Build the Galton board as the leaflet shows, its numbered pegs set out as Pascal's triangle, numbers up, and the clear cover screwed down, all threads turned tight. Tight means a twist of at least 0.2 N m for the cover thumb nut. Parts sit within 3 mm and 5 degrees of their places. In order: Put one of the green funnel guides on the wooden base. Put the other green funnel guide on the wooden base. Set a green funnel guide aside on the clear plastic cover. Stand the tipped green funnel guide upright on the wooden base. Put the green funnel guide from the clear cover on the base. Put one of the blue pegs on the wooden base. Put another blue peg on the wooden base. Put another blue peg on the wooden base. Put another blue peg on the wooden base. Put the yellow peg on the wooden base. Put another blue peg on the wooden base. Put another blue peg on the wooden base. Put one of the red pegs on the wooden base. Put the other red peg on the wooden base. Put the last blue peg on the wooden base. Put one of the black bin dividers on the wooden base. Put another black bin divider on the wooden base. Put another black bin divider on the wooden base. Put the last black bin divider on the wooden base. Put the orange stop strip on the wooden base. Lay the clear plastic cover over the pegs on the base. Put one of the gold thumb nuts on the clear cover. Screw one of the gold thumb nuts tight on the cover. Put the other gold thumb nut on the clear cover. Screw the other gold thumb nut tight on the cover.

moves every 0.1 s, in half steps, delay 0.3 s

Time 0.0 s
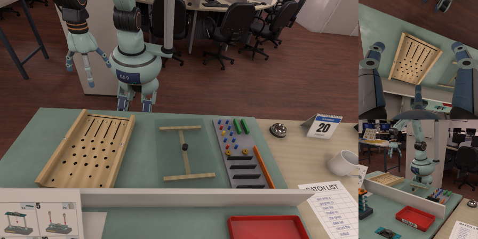C545 R425597406500600499599500485142t500418647i571541647m429541647e436493482

hold
R500498500
Re501508504
Re501518510
R500498500e502526514
Re502530514
Re502534514
Re502534514
R500500500e502534514
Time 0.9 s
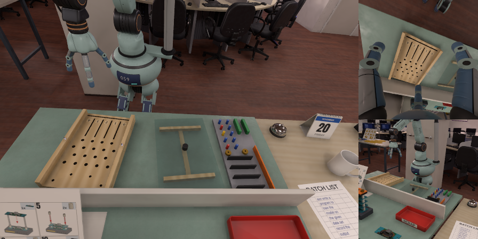C545 R425597406500600499599500485142t500418647i571541647m429541647e436497485

Re502532511
Re502528509
Re501520507
R500502500
Re500508500
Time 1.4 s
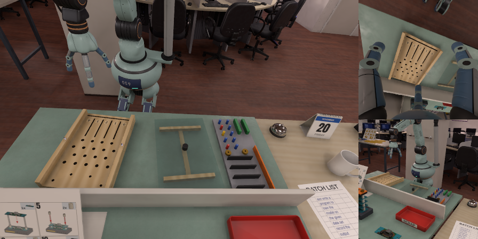C545 R425597407500600499599500485142t500418647i571541647m429541647e437506488

hold
hold
hold
hold
R528510499499512498500t500508500i493496500m507496500
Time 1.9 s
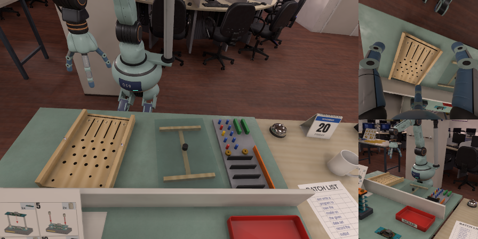C545 R425597407500600499599500485142t500418647i571541647m429541647e437508489

R561520500497524497500t500512500i490494500m510494500
R582526500499528496500t500511500i490495500m510495500
R589530502498530494500t500508499i491495499m509495499
R592532502498530494500t500506500i491495500m509495500
R592530502498528494500t500505500i491494500m509494500
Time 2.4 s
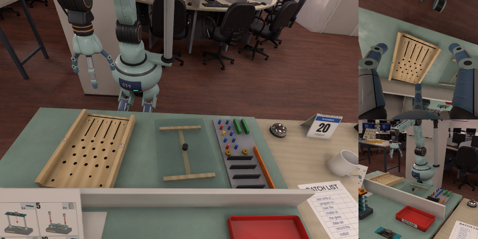C545 R433600407501600498597499474128t500428647i562536647m438536647e438508489

R592530499499528493500t500506500i490494500m510494500
R588530500499526493500t500507500i490494500m510494500
R575526501499522496500t500508500i490494500m510494500
R554518501499516496500t500508500i490494500m510494500
R530510501t500508500i490494500m510494500
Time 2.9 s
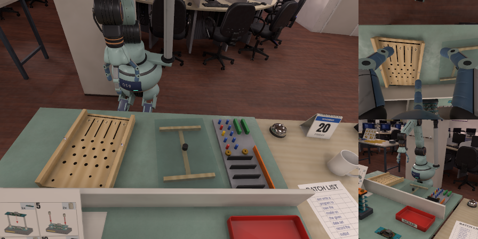C545 R458608407505600496586494449099t500438647i548528647m452528647e441509486

R508504501500504497500t500508500i489494500m511494500
Rt500508500i489494500m511494500
R500500500t500512500i489494500m511494500
Rt500512500i490494500m510494500
Rt500512500i495497500m505497500
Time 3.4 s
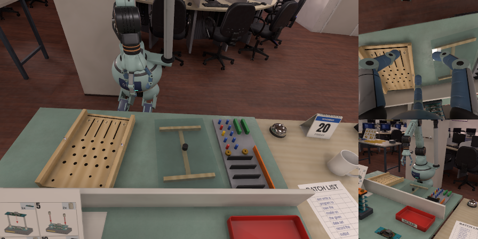C545 R468611407507600495580491440067t500451647i533519647m467519647e442510484

Rt500512500i496498500m504498500
Rt500506499i498499499m502499499
Rt500508497i487492494m513492494
Rt500505500i499500500m501500500 B501501501
Rt500511497i488493495m512493495 B504503506
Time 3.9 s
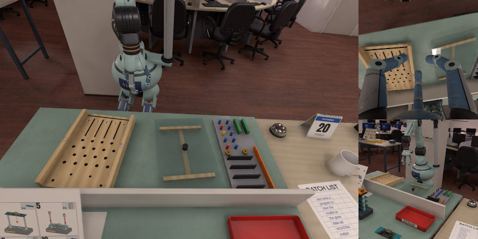C545 R468611407507600495580491440038t500470647i522513647m478513647e442510484

Rt500498501i506503502m494503502 B509508515
Rt500499501i506503502m494503502 B514514525
Rt500497502 B520519535
B525524544
B529529550
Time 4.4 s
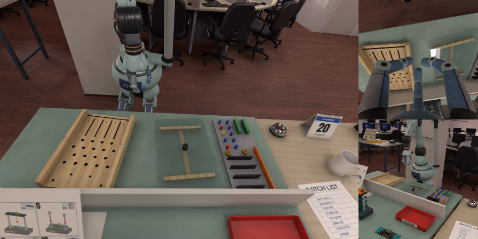C545 R473611405508600495581491443024t500476645i516509644m484509644e446509481

B532532556
B535535561
B537537566
B538539569
B538540570
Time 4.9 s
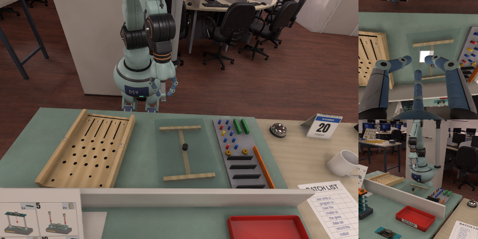C545 R504611397508600496591491458033t500475646i521512646m479512646e465510465

B538540569
B537538566
B536535563
B533533559
B530530553
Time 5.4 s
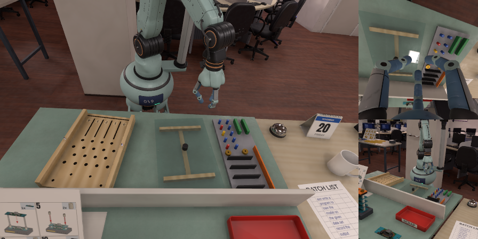C545 R550611395509600499598491483033t500475646i521512646m479512646e494510451

B526526546
B522521538
R497498500 B517516529
B511511520
B505505510
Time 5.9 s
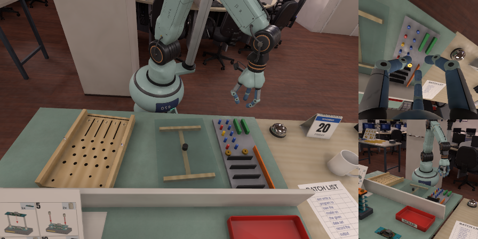C545 R585611401509600500600491503033t500475646i521512646m479512646e517510445

hold
hold
hold
hold
hold
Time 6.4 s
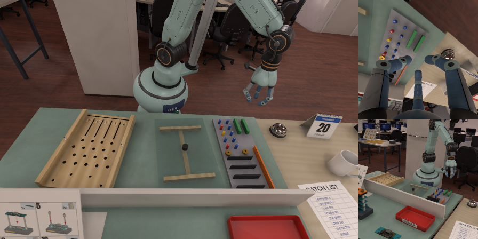C545 R593611404509600501599491508033t500475646i521512646m479512646e522510445

hold
R488524508
R478552514
R481576511
R490590504
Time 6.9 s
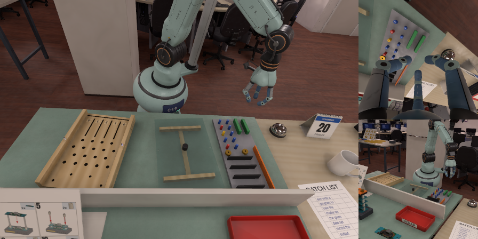C545 R592612404509600501599491508033t500475646i521512646m479512646e522509444

R497596500498502501500
R500594500
R498578501
R498558501
R500530500
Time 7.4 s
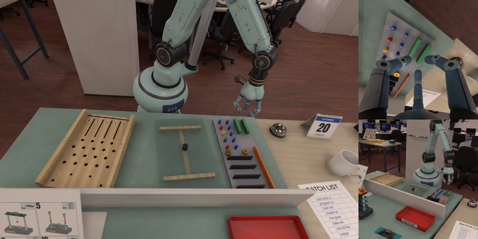C545 R589634406508600501599492507033t500475646i521512646m479512646e531514438

R498510501
hold
hold
hold
R500516500
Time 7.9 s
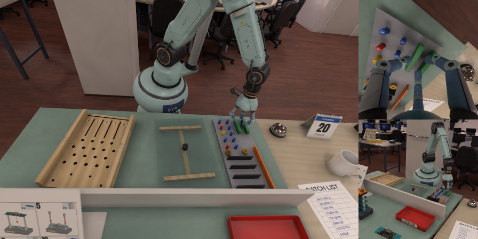C545 R589645406508600500599492507033t500475646i521512646m479512646e535517435

R498532501499500498500
R498540501
R500534500
R500522500
hold
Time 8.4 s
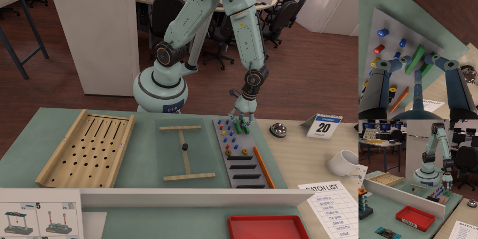C545 R589649406509600500599491507033t500475646i521512646m479512646e538519433

hold
hold
Rt500512500i490494500m510494500
hold
Rt500506500i494497500m506497500
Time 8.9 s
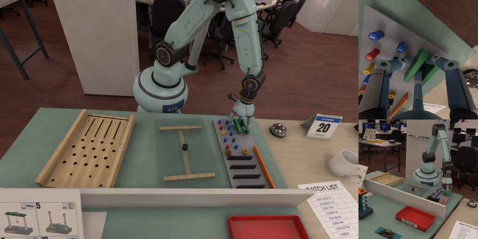C545 R589653406509600500599491507033t500475646i521512646m479512646e540520432

Rt500509495i489494493m511493493
Rt500521486i475485480m525485480
Rt500531477i466479467m534479467
Rt500532477i474480475m527480474
R502498499500500497500t500533477i477480478m524480477
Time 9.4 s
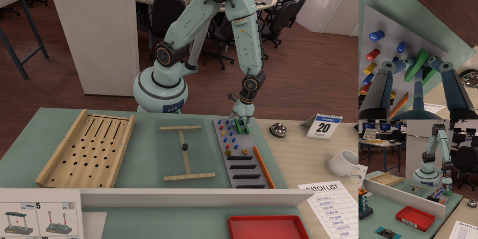C545 R589653406509600500599491507010t500483646i508508643m492508643e540520432

Rt500531479m523479478
Ri478479478
hold
R503486500i478478478m522478477
R503460500
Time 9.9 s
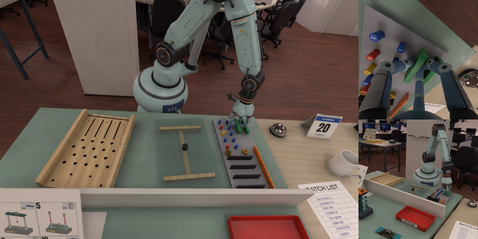C545 R589653406510600500599490507007t500483645i505507642m495507642e539520432

R492436488
R472426471t500532478i480477479m521478478
R453438448501502502500
R437464428501506502500
R426486418501512502500t500533477i481477479m520477478
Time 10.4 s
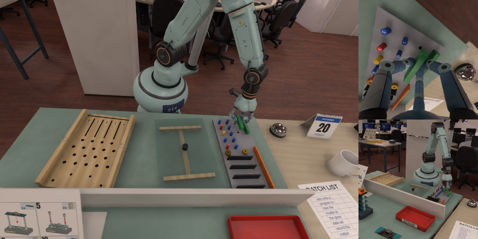C545 R586641403510599500599490507007t500483645i505507642m495507642e531515436

R421496418501518502500
R416500422501522502500i481476480m519477479
R412500426500524503500
R407500435500524503500i482476481m518476480
R401500441501524504500
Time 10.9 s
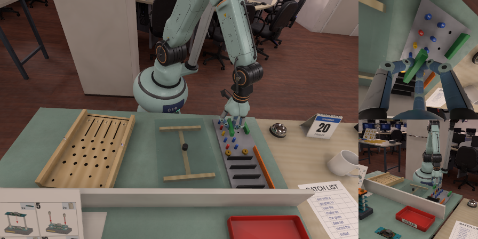C545 R566636382510600500599490495006t500483645i505507642m495507642e523514433

R399502448501524504500
R394502451500524503500t500533476i484476481m518476480
R394500460501524502500
R390500465503524503500t500534476i485475481m517476481
R387502471501522504500
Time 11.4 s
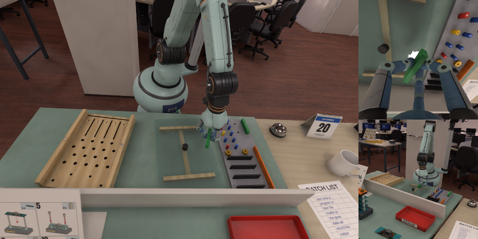C545 R540636366508600500596492473006t500483645i505507642m494507642e517514428

R387502476501524504500i485475482m516476482
R388500484501524504500
R386500488501522504500t500534475i486475482m515475482
R386500488501522504500
R386502485501524504500t500532479i473481472m527481472
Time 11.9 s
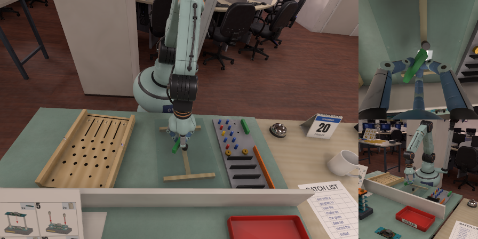C545 R509636359507600500588494453006t500483645i505506642m494506642e509515423

R387502479501524504500
R390502474501524504500
R390500468502524506500i474481473
R391500463501522504500
R392502458501522504500
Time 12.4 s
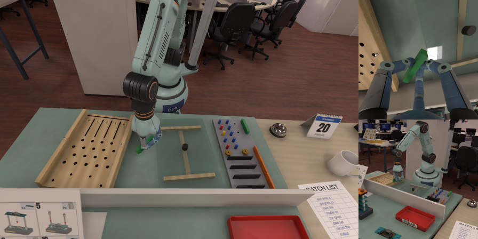C545 R479636354505600500576496435006t500483645i505507642m495507642e499519417

R393502456501524504500
R397502455501524504500
R397502455500522506500
R396502453500522506500
R394504451501524504500
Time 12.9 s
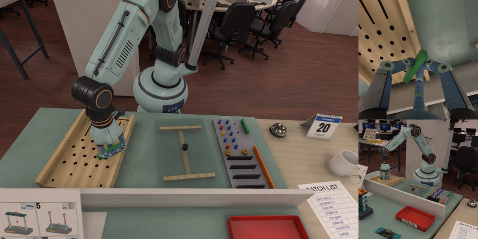C545 R449636342502600501560500420006t500483645i505507642m495507642e485528406

R398510453501520504500
R401516456500510503500
R422528465498504501500
R456546480
R486542493
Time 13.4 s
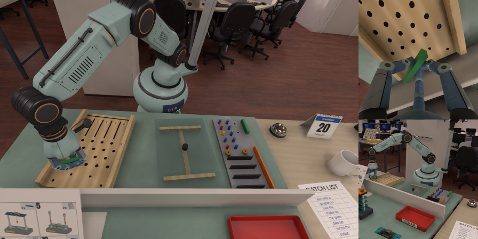C545 R421637330500600502545502411006t500483645i505507642m495507642e468546396

R499520498
hold
R500500500498500501500
hold
hold
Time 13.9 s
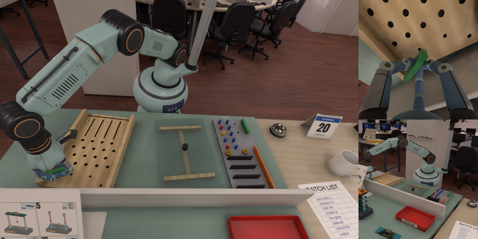C545 R416645327499600502544502410006t500483645i505507642m495507642e463553393

R501508502496500501500
R501516504491500502500
R498518504491500502500
R500518503
R500518500
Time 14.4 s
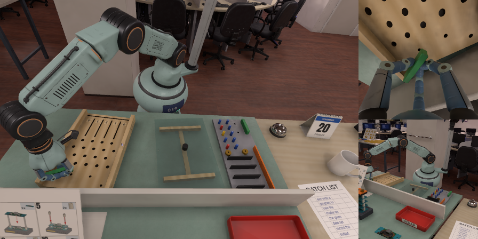C545 R416647327498600498544499410006t500483645i505507642m495507642e464552394

R500518500
R500518500
R500518500m527481473
hold
hold
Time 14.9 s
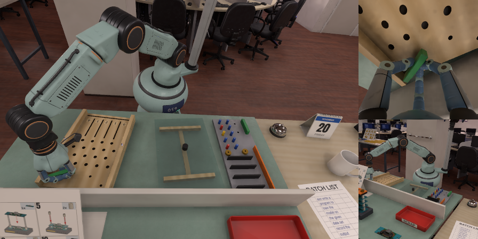C545 R415651328498600496544498410006t500483645i505507642m495507642e463553394

hold
Rt500517491i485489488m515489488
Rt500501500i499500500m501500500
Rt500498500i502501500m498501500
Rt500496500i503502500m497502500
Rt500491500i510504501m490504501
R500504500t500489501i513505503m487505503
Rt500488501i513504503m487504503
Rt500490502i509502503
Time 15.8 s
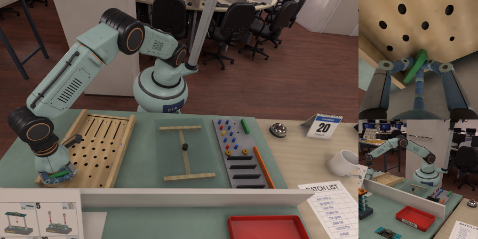C545 R415652328498600496544498410013t500480645i508509642m492509643e463553393

Rt500491502
Rt500498502i503501501m497501501
Rt500505499i493495497m508495497
Rt500516494i481489490m520488490
Rt500524490i473484483m528483483
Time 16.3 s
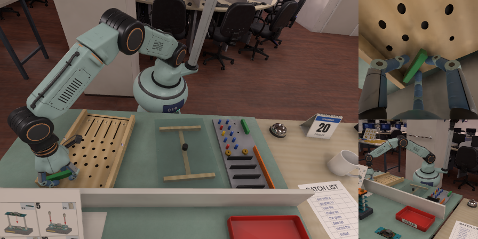C545 R416652328498600496544498410038t500470646i521513646m477513646e463553393

R502488499t500519491i478487486m522487486
R503462500t500511496i492493496m508493496
R525450507t500505499i499497500m501497500
R562456520t500502500i503499502m497500502
R592470529502498499500t500499501i506501503m495501503
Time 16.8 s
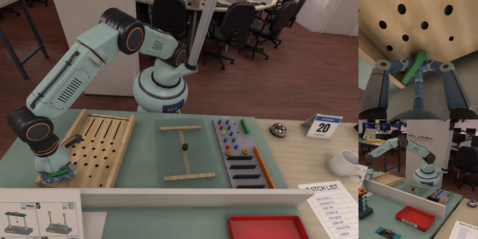C545 R416649328498600496544498410008t500480643i506505639m494505640e464551394

R604480534502494499500t500501500i504501503
R605490533500490500500t500500501i504501503m496501503
R604494534500484500500t500500501i503501502
R604496534502480499500i503501502m497501502
R605496533503478500500i507503502m493503502
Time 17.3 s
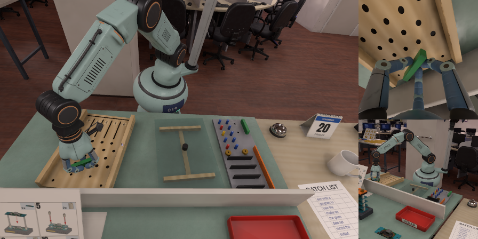C545 R439642335498600496548497412015t500478645i510507643m489507643e479535401

R606496530503478500500t500497501i509505502m491505502
R607498529502478499500
R607498526502478499500
R608496523502478499500
R608496517502478499500
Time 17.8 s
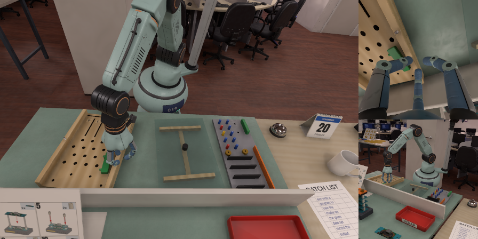C545 R468641344498600496564498424030t500476646i520512646m480511646e494524409

R607496516502480499500
R608496512502480499500
R610496508502478499500
R610498508502478499500
R611496509502478499500
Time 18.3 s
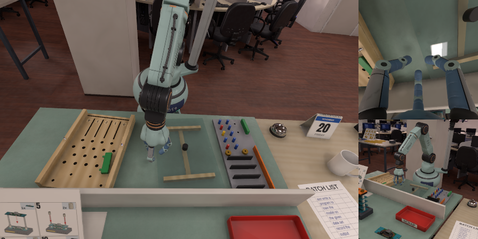C545 R497640349498600496578499438033t500475647i521513646m479512647e507520416

R607496513502478499500
R608496517500478497500
R609496525500478497500
R604496531502480499500
R604496537502478499500
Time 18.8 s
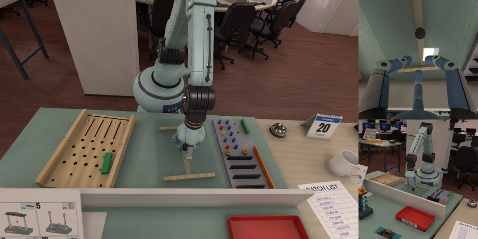C545 R527639353499600497590500456033t500475647i521513646m479512647e516519419

R601496540502478499500
R598496545502478499500
R598496552502478499500
R592496557502480499500
R588496561502480499500
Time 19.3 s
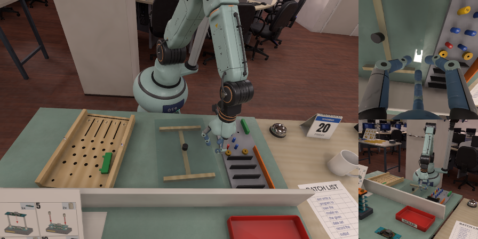C545 R555638363499600498597500475033t500475647i521513646m479512647e525519423

R586496568502478499500
R583496574502478499500
R578498578503478497500
R574498579503478497500
R572504580502482499500
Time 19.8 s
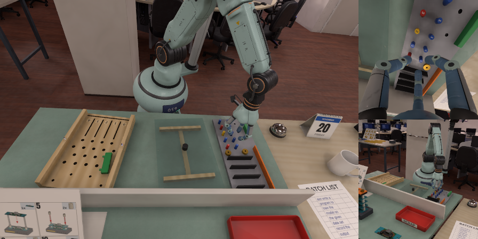C545 R580637381499600498600500494033t500475647i521513646m479512647e533519429

R570514577
R555528561502496499500
R526542530
R508540509
hold
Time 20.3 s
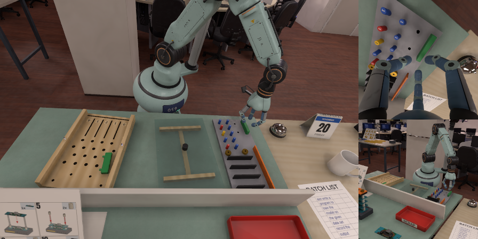C545 R598640402500600499600500507033t500475647i521513646m479512647e541520434

hold
R497500500
hold
hold
hold
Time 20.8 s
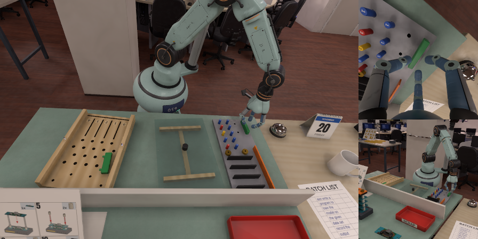C545 R599645403501600499600499507033t500475647i521513646m479512647e544522433

R502516499
R500532497
R500538497
R500534500
R498520501
R500508500
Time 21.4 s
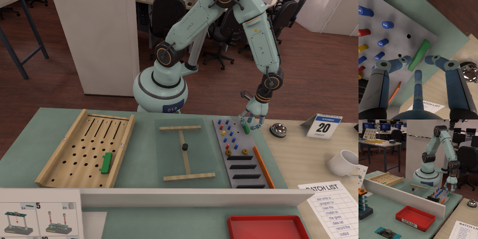C545 R599649402501600499600499507033t500475647i521513646m479512647e546525431

hold
hold
Rt500506500i495497500m505497500
Rt500512500i490494500m510494500
Rt500512500i490494500m510494500
Rt500504498i495497497m506496497
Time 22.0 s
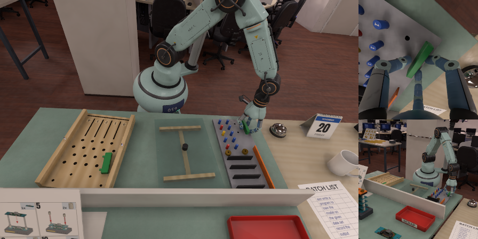C545 R599653402501600499600499507033t500476647i521512646m479512647e548526430

Rt500516490i482489487m519488486
Rt500527481i471481474m530481473
Rt500532478i470480472m530479471
Rt500533477i476479477m524479477
Rt500531479i473480474m527480474
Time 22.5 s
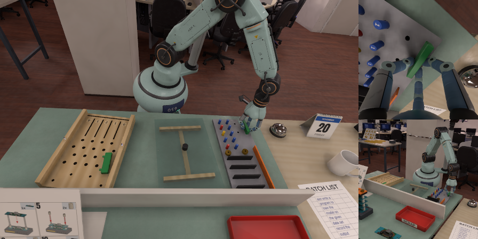C545 R599653402501600499600499507009t500483646i508508643m493508643e548526430

Rm527480473
hold
R500496500
R500472500
R497448497
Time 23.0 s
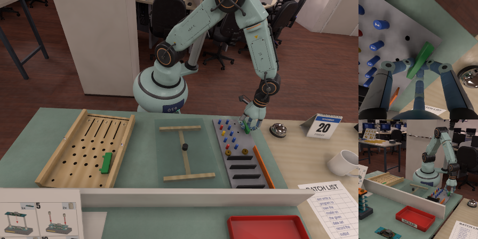C545 R599653402501600499600499507007t500484646i505508642m495508642e548526430

R483430480
R465428459501504502500
R446450438501512502500
R433476423500524500500
R427492415500536500500
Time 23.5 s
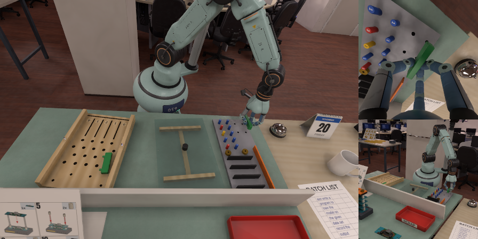C545 R595639398501600499600499506007t500484645i505508642m495508642e539520433

R422496417500542500500
R418498421500544500500
R413500424500546503500
R410500433500546503500
R407500438498546501500
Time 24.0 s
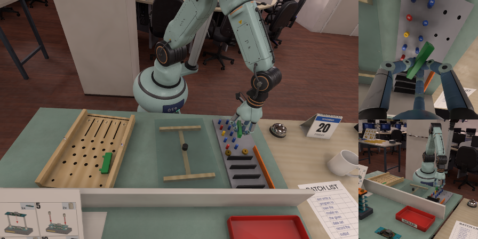C545 R575636376502600500597499474007t500484645i505508642m495508642e531519427

R400500443498546501500
R399500450501546502500
R394500454501546502500
R392500461498546501500
R393500468498544501500
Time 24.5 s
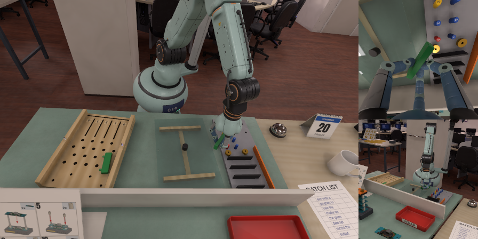C545 R549636360501600501577499436007t500484645i505508642m495508642e523519422

R389500472501546502500
R387500476501546502500
R387500479501546502500
R389500482500544503500
R389500480500544503500
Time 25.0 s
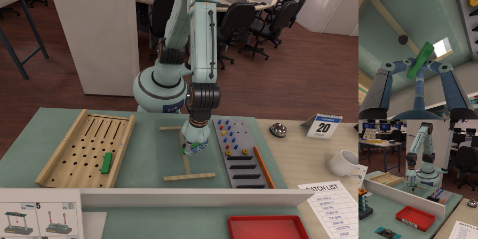C545 R519636351502600501543500409007t500484645i505508642m495508642e513519418

R390500477501546502500
R390500474501546502500
R390500468501546502500
R392500464501546502500
R392500461503546503500
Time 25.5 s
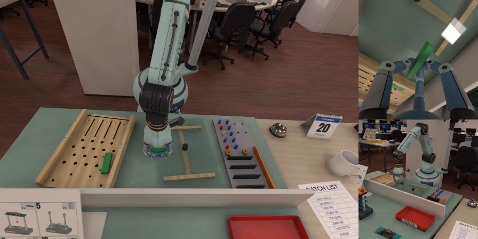C545 R489636344502600501501501400007t500484645i505508642m495508642e502522412

R394500460501544504500
R394502460500544503500
R392506458500544503500
R398514459501532502500
R403522462500520500500
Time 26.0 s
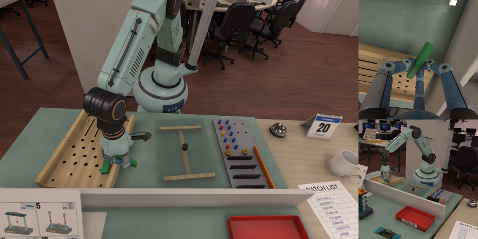C545 R459636334502600502459503409007t500484645i505508642m495508642e488531402

R439536476498508501500
R472546490
R495530497
R500510500
hold
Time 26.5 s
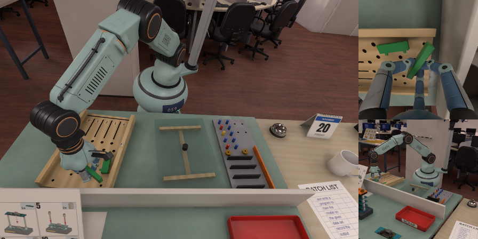C545 R439643326502600503444503417007t500484645i505508642m495508642e476545394

hold
R502500499
hold
hold
hold
R501508502496500501500
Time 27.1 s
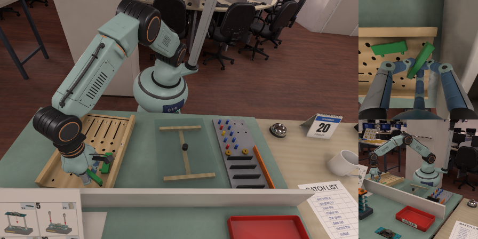C545 R439645326501600502444503417007t500484645i505508642m495508642e476545393

R503516503493498504500
R503518503
R501518502498500501500
R498520501
R500518500
R500516500
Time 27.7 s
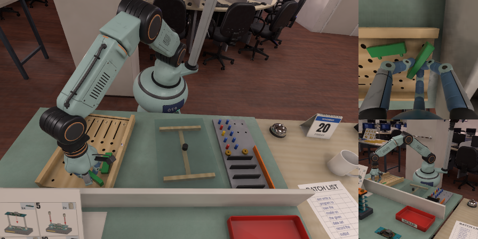C545 R440648326500600499445499416007t500484645i505508642m495508642e476544394

R500516500
R500512500
hold
hold
Rt500517491i485488488m515488488
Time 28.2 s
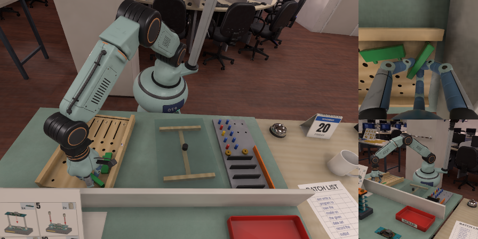C545 R440652326500600499445499417007t500484645i505508642m495508642e476546393

Rt500499500i499500500m501500500
Rt500498500i502501500m498501500
Rt500496500i503502500m497502500
Rt500491500i510504501m490504501
Rt500489501i513504503m487504503
Rt500488501i513503503m487503503
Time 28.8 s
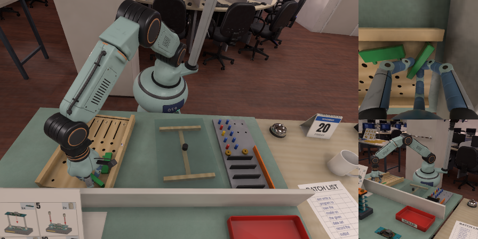C545 R440652326500600499445499417012t500482646i507510642m493510643e476546393

Rt500490502i508501503
Ri505501502
Rt500499500i500498500m500498500
Rt500509498i490493496m511493496
Rt500519493i479487489m521487489
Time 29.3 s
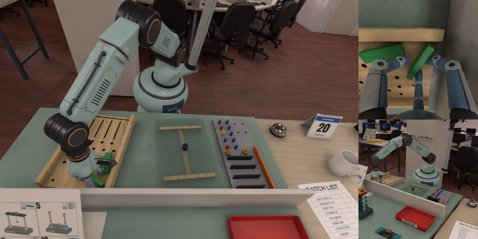C545 R440652326500600499445499417037t500470646i521513646m479513645e476546393

Rt500519493i479488488m520488488
Rt500494503i512507505m488507505
Rt500490505i521509508m480509508
Rt500488505i525511508m476511508
Rt500489503i511505502m490505502
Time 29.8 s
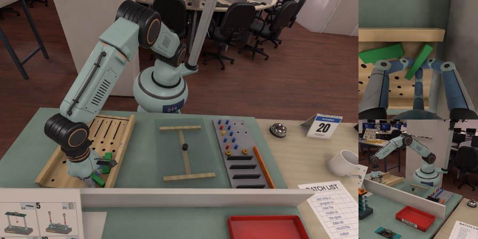C545 R440653326500600499445499417009t500481643i506507640m493507639e476546393

Rt500492502i506503501m495502501
Rt500494501
Ri501501501
hold
Rt500498500i500501500m499500500
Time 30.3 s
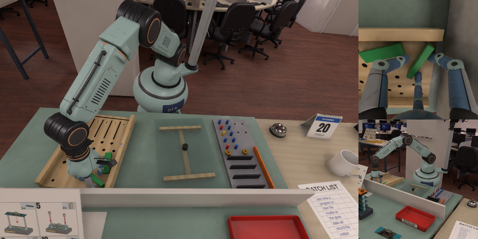C545 R440652326500600499445499417046t500470647i528516647m473515647e476546393

Rt500507498i493496498m507496498
Rt500513496i487493495m513493495
R500496500t500520492i477487489m523487489
R503470500t500527487i469482480m531482480
R518452506t500527485i470482477m530483477
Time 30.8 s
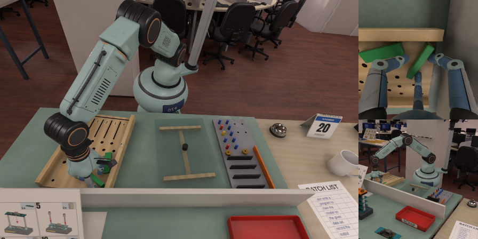C545 R440652326500600499445499417034t500474646i522513645m479512645e476546393

R555454518t500526484i481485484m519484484
R587466527500494500500t500527484i479483482m522484481
R607478532500482500500t500525485i483483484m523484482
R612486535500474500500t500524486i487483487m524486482
R611492536502470499500t500521488i489485489m520487485
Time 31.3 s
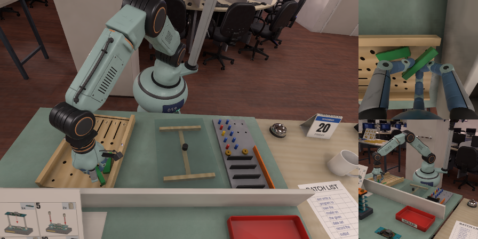C545 R450643330499600499446498416009t500483643i500509637m491506640e483537398

R610494535502470499500t500518491i492487492m516489488
R608494533502470499500t500515493i496490495m512491492
R608494533502470499500t500512494i499492497m509493494
R607494532502470499500t500510495i502493499m506495496
R607496529502470499500t500508497i503495501m503497498
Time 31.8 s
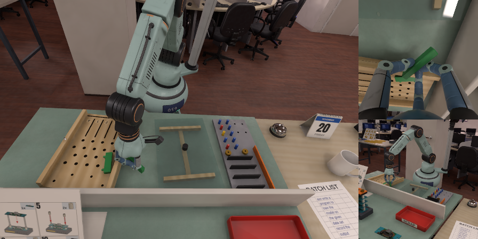C545 R480641339499600498470498405008t500483644i502509639m492506641e499526407

R609494527502472499500t500507497i504496501m501497499
R610494526502472499500t500506497i504496501m500498499
R609494525500470497500t500505498i504498502m498498501
R610494523500470497500t500504498m496499501
R607494526502470499500t500506498i501498501m498497501
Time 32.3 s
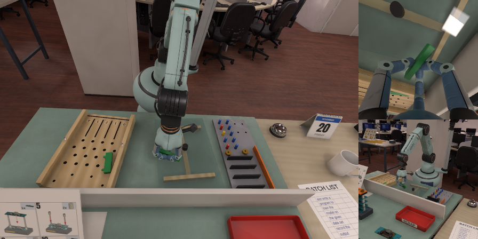C545 R509639348499600499497499400010t500482645i506508641m493507641e510521415

R609494527502470499500t500506499m498498501
R610494532500470500500t500505499i501499501
R607494534500472500500t500503499i504500502m496499502
R604494537500472497500t500502499i506501502m495500502
R602496541500472497500t500501499i506501502m494500502
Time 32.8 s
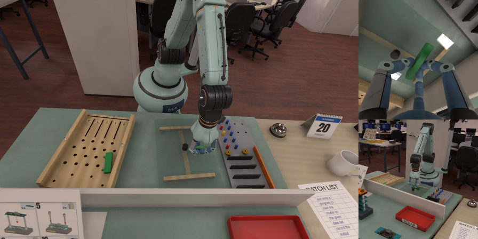C545 R539638355499600499525499403011t500482646i507509642m491508643e520519420

R602496544502470499500t501500500i506500502m495501502
R600500545502472499500t500499500
R599508544502478499500
R582520537502484499500t500501500i503499501
R548538522t500500501
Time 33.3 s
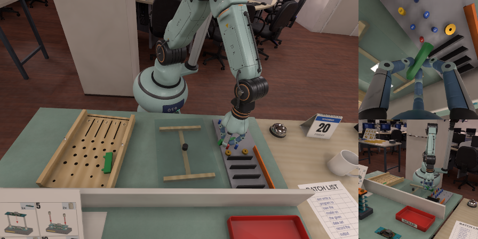C545 R567637367500600499550499414020t500481646i514510645m485510646e529520424

R518544508t500498501i503500502m498500501
R504528502i502501501
hold
hold
hold
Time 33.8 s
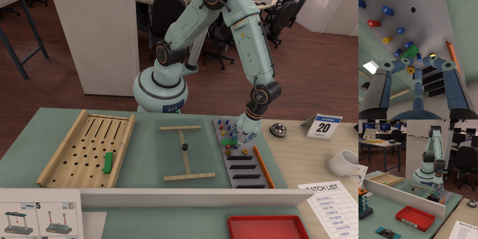C545 R579645372500600500556500417024t500480647i518510647m483510647e536525421

hold
R500516500
R502530499500498500500
R502536499
R500532500
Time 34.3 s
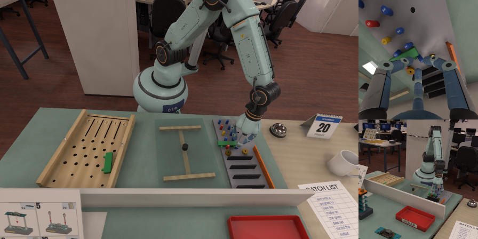C545 R579646372500600499556499417025t500479647i518510647m483510647e537525421

R498520501
R499514498499500498500
hold
Rt500497502
Rt500501502i495497500m505497500
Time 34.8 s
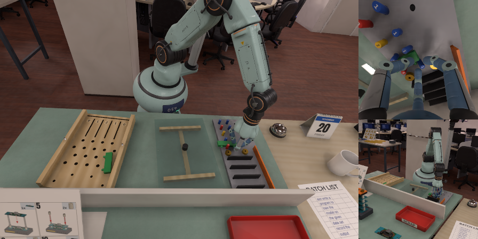C545 R579651373500600500557500418023t500482645i518510647m483510647e539527419

hold
Rt500502502i495497500m505497500
Rt500503501i495497500m504498500
Rt500503501
Rt500503501i499500500m501500500
Rt500499501i497499499m503499499
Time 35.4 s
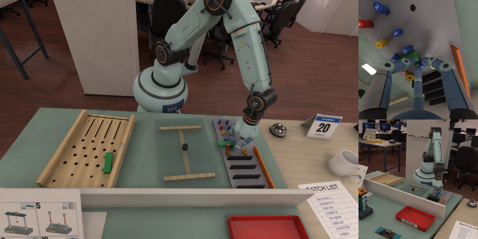C545 R579651373500600500557500418015t500484646i514508647m487507647e538527419

Rt500503498i490495494m510495494
Rt500509495i482490489m519490489
Rt500515492i474487482m526487482
Rt500519488i467484473m534484472
hold
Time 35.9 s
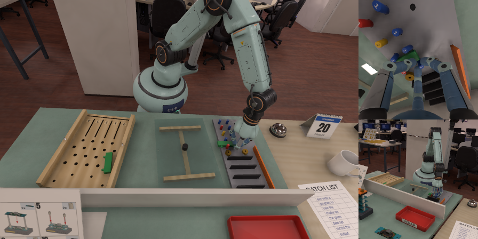C545 R579651372501600500557499418008t500488644i512505646m489504646e539528419

Rt500514491i469488476m530489476
Rt500511494i473490480m527491480
R502500499t500491505i498504500m503505500
R502478499t500499501i487499494m514499493
R496452495t500507497i478493486m522494486
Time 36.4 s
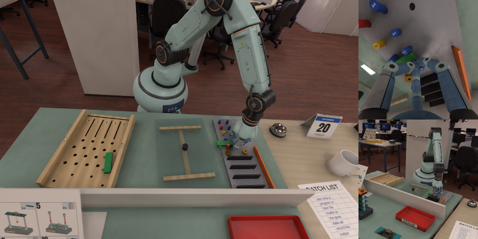C545 R579652373501600499557499418000t500496640i508499644m492498644e539528419

R475434487t500510495i476491484m524492483
R449432478500502500500t500508496i479491485m522492484
R423452466500516500500t500492505i499502500m502502500
R405474458501530502500t500492506i503504502m497505502
R398490456501536502500
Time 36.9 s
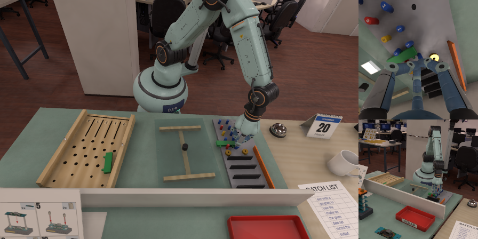C545 R576641371501600499557498418000t500496641i507502644m492501645e532522423

R397498457500538500500
R396500460498540501500
R395500464500538503500
R431500478500524503500
R475500493498510501500
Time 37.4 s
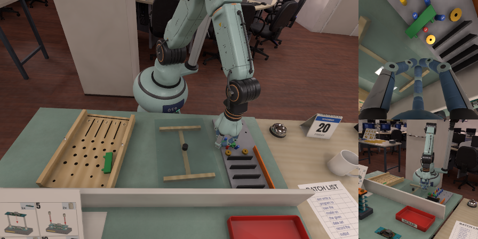C545 R550636359502600499530499405007t500488647i510506646m490506647e522519422

hold
hold
hold
R500500500t500487500i511506500m490506499
R500500500t500484499i510506499
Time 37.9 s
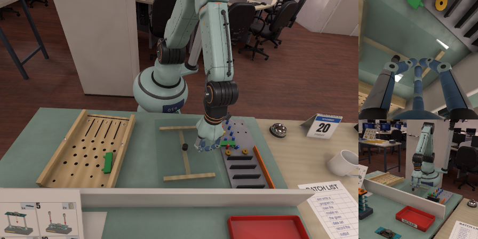C545 R538636356501600499515498401008t500488647i510506646m489506647e519519421

Rt500483500i516509504m484509504
Rt500479500i519511504m481511504
Rt500482500i519511503m481511503
Ri516509500m484509500
Ri515509499m485509499
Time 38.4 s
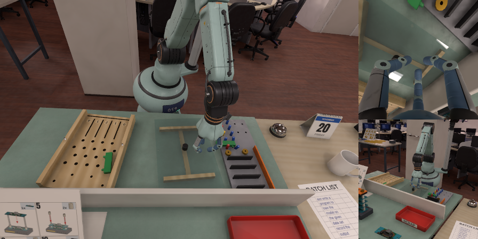C545 R538636355500600498516498401040t500470647i523513648m476514648e519519421

Rt500499500i515509497m485508497
Ri513508497m487508497
Ri509505498
hold
hold
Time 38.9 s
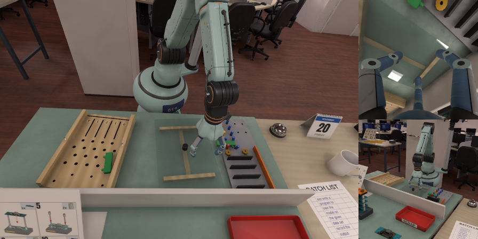C545 R538636355500600498516498401088t500455646i548528648m451528648e519519421

R508502503497466500500m499500500
R517504507496432498500
R520504511496418501500
R523504512494418502500
R526506512494418502500
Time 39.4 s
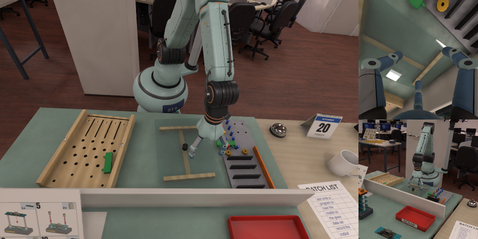C545 R539636356501600497532497405098t500455646i555531647m445532647e519518422

R529508515494418502500
R532508515495416504500
R533506514495418504500
R532506515494420505500
R532508515494418505500
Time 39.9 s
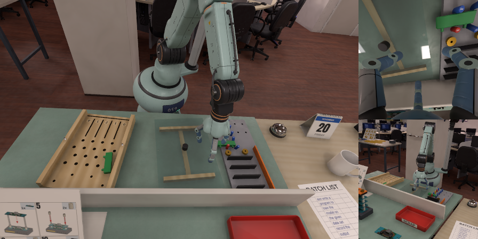C545 R546638359502600493590495456098t500455646i555531647m445532647e522518424

R533508516494416508500
R532506515494418508500
R532506515494420508500
R532508515495420510500
R532508515494418511500
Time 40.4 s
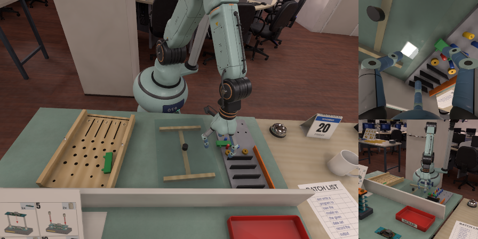C545 R555640363502599489595502532098t500455646i555531647m445532647e524517426

R530506513494418511500
R527506513492420512500
R525506510493420514500
R522504510493424514500
R521504509495430512500
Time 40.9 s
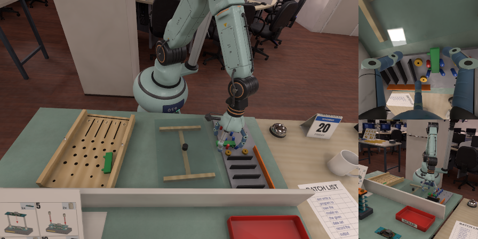C545 R563642367502599484546513588098t500455646i555531647m445532647e528518427

R517504507497458508500
R512504505498486501500
hold
R501500502
hold
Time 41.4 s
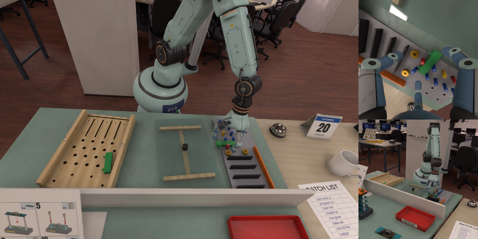C545 R569643369501598480491520598098t500455646i555531647m445532647e530518427

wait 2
Rt500519500
Rt500515504
Rt500526495
Rt500532486
Rt500532483
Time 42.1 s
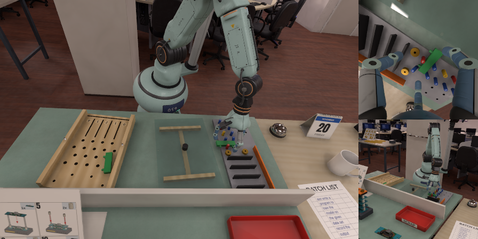C545 R569643370502598480491520598091t500465647i555531647m445532647e530518428

Rt500525485
Rt500520487
Rt500518487
Rt500512490
hold
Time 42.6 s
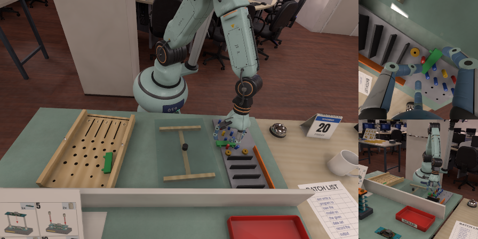C545 R569643370502598480491520598073t500508630i555531647m445532647e530518428

Rt500501496
Rt500500497
R500502500t500500496
R498508501500504500500t500500496
R497516503500506500500t500500497
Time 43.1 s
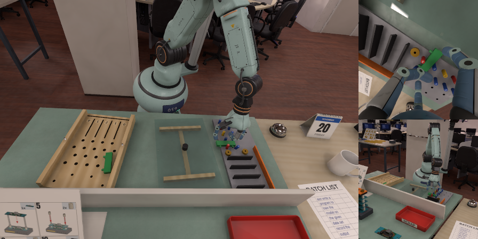C545 R569643370502598480491520598083t500523616i555531647m445532647e530518428

R498512504t500500498
R498504501500502500500
R500500500
hold
R500502500
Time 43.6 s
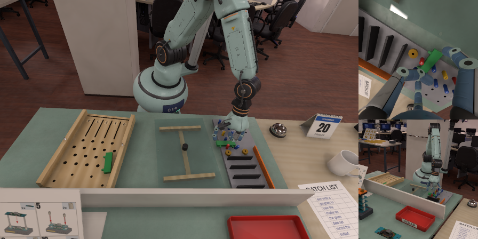C545 R569645370501598480494520598084t500523612i555531647m445532647e531519427

R500510500t500500501
R500520500
R500526500t500500502
R500524500t500500502
R500514500t500500501
Rt500500498
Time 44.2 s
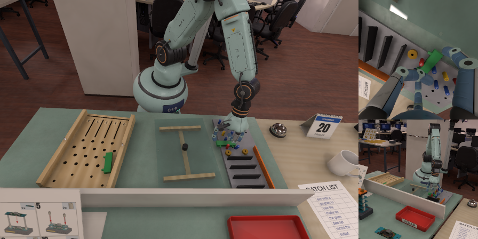C545 R569648370501598480494520598084t500523612i555531647m445532647e532521425

Rt500500497
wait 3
R500502500
hold
R500502500
Rt500500501
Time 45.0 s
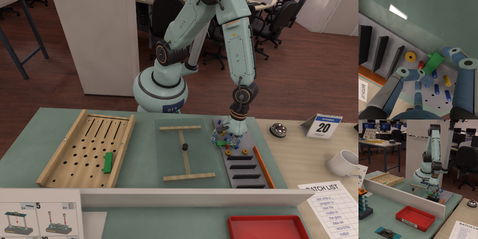C545 R569651370501598480494520598084t500523611i555531647m445532647e533522424

hold
Rt500500502
hold
Rt500500502
Rt500500501
R500502500t500500498
R500504500t500500497
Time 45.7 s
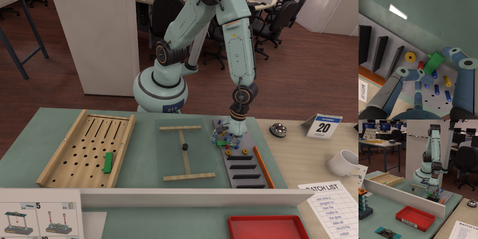C545 R569651370501598480494520598083t500523614i555531647m445532647e533522424

hold
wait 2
R500502500
R500504500
hold
Rt500500501
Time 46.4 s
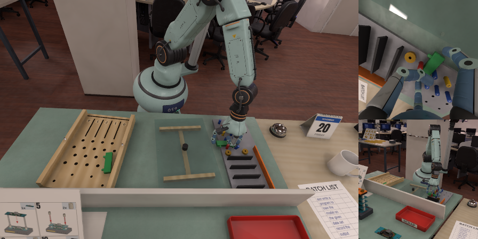C545 R569652370501598480494520598084t500523611i555531647m445532647e534522423

hold
Rt500500502m500501500
hold
Rt500500502m500502499
hold
R500502500t500500498
R500504500t500500497m499500500
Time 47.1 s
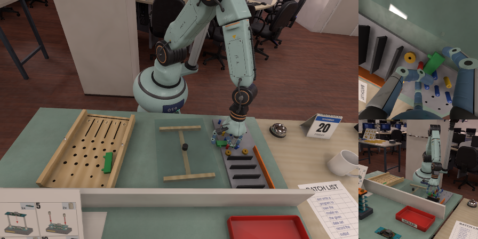C545 R569652370502598480494520598084t500523613i555531647m445532647e534522423

Rm499499501
Rm499498502
Rm499497502
Rm499497502
Rm498497501
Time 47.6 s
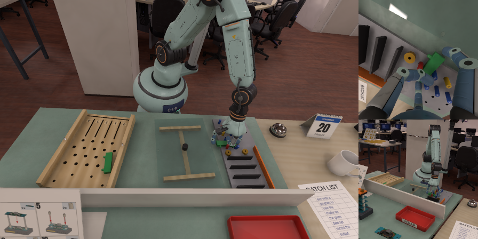C545 R569652370502598480494520598084t500523611i555531647m445532646e534522423

hold
Rt500499500m498498499
R500502497m498500499
R500498497m498501499
Rt500500499m499501499
R500496500
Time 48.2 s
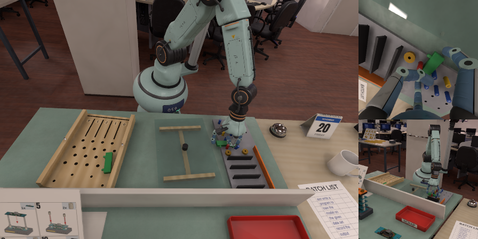C545 R569652370502598481494519598083t500523611i555531647m444531647e533522423

R500498500t500500499
Rt500499500
Ri499499500m502499500
Rm503499500
Rm503500501
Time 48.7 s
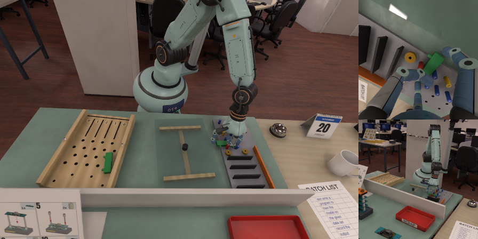C545 R569652370501598480494520598084t500522610i555531647m443531646e533522423

Rt500500499i499500500
hold
Rt500500499m501500500
Rt500500499
Rt500501499
Rt500501499
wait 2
Rt500500501
Rt500500501
Rt500499500
Rt500499501
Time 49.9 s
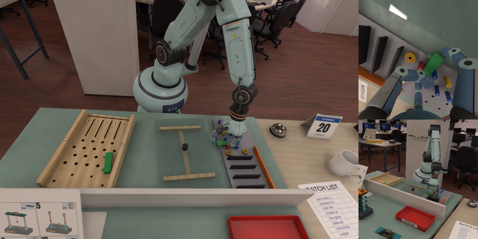C545 R569652370501598480494520598081t500522608i554531647m447531647e533522423

Rt500499500
hold
Rt500500499
Rt500500499
Rt500500499
Rt500500499
hold
R500502500t500501500
R500504500
Rt500501501
hold
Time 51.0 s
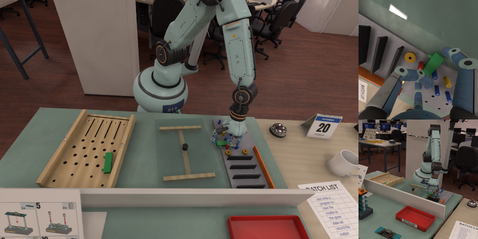C545 R569652370501598480494520598081t500522607i554531647m447531647e534522423

hold
Rt500499500
Rt500498501m499500500
hold
Rt500500499
R500502500
R500504500m499501500
Rt500500499
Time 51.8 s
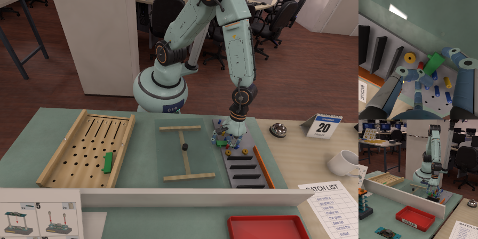C545 R569652370502598480494520598080t500521608i554531647m447531647e534522423

Rt500500499
R500504500500500503500
hold
Rt500501501
hold
Rt500501502
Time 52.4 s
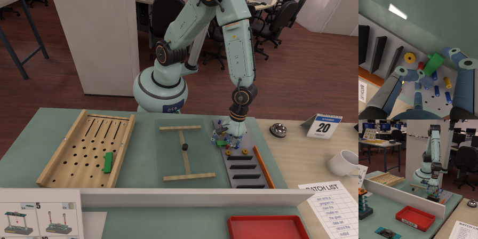C545 R569652370502598481494519598081t500522607i554531647m447530646e534522423

Rt500500501m500501500
R500502500t500499500
Rt500499501
Rt500499500
hold
hold
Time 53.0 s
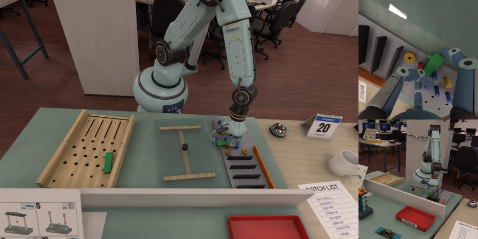C545 R569652370501598481494519598081t500522609i554531647m447530646e534522423

Rt500500499i495497501
hold
Rt500500498i496498500
hold
Rt500501500
Ri499499500
Rt500501501
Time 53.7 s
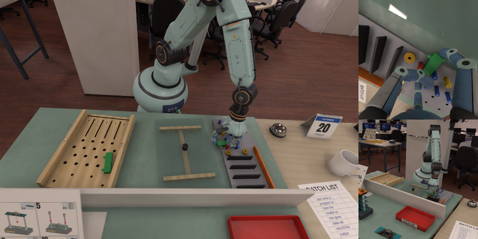C545 R569652370501598481494519598077t500522607i549528647m447530646e534522423

Rt500500502i498499500
Rt500500501
Rt500499500
Rt500499500
Ri499500499
Rt500500499
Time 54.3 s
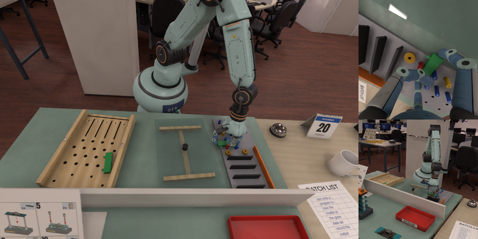C545 R569652370501598481494519598076t500522608i548527647m447530646e534522423

R500504500t500500499
R500506500t500500499i499499500
Rt500500499
R499506498
Ri498499501
hold
Rt500501501i498500501m501500501
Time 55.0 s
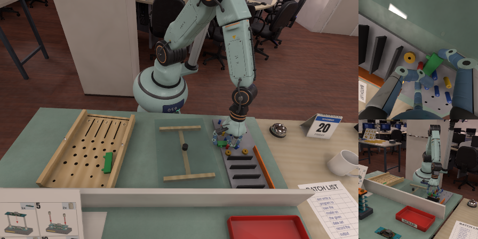C545 R569652370502598481494519598075t500522607i547527646m446530646e534522423

Ri498501500
Rt500501502i499501499
Rt500500501i500502499
Rt500499501i501502499
hold
Ri501500499
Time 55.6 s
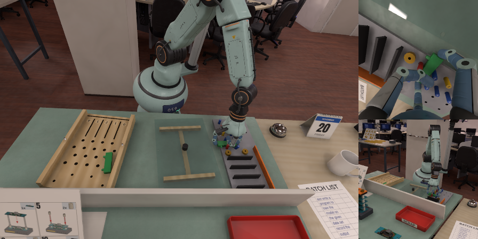C545 R569652370502598481494519598076t500523609i547528647m446530646e534522423

Ri500499500
Rt500500499
Ri499499501
hold
Rt500500499
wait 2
R500498500
R500488500t500501501
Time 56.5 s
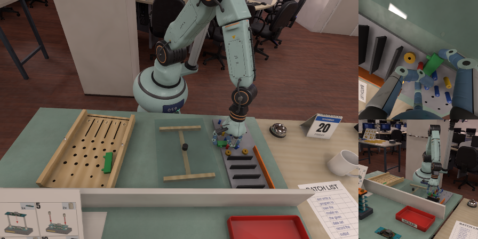C545 R569652370502598481494519598076t500522607i548528647m446530646e534522423

R502480499t500501502
R500476500t500500501
R500478500t500499500i499499499
R500482500t500499501i498498500
R500488500t500499500
hold
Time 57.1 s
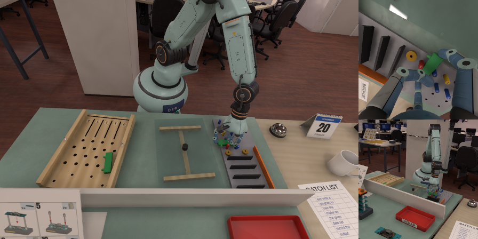C545 R569648370501598480494520598076t500522609i548528647m447530647e532520425

hold
Rt500500499i499501500
hold
Rt500501498i499502500
Rt500501499i499502500
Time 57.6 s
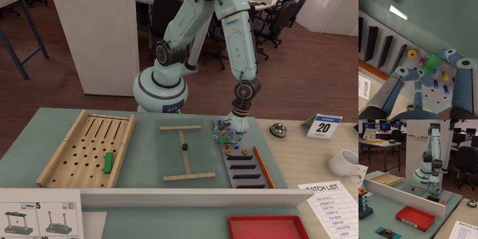C545 R569646370501598480494520598075t500521608i547526647m446530647e531520426

R499490498i500502500
R496466498
R481452490
R444458475
R413472461500502500500
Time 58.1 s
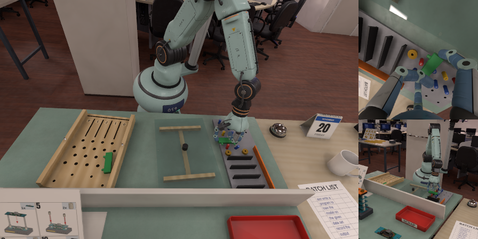C545 R569645370501598480494520598077t500522607i547529647m446530647e530518428

R401486456500508500500
R397494455500520500500t500499500i500497500
R395498456500534500500i500495500
R395500461500542503500i499495500
R395500467500546503500t500500499i499499500
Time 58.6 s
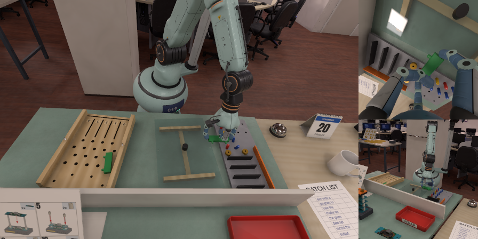C545 R550636361501598480498520598077t500522607i547529647m446530647e520515429

R391500473498548501500i499502500
R387500476498548501500i500502500
R388500484500548503500
R387500489500548503500t500500501
R388500496500548503500
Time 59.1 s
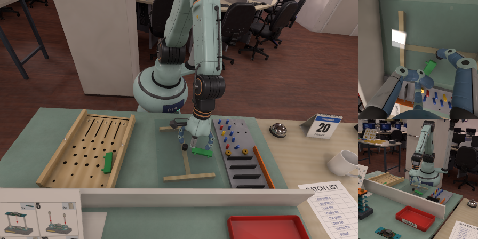C545 R520636352493598482537520591074t500522606i546526647m447530647e514515425

R386502503500548503500t500500502i500501500
R387502511501548502500t500501502
R387500516501548502500
R388500521500548503500
R392500525500548503500t500499500
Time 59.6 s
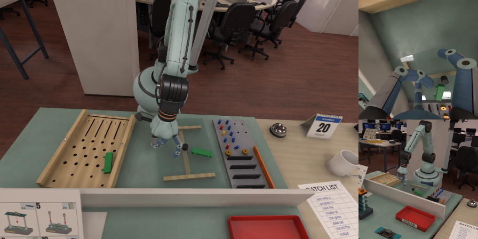C545 R489636351486598487572519567075t500522607i547527647m447530647e506516422

R392500531500548503500t500498501
R392500538500548503500
R396500542501546502500t500500499
R396502545501546502500
R397502547501548502500
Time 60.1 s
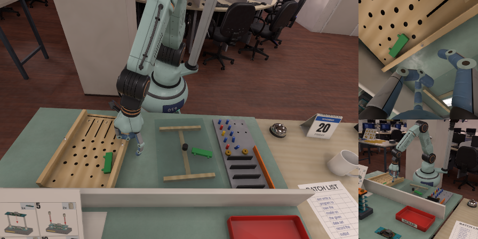C545 R459636357482598494594519529075t500521609i546527647m447530647e496517420

R397500547501548502500t500500499
R397500547501546502500t500500499
R396500545500546503500
R397500547501546502500
R397500547501546502500t500501501
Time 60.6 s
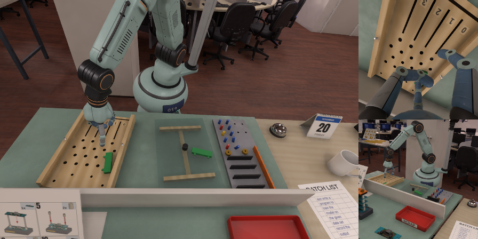C545 R431636370481598503597519486075t500522607i546527647m447530647e484519419

R397502547501548502500
R397502547501548502500t500501502
R395504547501546502500t500500501
R396508545501546502500t500499500
R401516544501540502500t500499501
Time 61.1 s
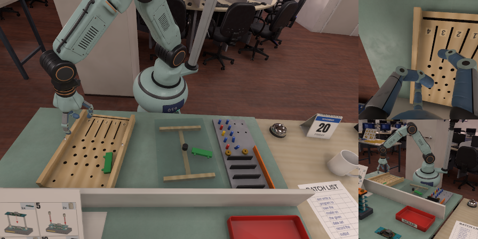C545 R403636383485598511582519445075t500522608i546527647m447530647e467525418

R411532541501522502500t500499500
R430546532500508503500
R465554517500502503500
R491550505t500500499
R502528499
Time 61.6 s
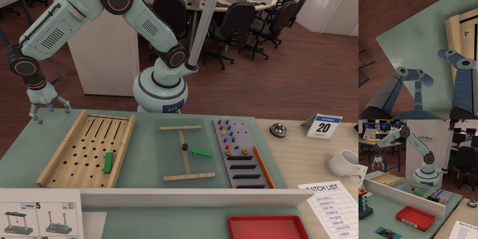C545 R376641395489598516560519422075t500522609i546527647m447530647e448536419

Rt500501498
hold
Rt500501500
Rt500500501
hold
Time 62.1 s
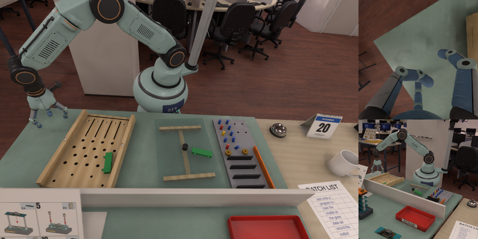C545 R374649396488598516559520422075t500522607i546527647m447530647e445539418

Rt500500502
Rt500500501
R500504500t500499500
R500512500t500499500
R500518500
R500522500t500500499
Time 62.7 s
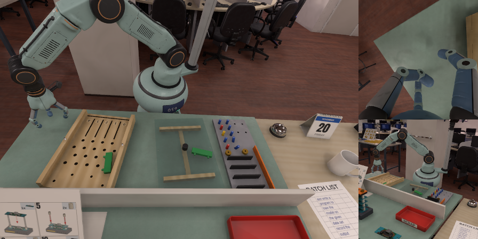C545 R374649396488598516560520422075t500522609i546527647m447530647e445540418

R500520500
hold
Rt500500499
hold
hold
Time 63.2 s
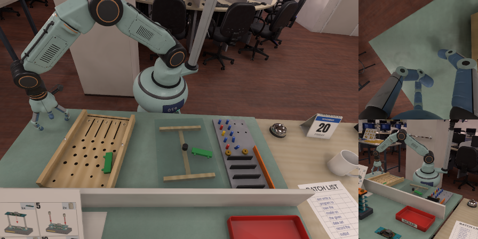C545 R374654396488598516560520422075t500522608i546527647m447530647e444542417

hold
R500502500t500501501
R500504500
Rt500501502
Rt500500501
Rt500499500
Rt500499501
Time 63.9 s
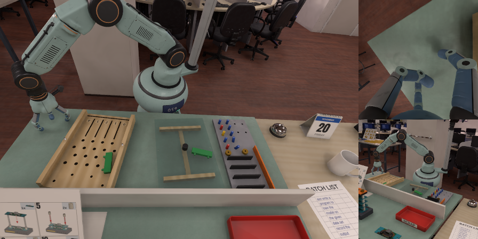C545 R374654396488598516560520422075t500522608i546527647m447530647e444542417

Rt500499500
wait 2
R500502500t500500499
R500504500
Rt500501498
Rt500501499
hold
Rt500500501
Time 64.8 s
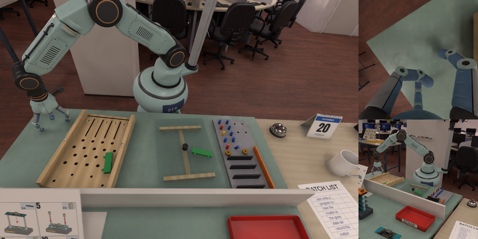C545 R374655396488598516560520422075t500522607i546527647m447530647e444542417

hold
Rt500500502
Rt500500501
R500502500t500499500
R500504500t500499500
hold
Rt500500499
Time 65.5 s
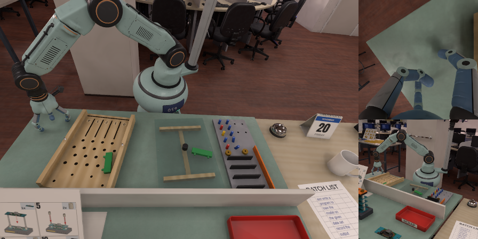C545 R374655396488598516560520422075t500522609i546527647m447530647e443542417

hold
hold
R500502500t500500499
R500504500
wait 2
Rt500501501
hold
Rt500501502
Rt500500501
Rt500499500
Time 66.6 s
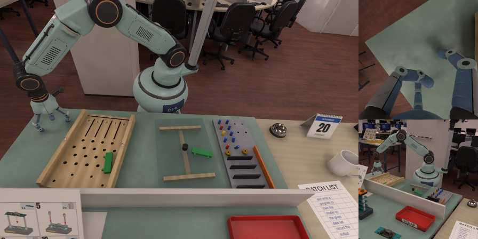C545 R374656396488598515560519422075t500522607i546527647m447530647e443542417

R500504500t500499501
R500506500t500499500
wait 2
Rt500500499
hold
Rt500501498
Rt500501499
hold
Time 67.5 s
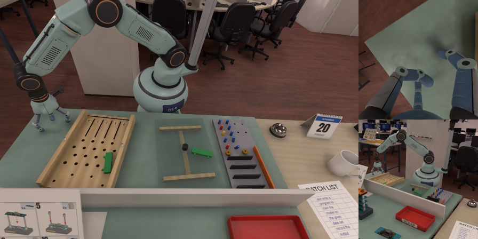C545 R374656396488598515560519422075t500522607i546527647m447530647e443542417

Rt500500501
R498502501
Rt500500502
R500502500t500500501
Rt500499500
Rt500499500
Ri502501500m498501500
Rt500500499m497502500
Rm496502500
Rm496503500
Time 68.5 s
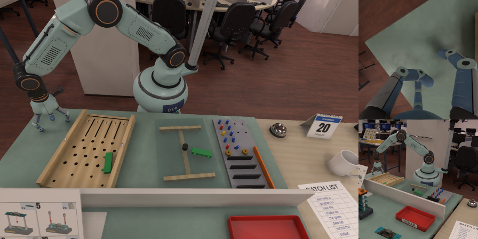C545 R374656396488598515560519422076t500522608i548528647m447530647e443542417

Rt500500499m495503499
Rm496503499
hold
Rm500501500
Rt500501501m502500501
Rm503500501
Rt500501502m504500501
Rt500500501
Rt500499500
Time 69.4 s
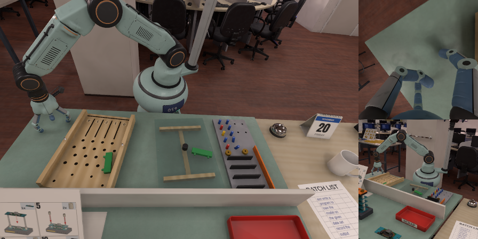C545 R374656396488598515560519422079t500522607i548528647m444532646e443542417

Rt500499501i505503500
Rt500499500
Ri505502500
Ri504502500
Rt500500499
hold
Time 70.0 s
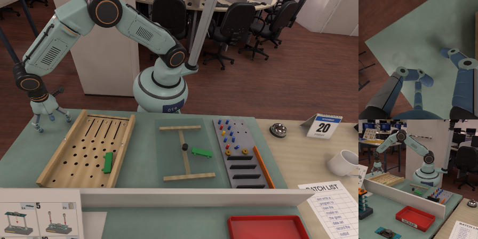C545 R373656396488598515559519422082t500521608i553531647m444532646e443542417

Rt500501499
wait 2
Rt500500501
hold
Rt500500502
Rt500501500
R501500502t500501501
R501492502
R500484500t500500501m503500501
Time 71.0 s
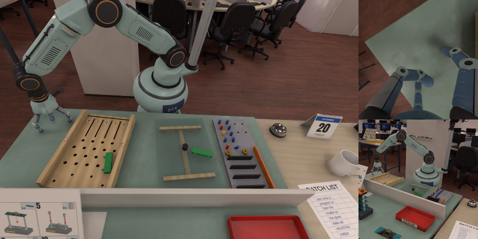C545 R373656396488598515559519422084t500522609i555532647m444532646e443542417

hold
R500496500t500500501
hold
Rt500500501
Rt500498505i505503500m494503500
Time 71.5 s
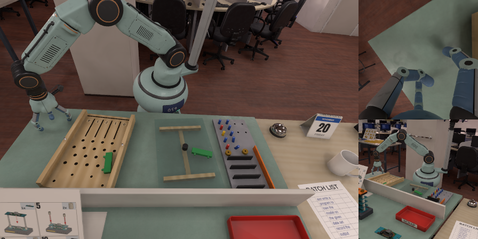C545 R374654396488598516560520422082t500523610i555532647m448532647e444541417

Rt500486520m493503499
Rt500481521m494502499
Rt500484513
Rt500482511
Rt500481509m499500500
Rt500480509
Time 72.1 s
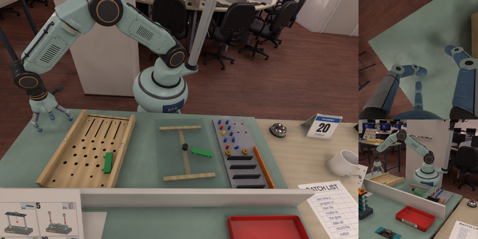C545 R374654396488598516560520422079t500506631i560534647m441534647e444541417

Rt500478507
Rt500474507
Rt500471505
Rt500473502
hold
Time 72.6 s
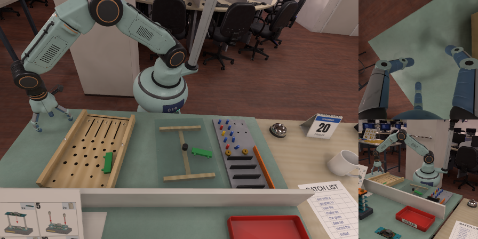C545 R374654396488598516560520422094t500473645i560535647m440535647e444541417

hold
R498476501492500494500
R497452503484500488500
R494438502478500484500
R492438499478500484500
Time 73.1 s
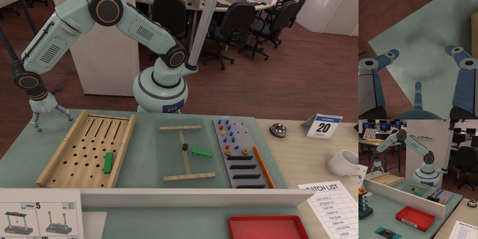C545 R374652396490599514560517422112t500446647i560535647m440535647e444540418

R494460500486500491500
R497486500495500497500
hold
hold
hold
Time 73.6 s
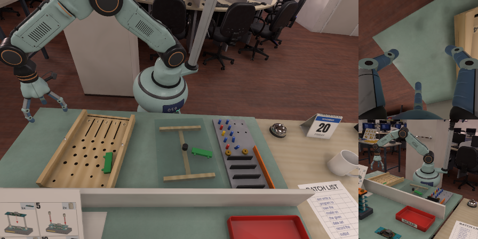C545 R373640396500600500561500421112t500446647i560535647m440535647e444536424

R530500477500484500500
R560498453500470500500
R578496437500464500500
R584494432500462500500
R588494431502462499500
R590494430502464499500
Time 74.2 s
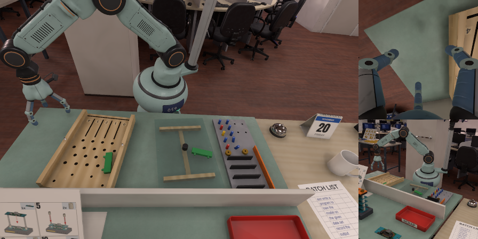C545 R381640389499600500572500430112t500446647i560535647m440534647e450533421

R589496428499464498500
R589496428499464498500
R589496428499462498500
R589494428499462498500
R587496430502464499500
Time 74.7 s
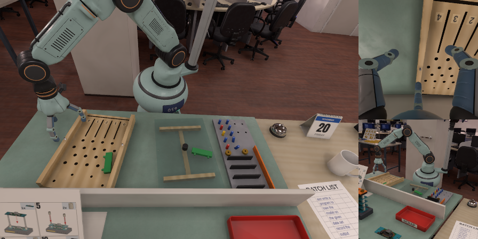C545 R405638370499600500591501459112t500446647i560535647m440534647e465529414

R587496430502464499500
R588502431499462498500
R581508435499466498500
R557526453499476498500
R531540475499486498500
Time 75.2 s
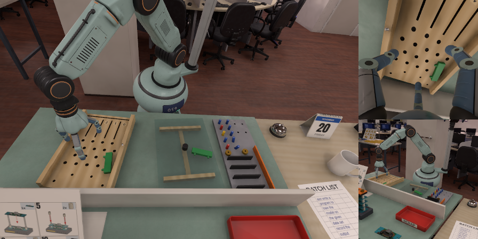C545 R429637351499600501600501493112t500446647i560535647m440534647e477529407

R511530491
R502510499
hold
hold
hold
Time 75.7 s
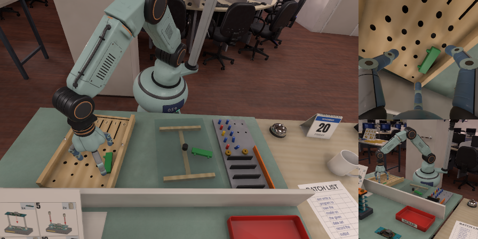C545 R440644342500600501600500509112t500446647i560535647m440534647e479533403

Rt500511500i495497500m505497500
Rt500523501
Rt500520502
Rt500530493
Rt500533485
Rt500531483
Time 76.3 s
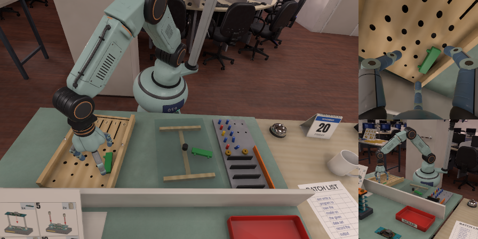C545 R440644343500600500600500509095t500462648i556532647m444532647e479533403

Rt500524486
Rt500519489
Rt500517489
Rt500513491
Rt500508494
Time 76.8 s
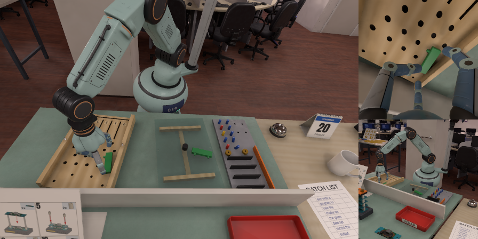C545 R440644343500600500600500509073t500506629i555532647m445532647e479533403

Rt500503495
R500500500500500497500t500499500
R500506500501496489500t500498501
R499510498503494479500t500498501
R499514498503492473500
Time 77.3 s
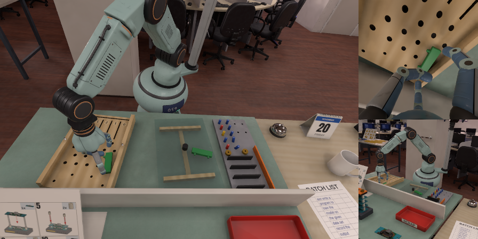C545 R440644343500600500600500509084t500522617i555532647m445532647e479533403

R499514498503492473500t500500499
R500512500503492473500t500501499
R500514500502492475500t500501499
R500520500501496483500t500501499
R498524501t500501499
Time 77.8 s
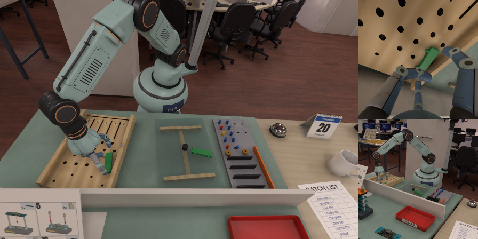C545 R441646342520598504597480515082t500521618i555532647m445532647e471540399

R500524500500500500500t500500499
R500524500t500499501
R500518500t500498501
R500512500
R500510500
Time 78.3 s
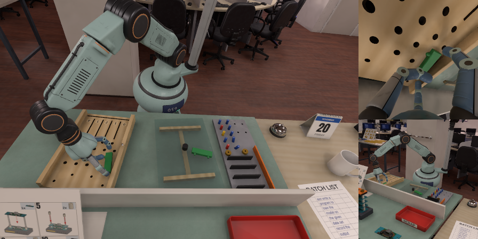C545 R441652343529595506594470517083t500522617i555532647m445532647e467546396

R500510500t500500499
R500506500
Rt500501498
hold
Rt500501498
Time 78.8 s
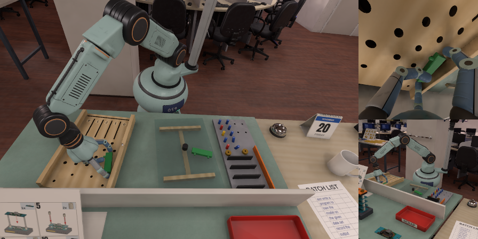C545 R441655342529595505594470518082t500520617i555532647m445532646e467547396

Ri500500499
Rt500501498
Rt500501498
R500502500t500501498
Ri500500501
Rt500499500
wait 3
Ri495497501m505497501
Rt500500499m504496501
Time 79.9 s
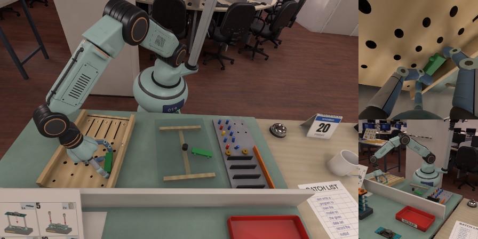C545 R441655342529595505594470517082t500521613i555532647m445532647e466547396

hold
R500502500i497498500
Rt500501498i498499500m503497500
Ri499499500m502498500
Rt500501498i501500500m501498500
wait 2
R500496500
R498490501
R490490506500506500500t500499500
R479496513500512500500
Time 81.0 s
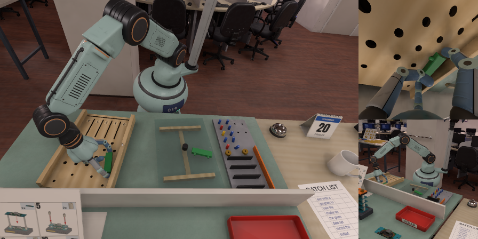C545 R441654342529595506594470518081t500522609i553531647m446531647e467546396

R473500515500516500500
R473500515500516500500t500500499
R473500515500516500500
R473500515501516502500t500500499
R473500515501516502500t500500499
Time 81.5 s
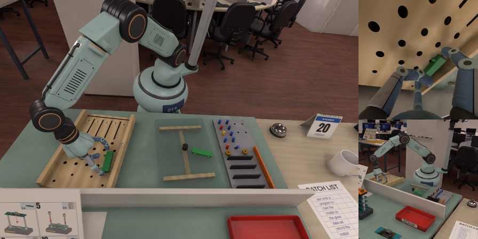C545 R436653345530595502595470508080t500522609i553531647m447530647e464545398

R475500514500516500500
R475500514500516500500
R476500515500516500500
R485504510500510500500t500501501
R494506502
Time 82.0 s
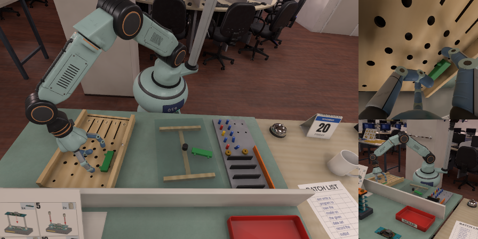C545 R429653349530596498595470493080t500522607i553531647m447530647e460544401

R502508499
R502508499t500499500
Rt500498501
hold
Rt500500499
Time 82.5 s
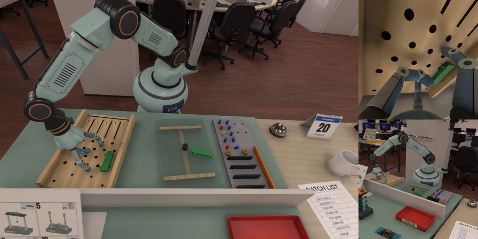C545 R427654350529595497595470489081t500523608i553531647m447530647e459545401

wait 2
Rt500500499i503502500m496502500
Rt500500499
Rm495503499
Rm495503499
Rt500501501
Ri501501499m500500501
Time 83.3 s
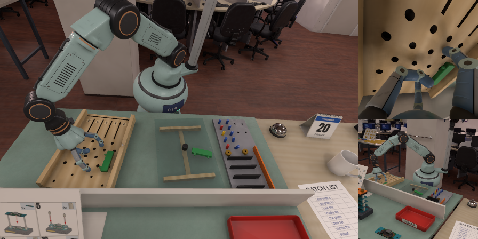C545 R427655350530595496595470489084t500522607i556532647m444532647e459545401

Rt500501502m503498501
Rt500500501
Rt500499500m503498500
Rt500499500m504498500
Rm504498500
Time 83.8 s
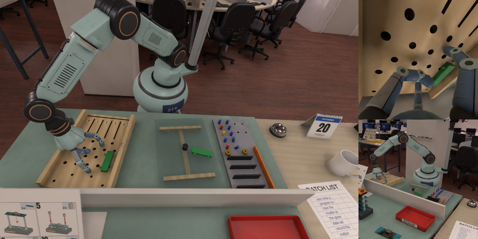C545 R427655350529595497595470489087t500522609i557533646m442533646e459545401

Rt500499500m504498501
R502500499t500500499m502498501
R510498494500498500500m501499501
R519496486500496500500t500500498
R527496482500494500500m499500500
R530496482500494500500m499501500
R532498488500494500500t500501501
R533500492500494500500
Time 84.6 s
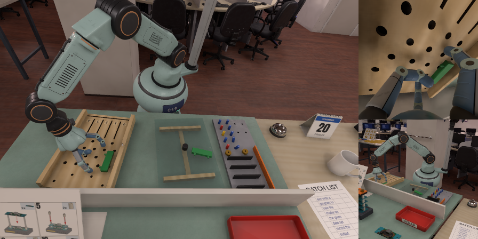C545 R430654348530595497595470491084t500522607i557533646m445531647e461544400

R531502497500496500500
R528504499500496500500t500500502m499501500
R516502500t500500501
Rt500499500
Rt500499500
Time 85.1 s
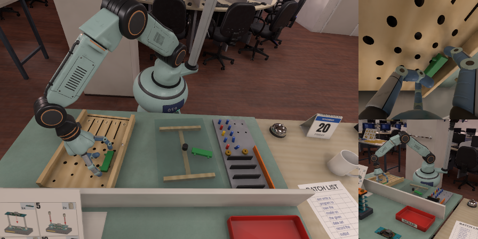C545 R438654346530596499595470496086t500522608i557533646m444532647e466543399

hold
Rt500500499
hold
Ri495497501m505497501
Rt500500499
Ri495497500
Ri495497500m503498500
Rm503498500
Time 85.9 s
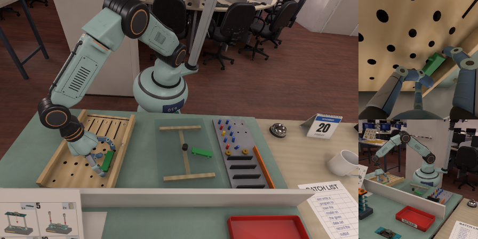C545 R440654346530596499595470496083t500522607i555532647m446532648e466543399

Rt500501501i496498500
Ri497498500
Rt500501502
Rt500500501i497498500
Rt500499500i496498500
Rt500499501
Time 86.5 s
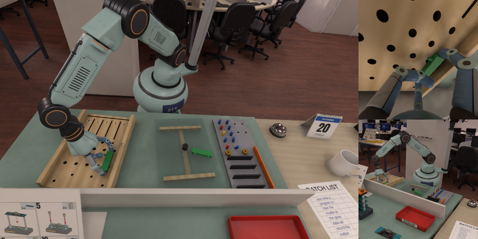C545 R440654346530595499595470496076t500522608i549528647m448530648e466543399

Rt500499500i496499500
hold
Ri496500500
R490498504500502500500t500500499
R477496507500504500500
R469496511500504500500t500500499i496500500
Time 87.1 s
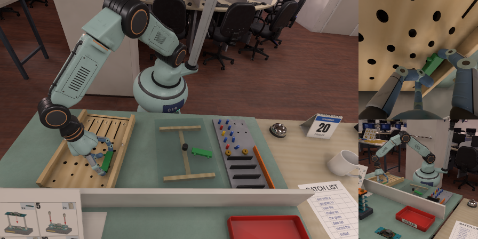C545 R440654346530595499595470496074t500521608i547527647m448530648e466543399

R468498512500506500500
R468500512500506500500
R468500512501506502500
R469502511501506502500
R475504508500504500500
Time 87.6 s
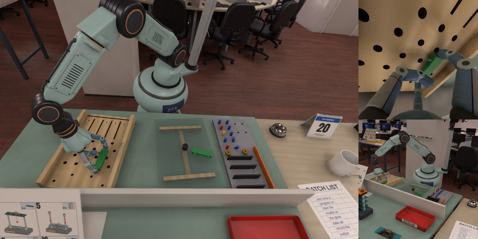C545 R432654349530595497595470492074t500522607i546528647m447529648e462543401

R484504506
hold
hold
hold
Ri505503500m496502500
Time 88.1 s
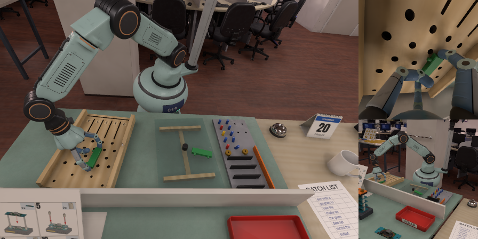C545 R427654350529596497595470489075t500521607i546528647m447530648e459544402

Rt500500499m496503499
Ri505503500m495503499
Ri505503499m498502499
Ri505502500
Rm501500500
Rt500500501
Ri502501500
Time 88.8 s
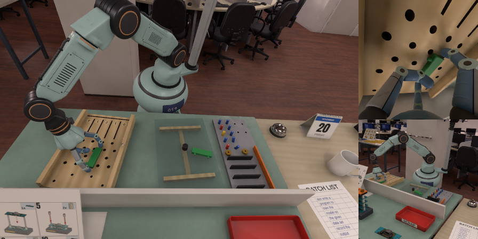C545 R427654350529596497595470489083t500522606i553531646m442533647e459544402

Rt500501502
Rt500501502
Rt500500501
Rt500499500
R502498499500500503500t500499500
R506492495501500520500
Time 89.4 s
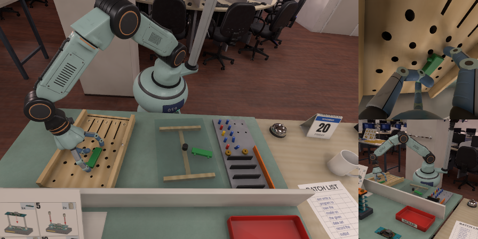C545 R427654350529596497595470489086t500522608i556533647m443533647e459544402

R510484494506498537500t500500499
R512482495507498547500
R509486498506498550500
R507488499506500550500t500500499
R510488499505500549500
R510488499505500549500
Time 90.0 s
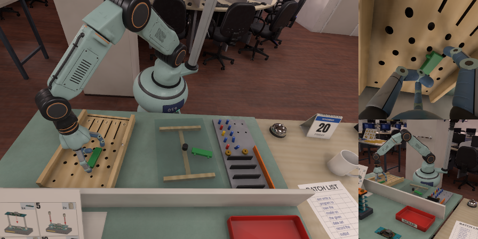C545 R428652350502600500599498490086t500522607i557533647m443533647e472536402

R511490498506500550500
R511492498506500550500t500501501
R511494498505498549500
R511494498505500549500t500501502
R511494498506500550500t500500501
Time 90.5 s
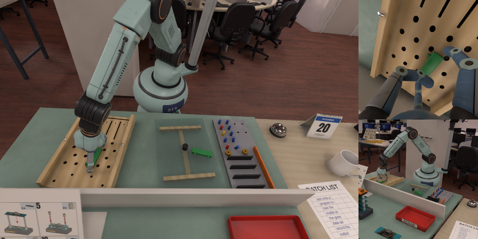C545 R429648349459591505591541491086t500522606i557533647m443533647e487532401

R513496497506500550500t500499500
R511498498505500546500t500499501
R507500499502500530500t500499500
R503500500501500513500
hold
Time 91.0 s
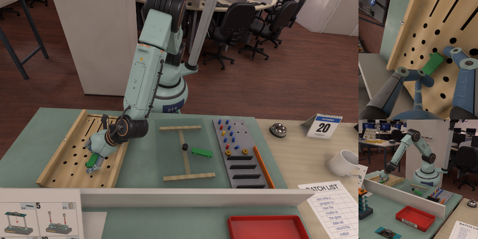C545 R432646349424565508564576493086t500522608i557533647m443533647e497539394

Rt500500499
hold
Rt500500499
hold
Rt500501500
Ri498498500m503499500
Rt500501501
Rt500500501i497498500m502499500
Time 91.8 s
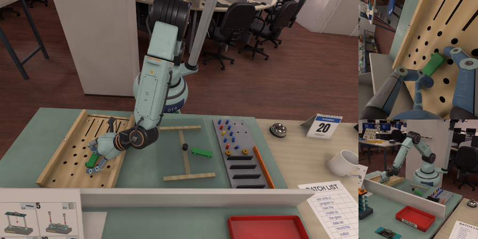C545 R432646349418557508557582494085t500522607i556533647m444532647e498540393

Rm501499500
Rt500499500m501499500
Rt500499500
hold
Rt500500499
hold
Rt500500499
Rt500500499
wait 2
R499504498t500500501
R496506498500502500500
Rt500501501
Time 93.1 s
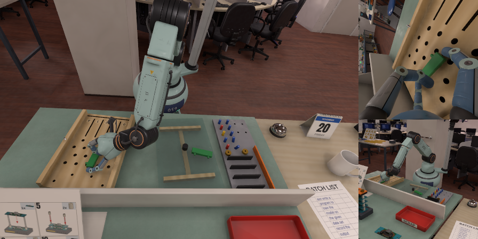C545 R432646349418557508557582494081t500522606i554531647m446531647e498540393

R498502501t500501502
Rt500501500m500501500
Rt500499500m501502500
Rt500498501m501503500
Rt500499500i500501500
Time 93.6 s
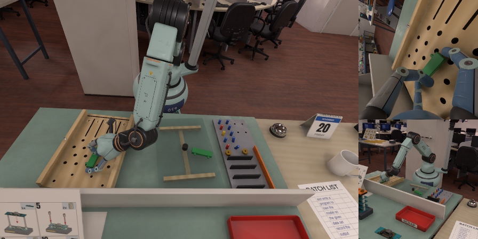C545 R432647349419557509557582493081t500522608i553531647m446530647e497541393

Ri495498500m502501500
Rt500500499m506499501
Rt500500499i495497501
Rt500500499i496497500
Rm504500500
Ri496498500
Rt500501500i495499500
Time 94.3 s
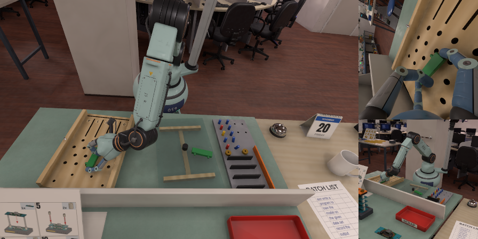C545 R432647349419557509557582493075t500522607i550528647m450529647e497541393

Rt500501501i494499500
Ri494500500
Rt500500501i494501500
Ri494500500
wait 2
R500502500
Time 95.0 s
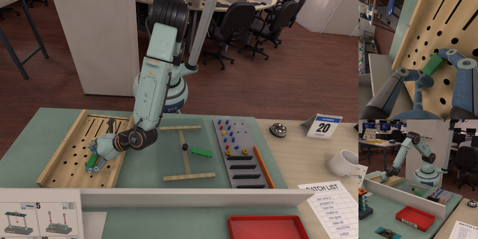C545 R432647349419557509557582493075t500522608i548528647m449529647e497541393

R500504500
R500504500
R500504500
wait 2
Rt500500499i499499500m502500500
Ri498499500
Ri497499500
Rt500500501i496500500
Ri495501500
Ri494501500
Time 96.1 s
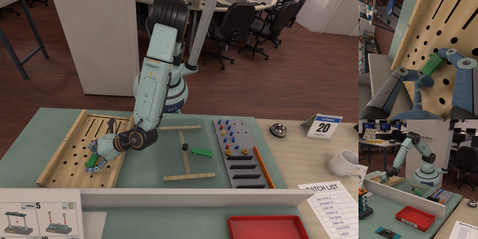C545 R432647349419557509557582493074t500522607i548527647m449527647e497541392

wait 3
R500494500
R498488501500500497500
R494490502497502481500
R489494502494502463500
R487496501495500454500
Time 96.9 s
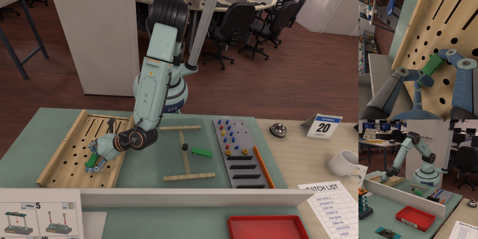C545 R432646349419558509558581494075t500523608i547528647m448528647e497540393

R487496501495500451500
R489498502493500453500
R489498502493500453500
R490500501495500454500
R489502499495500451500
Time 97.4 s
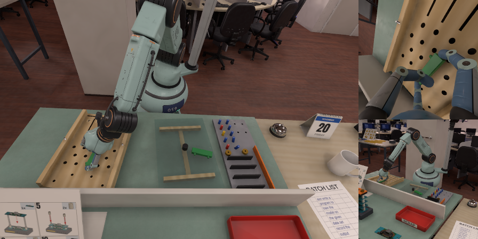C545 R429646350448585506584553490075t500523608i547528647m448528647e489532401

R490504501495500451500
R493504501493500453500
R493506501493500453500
R493508501495500451500
R496512501495500451500
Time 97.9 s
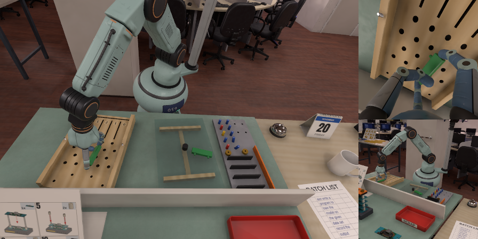C545 R428647350487599502598513488075t500522608i547528647m448528647e477532404

R497512500495500451500
R497512500493500453500
R496514501493500453500
R497514503495500451500
R500514503495500454500
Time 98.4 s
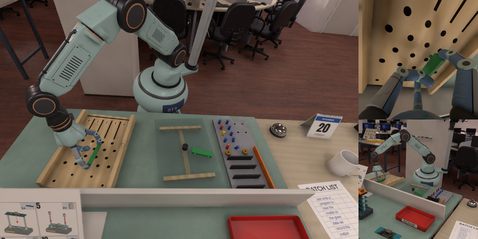C545 R427649349530595497595470489075t500523608i547528647m448528647e460542402

R501508502496500471500
hold
hold
hold
hold
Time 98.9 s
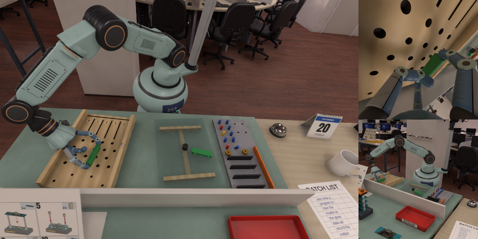C545 R428651349557582494582443491075t500523608i547528647m448528647e449555401

hold
hold
R494502500500500503500
R492504499498500507500
R494506500
R498506501
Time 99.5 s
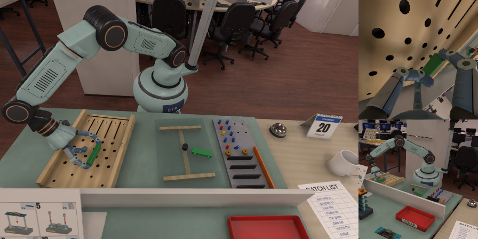C545 R428651349556583494582444491075t500523608i547528647m448528647e449555401

R500506500
R500506500
hold
hold
hold
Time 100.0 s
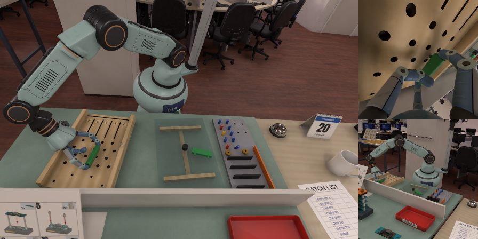C545 R427653349554584493583445491075t500523608i547528647m448528647e449555401

R500502500
hold
R500504500
hold
hold
hold
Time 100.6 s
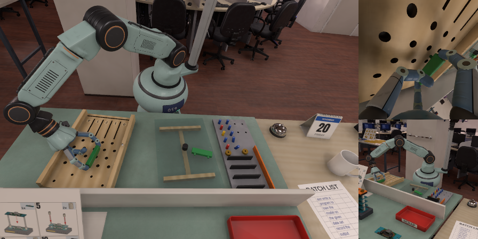C545 R427653349554584493583445491075t500522609i546529647m448528647e449555401

hold
Rt500499500i503502500m496502500
Ri504502500m495503499
Ri505502500
Rt500500499i502500500m498502500
R500500500i500499500m501501501
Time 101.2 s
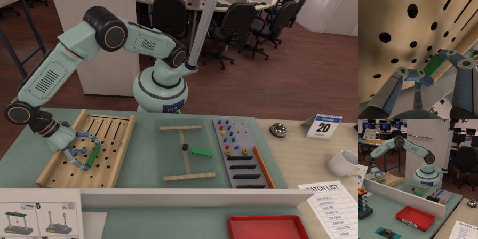C545 R427654349554584493583445491078t500522608i548530647m445530646e449555401

hold
hold
Rt500501501i500499500m501500500
hold
hold
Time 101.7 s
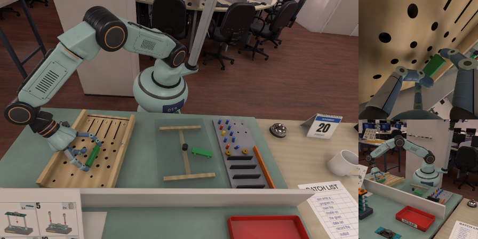C545 R427654349554584493583445491080t500522607i550530647m444532647e449555401

Rt500499500
Rt500498501
Ri504502500m497502500
Rt500500499
Ri504502500
Ri503502500
Rt500500499i503502500
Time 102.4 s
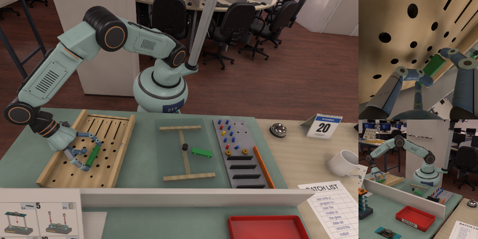C545 R427654349554584493583445491083t500521609i553531647m443533647e449555401

Rt500500499i503502500
hold
Ri502501500
Rt500501501
hold
Rt500501502
Rt500500501
Rt500499500
R500498500t500500501
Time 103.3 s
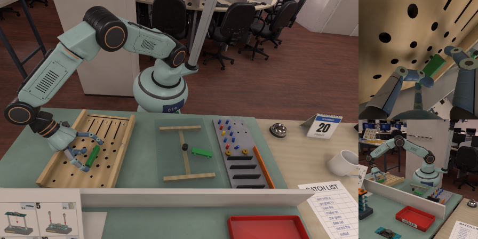C545 R427654349554584493583445491088t500523608i558534647m442533647e449555401

R500488500
R500476500
R500470500
R500470500t500500501
R500470500
R500472500
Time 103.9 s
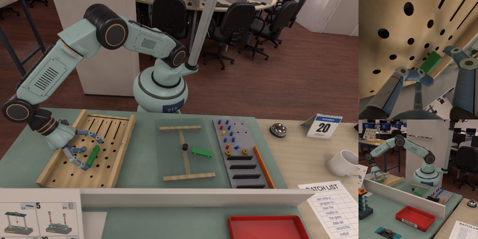C545 R427650349554584493583445491088t500523610i558534647m442533647e449553402

R500482500t500500502
hold
hold
Rt500500502
hold
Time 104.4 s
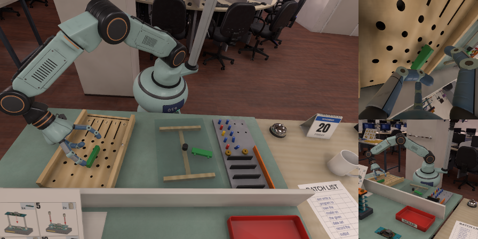C545 R427644349554584493583445491088t500523612i558534647m442533647e451550403

hold
Rt500498502i490494500m509495500
Rt500486515i478487501m522488501
Rt500484516i479488501m521488501
Rt500485511i482490500m518490500
Rt500485507i484491499m516490499
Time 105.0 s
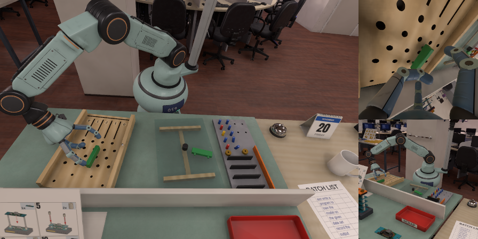C545 R427644349554584493583445491079t500521615i553531647m447531647e451550403

Rt500484507i485491499m515491499
Rt500484507
Rt500487504
hold
Rt500493504
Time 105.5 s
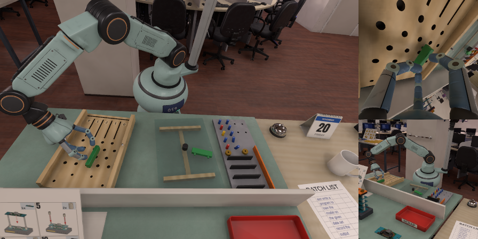C545 R427644349554584493583445491026t500495634i525514647m475515647e451550403

Rt500489509
hold
R502496499501500504500t500492504i497498499m503498499
R516480497503502524500t500504498i490494495m511494495
R534464494504502544500t500500501i501500500m499500500
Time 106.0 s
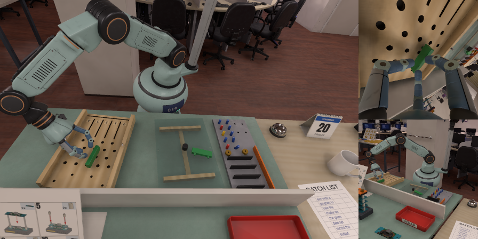C545 R427644349554584493583445491031t500478644i521512647m478512647e451550403

R549462492506500556500t500500501
R549476492507500557500m494503502
R532504494508502552500i502502501
R513526497507502542500
R502524499504500523500
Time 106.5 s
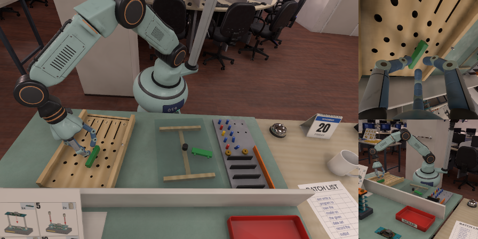C545 R434638348524597495596475489031t500476646i520511646m480511646e471532407

hold
hold
hold
hold
R499518498501500502500
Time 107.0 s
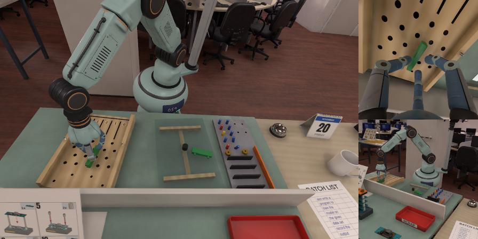C545 R436642348500600499599500488033t500475646i521512647m478512646e478530406

R497534497
R499540498501500502500
R498536501500500503500
R500520500
R500506500
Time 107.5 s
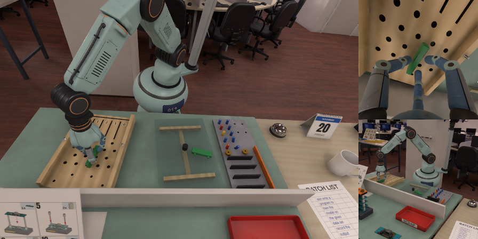C545 R435647347499600500599501488033t500475646i521512647m478512646e477533404

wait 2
Rt500506500i495497500m505498500
Rt500512500i490494500m510495500
Rt500512500i490494500m510494500
Rt500503499i495497498m504497498
Rt500511492i485490489m514491490
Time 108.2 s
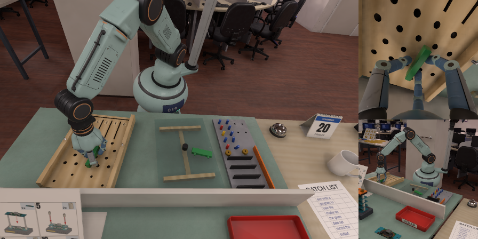C545 R435650347498600499599502488028t500479647i519511647m481511646e477534403

Rt500522486i475484480m524484481
Rt500525484i473483477m527483478
Ri480483482m520484483
Rt500526484i479483481m521484482
Rt500525485
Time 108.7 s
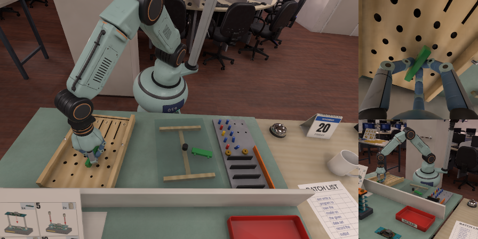C545 R435650347498600499599502488008t500483646i505508642m494508642e477534403

hold
R500498500
R499482498501508502500
R496464495501520502500
R477456477501540502500
R456456456501558502500
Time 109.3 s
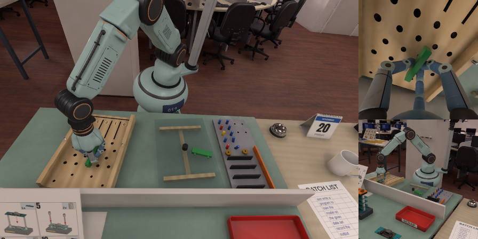C545 R435649347498600499599502487007t500484645i505508642m494508642e477533403

R440466441501568502500
R434476433503570503500
R432492431501568504500
R438506438500566503500
R460528460500554503500
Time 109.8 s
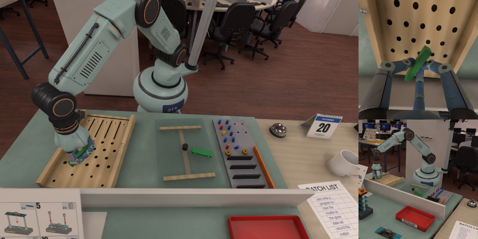C545 R425639337497600502582504443007t500484645i505508642m494508642e471541399

R483542483498538504500
R499530496497520503500
hold
R500500500
R499500498500500500500
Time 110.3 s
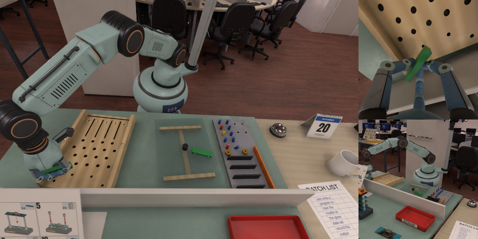C545 R414644326496600504546506411007t500484645i505508642m494508642e463555392

R500500500
hold
hold
hold
R498508501499498498500
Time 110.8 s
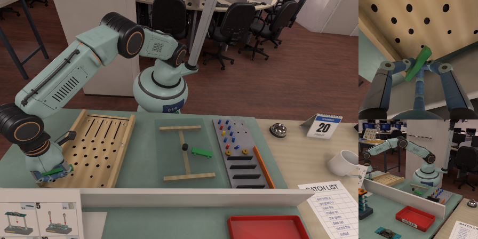C545 R415644326496600504545505411007t500484645i505508642m494508642e463555392

R500518503497496497500
R500522503
R500520503
R501520502
R500518500
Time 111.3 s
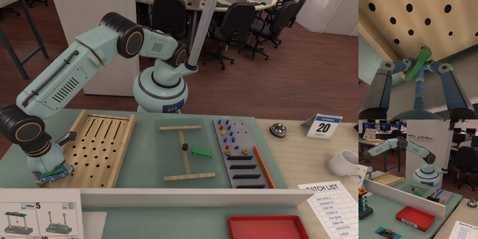C545 R414647327497600503547503412007t500484645i505508642m494508642e463556392

R500518500
R500516500
R500510500
hold
hold
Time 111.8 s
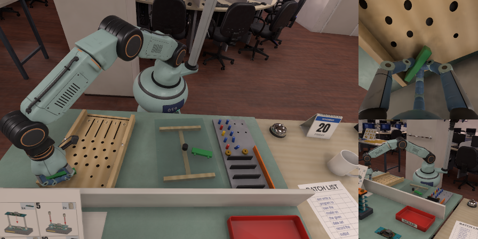C545 R414652327497600503547504412007t500484645i505508642m494508642e462558391

Rt500513494i489491492m511491492
Rt500499500i499500500m501500500
Rt500498500i502501500m498501500
R500502500t500496500i503502500m497502500
Rt500491500i511504501m490504501
Rt500488501i514504503m487504503
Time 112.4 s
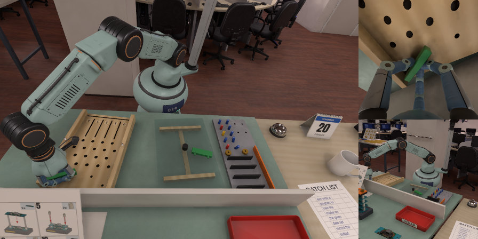C545 R415652327497600503547504412011t500482646i506509643m493509643e462558391

Rt500488501i513503503m488503503
Rt500491502i509502503m492502503
Rt500499501i508502503m493502503
Rt500503500i508502502m493502502
Rt500504500i508502502m493502502
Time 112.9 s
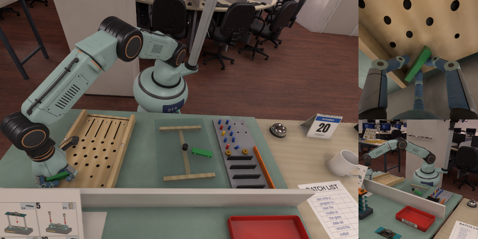C545 R414652327497600503547503412036t500468646i519513645m481513645e462558391

R500504500500500500500i508502502m493502502
Rm494502502
Rt500499500i508503502m492503502
Ri508504502
hold
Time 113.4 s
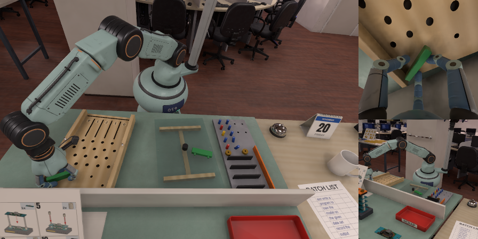C545 R414652327497600502547503412040t500472647i525513646m476514646e462557391

Rm494503501
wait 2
R500496500i504503502m497502501
R502482499
R502466499i500501500m502499500
R500456500i496498499m504498499
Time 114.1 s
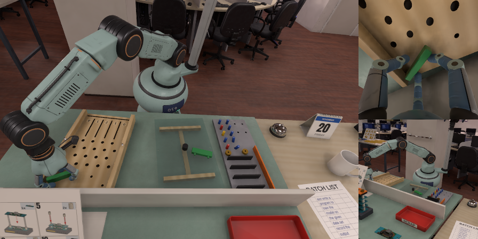C545 R414652327498600502547503412049t500471647i530516647m470517647e462557392

R498470501i495498499m504498499
hold
R500500500i498499499
Rm501500500
R504500499t500494500i505502500m496503500
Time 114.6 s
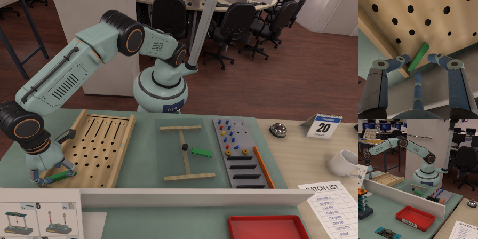C545 R414644327497600502547503412044t500471647i526515647m473515647e463554393

R521496506t500493500i506503500m495503500
R543490513500498500500i505503500
R572488522500490500500
R594490529500478500500
R607492532500458500500
R610494532502438499500
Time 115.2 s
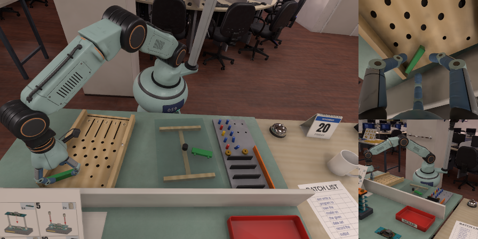C545 R421643329497600502548503412056t500464647i531518647m469518647e469546395

R610494532502430499500
R608494533502428499500
R610494535503426497500
R608494533503428497500
R607494532502430499500
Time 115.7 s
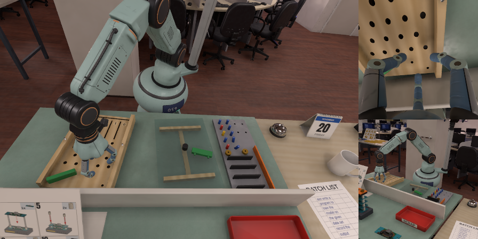C545 R450641337496600500584504446057t500464647i532518647m469518647e487531403

R610494532502428499500
R608494530503428497500
R607494532503430497500
R607494532503428497500
R610492532502428496500
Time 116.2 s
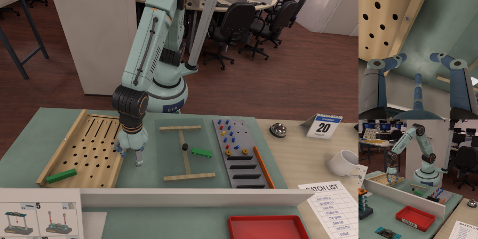C545 R480640347496600499599504511057t500464647i532518647m469518647e501522412

R610492532502428496500
R608494533502428496500
R608494533503428497500
R607494532503430497500
R604496531502436496500
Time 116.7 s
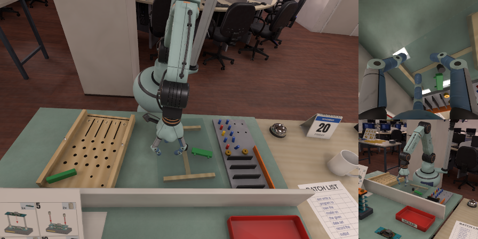C545 R509638355498600499570502571057t500464647i532518647m469518647e512517421

R598504531502444496500
R571520521502468496500
R540532510
R517526504502500499500
hold
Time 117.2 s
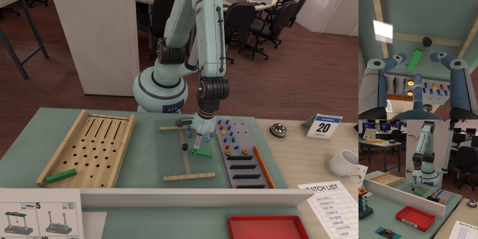C545 R537638364499600499519501598057t500464647i532518647m469518647e519517425

hold
hold
hold
R500512497
R499524496500502500500
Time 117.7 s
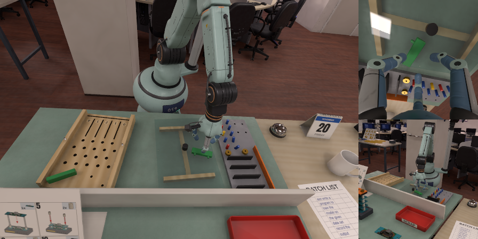C545 R540642365500600500517500599057t500464647i532518647m469518647e520518423

R499528493
R499526493498502501500
R499526493497502500500
R500526494499502498500
R500520497
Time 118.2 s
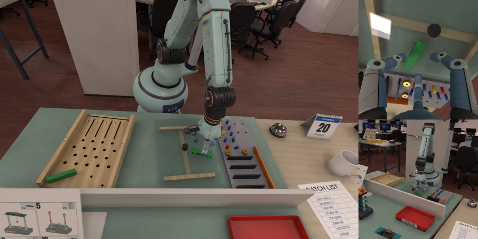C545 R540647364500600500518500598057t500464647i532518647m469518647e522520419

R499512498
R500508500
R500508500
hold
hold
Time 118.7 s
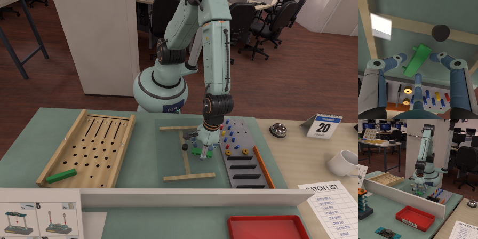C545 R540652363500600500519500598057t500464647i532518647m468518647e523523416

hold
R500504500t500512500i490494500m510494500
R500502500
Rt500513500i490494500m510494500
Rt500506500i496498500m504498500
Rt500500499i496497500m499500500
Rt500499499i495497499
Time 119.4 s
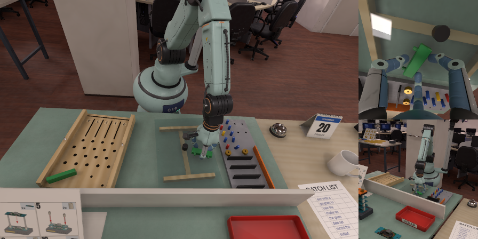C545 R540652363500600499519501598038t500474647i524514647m476514647e523523416

Rt500505499i497498499m504497499
Rt500512496i489494495m512493495
Rt500518493i483490491m519489491
Rt500519492i482487489m518488490
Rt500519492i489488493m511489493
Rt500518492i496488496m504489496
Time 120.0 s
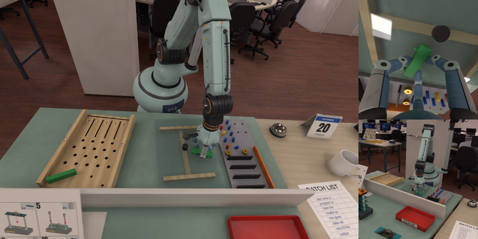C545 R540652363500600499519501598028t500476647i517512645m482512645e523523416

Ri500487498m500488498
Rt500519492i501487498m499487498
hold
R500496500i501486497m499487497
R500490500
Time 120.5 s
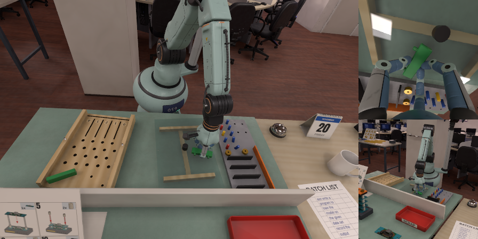C545 R540652363500600499519501598019t500476647i508511642m491511642e523523416

R500484500t500520491i503485498m498487498
R500482500
R500484500t500521490i504485497m497486498
R500486500t500519492i493491494m508491494
hold
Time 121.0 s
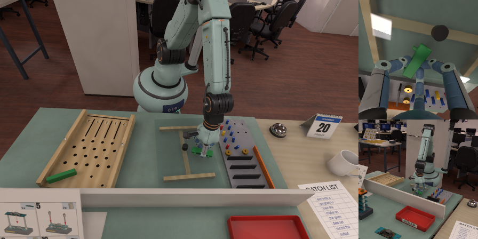C545 R540650363500600499519501598019t500475647i509510643m491510642e522521418

R500496500
hold
Rm505489495
hold
hold
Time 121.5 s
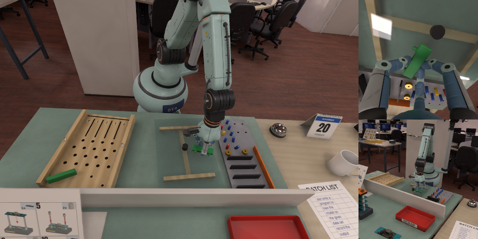C545 R540647363500600499519501598018t500476647i508511642m492511642e521520419

R500478500
R493456498500502500500
R462452493500510500500
R427462486501520502500i495489495
R405478479500532503500
R397490479500542503500
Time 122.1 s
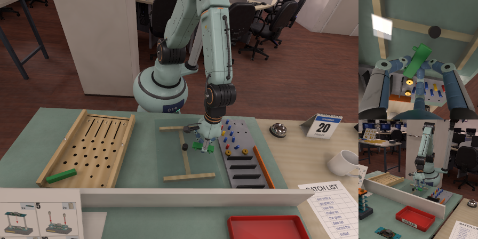C545 R537640362500600499523501597018t500476647i508511642m492511642e519517423

R392500480501546504500
R394502478500546506500
R395504480500548506500
R391504481498548504500
R391504484498548504500t500519492i495488495m505488495
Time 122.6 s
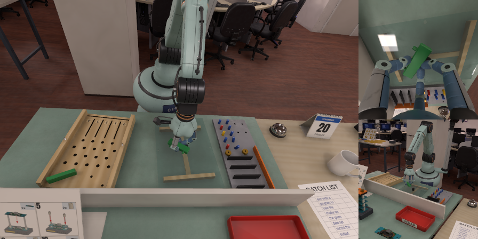C545 R509637357498600500556501583018t500476647i508511642m492511642e511517421

R392502485498548504500
R390504487500548506500
R390504487500548506500
R390504489497548505500
R391504491497548505500
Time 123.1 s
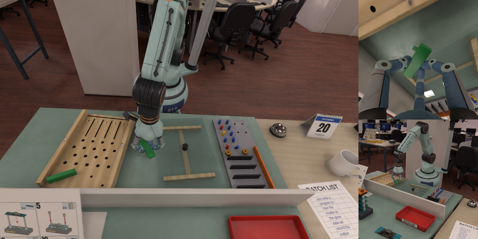C545 R480638352496600501587503550018t500476647i508511642m492511642e501519416

R393506490497548505500
R393508490497546505500m504487495
R394514491497544505500
R401524493498540504500
R438538496497524503500i494490495m506490495
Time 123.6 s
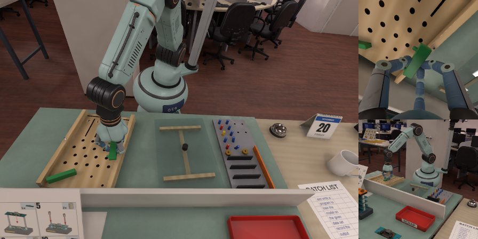C545 R450639349493600501600507507018t500475647i508511642m492511642e488525409

R475546498
R494532500
hold
hold
hold
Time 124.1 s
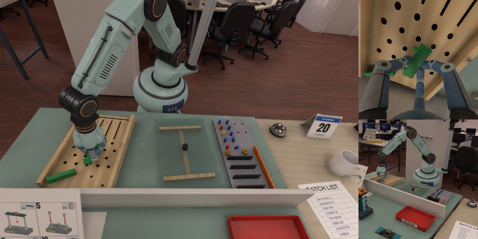C545 R435648348492600501599508488018t500476647i508511642m492511642e479532404

hold
R501506502
R501514502
R500516500
R500514500497498500500
R500512500
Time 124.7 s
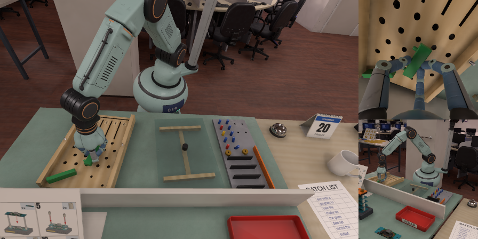C545 R436649348491600501599509488018t500476647i508511642m492511642e479532403

R500508503
R500506500
R500504500
hold
R500502500
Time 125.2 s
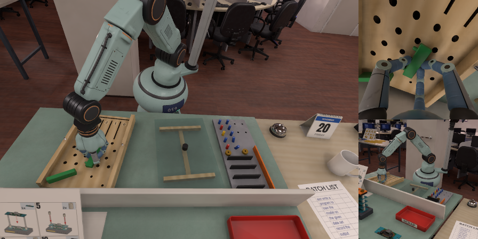C545 R436652348492600499599508489018t500476647i508511642m492511642e479533403

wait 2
Rt500514494i495493496m505493496
Rt500505498i498497499m502497499
Rt500499500i501500500m499500500
Rt500497500i503501500m497501500
Rt500495500i505502500m495502500
Rt500484499i521509503m479509503
Rt500484499i522508504m478508504
Rt500492499i517505503m483505503
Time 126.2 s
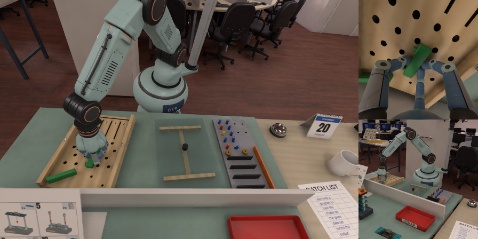C545 R436653348491600499599508489023t500472647i509512642m490512642e479533402

Rt500501500i513503503m487503502
Ri512503503m494501501
Ri513503503
Ri513504502
Ri512504502m497501501
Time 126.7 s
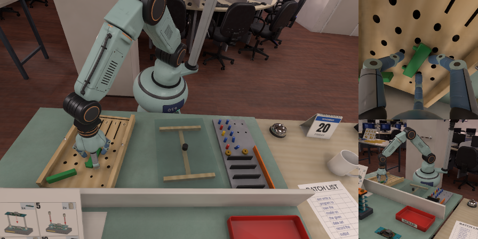C545 R436652348492600499599508489057t500460646i527518645m469519646e479533402

Ri511504502
hold
Ri509504502
hold
Ri508504503
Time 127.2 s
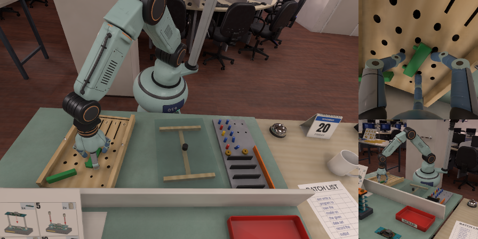C545 R436652348492600499599508489062t500461647i535519646m466519647e478533403

hold
R500504503
R500494503i508505502
R500482503m501500500
R501472502i500501500
R500468500i494497499
R500480500i493497498
Ri495497498
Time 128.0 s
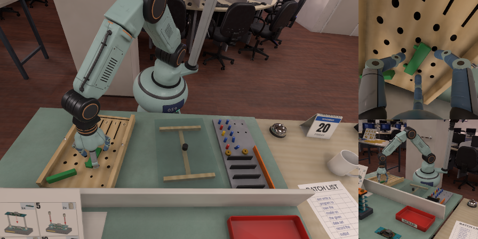C545 R436648348492600499599508489068t500461647i541523649m465520647e479531404

Ri497499499
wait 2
Rt500506502i510506501m490506501
Rt500507502
Rt500516496i510506500m490506500
Rt500518494i510506500m489506500
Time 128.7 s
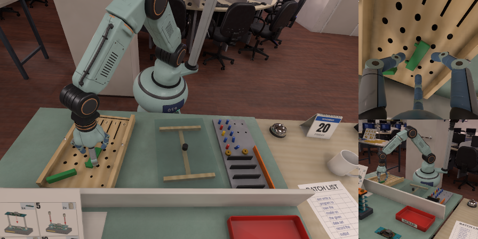C545 R436646348491600499599508489064t500462647i536521647m464521647e480530405

Rt500518492i510506499m489506499
Rt500514495i510506499m490506499
Rt500512495i507504499
Rt500511496
Rt500510495
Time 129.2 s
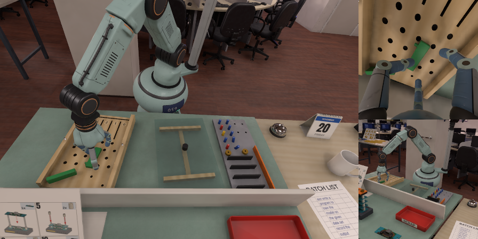C545 R436646348491600499599508489074t500487640i552530647m447531647e480530405

Rt500510495
Rt500510495
Rt500509495
R497500500501500502500t500503499
R484500500502500506500t500503499
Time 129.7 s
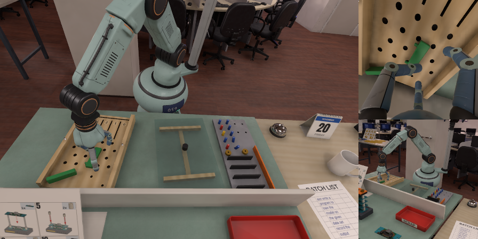C545 R436646348491600499599508489073t500504633i556532646m444533647e480530405

R471498504504502510500t500503499
R464498505505502515500t500504498
R466498503504500517500t500504497
R483500502505500530500t500504497
R503500500507500544500t500506493
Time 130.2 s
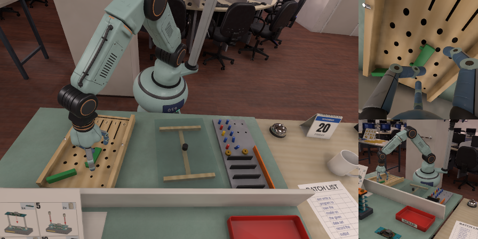C545 R430645349485599502598515488077t500511630i556532646m444533647e479531405

R514500498508500552500t500505496
R516500497506498553500t500505496
R514502498506498553500t500502498
R514504498506500553500t500500499
R515506495506500553500
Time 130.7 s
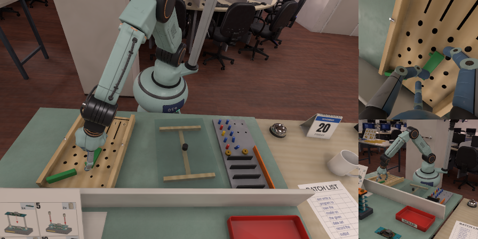C545 R429645349450586507585551490083t500519623i556533646m444533647e488532402

R515506495505498549500
R509504498503498531500t500500499
Rt500501499
Rt500501499
R500500500t500501499
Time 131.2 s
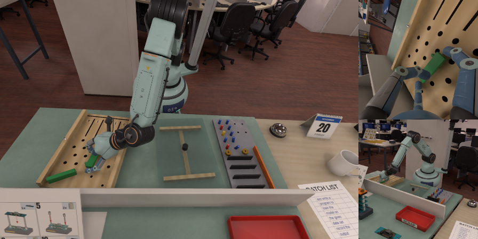C545 R431646349419558510558581493083t500519622i556533646m444533647e497540393

hold
Rt500501499
Rt500501499
Rt500501499
Ri497498500m502499500
Rt500501499
Rt500500499
Rt500499501m502499500
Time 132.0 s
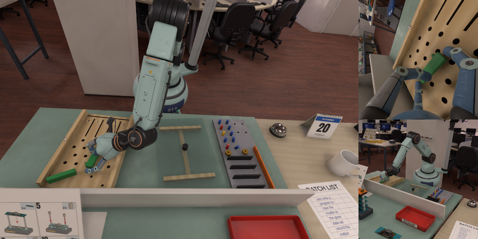C545 R431645349419557510557582494081t500521619i554531646m445532647e497541393

Rt500498501m501499500
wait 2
Rt500500499
hold
Rt500501499
Rt500501499
Rt500501499
Rt500501499
Rt500501499
R500506500t500501499
R500510500500502500500
Rt500500499
Rt500499501
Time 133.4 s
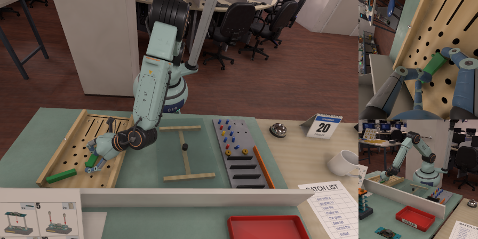C545 R431646349419557510557582494081t500521618i553531646m446531647e497541393

Rt500498501m501502500
Rm501503499
Rm501504499
Rt500500499
Rm500504500
R500504500t500501498m501503500
Rm502503501
Rt500501498m502503501
Rm501502500
R498504501t500501498i499501501
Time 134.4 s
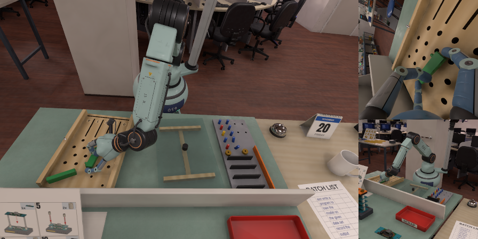C545 R431647349419557510557582493079t500520616i553530646m447530646e497542392

Rt500501498
Ri499502501
Ri499503501
R497504500501500502500t500499500i500504500
R497502500i501505499
Ri500503499
hold
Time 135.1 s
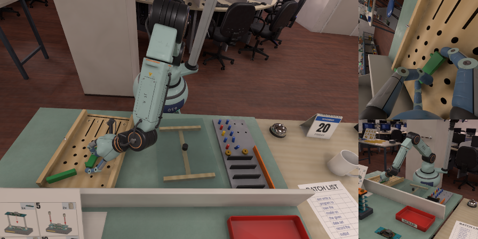C545 R431647349419557511557582493079t500522613i553530647m447529646e497542392

R500502500
hold
Rt500500499
Ri495497500m505498500
Rt500501498m506499500
Rt500501498m506499500
Rm506500500
Rt500501498i497499500
hold
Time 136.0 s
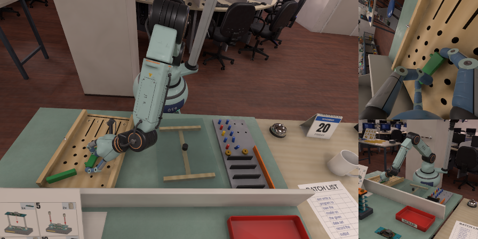C545 R431647349418557511557582493075t500522611i550529646m450528646e497542392

Rm504500501
Rt500499500m503500501
hold
hold
hold
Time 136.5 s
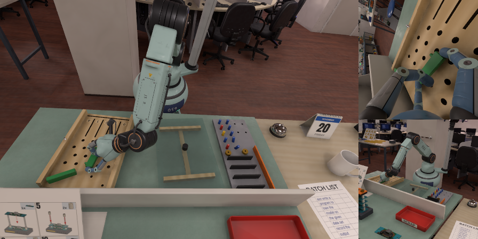C545 R431647349418557511556582493075t500523609i551528646m452528646e497542392

R500502500
R500504500
hold
Rt500500499
hold
Rt500501498
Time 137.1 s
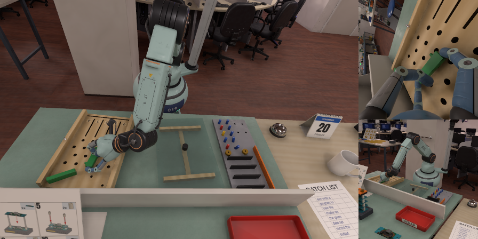C545 R431647349418557510556582493074t500522609i551528646m452527647e497542392

Rt500501499i495499500m501500500
Rt500501500i494499500
Rt500500501i493500500
hold
Rt500499500i494500500
Rt500499500i494500500
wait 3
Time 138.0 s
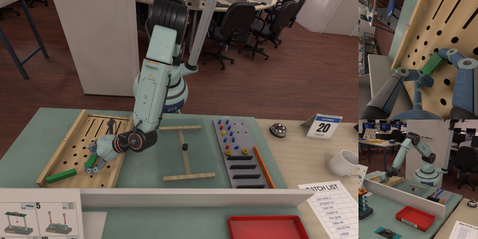C545 R431647349418557511557582493074t500522608i549528646m450526647e497542392

hold
R500496500
R500490500500502497500
R494490502499502480500
R490494504495502464500
R487494503493500456500
R489496502493500453500
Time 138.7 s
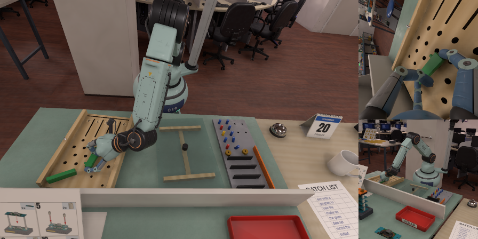C545 R431646349422562511561579493074t500522609i548529646m449527647e496540394

R490498501493500453500
R489500499493500453500
R487500501495500451500
R489502502495500451500
R491504502493502453500
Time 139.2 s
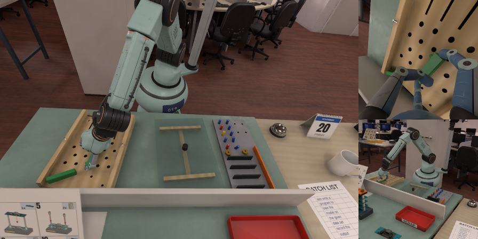C545 R429646349454588507588547489074t500521609i548529646m449527647e487532401

R493504501492502451500
R493506501492500451500
R493508501493500453500
R494510500493500453500
R494512500493500453500
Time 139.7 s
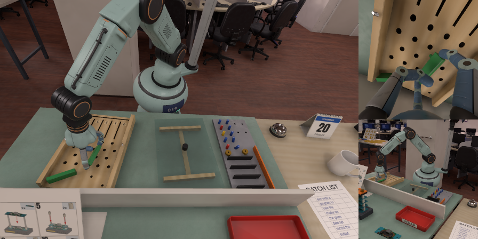C545 R427647349496600502599505487074t500521609i548529646m449527647e474534404

R496512501495500451500
R497514503495500451500
R498514501493500453500
R498512501493500456500
R498508501496500471500
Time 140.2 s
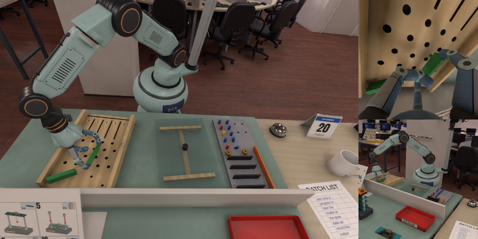C545 R427650349538593497592462488074t500522609i548529646m449527647e457546402

hold
R503500500500500497500
hold
hold
R501502502498500504500
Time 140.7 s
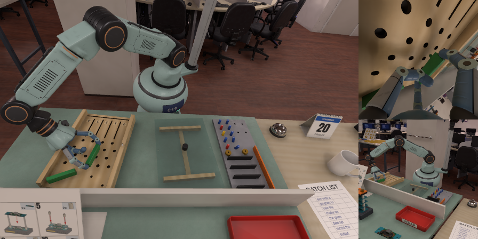C545 R428651349557582495582443490074t500521609i548529646m449527647e449555401

R501502502498500507500
R501500502498500510500
R498500501499500508500
R500502500500500506500
R500504500
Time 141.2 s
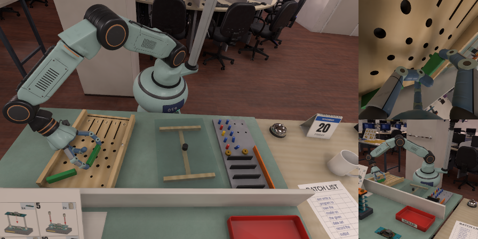C545 R428652349553585493584447490074t500522609i548529646m449527647e450553402

R500504500
R500504500
R500504500
hold
hold
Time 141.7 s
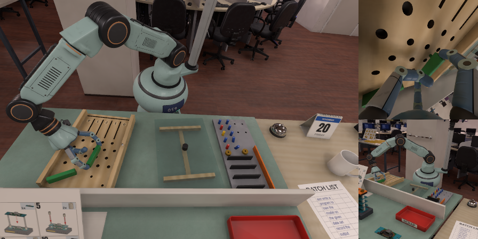C545 R427653349551586493585449490074t500522609i548529646m449527647e451552401

hold
hold
R500502500
hold
R500502500
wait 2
Rt500500498i503502500m500499500
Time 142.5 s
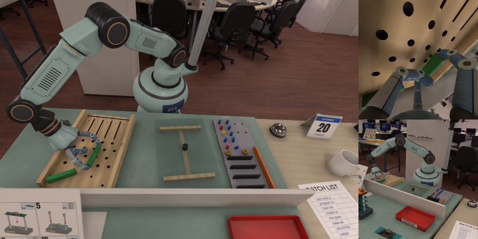C545 R427653349551586493585449490074t500521609i547529646m449528646e451552401

Ri504502500
Rt500501499i504502500
Ri501501500m501500500
Rt500501501i499499500
Rt500500502i498499500
Rt500500501
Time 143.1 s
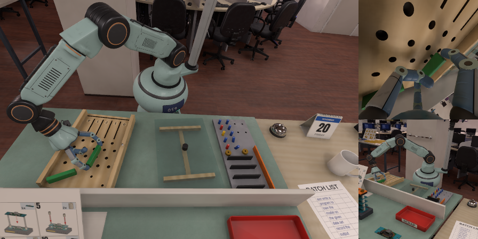C545 R427653349551586493585449490077t500522607i551531646m449527646e451552401

Rt500499500
Rt500499500
hold
Rt500500499
hold
Ri504501500m497504500
Rt500500499
Ri504501500
Ri503501500m497502500
hold
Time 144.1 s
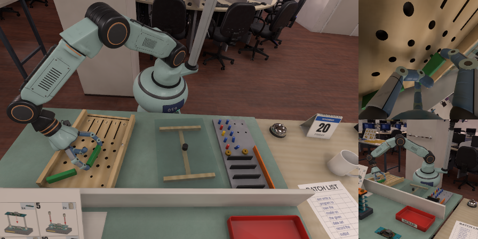C545 R427653349551586493585449490080t500522607i552531646m447530646e451552401

Rt500500501i502501500m498502500
Ri502501500m498501500
Rt500501502i502501500m498501500
Rt500501500i502501500m498501500
Rt500500499
Rt500499500
hold
Rt500499500i501500500
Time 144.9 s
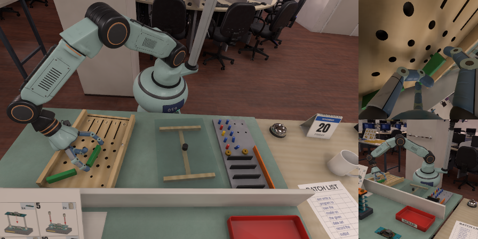C545 R427653349551586493585449490087t500522608i557533646m442533647e451552401

R500498500t500501502
R500488500
R500476500
R500470500t500501502
R500470500
R500470500t500500502
R500470500t500500502
R500482500t500500502
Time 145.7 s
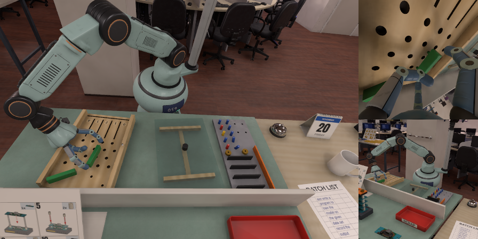C545 R427648349551586493585449490088t500523611i558533647m442533647e452549403

Rt500500502
hold
R500500500t500500498
Rt500500497
Rt500500497
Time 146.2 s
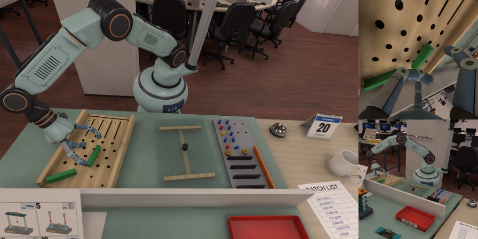C545 R427643349551586493585449490088t500523614i558533647m442533647e453547404

Rt500498501i491495500m509495500
Rt500487517i478488501m522488501
Rt500482520m520488501
Rt500484514i483490501m517490501
Rt500484509i485491500m516491500
Rt500483508i485491499m515491499
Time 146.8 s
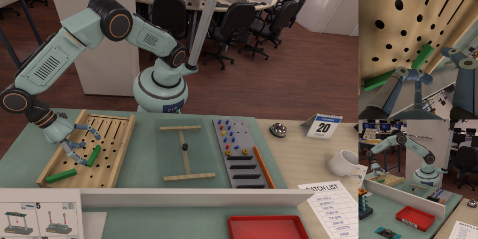C545 R427643349551586493585449490063t500516622i544526647m456526647e453547404

Rt500482507i489493499m511494499
Rt500487505
hold
Rt500494504
Rt500490507i499500500
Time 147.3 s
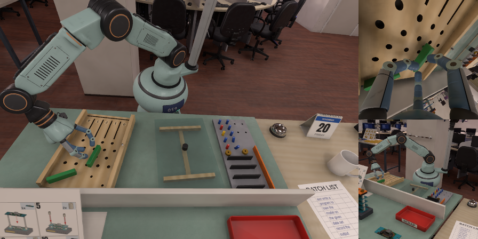C545 R427643349551586493585449490028t500488638i523513647m477513647e453547404

hold
hold
R516480494503502521500t500499501
R535464488507502544500
R549464486509502553500
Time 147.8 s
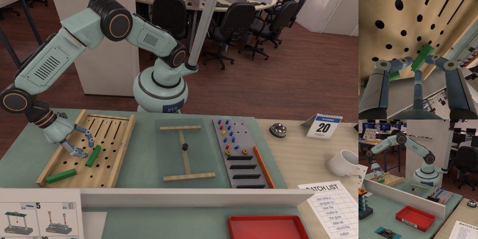C545 R427643349551586493585449490033t500476646i521512647m478513647e453547404

R548480485508502552500
R529508491507502544500
R513526497506502537500
R503522497504500523500
hold
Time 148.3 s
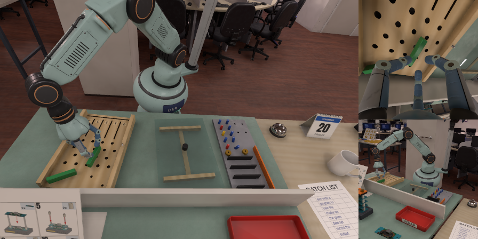C545 R436638346514599497598485487033t500476647i521512647m478513647e475531406

R500502500
hold
hold
hold
R497516500
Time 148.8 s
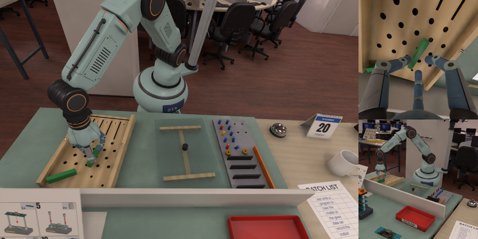C545 R436641346501600499599499486033t500476647i521512647m478513647e478531405

R496532498498500501500
R497540497500500503500
R499534498
R500522500
hold
hold
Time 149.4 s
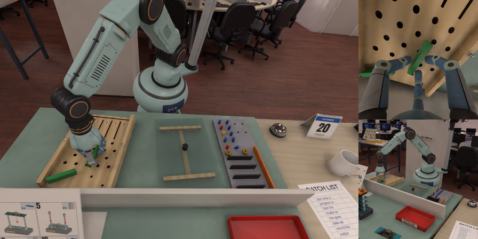C545 R436649346500600499599500486033t500476647i521512647m478513647e476534402

hold
Rt500512500i489494500m511493500
hold
Rt500504500i497498499m504498499
Rt500507495i490493493m510494493
Rt500518489i479486484m521486484
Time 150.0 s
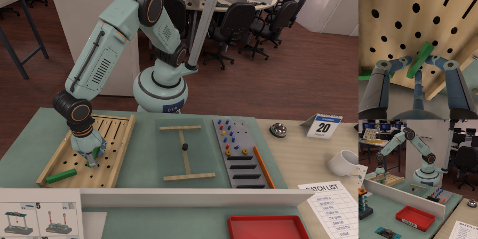C545 R436650346499600499599500486022t500482647i517510647m483510648e476534402

Rt500527483i471481476m529481476
Ri478483482m521483483
Ri478483481m522483481
hold
hold
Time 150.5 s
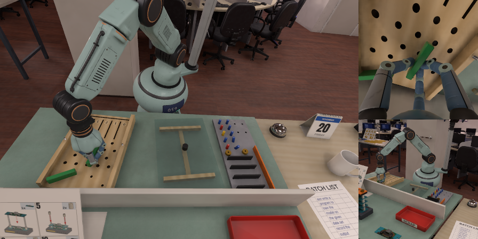C545 R436650346499600499599500486007t500484646i505508642m494508642e476534402

R500494500
R500486500500506500500
R500476500500532500500
R500472497500562500500
R504470486502580499500
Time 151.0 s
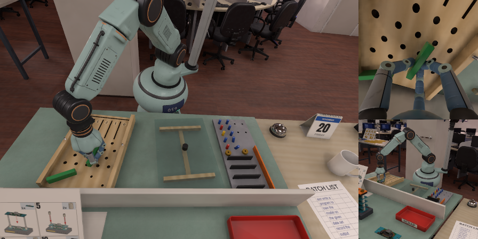C545 R436649346499600499599500485007t500484646i505508642m495508642e477534403

R506470473502586499500
R508474464503586500500
R510478457503586500500
R509482452503588500500
R511486451503588500500
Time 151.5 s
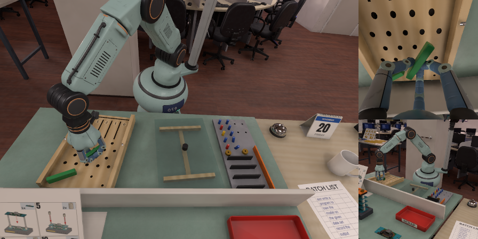C545 R437641342500600500571500429007t500484646i505508642m495508642e478533403

R511494451501588502500
R510504454501588502500
R506518471501588502500
R502530487502582499500
R500530497500560500500
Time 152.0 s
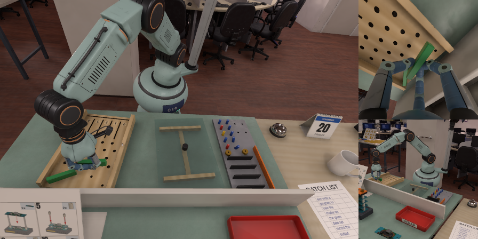C545 R440638329500600502496502400007t500484646i505508642m495508642e477540396

R500524500500532500500
R501512502500512500500
R500504500
hold
hold
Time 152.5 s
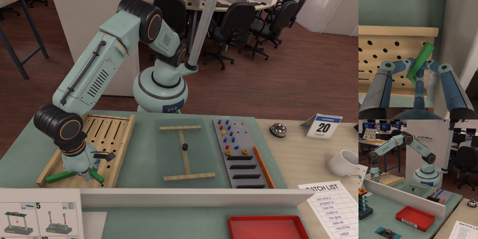C545 R440644327502600503446503416007t500484646i505508642m495508642e476544394

hold
R500508500497500500500
R500518500496498498500
R498522501
R499522498
R500520500
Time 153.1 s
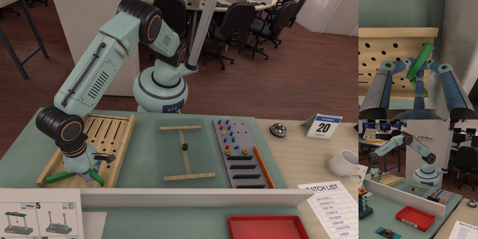C545 R441646326503600501446502416007t500484646i505508642m495508642e476545394

R500518500
R500518500
R500516500
R500510500
hold
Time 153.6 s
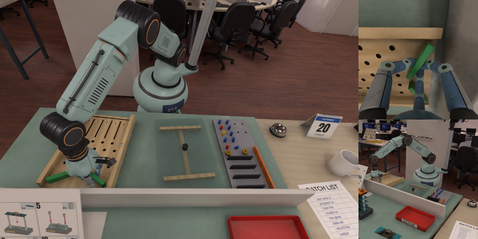C545 R440652326503600501446502416007t500484646i505508642m495508642e475547392

Rt500525485
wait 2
Rt500513494i488491492m512491492
Rt500501500i499500500m501500500
Rt500498500i502501500m498501500
Rt500496500i503502500m497502500
Rt500490500i511505501m489504501
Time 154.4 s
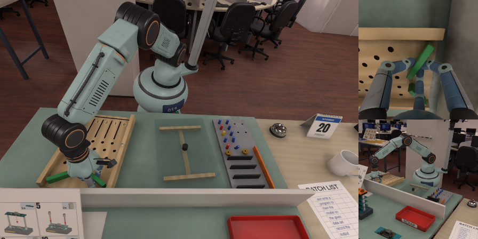C545 R440652326503600501446502416009t500483646i506508643m494508643e475547392

Rt500487500i514504502m487504502
Rt500487501i513503503m488503503
Rt500490501i508501502m491502502
Rt500496501i506501502m491502503
Rt500501500i501499500m497500501
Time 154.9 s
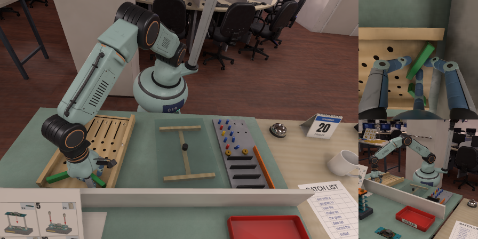C545 R440653326503600501446502416033t500470646i518513645m483512644e475547392

Rt500512497i489493495m510493496
Rt500522492i477486487m521487488
Rt500525489i473484483m526484483
Rt500494504i514508506m486508506
Rt500490505i520509508m481509508
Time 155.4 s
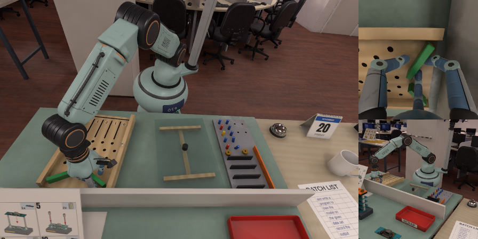C545 R440653326503600501446502416015t500478643i511507641m489507641e475547392

Rt500487505i520509507m481509507
Rt500489503m489505503
Ri506502501m491504502
Rt500495501i504501501
Ri503501501m493503502
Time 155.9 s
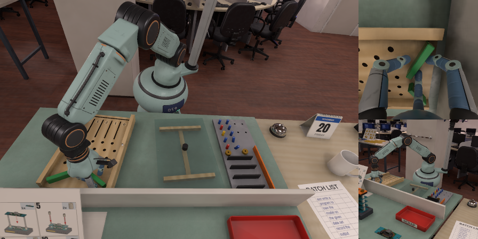C545 R440652326503600501446502416039t500470647i524514646m478513645e475547392

Rt500498500m493503502
Rt500499500i502501501
Rt500501499m494503502
Rt500508497i494497498m504497499
R500502500t500514496i486492495m512493496
R500492500t500518493i479488490m520489491
R500474500t500497502i505503502m496503502
R500458500t500490504
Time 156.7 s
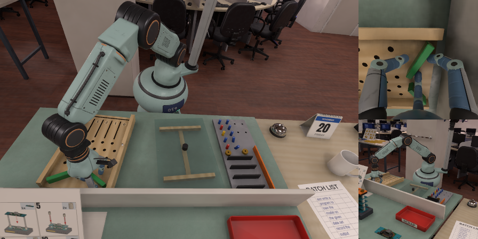C545 R440652326503600501446502416033t500474645i521512645m479512645e475547392

R499460498t500489504i515508506m485508506
Rt500496501i506503502m494503502
R500494500
R500500500t500501500
Ri499500500
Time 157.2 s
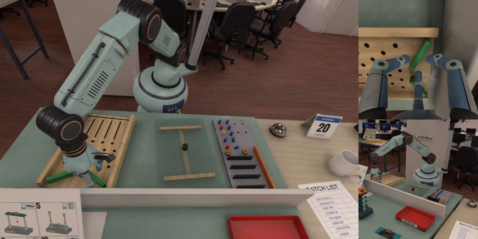C545 R440645326503600500446502416044t500469647i526515647m474515647e476544394

hold
hold
R500498500
R500498500500502500500
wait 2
R504480502t500506500i495497500m505497500
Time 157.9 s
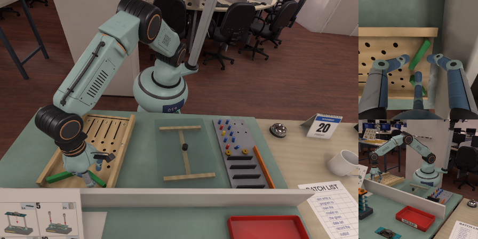C545 R440644326503600501446502416043t500470647i525515647m474515647e476544394

R514460504
R543460513t500506500i495497500m505497500
R575474522500494500500t500502499i498499499m502499499
R593484528503468500500t500509497i490494496m510494496
R599490528504440502500t500502499i499499499m502499499
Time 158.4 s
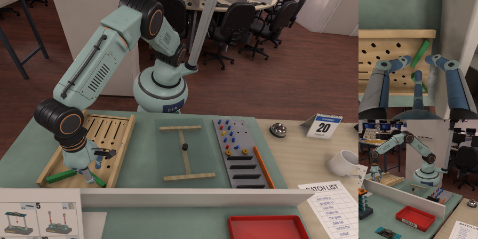C545 R444638328503600500445502416032t500476647i521512647m479513647e479539397

R602496528506426500500t500509497i489494495m511493495
R600498530506420498500t500498501i502501501m498501501
R600500530507418496500t500505498i493496497m507496497
R602500528507418496500t500495502i505503503m495503503
R600500527507420496500
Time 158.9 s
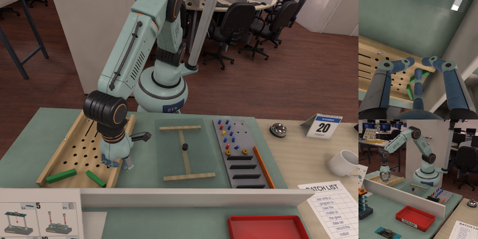C545 R471636336500600504495504400014t500484645i512508643m487507644e494529404

R600500527507418496500
R600500527509418495500
R599498525508420493500
R600500524508420493500
R602500526509418492500
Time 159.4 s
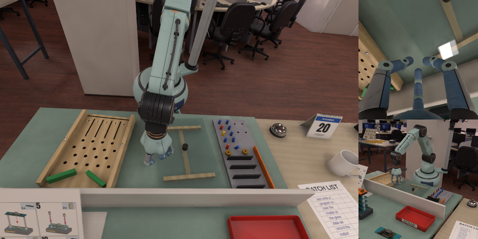C545 R498636344497599510567510426024t500479646i517510646m483510646e507525408

R602500526509420492500
R600500524508420491500
R602500526509418489500
R600500527509420489500
R602500528511420488500
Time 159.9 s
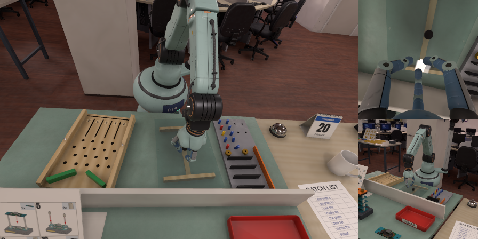C545 R526636351493599514600508494024t500479646i517510646m483510646e517524412

R600500530511420488500
R597500532509420486500
R595500534509422486500
R597502535511422485500
R598506534511422485500
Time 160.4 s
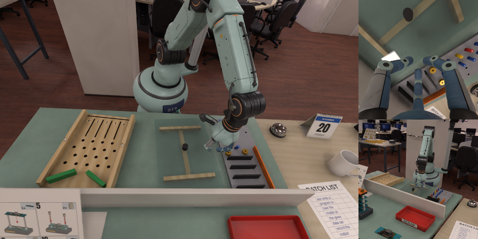C545 R553636359491598517576496565024t500479646i517510646m483510646e528526414

R594512532509436486500
R584522530506456489500
R554536519503476495500
R521544509
R503530500
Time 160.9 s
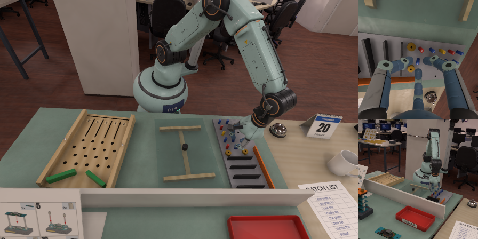C545 R578638368490598519523484596024t500479646i517510646m483510646e539531414

hold
hold
hold
hold
R498516504
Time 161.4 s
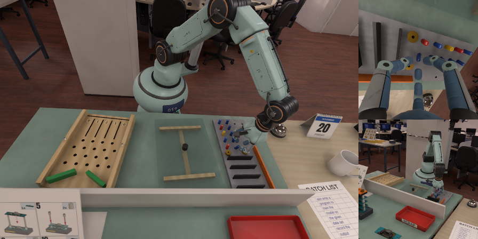C545 R581645369490598519519483597025t500479646i517510646m483510646e542534413

R497530505502500499500
R497536508503500500500
R495534507
R498520504
hold
R500500500
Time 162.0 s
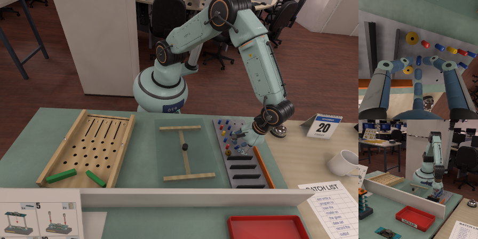C545 R581651371490597520519482596025t500479646i517510646m483510646e543537411

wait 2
Rt500505500i496498500m504498500
hold
Rt500505500i496497500m504498500
Rt500505500i496497500m504497500
Rt500501500i499499500m501499500
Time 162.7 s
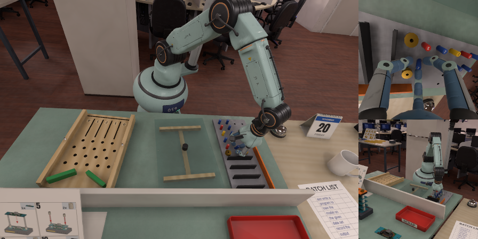C545 R580652371490597520519482596021t500482647i516510646m484509647e544537411

Rt500509496i489493494m512493494
Rt500501499i499499499m501499499
Rt500510495i488493493m512493493
Rt500518490i478488484m522488484
Rt500524485i471484476m529484476
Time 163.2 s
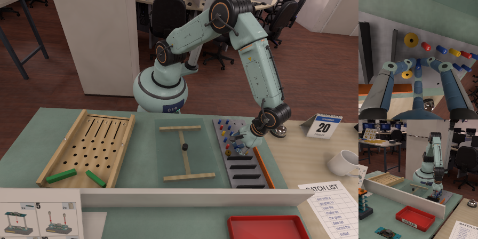C545 R580652371490597520519482596008t500488646i511506645m490506646e544537411

Rt500522486i471484477m528484477
Ri472485478m527484478
Rt500520487i473486479m527485479
Ri473486480
hold
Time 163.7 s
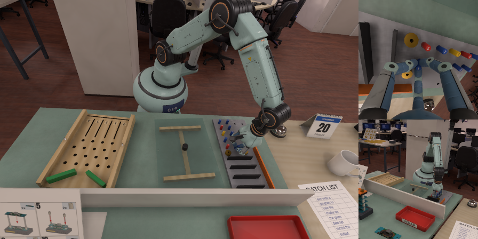C545 R580652371490597520519482596005t500490645i510505645m490505645e544537411

R500498503495500497500
R495494507484500490500t500519488i474486480m526485480
R494490511474502485500
R492488512470502484500
R494482508477500488500i474487481
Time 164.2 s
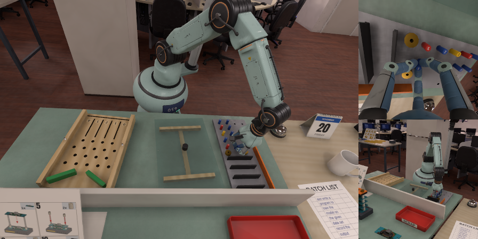C545 R580652371492598517519485597005t500490645i510505645m490506645e542534413

R498470504m526486481
R500470500
R500484500
hold
Rt500518489m525486481
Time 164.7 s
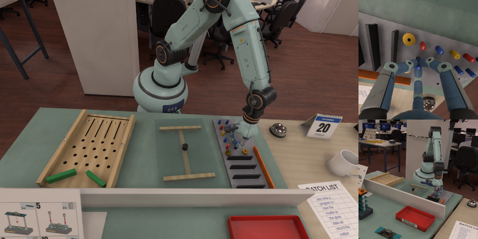C545 R579647372502600499519501598005t500490645i510505645m490506645e536525421

hold
R499488498
R496464498
R475454490
R442462473i474488481
R416476462500508500500
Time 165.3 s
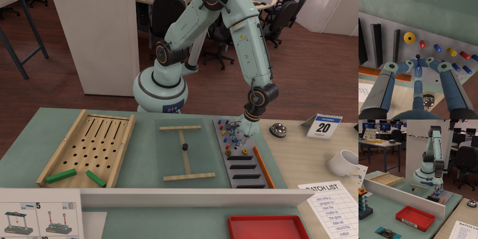C545 R579644372502600499519500598005t500490645i510505645m490506645e535523423

R405488458500526500500
R401494456500538500500
R399500458501544502500
R399502460500546503500
R398502464498546501500
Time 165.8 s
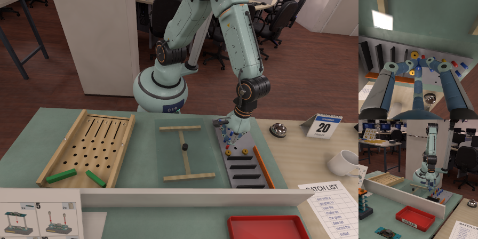C545 R560636364502600499531500595005t500490645i510506645m490506645e525519423

R396500469498546501500
R394500473500544503500
R394500478500544503500
R393500484498546501500
R392502488498546501500
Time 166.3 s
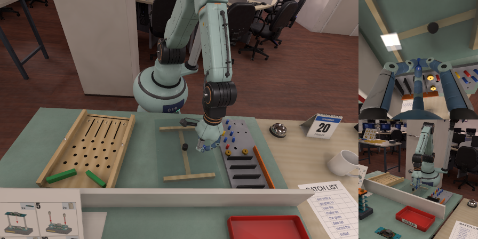C545 R532636354502600498568500574005t500490645i510506645m490506645e516519420

R393502490501544502500
R392500488501546502500
R393500490500546503500
R393502490500544503500
R393502490498544501500
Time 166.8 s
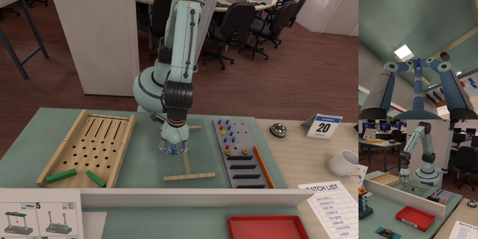C545 R502637349501600498592500539005t500490645i510506645m490506645e507519417

R393502490498546501500
R392500488500546503500
R392500488501546502500
R392502488500546500500
R392504488498544501500
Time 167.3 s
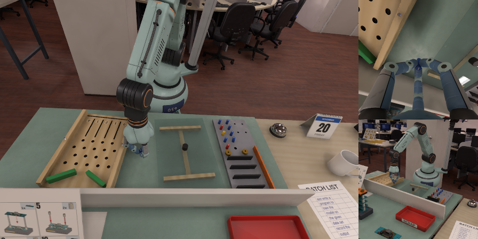C545 R473637346500600497600500497005t500490645i510506645m490506645e496522412

R390504489500544503500
R394508488501540502500
R399518487498532501500
R420530490498520501500m526487481
R458544497
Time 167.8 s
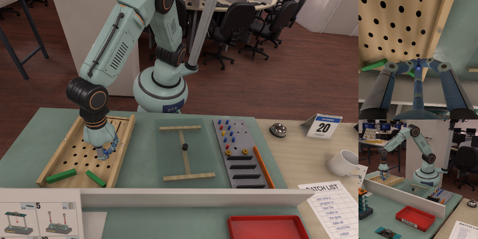C545 R443638343499600498590500456005t500490645i510506645m490506645e481530406

R486540499
R499520498
hold
hold
hold
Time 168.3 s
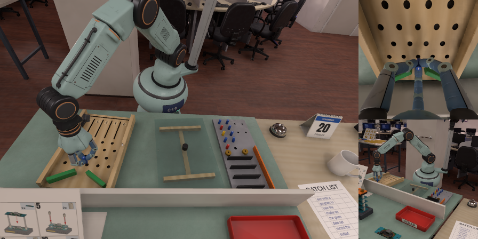C545 R429646341499600498584500445005t500490645i510506645m490506645e473537401

hold
R501506502498500504500
R500512503495498507500
R500514503497498505500
R501516502t500517490i474489482
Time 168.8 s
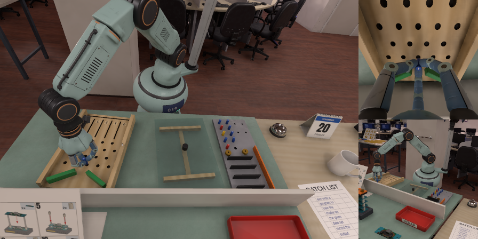C545 R429647341497600498584501445005t500490645i510506645m490506645e474536401

R500518500
R500518500
hold
R500504500
hold
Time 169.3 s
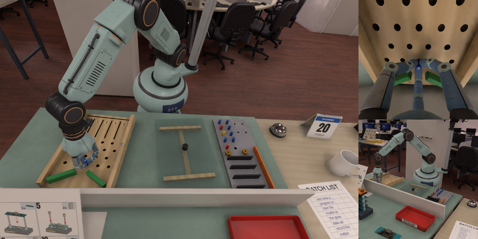C545 R429651342495600496584502446005t500490645i509506645m490506645e474537400

hold
Rt500509495i486494492m514493492
Rt500501500i499500500m501500500
Rt500498500i502501500m498501500
Rt500496500i503502500m497502500
Rt500493500i505503500m495503500
Rt500492501i506504501m494503501
Ri504502501
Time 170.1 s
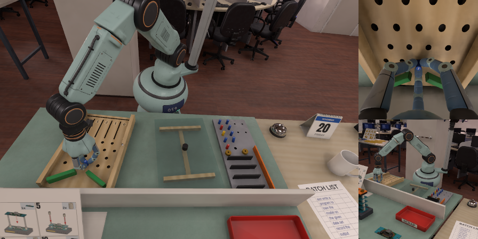C545 R429651342495600496584502446010t500488645i511507645m488507646e474537400

hold
hold
Ri501500500
hold
hold
R500474500
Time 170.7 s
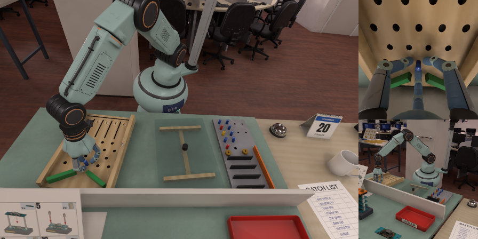C545 R429652342495600496584502446024t500480646i517510646m482510646e474538400

R506448500
R531436505
R562440510
R588456513500504497500
R604474516500508497500
R609488516499508496500
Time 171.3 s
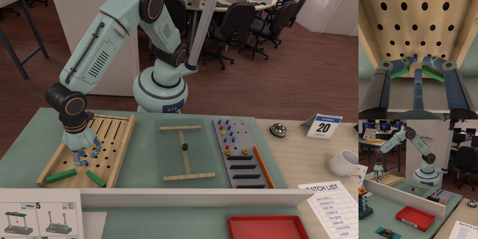C545 R436639343495600496584502446025t500480646i518510646m482510646e480530406

R611496518500508494500
R611498518500510494500
R612498516500510494500
R611500515499510493500
R609500516499508493500
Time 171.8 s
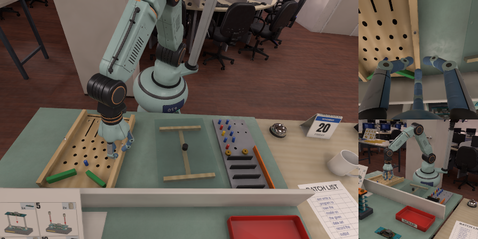C545 R465636348498600495580499440025t500480646i518510646m482510646e495521414

R608500515499508496500
R610500513499510496500
R612500514500510494500
R612498514500508494500
R610498513499508493500
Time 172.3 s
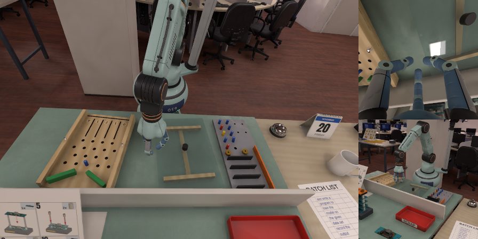C545 R495636352501600494574495433025t500480646i518510646m482510646e506517420

R611500515499510493500
R611500520500510494500
R610500526500508494500
R605500533499508493500
R604500540499510493500
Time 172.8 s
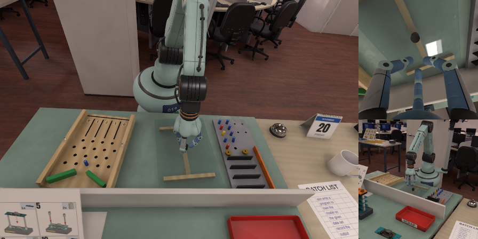C545 R526636357505600493567492427025t500480646i518510646m482510646e514515425

R600500545499510493500
R598500552500508494500
R597500556500508494500
R594502559500508494500
R591512559500506494500
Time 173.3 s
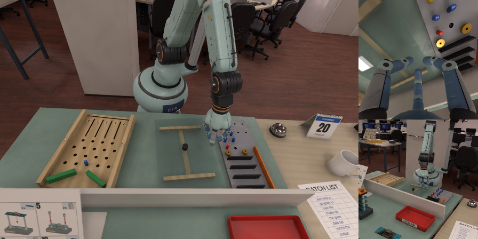C545 R554636368509599492560488421025t500480646i518510646m482510646e521514430

R584522554500506494500
R556536536
R524546516
R505534503
hold
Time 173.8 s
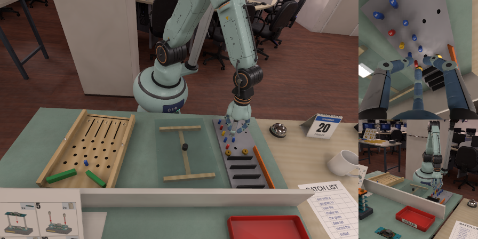C545 R576640383512599491555486418025t500480646i518510646m482510646e528515432

hold
hold
hold
R503516497
R507530496503498500500
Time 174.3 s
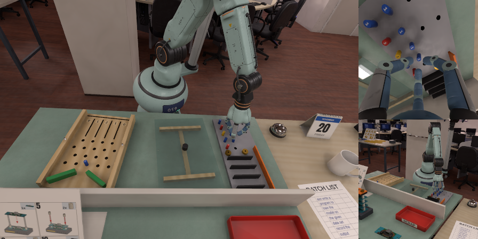C545 R577644383512599491555486418025t500480646i518510646m482510646e530517430

R509536495
R506532495
R502520499
hold
hold
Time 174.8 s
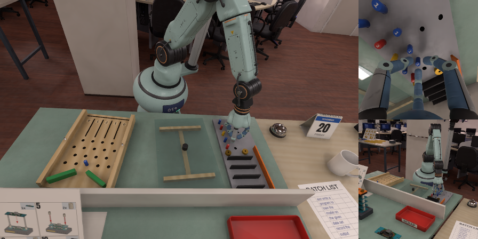C545 R578651382512599493556487418025t500480646i518510646m482510646e534521425

R500500500
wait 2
Rt500504500i496498500m504498500
hold
Rt500504500m504498500
Rt500504500i496498500m504497500
Rt500504500m504497500
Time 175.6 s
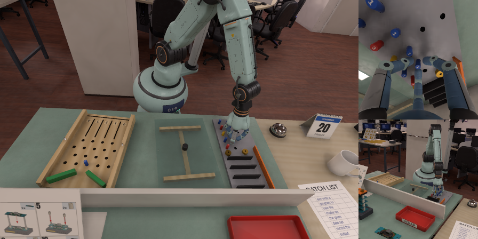C545 R578652382512599493556487418019t500483646i515509646m485509647e534521425

Rt500501500i499500500m501499500
Rt500508496i489494494m511494494
Rt500517490i478487485m522487484
Rt500524485i471483477m529483476
Ri471483476m529484475
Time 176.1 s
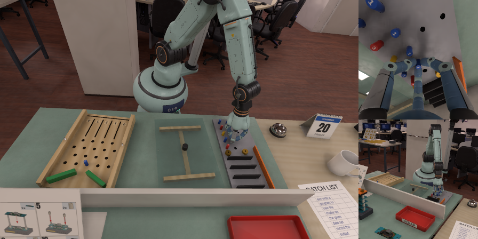C545 R578652382512599493556487418009t500487646i511507646m489506646e534521425

Rt500524485m530484475
Rt500523485i473483477m530485476
Rt500522486i474483478
Ri475483478m529486477
hold
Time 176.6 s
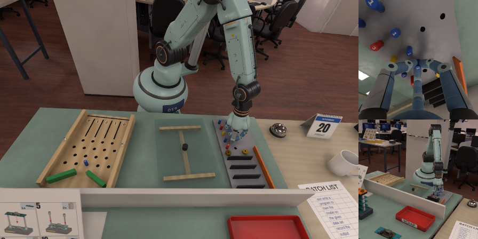C545 R578652382512599493556487418005t500489645i508506645m490504645e534521425

R503498500503500503500t500521487i476483480m529487478
R504496499505500509500
R503492497507500515500
R505490496509500516500
R505482496506500513500
R502470499
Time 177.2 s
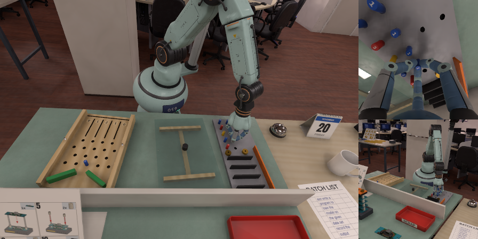C545 R579651382506600496557493418005t500489645i508506645m490504645e536522424

R500470500
R500484500i477483480m528488479
hold
hold
hold
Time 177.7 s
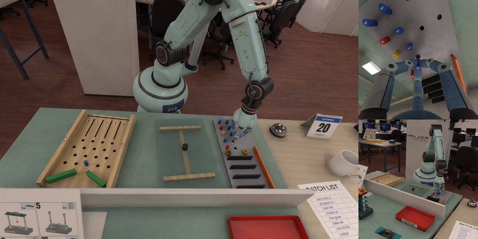C545 R579646382501600499557498418005t500489645i508506645m490504645e535521426

R496476498
R488454492
R458454473
R425470451501504502500
R408484440501516502500
R407494438500528500500
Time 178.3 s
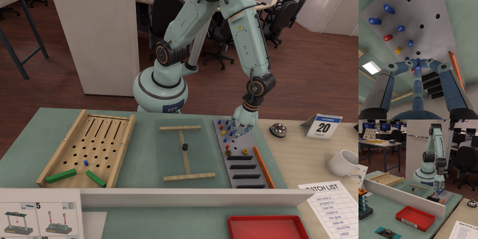C545 R577639380501600499557498418005t500489645i508506645m490504645e531518428

R402498439500536500500t499521487i477482480
R399500442498536501500
R397502449498536501500
R394502454500536503500
R392502461500536503500
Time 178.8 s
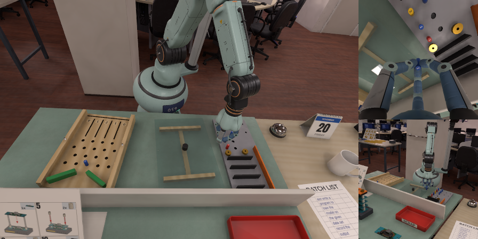C545 R552636364501600499538499407005t500489645i509506645m490504645e522518424

R392502470498536501500
R390500477498536501500
R386500482500536503500
R385500486500536503500t499521487i477481480m529489479
R385502489498536501500
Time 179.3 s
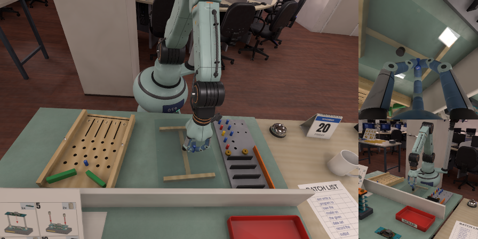C545 R522637353501600499505499400005t500489645i509506645m490504645e513518420

R387502492498534501500
R386500493501536502500
R385500496501536502500
R384502498500536503500
R387502501500534503500
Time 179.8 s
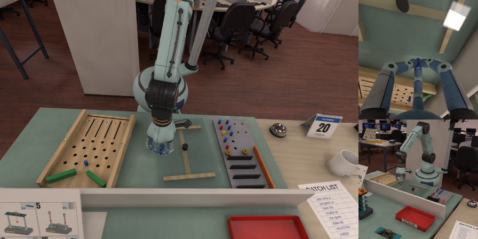C545 R491637350500600499472499404005t500489645i509505645m491505645e503519416

R387502501500534503500t499520487i477482480m527488480
R385502502501536502500
R385506502500536500500
R389512504498528501500
R398522504500522503500
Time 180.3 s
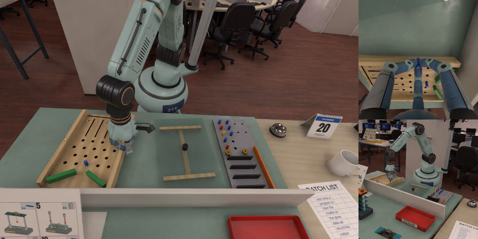C545 R459637349500600499442499419005t500489645i509505645m491505645e490523411

R432538501500514503500
R469548501
R493532501
R500510500
hold
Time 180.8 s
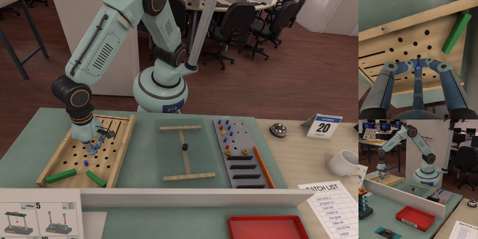C545 R435643350500600500426500433005t500489645i509505645m491505645e477531406

hold
hold
R500506500497500500500
R500514500
R498518501497500500500
R501518502499498498500
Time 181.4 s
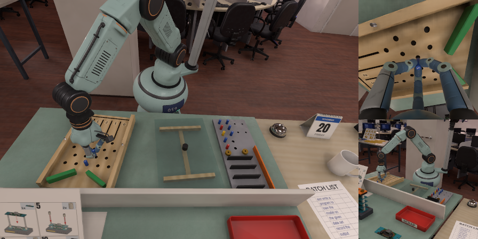C545 R435646350499600499426499433005t500489645i509505645m491505645e477531405

R501518502t499521487i476483480
R500516500
R500510500
hold
hold
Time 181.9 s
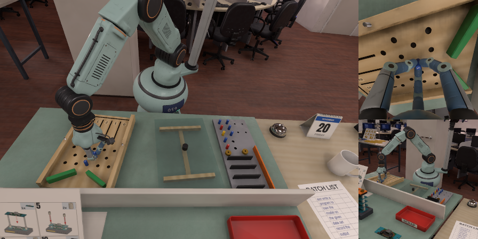C545 R435651350500600498427498432005t500489645i509505645m491505645e476533404

Rt500511494i487490491m515493491
Rt500499500i499500500m501500500
Rt500498500i502501500m498501500
Rt500496500i503502500m497502500
R500504500t500494500i506503500m495504500
Rt500493501i506503501m493504501
Rt500496501m495503501
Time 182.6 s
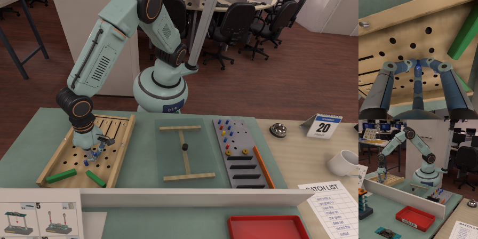C545 R435651350500600497427498432010t500487645i511507645m489506645e476533404

Rt500498501
hold
hold
R500476500
R504450499
R528436502
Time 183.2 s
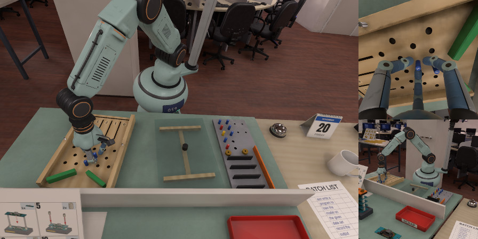C545 R435652350500600498427498432024t500480646i517510646m483510646e476533404

R558436505
R586454507500488500500
R601476510500476500500
R608490512502468499500
R610496511502466499500
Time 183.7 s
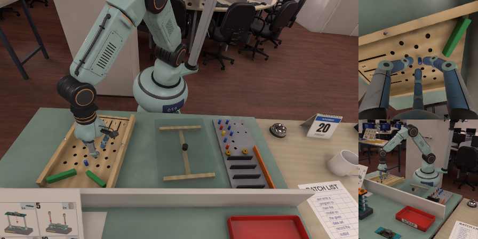C545 R443638351500600497427498431024t500480646i517510646m483510646e485524411

R611498512502466499500
R610498511500468500500
R608500512500468500500
R610500513502466499500
R608500512502466499500
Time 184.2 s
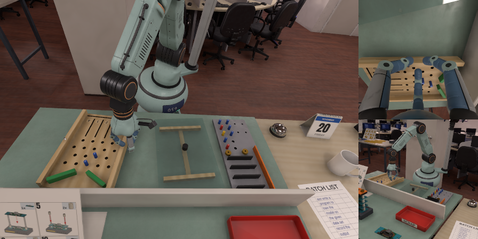C545 R473636354500600497451498413024t500480646i517510646m483510646e499518418

R611500512502466499500
R610500513500468497500
R608498515500468497500
R607498516500466500500
R609500519500466500500
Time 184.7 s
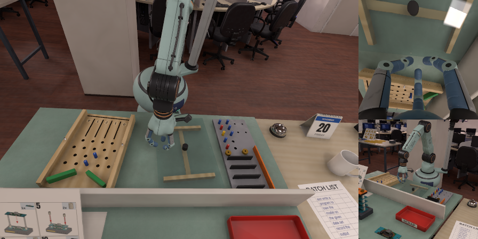C545 R503636358500600498480498402024t500480646i517510646m483510646e509515424

R608500523502468499500
R606500530502468499500
R602500538500466497500
R600500545500466497500
R597500551502468499500
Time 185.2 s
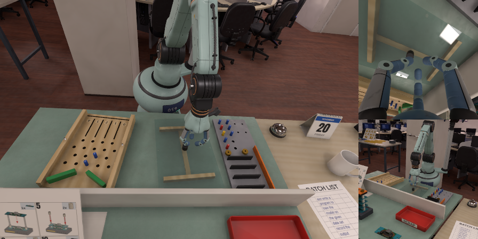C545 R532636363500600498511498401024t500480646i517510646m483510646e517515427

R594500556502468499500
R592500560502466499500
R589504563502468499500
R586512563502474499500
R578522557502482499500
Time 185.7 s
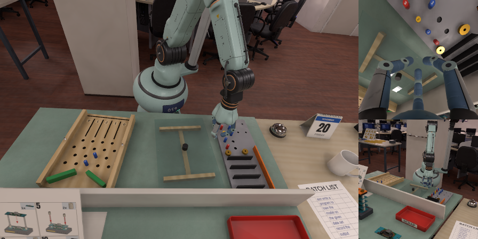C545 R559636377500600498541498409024t500480646i517510646m483510646e524514432

R550536536502490499500
R520546514
R505534503
hold
hold
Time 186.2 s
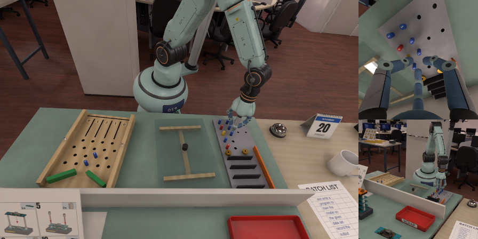C545 R578642391500600499557499418024t500480646i517510646m483510646e533518431

hold
hold
R500516500
R498532501
R500536500500502500500
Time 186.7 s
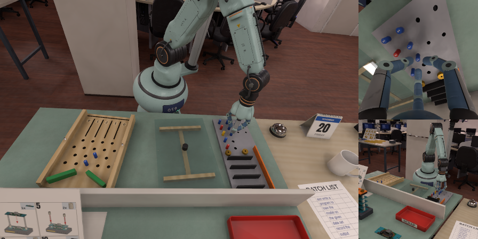C545 R578645391501600499557499418024t500480646i517510646m483510646e533518430

R500532500
R500520500
hold
hold
hold
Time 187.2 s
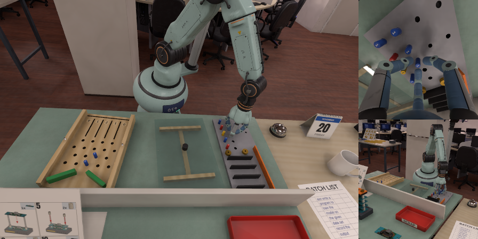C545 R578652391501600499556499417024t500480646i517510646m483510646e537522427

Rt500504500i497498500m504498500
hold
Rt500504500i496498500
Rt500504500i496498500m504498500
Rt500504500i496498500m504498500
Rt500503499i496498498m504498498
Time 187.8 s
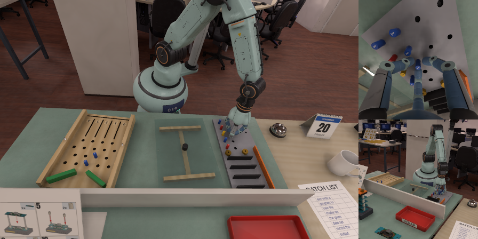C545 R578653391501600499556499417018t500483646i515508646m485508646e537522427

Rt500513493i483490490m517490490
Rt500521487i475485481m525485481
Rt500523486i473484478m527484478
Rt500523485i472485477m528484477
Ri473485478
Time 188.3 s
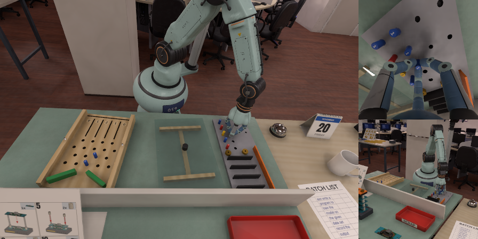C545 R578652391501600499556499417006t500488645i510505645m490506645e537522427

Rt500522486m527484478
hold
R500486500
R500464500
R499436498
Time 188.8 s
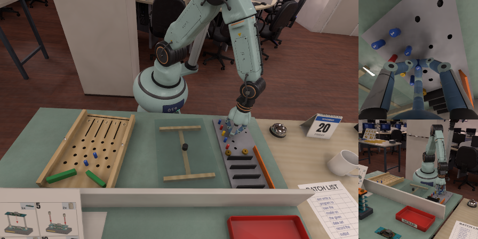C545 R578652391501600499556499417005t500489645i509505645m491506645e537522427

R496412495
R479412481
R453430461500500500500
R433458444
R422486435
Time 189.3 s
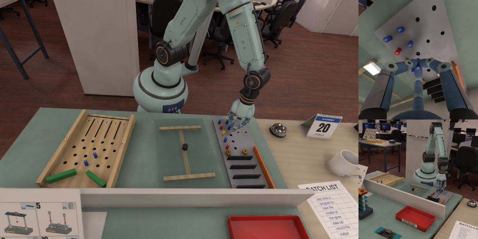C545 R577637391501600499556498417005t500489645i509505645m491506645e528515434

R418502430
R414508432
R411508440498510501500
R406508449498530501500
R401508456498546501500
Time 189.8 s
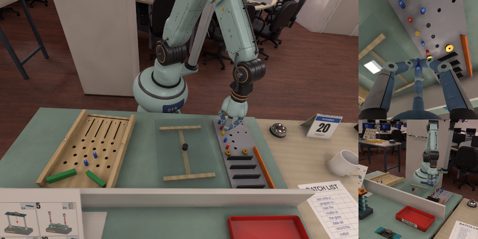C545 R558630374502600499556498417005t500489645i509505645m491506645e521513432

R396508463500552503500
R396508469500552503500
R394506473498554501500
R394506478498554501500
R395508486500552500500
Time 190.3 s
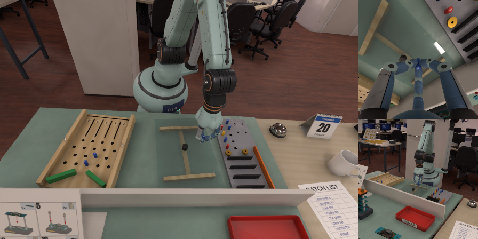C545 R531632362501600499526499403005t500489645i509505645m491506645e515514427

R393508493501554502500
R394508500500554503500
R392506504500552503500
R392506507501552502500
R393506505501552502500
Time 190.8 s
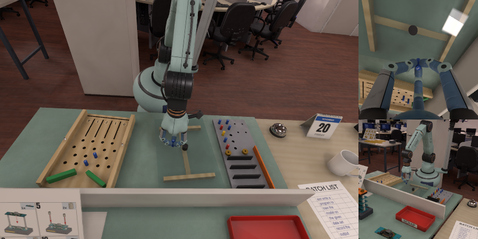C545 R502634357501600499476499403005t500489645i509505645m491506645e507515424

R392508501500552503500
R393506495500552503500i474484479m526483478
R393506490500552500500
R393506484500548500500
R392506483500540503500
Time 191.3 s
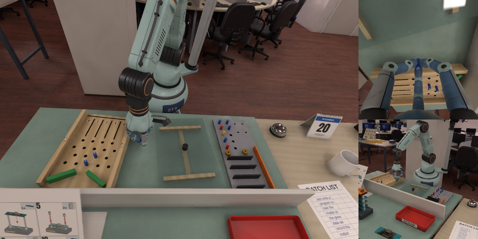C545 R472635358500600499432499426005t500489645i509505645m491506645e497517419

R393506484500526503500
R393506484
R395512483
R402522485
R426534488
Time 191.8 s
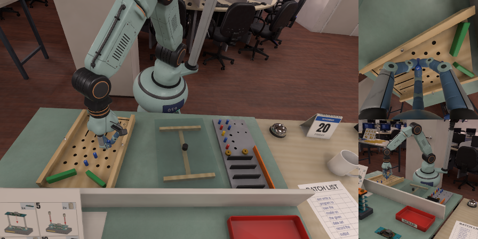C545 R443637354500600499411500454005t500489645i509505645m491505645e482525411

R464546495
R490542498
hold
hold
R501500502
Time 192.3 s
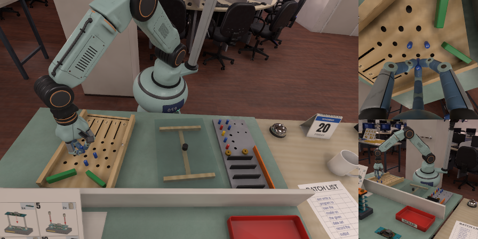C545 R424645351500600499411500454005t500489645i509505645m491505645e471534405

hold
hold
hold
R501500502500502500500
hold
R501500502
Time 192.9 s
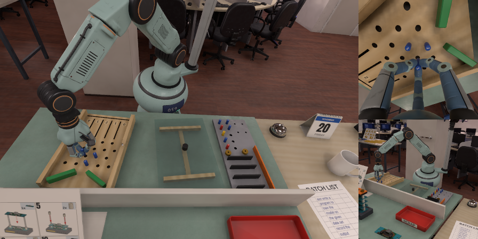C545 R424647351500600499411499454005t500489645i509505645m491505645e471534405

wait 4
R500504500502498499500
R502510499
R502514499
R500516500
R500518500
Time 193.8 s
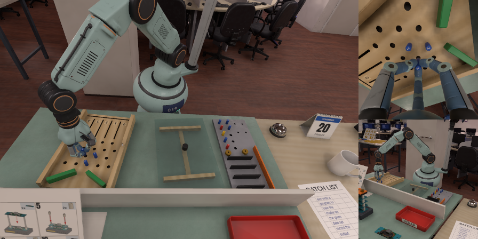C545 R425647351500600500411500454005t500489645i509505645m491505645e471535404

R500516500
R500510500
hold
hold
Rt500512494i486492491m514490491
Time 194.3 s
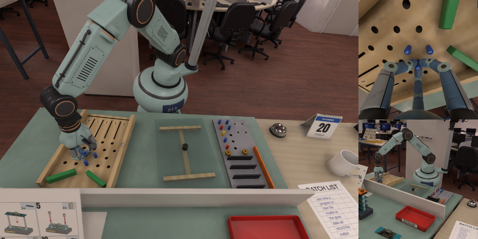C545 R425651351500600500411500454005t500489645i509505645m491505645e470536403

Rt500499500i499500500m501500500
Rt500498500i502501500m498501500
Rt500496500i503502500m497502500
Rt500495500i505503500m495503500
Rt500494501i506504501m494503501
hold
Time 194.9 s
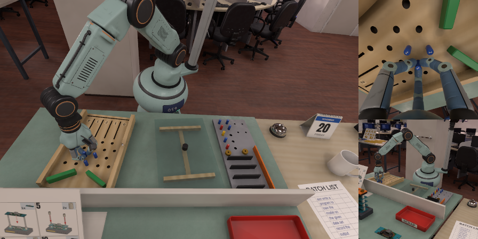C545 R425651351500600500411500454010t500487645i511506645m489507645e470536403

hold
hold
hold
R500474500t500499500
R504448502
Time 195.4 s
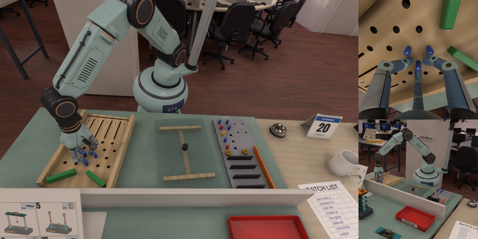C545 R425652351500600500411500454023t500480646i517510646m483510646e470536403

R528436508
R558438515500498500500
R584456520500488500500
R600474527500478500500
R607490529502470499500
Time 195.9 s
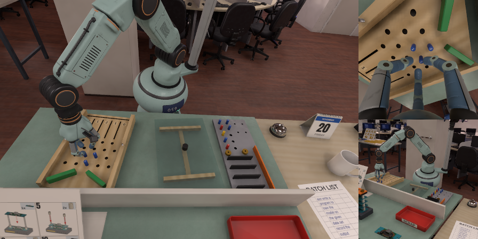C545 R431639352500600499411500454024t500480646i517510646m483510646e476528409

R606496527502464499500
R607498526502462499500
R608498523502464499500
R611500520502464499500
R611500518500462497500
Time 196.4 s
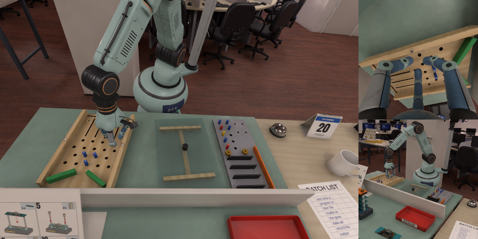C545 R459636360499600499428499431024t500479646i517510646m483510646e493518418

R610500513499462498500
R609500509499464498500
R609500503502464499500
R611500499502464499500
R612498501500462497500
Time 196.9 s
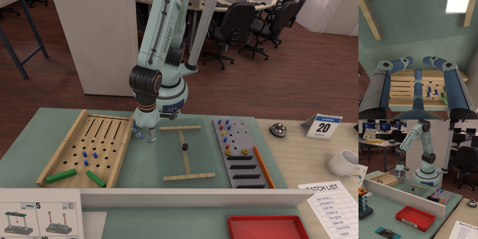C545 R489636364499600499456498410024t500479646i517510646m483510646e505514426

R610498508500462497500
R608500515500464497500
R608500517499464498500
R607500526500462500500
R605500533502464499500
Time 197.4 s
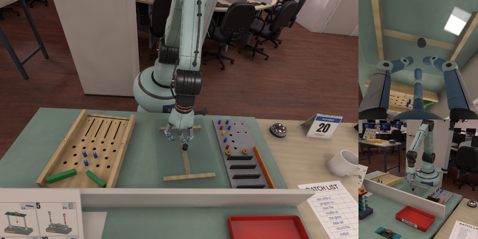C545 R519636367500600499489499401024t500479646i517510646m483510646e513513429

R604500540500464497500
R602498547500462497500
R595498555502464499500
R592500560502464499500
R587502567502464499500
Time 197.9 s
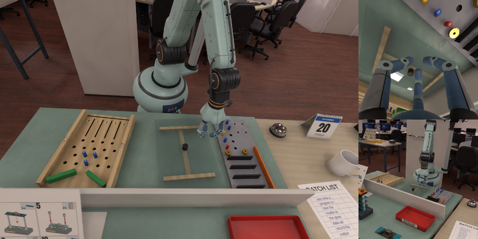C545 R548636377500600498524499403024t500479646i517510646m483510646e520513433

R584504573500464497500
R580510571500472497500
R572522565502482499500
R547538542
R519546518502498499500
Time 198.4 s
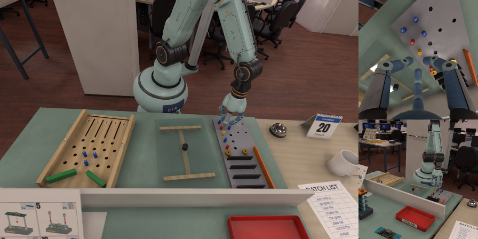C545 R571636395500600498553498415024t500479646i517510646m483510646e526513437

R504534505
hold
hold
hold
hold
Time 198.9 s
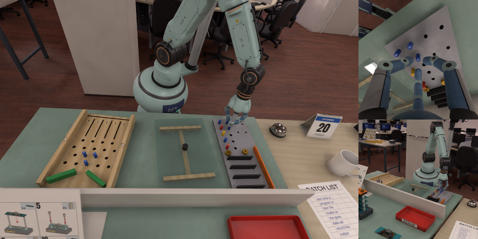C545 R578645401500600499557499418024t500479646i517510646m483510646e532516435

R500518497
R500534497
R500540497
R500534500
R500522500
hold
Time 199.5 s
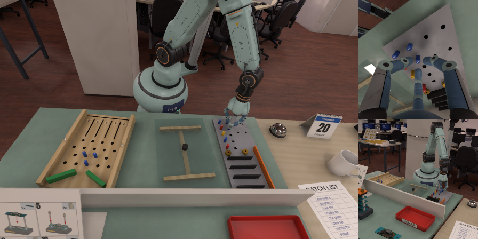C545 R578649401500600499557499418024t500479646i517510646m483510646e535518432

hold
hold
Rt500504500i497498500m503498500
hold
Rt500504500m504498500
Rt500504500i497498500m504498500
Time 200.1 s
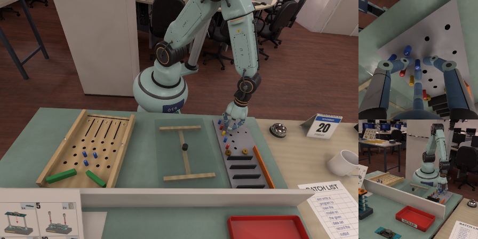C545 R578653400501600499557499418024t500480646i517510646m483510646e537520431

Rt500504500i497498500m504498500
Rt500504500i497498500
Rt500503499i497498498m504498498
Rt500513493i483490490m517490489
Rt500522486i472484479m528484478
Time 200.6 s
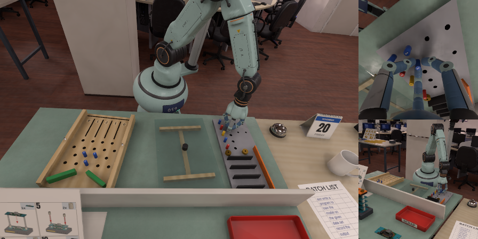C545 R578653400501600499557499418012t500487646i513507646m488507646e537520431

Rt500523485i472484477m528484477
Rt500522486i473485479m526485479
hold
Rt500521487i474485480m525485480
hold
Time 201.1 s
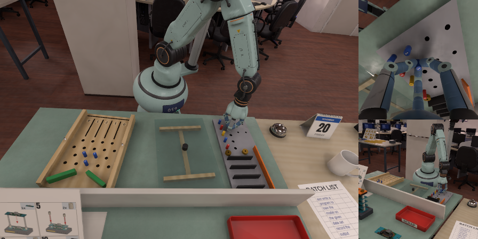C545 R578653400501600499557499418005t500489645i510505645m491505645e537520431

Rm525486480
R500486500i474486480
R500462500
R492438491
R473424475
R452432454502508499500
R434458436502522499500
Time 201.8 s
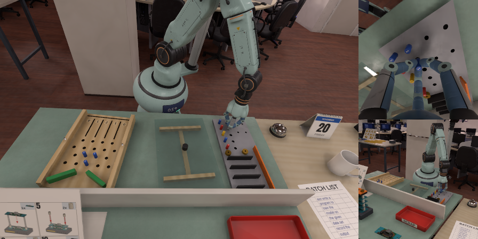C545 R577648400501600499557499418005t500490645i510506645m491505645e532516434

R421480428500534500500
R416490427498538501500t500520487i475485481m524485481
R410494430500540503500
R405496437500540503500
R399496445498540501500
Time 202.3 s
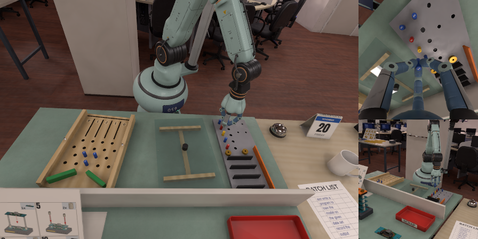C545 R561635385502600499541498409005t500490645i510506645m491505645e521512435

R396496453498540501500
R395496461500540503500
R392496467500538503500
R387496474500540503500
R386496482500540503500
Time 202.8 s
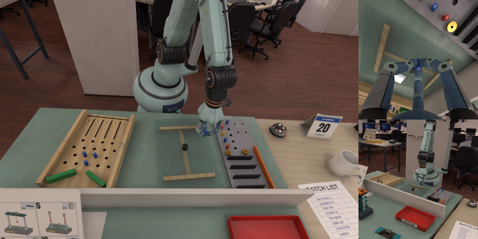C545 R535633370502600499505499400005t500489645i510505645m491505645e515512432

R386494488501540502500
R386494493501540502500
R387496495500540503500
R385496496500540503500
R385496496500540503500
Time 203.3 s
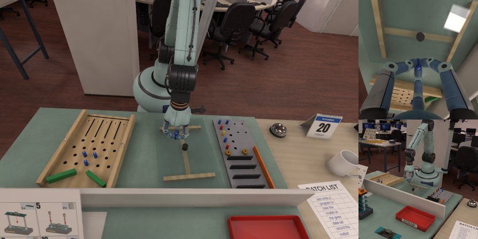C545 R504631364501600499468500405005t500489645i510505645m491505645e508512430

R386498493500540503500
R383496490501540502500
R386498491503538503500
R385502489501540504500
R386508488500540503500
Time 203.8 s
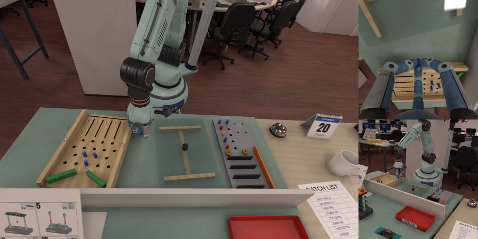C545 R473630362501600499436500423005t500489645i510505645m491505645e498514425

R400528489501536502500
R423560490501528502500
R452576494500516503500
R480572499t500521487i474486480
R498550501
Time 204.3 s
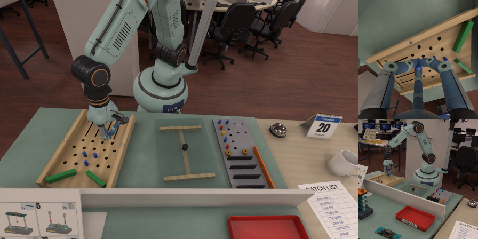C545 R444634360501600500414501450005t500489645i510505645m491505645e484522415

R503522500
R502506499
hold
hold
hold
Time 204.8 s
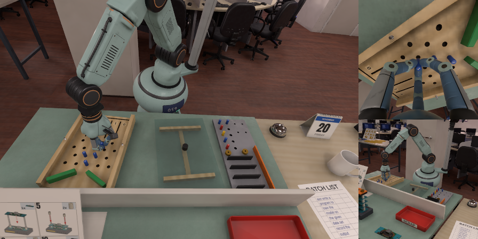C545 R440647359500600500411500454005t500490645i510506645m491505645e480526410

R500504500500502500500
R502510499
R502516499
R500518500497500500500
R500518500
R500516500500500500500
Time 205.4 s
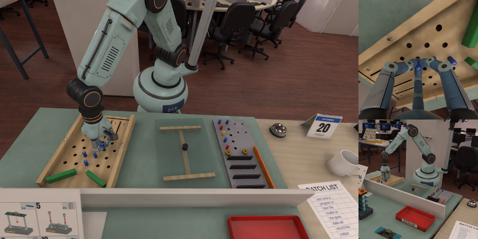C545 R440649359499600500411500454005t500490645i510506645m491505645e480527409

hold
hold
R500500500
hold
hold
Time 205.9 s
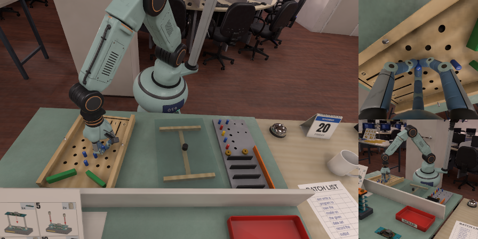C545 R440652359500600500411499454005t500489645i510505645m491505645e479529407

Rt500516490i480489486m518488487
Rt500506497i493496496m507496496
Rt500499500i501500500m499500500
Rt500497500i503502500m498501500
Rt500495500i504502500m496502500
Rt500493500i505504500m494504500
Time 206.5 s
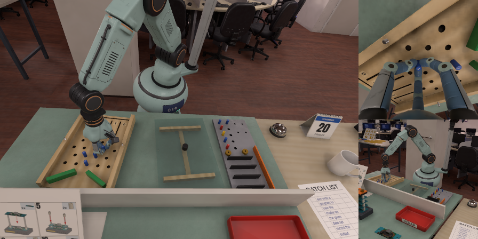C545 R440652359500600499411499454008t500488645i511506645m490505645e479529407

Rt500494501i504503501m494504501
hold
hold
hold
R500476500
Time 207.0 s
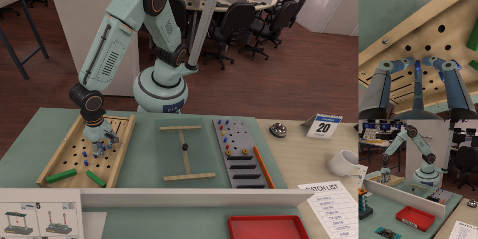C545 R440652359500600499411499454023t500480646i517510646m483510646e479529407

R504452499i501501501m499500501
R524438500
R551436504500494500500
R579452506500470500500
R596474507500444500500
R604490507502434499500
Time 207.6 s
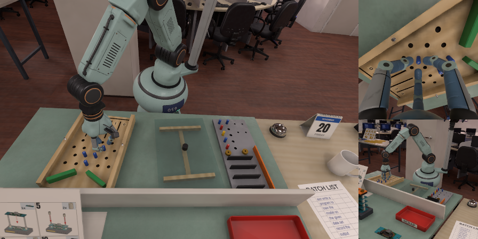C545 R444641359499600499411499454025t500480646i518510647m482510647e485522414

R607496507500432497500
R607498507500432497500
R607500507500432497500
R607500507502432499500
R609500509500430500500
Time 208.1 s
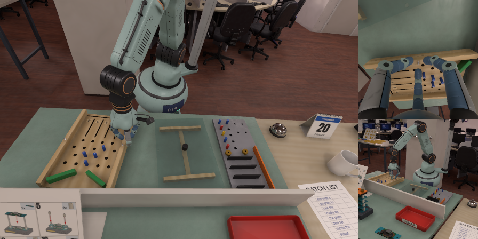C545 R470636361500600499447499415025t500480646i518511647m482510647e499516422

R606500509499432498500
R606500509500432497500
R606500512500432497500
R607500513500432497500
R607500516500432497500
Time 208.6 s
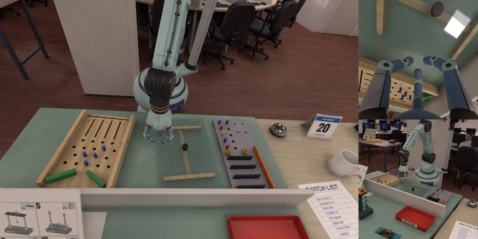C545 R500636363500600498509498400025t500480646i518511647m482510647e508513427

R606500522502432499500
R604500529500432500500
R600500535499432498500
R598500542500432497500
R594500548500432497500
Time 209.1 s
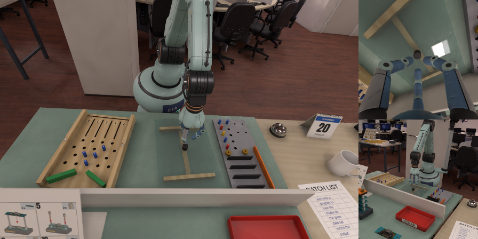C545 R529636368500600499567499426025t500480646i518511647m482510647e516513430

R593502552502432499500
R591504556500436500500
R588512556500444500500
R576522551502456499500
R549538532500476497500
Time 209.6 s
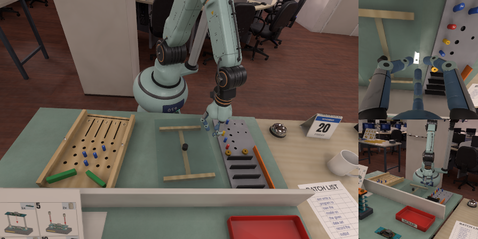C545 R555636381500600499598499481025t500480646i518511647m482510647e522513435

R520546514
R503530503
R500510500
hold
R500500500
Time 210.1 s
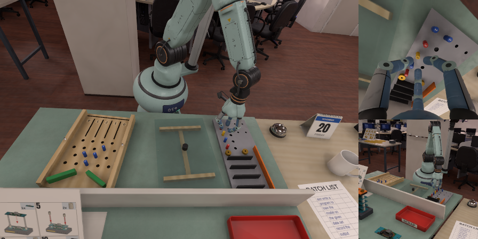C545 R569644391501600499600499507025t500480646i518511647m482510647e529516432

hold
hold
R499516498
R496530498501500502500
R497536500
R500532500500498500500
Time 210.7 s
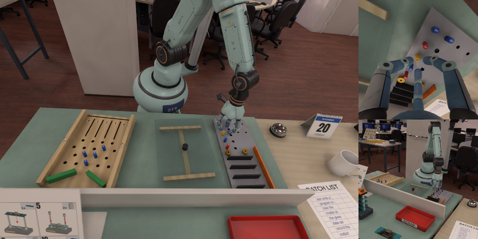C545 R569645391502600498600499507025t500480646i518511647m482510647e529516431

R500520500
R500506500
hold
hold
Rt500504500i495497500m505498500
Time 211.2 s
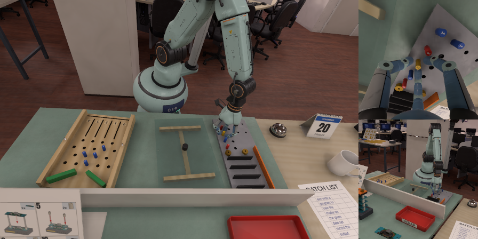C545 R568653390501600499600499508025t500480646i518511647m482510647e533519427

hold
Rt500504501i495497500m505497500
Rt500504500i496497499m505497499
Rt500501500i498499499m502499499
Rt500509496i489493494m511494494
Rt500501500i499499500m501500500
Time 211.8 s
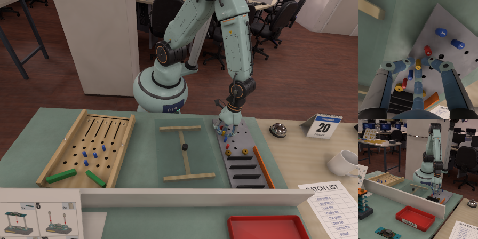C545 R568653391501600499600499508015t500484647i513508647m487508647e533519427

Rt500509496i489494494m511494494
Rt500518490i479488485m521487485
Rt500522486i474485479m526484479
Rt500520488i476486482m523486482
Rt500519489i478487484m522486483
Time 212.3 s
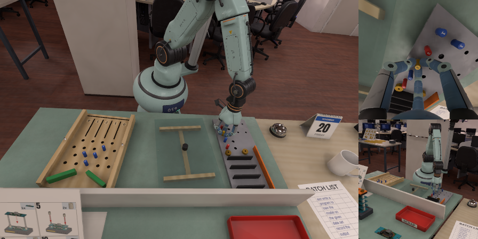C545 R568653391501600499600499508007t500487646i510506646m491506645e533519427

hold
hold
R497476497
R489456494
R461454476
R431466457
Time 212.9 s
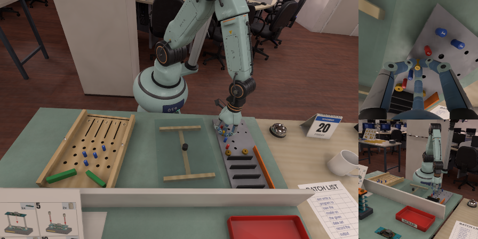C545 R568651390501600499600499508005t500488646i509505645m491506645e532519428

R416476446
R410484443
R410488443t500518489i479487484m521486484
R408488443500502500500
R406488449500514500500
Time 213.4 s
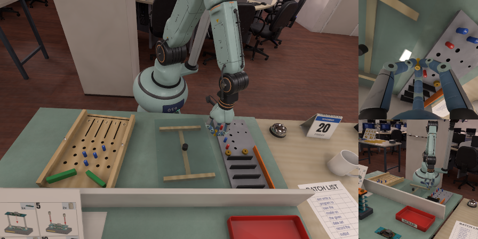C545 R550642379501600499600499508005t500488646i509505645m491506645e522515430

R401488459500526503500
R397486470500542503500t500519489i478487484m522485483
R394486478500554503500
R395488486498558501500
R391488491498560501500
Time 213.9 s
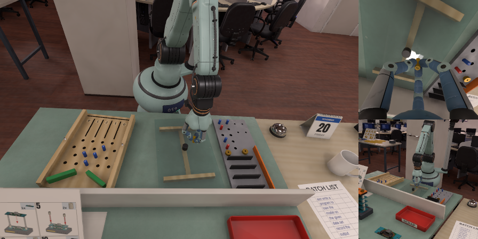C545 R524638367502600500599498489005t500488645i509505645m491506645e514514427

R391488494500562503500
R391488494501562502500
R394488494501560502500
R393490493501560502500
R394490491501560502500
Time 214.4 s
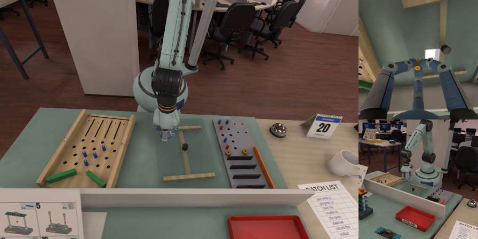C545 R495635364502600499578498438005t500488645i509505645m491505645e506513427

R393490493501560502500
R393490493500558503500
R393492493500560503500i479487484m521485483
R393490493501560502500
R393490493501556502500
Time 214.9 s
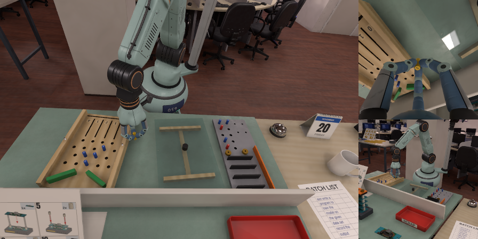C545 R465632362501600499533498406005t500488645i509505645m491505645e496515423

R393498493501534502500
R398510493
R422542496498502501500
R452570497
R479574497
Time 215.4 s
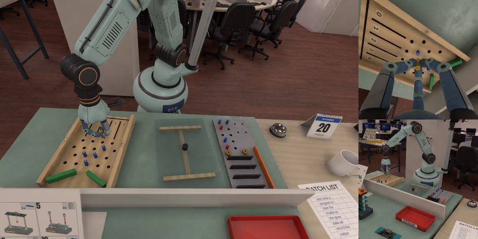C545 R436631360501600500496500400005t500488646i509505645m491505645e482521416

R494560500
R501534502
hold
hold
hold
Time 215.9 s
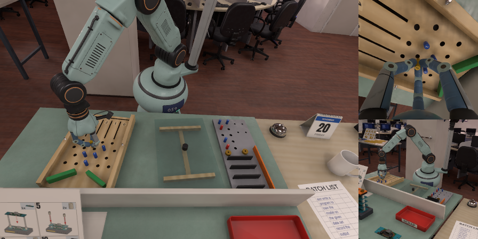C545 R430647359501600499495499400005t500488646i509505645m491505645e474529409

hold
R501506502501498502500
R503510503
R501514502
R500516500
R500518500
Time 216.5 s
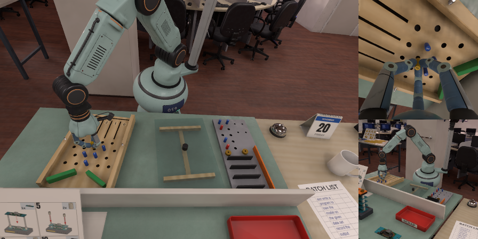C545 R430648359500600499496499400005t500488646i509505645m491505645e475529409

R500516500
R500510500m521484483
hold
hold
Rt500510495i488493493m511491493
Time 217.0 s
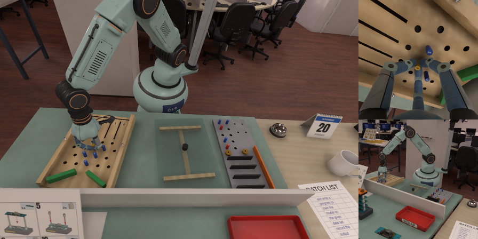C545 R430651359500600499496499400005t500488645i509505645m491505645e474531407

Rt500501500i499500500m501500500
Rt500498500i502501500m498501500
Rt500496500i503502500m497502500
Rt500494500i506503500m494503500
Rt500493501i507504501m493504501
Rt500496500m495503501
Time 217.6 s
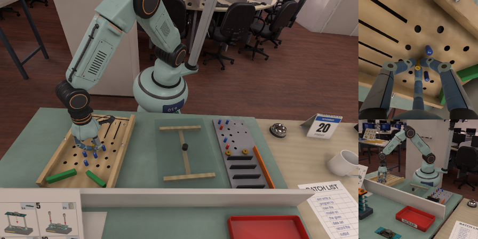C545 R430652359500600499496499400011t500485646i511507645m489507645e474531407

Rt500499500
hold
hold
R500474500
R506448500
R530436498
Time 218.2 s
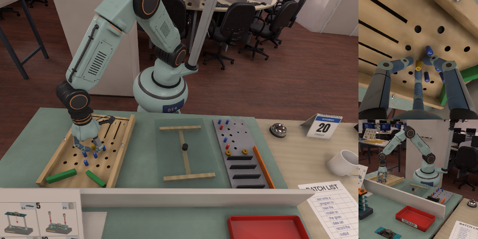C545 R430652360500600499496499400024t500480646i518510646m483510646e474531407

R560438496500496500500
R588454492500482500500
R604474492500466500500
R610490492500458500500
R611498491500458500500
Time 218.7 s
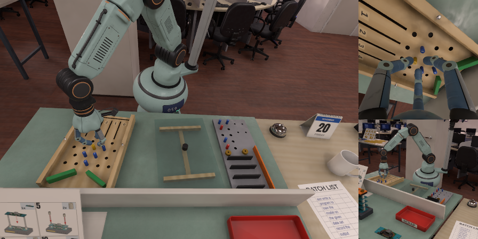C545 R439638359499600499499499400024t500480646i518510646m483510646e484522414

R615500492502458499500
R612498495500458497500
R611498496500458497500
R611500496500458497500
R613500499500458500500
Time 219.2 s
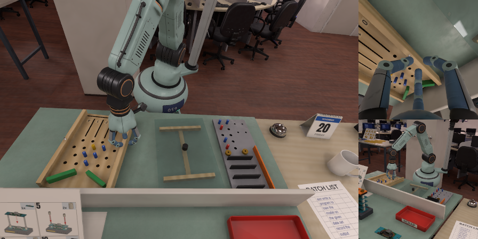C545 R470636357499600499536499407024t500480646i518510646m483510646e498517419

R615500501500458500500
R613500502500458497500
R613500505500458497500
R610500511500458497500
R611500518500458497500
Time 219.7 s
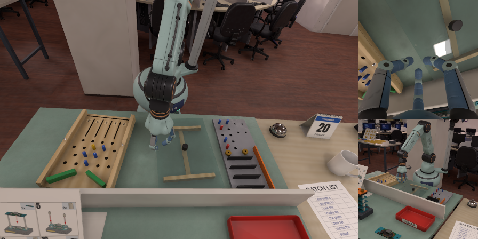C545 R501636357499600499570500428024t500480646i518510646m483510646e509516423

R609498525500458500500
R607498532500458500500
R604500540500460497500
R603500545500458497500
R601500550502458499500
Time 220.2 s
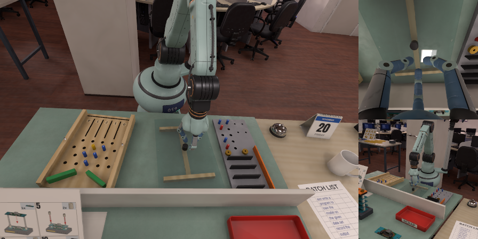C545 R531636362499600498592500461024t500480646i518510646m483510646e517515426

R600504554502460499500
R594512553502466499500
R586520550502474499500
R557536532500484497500
R525546513
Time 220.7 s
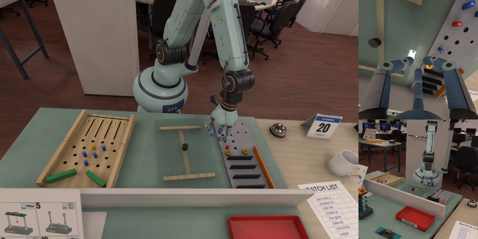C545 R559636375500600498600500498024t500480646i518510646m483510646e525515430

R505534503
R500512500
hold
hold
hold
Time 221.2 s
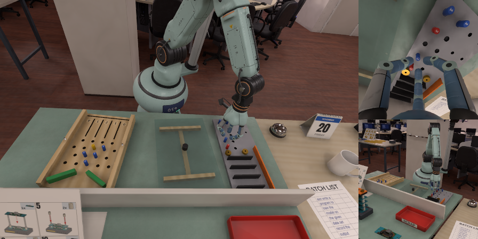C545 R569644381501600499600499508024t500480646i518510646m483510646e530518427

R499516498
R499534498501502502500
R500538500
R500534500
R500522500
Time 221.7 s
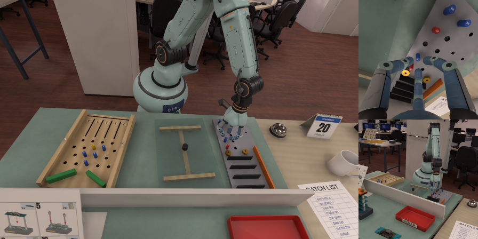C545 R569647381501600499600499508024t500480646i518510646m483510646e532520425

hold
hold
hold
Rt500504500i496498500m503498500
hold
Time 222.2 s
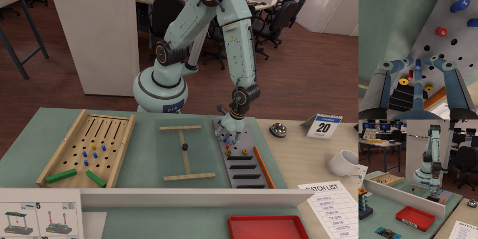C545 R569653381501600499600499507024t500480646i518510646m483510646e534522423

Rt500504500i496498500m504497500
Rt500504500i496497500m504497500
Rt500504500i496498500m504498500
Rt500503499i496497498m504498498
Rt500513494i483490490m517490490
Rt500504498i494496497m506496497
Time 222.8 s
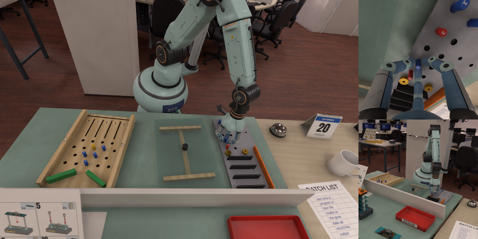C545 R569653381501600499600499507013t500486646i513508647m487507646e534522423

Rt500511494i485492491m514492491
Rt500519488i476487482m524487482
Rt500520488i475486481m525486481
Ri476486482m524486482
Rt500520488i475485481m525486481
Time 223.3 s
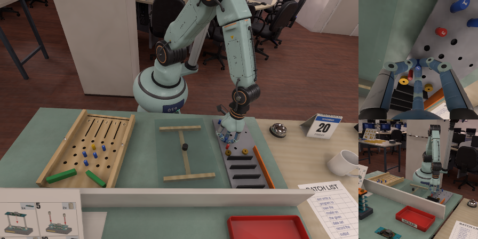C545 R569653381501600499600499507006t500489645i510506645m490505645e534522423

hold
Ri475486481
R496488498
R492466497i476486482m524486482
R470456484
R439462466
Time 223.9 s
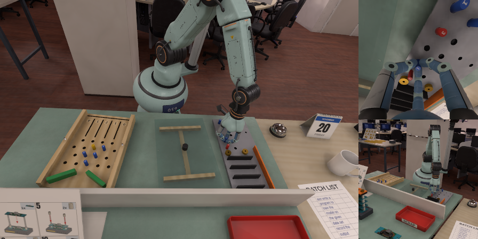C545 R569652381501600499600499507005t500489645i509505645m491505645e533522423

R414472453500508500500
R404480448500522500500
R402484448500534500500t500519489
R400486449498538501500
R397488455500540503500
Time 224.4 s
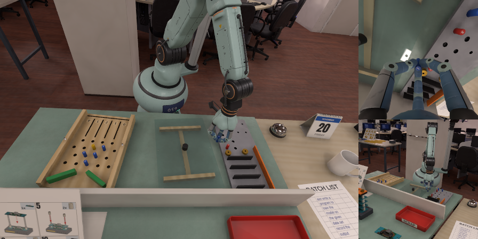C545 R551643372501600499600499500005t500489645i509505645m491505645e524517425

R395488461500540503500m523487483
R393488468500540503500t500518489i477486483
R394488476500538500500
R392488483500538500500
R389488488500540503500
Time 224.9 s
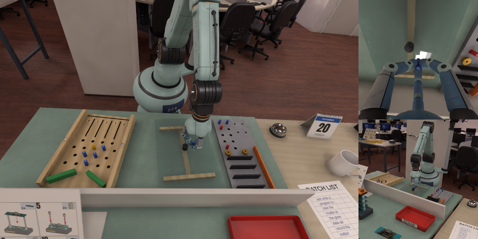C545 R523639360501600499593499464005t500489645i509505645m491505645e514517423

R390488495500540503500
R391488499500540503500i477487483m522487484
R387488501500540503500
R388488502501540502500
R389490504501540502500
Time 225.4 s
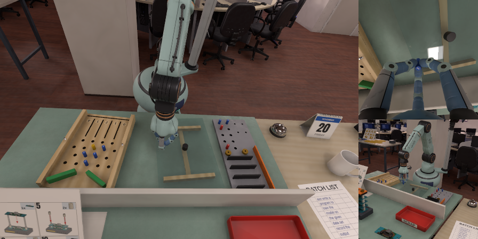C545 R493636357501600499574499432005t500489645i509505645m491505645e505516422

R386490503501538502500
R386490503500538503500
R388490505500540503500
R389490506501540502500
R390492505501540502500
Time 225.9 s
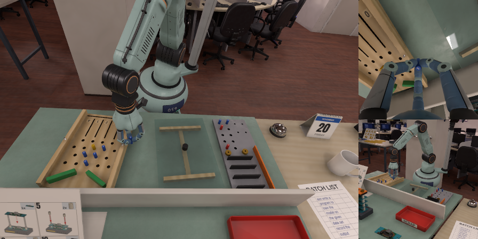C545 R462633358500600499544499410005t500489645i509506645m491505645e494517419

R389498506501538502500
R389504506500538503500
R399524506498536501500
R423552506500526500500
R450568504501516502500
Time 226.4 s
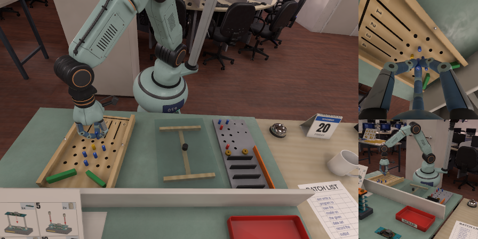C545 R432631359500600500509500400005t500489645i509506645m491505645e479523415

R479566500500508503500
R497546500
R503522500
hold
hold
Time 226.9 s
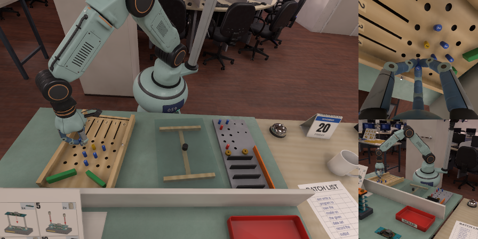C545 R420646360500600500494500400005t500489645i509506645m491505645e469531409

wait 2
R500504500500498500500
R501510502
R501514502
R500516500
R500518500
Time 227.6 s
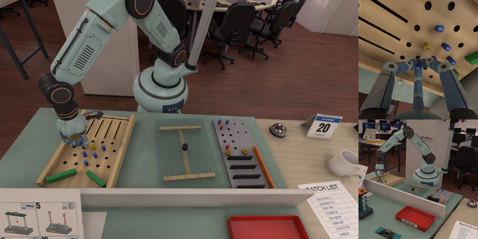C545 R420647360500600500495500400005t500489645i509506645m491505645e469532408

R500516500
R500510500
hold
hold
Rt500514492i483489488m517490489
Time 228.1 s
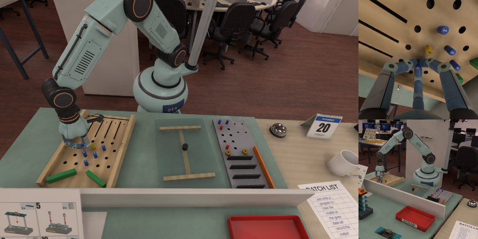C545 R420651360500600500495500400005t500489645i509506645m491505645e468534407

Rt500505498i494496497m506496497
Rt500499500i501500500m499500500
Rt500497500i502502500m497501500
Rt500495500i504502500m496502500
Rt500493500i506504500m494504500
Rt500494501i506503501m495504501
Ri504502501
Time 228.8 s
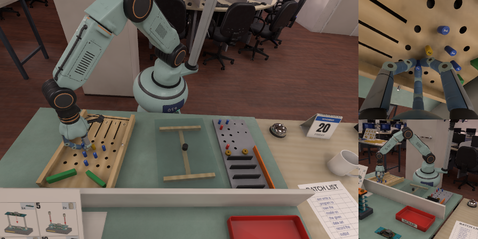C545 R420652360500600500495500400012t500486645i512507645m488507645e468534407

Rm498501501
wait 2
R500474500
R506446500
R532434507
R563438514500496500500
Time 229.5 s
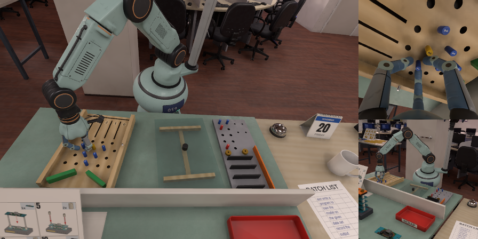C545 R420651360500600500495500400024t500480646i517510646m483510646e468533407

R589456520500484500500
R603476521500470500500
R610490523502460499500
R610496523502454499500
R610498523500452497500
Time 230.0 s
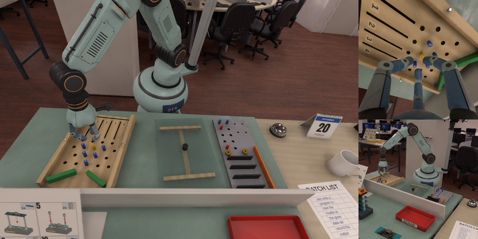C545 R435637363499600499503499400024t500480646i517510646m483510646e483521417

R612498522500452497500
R612500516499452498500
R612500514500452500500
R614500509502450499500
R613500505500452497500
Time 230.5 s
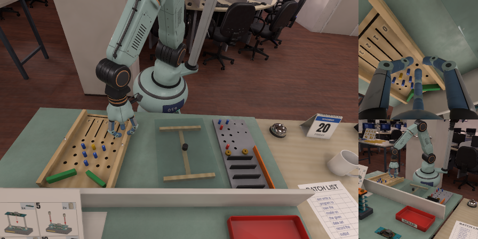C545 R466636370499600499545499411024t500480646i517510646m483510646e498513426

R615500501500452497500
R613500499500452497500
R615500501502450499500
R613500505502450499500
R614500512500452497500
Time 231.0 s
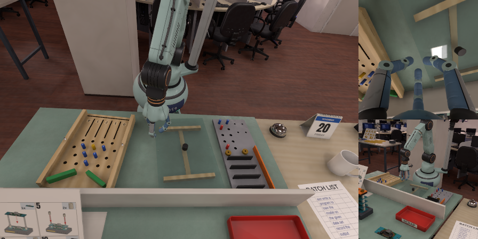C545 R496636372500600498580499440024t500480646i517510646m483510646e508511432

R613500521500452497500
R611500528500452497500
R610500535500452497500
R605500541499452498500
R603500551500452500500
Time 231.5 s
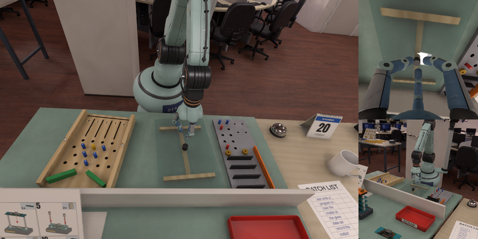C545 R527636375500600499598500481024t500480646i517510646m483510646e515511435

R599500559502452499500
R596500565502452499500
R587500570502452499500
R583502577502454499500
R578510578500464497500
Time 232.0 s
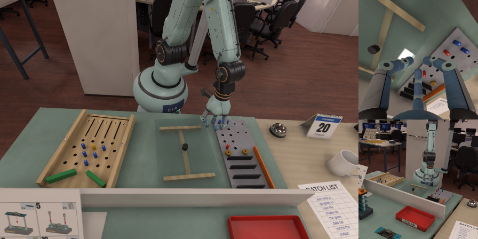C545 R555636389500600498596501526024t500480646i517510646m483510646e520511439

R573522572500476497500
R549538547502488499500
R520548520
R504534505
R500512500502500499500
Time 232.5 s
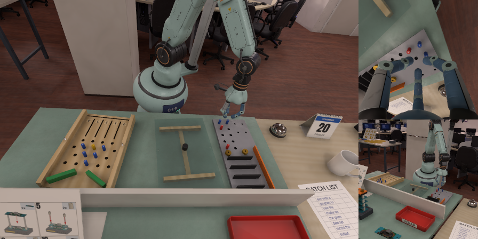C545 R576639409500600498583501556024t500480646i517510646m483510646e527512440

hold
hold
hold
R500516500
R500532500
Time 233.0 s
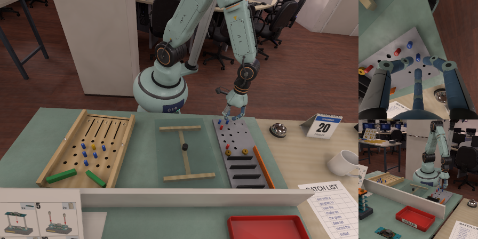C545 R577645410501600499582500557024t500480646i517510646m483510646e530514438

R500538500502500499500
R500534500
R500520500
hold
hold
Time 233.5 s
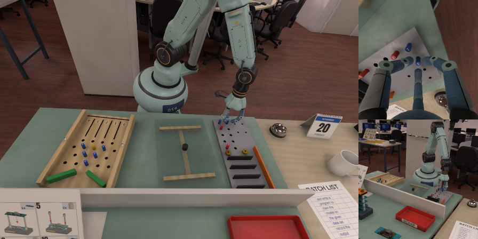C545 R577651410501600500582499557024t500480646i517510646m483510646e535517435

R500500500
Rt500505500i496498500m504498500
hold
Rt500505500i496498500m504498500
Rt500505500i496498500m504497500
Rt500501500i499499500m501499500
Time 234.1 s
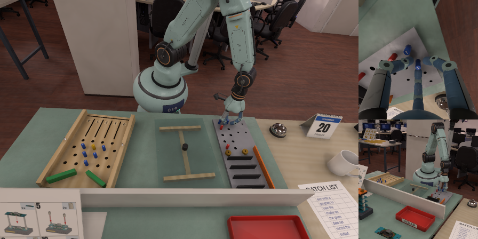C545 R577653410501600500582499557020t500482647i516509646m484509647e535517435

Rt500509496i489493494m512493494
Rt500501500i498499500m502499500
Rt500507497i492495496m509495496
Rt500514492i482490488m518490488
Rt500519489i477487483m523487483
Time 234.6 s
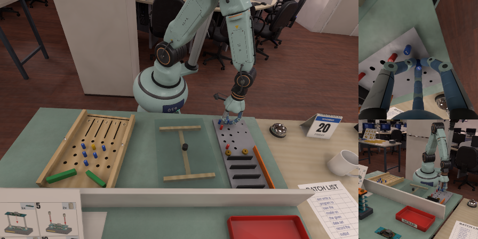C545 R577653410501600500582499557008t500488646i511506645m490506646e535517435

Rt500515491i480489486m519489486
R500496500t500514492i481490487m518490487
R500474500
R497450497
R483432483
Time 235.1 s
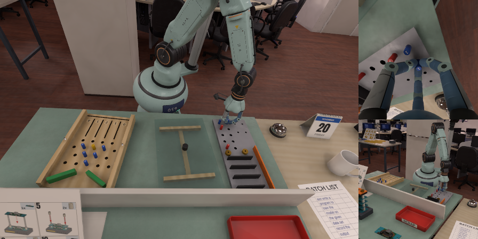C545 R577653410501600500582499557006t500490645i510505645m490505645e535517435

R464428462500506500500i480490487m519489487
R445450439500526500500
R429478424500544500500
R420494421500554500500
R417500423498556501500
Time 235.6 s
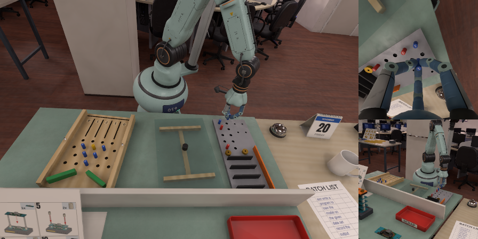C545 R572638405502600499585499553006t500490645i510506645m490505645e523511441

R409502428500556503500
R405502437500556503500
R399502445498556501500
R396502453498556501500
R392502461498556501500
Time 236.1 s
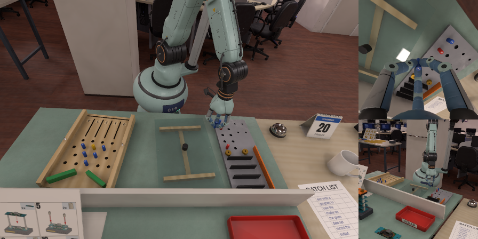C545 R549636384502600499600498506006t500490645i510506645m490505645e518511437

R387504468500556503500
R387504476500554503500
R386502482500556503500
R387502489500556503500
R383504493500556503500
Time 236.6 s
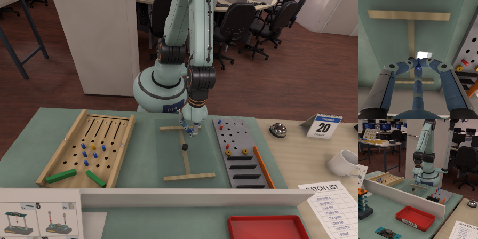C545 R520637373502600499590498456006t500490645i510506645m490505645e512511433

R385504496500556503500
R384502495500556503500
R386502493500556503500
R384504495500556503500
R384504495500556503500
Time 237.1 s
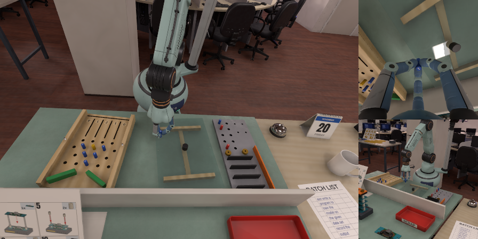C545 R489637370501600498556498417006t500490645i510506645m490505645e504512429

R384506492500554503500
R389514491501546502500
R397524494501536502500
R431540497500520503500
R470550499
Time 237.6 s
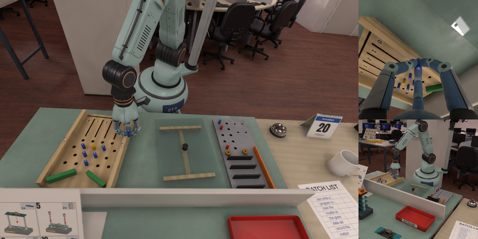C545 R458638368500600498509498400006t500490645i510506645m490505645e491517421

R493534498
R499512498
hold
hold
hold
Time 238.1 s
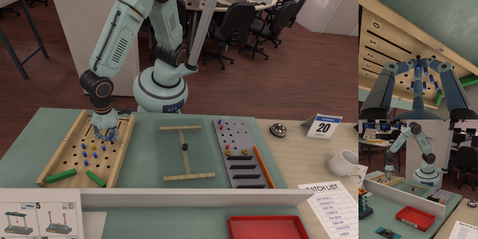C545 R445646367499600499496498400006t500490645i510506645m490505645e484521415

R501504502500502500500
R501510502500502497500
R500514500m519490487
R499518498
R500518500
R500516500
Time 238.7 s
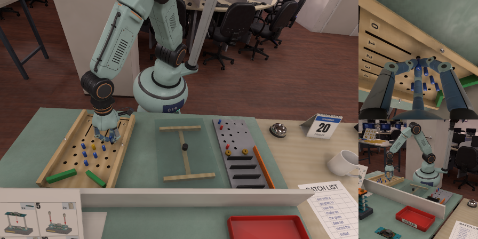C545 R445648368500600499495499400006t500490645i510506645m490505645e484522414

R500510500
hold
hold
Rt500511494i484492490m515492491
Rt500504498i494497497m505497497
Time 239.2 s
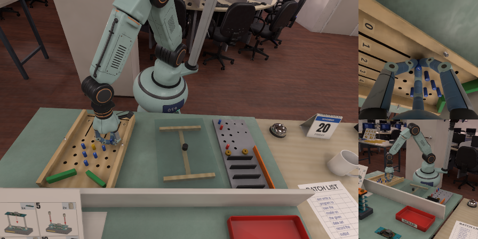C545 R445652368500600499495499400006t500490645i510506645m490505645e483524412

Rt500499500i501500500m499500500
Rt500497500i503502500m498502500
Rt500495500i504502500m496502500
Rt500492500i506504500m494504500
Rt500494501i504503501
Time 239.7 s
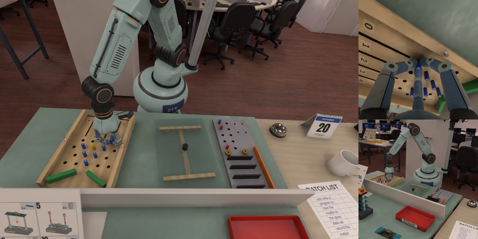C545 R445652368500600499495498400009t500488646i512506646m489506646e483524412

Ri503502501m496502501
hold
Rt500499500
hold
hold
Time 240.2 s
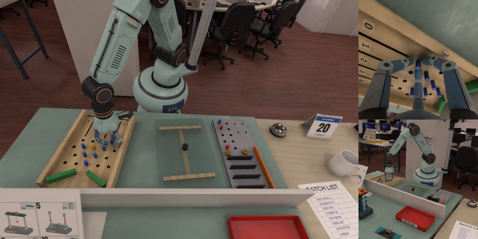C545 R445652368500600498495498400024t500480646i517510646m482510647e483524412

R500476500
R504450499
R530436501500498500500
R558436503500492500500
R585454503500476500500
R602476504500462500500
R610492505502456499500
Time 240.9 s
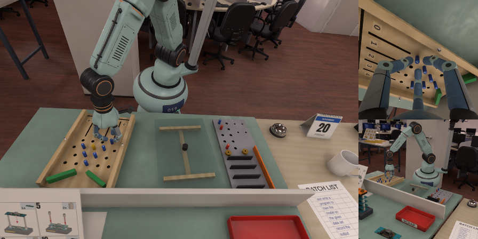C545 R450641368500600498497498400025t500479646i517510646m482510647e490517420

R612498506502454499500
R612500506502454499500
R613500508502454499500
R613500508500454497500
R611500509500454497500
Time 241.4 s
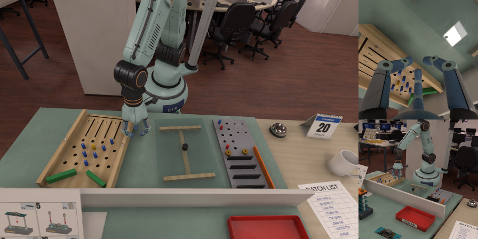C545 R478636369499600498533499405025t500479646i517510646m482510647e503513428

R611500512500454497500
R612502514500454497500
R612500516500454497500
R608500520502456499500
R607500529502454499500
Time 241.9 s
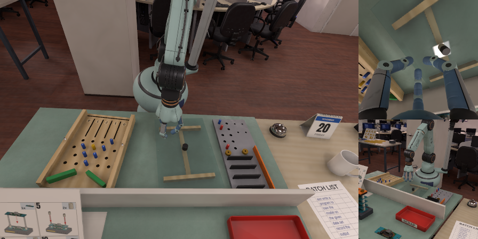C545 R508636372500600499569499428025t500479646i518510646m482510647e511511434

R607500534500454497500
R603500543500454497500
R600500551502454499500
R595502558502454499500
R592504563500456497500
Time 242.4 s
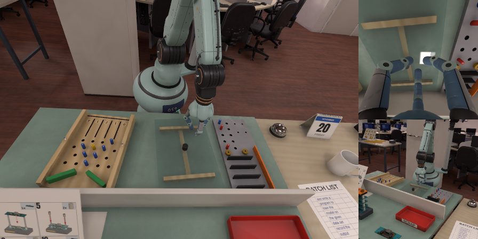C545 R538636380500600499593499463025t500479646i518510646m482510647e516510437

R589512563500462497500
R582522558502468499500
R554538538502480499500
R523548517
R505534506
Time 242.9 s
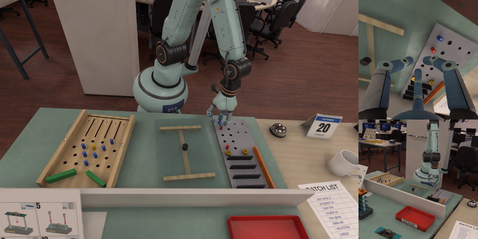C545 R563637396500600499600500501025t500479646i518510646m482510647e523511439

R501514502502500499500
R500502500
hold
hold
R499516498
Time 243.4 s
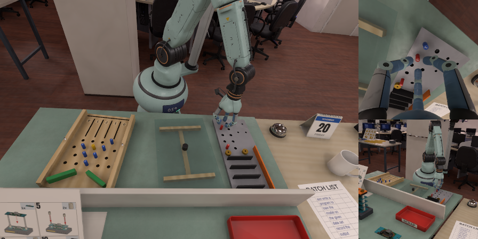C545 R568645400501600500600499507025t500479646i518510646m482510647e527514436

R499532498
R500536500
R500532500
R500520500
hold
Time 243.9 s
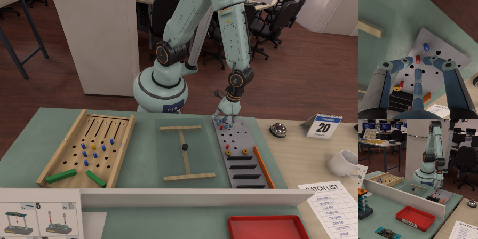C545 R567649400501600500600499507025t500479646i518510646m482510647e530516433

hold
hold
Rt500504500i496498500m504498500
hold
Rt500504500i496498500m505498500
Rt500504500i496498500m505498500
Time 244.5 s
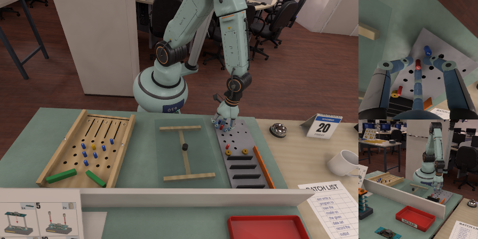C545 R567653400501600500600499507024t500479646i517510646m482510647e532517431

Rt500504500i496498500m504498500
Rt500502499i496498498m504497498
Rt500512494i484491490m516490490
Rt500519489i476486482m524486482
Rt500523486i473484479m527485478
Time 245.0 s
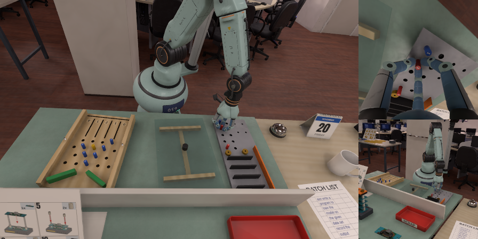C545 R568653400501600500600499507011t500486646i512507647m489507647e532517431

Rt500523485i473484478m528484477
Rm527485478
Ri474483479
Rt500523486i474482478m527484478
R499488498t500523485i473482477m528484477
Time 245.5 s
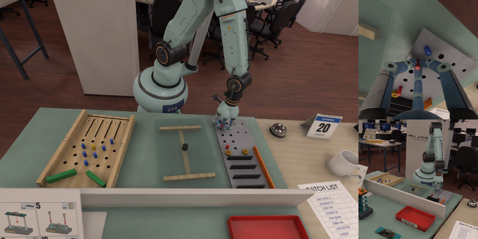C545 R568653400501600500600499507005t500488645i508506645m492505645e532517431

R495466497
R476454481
R446460457m527484477
R424470437500510500500
R416480430500528500500
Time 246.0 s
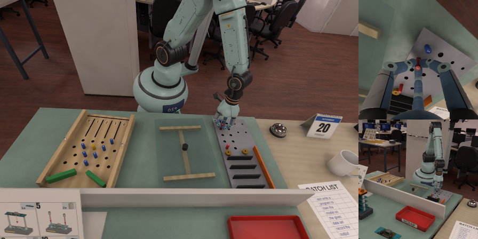C545 R566648399501600500600499507005t500488645i508506645m492505645e527514434

R411484434498540501500
R403486441498542501500
R400488449498542501500
R395488456500544503500i474481477
R395488464500544503500
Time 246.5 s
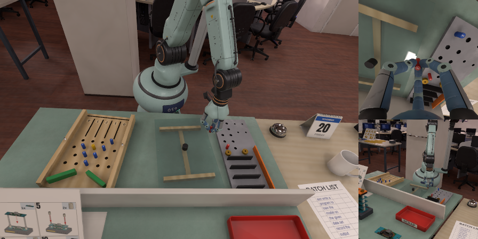C545 R545641383502600499599498486005t500488645i508506645m492505645e518512433

R394488473498542501500
R391486481500542500500
R389486488501542502500
R387488492500544503500
R388488499500544503500
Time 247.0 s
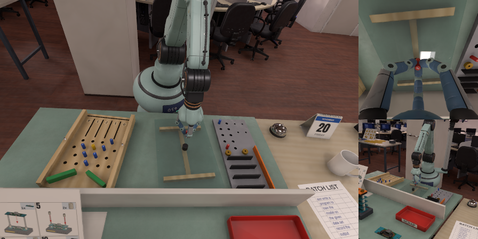C545 R517637372502600499586498449005t500488645i509506645m492505645e511511432

R386488503500544503500
R389488504501542502500
R389488501501542502500
R387490498503544503500
R388492496503544503500
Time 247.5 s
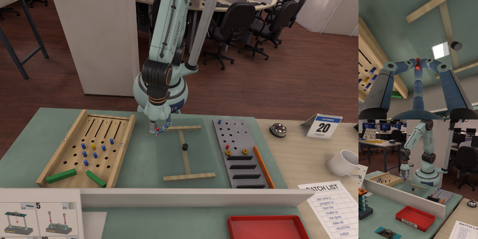C545 R486634371502600498559497419005t500488645i509506645m492505645e504511432

R388492494500542503500
R386494491500542503500
R386502491501544502500t500524485i474480477m527483478
R399524490501540502500
R423556493500532503500
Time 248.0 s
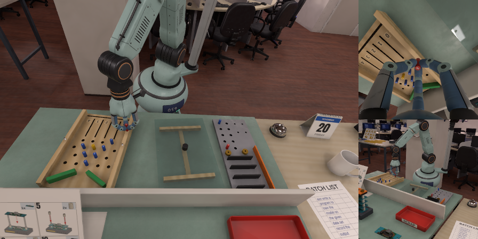C545 R456631370501600498524498403005t500488645i509506645m492505645e493514426

R455572497500522503500
R482570497t500523485i475481478m525485479
R497548500t500523486i476481480m525485480
R501524502
Rt500522486i477482480m524485481
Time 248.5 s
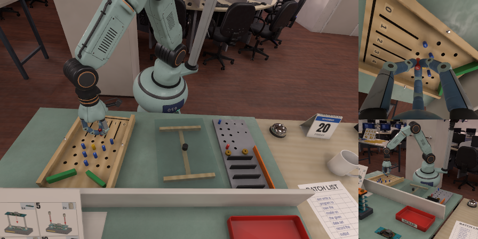C545 R435642368500600499495499400005t500488645i509505645m492505645e479523415

Rm523485481
Rt500522487i477482481m523486482
Rt500521487i478482481m522486482
hold
hold
R502504499
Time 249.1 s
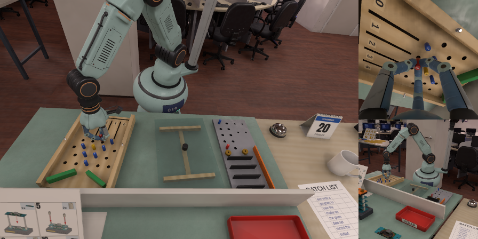C545 R435647368500600499495499400005t500488645i509505645m492504645e479524414

R500508497502500499500
R499512498
R500516500
R501518502
R501516502
R500510500
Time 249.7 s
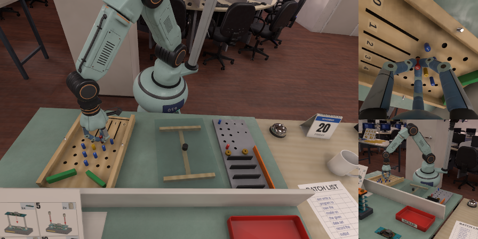C545 R435649368500600500495500400005t500488645i509505645m492504645e478525412

hold
hold
hold
Rt500511494i488491492m512492493
Rt500499500i499500500m501500500
Rt500498500i502501500m498501500
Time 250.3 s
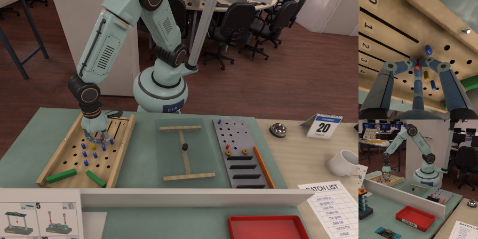C545 R435652368500600499495499400005t500488645i509505645m492504645e477526411

Rt500497500i504502500m497502500
Rt500495500i506503500m493504500
Rt500494500i506504500m492505500
Rt500497501i504503501m494503501
Rt500499501m497502501
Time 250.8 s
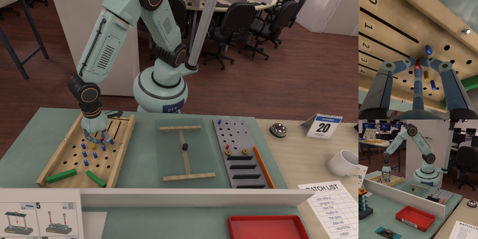C545 R435651368500600500495500400014t500483646i513507645m488507646e477526411

Ri501501501
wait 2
R500476500
R503450497
R526434488
R553436478500496500500
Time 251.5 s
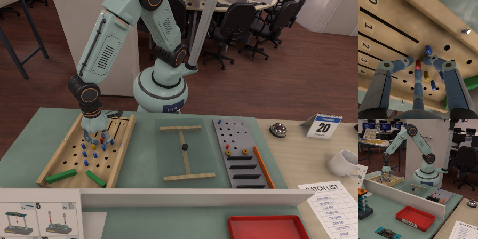C545 R435651368500600500495500400024t500480647i518510647m482510646e478525412

R579454466500478500500
R594476458500460500500
R599492456500452500500
R604498458500450497500
R605498462500452497500
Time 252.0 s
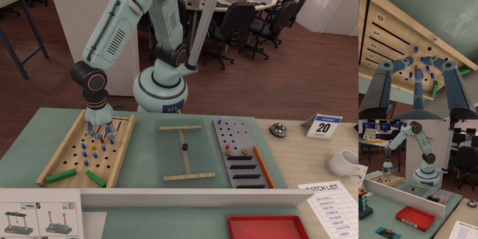C545 R448636362500600499506499400024t500480647i518510647m482510646e489519418

R606498466499452498500
R608500472499452498500
R609500479499452498500
R610500486500450497500
R610500492500450497500
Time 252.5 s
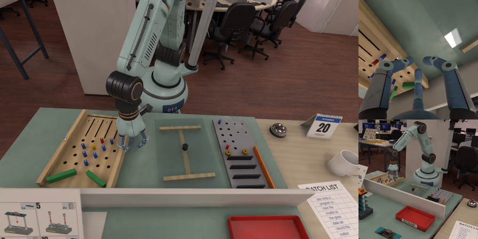C545 R477636352500600499550499413024t500480647i518510647m482510646e500519417

R612500498499452498500
R612500504499452498500
R610500511500452500500
R609500516502452499500
R608498523500452497500
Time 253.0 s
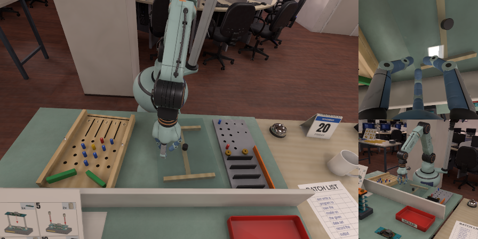C545 R508636350500600499583499444024t500480647i518510647m482510646e511519418

R607498529500452497500
R605500536499452498500
R602500541499452498500
R600500545502452499500
R597504548502452499500
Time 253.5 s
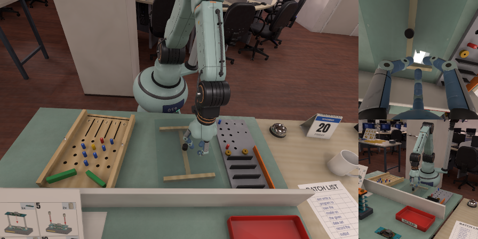C545 R537635356500600499599500487024t500480647i518510647m482510646e520518422

R597512548502460499500
R588522543500470500500
R556536528499482498500
R525546513500494497500
R505532503
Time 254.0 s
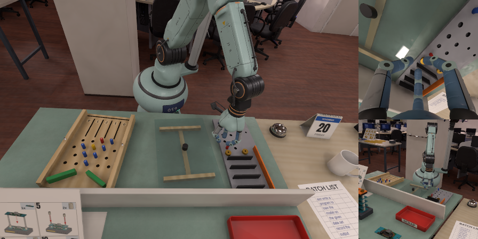C545 R564637369500600500596500528024t500480647i518510647m482510646e529519425

R500512500
hold
hold
hold
R500516500
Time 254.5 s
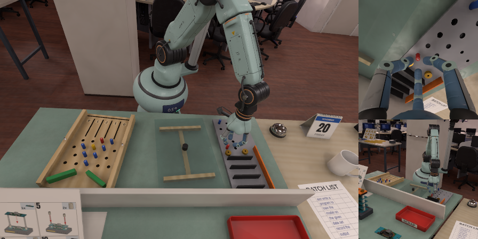C545 R570644372501600499594499533024t500480647i518510647m482510646e532522422

R500532500
R500538500
R497534500
R498520501
R500508500
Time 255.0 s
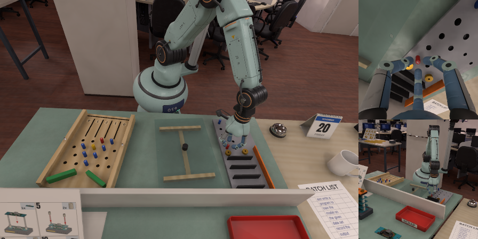C545 R570650372501600500594499533024t500480647i518510647m482510646e534524420

hold
hold
Rt500505500i496498500m504498500
hold
Rt500505500i496497500m504498500
Rt500505500i496497500m504497500
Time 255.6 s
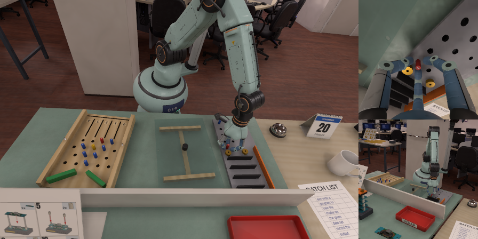C545 R569653372501600499594499533023t500481647i517510647m483510647e534526418

Rt500501499i499499499m501499499
Rt500509496i489494494m511493494
Rt500501500i498499500m502499500
Rt500507497i491495496m509495496
Rt500516490i480489486m520489486
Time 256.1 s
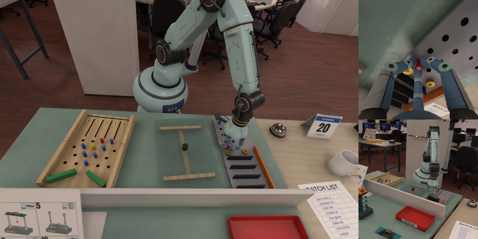C545 R570653372501600499594499533009t500488646i511506645m489506645e534525418

Rt500522486i473485479m527485479
Rt500519489i477487483m523487483
R500496500t500517490
R500474500i478487484m522488484
R496450498
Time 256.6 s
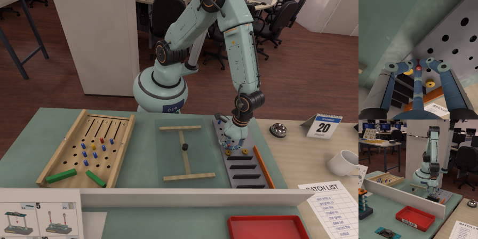C545 R570653372501600499594499533005t500490645i509506645m490505645e534525418

R481432490
R459426480i479487484
R431450467m521488485
R411480458
R401496453
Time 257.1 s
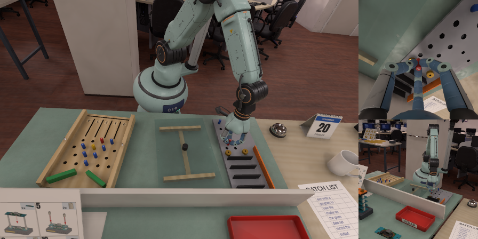C545 R565639369501600499594499533005t500490645i510505645m490506645e528519424

R400500452500502500500
R397500452498514501500
R400502455498530501500
R398502462498548501500
R394502470500562503500
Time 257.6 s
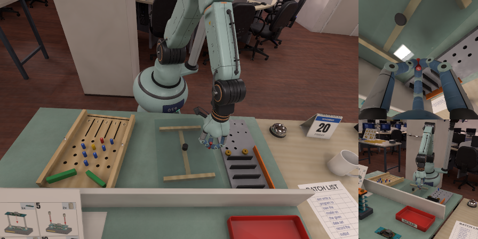C545 R539636357502600499596499529005t500490645i510505645m490506645e519518421

R389500482500570503500
R390500492500570500500
R388500499500568500500
R388502502500568503500
R389502504500570503500
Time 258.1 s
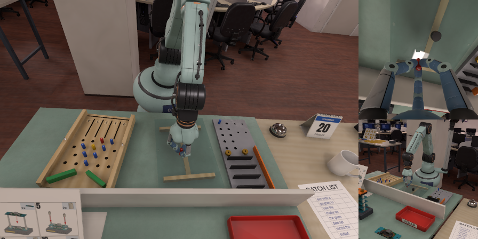C545 R510636350501600499596498473005t500490645i510505645m490506645e510519418

R390502505501570502500
R390502508501568502500
R390502514501568502500
R391500524501568502500
R396500532500568503500
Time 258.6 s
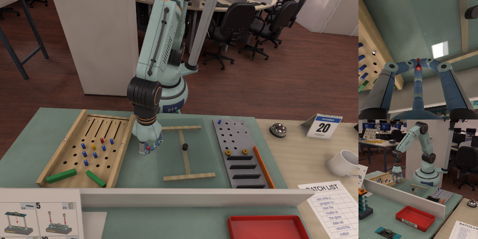C545 R479637351501600499561499420005t500490645i510505645m490506645e500520416

R397500537500568503500
R397502540501564502500
R397502540501540502500
R399502540
R399512540
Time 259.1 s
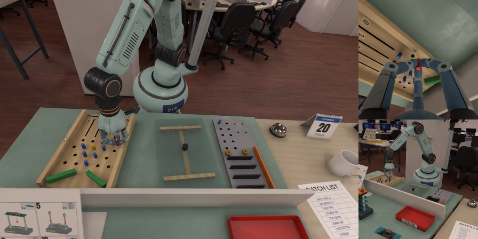C545 R450637359500600499501499400005t500490645i510505645m490506645e488520416

R408522535500498500500
R445538522
R478548508
R497534503
hold
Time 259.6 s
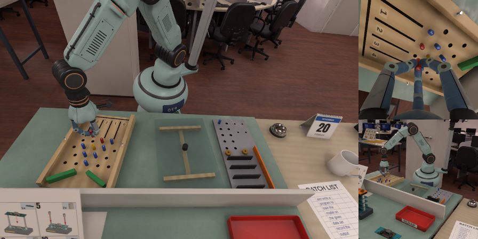C545 R426642368501600499495499400005t500490645i510505645m490506645e475524415

hold
hold
hold
R500508500
R500514500500500503500
R500518500
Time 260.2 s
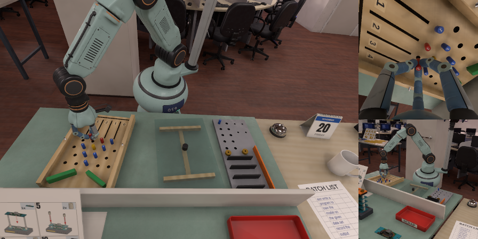C545 R426646369500600499495499400005t500490645i510505645m490506645e473526413

R501516502
R500516500
R500516500
R500510500t500516491
hold
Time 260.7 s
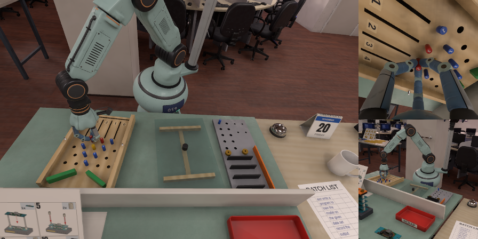C545 R425650369499600499495499400005t500490645i510505645m490506645e472528411

hold
Rt500513493i483490489m517491489
Rt500504498i494497497m506497497
Rt500499500i501500500m499500500
Rt500497500i503501500m497502500
Rt500495500i504502500m496502500
Rt500492500i506504500m494504500
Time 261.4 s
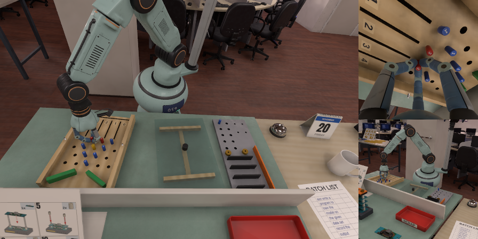C545 R425652369499600499496499400007t500489646i510506645m490506645e472528411

Rt500494501i505504501m495503501
Rt500496501
hold
hold
R500476500
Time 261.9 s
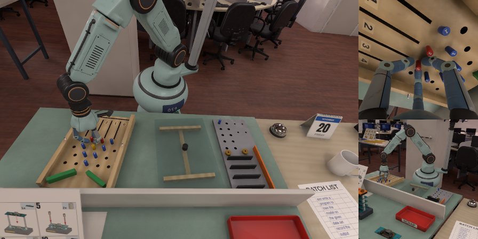C545 R425652369499600499496499400023t500480646i517510646m483510646e472528411

R506450500
R528436505
R555436511500498500500
R581454517500484500500
R599474523502468499500
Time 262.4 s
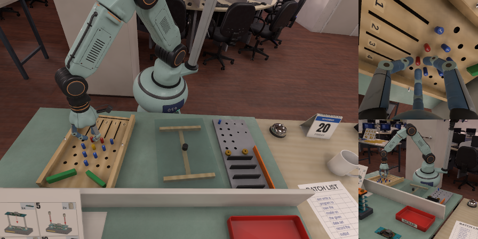C545 R428643369499600499495499400024t500480647i517510646m483510646e476523415

R606490522502458499500
R606496522500454497500
R609498522500454497500
R609500519500456497500
R610500513502454499500
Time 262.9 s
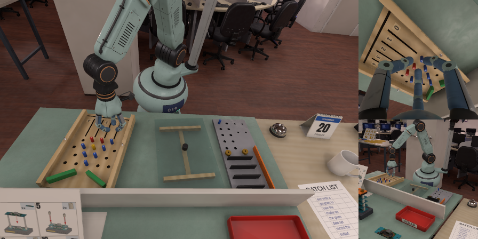C545 R454636375499600499524499403024t500480647i517510646m483510646e493514426

R610500511502454499500
R610500505500454497500
R611500499499454498500
R611500496499454498500
R609500498500454497500
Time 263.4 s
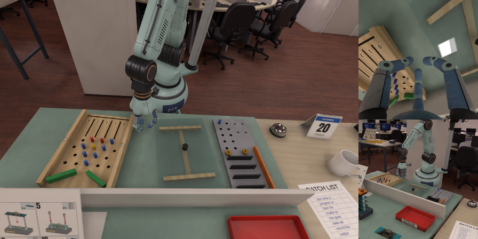C545 R484636379499600499562499422024t500480647i517510646m483510646e505510435

R610500502500454497500
R613500508500454497500
R609500516500456497500
R609502522502454499500
R606502530502454499500
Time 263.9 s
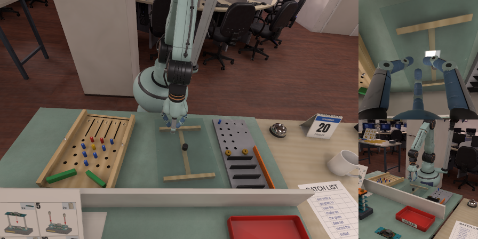C545 R514636379500600498589499455024t500480647i517510646m483510646e511509439

R604500540500454497500
R600500548500454497500
R595500555500454497500
R591502562502456499500
R587504570502456499500
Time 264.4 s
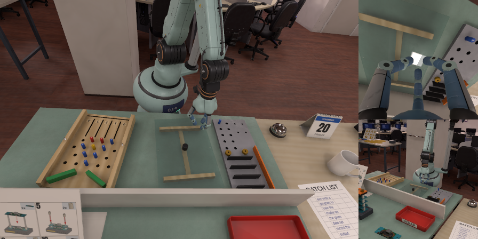C545 R542636389500600498600500496024t500480647i517510646m483510646e515509442

R582512570500464497500
R572522565500474497500
R547538542502486499500
R520548517
R505534503
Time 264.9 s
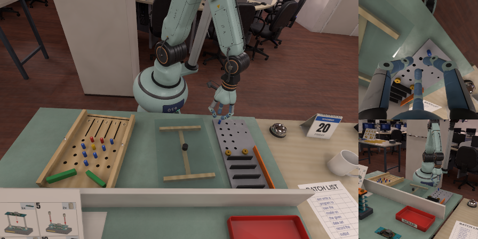C545 R564638407501600498595500531024t500480647i517510646m483510646e520509443

hold
hold
hold
hold
R500516500
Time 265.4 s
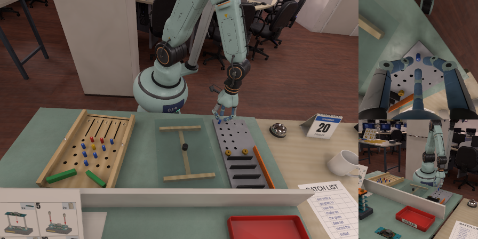C545 R567645409501600499595499532024t500480647i517510646m483510646e525512440

R500530503
R500536503
R500530500
R500518500501498502500
R500506500
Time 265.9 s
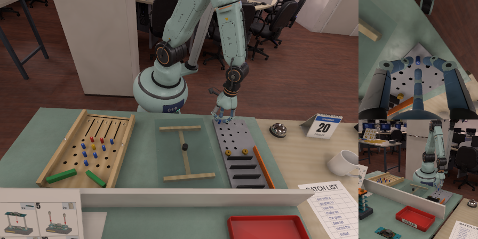C545 R567650410501600499595499532024t500480647i517510646m483510646e529514437

R500500500500500500500
R500500500
Rt500505500i497498500m503498500
hold
Rt500505500i497498500m504498500
Rt500505500i496498500m504498500
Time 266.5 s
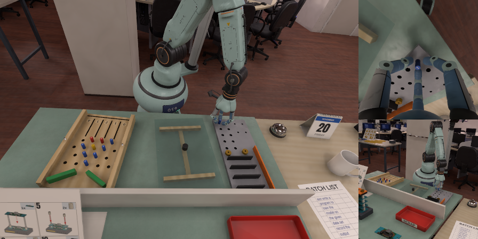C545 R567653410501600499594499533023t500481647i517510646m483510646e531515435

Ri497498500
Rt500501500i498499500m501499500
Rt500508496i491494495m510495495
Rt500516491i481489488m519489488
Ri483490489
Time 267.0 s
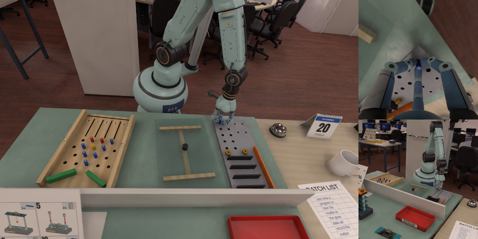C545 R567653410501600499594499533011t500488647i512507646m488507646e531515435

Rt500513493m516490490
Ri485491490m516491490
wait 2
R497476497
R488456489
R463456466
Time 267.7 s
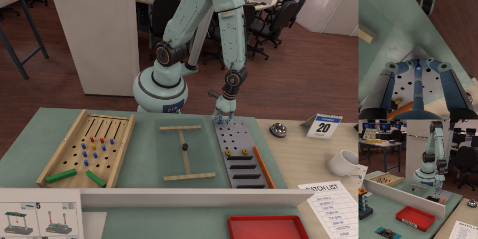C545 R567653410501600499594500533006t500490645i510506645m490506645e531515435

R437466443500502500500t500513493i484491489m517490489
R424476431500514500500t500514492i482490488m518489488
R418484430500526500500t500515491i481489487m519488487
R412486436500536500500
R408488443500542503500
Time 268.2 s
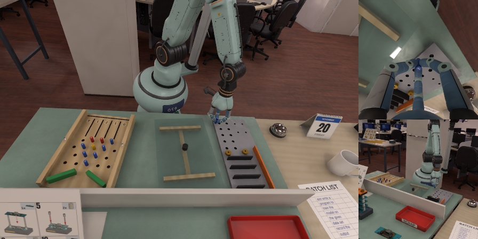C545 R555643399502600499596499529006t500490645i510506645m490506645e520511439

R404488448500542503500t500516491
R400488455500544503500
R398488464498542501500
R394488473498542501500
R391488481500544503500
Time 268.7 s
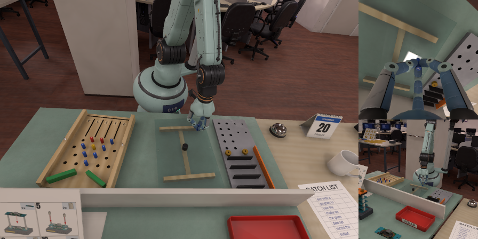C545 R530639384502600499600498492005t500490645i510506645m490506645e514510438

R389488485500544503500
R388490494500544503500
R388490502500544503500
R392490507501542502500
R392488507501544502500
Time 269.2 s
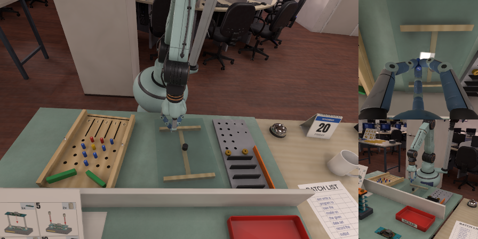C545 R500636378501600498589498454005t500490645i510506645m490506645e508509437

R389490504501544504500
R388492499501544504500
R390492492501542502500
R389492488501544502500
R391494484501544502500
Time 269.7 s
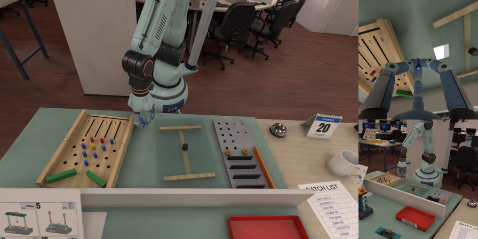C545 R471633379501600499564499423005t500490645i510506645m490506645e501510434

R391494481500544503500
R391496478501542504500
R391498478503542503500
R392506477501542502500
R394518478500542503500
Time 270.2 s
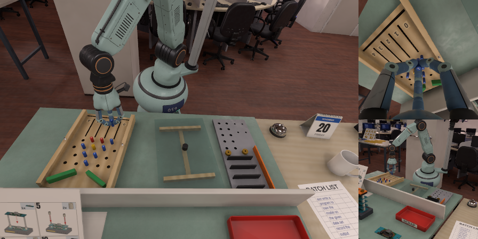C545 R441630374500600499529499404005t500490645i510506645m490506645e488515425

R416542483500532503500
R441564487498520501500
R471570494498510501500
R490560498
R500534500
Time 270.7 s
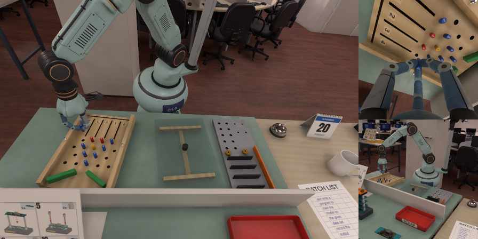C545 R417638369500600500498500400005t500490645i509506645m490506645e471525415

hold
R501502502
hold
hold
hold
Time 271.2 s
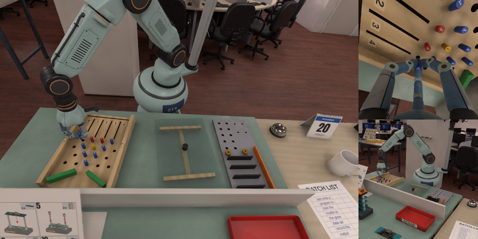C545 R415647369499600499496499400005t500490645i509506645m490506645e467529412

R501504502500502500500
R501510502
R500514500t500515492i482490488
R500518500
R500518500
R500516500
R500510500t500514492i483490489m518489488
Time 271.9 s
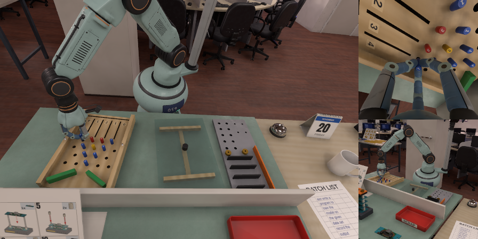C545 R416649369499600499495499400005t500490645i509506645m490506645e467530411

hold
Ri484491490m517490489
hold
Rt500513493
hold
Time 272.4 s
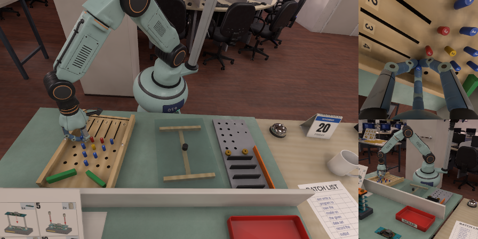C545 R416651369499600499495499400006t500490646i510506645m490506645e466531411

Rt500510495i488493493m513492492
Rt500503498i496498498m505497498
Rt500499500i501501500m499501500
Rt500497500i503502500m497502500
Rt500496500i504502500m496503500
Rt500492500i507504500m494504500
Ri505503501m495503501
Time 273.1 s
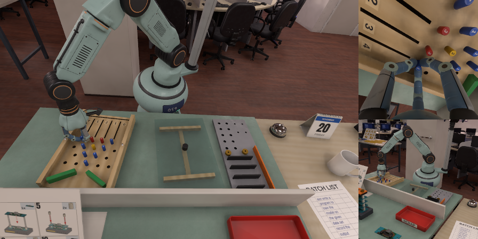C545 R416651369499600499495499400010t500488646i511507645m488507645e466531411

hold
Rt500498501
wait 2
R500474500
R506448498
R531434489
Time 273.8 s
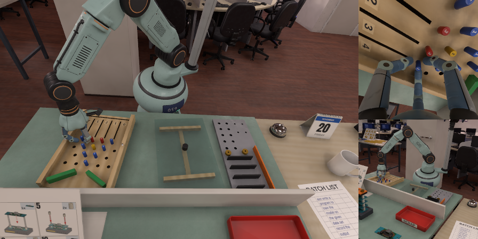C545 R416652369499600499495499400025t500479647i517510646m482510646e466531411

R560438480
R583456470
R599476464502498499500
R605490465
R607496465500498500500
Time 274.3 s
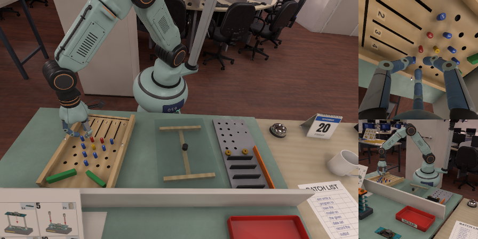C545 R425638366499600499495499400025t500479647i517510646m482510646e477523415

R609498466500498500500
R610500468500496497500
R610500471
R610500474499498498500
R611500478499498498500
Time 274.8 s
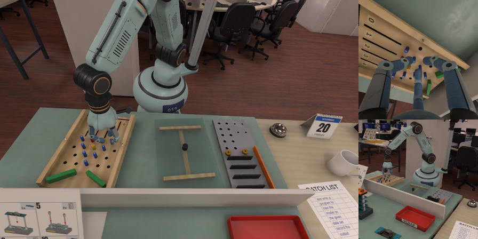C545 R454636357498600500497500400025t500479647i517510646m482510646e491520416

R612498482500498497500
R613498484500496497500
R613500487
R611500488499498498500
R611498488499498498500
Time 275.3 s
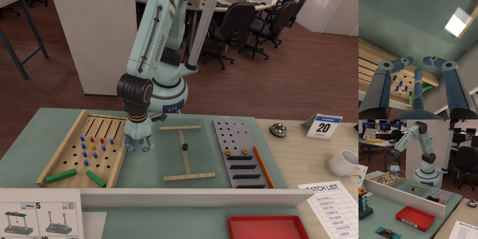C545 R484636351499600500500500400025t500479647i517510646m482510646e503519417

R613498487502496499500
R613500484
R612500482499498498500
R612500482499498498500
R612500482500498497500
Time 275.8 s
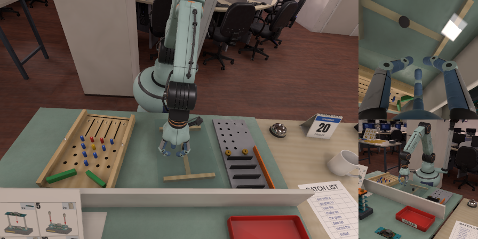C545 R515635348499600500502500400025t500479647i517510646m482510646e513520416

R611502478500496497500
R608502478
R612500479499498498500
R611502478499498498500
R611506478
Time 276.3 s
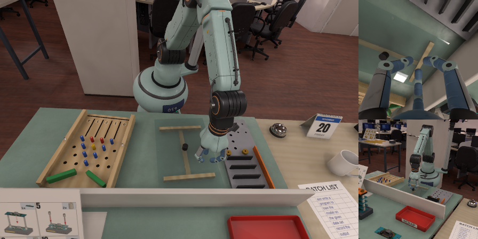C545 R545635343500600500505500400025t500479647i517510646m482510646e524526411

R608512478500498497500
R599520480
R563536487499498498500
R527546495
R506532498
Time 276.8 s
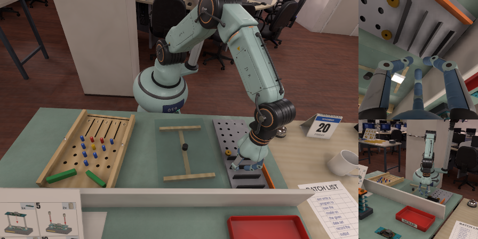C545 R575637337500600500506500400025t500479647i517510646m482510646e538539405

hold
hold
R500500500
R500500500
hold
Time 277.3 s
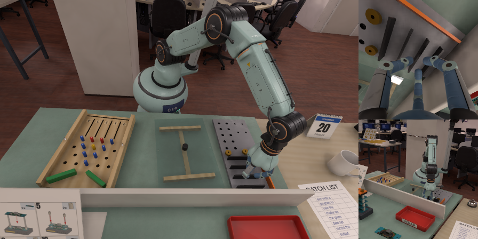C545 R582644336501600499507499400025t500479647i517510646m482510646e540543403

hold
R499516498
R499534498
R500540500
R500536500
R500522500
hold
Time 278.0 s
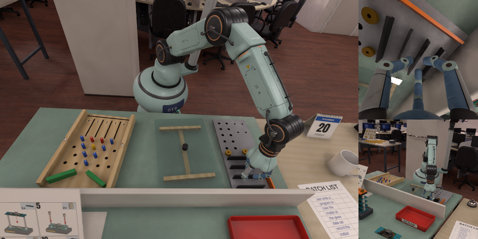C545 R582649336501600499507499400025t500479647i517510646m482510646e541546401

hold
hold
Rt500506500i497498501m504498501
hold
Rt500506500i496498500m504497500
Rt500506500i495497500m506497500
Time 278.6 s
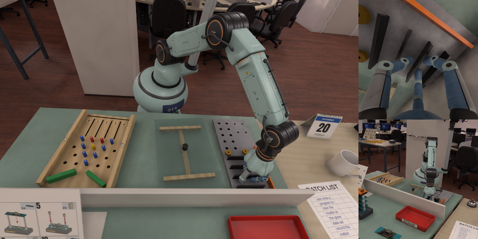C545 R582653336501600499507499400024t500479647i517510646m482510646e542547400

Rt500506500i495497500m505497500
Rt500506500i495497500m505497500
Rt500501499i499499499m506496499
Rm507495499
Rt500504498i497498499m503497498
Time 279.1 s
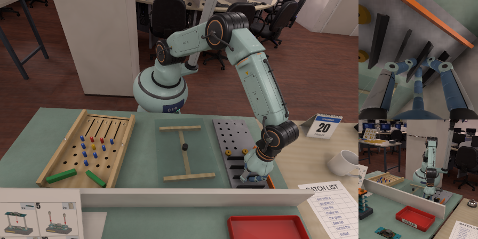C545 R582653336501600499507499400009t500489648i512507647m489507648e542547400

Rt500516492i485491491m514491490
Rt500526486i474484481m525484479
Rt500531479i469480472m531479470
Ri472481474m529479472
Rt500529480i473480475
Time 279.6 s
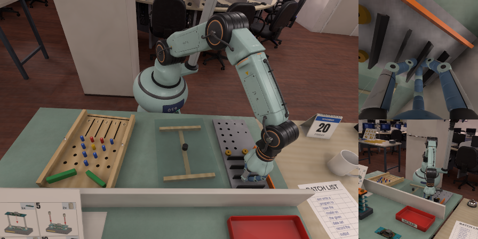C545 R582653336501600499507499400002t500490647i507506645m494506646e542547400

hold
Rm528479472
hold
R500484500
R500460500
R494432500i474479474m527478472
R484410503
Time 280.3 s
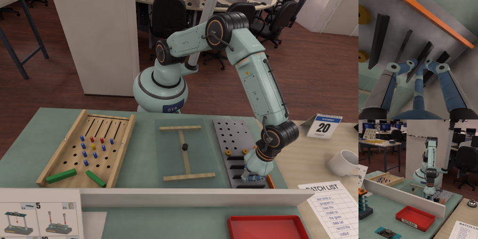C545 R582651336501600499507499400000t500491647i505505645m495505646e541546401

R458414513500504500500
R426436522501512502500
R403464529501522502500
R393482532500530500500
R390494532500534500500i475478475m526478473
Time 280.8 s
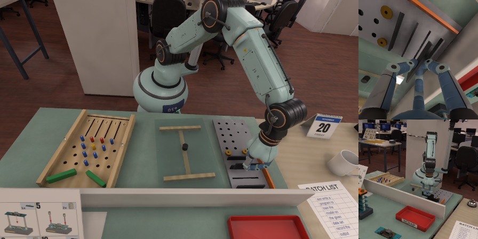C545 R572632339501600499503499400000t500491647i505505645m495505646e534533408

R390500532501536502500
R389504530501536502500
R388504526501534502500
R389504522501534502500
R389506519500534500500m525477474
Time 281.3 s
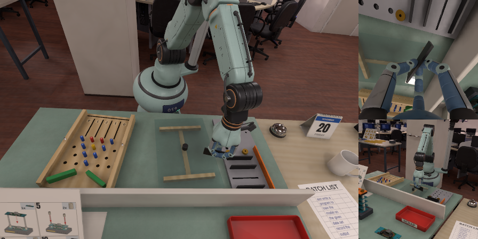C545 R543630347501600498472499404000t500491647i506505645m495505646e520521418

R386506515500536500500
R387506508501534502500
R386506503501534502500
R385506502501536502500i476478476
R385506505501536502500
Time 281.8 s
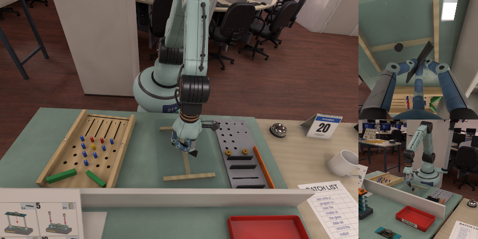C545 R512632351502600498443500418000t500491647i505505645m495505646e511517421

R386508509501534502500
R388508515500534500500
R388506521500534500500i477477476m524477475
R388506526501534502500
R390506532501534502500
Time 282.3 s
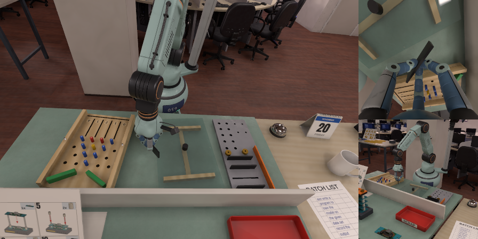C545 R481633353502600499419501441000t500491647i506505645m495505646e500517419

R395506538501534502500
R399508545501534502500
R398508554501536502500
R402506561501536502500t500530479i478477477m523476476
R408506564501534502500
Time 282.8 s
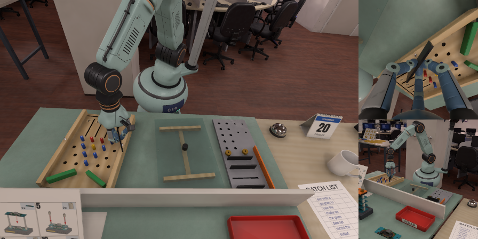C545 R451635362502600499405502470000t500491647i506505645m495505646e489518418

R412508569501534502500
R414514572501530502500
R420522572501520502500
R439534555501510502500
R467548529
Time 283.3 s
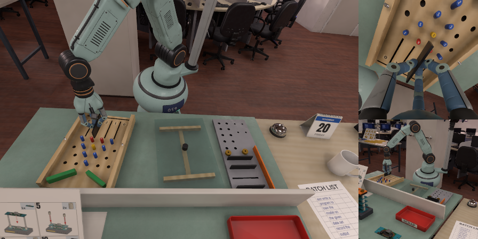C545 R426638380502600499400502501000t500490647i506505645m495505646e477519422

R489542509i479477478m522476477
R498522501
hold
hold
hold
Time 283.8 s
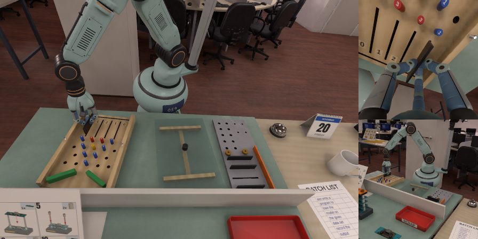C545 R417647388502600499400502506000t500490647i506505645m495505646e468523420

hold
R497506500i480476478m521476477
R493512501501500502500
R493516501
R497516500
R500516500t500530478m520475478
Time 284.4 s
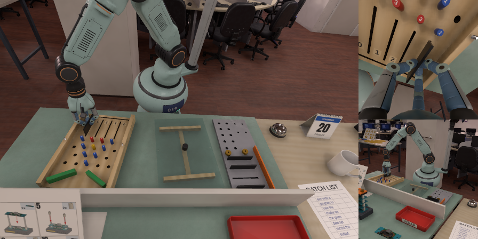C545 R416648388501600499400501506000t500490647i506505645m495505646e467524420

R500516500
R500510500
Ri481476478
hold
hold
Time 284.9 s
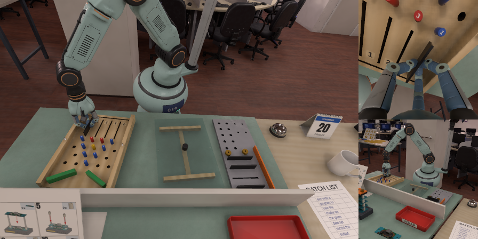C545 R416652388501600500400501506000t500490647i506505645m495504646e466525418

Rt500517491i488488491m512489491
Rt500501500i499500500m501500500
Rt500498500i502501500m498501500
R500504500t500496500i503502500m497501500
Rt500490499i510504500m489505499
Rt500490499i512505501m487505500
Rt500494499i508503501m491504500
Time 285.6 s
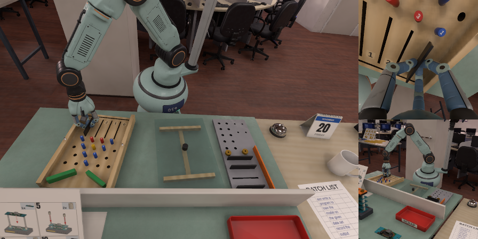C545 R416652388501600500400501506005t500488647i507506645m493506647e466525418

Rt500499500m496501501
hold
Rm500499500
hold
hold
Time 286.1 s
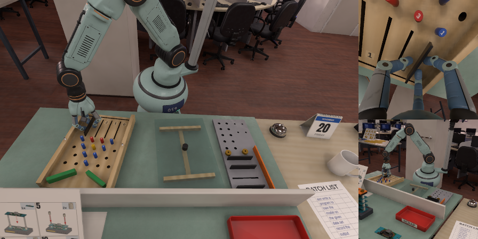C545 R416652388501600500400501506025t500479647i518510646m482510647e465526418

R500474500
R503448497
R520432483
R541434465500498500500
R562452446500490500500
R577476433502482499500
R583492428502474499500
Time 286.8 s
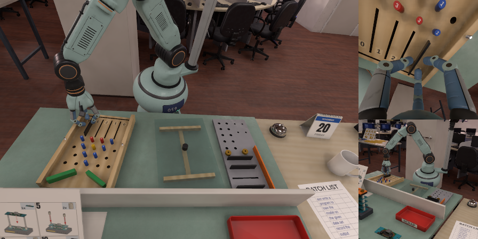C545 R419641386500600499400501505025t500479647i518510646m482510646e474520422

R584498432499468498500
R588500437499464498500
R594500440499464498500
R597500444499466498500
R600500453499466498500
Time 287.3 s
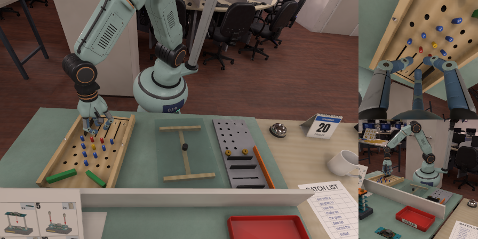C545 R440636368500600500401500483025t500479647i518510646m482510646e485519419

R602500462499464498500
R603500466499466498500
R607500471499466498500
R609500476499464498500
R610500484499464498500
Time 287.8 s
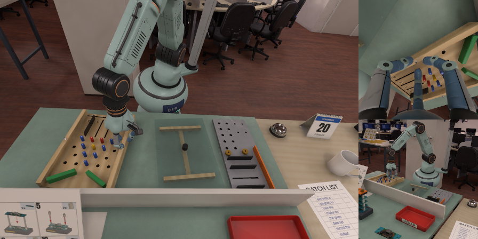C545 R467636355500600500412500452025t500479647i518510646m482510646e496519417

R608500491500466497500
R610500495500466497500
R609500498499466498500
R610498502499466498500
R609500503502466499500
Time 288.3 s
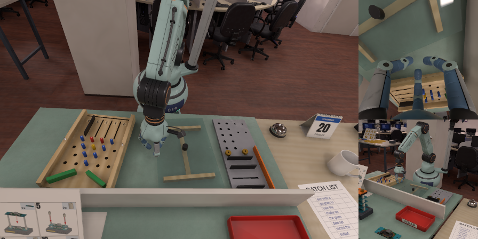C545 R497636350500600500432500426025t500479647i518510646m482510646e507519417

R611500499502464499500
R611500496499464498500
R610500495499466498500
R611500494499466498500
R610500492500466497500
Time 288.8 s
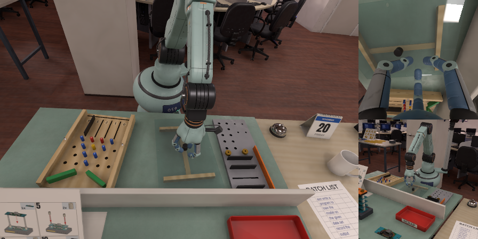C545 R527636351500600500460500408025t500479647i518510646m482510646e517520418

R610500489500466497500
R609502488500464500500
R609506488500466500500
R609514488499476498500
R597522490499486498500
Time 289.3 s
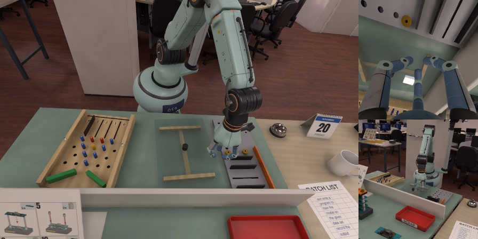C545 R558636349500600500491500400025t500479647i518510646m482510646e528526414

R563536493
R524546497
R504532499500500497500
hold
hold
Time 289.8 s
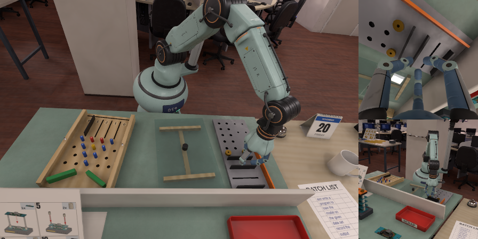C545 R581642347500600500508500400025t500479647i518510646m482510646e539536408

hold
hold
R500516500
R499532498
R499538498
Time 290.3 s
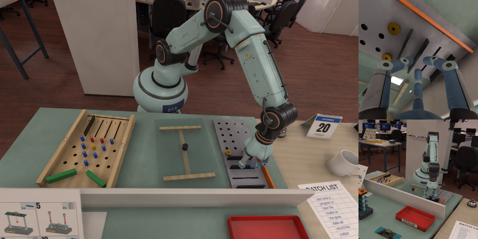C545 R581645346501600500508500400025t500479647i518510646m482510646e539537408

R498534501497500500500
R498520501
hold
hold
Rt500505500i497498500m504498500
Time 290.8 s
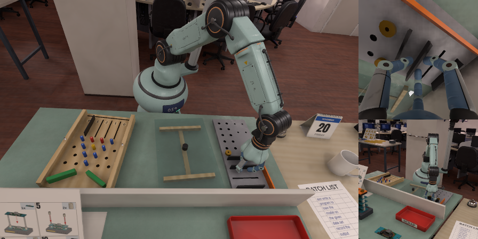C545 R581653346501600499508499400025t500479647i518510646m482510646e541540406

hold
Rt500505500i497498500m504498500
Rt500505500i497498500m504498500
Rt500505500i497498500m504498500
Rt500505500i497498500m504498500
Rt500505500i496498500m504498500
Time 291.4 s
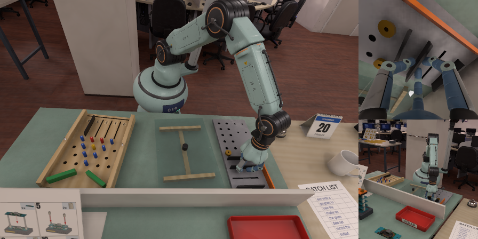C545 R581653346501600499508498400015t500485647i514508646m486508646e541540406

Rt500499500i496498500m500500499
Rt500499499i496497500m499500499
Ri495497500
Ri495497499
Ri495496500
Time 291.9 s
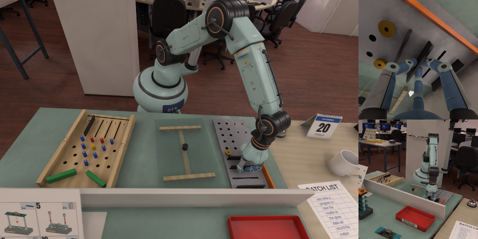C545 R581653346501600499508498400009t500487647i510506647m489507646e541540406

Rt500506497i493495495m506497497
Rt500517491i481488485m519489488
Rt500526483i472482473m528484477
Rt500527482i472481472m527484476
Ri472481473
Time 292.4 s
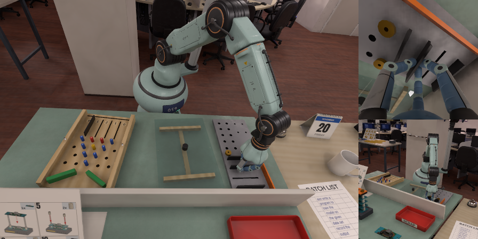C545 R581653346501600499508498400002t500488646i504504646m492505644e541540406

hold
Ri473481473
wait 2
R500474500
R500444500
R496416501
R484404503
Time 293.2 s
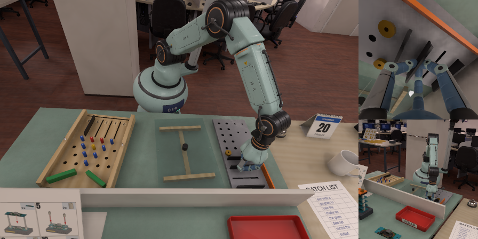C545 R581652346501600499508499400000t500490645i504504645m494505643e540539407

R451418508
R417444514i474480474
R397476518
R389496519503502500500
R388506521503506500500
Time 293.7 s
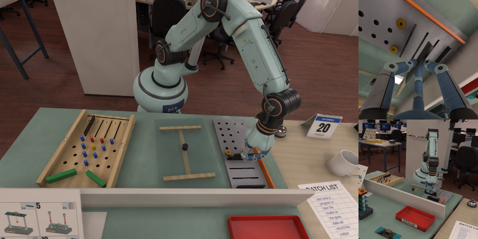C545 R573631348501600498508498400000t500490645i504504645m494505643e531526415

R385506520501512502500
R388504521501528502500
R385504520501546502500
R387506519501556502500
R388506518501558502500
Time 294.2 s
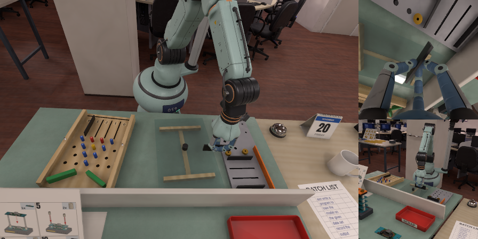C545 R543630353502600499501499400000t500490645i504504645m494505643e519518422

R387506516500556503500
R386506515500556503500t499526483i474479474
R384508513501556502500
R387508511501556502500
R386508509501556502500
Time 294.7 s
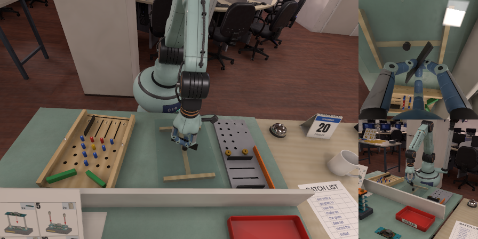C545 R512632357501600499451499413000t500490645i504504645m494505643e510514426

R389506509501556502500
R387506513501556502500
R389508519501556502500t499526482i475478474
R389508530501556502500
R394508542501556504500
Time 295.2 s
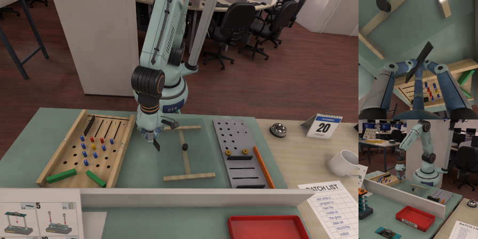C545 R481634360502600499414501449000t500490645i504504645m494505643e500515423

R401508554501552504500
R406508560501544502500
R406508563501526502500
R403508563
R408516559
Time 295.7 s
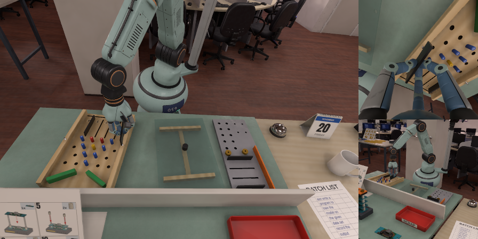C545 R452636371501600499400501497000t500490645i504504645m494505643e490516423

R415528555
R448544535
R479550513t499526482i476477474
R497534503
Rt499526483
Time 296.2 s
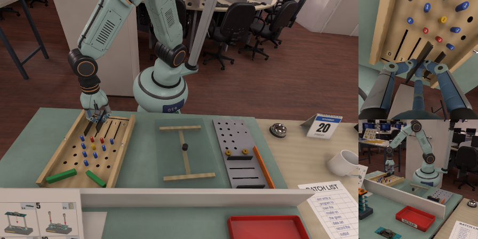C545 R428641387501600499400501505000t500490645i504504645m494505643e477518423

R500502500500500500500t499526483i476477475
R500500500t499526483m525484478
Rt499526482
Rt499526482
Rt499526482
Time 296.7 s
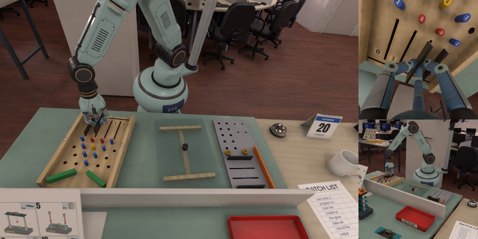C545 R427647388501600500400501505000t500489645i504504645m494504643e475520421

Rt499526482
R499502498t499526482
R493508498498502501500t499526482
R489514496498502504500t499526482
R492516497t498526482
R499516498498500501500t498526482i477477475
R500518500t498526482
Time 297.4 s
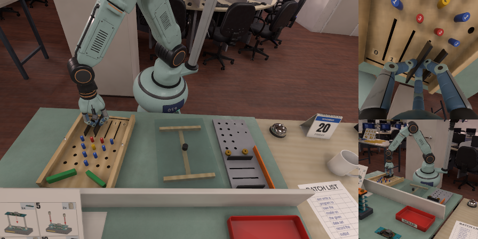C545 R426649387499600499400499506000t500489645i504504645m494504643e474521420

R500516500t498526482
R499512498t498526482
Rt498526482
Rt498526482
Rt498526482
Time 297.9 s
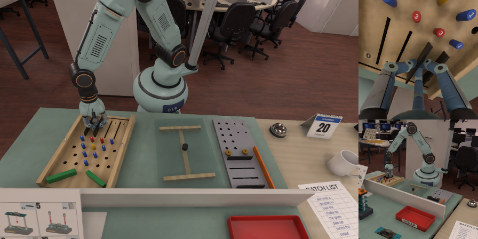C545 R425652387499600499400499506000t500489645i504504645m494504643e472523419

Rt498526482i477477476
Rt498526482
Rt499521487i480485483m520488484
Rt500507496i493493495m507496495
Rt500499500i501500500m499500500
Rt500497500i503501500m498501500
Rt500496500i504502500m496502500
Rt500492500i512506500m493503501
Rt500491501i514507501m492504503
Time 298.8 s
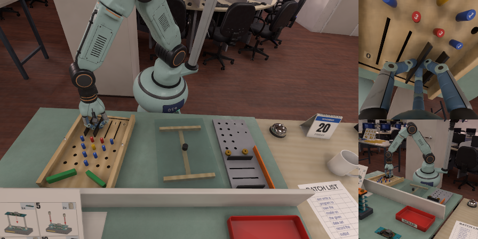C545 R425652387499600498400499506003t500487646i506505646m493505643e472523418

Rt500491501i509504501
Rt500493501i503501501m496502502
Rt500496501i501500500
Rt500507498i492495496m507496496
Rt500517494i481489490m518489490
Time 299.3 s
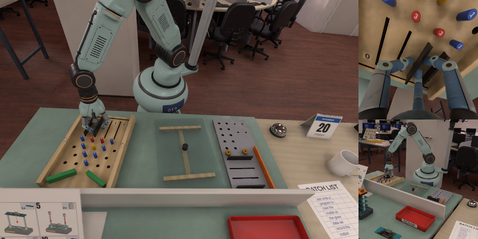C545 R425653387499600499400499506025t500478646i518511646m485509646e472523418

Rt500525488i472484481m527484481
Rt500517491i480488486m518489487
Rt500509496i490494495m511493494
Rt500503500i498499500m503497500
Rt500497502i505503503m496502503
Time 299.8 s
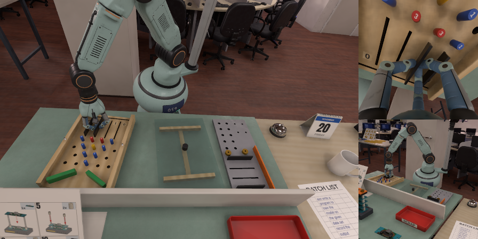C545 R425653387499600499400499506001t500488642i506504640m495504640e472523418

Rt500494503i510506505m491505505
Rm492504504
Rm492504502
Rt500496501i504502501m494503501
Rt500496501m494503501
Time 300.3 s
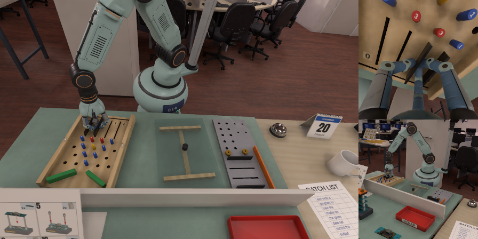C545 R425653387499600499400499506013t500483645i513507645m489507645e472523418

Rt500496501m497502501
Ri502501501m497502501
Rt500497501
Ri501500500
hold
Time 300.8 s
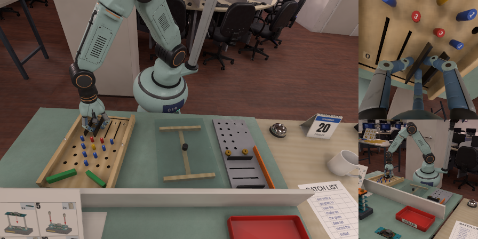C545 R425652387499600499400499506024t500480646i517510646m483510646e472523418

Rt500498501
R500498500
R500488500
R500474500t500500501m500500501
R500462500t500502500m501499500
R500464500t500502499
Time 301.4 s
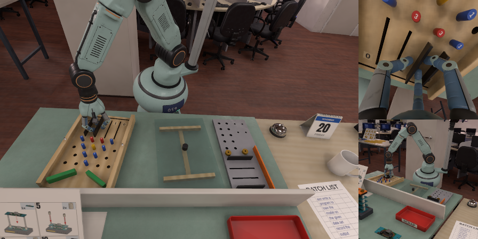C545 R425652387499600499400499506027t500478647i518510646m481511647e472522419

R500480500
hold
hold
R505476496
R514454488
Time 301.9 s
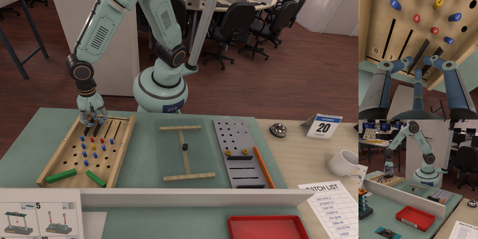C545 R425645387499600498400499506025t500479647i518510646m482510647e475519422

R541458467
R569474445502498499500
R585488434502486499500
R593496433500470500500
R594498437499464498500
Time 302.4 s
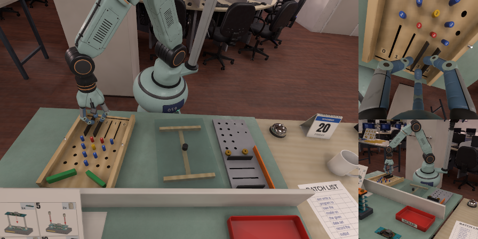C545 R431637382498600498400499506025t500479646i518510646m482510647e483516424

R598498442499462498500
R603500448499460498500
R604502455499460498500
R606500463499460498500
R608500472499460498500
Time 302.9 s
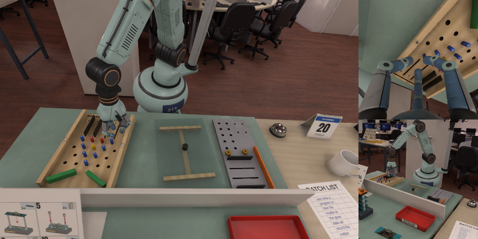C545 R457636366498600499403498477025t500479646i518510646m482510647e494516421

R611500478500460497500
R613500484500460497500
R613500489500460497500
R614500497499458498500
R613500502499460498500
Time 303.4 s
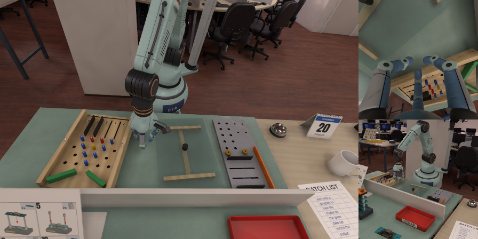C545 R487636357499600498418498443025t500479646i518510646m482510647e505516422

R613500508502460499500
R614502507502460499500
R613502505500460497500
R613500502500460497500
R615500501500460497500
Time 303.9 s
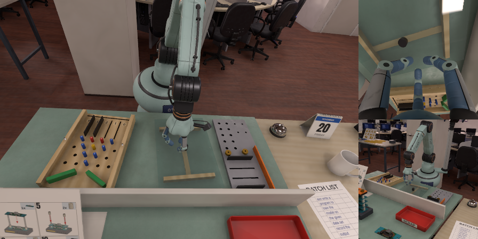C545 R518636358499600498445498417025t500479646i518510646m482510647e514516423

R612500498500462497500
R614500497502460499500
R615502495502460499500
R614506494500462497500
R611512494499468498500
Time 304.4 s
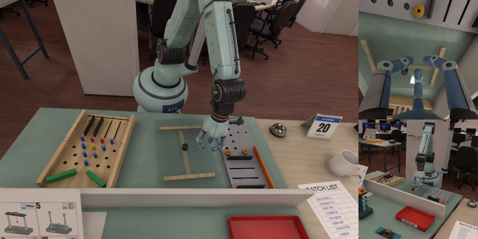C545 R549636358500600499479499402025t500479646i518510646m482510647e524520421

R600522493499478498500
R565538496500488497500
R530548498
R507532499
R500510500
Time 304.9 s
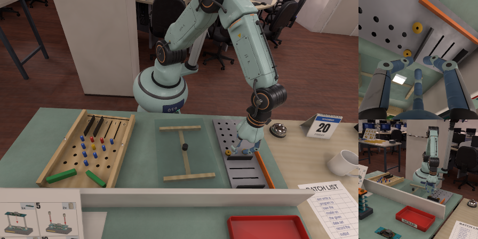C545 R578639357500600499507499400025t500479646i518510646m482510647e537529415

hold
hold
hold
R500516500
R498532501
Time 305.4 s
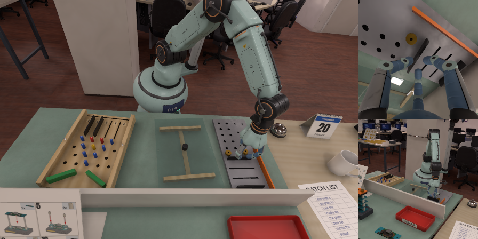C545 R580645357502600499508499400025t500479646i518510646m482510647e538531414

R498538501500502500500
R500534500
R500522500
hold
hold
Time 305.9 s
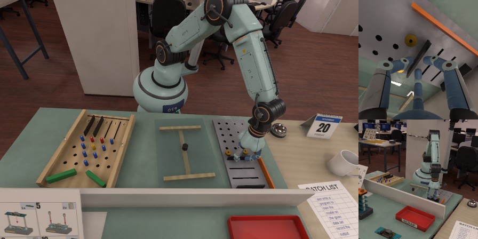C545 R580651357501600499507499400025t500479646i518510646m482510647e540534411

hold
Rt500505500i496498500m505497500
hold
Rt500505500i496498500m505497500
Rt500505500i496498500m505497499
Rt500505500i496498500m505497499
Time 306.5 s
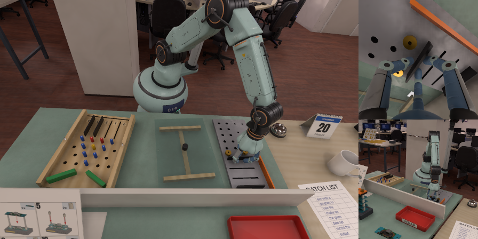C545 R580653357502600499507499400019t500483647i516509647m485508647e540534411

Rt500505500i496498500m505497500
Rt500499500i495498500m501500500
Rt500499500i495497500m499500500
Ri495497499m499500499
Ri495496499
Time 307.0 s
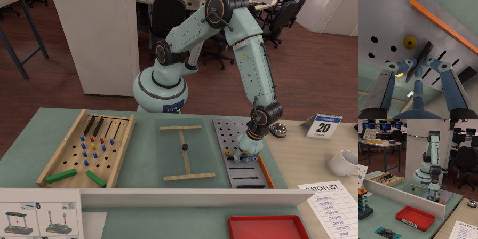C545 R580653357502600499507499400008t500487647i511507647m490506647e540534411

Rt500506497i494496496m507496496
Rt500517491i482489487m520489488
Rt500526484i472483475m529483477
Rt500527482i471481472m529482474
hold
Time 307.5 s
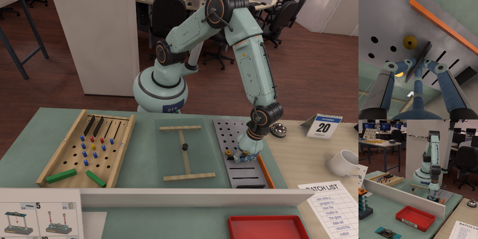C545 R580653357502600499507499400002t500488646i505504646m493505645e540534411

Ri470482471
hold
hold
R500474500
R500446500
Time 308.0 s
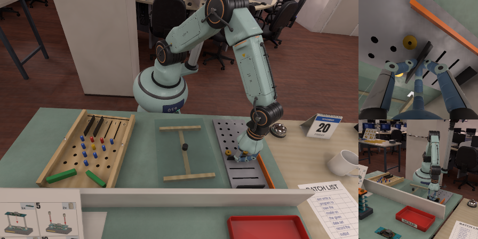C545 R580653357502600499507499400000t500489646i505504645m495504644e540534411

R491420502
R476410503501502502500
R444424506501514502500
R414452511500528500500
R396472514500536500500
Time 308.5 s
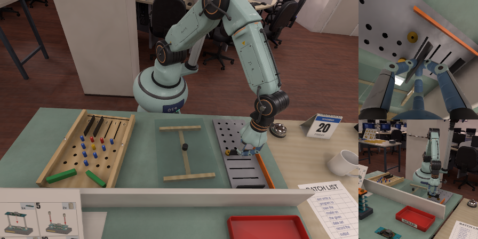C545 R578637357501600499507499400000t500489646i505504645m495504644e535527417

R390488514500540500500
R387498513501540502500
R387504513501540502500
R387506513501540502500
R389506512501540502500
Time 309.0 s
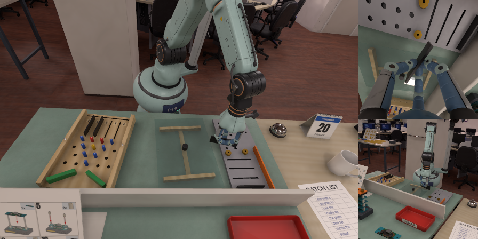C545 R551630360502600498475499403000t500489646i505504645m495504644e521517426

R387506511501540502500
R389506509500540500500
R389506509501538502500
R389506506501538502500
R388508505501540502500
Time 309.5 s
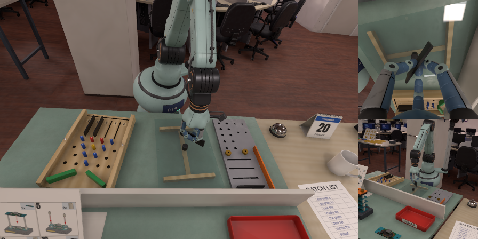C545 R520632363502600499441500419000t500489646i505504645m495504644e512513430

R388508505501540502500
R389508509501540502500
R388508515501540502500
R391510524501540502500
R393510529501538502500
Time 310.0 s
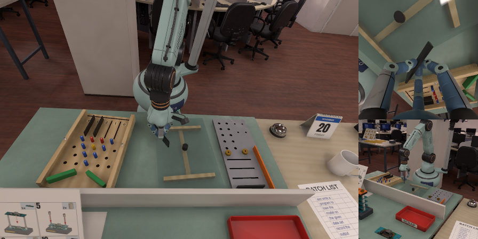C545 R489634365503600499416502446000t500489646i505504645m495504644e505513428

R395508538501538502500
R398508544503540503500
R402510548503540503500
R403512553501538502500
R406518553501530502500
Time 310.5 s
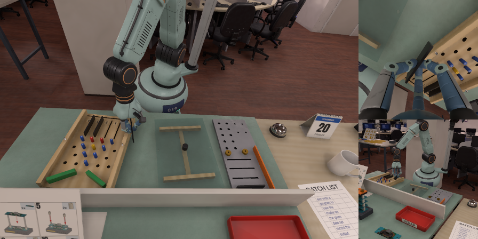C545 R460636374503600499402502481000t500489646i505504645m495504644e495514426

R413528549501522502500
R444542530501512502500
R476550513
R494534502
R500512500
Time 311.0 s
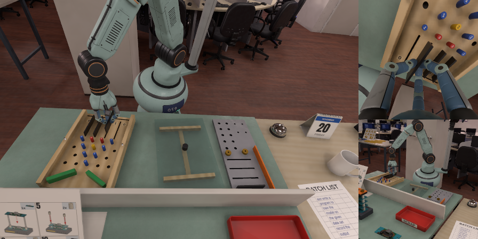C545 R438642387503600499400503506000t500489646i505504645m495504644e482516424

hold
hold
hold
R494508500498498504500
R492516499497496505500
R494518500497496503500
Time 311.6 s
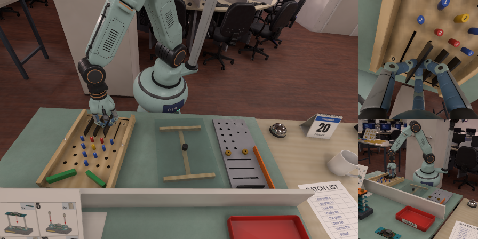C545 R437647387502600499400502506000t500489646i505504645m495504644e480518422

R497516500
R500518500
R500516500
R500510500
hold
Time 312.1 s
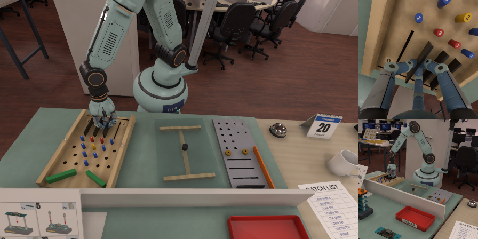C545 R436651387500600498400500504000t500489646i505504645m495504644e478520420

hold
Rt500514493i483489488m516490489
Rt500499500i499500500m501500500
Rt500498500i502501500m498501500
Rt500496500i503502500m497502500
Rt500492500i509505500m492504500
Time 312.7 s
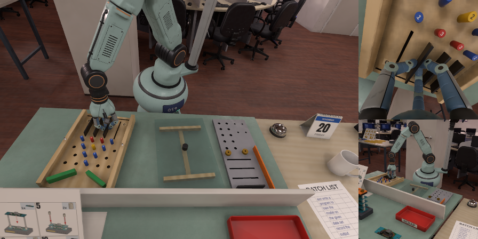C545 R436652387500600498400500504001t500489646i505505646m494504644e478520419

Rt500490500i511505500m492504501
Rt500490501i510504501m493503502
Rt500492501i505501501m495502501
Rm496501501
Rt500501500i498498499m501499500
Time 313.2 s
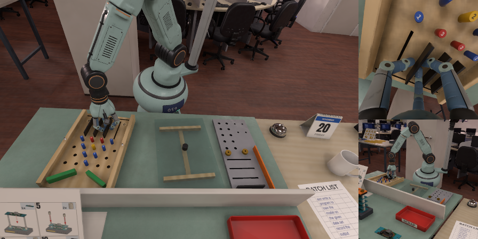C545 R436653387500600498400500504020t500480646i514510646m486509645e478520419

Rt500512496i488492493m512493494
Rt500521491i477486485m523486485
Rt500524488i474485481m526485480
Rt500493504i512506506m487507506
Rt500490505i512506506m487507506
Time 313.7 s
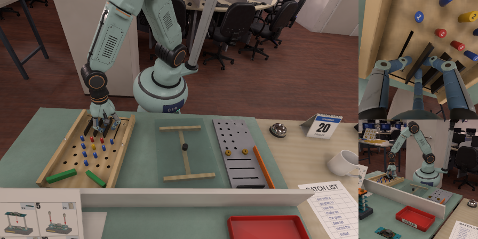C545 R436653387500600498400500504010t500483644i510506642m491506643e477521419

Rt500489506m488506506
Rt500496502
Rt500497502
Rt500497501m498501501
hold
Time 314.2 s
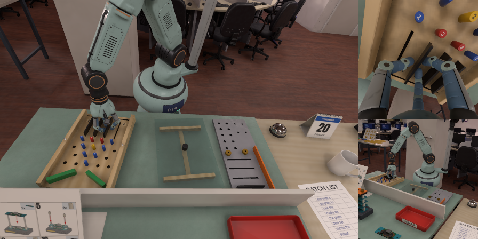C545 R436652387500600498400500504022t500480646i516509646m484509646e478520419

Rm497501501
hold
R500500500t500497501m497502501
R502480499
R506456495
R534450478t500501500m501500500
R567458461500498500500t500502499
R586474446500486500500t500502499
R595484441500472500500
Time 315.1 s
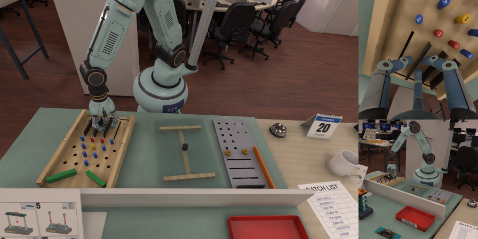C545 R437646386500600498400500504027t500477648i517510646m481511647e483517423

R596492443500464500500m500499500
R597494447499462498500
R601494452500462497500
R604494455500460497500
R605494459499460498500
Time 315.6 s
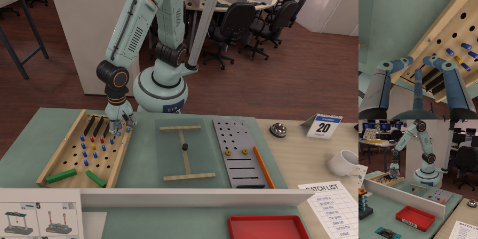C545 R461641372499600498402498483025t500479647i517510646m482510647e496515423

R606494463499460498500
R607494468499460498500
R609496466499460498500
R609496466499460498500
R607496468500460497500
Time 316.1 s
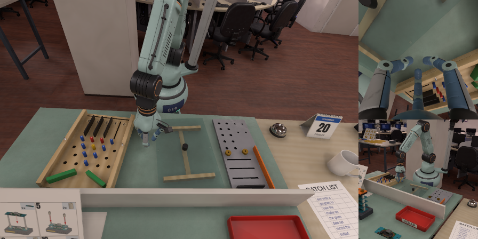C545 R490639361500600498414499449025t500479647i517510646m482510647e505516422

R607496465500460497500
R608496462499460498500
R606496461500460500500
R605498459500462500500
R604498458500462497500
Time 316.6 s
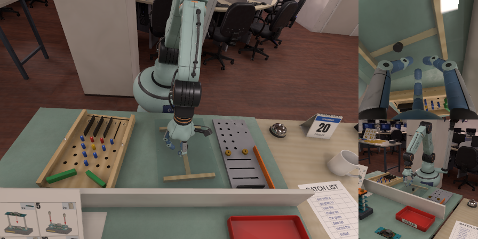C545 R519638352501600498439498421025t500479647i517510646m482510647e514519418

R605498456500462497500
R605498456499460498500
R605498456499460498500
R605498456499460498500
R602502456500462500500
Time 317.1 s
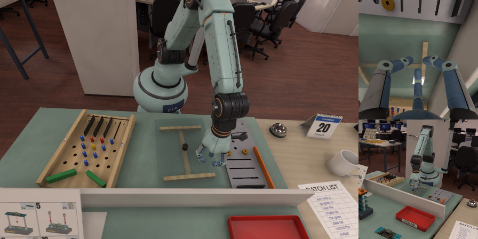C545 R548637341501600498471499404025t500479647i517510646m482510647e525528410

R601510457500470500500
R596518459499478498500
R564532473499488498500
R529544488
R507534496
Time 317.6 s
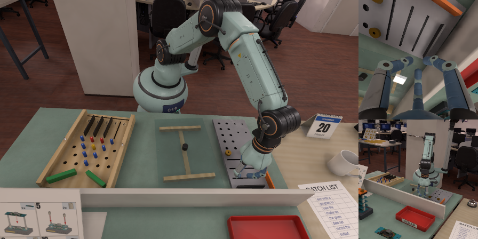C545 R576637329501600499504499400025t500479647i517510646m482510647e539545400

R500514500499500498500
hold
hold
hold
R498516494
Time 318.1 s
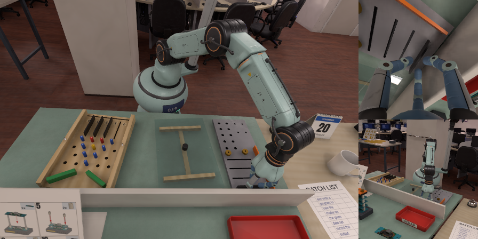C545 R583645327501600499508499400025t500479647i517510646m482510647e541550398

R496532490
R499540493503500500500
R500536497
R500522500
hold
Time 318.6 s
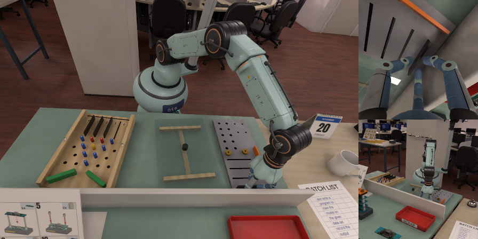C545 R582649326501600499508499400025t500479647i517510646m482510647e542554396

R500500500
hold
Rt500505500i496498501m505497500
hold
Rt500505500i496498500m505497500
Rt500505500i495497500m506497500
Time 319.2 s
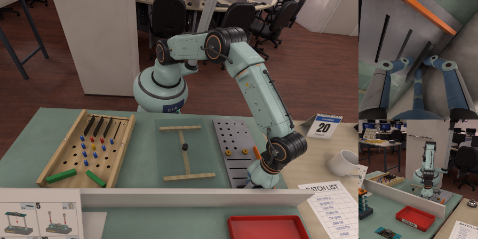C545 R582653325501600500508500400025t500479647i517510646m482510647e542556395

Rt500505500i495497500m505497500
Rt500505500i495497500m506497500
Rt500501500i494497499m502499499
Rt500500499i494496499
Rt500502499i496497499m503498499
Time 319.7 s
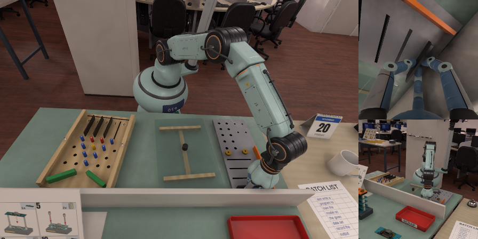C545 R582653325501600500508500400009t500487647i511506647m489506648e542556395

Rt500514493i488492491m515491491
Rt500524487i477485480m526484480
Rt500530480i469481470m532480470
Rt500528481
hold
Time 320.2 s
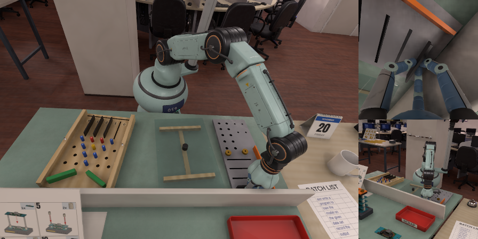C545 R582653326501600500508500400002t500488647i506505646m494505646e542556395

Rm530481471
hold
hold
R496478501
R484458506
R453456522
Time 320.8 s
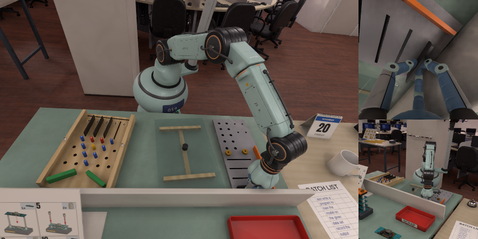C545 R582653326501600500508500400000t500490646i505505646m495505646e542556395

R422468536500502500500
R406478544500514500500
R400484547501528502500
R399488545501536502500
R401490544501538502500
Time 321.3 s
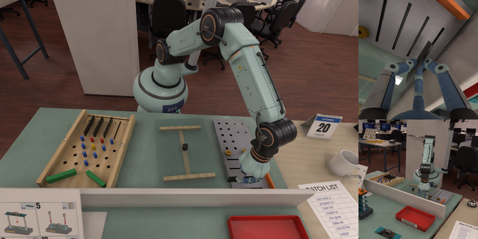C545 R567644332502600499503499400000t500490646i505505646m495505646e534540402

R400490547501540502500
R402490546501540502500
R401490544500540500500
R399490545502540499500
R399490545503540500500
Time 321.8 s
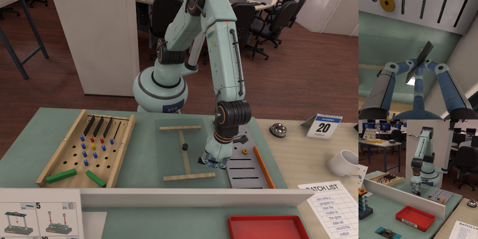C545 R540641344502600499468499405000t500490646i505505646m495505646e521525411

R401490544501538502500
R401488541501538502500
R399488543501540502500
R401488541501540502500
R401486541501540502500
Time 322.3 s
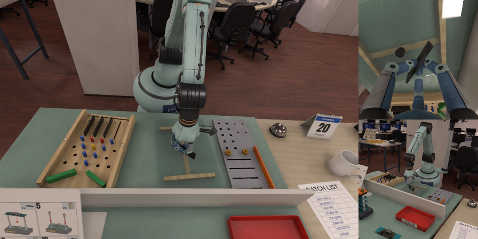C545 R513638356502600498436500423000t500490646i505505646m495505646e511517421

R399484543501540502500
R401484541501538502500
R399484543503538500500
R401486544503538500500
R402486546503540503500
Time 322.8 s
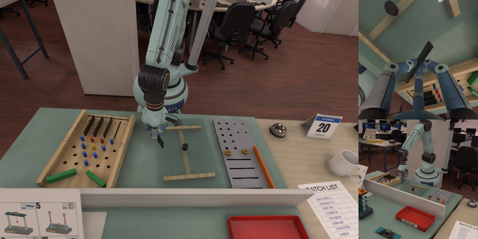C545 R485635368502600498412501452000t500490646i505505646m495505646e504512429

R402486548503540503500
R404492549501538502500
R407506546501538502500
R427538537501532502500
R450568525501522502500
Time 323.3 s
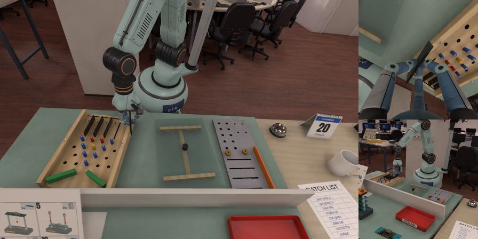C545 R459631380502600498401502487000t500490646i505505646m495505646e497511433

R477572510501510502500
R494560502
R500534500501500502500
R500512500
hold
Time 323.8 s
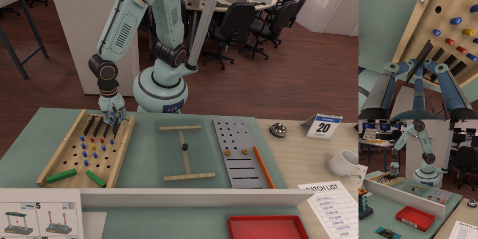C545 R447646386502600499400502504000t500490646i505505646m495505646e486516424

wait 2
R494506500498502501500
R490514501500502503500
R493518501500502503500
R497518500
R500516500
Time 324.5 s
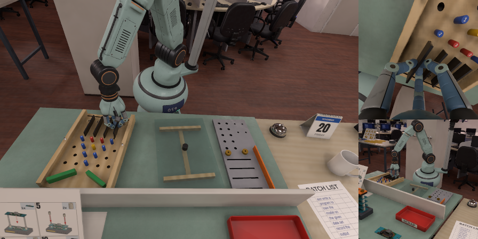C545 R446648386501600498400501505000t500490646i505505646m495505646e485517422

R500516500
R500510500
R500504500
hold
hold
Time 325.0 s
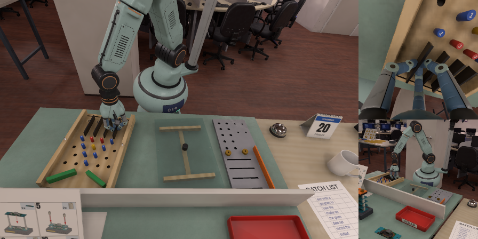C545 R446652386500600498400500506000t500490646i505505646m495505645e483519420

Rt500514492i483489488m517489488
Rt500501500i499500500m501500500
Rt500498500i502501500m498501500
Rt500496500i503502500m497502500
Rt500490500i509504500m490504500
Rt500489500i510504500
Rt500489500i510504500m490504500
Rt500492501i508503501m493503501
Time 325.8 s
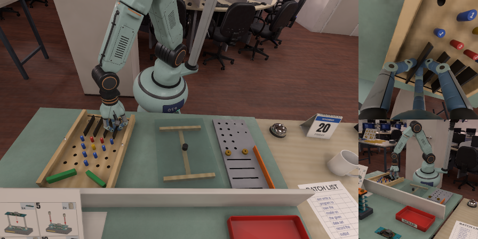C545 R445653386500600498400500506006t500486646i508507646m492507646e483519420

Ri503501501m494502501
Rt500501499i497498499m502498499
Rt500514495i483490492m516490492
Rt500524489i472484482m528484482
Rt500525487i472484478m529484478
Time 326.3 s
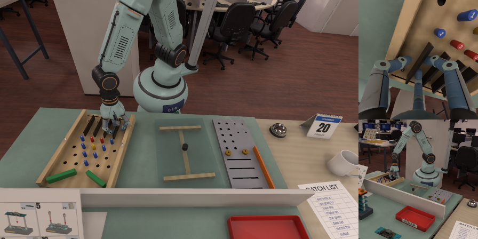C545 R445652386500600498400500506029t500474646i518511646m482511646e483519420

Rt500492505i512507506m488507506
Rt500490506
Rt500489506m488506506
Rt500496502
hold
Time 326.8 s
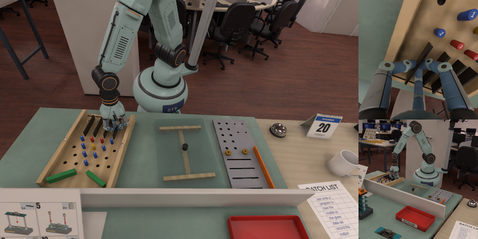C545 R445653386500600498400500506007t500485644i508505642m492506642e483519419

Rt500497501i501500500
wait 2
R502476499t500497501
R509454495m499501501
R540450482t500500499
R575460464t500502499
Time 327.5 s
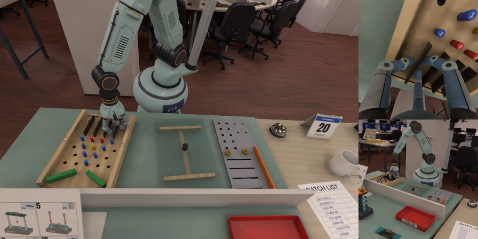C545 R446652386500600499400500506025t500479647i518510646m483510646e484518421

R594474453502498499500
R601486452m500500499
R604492455500498500500
R606494458499496498500
R608494462
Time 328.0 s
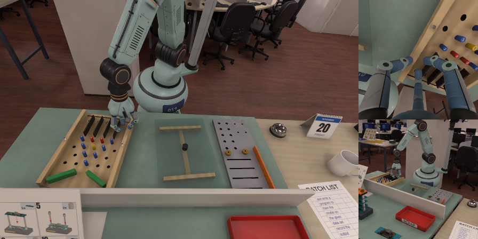C545 R462641378500600499400500505025t500479647i518510646m482511647e496514426

R608496469500496497500
R612496477
R615494482499496498500
R613494487
R613496489500498497500
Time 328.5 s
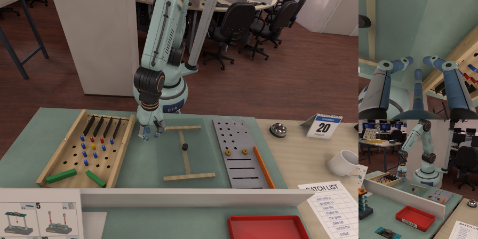C545 R491640369500600499400500502025t500479646i518510646m482511646e506513427

R611496488502496499500
R614496485
R613496484500498497500
R613498481500496497500
R612498477
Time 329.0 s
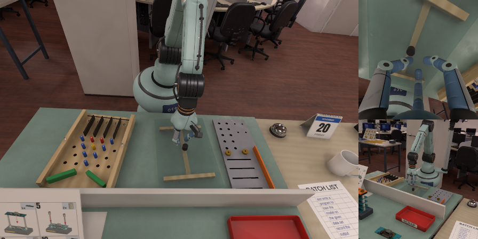C545 R522638365499600499400499499025t500479646i518510646m482511646e515515427

R612498474500498497500
R611498472500496497500
R612498474
R611498472499496498500
R610498471
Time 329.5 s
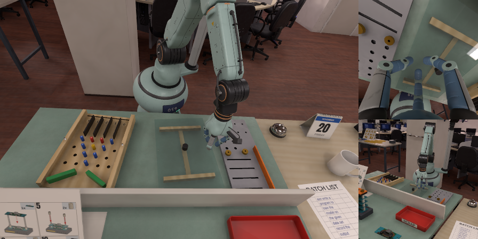C545 R553637360500600499400500497025t500479646i518510646m482511646e526521420

R611500472500498497500
R611502472500496497500
R610510471
R598520473
R565536483
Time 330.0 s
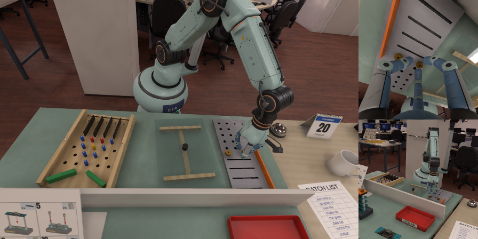C545 R583636353501600500400501494025t500479646i518510646m482511646e540532413

R529546494
R506530498
R500510500
hold
R500500500
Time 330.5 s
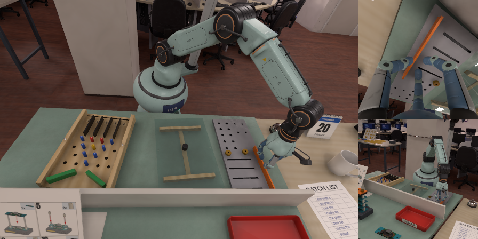C545 R601644348501600500400501493025t500479646i518510646m482511646e549544408

hold
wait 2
R499516498
R500530497
R502536499
R500532500498498501500
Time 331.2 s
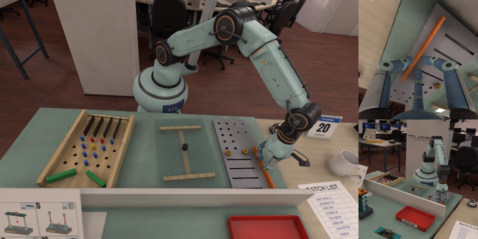C545 R601646348501600499400501493025t500479646i518510646m482511646e549545407

R498520501
R500506500500500500500
hold
hold
Rt500505500i496498500m503498500
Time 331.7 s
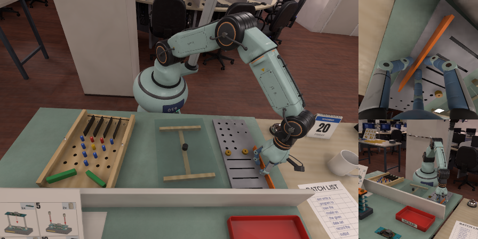C545 R601652348501600499400501492025t500479646i518510646m482511646e550548406

hold
Rt500505500i496498500m504498500
Rt500505500i496497500m504498500
Rt500505500i496497500m504498500
Rt500505500i496497500m504498500
Rt500501500i495497500m504497500
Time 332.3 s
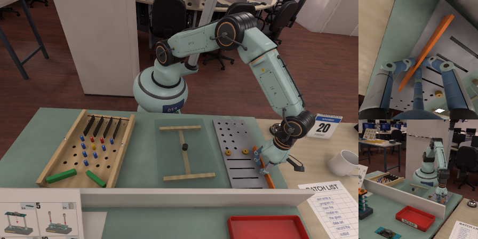C545 R601652348501600499400501492015t500486647i513508647m486509646e550548406

Rt500499500i495497500m504497500
Ri494496499m500499500
Ri494496499
Rt500512494i486492491m513492492
Rt500523487i476485479m525486481
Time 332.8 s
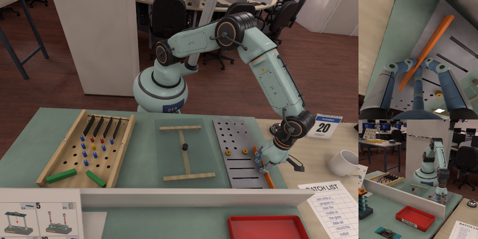C545 R601652348501600499400501492007t500486647i508505648m490506647e550548406

Rt500529481i470481469m531482472
hold
Ri471482472m529483474
Ri471482471
hold
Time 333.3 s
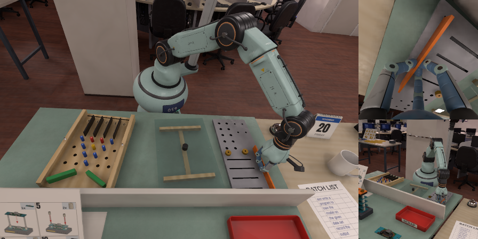C545 R601652348501600499400501492000t500489646i504504645m494504644e550548406

hold
R500474500
R496446501
R471432509
R442436521500502500500
R417452530500508500500
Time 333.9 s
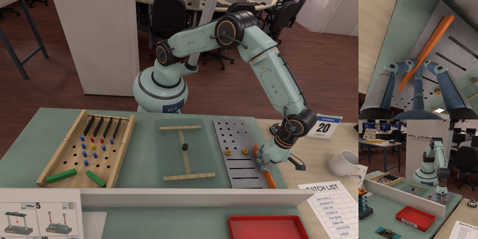C545 R601647348501600499400501492000t500489646i504504645m494504644e549545407

R398472535500518500500
R394488537501526502500
R392494538501532502500
R392496538501536502500
R392496538501536502500
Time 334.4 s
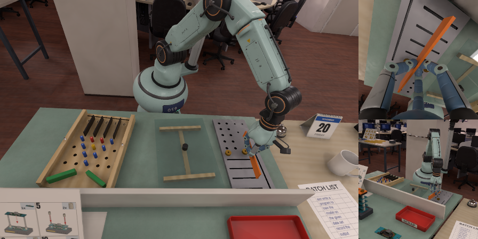C545 R578636356501600498400501504000t500490646i504504645m494504644e535527417

R390498538501534502500
R391498536501534502500
R391498534501534502500
R390498529500534503500
R391498524500534503500
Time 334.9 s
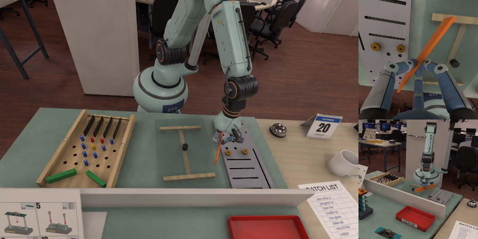C545 R549635366501600498407502536000t500490646i504504645m494504644e521516427

R389498519501534502500
R386498515501536502500
R387496511500536503500
R386496509500534503500
R386498509501534502500
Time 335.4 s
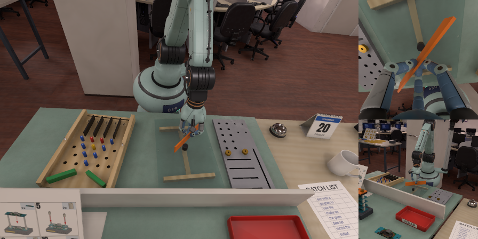C545 R518635372501600498423502564000t500490646i504504645m494504644e512511434

R386498512501534502500
R388498518500534503500
R389498522500534503500
R390496526501534502500
R391496534501534502500
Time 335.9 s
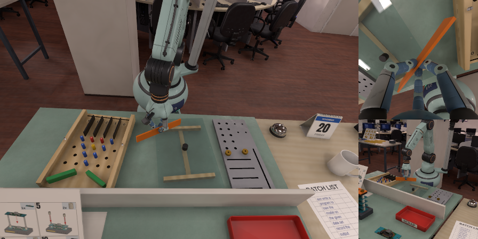C545 R487634375500600498448502585000t500490646i504504645m494504644e505510435

R394498539500534503500
R397498547500534503500
R400498555501536502500
R405498564501536502500
R412500569501532502500
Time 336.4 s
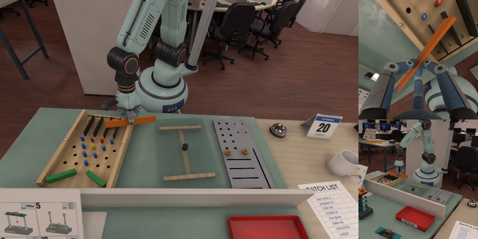C545 R458633385500600498478502597000t500490646i504504645m494504644e498510434

R417508572501522502500
R422520568501514502500
R449536545
R478546517503502503500
R494534502
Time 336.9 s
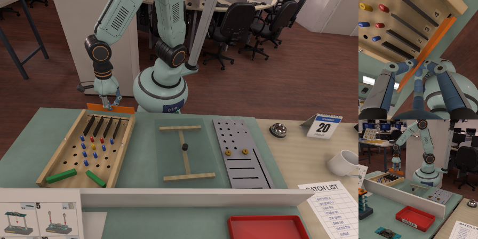C545 R435635403500600498503502600000t500490646i504504645m494504644e488510435

hold
hold
hold
hold
R500514497498496501500
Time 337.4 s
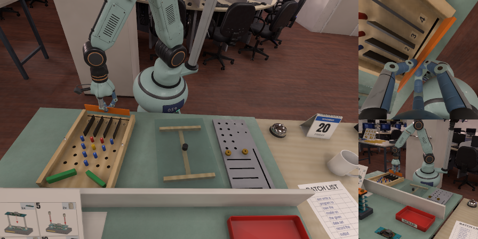C545 R432642406499600499504501600000t500490646i504504645m494504644e482513432

R500526494498494501500
R500532497498496501500
R499532498
R500526500
R500520500
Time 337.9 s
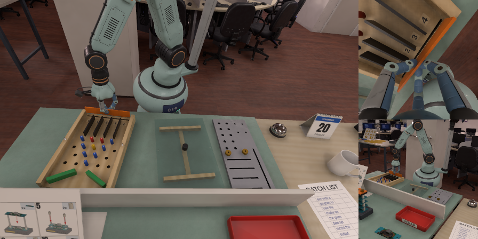C545 R432646405498600498501502600000t500490646i504504645m494504644e480514430

R500516500
R501516502
hold
hold
hold
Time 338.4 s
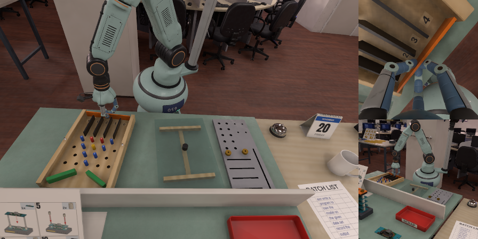C545 R432652405498600498501502600000t500490646i504504645m494504644e476517427

Rt500514493i484489488m516490489
Rt500501500i499500500m501500500
Rt500498500i502501500m498501500
R500506500t500496500i503502500m497502500
Rt500493499i509504499m494503500
Rt500492500i509504500m494503501
Rt500496500i508503500m494503501
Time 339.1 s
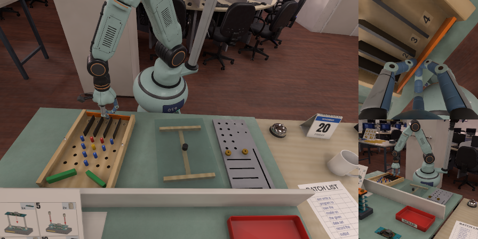C545 R432652405498600497501503600005t500487646i506506646m492506645e476517426

Ri505501501
Rm497501501
hold
hold
R500476500t500490500i510506500m489506500
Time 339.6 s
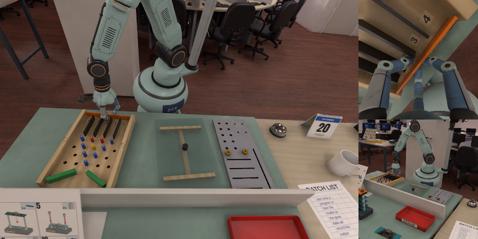C545 R432652405498600498501502600022t500480646i516509646m484509646e476517426

R503452497500498500500
R517434486500492500500m492504500
R532430470502484499500
R553448451503474500500
R568474435503468500500
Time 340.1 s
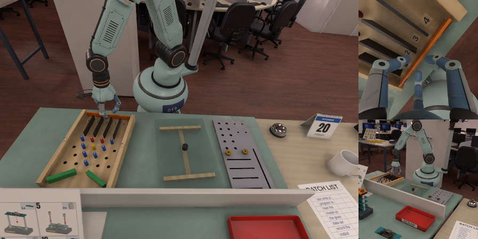C545 R433643404497600497498503600042t500471646i525515646m475515646e483513431

R579490429502464499500
R586498431500462497500
R591500440499462498500
R594500447499462498500
R600498453500462497500
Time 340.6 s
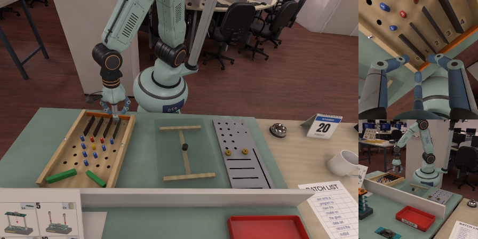C545 R452636388498600499469500595044t500470646i526515646m474515646e495511432

R602498459500462497500
R602500465500462497500
R606500469500462497500
R605500472500462497500
R607500473500462497500
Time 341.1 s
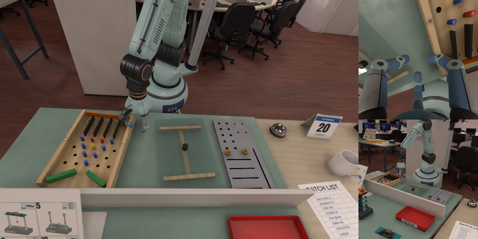C545 R479635376498600499438500578044t500470646i526515646m474515646e503511433

R607500473500462497500
R608502475502462496500
R605512478502462496500
R595524481500466497500
R563538487500480497500
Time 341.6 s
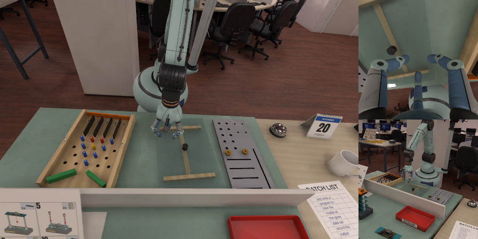C545 R508635369499600499414499551044t500470646i526515646m474515646e510512431

R527548495
R506534500
hold
R500502500
hold
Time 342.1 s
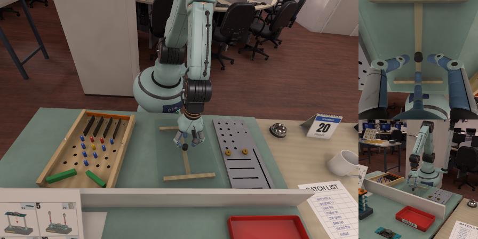C545 R522644366500600500407500537044t500470646i526515646m474515646e515516423

hold
hold
hold
R499518498
R499536496
R500538497498500501500
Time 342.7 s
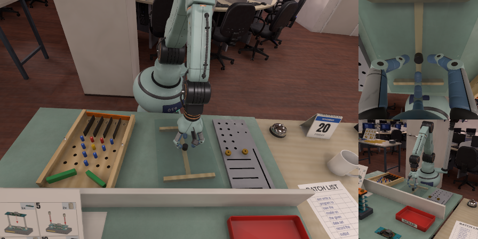C545 R522644366500600500407500538044t500470646i526515646m474515646e515516423

R502530499
R500516500
hold
hold
hold
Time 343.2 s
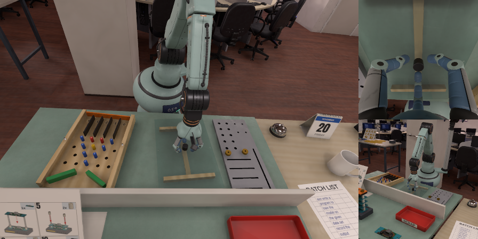C545 R522652365500600500407500538044t500470646i526515646m474515646e516520418

Rt500511500i490494500m510495500
hold
Rt500511500i490494500m511494500
Rt500503499i496497498m505497498
Rt500508496i489493494m512493493
Rt500515492i481489487m521488486
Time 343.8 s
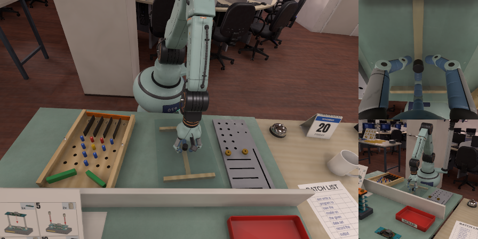C545 R522652365500600499407500538026t500480646i518511647m481511647e516520418

Rt500513493i483491490m519489489
Ri484492491m518490490
hold
hold
Rt500511494
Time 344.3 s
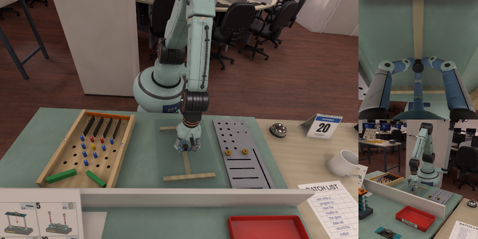C545 R522652365500600499407500538018t500484645i514507644m484509645e516520417

hold
R500496500
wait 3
R498476501
R490456501
R458452497
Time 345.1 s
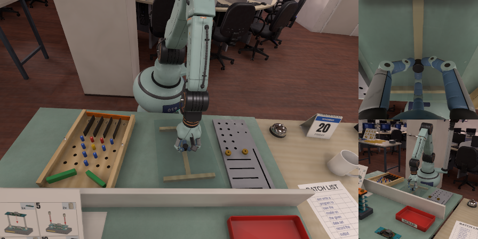C545 R522652365500600499407500538018t500484645i514507644m484509646e516520418

R425456493t500512494i482493490m519488488
R403466492t500515492i480491488m521487486
R396476493500500500500t500517491i477490486m524485484
R394480491500502500500t500518490i477489484m525485482
R393480493501504502500i477489485
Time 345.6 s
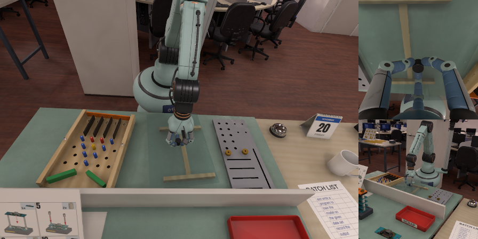C545 R508641364500600499407501538018t500484645i514507644m484509645e510515424

R393482495500508503500
R394482497500510503500
R395484498500512503500
R394484500501514502500
R394484502501514502500
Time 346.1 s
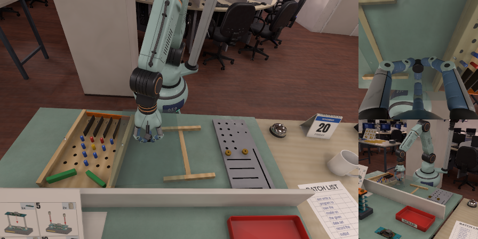C545 R479636362500600499409501542017t500484644i514507644m484509645e501515423

R394484502501512504500
R394484502501508504500
R394486502501506502500
R396494503
R406506502
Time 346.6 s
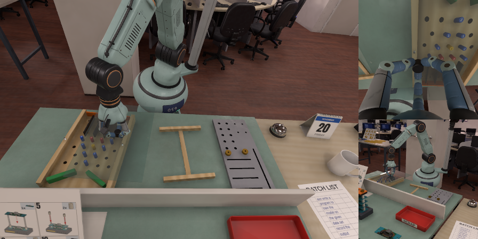C545 R450632363499600500415499552017t500484644i514507644m484509645e490517420

R440528502
R477542501
R497530500
R503510500498500501500
hold
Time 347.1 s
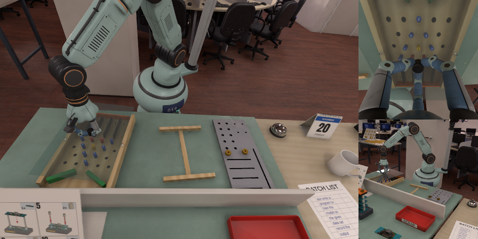C545 R430636363499600500415499553017t500484644i514507644m484509645e478523415

hold
R500498500
hold
hold
hold
hold
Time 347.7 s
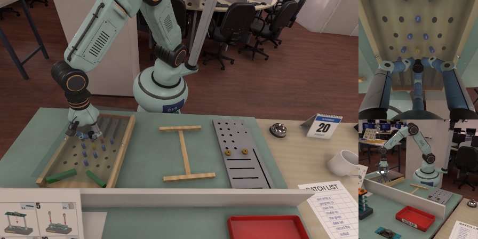C545 R430638363499600500415499553017t500484644i514507644m484509645e478523414

hold
hold
R500500500
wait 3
R500510497502500499500
R502522493503500497500
R500522494
R499514498
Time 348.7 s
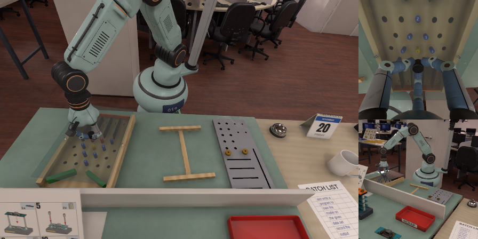C545 R430639363499600500415499553017t500484644i514507644m484509645e478524414

R500510500
R501512502i477490485m526486482
R500512500
R500510500
hold
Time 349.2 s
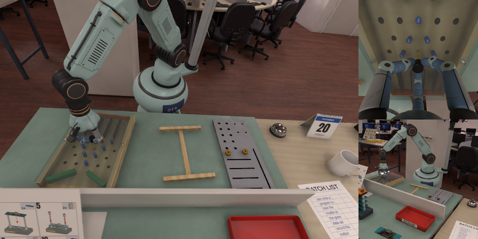C545 R430644362500600501415499553017t500484644i514507644m484509645e476527411

R501502502
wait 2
R500504500502500499500t500509496i488495494m514492493
Rt500500501i499500500m501500500
Rt500498500i502501500m498501500
Rt500496500i503502500m497502500
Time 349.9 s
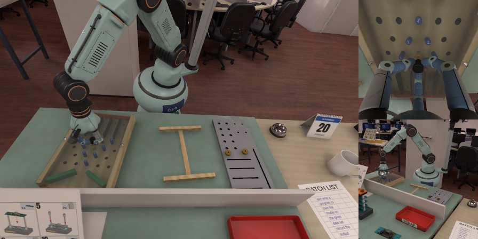C545 R430645362500600501415499553017t500484644i514508644m484509645e475527410

Rt500490500i509505501m493504500
Rt500487501i511507501m491505500
Rt500487502i511507502m490506501
Rt500489502i510506502
Rt500492502i508505502m499501501
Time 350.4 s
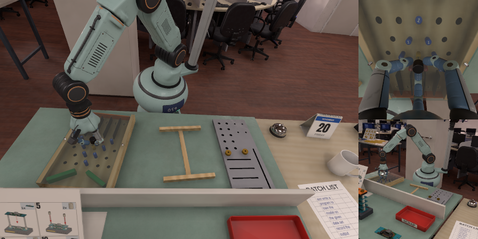C545 R430645362500600502415499553034t500475645i521512645m478513645e475527410

Rt500503500i496498500m507496499
R500504500t500515496i483490494m518489493
Rt500523491i473484487m527485486
Rt500519492m521488488
Rt500488505i513508505m488508505
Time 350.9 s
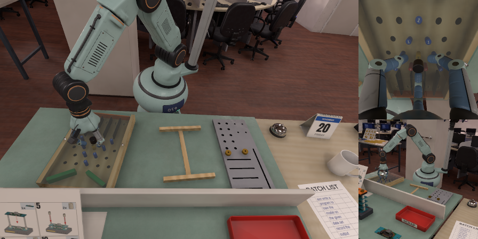C545 R430645362500600501415499553034t500473645i521512644m479512644e475527410

Rt500485506i515511506m486509506
Rt500483505i517512506m485510505
Rt500489503i509506503m493505502
Rt500493502i506504502
Rt500496501
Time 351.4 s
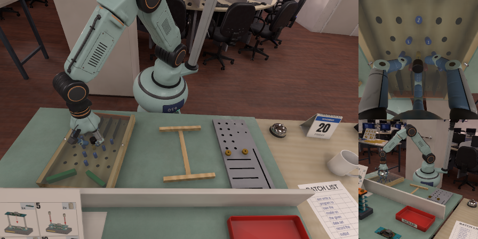C545 R430645362500600501415499553043t500470646i525515646m473516647e475527410

Rt500497501m501499500
R502502499m503498499
R506486498t500499500
R516468494i503501501
R549468486t500503499i498498500m501499500
R584478478501494502500t500504499i496497499
R600488472500472500500
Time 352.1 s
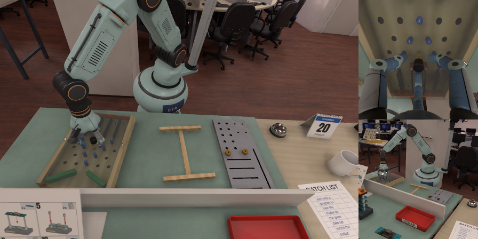C545 R431643362500600501415499553051t500466648i530518648m473516647e477526412

R603494472500452500500
R602498475500442497500
R604500476500438497500
R607500476500438497500
R605498480500440497500
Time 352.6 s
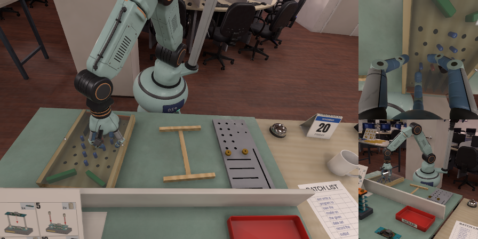C545 R455638356499600502405498531045t500469647i527515647m474515647e491522413

R607498483499438498500
R606500488499438498500
R607500492500438497500
R607498495500440497500
R608498499500438497500
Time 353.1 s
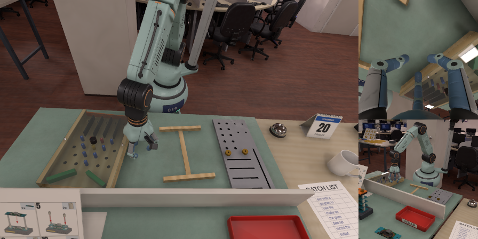C545 R484638350498600501404499473045t500470647i526515647m474515647e503520415

R608500502500438497500
R606500506499440496500
R607498510499440496500
R604498516499440498500
R606498519499438498500
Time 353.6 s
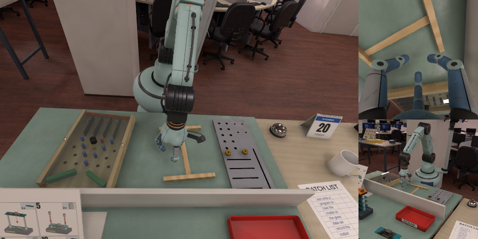C545 R513638350499600500435499424045t500470647i526515647m474515647e513520417

R605500523500438497500
R603500527500440497500
R603502530500440497500
R603504530500440497500
R597512529500450497500
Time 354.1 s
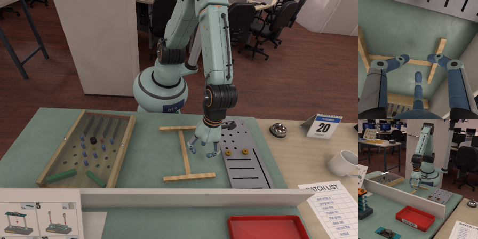C545 R542638355500600499486499401045t500470647i526515647m474515647e522520420

R589522529499460498500
R558536518499478498500
R525544507
R504530502
R500510500
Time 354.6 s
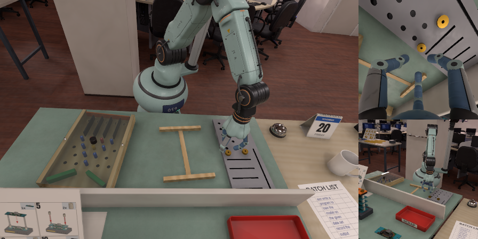C545 R568641363500600498532498405045t500470647i526515647m474515647e531523420

hold
hold
hold
R497520500
R497536500502500499500
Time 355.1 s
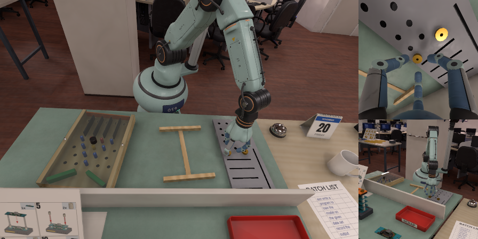C545 R569646364501600498533498406045t500470647i526515647m474515647e533525418

R497540500503498500500
R499532498
R500516500
hold
hold
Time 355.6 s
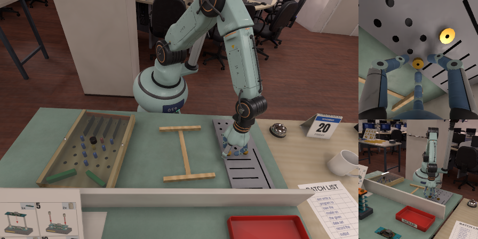C545 R569654364501600500534499406045t500470647i526515647m474515647e535529414

hold
Rt500512500i489494500m510494500
R498502501
Rt500512500i489494500m511494500
R500502500t500504499i494496498m505497498
Rt500511495i486492492m513492493
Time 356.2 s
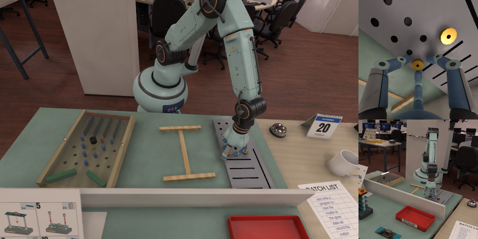C545 R569654364501600499534499406029t500479647i520511647m480512647e535529414

Rt500517491i478487486m521488487
Rt500519490i478487485m522488486
Ri479487487m521488487
hold
hold
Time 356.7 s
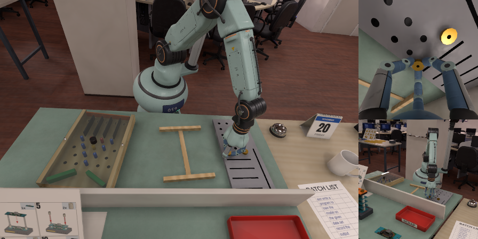C545 R569654364501600500534499406018t500483646i514509645m485509645e535529414

hold
hold
R500500503
Ri480486486
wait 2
R496478498
R483456496
R450454488502490499500
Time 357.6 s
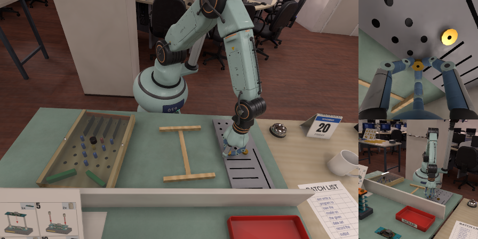C545 R569654364501600500534499406018t500483646i514509645m485509645e535529414

R416466480502476499500
R395476474500460500500i481486487m519487487
R391482473500448500500
R388484475500442500500
R390486477498442501500
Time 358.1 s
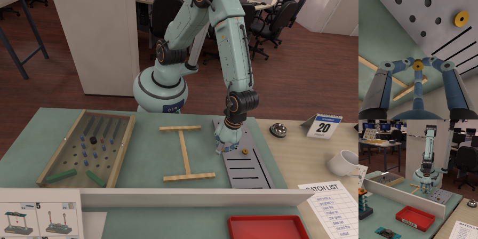C545 R553644360502600500549499413018t500483646i514509645m485509645e526522418

R389488480498442501500
R386486482498440501500
R386486485500440503500
R387486489500442503500
R388486494500442503500
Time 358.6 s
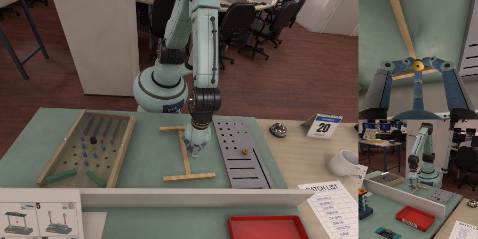C545 R522640354502600500587498451018t500482646i515509645m485509645e514519418

R389486501498442501500
R387486508498442501500
R387486516500442503500
R389488525500440503500
R392490528500440503500
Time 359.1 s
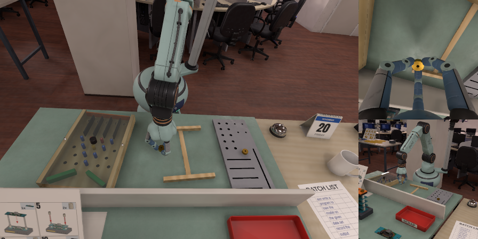C545 R491636353501600500600499504018t500482646i515509645m485509645e504518418

R393496532500444503500t500519490i481485487m518487488
R400508531500450503500
R433530521500470503500
R471544509501488502500
R494532502501498502500
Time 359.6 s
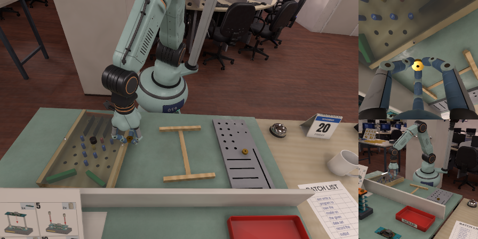C545 R462635360500600499585500553018t500482646i515508645m485508645e494517419

R500512500
hold
hold
hold
R502506499498486501500
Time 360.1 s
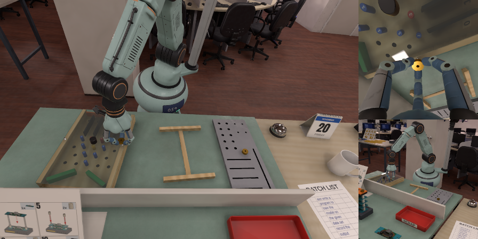C545 R458641362499600500582501557018t500482646i515508645m485508645e491520416

R501512502497474500500
R501512502497480500500
R500510500500492500500
R500510500
R500510500
Rm518486489
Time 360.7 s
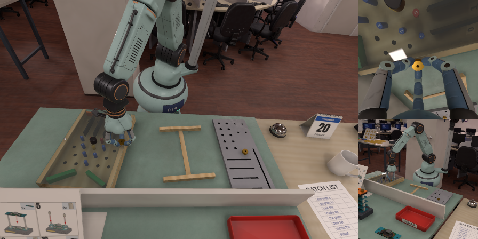C545 R458644362499600498574502567018t500482646i515508645m485508645e491520415

hold
hold
R500506500500546500500
R500506500499592498500
R500504500499610498500
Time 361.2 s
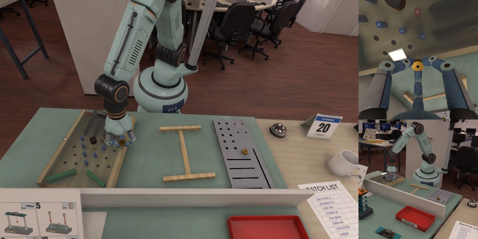C545 R458645361499600499574502568018t500482646i515508645m485508645e491521415

R500504500500612500500
R500506500502614499500
R498506501500612497500
R498504501499612498500
R500504503500614500500
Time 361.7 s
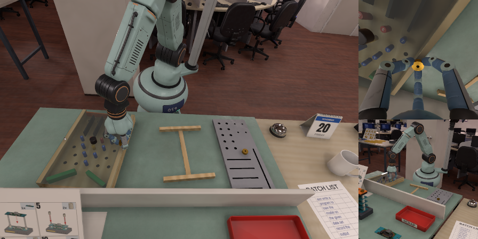C545 R459645361498600499598501480018t500482646i515508645m485508645e491521415

R500504503500612500500i482485488m518485488
R498506501500612500500
R500504503499614498500
R500504503499612498500
R500504503499612498500
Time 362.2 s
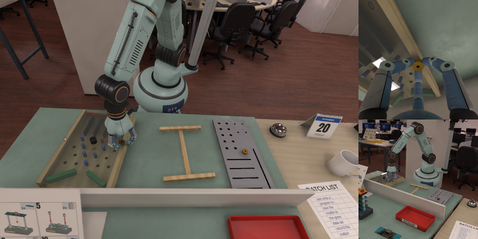C545 R458645361498600499532500405018t500483646i515508645m485509646e491521414

R500504503500612500500
R500504503502612499500
R501504502499612498500
R501504502499612498500
R501504502500612500500
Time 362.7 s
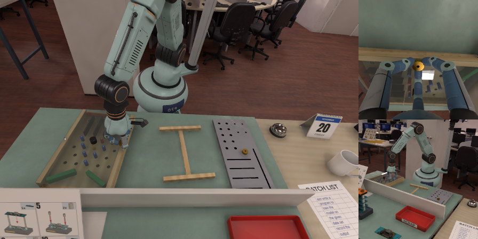C545 R458645361499600499435499424018t500483646i515509646m485509646e491521414

R501504502500612500500
R501504502500614500500
R501504502500612500500
R501504502500612500500
R501504502500612500500
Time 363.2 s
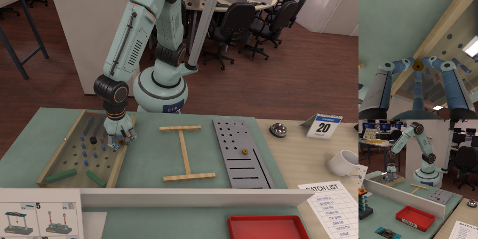C545 R458645361499600499402499518018t500483646i515508646m485509646e491521414

R501504502500612500500
R501504502500612500500
R501504502500614500500
R501504502500612500500
R500504500500606500500
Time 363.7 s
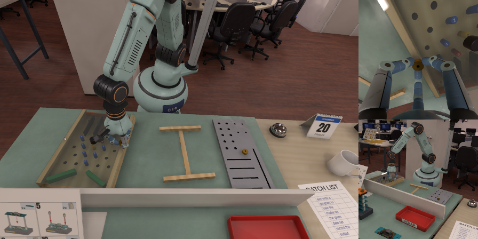C545 R458645361499600499465501594018t500483646i515508646m485509645e491521414

R500498500500566500500
R500494500
hold
Rt500520489m516485488
hold
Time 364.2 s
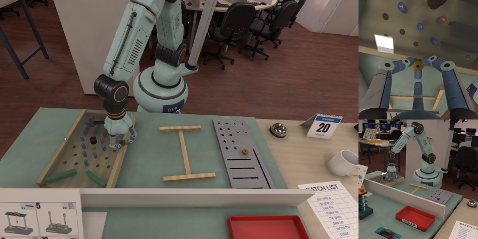C545 R458644361499600499535501594018t500482646i515508646m485508646e491521415

hold
Rt500510495i490492495m509492495
Rt500499500i500499500m501500500
Rt500498500i502501500m498501500
Rt500496500i503502500m497502500
Rt500493500i506504500m494504500
Ri506504500m493504500
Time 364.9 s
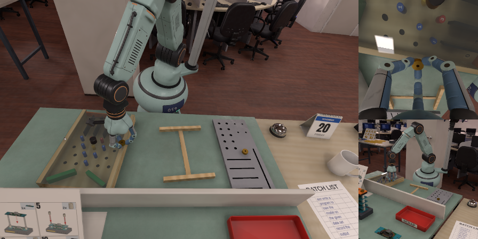C545 R458644362499600499535501594021t500480646i516509646m484509646e491521415

Rm495503500
hold
R500504500
R500510500
R500512500
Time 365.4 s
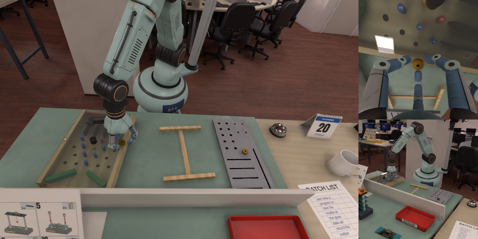C545 R458644361499600499535501594037t500473646i523513646m477513646e491520415

hold
hold
hold
R501498502
R501494502500494500500i501501501
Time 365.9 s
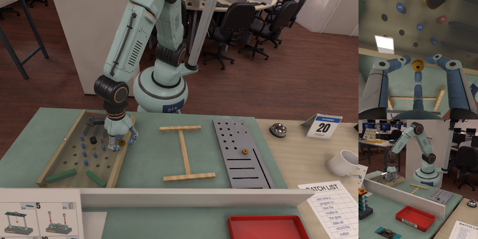C545 R458645361499600499535501594038t500473646i523513646m476514646e491521414

R500494500500454500500
R500496500500412500500
R499500498500394500500i499500500
R500500500500390500500
R500500500500388500500
R500500500500388500500
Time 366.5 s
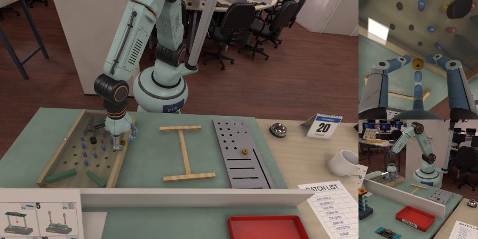C545 R458644362499600499482501598039t500473646i524514647m476514646e491521415

R500500500500388500500
R500500500500390500500
R500500500501388502500
R500500500501390502500
R500500500502390499500
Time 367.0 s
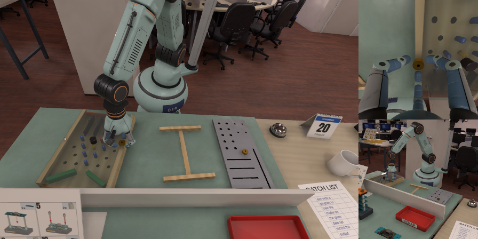C545 R458644362499600499406500533038t500473646i523514647m476514646e491521415

R500500500502390499500
R500500500500388500500
R500500500500390500500
R500500500501390502500
R500500500501390502500
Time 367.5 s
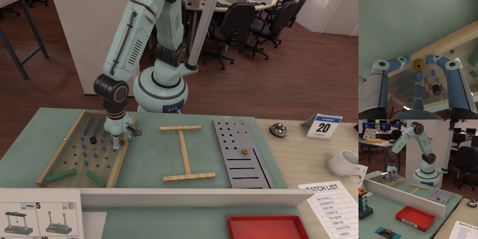C545 R458644362499600499423499436038t500473646i523514647m476514646e491521415

R500500500500388500500
R500500500500388500500
R500500500500390500500
R500500500501390502500
R500500500501388502500
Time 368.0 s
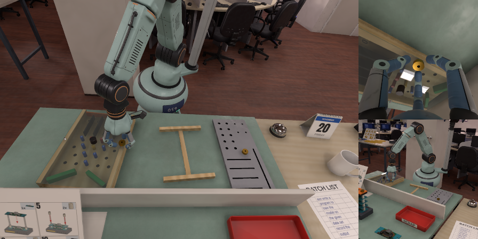C545 R458644362499600499517499401038t500473646i523514647m476514646e491520415

R500500500501388502500
R500500500502390499500
R500500500502390499500
R500500500500390500500
R500500500500390500500
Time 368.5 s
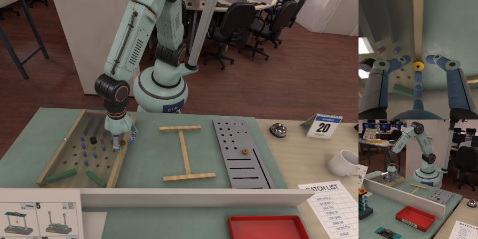C545 R458644362499600499593501464038t500473646i523514647m476514646e491520415

R500500500500390500500
R500500500500398500500
R500500500498434501500
hold
R500500500500496500500
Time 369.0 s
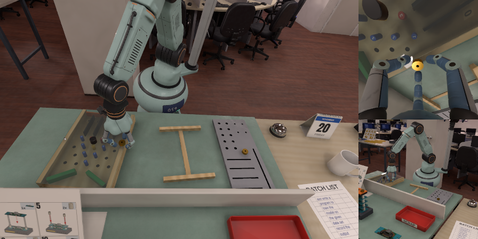C545 R458644362500600499580501560038t500473646i523514647m476514646e491521415

hold
hold
Rt500505500i495496499m504498500
Rt500511500i491494499m510495500
Rt500501500i498498499m502499500
Rt500505498i493496497m507496497
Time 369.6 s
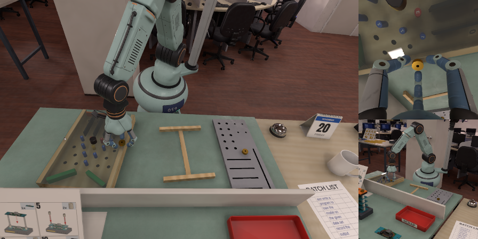C545 R458644362499600498573502569038t500473646i523514647m476514646e491520415

Rt500508496i489494495m510494495
Rt500513495i485491493m514491493
Rt500509497i489494496m510494496
hold
Rt500509496m510494495
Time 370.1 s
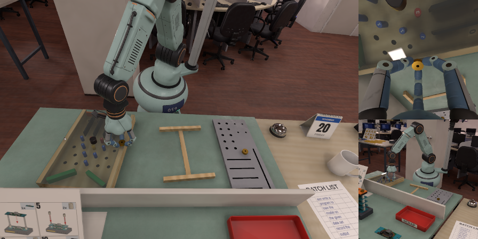C545 R458644362499600498573502568020t500481645i515508645m484509645e491520415

Ri489494495m511494495
Ri489494494
Rt500510496i488494494m511494494
Rm511493494
R502500499500508500500m512493494
R502500499500546500500i487493493
R502500499500588500500
R500500500500606500500
R500500500500608500500
R500500500500612500500
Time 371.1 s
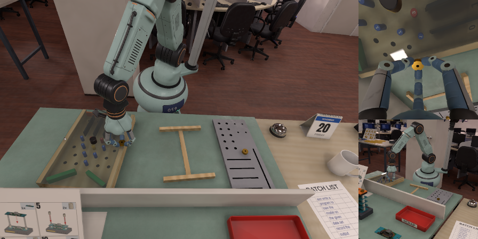C545 R458644362499600499587501549019t500481646i515508645m485509645e491520415

R500500500500612500500
R500500500500612500500
R500500500500612500500
R498500501500610500500
R498500501498612501500
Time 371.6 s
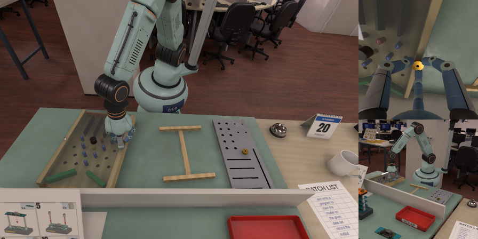C545 R459644361499600499587501450019t500482646i515508645m485510645e491521415

R498500501498610501500
R498500501499610498500i486494493m511491494
R498500501499612498500
R500500503500612500500
R500500503500610500500
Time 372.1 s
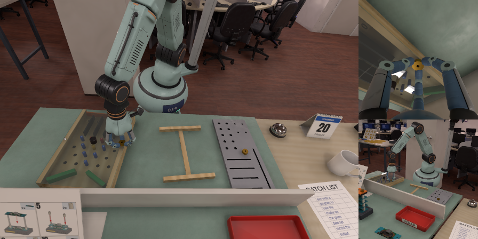C545 R459644361498600499502499400019t500482646i515508645m485510645e491521415

R500500503499612498500
R500500503499612498500
R500500503500610500500
R500500503500610500500
R500500503500612500500
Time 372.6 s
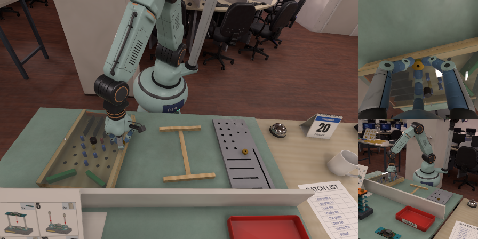C545 R458644361499600499414499449019t500482646i515509645m485510645e491521415

R501500504500612500500
R503500503500612500500i485495492m511491493
R503500503499610498500
R501500502499612498500
R501500502500612500500
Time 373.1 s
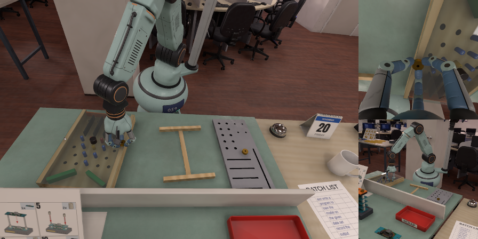C545 R458644361499600499412500548019t500482646i515508646m485510645e491521415

R501498502500610500500
R503498500500612500500
R503500500500604500500
R503500500500566500500
hold
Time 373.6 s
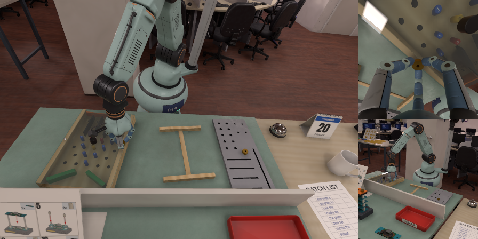C545 R458644361499600499497501600019t500482646i515509645m485509645e491521415

hold
R503498500500500500500
hold
hold
Rt500507497i489496495m508494496
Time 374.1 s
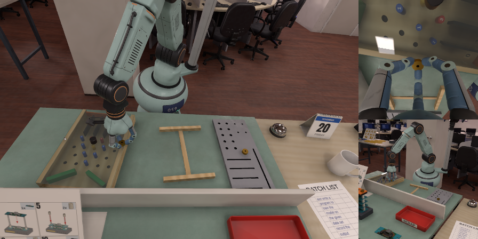C545 R458644361499600499536501593019t500482646i515509645m485509645e491521415

Rt500502499i496498499m503498499
R503500500t500499500i501501500m499501500
Rt500497500i502502500m497502500
Rt500496500i504503500m496502500
Rt500493500i506504500m494503500
Rt500495500i506504501m495503501
hold
R499500498500492500500m498501501
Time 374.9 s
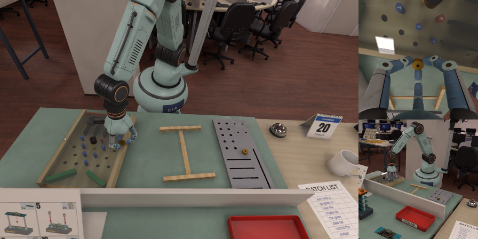C545 R459644362499600499536501593028t500477646i518511646m481511646e491521415

R499500498500454500500i501500500
R500500500500412500500
R500500500500392500500
R500500500500390500500
R500500500500388500500
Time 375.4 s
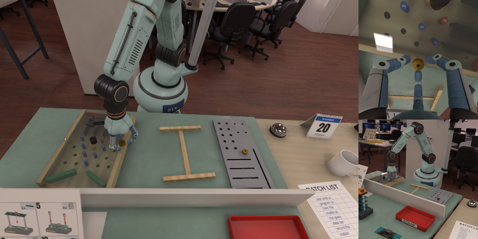C545 R458644361499600499513501599038t500473646i523514647m477513647e491521415

R500500500500388500500
R500500500501388502500
R500500500501388502500
R500500500502390499500
R498500501502390499500
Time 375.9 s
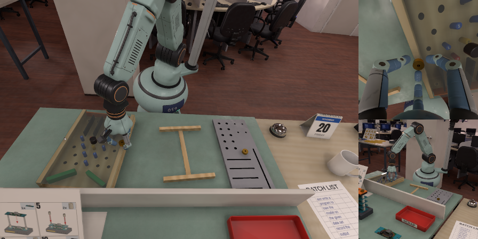C545 R458644361499600499421500561038t500473646i524513646m477513647e491521415

R498500501500390500500
R500500500500390500500
R500500500500388500500
R500500500501388502500
R500500500501388502500
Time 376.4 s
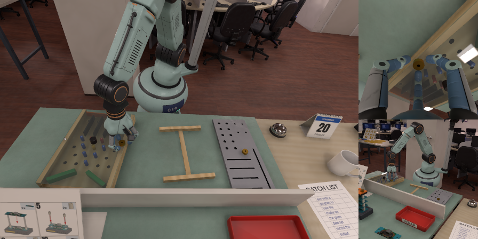C545 R458644362499600499407499463038t500473646i524513646m477513647e491521415

R502500499500390500500
R500500500502390499500
R500500500503390500500
R500500500501388502500
R500500500500388500500
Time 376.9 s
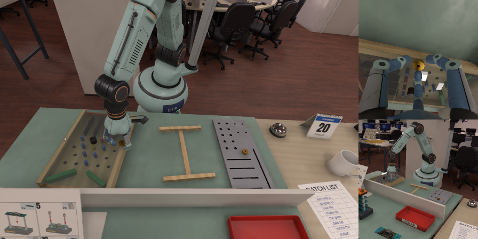C545 R459644361499600499485499401038t500473646i524513646m477513647e491521415

R500500500500388500500
R500500500500390500500
R500500500500388500500
R500500500501388502500
R500500500501388502500
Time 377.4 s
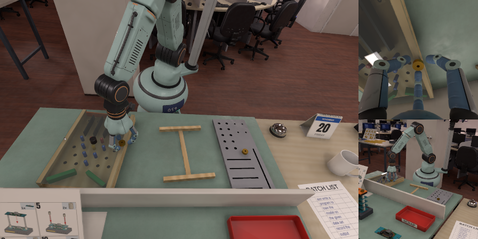C545 R458644361499600499578500437038t500473646i524513646m477513647e491521415

R500500500500388500500
R500500500500390500500
R500500500500396500500
R500500500500434500500
R500500500500476500500
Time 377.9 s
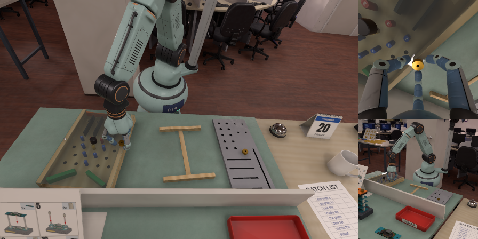C545 R458644361499600498593501536038t500473646i524513646m477513647e491521415

hold
hold
Rt500505500i495497500m505497500
Rt500503500i498499500m502499500
Rt500505498i493496497m507496497
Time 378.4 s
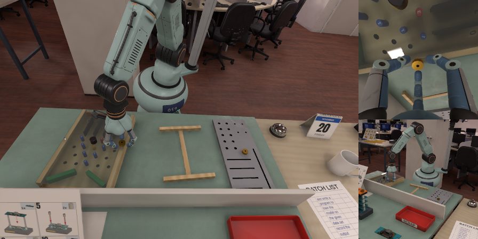C545 R458644361499600498571502570038t500473646i524513646m477513647e491521415

Rt500504500i496498500m505497500
Rm503498501
Rt500502501i498499501m502499501
Rt500504500i497498500m498501500
Rt500502499i498499499m504498498
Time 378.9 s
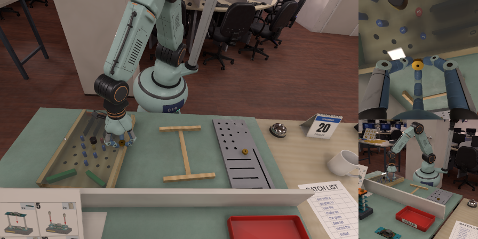C545 R458644361499600498572502570024t500479646i518510646m483510647e491521415

Rt500504498i494497497m508495496
Rt500504498
Rt500505498i493496497m508495497
Rt500507497i492495496m509495496
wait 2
R500500500500546500500m509494495
R500500500500594500500
R498500501500610500500t500508497i491495496m510494495
R498500501500612500500t500509496i490494494m511493494
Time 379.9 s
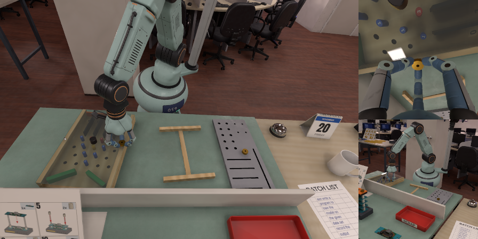C545 R459645361499600498580502559020t500481646i515508646m485509646e491521415

R498500501500610500500t500510496i488493494m513492494
R500498503500610500500t500510495i488493493m513491492
R500498503500612500500m513491493
R500500503500610500500
R500498503499612498500
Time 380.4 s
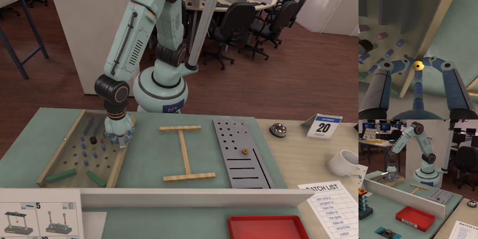C545 R458645361499600499592501461020t500482646i515509645m485510646e491521415

R501498502499610498500
R501498502500612500500
R500498503500612500500
R500498503500612500500
R501498502499612498500
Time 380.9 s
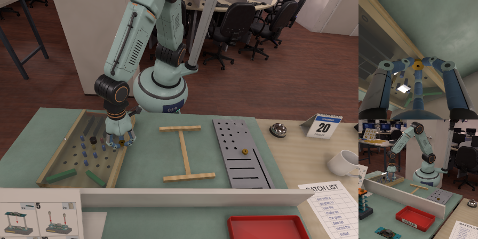C545 R458645361498600499513499401019t500482645i515509645m484510646e491521415

R501498502499612498500
R501498502500612500500
R501498502500612500500
R501498502499612498500
R501498502499612498500
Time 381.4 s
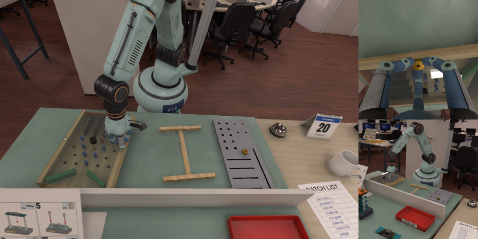C545 R458645361499600499421499439019t500482645i515509645m485510646e491521414

R501498502500612500500
R501498502500610500500
R500498500500610500500
R500498500498612501500
R500498500498612501500
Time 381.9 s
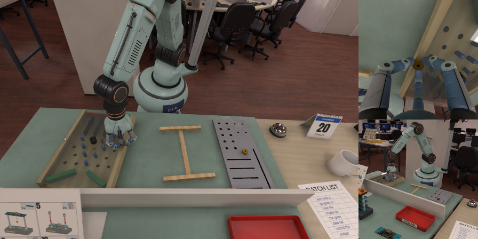C545 R458645362499600499407500538019t500482645i516509645m485510646e491521414

R500498500499612498500
R500498500499614498500m512490493
R500498500500610500500
R500498500500604500500
R500498500498564501500
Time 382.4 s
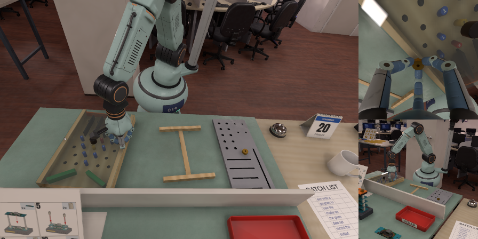C545 R458645362500600499487501599019t500482645i516508645m485509646e491521415

R500498500498524501500
Rt501508497i490494495m511492494
Rt501506498i492495497m508493496
hold
Rt501507497m508493495
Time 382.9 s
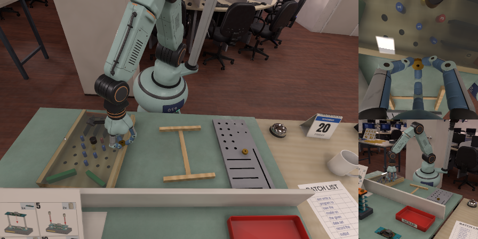C545 R459645362499600498536502593020t500481646i516508646m485509646e491521415

Rt500504499i496498498m505497498
Rt500501500i500500499m501500500
Rt500498500i502501500m498501500
Rt500496500i503502500m497502500
Rt500493500i506504500m493504500
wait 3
R500502500500476500500i501501501
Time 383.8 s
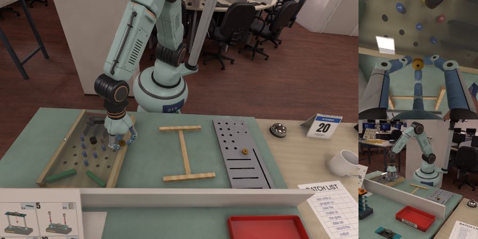C545 R458644361499600498536502593034t500474647i521512646m478513647e491520415

R500502500503430500500
R500500500503400500500
R500500500500390500500
R500500500500390500500
R500500500500390500500
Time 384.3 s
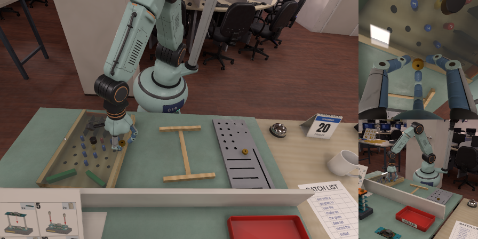C545 R458645361499600499493501600038t500473647i524513647m477514647e491521414

R500500500500388500500
R498500501500388500500
R500500500500388500500
R500500500500388500500
R500500500501390502500
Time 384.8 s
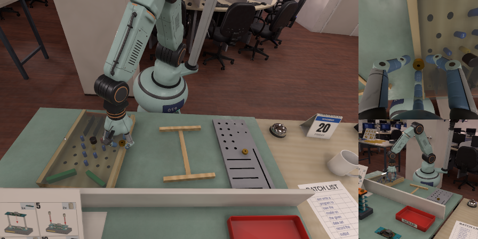C545 R458645362499600499410500545038t500473647i524513647m477514647e491521415

R500500500501390502500
R500500500502390499500
R500500500502388499500
R499500498500390500500
R500500500500388500500
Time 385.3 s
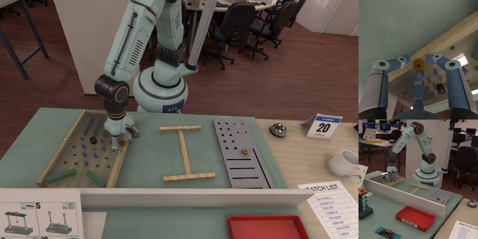C545 R459645362499600499417499445038t500473647i524513647m477514647e491521414

R500500500501390502500
R500500500501388502500
R500500500500390500500
R500500500500390500500
R500500500501388502500
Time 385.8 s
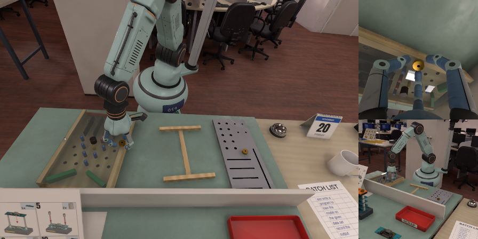C545 R458645361499600499506499400038t500473647i524513647m477514647e491521415

R500500500501390502500
R500500500500388500500
R500500500502388499500
R500500500501390502500
R500500500501388502500
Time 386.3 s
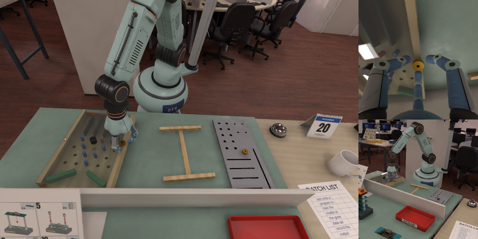C545 R458645361499600498589500454038t500473647i524513647m477514647e491521415

R500500500500388500500
R500500500500388500500
R500500500500414500500
R500500500500458500500
R500500500
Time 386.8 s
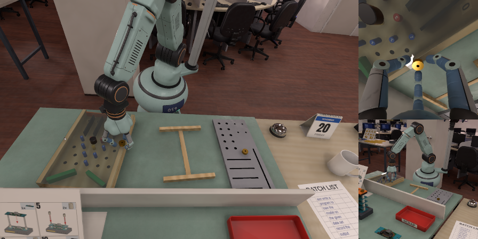C545 R458645361499600498584502554038t500473647i524513647m477514647e491521415

hold
hold
Rt500511500i490495500m509494500
Rt500503499i495497498m504497498
Rt500503500i496498500m504498500
Rt500501499i498499499m502499499
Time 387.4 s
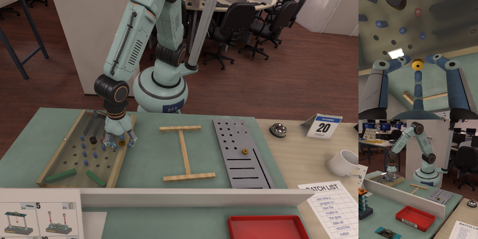C545 R458645361499600498573502568034t500475647i522513647m478513647e491521415

Rt500507498i493496497m507496497
Rt500504500i496498500m503498500
Rt500499500i500500501m499501500
Rt500503499i495497498m505497498
Rt500508496i489493493m511494494
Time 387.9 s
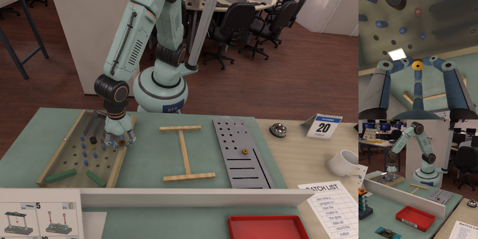C545 R458645361499600498573502568023t500480646i517510647m483510646e491521415

Rt500511495i486492492m513492493
hold
Rt500509496
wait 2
R500498500500546500500
R500498500500592500500
R500498500500610500500
R500498500500610500500
R500498500500610500500
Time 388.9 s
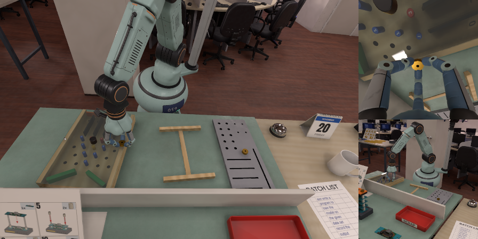C545 R458645361499600499592502540020t500481645i515509646m485509645e491521415

R500498500500610500500
R498498501500612500500
R498498501499612498500
R498498501499612498500
R500498503500610500500
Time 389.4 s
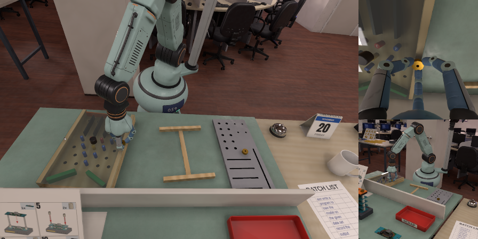C545 R459645361499600499581501442019t500482645i515509646m485509645e491521414

R500498503500610500500
R500498503500612500500
R500498503500610500500
R500498503500610500500
R500498503500610500500
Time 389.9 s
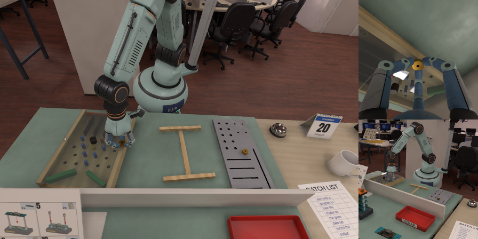C545 R458645361499600499491499400019t500482645i515509646m485510645e491521414

R500498503500612500500m511491494
R501498502500612500500
R501498502499610498500
R503498503497612500500
R503498503500612500500
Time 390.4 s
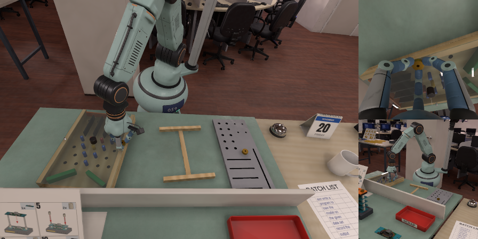C545 R458645361499600500410499457019t500482645i515509646m485509645e491521414

R501498502500612500500
R501498502500612500500
R501498502500610500500
R501498502500610500500i486493492m510490494
R503498500500612500500
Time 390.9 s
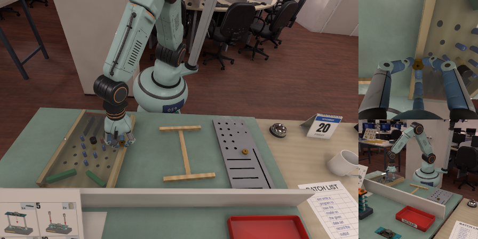C545 R458645361499600499418500557019t500482645i516509646m486509645e491521414

R503498500498610501500
R502498499498612501500
R500498500499604498500
R500498500499566498500
hold
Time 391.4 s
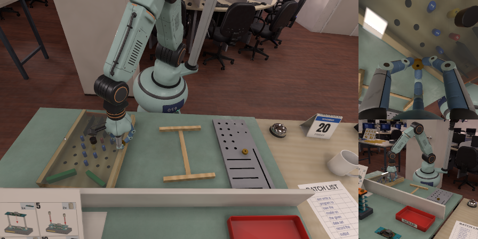C545 R458645362499600499507501600019t500481645i516509646m485509645e491521414

Rt500507497i489495495m508493495
Rt500506498i491496496m506494497
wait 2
R502498499t500506497m506494496
R502496499
Rt500507497i490495495m507493496
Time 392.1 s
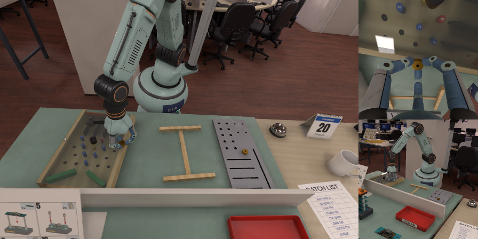C545 R458645362500600499535502594020t500481646i516509646m485509646e491521415

Rt500508496i489494494m508493495
Rt500509496i487493493m510492494
Rt500510496m510491494
Rt500505498i493496497m505496497
R500498500t500499500i500500501m500500501
Rt500498500i502501500m498501500
Rt500496500i503502500m496502500
Rt500494500i506504499m493503499
Rm494503501
Ri504502500
Rm498502501
R500500500501476502500t500499501
R500500500501432502500
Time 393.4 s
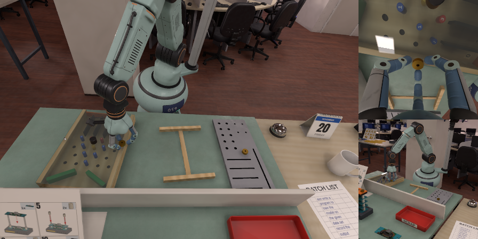C545 R458644361499600498535502594035t500474646i522513646m478512646e491521415

R500500500500402500500
R500500500500390500500
R500500500500388500500
R500500500500388500500
R500500500500390500500
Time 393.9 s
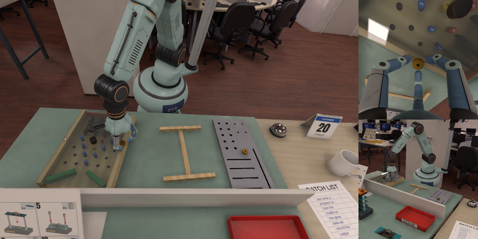C545 R458644361499600499483501598037t500473647i523513646m477514647e491521415

R500500500501388502500
R500500500501388502500
R500500500502390499500
R500500500502390499500
R500500500500390500500
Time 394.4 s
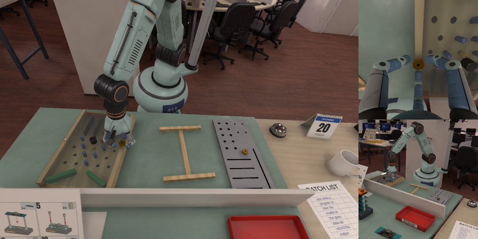C545 R458644361499600499406499534037t500473647i523513646m477514647e491521415

R500500500500390500500
R500500500500390500500
R500500500501390502500
R500500500501388502500
R500500500500388500500
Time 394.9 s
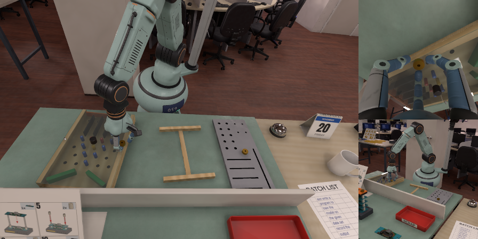C545 R458644361499600499423499437037t500473647i523513646m477514647e491521415

R500500500500388500500
R500500500501390502500
R500500500501388502500
R500500500502390499500
R500500500502390499500
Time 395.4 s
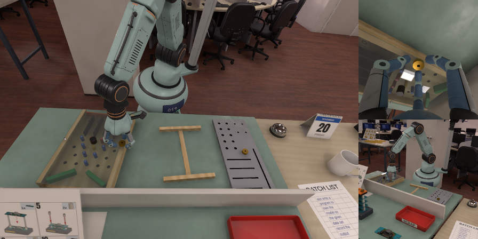C545 R458644362499600499516499401037t500473647i523513646m477514647e491521415

R499500498501388502500
R500500500501390502500
R500500500500390500500
R500500500500390500500
R500500500500390500500
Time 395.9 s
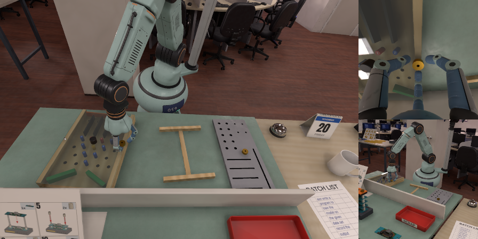C545 R458644361499600499593501464037t500473647i523513646m477514647e491521415

R500500500500390500500
R500500500500414500500
R500500500500458500500
hold
hold
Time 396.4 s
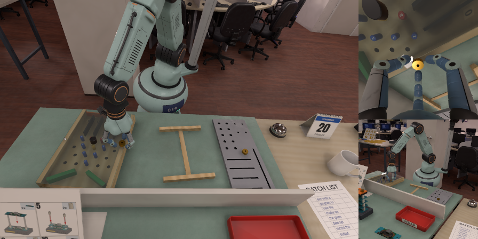C545 R458644361499600499580501560037t500473647i523513646m477514647e491521415

hold
hold
R500502500
hold
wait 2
Rt500511500i491495501m509494500
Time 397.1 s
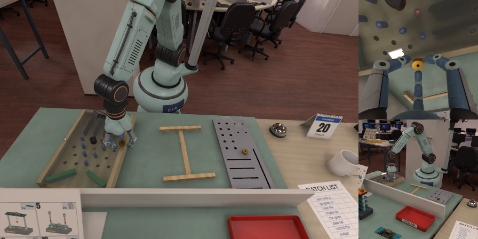C545 R458645361499600499574501568037t500473647i523513646m477514647e491521415

Rt500504498i497498499m504497498
Rt500504500i497499500m504498500
Rt500502499i498499499m502499499
Rt500507498i492496497m507496497
Rt500511496i487492494m512493494
Rm512493495
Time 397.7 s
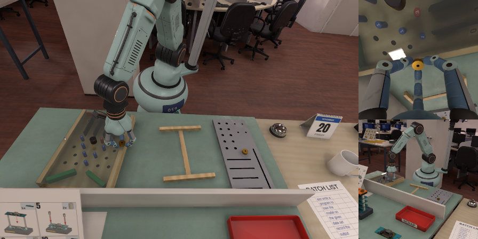C545 R458645361499600499574501568026t500479646i519511646m482510646e491521415

hold
Rt500509496m511494495
Rt500510496i489494495
hold
Rm511493494
Rt500510495i489493494
Ri488493494m512493493
Rt500511495
R501500502500524500500m513493493
R501500502500570500500
R501500502500602500500
R501500502500612500500
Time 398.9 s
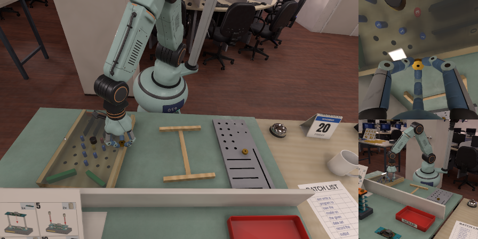C545 R458645361499600499575501566019t500481646i515508645m485509645e491521414

R500500500500614500500
R500500500500614500500i487495494m511491494
R501500502500612500500
R501500502499614498500
R500500500499614498500
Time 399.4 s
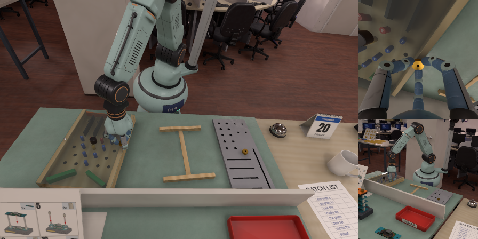C545 R458645361499600499597501477019t500481646i516508645m485510645e491521414

R498500501500614500500
R500500500500612500500
R500500500500612500500
R500498500500614500500
R500500500500614500500
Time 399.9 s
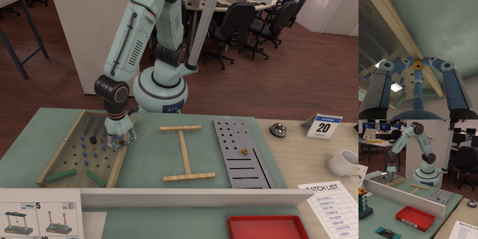C545 R458645361499600499527500404019t500482646i515509646m484509646e491521414

R500500503498586501500
R500498503498542501500t500508496i488497495m509490494
Rt500507497i489499495m507490495
Rt500507497i487498494m508488494
Rt500509496i485498493m509487493
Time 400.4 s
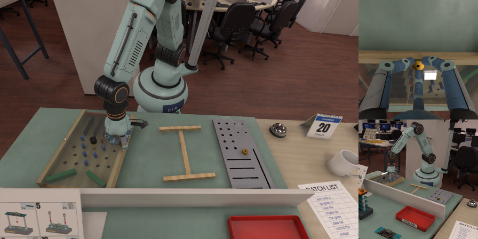C545 R458645361498600499440498420019t500483646i516507646m486511646e491521414

R500500500499526498500i484498493m510486493
R498500501499572498500
R498498501500602500500
R501498502500612500500
R500500503500618500500i482501493m508485493
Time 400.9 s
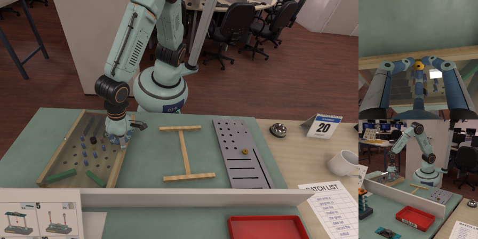C545 R458645361499600499427498431019t500483646i516507645m486511646e491521414

R500500503499616498500
R500498503499590498500i481504493m505481493
R501498502500548500500
Rt501512494i483502493m503480493
hold
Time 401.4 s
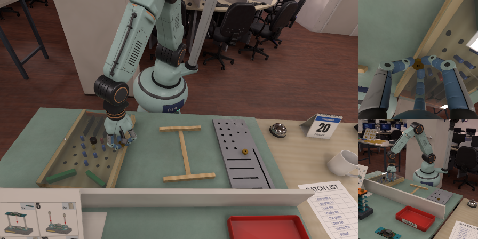C545 R458645361500600499404500526019t500481646i516507646m490514645e491521414

hold
R503500503500548500500
R503500503500596500500
R505498503500616500500
R503498500500618500500t501509496i491497496m502485496
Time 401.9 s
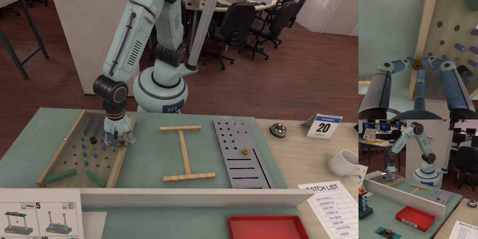C545 R458645361499600499409500542019t500481646i515507645m490514645e491521414

R502500499500618500500t501511496i487496494m503484495
R499500498498610501500t501512495i483496492
R499500498498570501500t501512495i486494493m507489494
R499500498500526500500t501512495i488494494
Rt501512495i488494494m509491494
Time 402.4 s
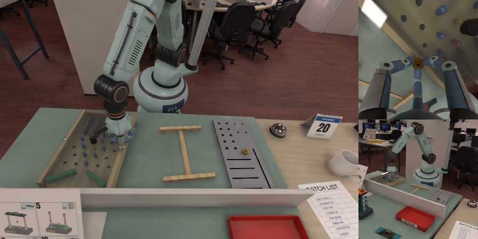C545 R459645362499600499491501600019t500481646i513512645m485507645e491521415

Rt501511495i487493493m510497495
Rt501508496i490494495m508498497
Rt500503499i496498499m502499499
Rt500499500i501501500m499500500
Rt500497500i502502500m497501500
Rt500495500i504503500m496502500
Rt500493500i507503501m494507501
Ri506501501m495508501
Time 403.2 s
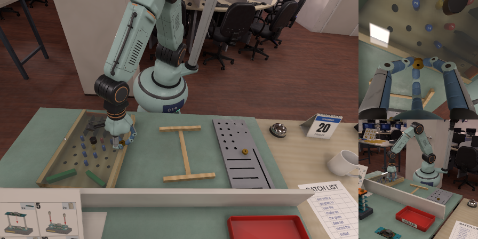C545 R459645361499600499511501599022t500480646i515512646m482504645e491521414

Ri505500500
Rm499504501
hold
R500500500500494500500
R500500500500460500500
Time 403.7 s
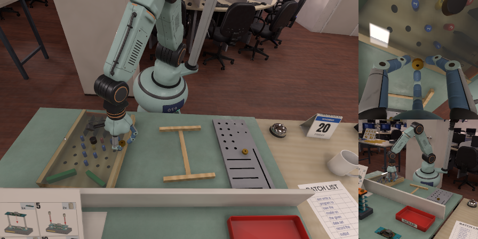C545 R458645362499600499511501599037t500473646i522514646m476512646e491521414

R500500500500422500500i500500501
R500500500500402500500
R500500500500406500500
R500500500500442500500
hold
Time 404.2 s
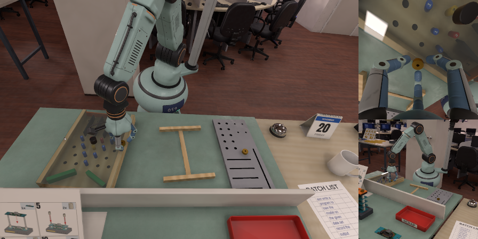C545 R458645362499600499472501596038t500473646i523514647m476513647e491521414

hold
hold
Rt500511500i491494500m510495500
Rt500504499i494496498m505497498
Rt500503500i496497500m504498500
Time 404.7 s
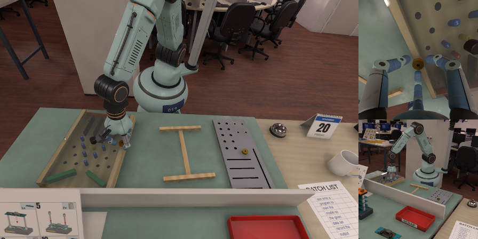C545 R458645362499600499441500581038t500473646i523514647m476513647e491521414

Rt500501499i498499499m502499499
Rt500508498i491495497m509495497
Rt500504500i497498500m503498500
Rt500500501i498499499m501500500
Rt500506497i490494495m508495496
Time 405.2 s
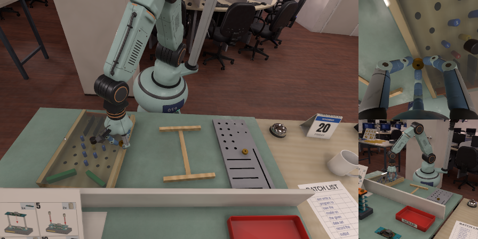C545 R458645362499600499441500581022t500480646i516510646m484509646e491521414

Rt500512494i483490490m516491491
Rt500514492i481489488m518490489
Rt500513493
hold
Ri482489489m517492490
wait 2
R500498500500530500500
R500498500500560500500
R500498500500572500500
R499498498500568500500i479492489m514489491
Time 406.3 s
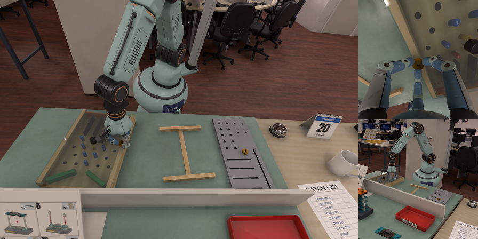C545 R458645362499600499443500582019t500482645i515509646m486508645e491521414

R500500500500544500500t500511495i481496491m509489493
R500498500500516500500t500508497i484501494m506488495
Rt500509496i481501492m507486494
Rt500511495i479500491m509484492
R501500502500506500500t500513494i477499489m511482490
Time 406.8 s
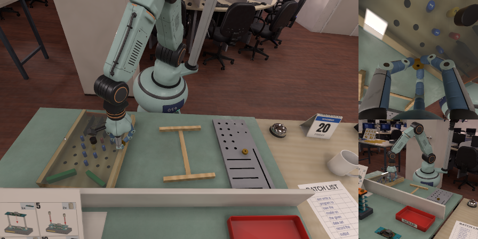C545 R458645361499600499491501600019t500482645i517503645m489512645e491521414

R501500502500540500500i477500489
R501498502500568500500i477501489m510481490
R501498502500552500500i476503489m509480490
R503498500500522500500i475504489m508477490
Rt501514493i478500490m506477491
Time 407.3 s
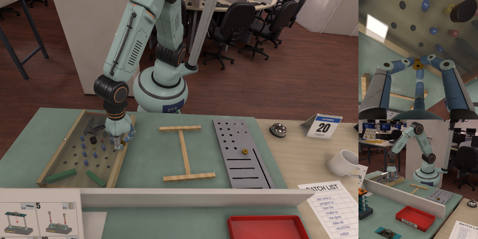C545 R458645361499600499510501600019t500482645i517503645m489513645e491521414

Rt501514493i479498490m505476491
Rt501511495i484498493m506484494
Rt500504498i494499498m502495498
Rt500499500i501500500m499501500
R500500500t500497500i502502500m497501500
Rt500495500i503503500m495501500
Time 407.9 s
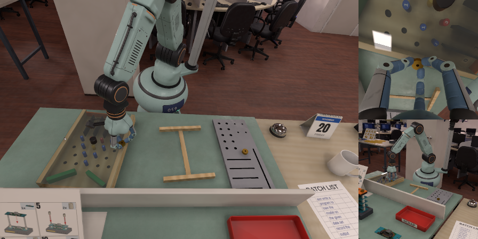C545 R458645362499600499525501597019t500480646i515508646m490513644e491521414

Rt500493500i506505500m490502501
Rt500496501m490500502
Rm492499502
hold
Ri501501501m498499500
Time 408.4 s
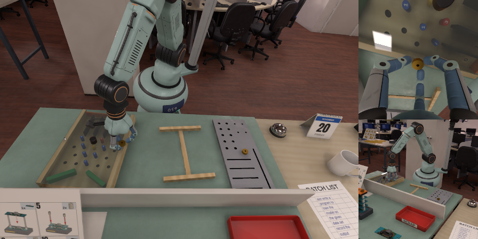C545 R458645362499600499526501597034t500473646i521512646m481516646e491521414

hold
hold
Rm499500500
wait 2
R500488500t500497500i503501500m497501500
R502474499
R510464496i502501500
R523462493t500499500
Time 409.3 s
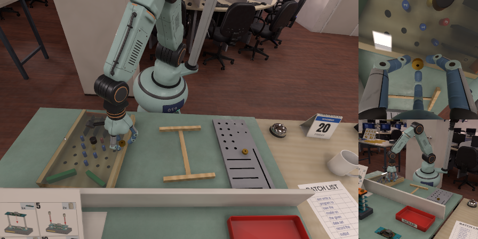C545 R458644362499600499526501597039t500473647i524514647m476514646e491520415

R543470489500494500500
R561482484500482500500
R568490481500452500500
R569496479500426497500
R569500482500414497500
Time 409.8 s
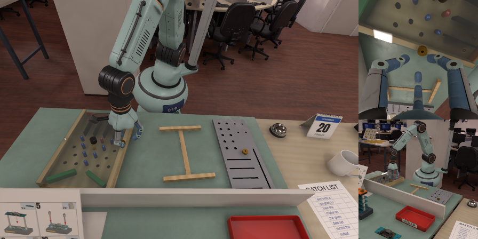C545 R467636359499600499520502598043t500470647i526515647m474515646e496517420

R569500482499412498500
R571500484499412498500
R570500486500412497500
R570502489500412497500
R570502492497412497500
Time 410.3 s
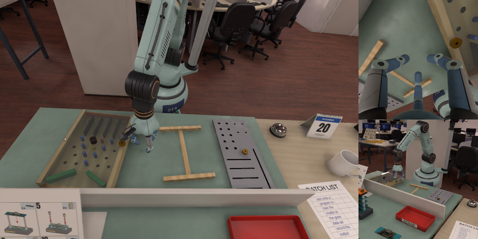C545 R486635354500600499446501584044t500470647i526515647m474515646e503517420

R570502495497414497500
R571500499499414498500
R571500502500412497500
R571502505500412497500
R570502508499412498500
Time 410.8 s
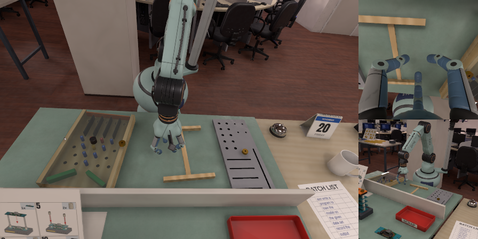C545 R506636353502600499401502517044t500470647i526515647m474515646e509517420

R572502509499412498500
R570502511499412498500
R570502511499412498500
R570500511499414498500
R571500512500412497500
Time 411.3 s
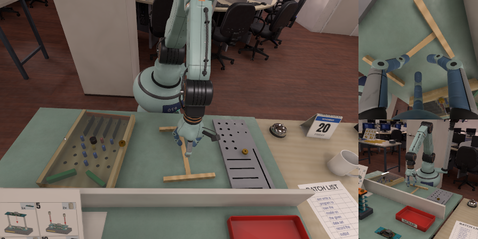C545 R525636355502600500422501438044t500470647i526515647m474515646e515518421

R570500513500412497500
R569502512499414498500
R571502512499412498500
R571502512499412498500
R570502513499414498500
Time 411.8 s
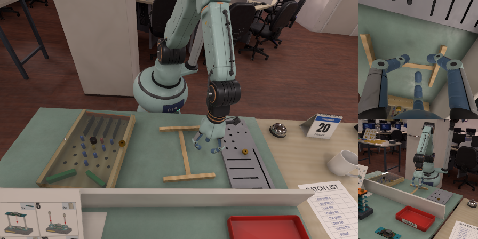C545 R545636358502600501493501400044t500470647i526515647m474515646e521519421

R570500513499414498500
R570500513499412498500
R570502513497412500500
R570504513497414500500
R570504513499412498500
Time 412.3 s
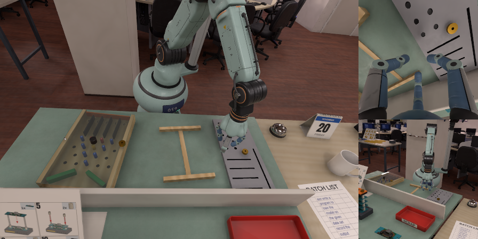C545 R564636362501600500569499427044t500470647i526515647m474515646e528521421

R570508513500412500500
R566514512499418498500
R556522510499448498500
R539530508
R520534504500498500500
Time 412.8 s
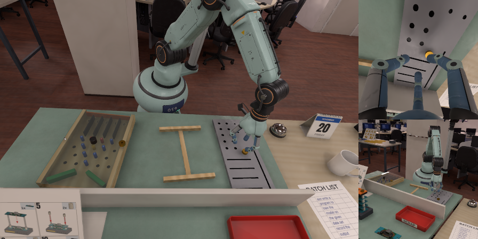C545 R583638366501600500600499500044t500470647i526515647m474515646e537526420

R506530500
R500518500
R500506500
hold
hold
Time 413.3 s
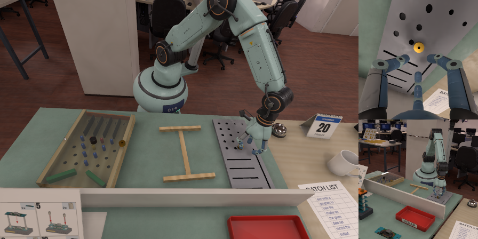C545 R588646367501600499600499508044t500470647i526515647m474515646e541530418

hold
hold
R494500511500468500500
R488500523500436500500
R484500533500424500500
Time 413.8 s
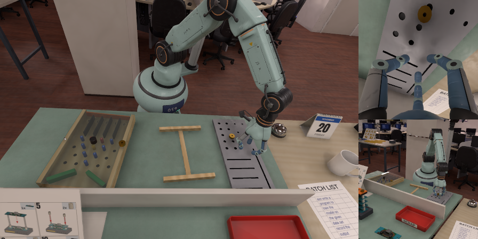C545 R588646367501600499600499508044t500470647i526515647m474515646e541530418

R482500537500424500500
R479500540500422500500
R479502540500422500500
R479500537500424500500
R482500531500426500500
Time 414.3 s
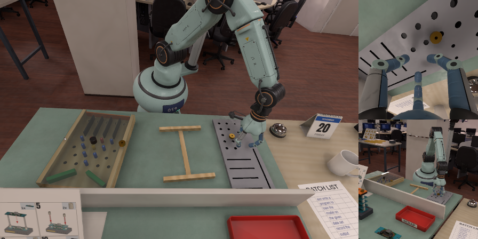C545 R584646375501600499573500568044t500470647i526515647m474515646e538525422

R485500526501438502500
R490502519501456502500
R495500512500478500500
R498500504500494500500
hold
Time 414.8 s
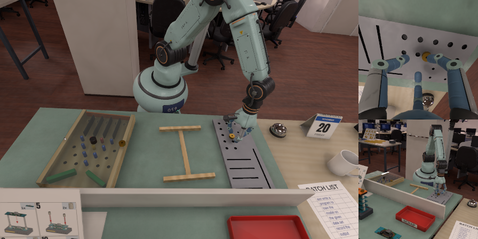C545 R580646383501600500522500598044t500470647i526515647m474515646e536522426

hold
hold
R493500514500528500500
R488500526500552500500
R491500521500540500500
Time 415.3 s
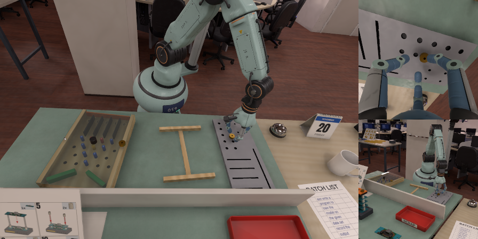C545 R579646384501600500519500598044t500470647i526515647m474515646e536521426

hold
R500500500
hold
hold
R498518501500502500500
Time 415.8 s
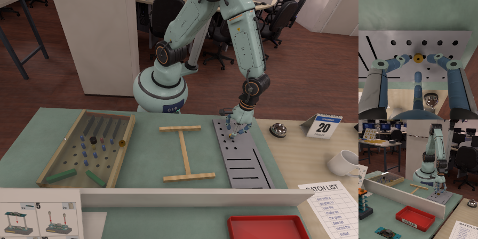C545 R578646387501600500543500590044t500470647i526515647m474515646e534520428

R500536503
R501538502498502501500
R500530500498502501500
R500516500500502500500
hold
Ri501501500
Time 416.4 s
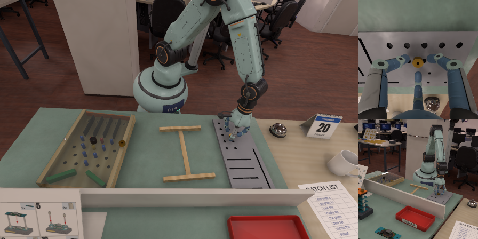C545 R578653388500600499544501590044t500470647i526515647m474515646e538523425

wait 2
R500502500t500512500i490495500m510495500
R500500500
Rt500512500i490494500m510494500
Rt500505498i494496498m506496498
Rt500512495i486492493m514492493
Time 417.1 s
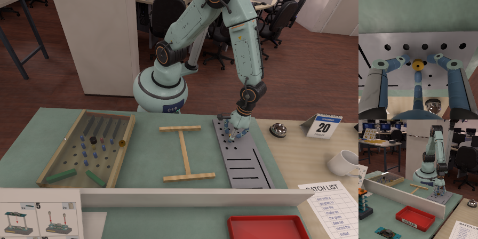C545 R578654388500600499545501589034t500476647i522513647m478513647e538523425

Rt500518490i478487486m522487486
Rt500518490i477487485m522487485
Ri479488486
Rm523487486
hold
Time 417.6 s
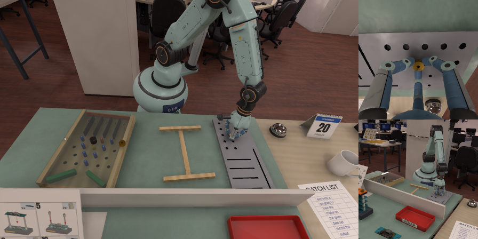C545 R578654388500600499545500589018t500484646i515509646m484509646e538523425

R499496498
R495476497
R485456489
R457458469
R431470448
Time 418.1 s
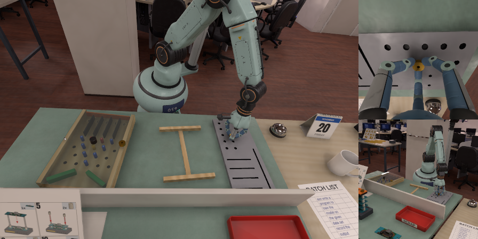C545 R578653388500600499545500589018t500484645i515508645m484510646e537522426

R416480437500504500500
R411486434501510502500
R408488437501514502500
R405490442498516501500i479489487m522486485
R401490451498516501500
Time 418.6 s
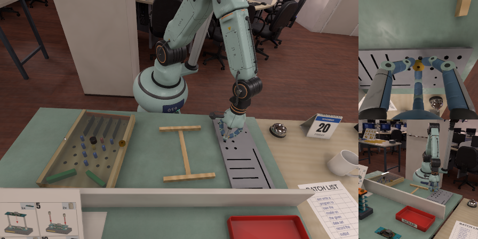C545 R562644376501600500547500588018t500484645i515508645m484510646e527519425

R397490455498518501500
R398492462498518501500
R394492470500516503500
R391492475500518503500
R391492481500518503500
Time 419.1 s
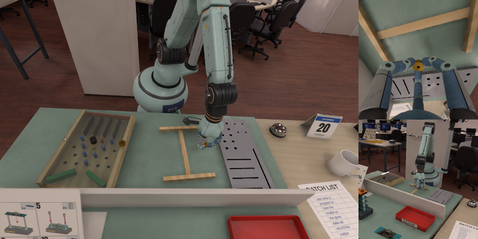C545 R535641361501600499560500580018t500484645i515509645m484509646e518518421

R389490488500518503500
R388490494498518501500
R389490501498516501500
R392492507500516503500
R389492512501518502500
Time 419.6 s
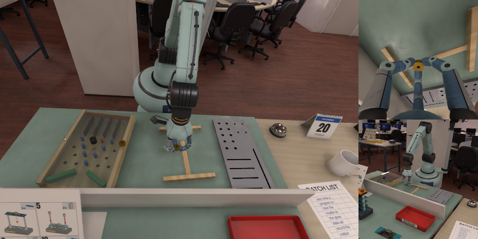C545 R505639356500600499572500569018t500484645i515509645m484509646e508517420

R390492516501518502500
R390490516500518503500t500516492i479489487m523487485
R390490516500516503500
R390492516500516503500
R390494514500518503500
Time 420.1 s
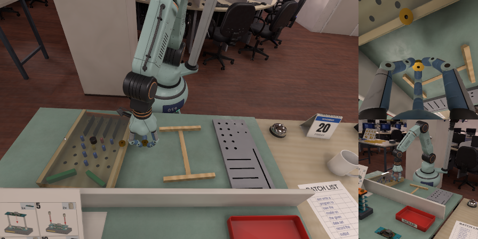C545 R475637358500600499582500557018t500484645i515509645m484509646e498517420

R390492511500518503500
R390494511501518502500
R389494509501518502500
R389494506500516503500
R389496506498516501500
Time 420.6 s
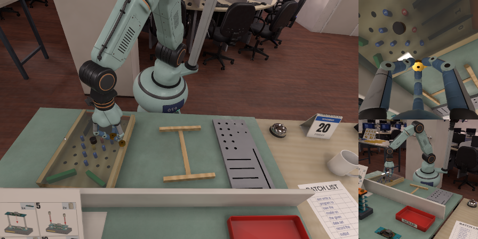C545 R445634362499600499590501543018t500484646i514509645m484509646e485520417

R389498506498516501500
R389506506501512502500
R399516506501508502500
R435532504
R473542502
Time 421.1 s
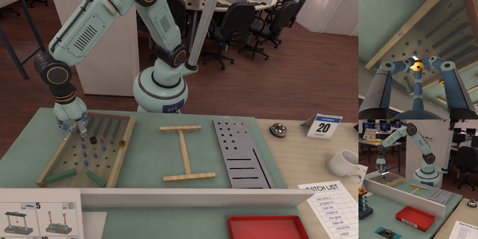C545 R414633364499600499596501528018t500484646i514509645m484509646e468527414

R496530501
Rm524488485
R502500499498500501500
R502500499
hold
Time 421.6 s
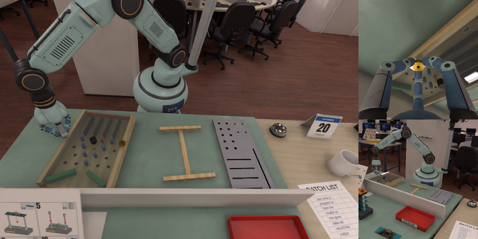C545 R402641365499600500597501526018t500484646i514509645m484509646e461533411

hold
hold
R497506500500486500500
R494512500500474500500
R494512500500482500500
R498510501500494500500
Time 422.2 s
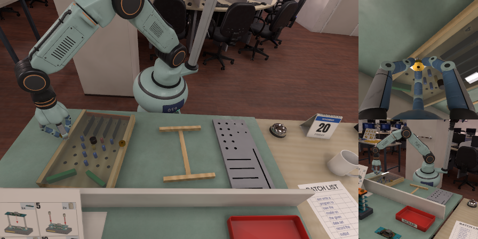C545 R402641364498600499596502527018t500484646i515509645m484509646e461533411

R501510502
R500510500
Rt499516492i479490488m524487484
hold
R500502500
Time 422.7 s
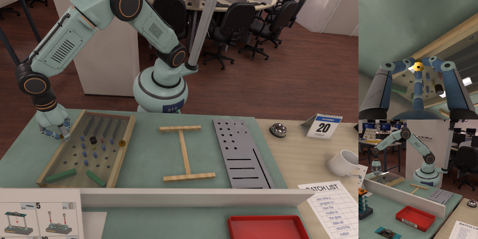C545 R402644364498600499593502538018t500484646i515509645m484509646e460535410

hold
R500502500500506500500
R498502501500546500500
R498502501500588500500
R500502500500608500500
R500502500500612500500
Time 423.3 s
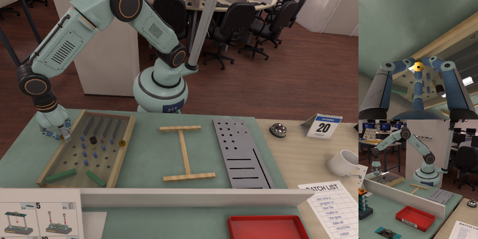C545 R402644364498600499597502525018t500484645i515509645m484510645e460535410

R499502498500610500500
R499502498500610500500
R497502500497612500500
R497502500497612500500t499515492i477491487m522485485
R497502500500612500500
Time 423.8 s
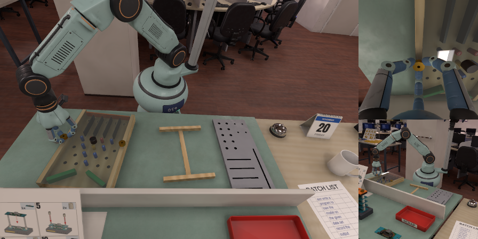C545 R402644365499600500572501431018t500484645i516508646m485510645e460535410

R496502498500612500500
R496502498498610501500
R496502498498612501500
R496502498500612500500
R494502500500612500500
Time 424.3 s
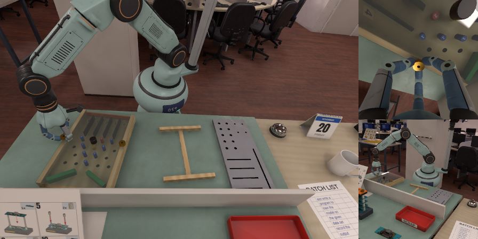C545 R402644365499600499477499403018t500484646i516508646m485510645e460535410

R496502501498610501500
R496502501498612501500
R496502501498612501500i476493487
R496502501500610500500
R496502501500610500500
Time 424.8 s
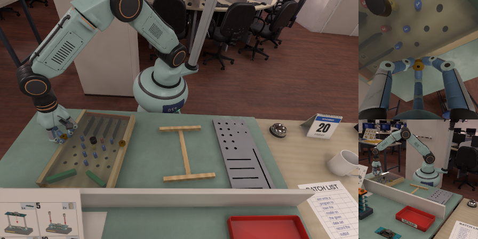C545 R402644364499600499404499471018t500483646i516508646m485509645e460535410

R497502503498612501500
R497500503498610501500
R497500503500612500500
R497502503500612500500
R497502503500612500500
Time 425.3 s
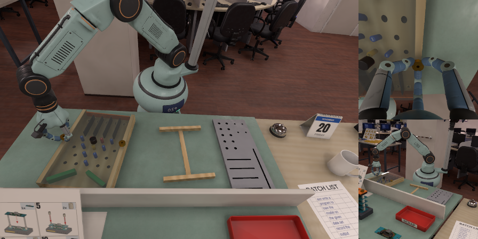C545 R402644364499600499426500568018t500483646i515508646m484508645e460535410

R498500501500610500500
R498500501500610500500t499517491i479492488
R500500503498612501500
R498500501498604501500
R498498501500564500500
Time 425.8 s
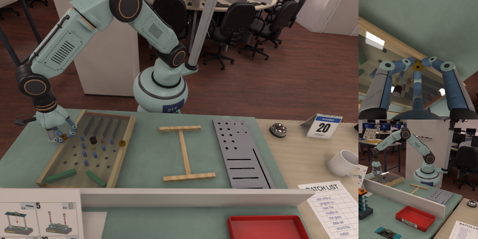C545 R402644364499600499521501598018t500483646i514509645m483508645e459535410

R500494500
R500494500t499517492i480490488m524488485
R500494500500500500500
hold
hold
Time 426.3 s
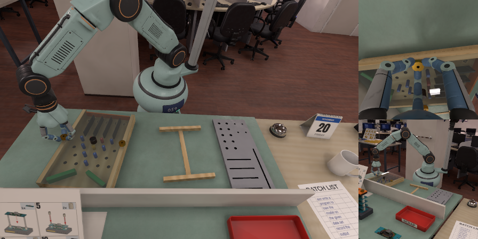C545 R402644364499600499565502576018t500484646i514509646m483508646e460535410

Rt499512494i484492491m519491489
Rt500504498i494497497m507497497
Rt500499500i501500500m499500500
Rt500497500i503501500m498501500
Rt500495500i504502500m496502500
Rt500491500i508504500m494504500
hold
Rm498502500
R500502500
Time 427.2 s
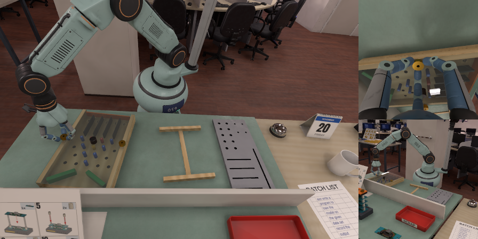C545 R402643364498600499565502576027t500479646i518511646m480511646e460534411

R500508500i501500500
R500514500
hold
hold
Rm500501501
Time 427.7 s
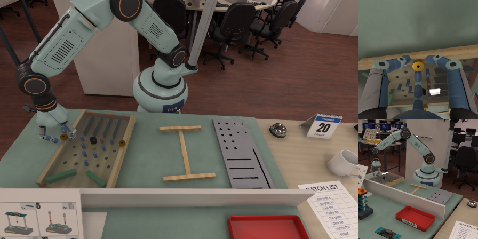C545 R402645364498600499565502576039t500473646i524514646m476513646e459535410

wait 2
R498498501m500501501
R498496501500492500500
R500496500501454502500
R500496500501412502500
R500498500500394500500
R500500500502390499500
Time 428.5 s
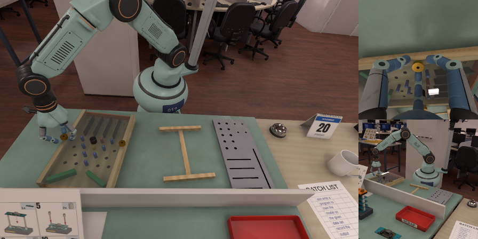C545 R402644365498600499553501585039t500473646i524514646m476514647e460535410

R500502500502388499500
R500500500500388500500
R500500500500388500500
R500500500500388500500
R500500500500388500500
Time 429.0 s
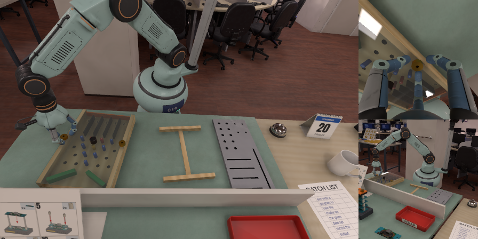C545 R402644364499600499456500590039t500473646i524514646m476514647e460535410

R500500500500390500500
R500500500500390500500
R500500500501390502500
R500500500503390500500
R500500500502390499500
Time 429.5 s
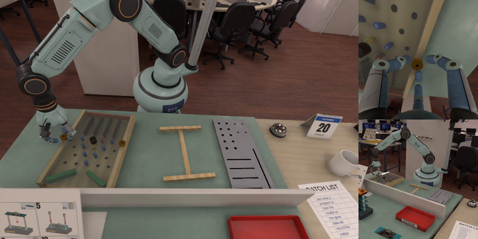C545 R402644364499600499400499507039t500473646i524514646m476514647e460535410

R500500500500390500500
R500500500500390500500
R500500500502388499500
R500500500503388500500
R500500500501388502500
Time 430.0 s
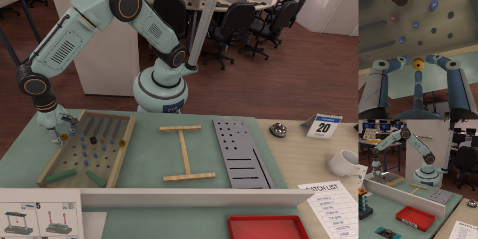C545 R402644364499600499443498418039t500473646i524514646m476514647e460535410

R500500500500390500500
R500500500500390500500
R500500500500390500500
R500500500500390500500
R500500500503390500500
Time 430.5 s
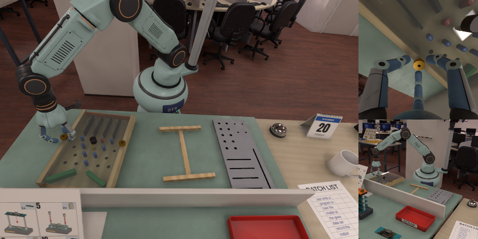C545 R402644364499600499543500410039t500473646i524514646m476514647e460535410

R500500500501388502500
R500500500500388500500
R500500500500388500500
R500500500500398500500
R500500500500436500500
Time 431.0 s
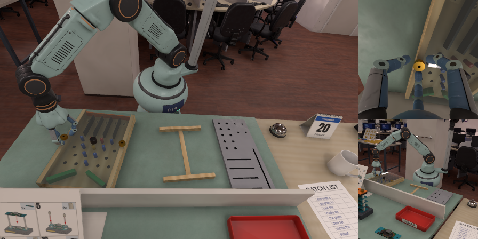C545 R402644364499600499600501491039t500473646i524514646m476514647e460535410

R500500500501476502500
hold
hold
Rt500505500i496497500m505496499
Rt500511500i490494500m510494499
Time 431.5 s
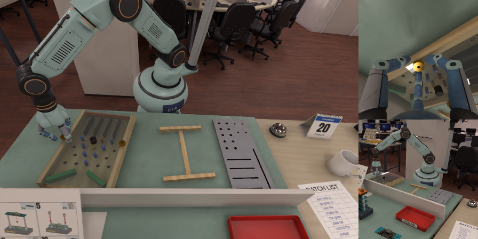C545 R402644364498600500591502540039t500473646i524514646m476514647e460535410

Rt500504500i497499500m502498499
Rt500503499i495497498m506497498
Rt500505497i492496495m510494495
Rt500509495i488493493m515491492
Rm514492493
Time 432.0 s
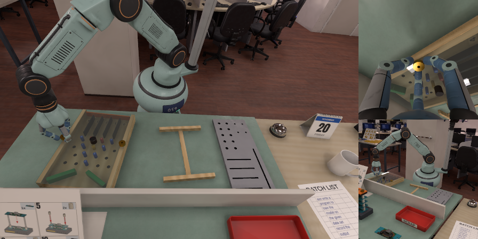C545 R402644364498600500592502540026t500480646i518510646m481511646e460535410

Rt500507497i489494495m515492493
hold
Rm514493493
hold
Rm515493493
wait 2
R498498501500546500500
R498498501499594498500
R498500501499610498500
R498500501500612500500
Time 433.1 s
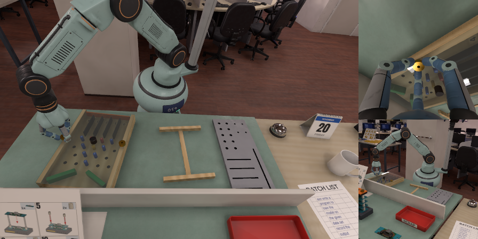C545 R402644364498600500596502528020t500483644i516508645m484510646e460535410

R498498501500612500500i487495494m513492493
R498498501498610501500
R498500501498610501500
R499498498500610500500
R499498498500612500500
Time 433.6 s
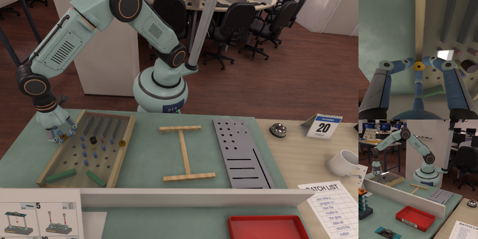C545 R402644364499600499572500431020t500483644i517508645m485510646e460535410

R497500500500610500500i486496493m512491493
R497498500498612501500
R497498500498610501500
R497498500497612500500
R497498500497612500500i485497494m511492494
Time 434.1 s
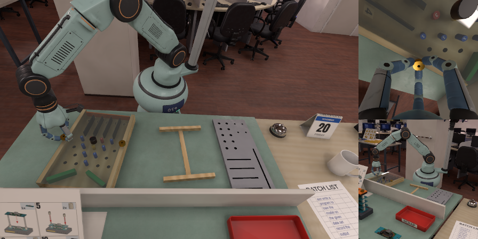C545 R402644365499600500478499403019t500483645i517508645m485509645e460535410

R497498500500612500500
R497498500500610500500
R497498500498610501500
R496498501498610501500
R497498500500610500500
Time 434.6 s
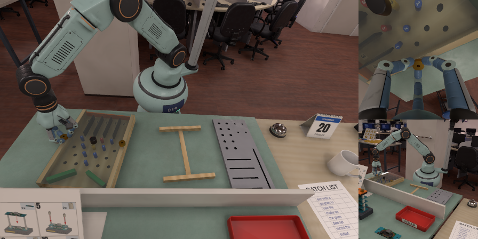C545 R402644364499600500405499470019t500482645i516507645m484508646e460535410

R498498501500612500500
R498498501498612501500
R498498501498610501500
R498498501500612500500
R497498500500610500500
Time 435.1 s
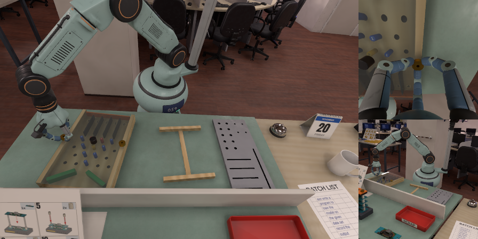C545 R402644364499600499426500567020t500481645i515507645m484507646e460535410

R497498500498610501500i487498494m513495493
R498498501498610501500
R498498501500610500500
R498498501500604500500i489496494m515494493
R498498501500566500500
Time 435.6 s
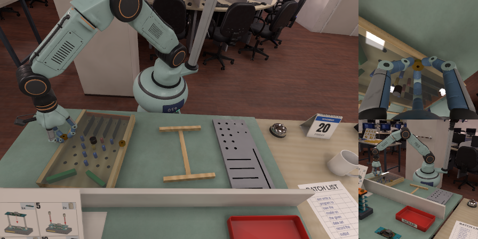C545 R402644364499600499520501598020t500482645i514509645m483508646e460535410

R498498501500524500500
hold
hold
Rt500505498i491496496m512495495
Rt500502500i497499499m504498499
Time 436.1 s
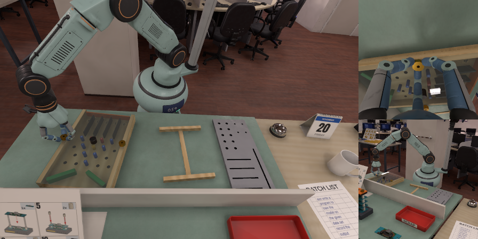C545 R402644364499600499566501575021t500482645i515509645m482509646e460535410

R498500501t500499500i501501500m499500500
Rt500497500i503502500m498501500
Rt500495500i504503500m496502500
Rt500493501i506503501m495504500
Rm496504500
Ri504502501m498503500
R500500500500492500500
R500500500500452500500
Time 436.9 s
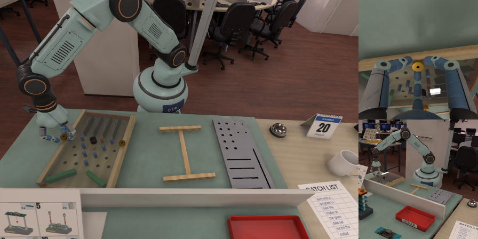C545 R402644365499600499565501576034t500475646i521512646m477512647e459535410

R500500500500412500500
R500500500501394502500t500499501
R500500500501390502500
R502500499500388500500t500499500
R500500500502390499500
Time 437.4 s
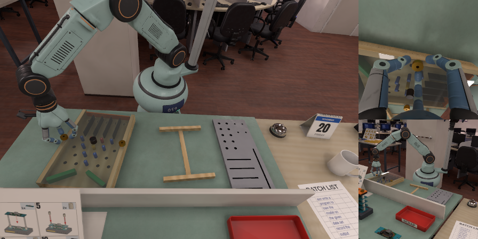C545 R402645365498600499517501599037t500473646i523513646m476514647e460535410

R500500500502388499500
R500500500500388500500
R500500500500390500500
R500500500500388500500
R500500500500388500500
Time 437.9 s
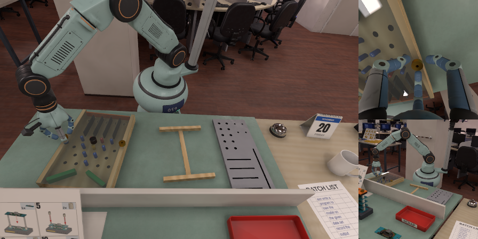C545 R402645364499600499423499564038t500472647i523513646m476514647e460535410

R500500500502388499500
R500500500503390500500
R500500500500388500500
R500500500500390500500
R500500500500390500500
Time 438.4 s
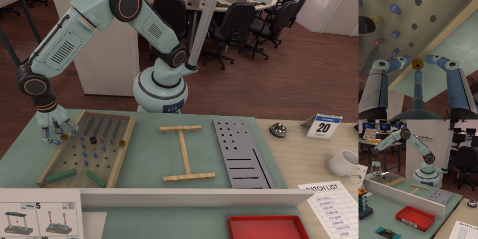C545 R402645364499600500406499465038t500472647i523513646m476514647e460535410

R500500500500388500500
R500500500501388502500
R500500500501388502500
R500500500503390500500
R500500500502390499500
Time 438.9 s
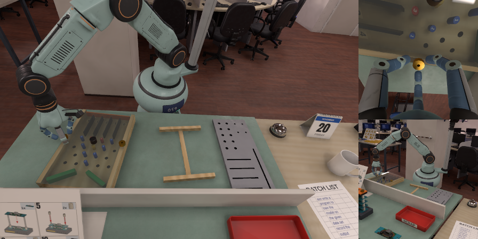C545 R402644364498600499483499402038t500472647i523513646m476514647e460535410

R500500500502388499500
R500500500500390500500
R500500500500390500500
R500500500501388502500
R500500500501388502500
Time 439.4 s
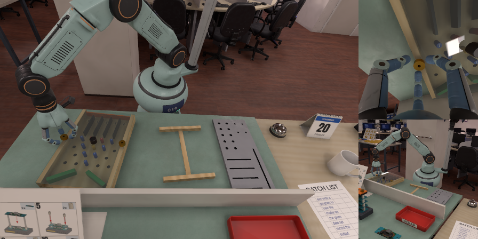C545 R402644364499600499576500435038t500472647i523513646m476514647e459535410

R500500500500388500500
R500500500500396500500
R500500500500434500500
hold
hold
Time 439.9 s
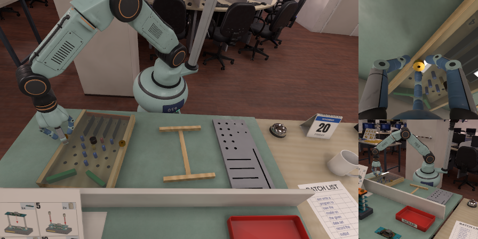C545 R402645364498600499595502531038t500472647i523513646m476514647e460535410

R500500500500500500500
hold
Rt500506500i496497500m506497500
Rt500503500i499499500m502499499
Rt500505498i494496498m507496497
Rt500505500i496498500m504497500
Rt500504501m502499501
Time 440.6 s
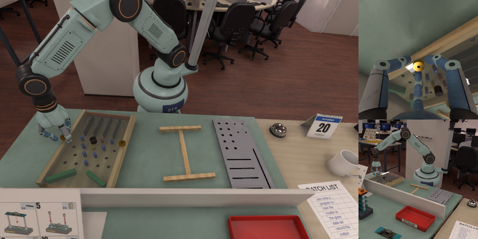C545 R402644364499600499591502541032t500476647i521512646m479512647e460535410

Ri498499501m497502501
Rt500504500i497498500
Rt500502499i498499499m503498499
Rt500506498i493496497m510494497
Rt500507496i490495495m513493495
R500500500t500506497i492496496m509495496
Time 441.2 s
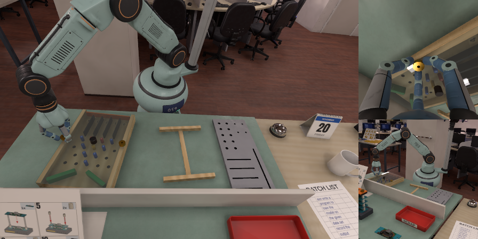C545 R402644364499600499591502541024t500482647i517509646m480512646e460535410

Rt500506497i491495496m509494496
hold
Rm510494495
Rt500507497i491495495
Rm511494495
Ri490495495
R500500500500508500500m511493495
R500500500500546500500
R500500500500588500500t500508497i489495495m512493494
R500498500500608500500t500508496i488495494m513492493
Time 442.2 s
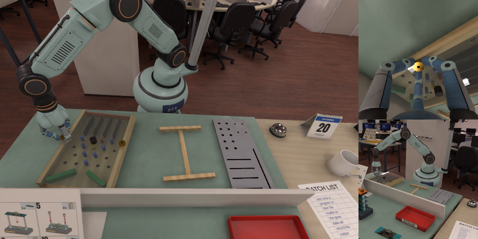C545 R402645364499600499592502539019t500484646i516508645m483510646e460535410

R499498498500610500500t500509496i487494494m514491493
R499500498500612500500i487494493
R499500498498610501500m513491493
R499498498498612501500i486494493
R497498500498612501500
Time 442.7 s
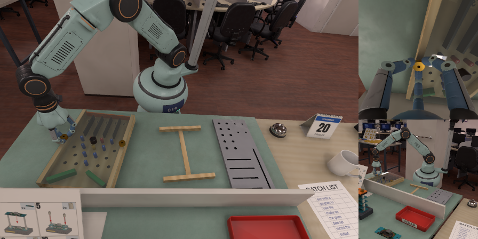C545 R402645365499600500586501448019t500484646i516508646m484510646e460535410

R497500500500610500500
R496498498499610498500
R496498498497610500500i485496493m511490493
R497500500498612501500
R497498500498612501500
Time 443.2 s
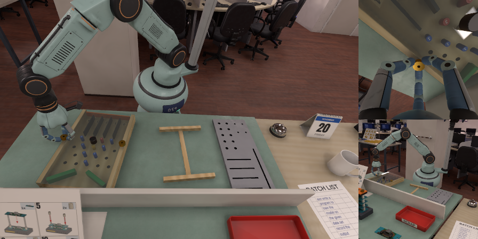C545 R402645365499600500499500400019t500484646i517507646m485510646e460535410

R494498500500612500500
R496498501500612500500
R496498501498612501500
R496498501498612501500
R496498501498610501500
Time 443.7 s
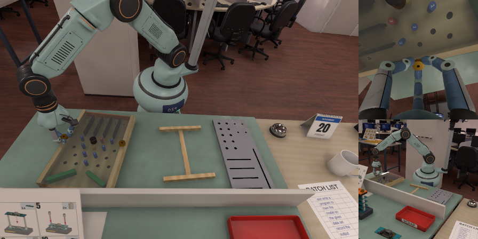C545 R402645364499600500413499451019t500483646i517507646m484509646e460535410

R497498503500612500500
R497498503500612500500
R497498503500612500500t501511495i486498494
R497498503498610501500
R497498503498610501500
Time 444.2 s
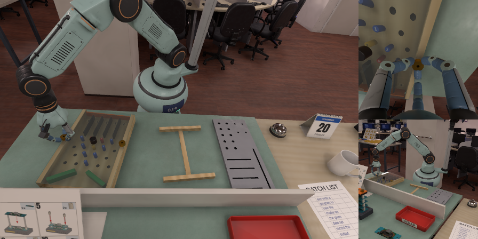C545 R402645364499600499414500551019t500482646i516507645m484508646e460535410

R498498504500612500500
R500498503500612500500t501511495i488496494
R500498503500614500500
R500498503500612500500
R498498501500602500500
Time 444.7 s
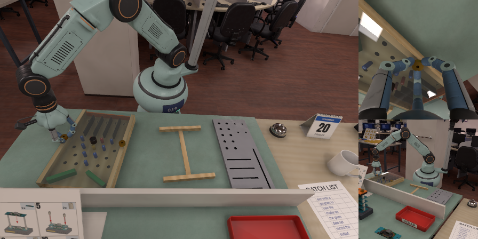C545 R402645364499600499499501600019t500483646i514508645m482508646e459535410

R500498500500566500500t501511495i489495495m514493493
hold
hold
hold
Rt501509495i489494493m515492492
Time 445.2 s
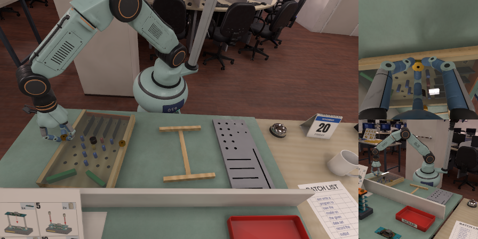C545 R402645364499600499565501576019t500484646i515508646m482509646e459535410

hold
R501496502
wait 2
Rt501508497i492496496m511494495
Rt500503499i497499499m504498499
R500498500t500499500i501501500m499501500
Rt500497500i503502500m497502500
Rt500495500i504502500m496502500
Rt500492500i506504500m494504500
Ri505503501m497503500
Ri504503501
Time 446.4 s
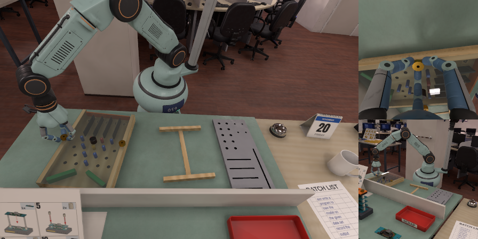C545 R402644364499600499565501576026t500480646i518510646m480510646e460535410

R500500500500494500500
R500500500500456500500
R500500500501412502500
R500500500501392502500
R500500500500390500500
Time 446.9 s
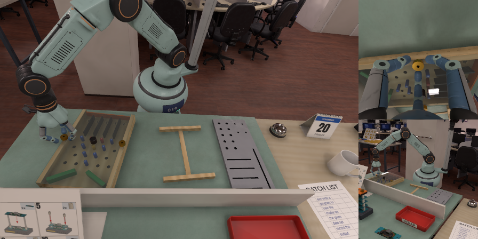C545 R402644364499600499554501584037t500473646i523513646m477513646e460535410

R500500500502388499500
R500500500502388499500
R500500500500390500500
R500500500500390500500
R500500500500390500500
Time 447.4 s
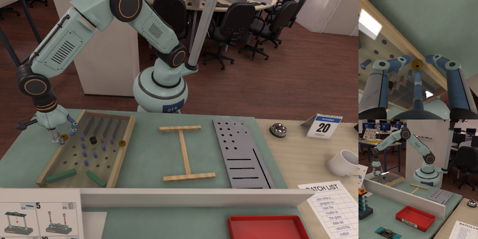C545 R402644364499600500456500590037t500473646i523513647m477513646e460535410

R500500500500388500500
R498500501500390500500
R500500500503390500500
R500500500503388500500
R500500500500390500500
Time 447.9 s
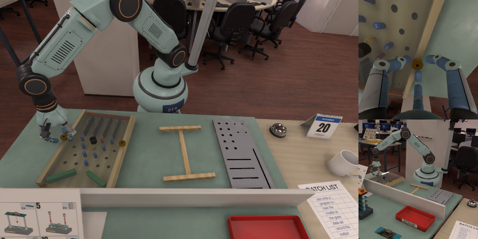C545 R402644364499600499400499507037t500473646i523513647m477513646e460535410

R500500500500390500500
R500500500500390500500
R500500500502388499500
R500500500503390500500
R500500500501390502500
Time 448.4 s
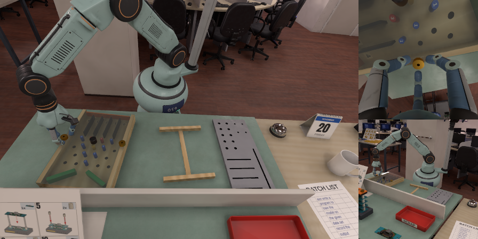C545 R402644364499600499443498418037t500473646i523513647m477513646e460535410

R500500500500390500500
R500500500502388499500
R500500500502388499500
R500500500500390500500
R500500500500390500500
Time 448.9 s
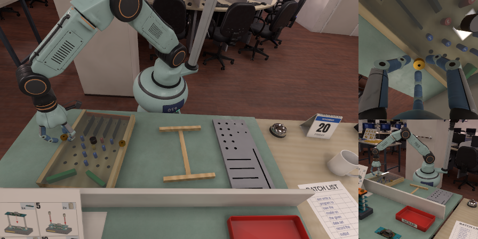C545 R402644365499600500543500410037t500473646i523513647m477513646e459535410

R500500500501390502500
R500500500501390502500
R500500500500388500500
R500500500500396500500
R500500500500436500500
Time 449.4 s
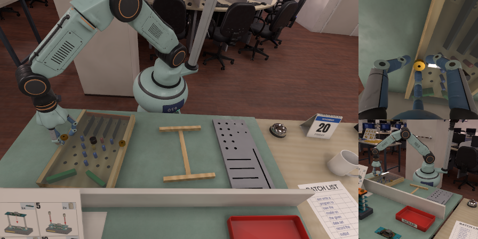C545 R402644364498600500600502491037t500473646i523513647m477513646e460535410

R500500500500478500500
hold
hold
hold
hold
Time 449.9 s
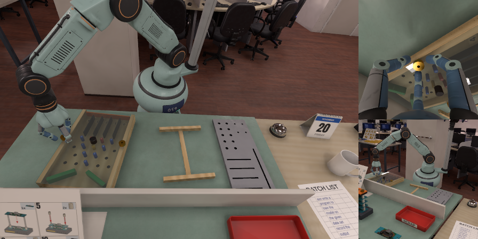C545 R402644364498600499592502539037t500473646i523513647m477513646e460535410

hold
R500502500
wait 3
Rt500510500i491495500m509495500
Rt500502500i496498499m503498499
Rt500503500i497498500m503499500
Rt500504500i496497500
Rt500504500i497498500m499501500
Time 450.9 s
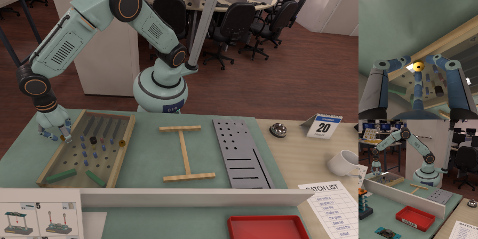C545 R402645364498600499592502539029t500478646i520511647m480511647e460535410

Rt500504500i496498500m499500500
Rt500502499i496498498m505497498
Rt500505497i492495495m510494496
Rt500504498i494496497m507496498
Rt500504498i493496496m507496497
Rt500505498i492496496m508496497
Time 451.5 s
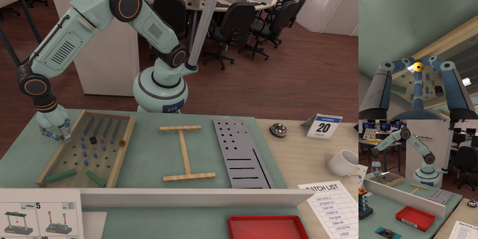C545 R402645365498600499592502539020t500483645i515508646m482510646e460535410

Rt500506497i491495495m509495496
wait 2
R500500500500546500500i491495496
R500498500500592500500
R500498500500610500500m509494496
R500500500500610500500t500507497i488495494m510492495
R500500500500612500500t500508497i486494493m511491494
R499498498498610501500t500509496i485494492
R499498498498612501500i485495492m511490493
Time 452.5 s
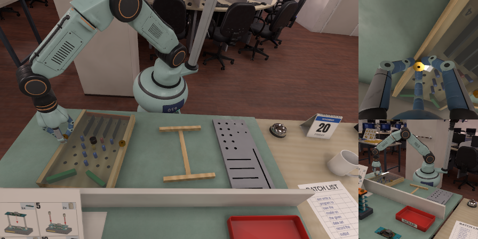C545 R402645365499600500597501476020t500483645i516507646m484511646e460535410

R499498498497612500500i484495492m510490494
R497498497499612498500i484496492
R496498498500612500500
R496498498498612501500
R496498498498610501500
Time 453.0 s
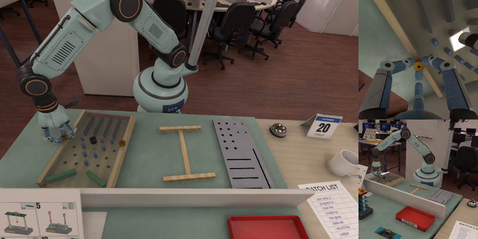C545 R402645365499600499529500404019t500483645i516506646m484511645e460535410

R494498500498610501500
R494498500498612501500i483497493m509490495
R496498501498610501500
R496498501500612500500
R496498501499612498500
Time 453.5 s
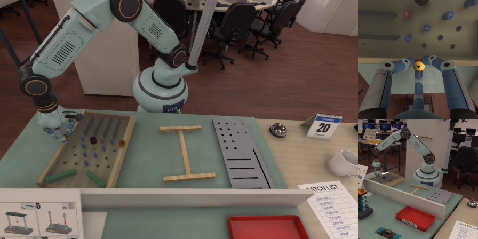C545 R402645364499600500432499427019t500483646i517506646m485510645e460535410

R494498502498612501500
R495498504498612501500
R497498503498612501500
R497498503500612500500t501511495i485498493m510492494
R498498504500612500500
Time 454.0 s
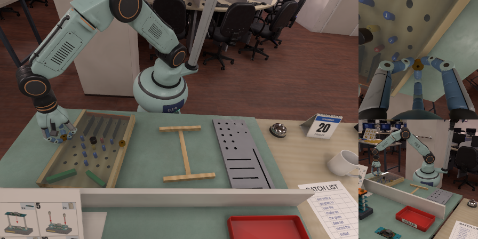C545 R402645364499600499402499522019t500482646i515506646m483508646e460535410

R498498504500612500500
R498498504500612500500
R500498503500610500500t501511495i487496493m512493493
R500498503498612501500
R500498503498612501500
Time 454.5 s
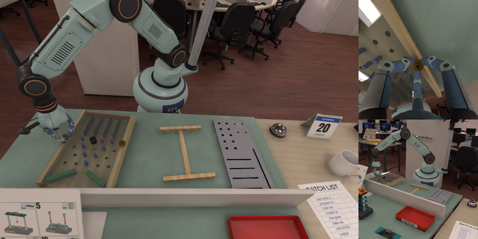C545 R402645364499600499470500595020t500482646i514507646m482507646e459535410

R501498502500604500500
R501498502500564500500
R500498500500524500500
Rt501510496i488495494m513492493
hold
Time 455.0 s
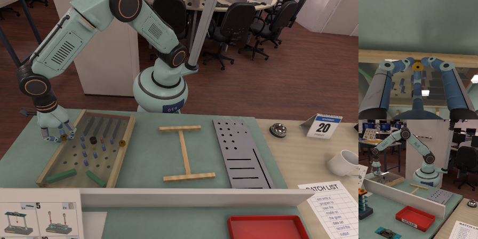C545 R402645364499600499562502579019t500483646i514507646m482508646e460535410

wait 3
R501496502
hold
Rt501510495i488494493m514493492
hold
hold
Rt500505498i494497497m507496497
R500498500t500500501i499500500m500500501
Rt500498500i502501500m498501500
Rt500496500i503502500m497502500
Rt500492499i508505499m494504499
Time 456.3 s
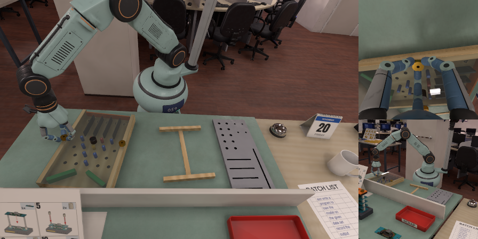C545 R402645364498600499565502576021t500482646i515508646m481509646e460535410

Rt500493500i507505500m494504500
Rm498502500
hold
R500500500500474500500
R500500500500430500500
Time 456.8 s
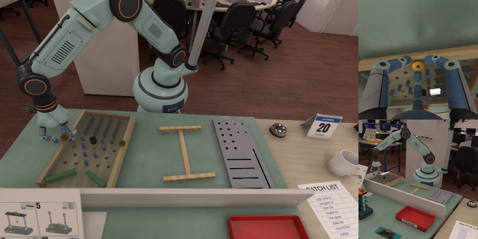C545 R402645364498600499565502576037t500474646i523513646m475513646e460535410

R500500500501400502500
R500500500501392502500
R500500500502388499500
R500500500502390499500
R500500500500388500500
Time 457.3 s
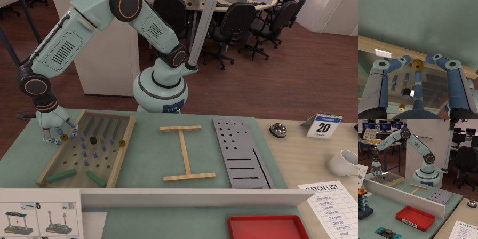C545 R402645364498600499506501600038t500473646i523513646m476513646e460535410

R500500500500388500500
R500500500500390500500
R500500500500388500500
R500500500500390500500
R500500500503390500500
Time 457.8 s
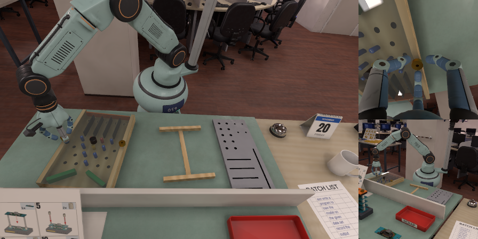C545 R402645364499600499417499556038t500473646i523513646m476513646e460535410

R500500500503390500500
R500500500500388500500
R500500500500390500500
R500500500500388500500
R500500500502388499500
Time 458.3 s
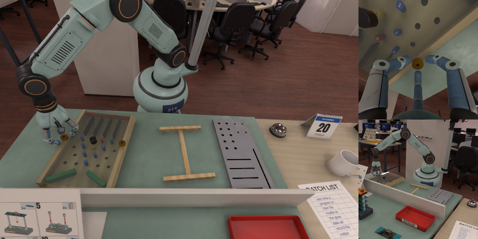C545 R402645364499600499410498457038t500473646i523513646m476513646e460535410

R500500500503388500500
R500500500501388502500
R500500500500390500500
R500500500500388500500
R500500500500388500500
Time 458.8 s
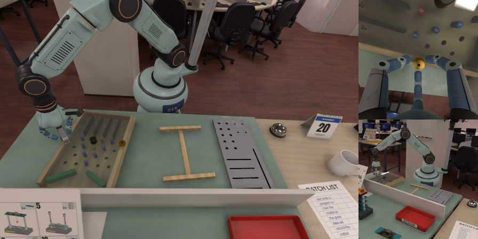C545 R402645364498600499492499400038t500473646i523513646m476513646e460535410

R500500500503390500500
R500500500503390500500
R500500500500388500500
R500500500500390500500
R500500500500390500500
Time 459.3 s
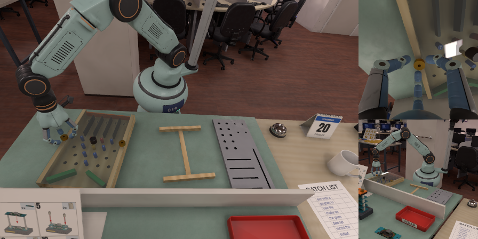C545 R402645364499600500582501443038t500473646i523513646m476513646e459535410

R500500500500390500500
R500500500500412500500
R500500500501458502500
hold
hold
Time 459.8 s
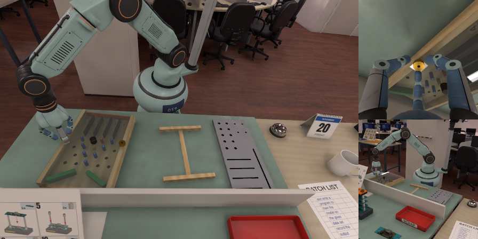C545 R402644364499600499593501536038t500473646i523513646m476513646e459535410

hold
hold
hold
R500502500
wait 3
Rt500511500i491495500m509495500
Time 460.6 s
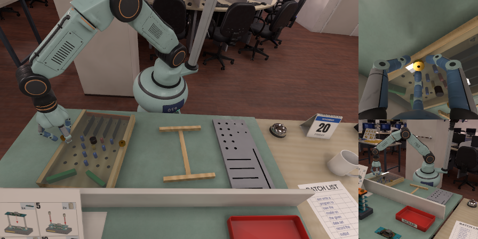C545 R402645364498600500592502540038t500473646i523513646m476513646e460535410

hold
Rt500501500i498499500m501500500
Rt500502498i495497497m506497497
Rt500506497i491495495m510495495
Rt500508497i489494495m512494495
Rt500507497i489494495m512493494
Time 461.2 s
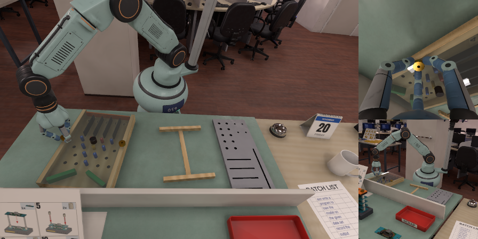C545 R402645364498600500592502540025t500480646i518510646m481511646e460535410

Rt500504498i492496496m509495496
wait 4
R500500500499548498500
R500500500499596498500t500505498i490496495m510494495
R500498500500612500500t500504498i490497496
R500498500500612500500t500505498i489496495m511493495
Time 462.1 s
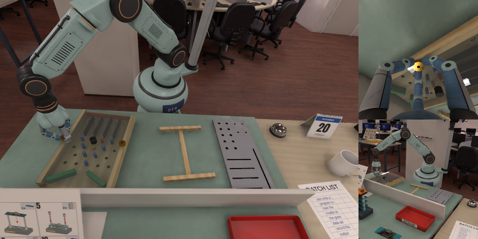C545 R402645364499600499596501526021t500483645i516508645m483510646e459535410

R499500498498614501500t500506497i487495494m512492494
R499500498498614501500t500507496
R497498500500614500500t500507497i486494493
R497498500500614500500
R497498500500614500500
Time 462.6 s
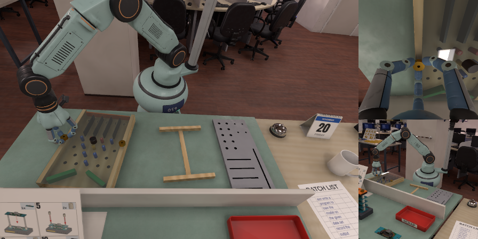C545 R402645365498600499570501429020t500484645i516509645m483510645e460535410

R497498500498614501500i485495493
R497498500498614501500m511492494
R497498500497616500500
R497498500497614500500
R496498501500606500500
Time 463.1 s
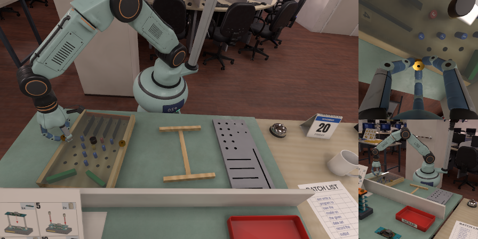C545 R402645364499600500471499404020t500483645i517508645m484510645e460535410

R497498500500566500500t500508496i485497493m509491494
hold
R497498500i484499493m508491495
hold
R497498500500508500500
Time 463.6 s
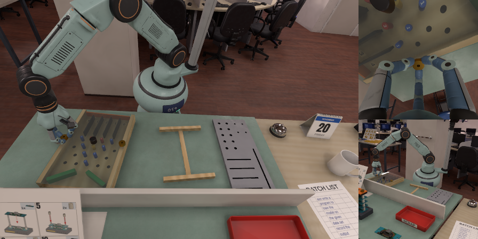C545 R402645364499600499415499448020t500482645i518506645m485510645e459535410

R497498500500548500500
R497500500498592501500
R497500500498612501500t501509496i483499493m507492495
R497498500500616500500
R496500498500616500500t501510496i482501493m505492496
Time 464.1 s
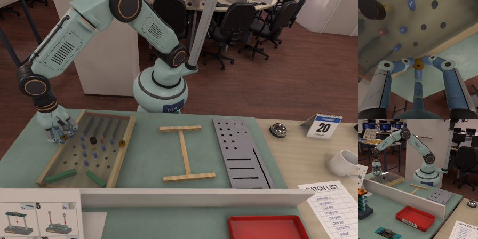C545 R402645365499600499402499480019t500482645i518506645m486508645e459535410

R497500503500608500500t501509496i484504494m506489496
R497498503498568501500t501509496i484507495m506486495
R497500503500526500500t501510496i483508495m505484495
Rt501510495m504483494
Rt501510495m503483494
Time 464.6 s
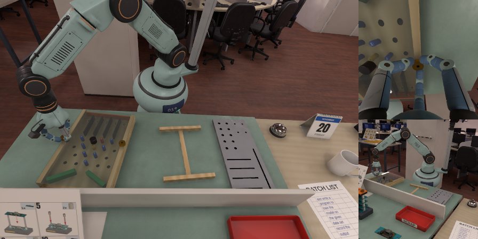C545 R402645364499600499425500566019t500482645i517502644m486513645e459535410

Rt501508496i492499496m505492496
Rt500503499i498498499m501497499
Rt500499500i502498500m499501500
R500500500t500497500i504500500m496502500
Rt500496500i505502500m495502500
Rt500494500i508503501m492502501
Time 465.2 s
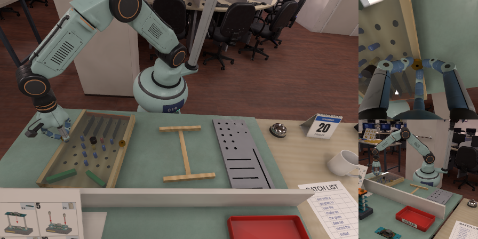C545 R402645364499600499426500568020t500479646i513510645m487512645e459535410

Rt500496500
Ri505502501m495500501
hold
hold
hold
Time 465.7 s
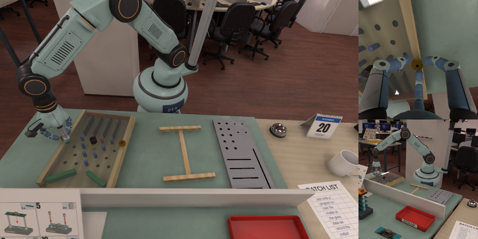C545 R402645364499600499427500568035t500473646i521513646m479514646e459535410

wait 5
Rt500511501i491494501m509494501
Rt500503499i496498499m504497499
Rt500503500i498498500m502498500
Rt500502499i498499499m502499499
Rt500509498i491494497m509495497
Rt500515494i483490492m517490492
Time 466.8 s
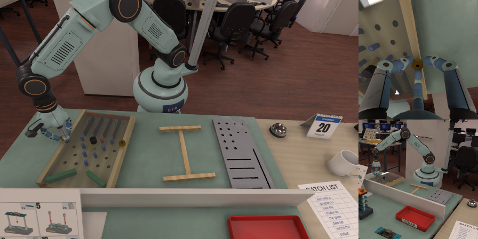C545 R402645364499600499427500568027t500478646i518511646m482510646e459535410

Rt500517492i482490489m519489489
Rt500514494i487492493m515491492
Rt500512495i489494494m513492493
Rt500513494i487493493m515491492
Rt500515493i485491491m517490490
Ri484491491m517489490
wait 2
R500500500498532501500
R500500500498562501500
R497498500500572500500
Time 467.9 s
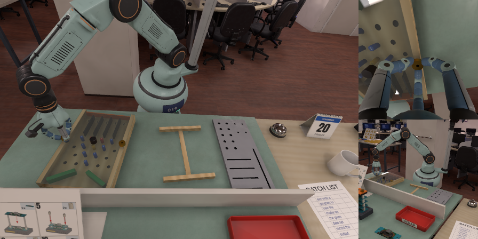C545 R402645364499600499427500568019t500481646i514508645m485509645e459535410

R497498500500568500500t500511495i488497495m509490494
R500500500500544500500i488500495m508488494
Rt500512494i485501494m509485492
Rt500513494i482501493m510482491
Rt500515493i480500491m512481490
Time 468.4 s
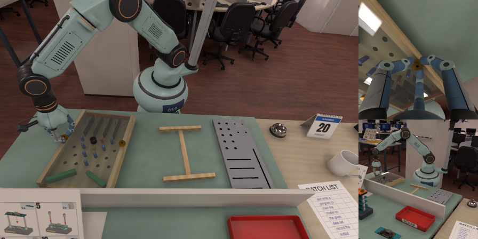C545 R402645364499600499472501596019t500482646i516503645m487513645e459535410

R500498500500506500500i480501491m512480490
R500498500500540500500i480502491m511479489
R500498500500568500500i479502491
R501498502500554500500i479503491m510477489
R501500502i479504491m509475489
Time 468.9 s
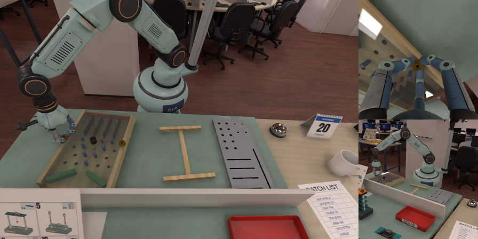C545 R402645364499600499484501599018t500482646i516503645m488513645e459535410

Ri484500493m508474489
hold
Rt500512494i490498495m509482491
Rt500504498i496500498m503494498
Rt500499500i501501500m499501500
Rt500497500i502502500m497501500
Rt500495500i503503500m495501500
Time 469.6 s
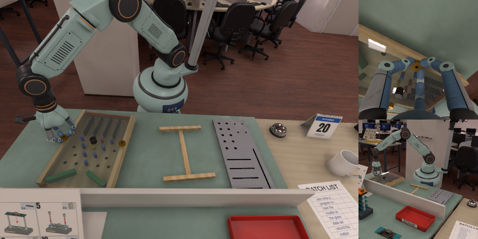C545 R401645365498600499508501600018t500481646i512507644m489514645e459535410

Rt500492500i508506501m491501501
Rt500495500i510506501m490499501
Ri507504501m493498501
Ri503501501
hold
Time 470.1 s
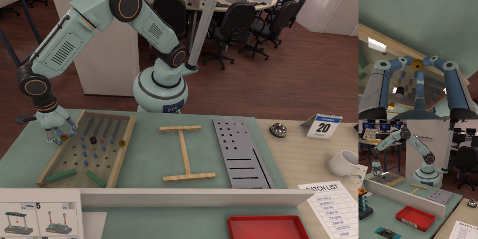C545 R402645364499600499508501600034t500473646i520512645m480516646e460535410

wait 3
Rm499499500
hold
hold
R500482500
R501462502
R511442509
R521430519
R532424531
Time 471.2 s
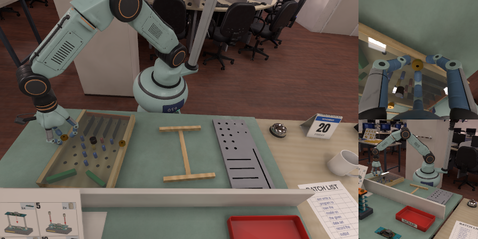C545 R402642364499600499508501600038t500473646i523513646m476513646e461533411

R541426538
R545428540
R545434540
R537446534
R528458526
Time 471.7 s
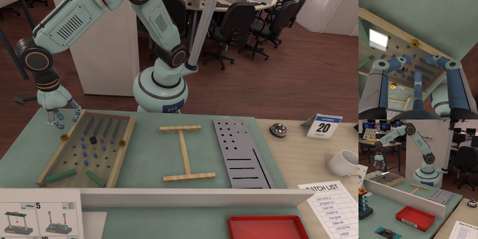C545 R410623372498600499508502600038t500473646i523513646m476513646e473520422

R516478515
R505494503
hold
hold
hold
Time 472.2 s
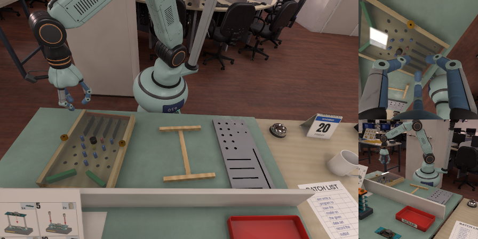C545 R417612379498600499508501600038t500473646i523513646m476513646e481515428

hold
hold
hold
hold
hold
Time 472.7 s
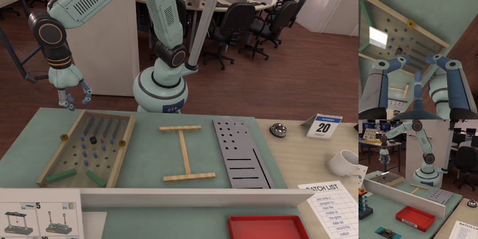C545 R417612379499600499508501600038t500473646i523513646m476513646e480515428

hold
hold
hold
hold
hold
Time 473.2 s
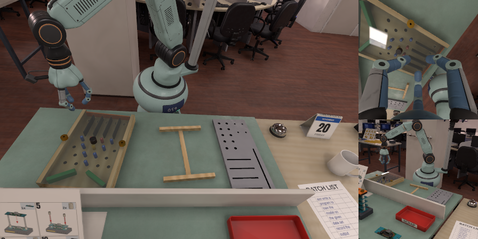C545 R417612379499600499508501600038t500473646i523513646m476513646e480515428

done
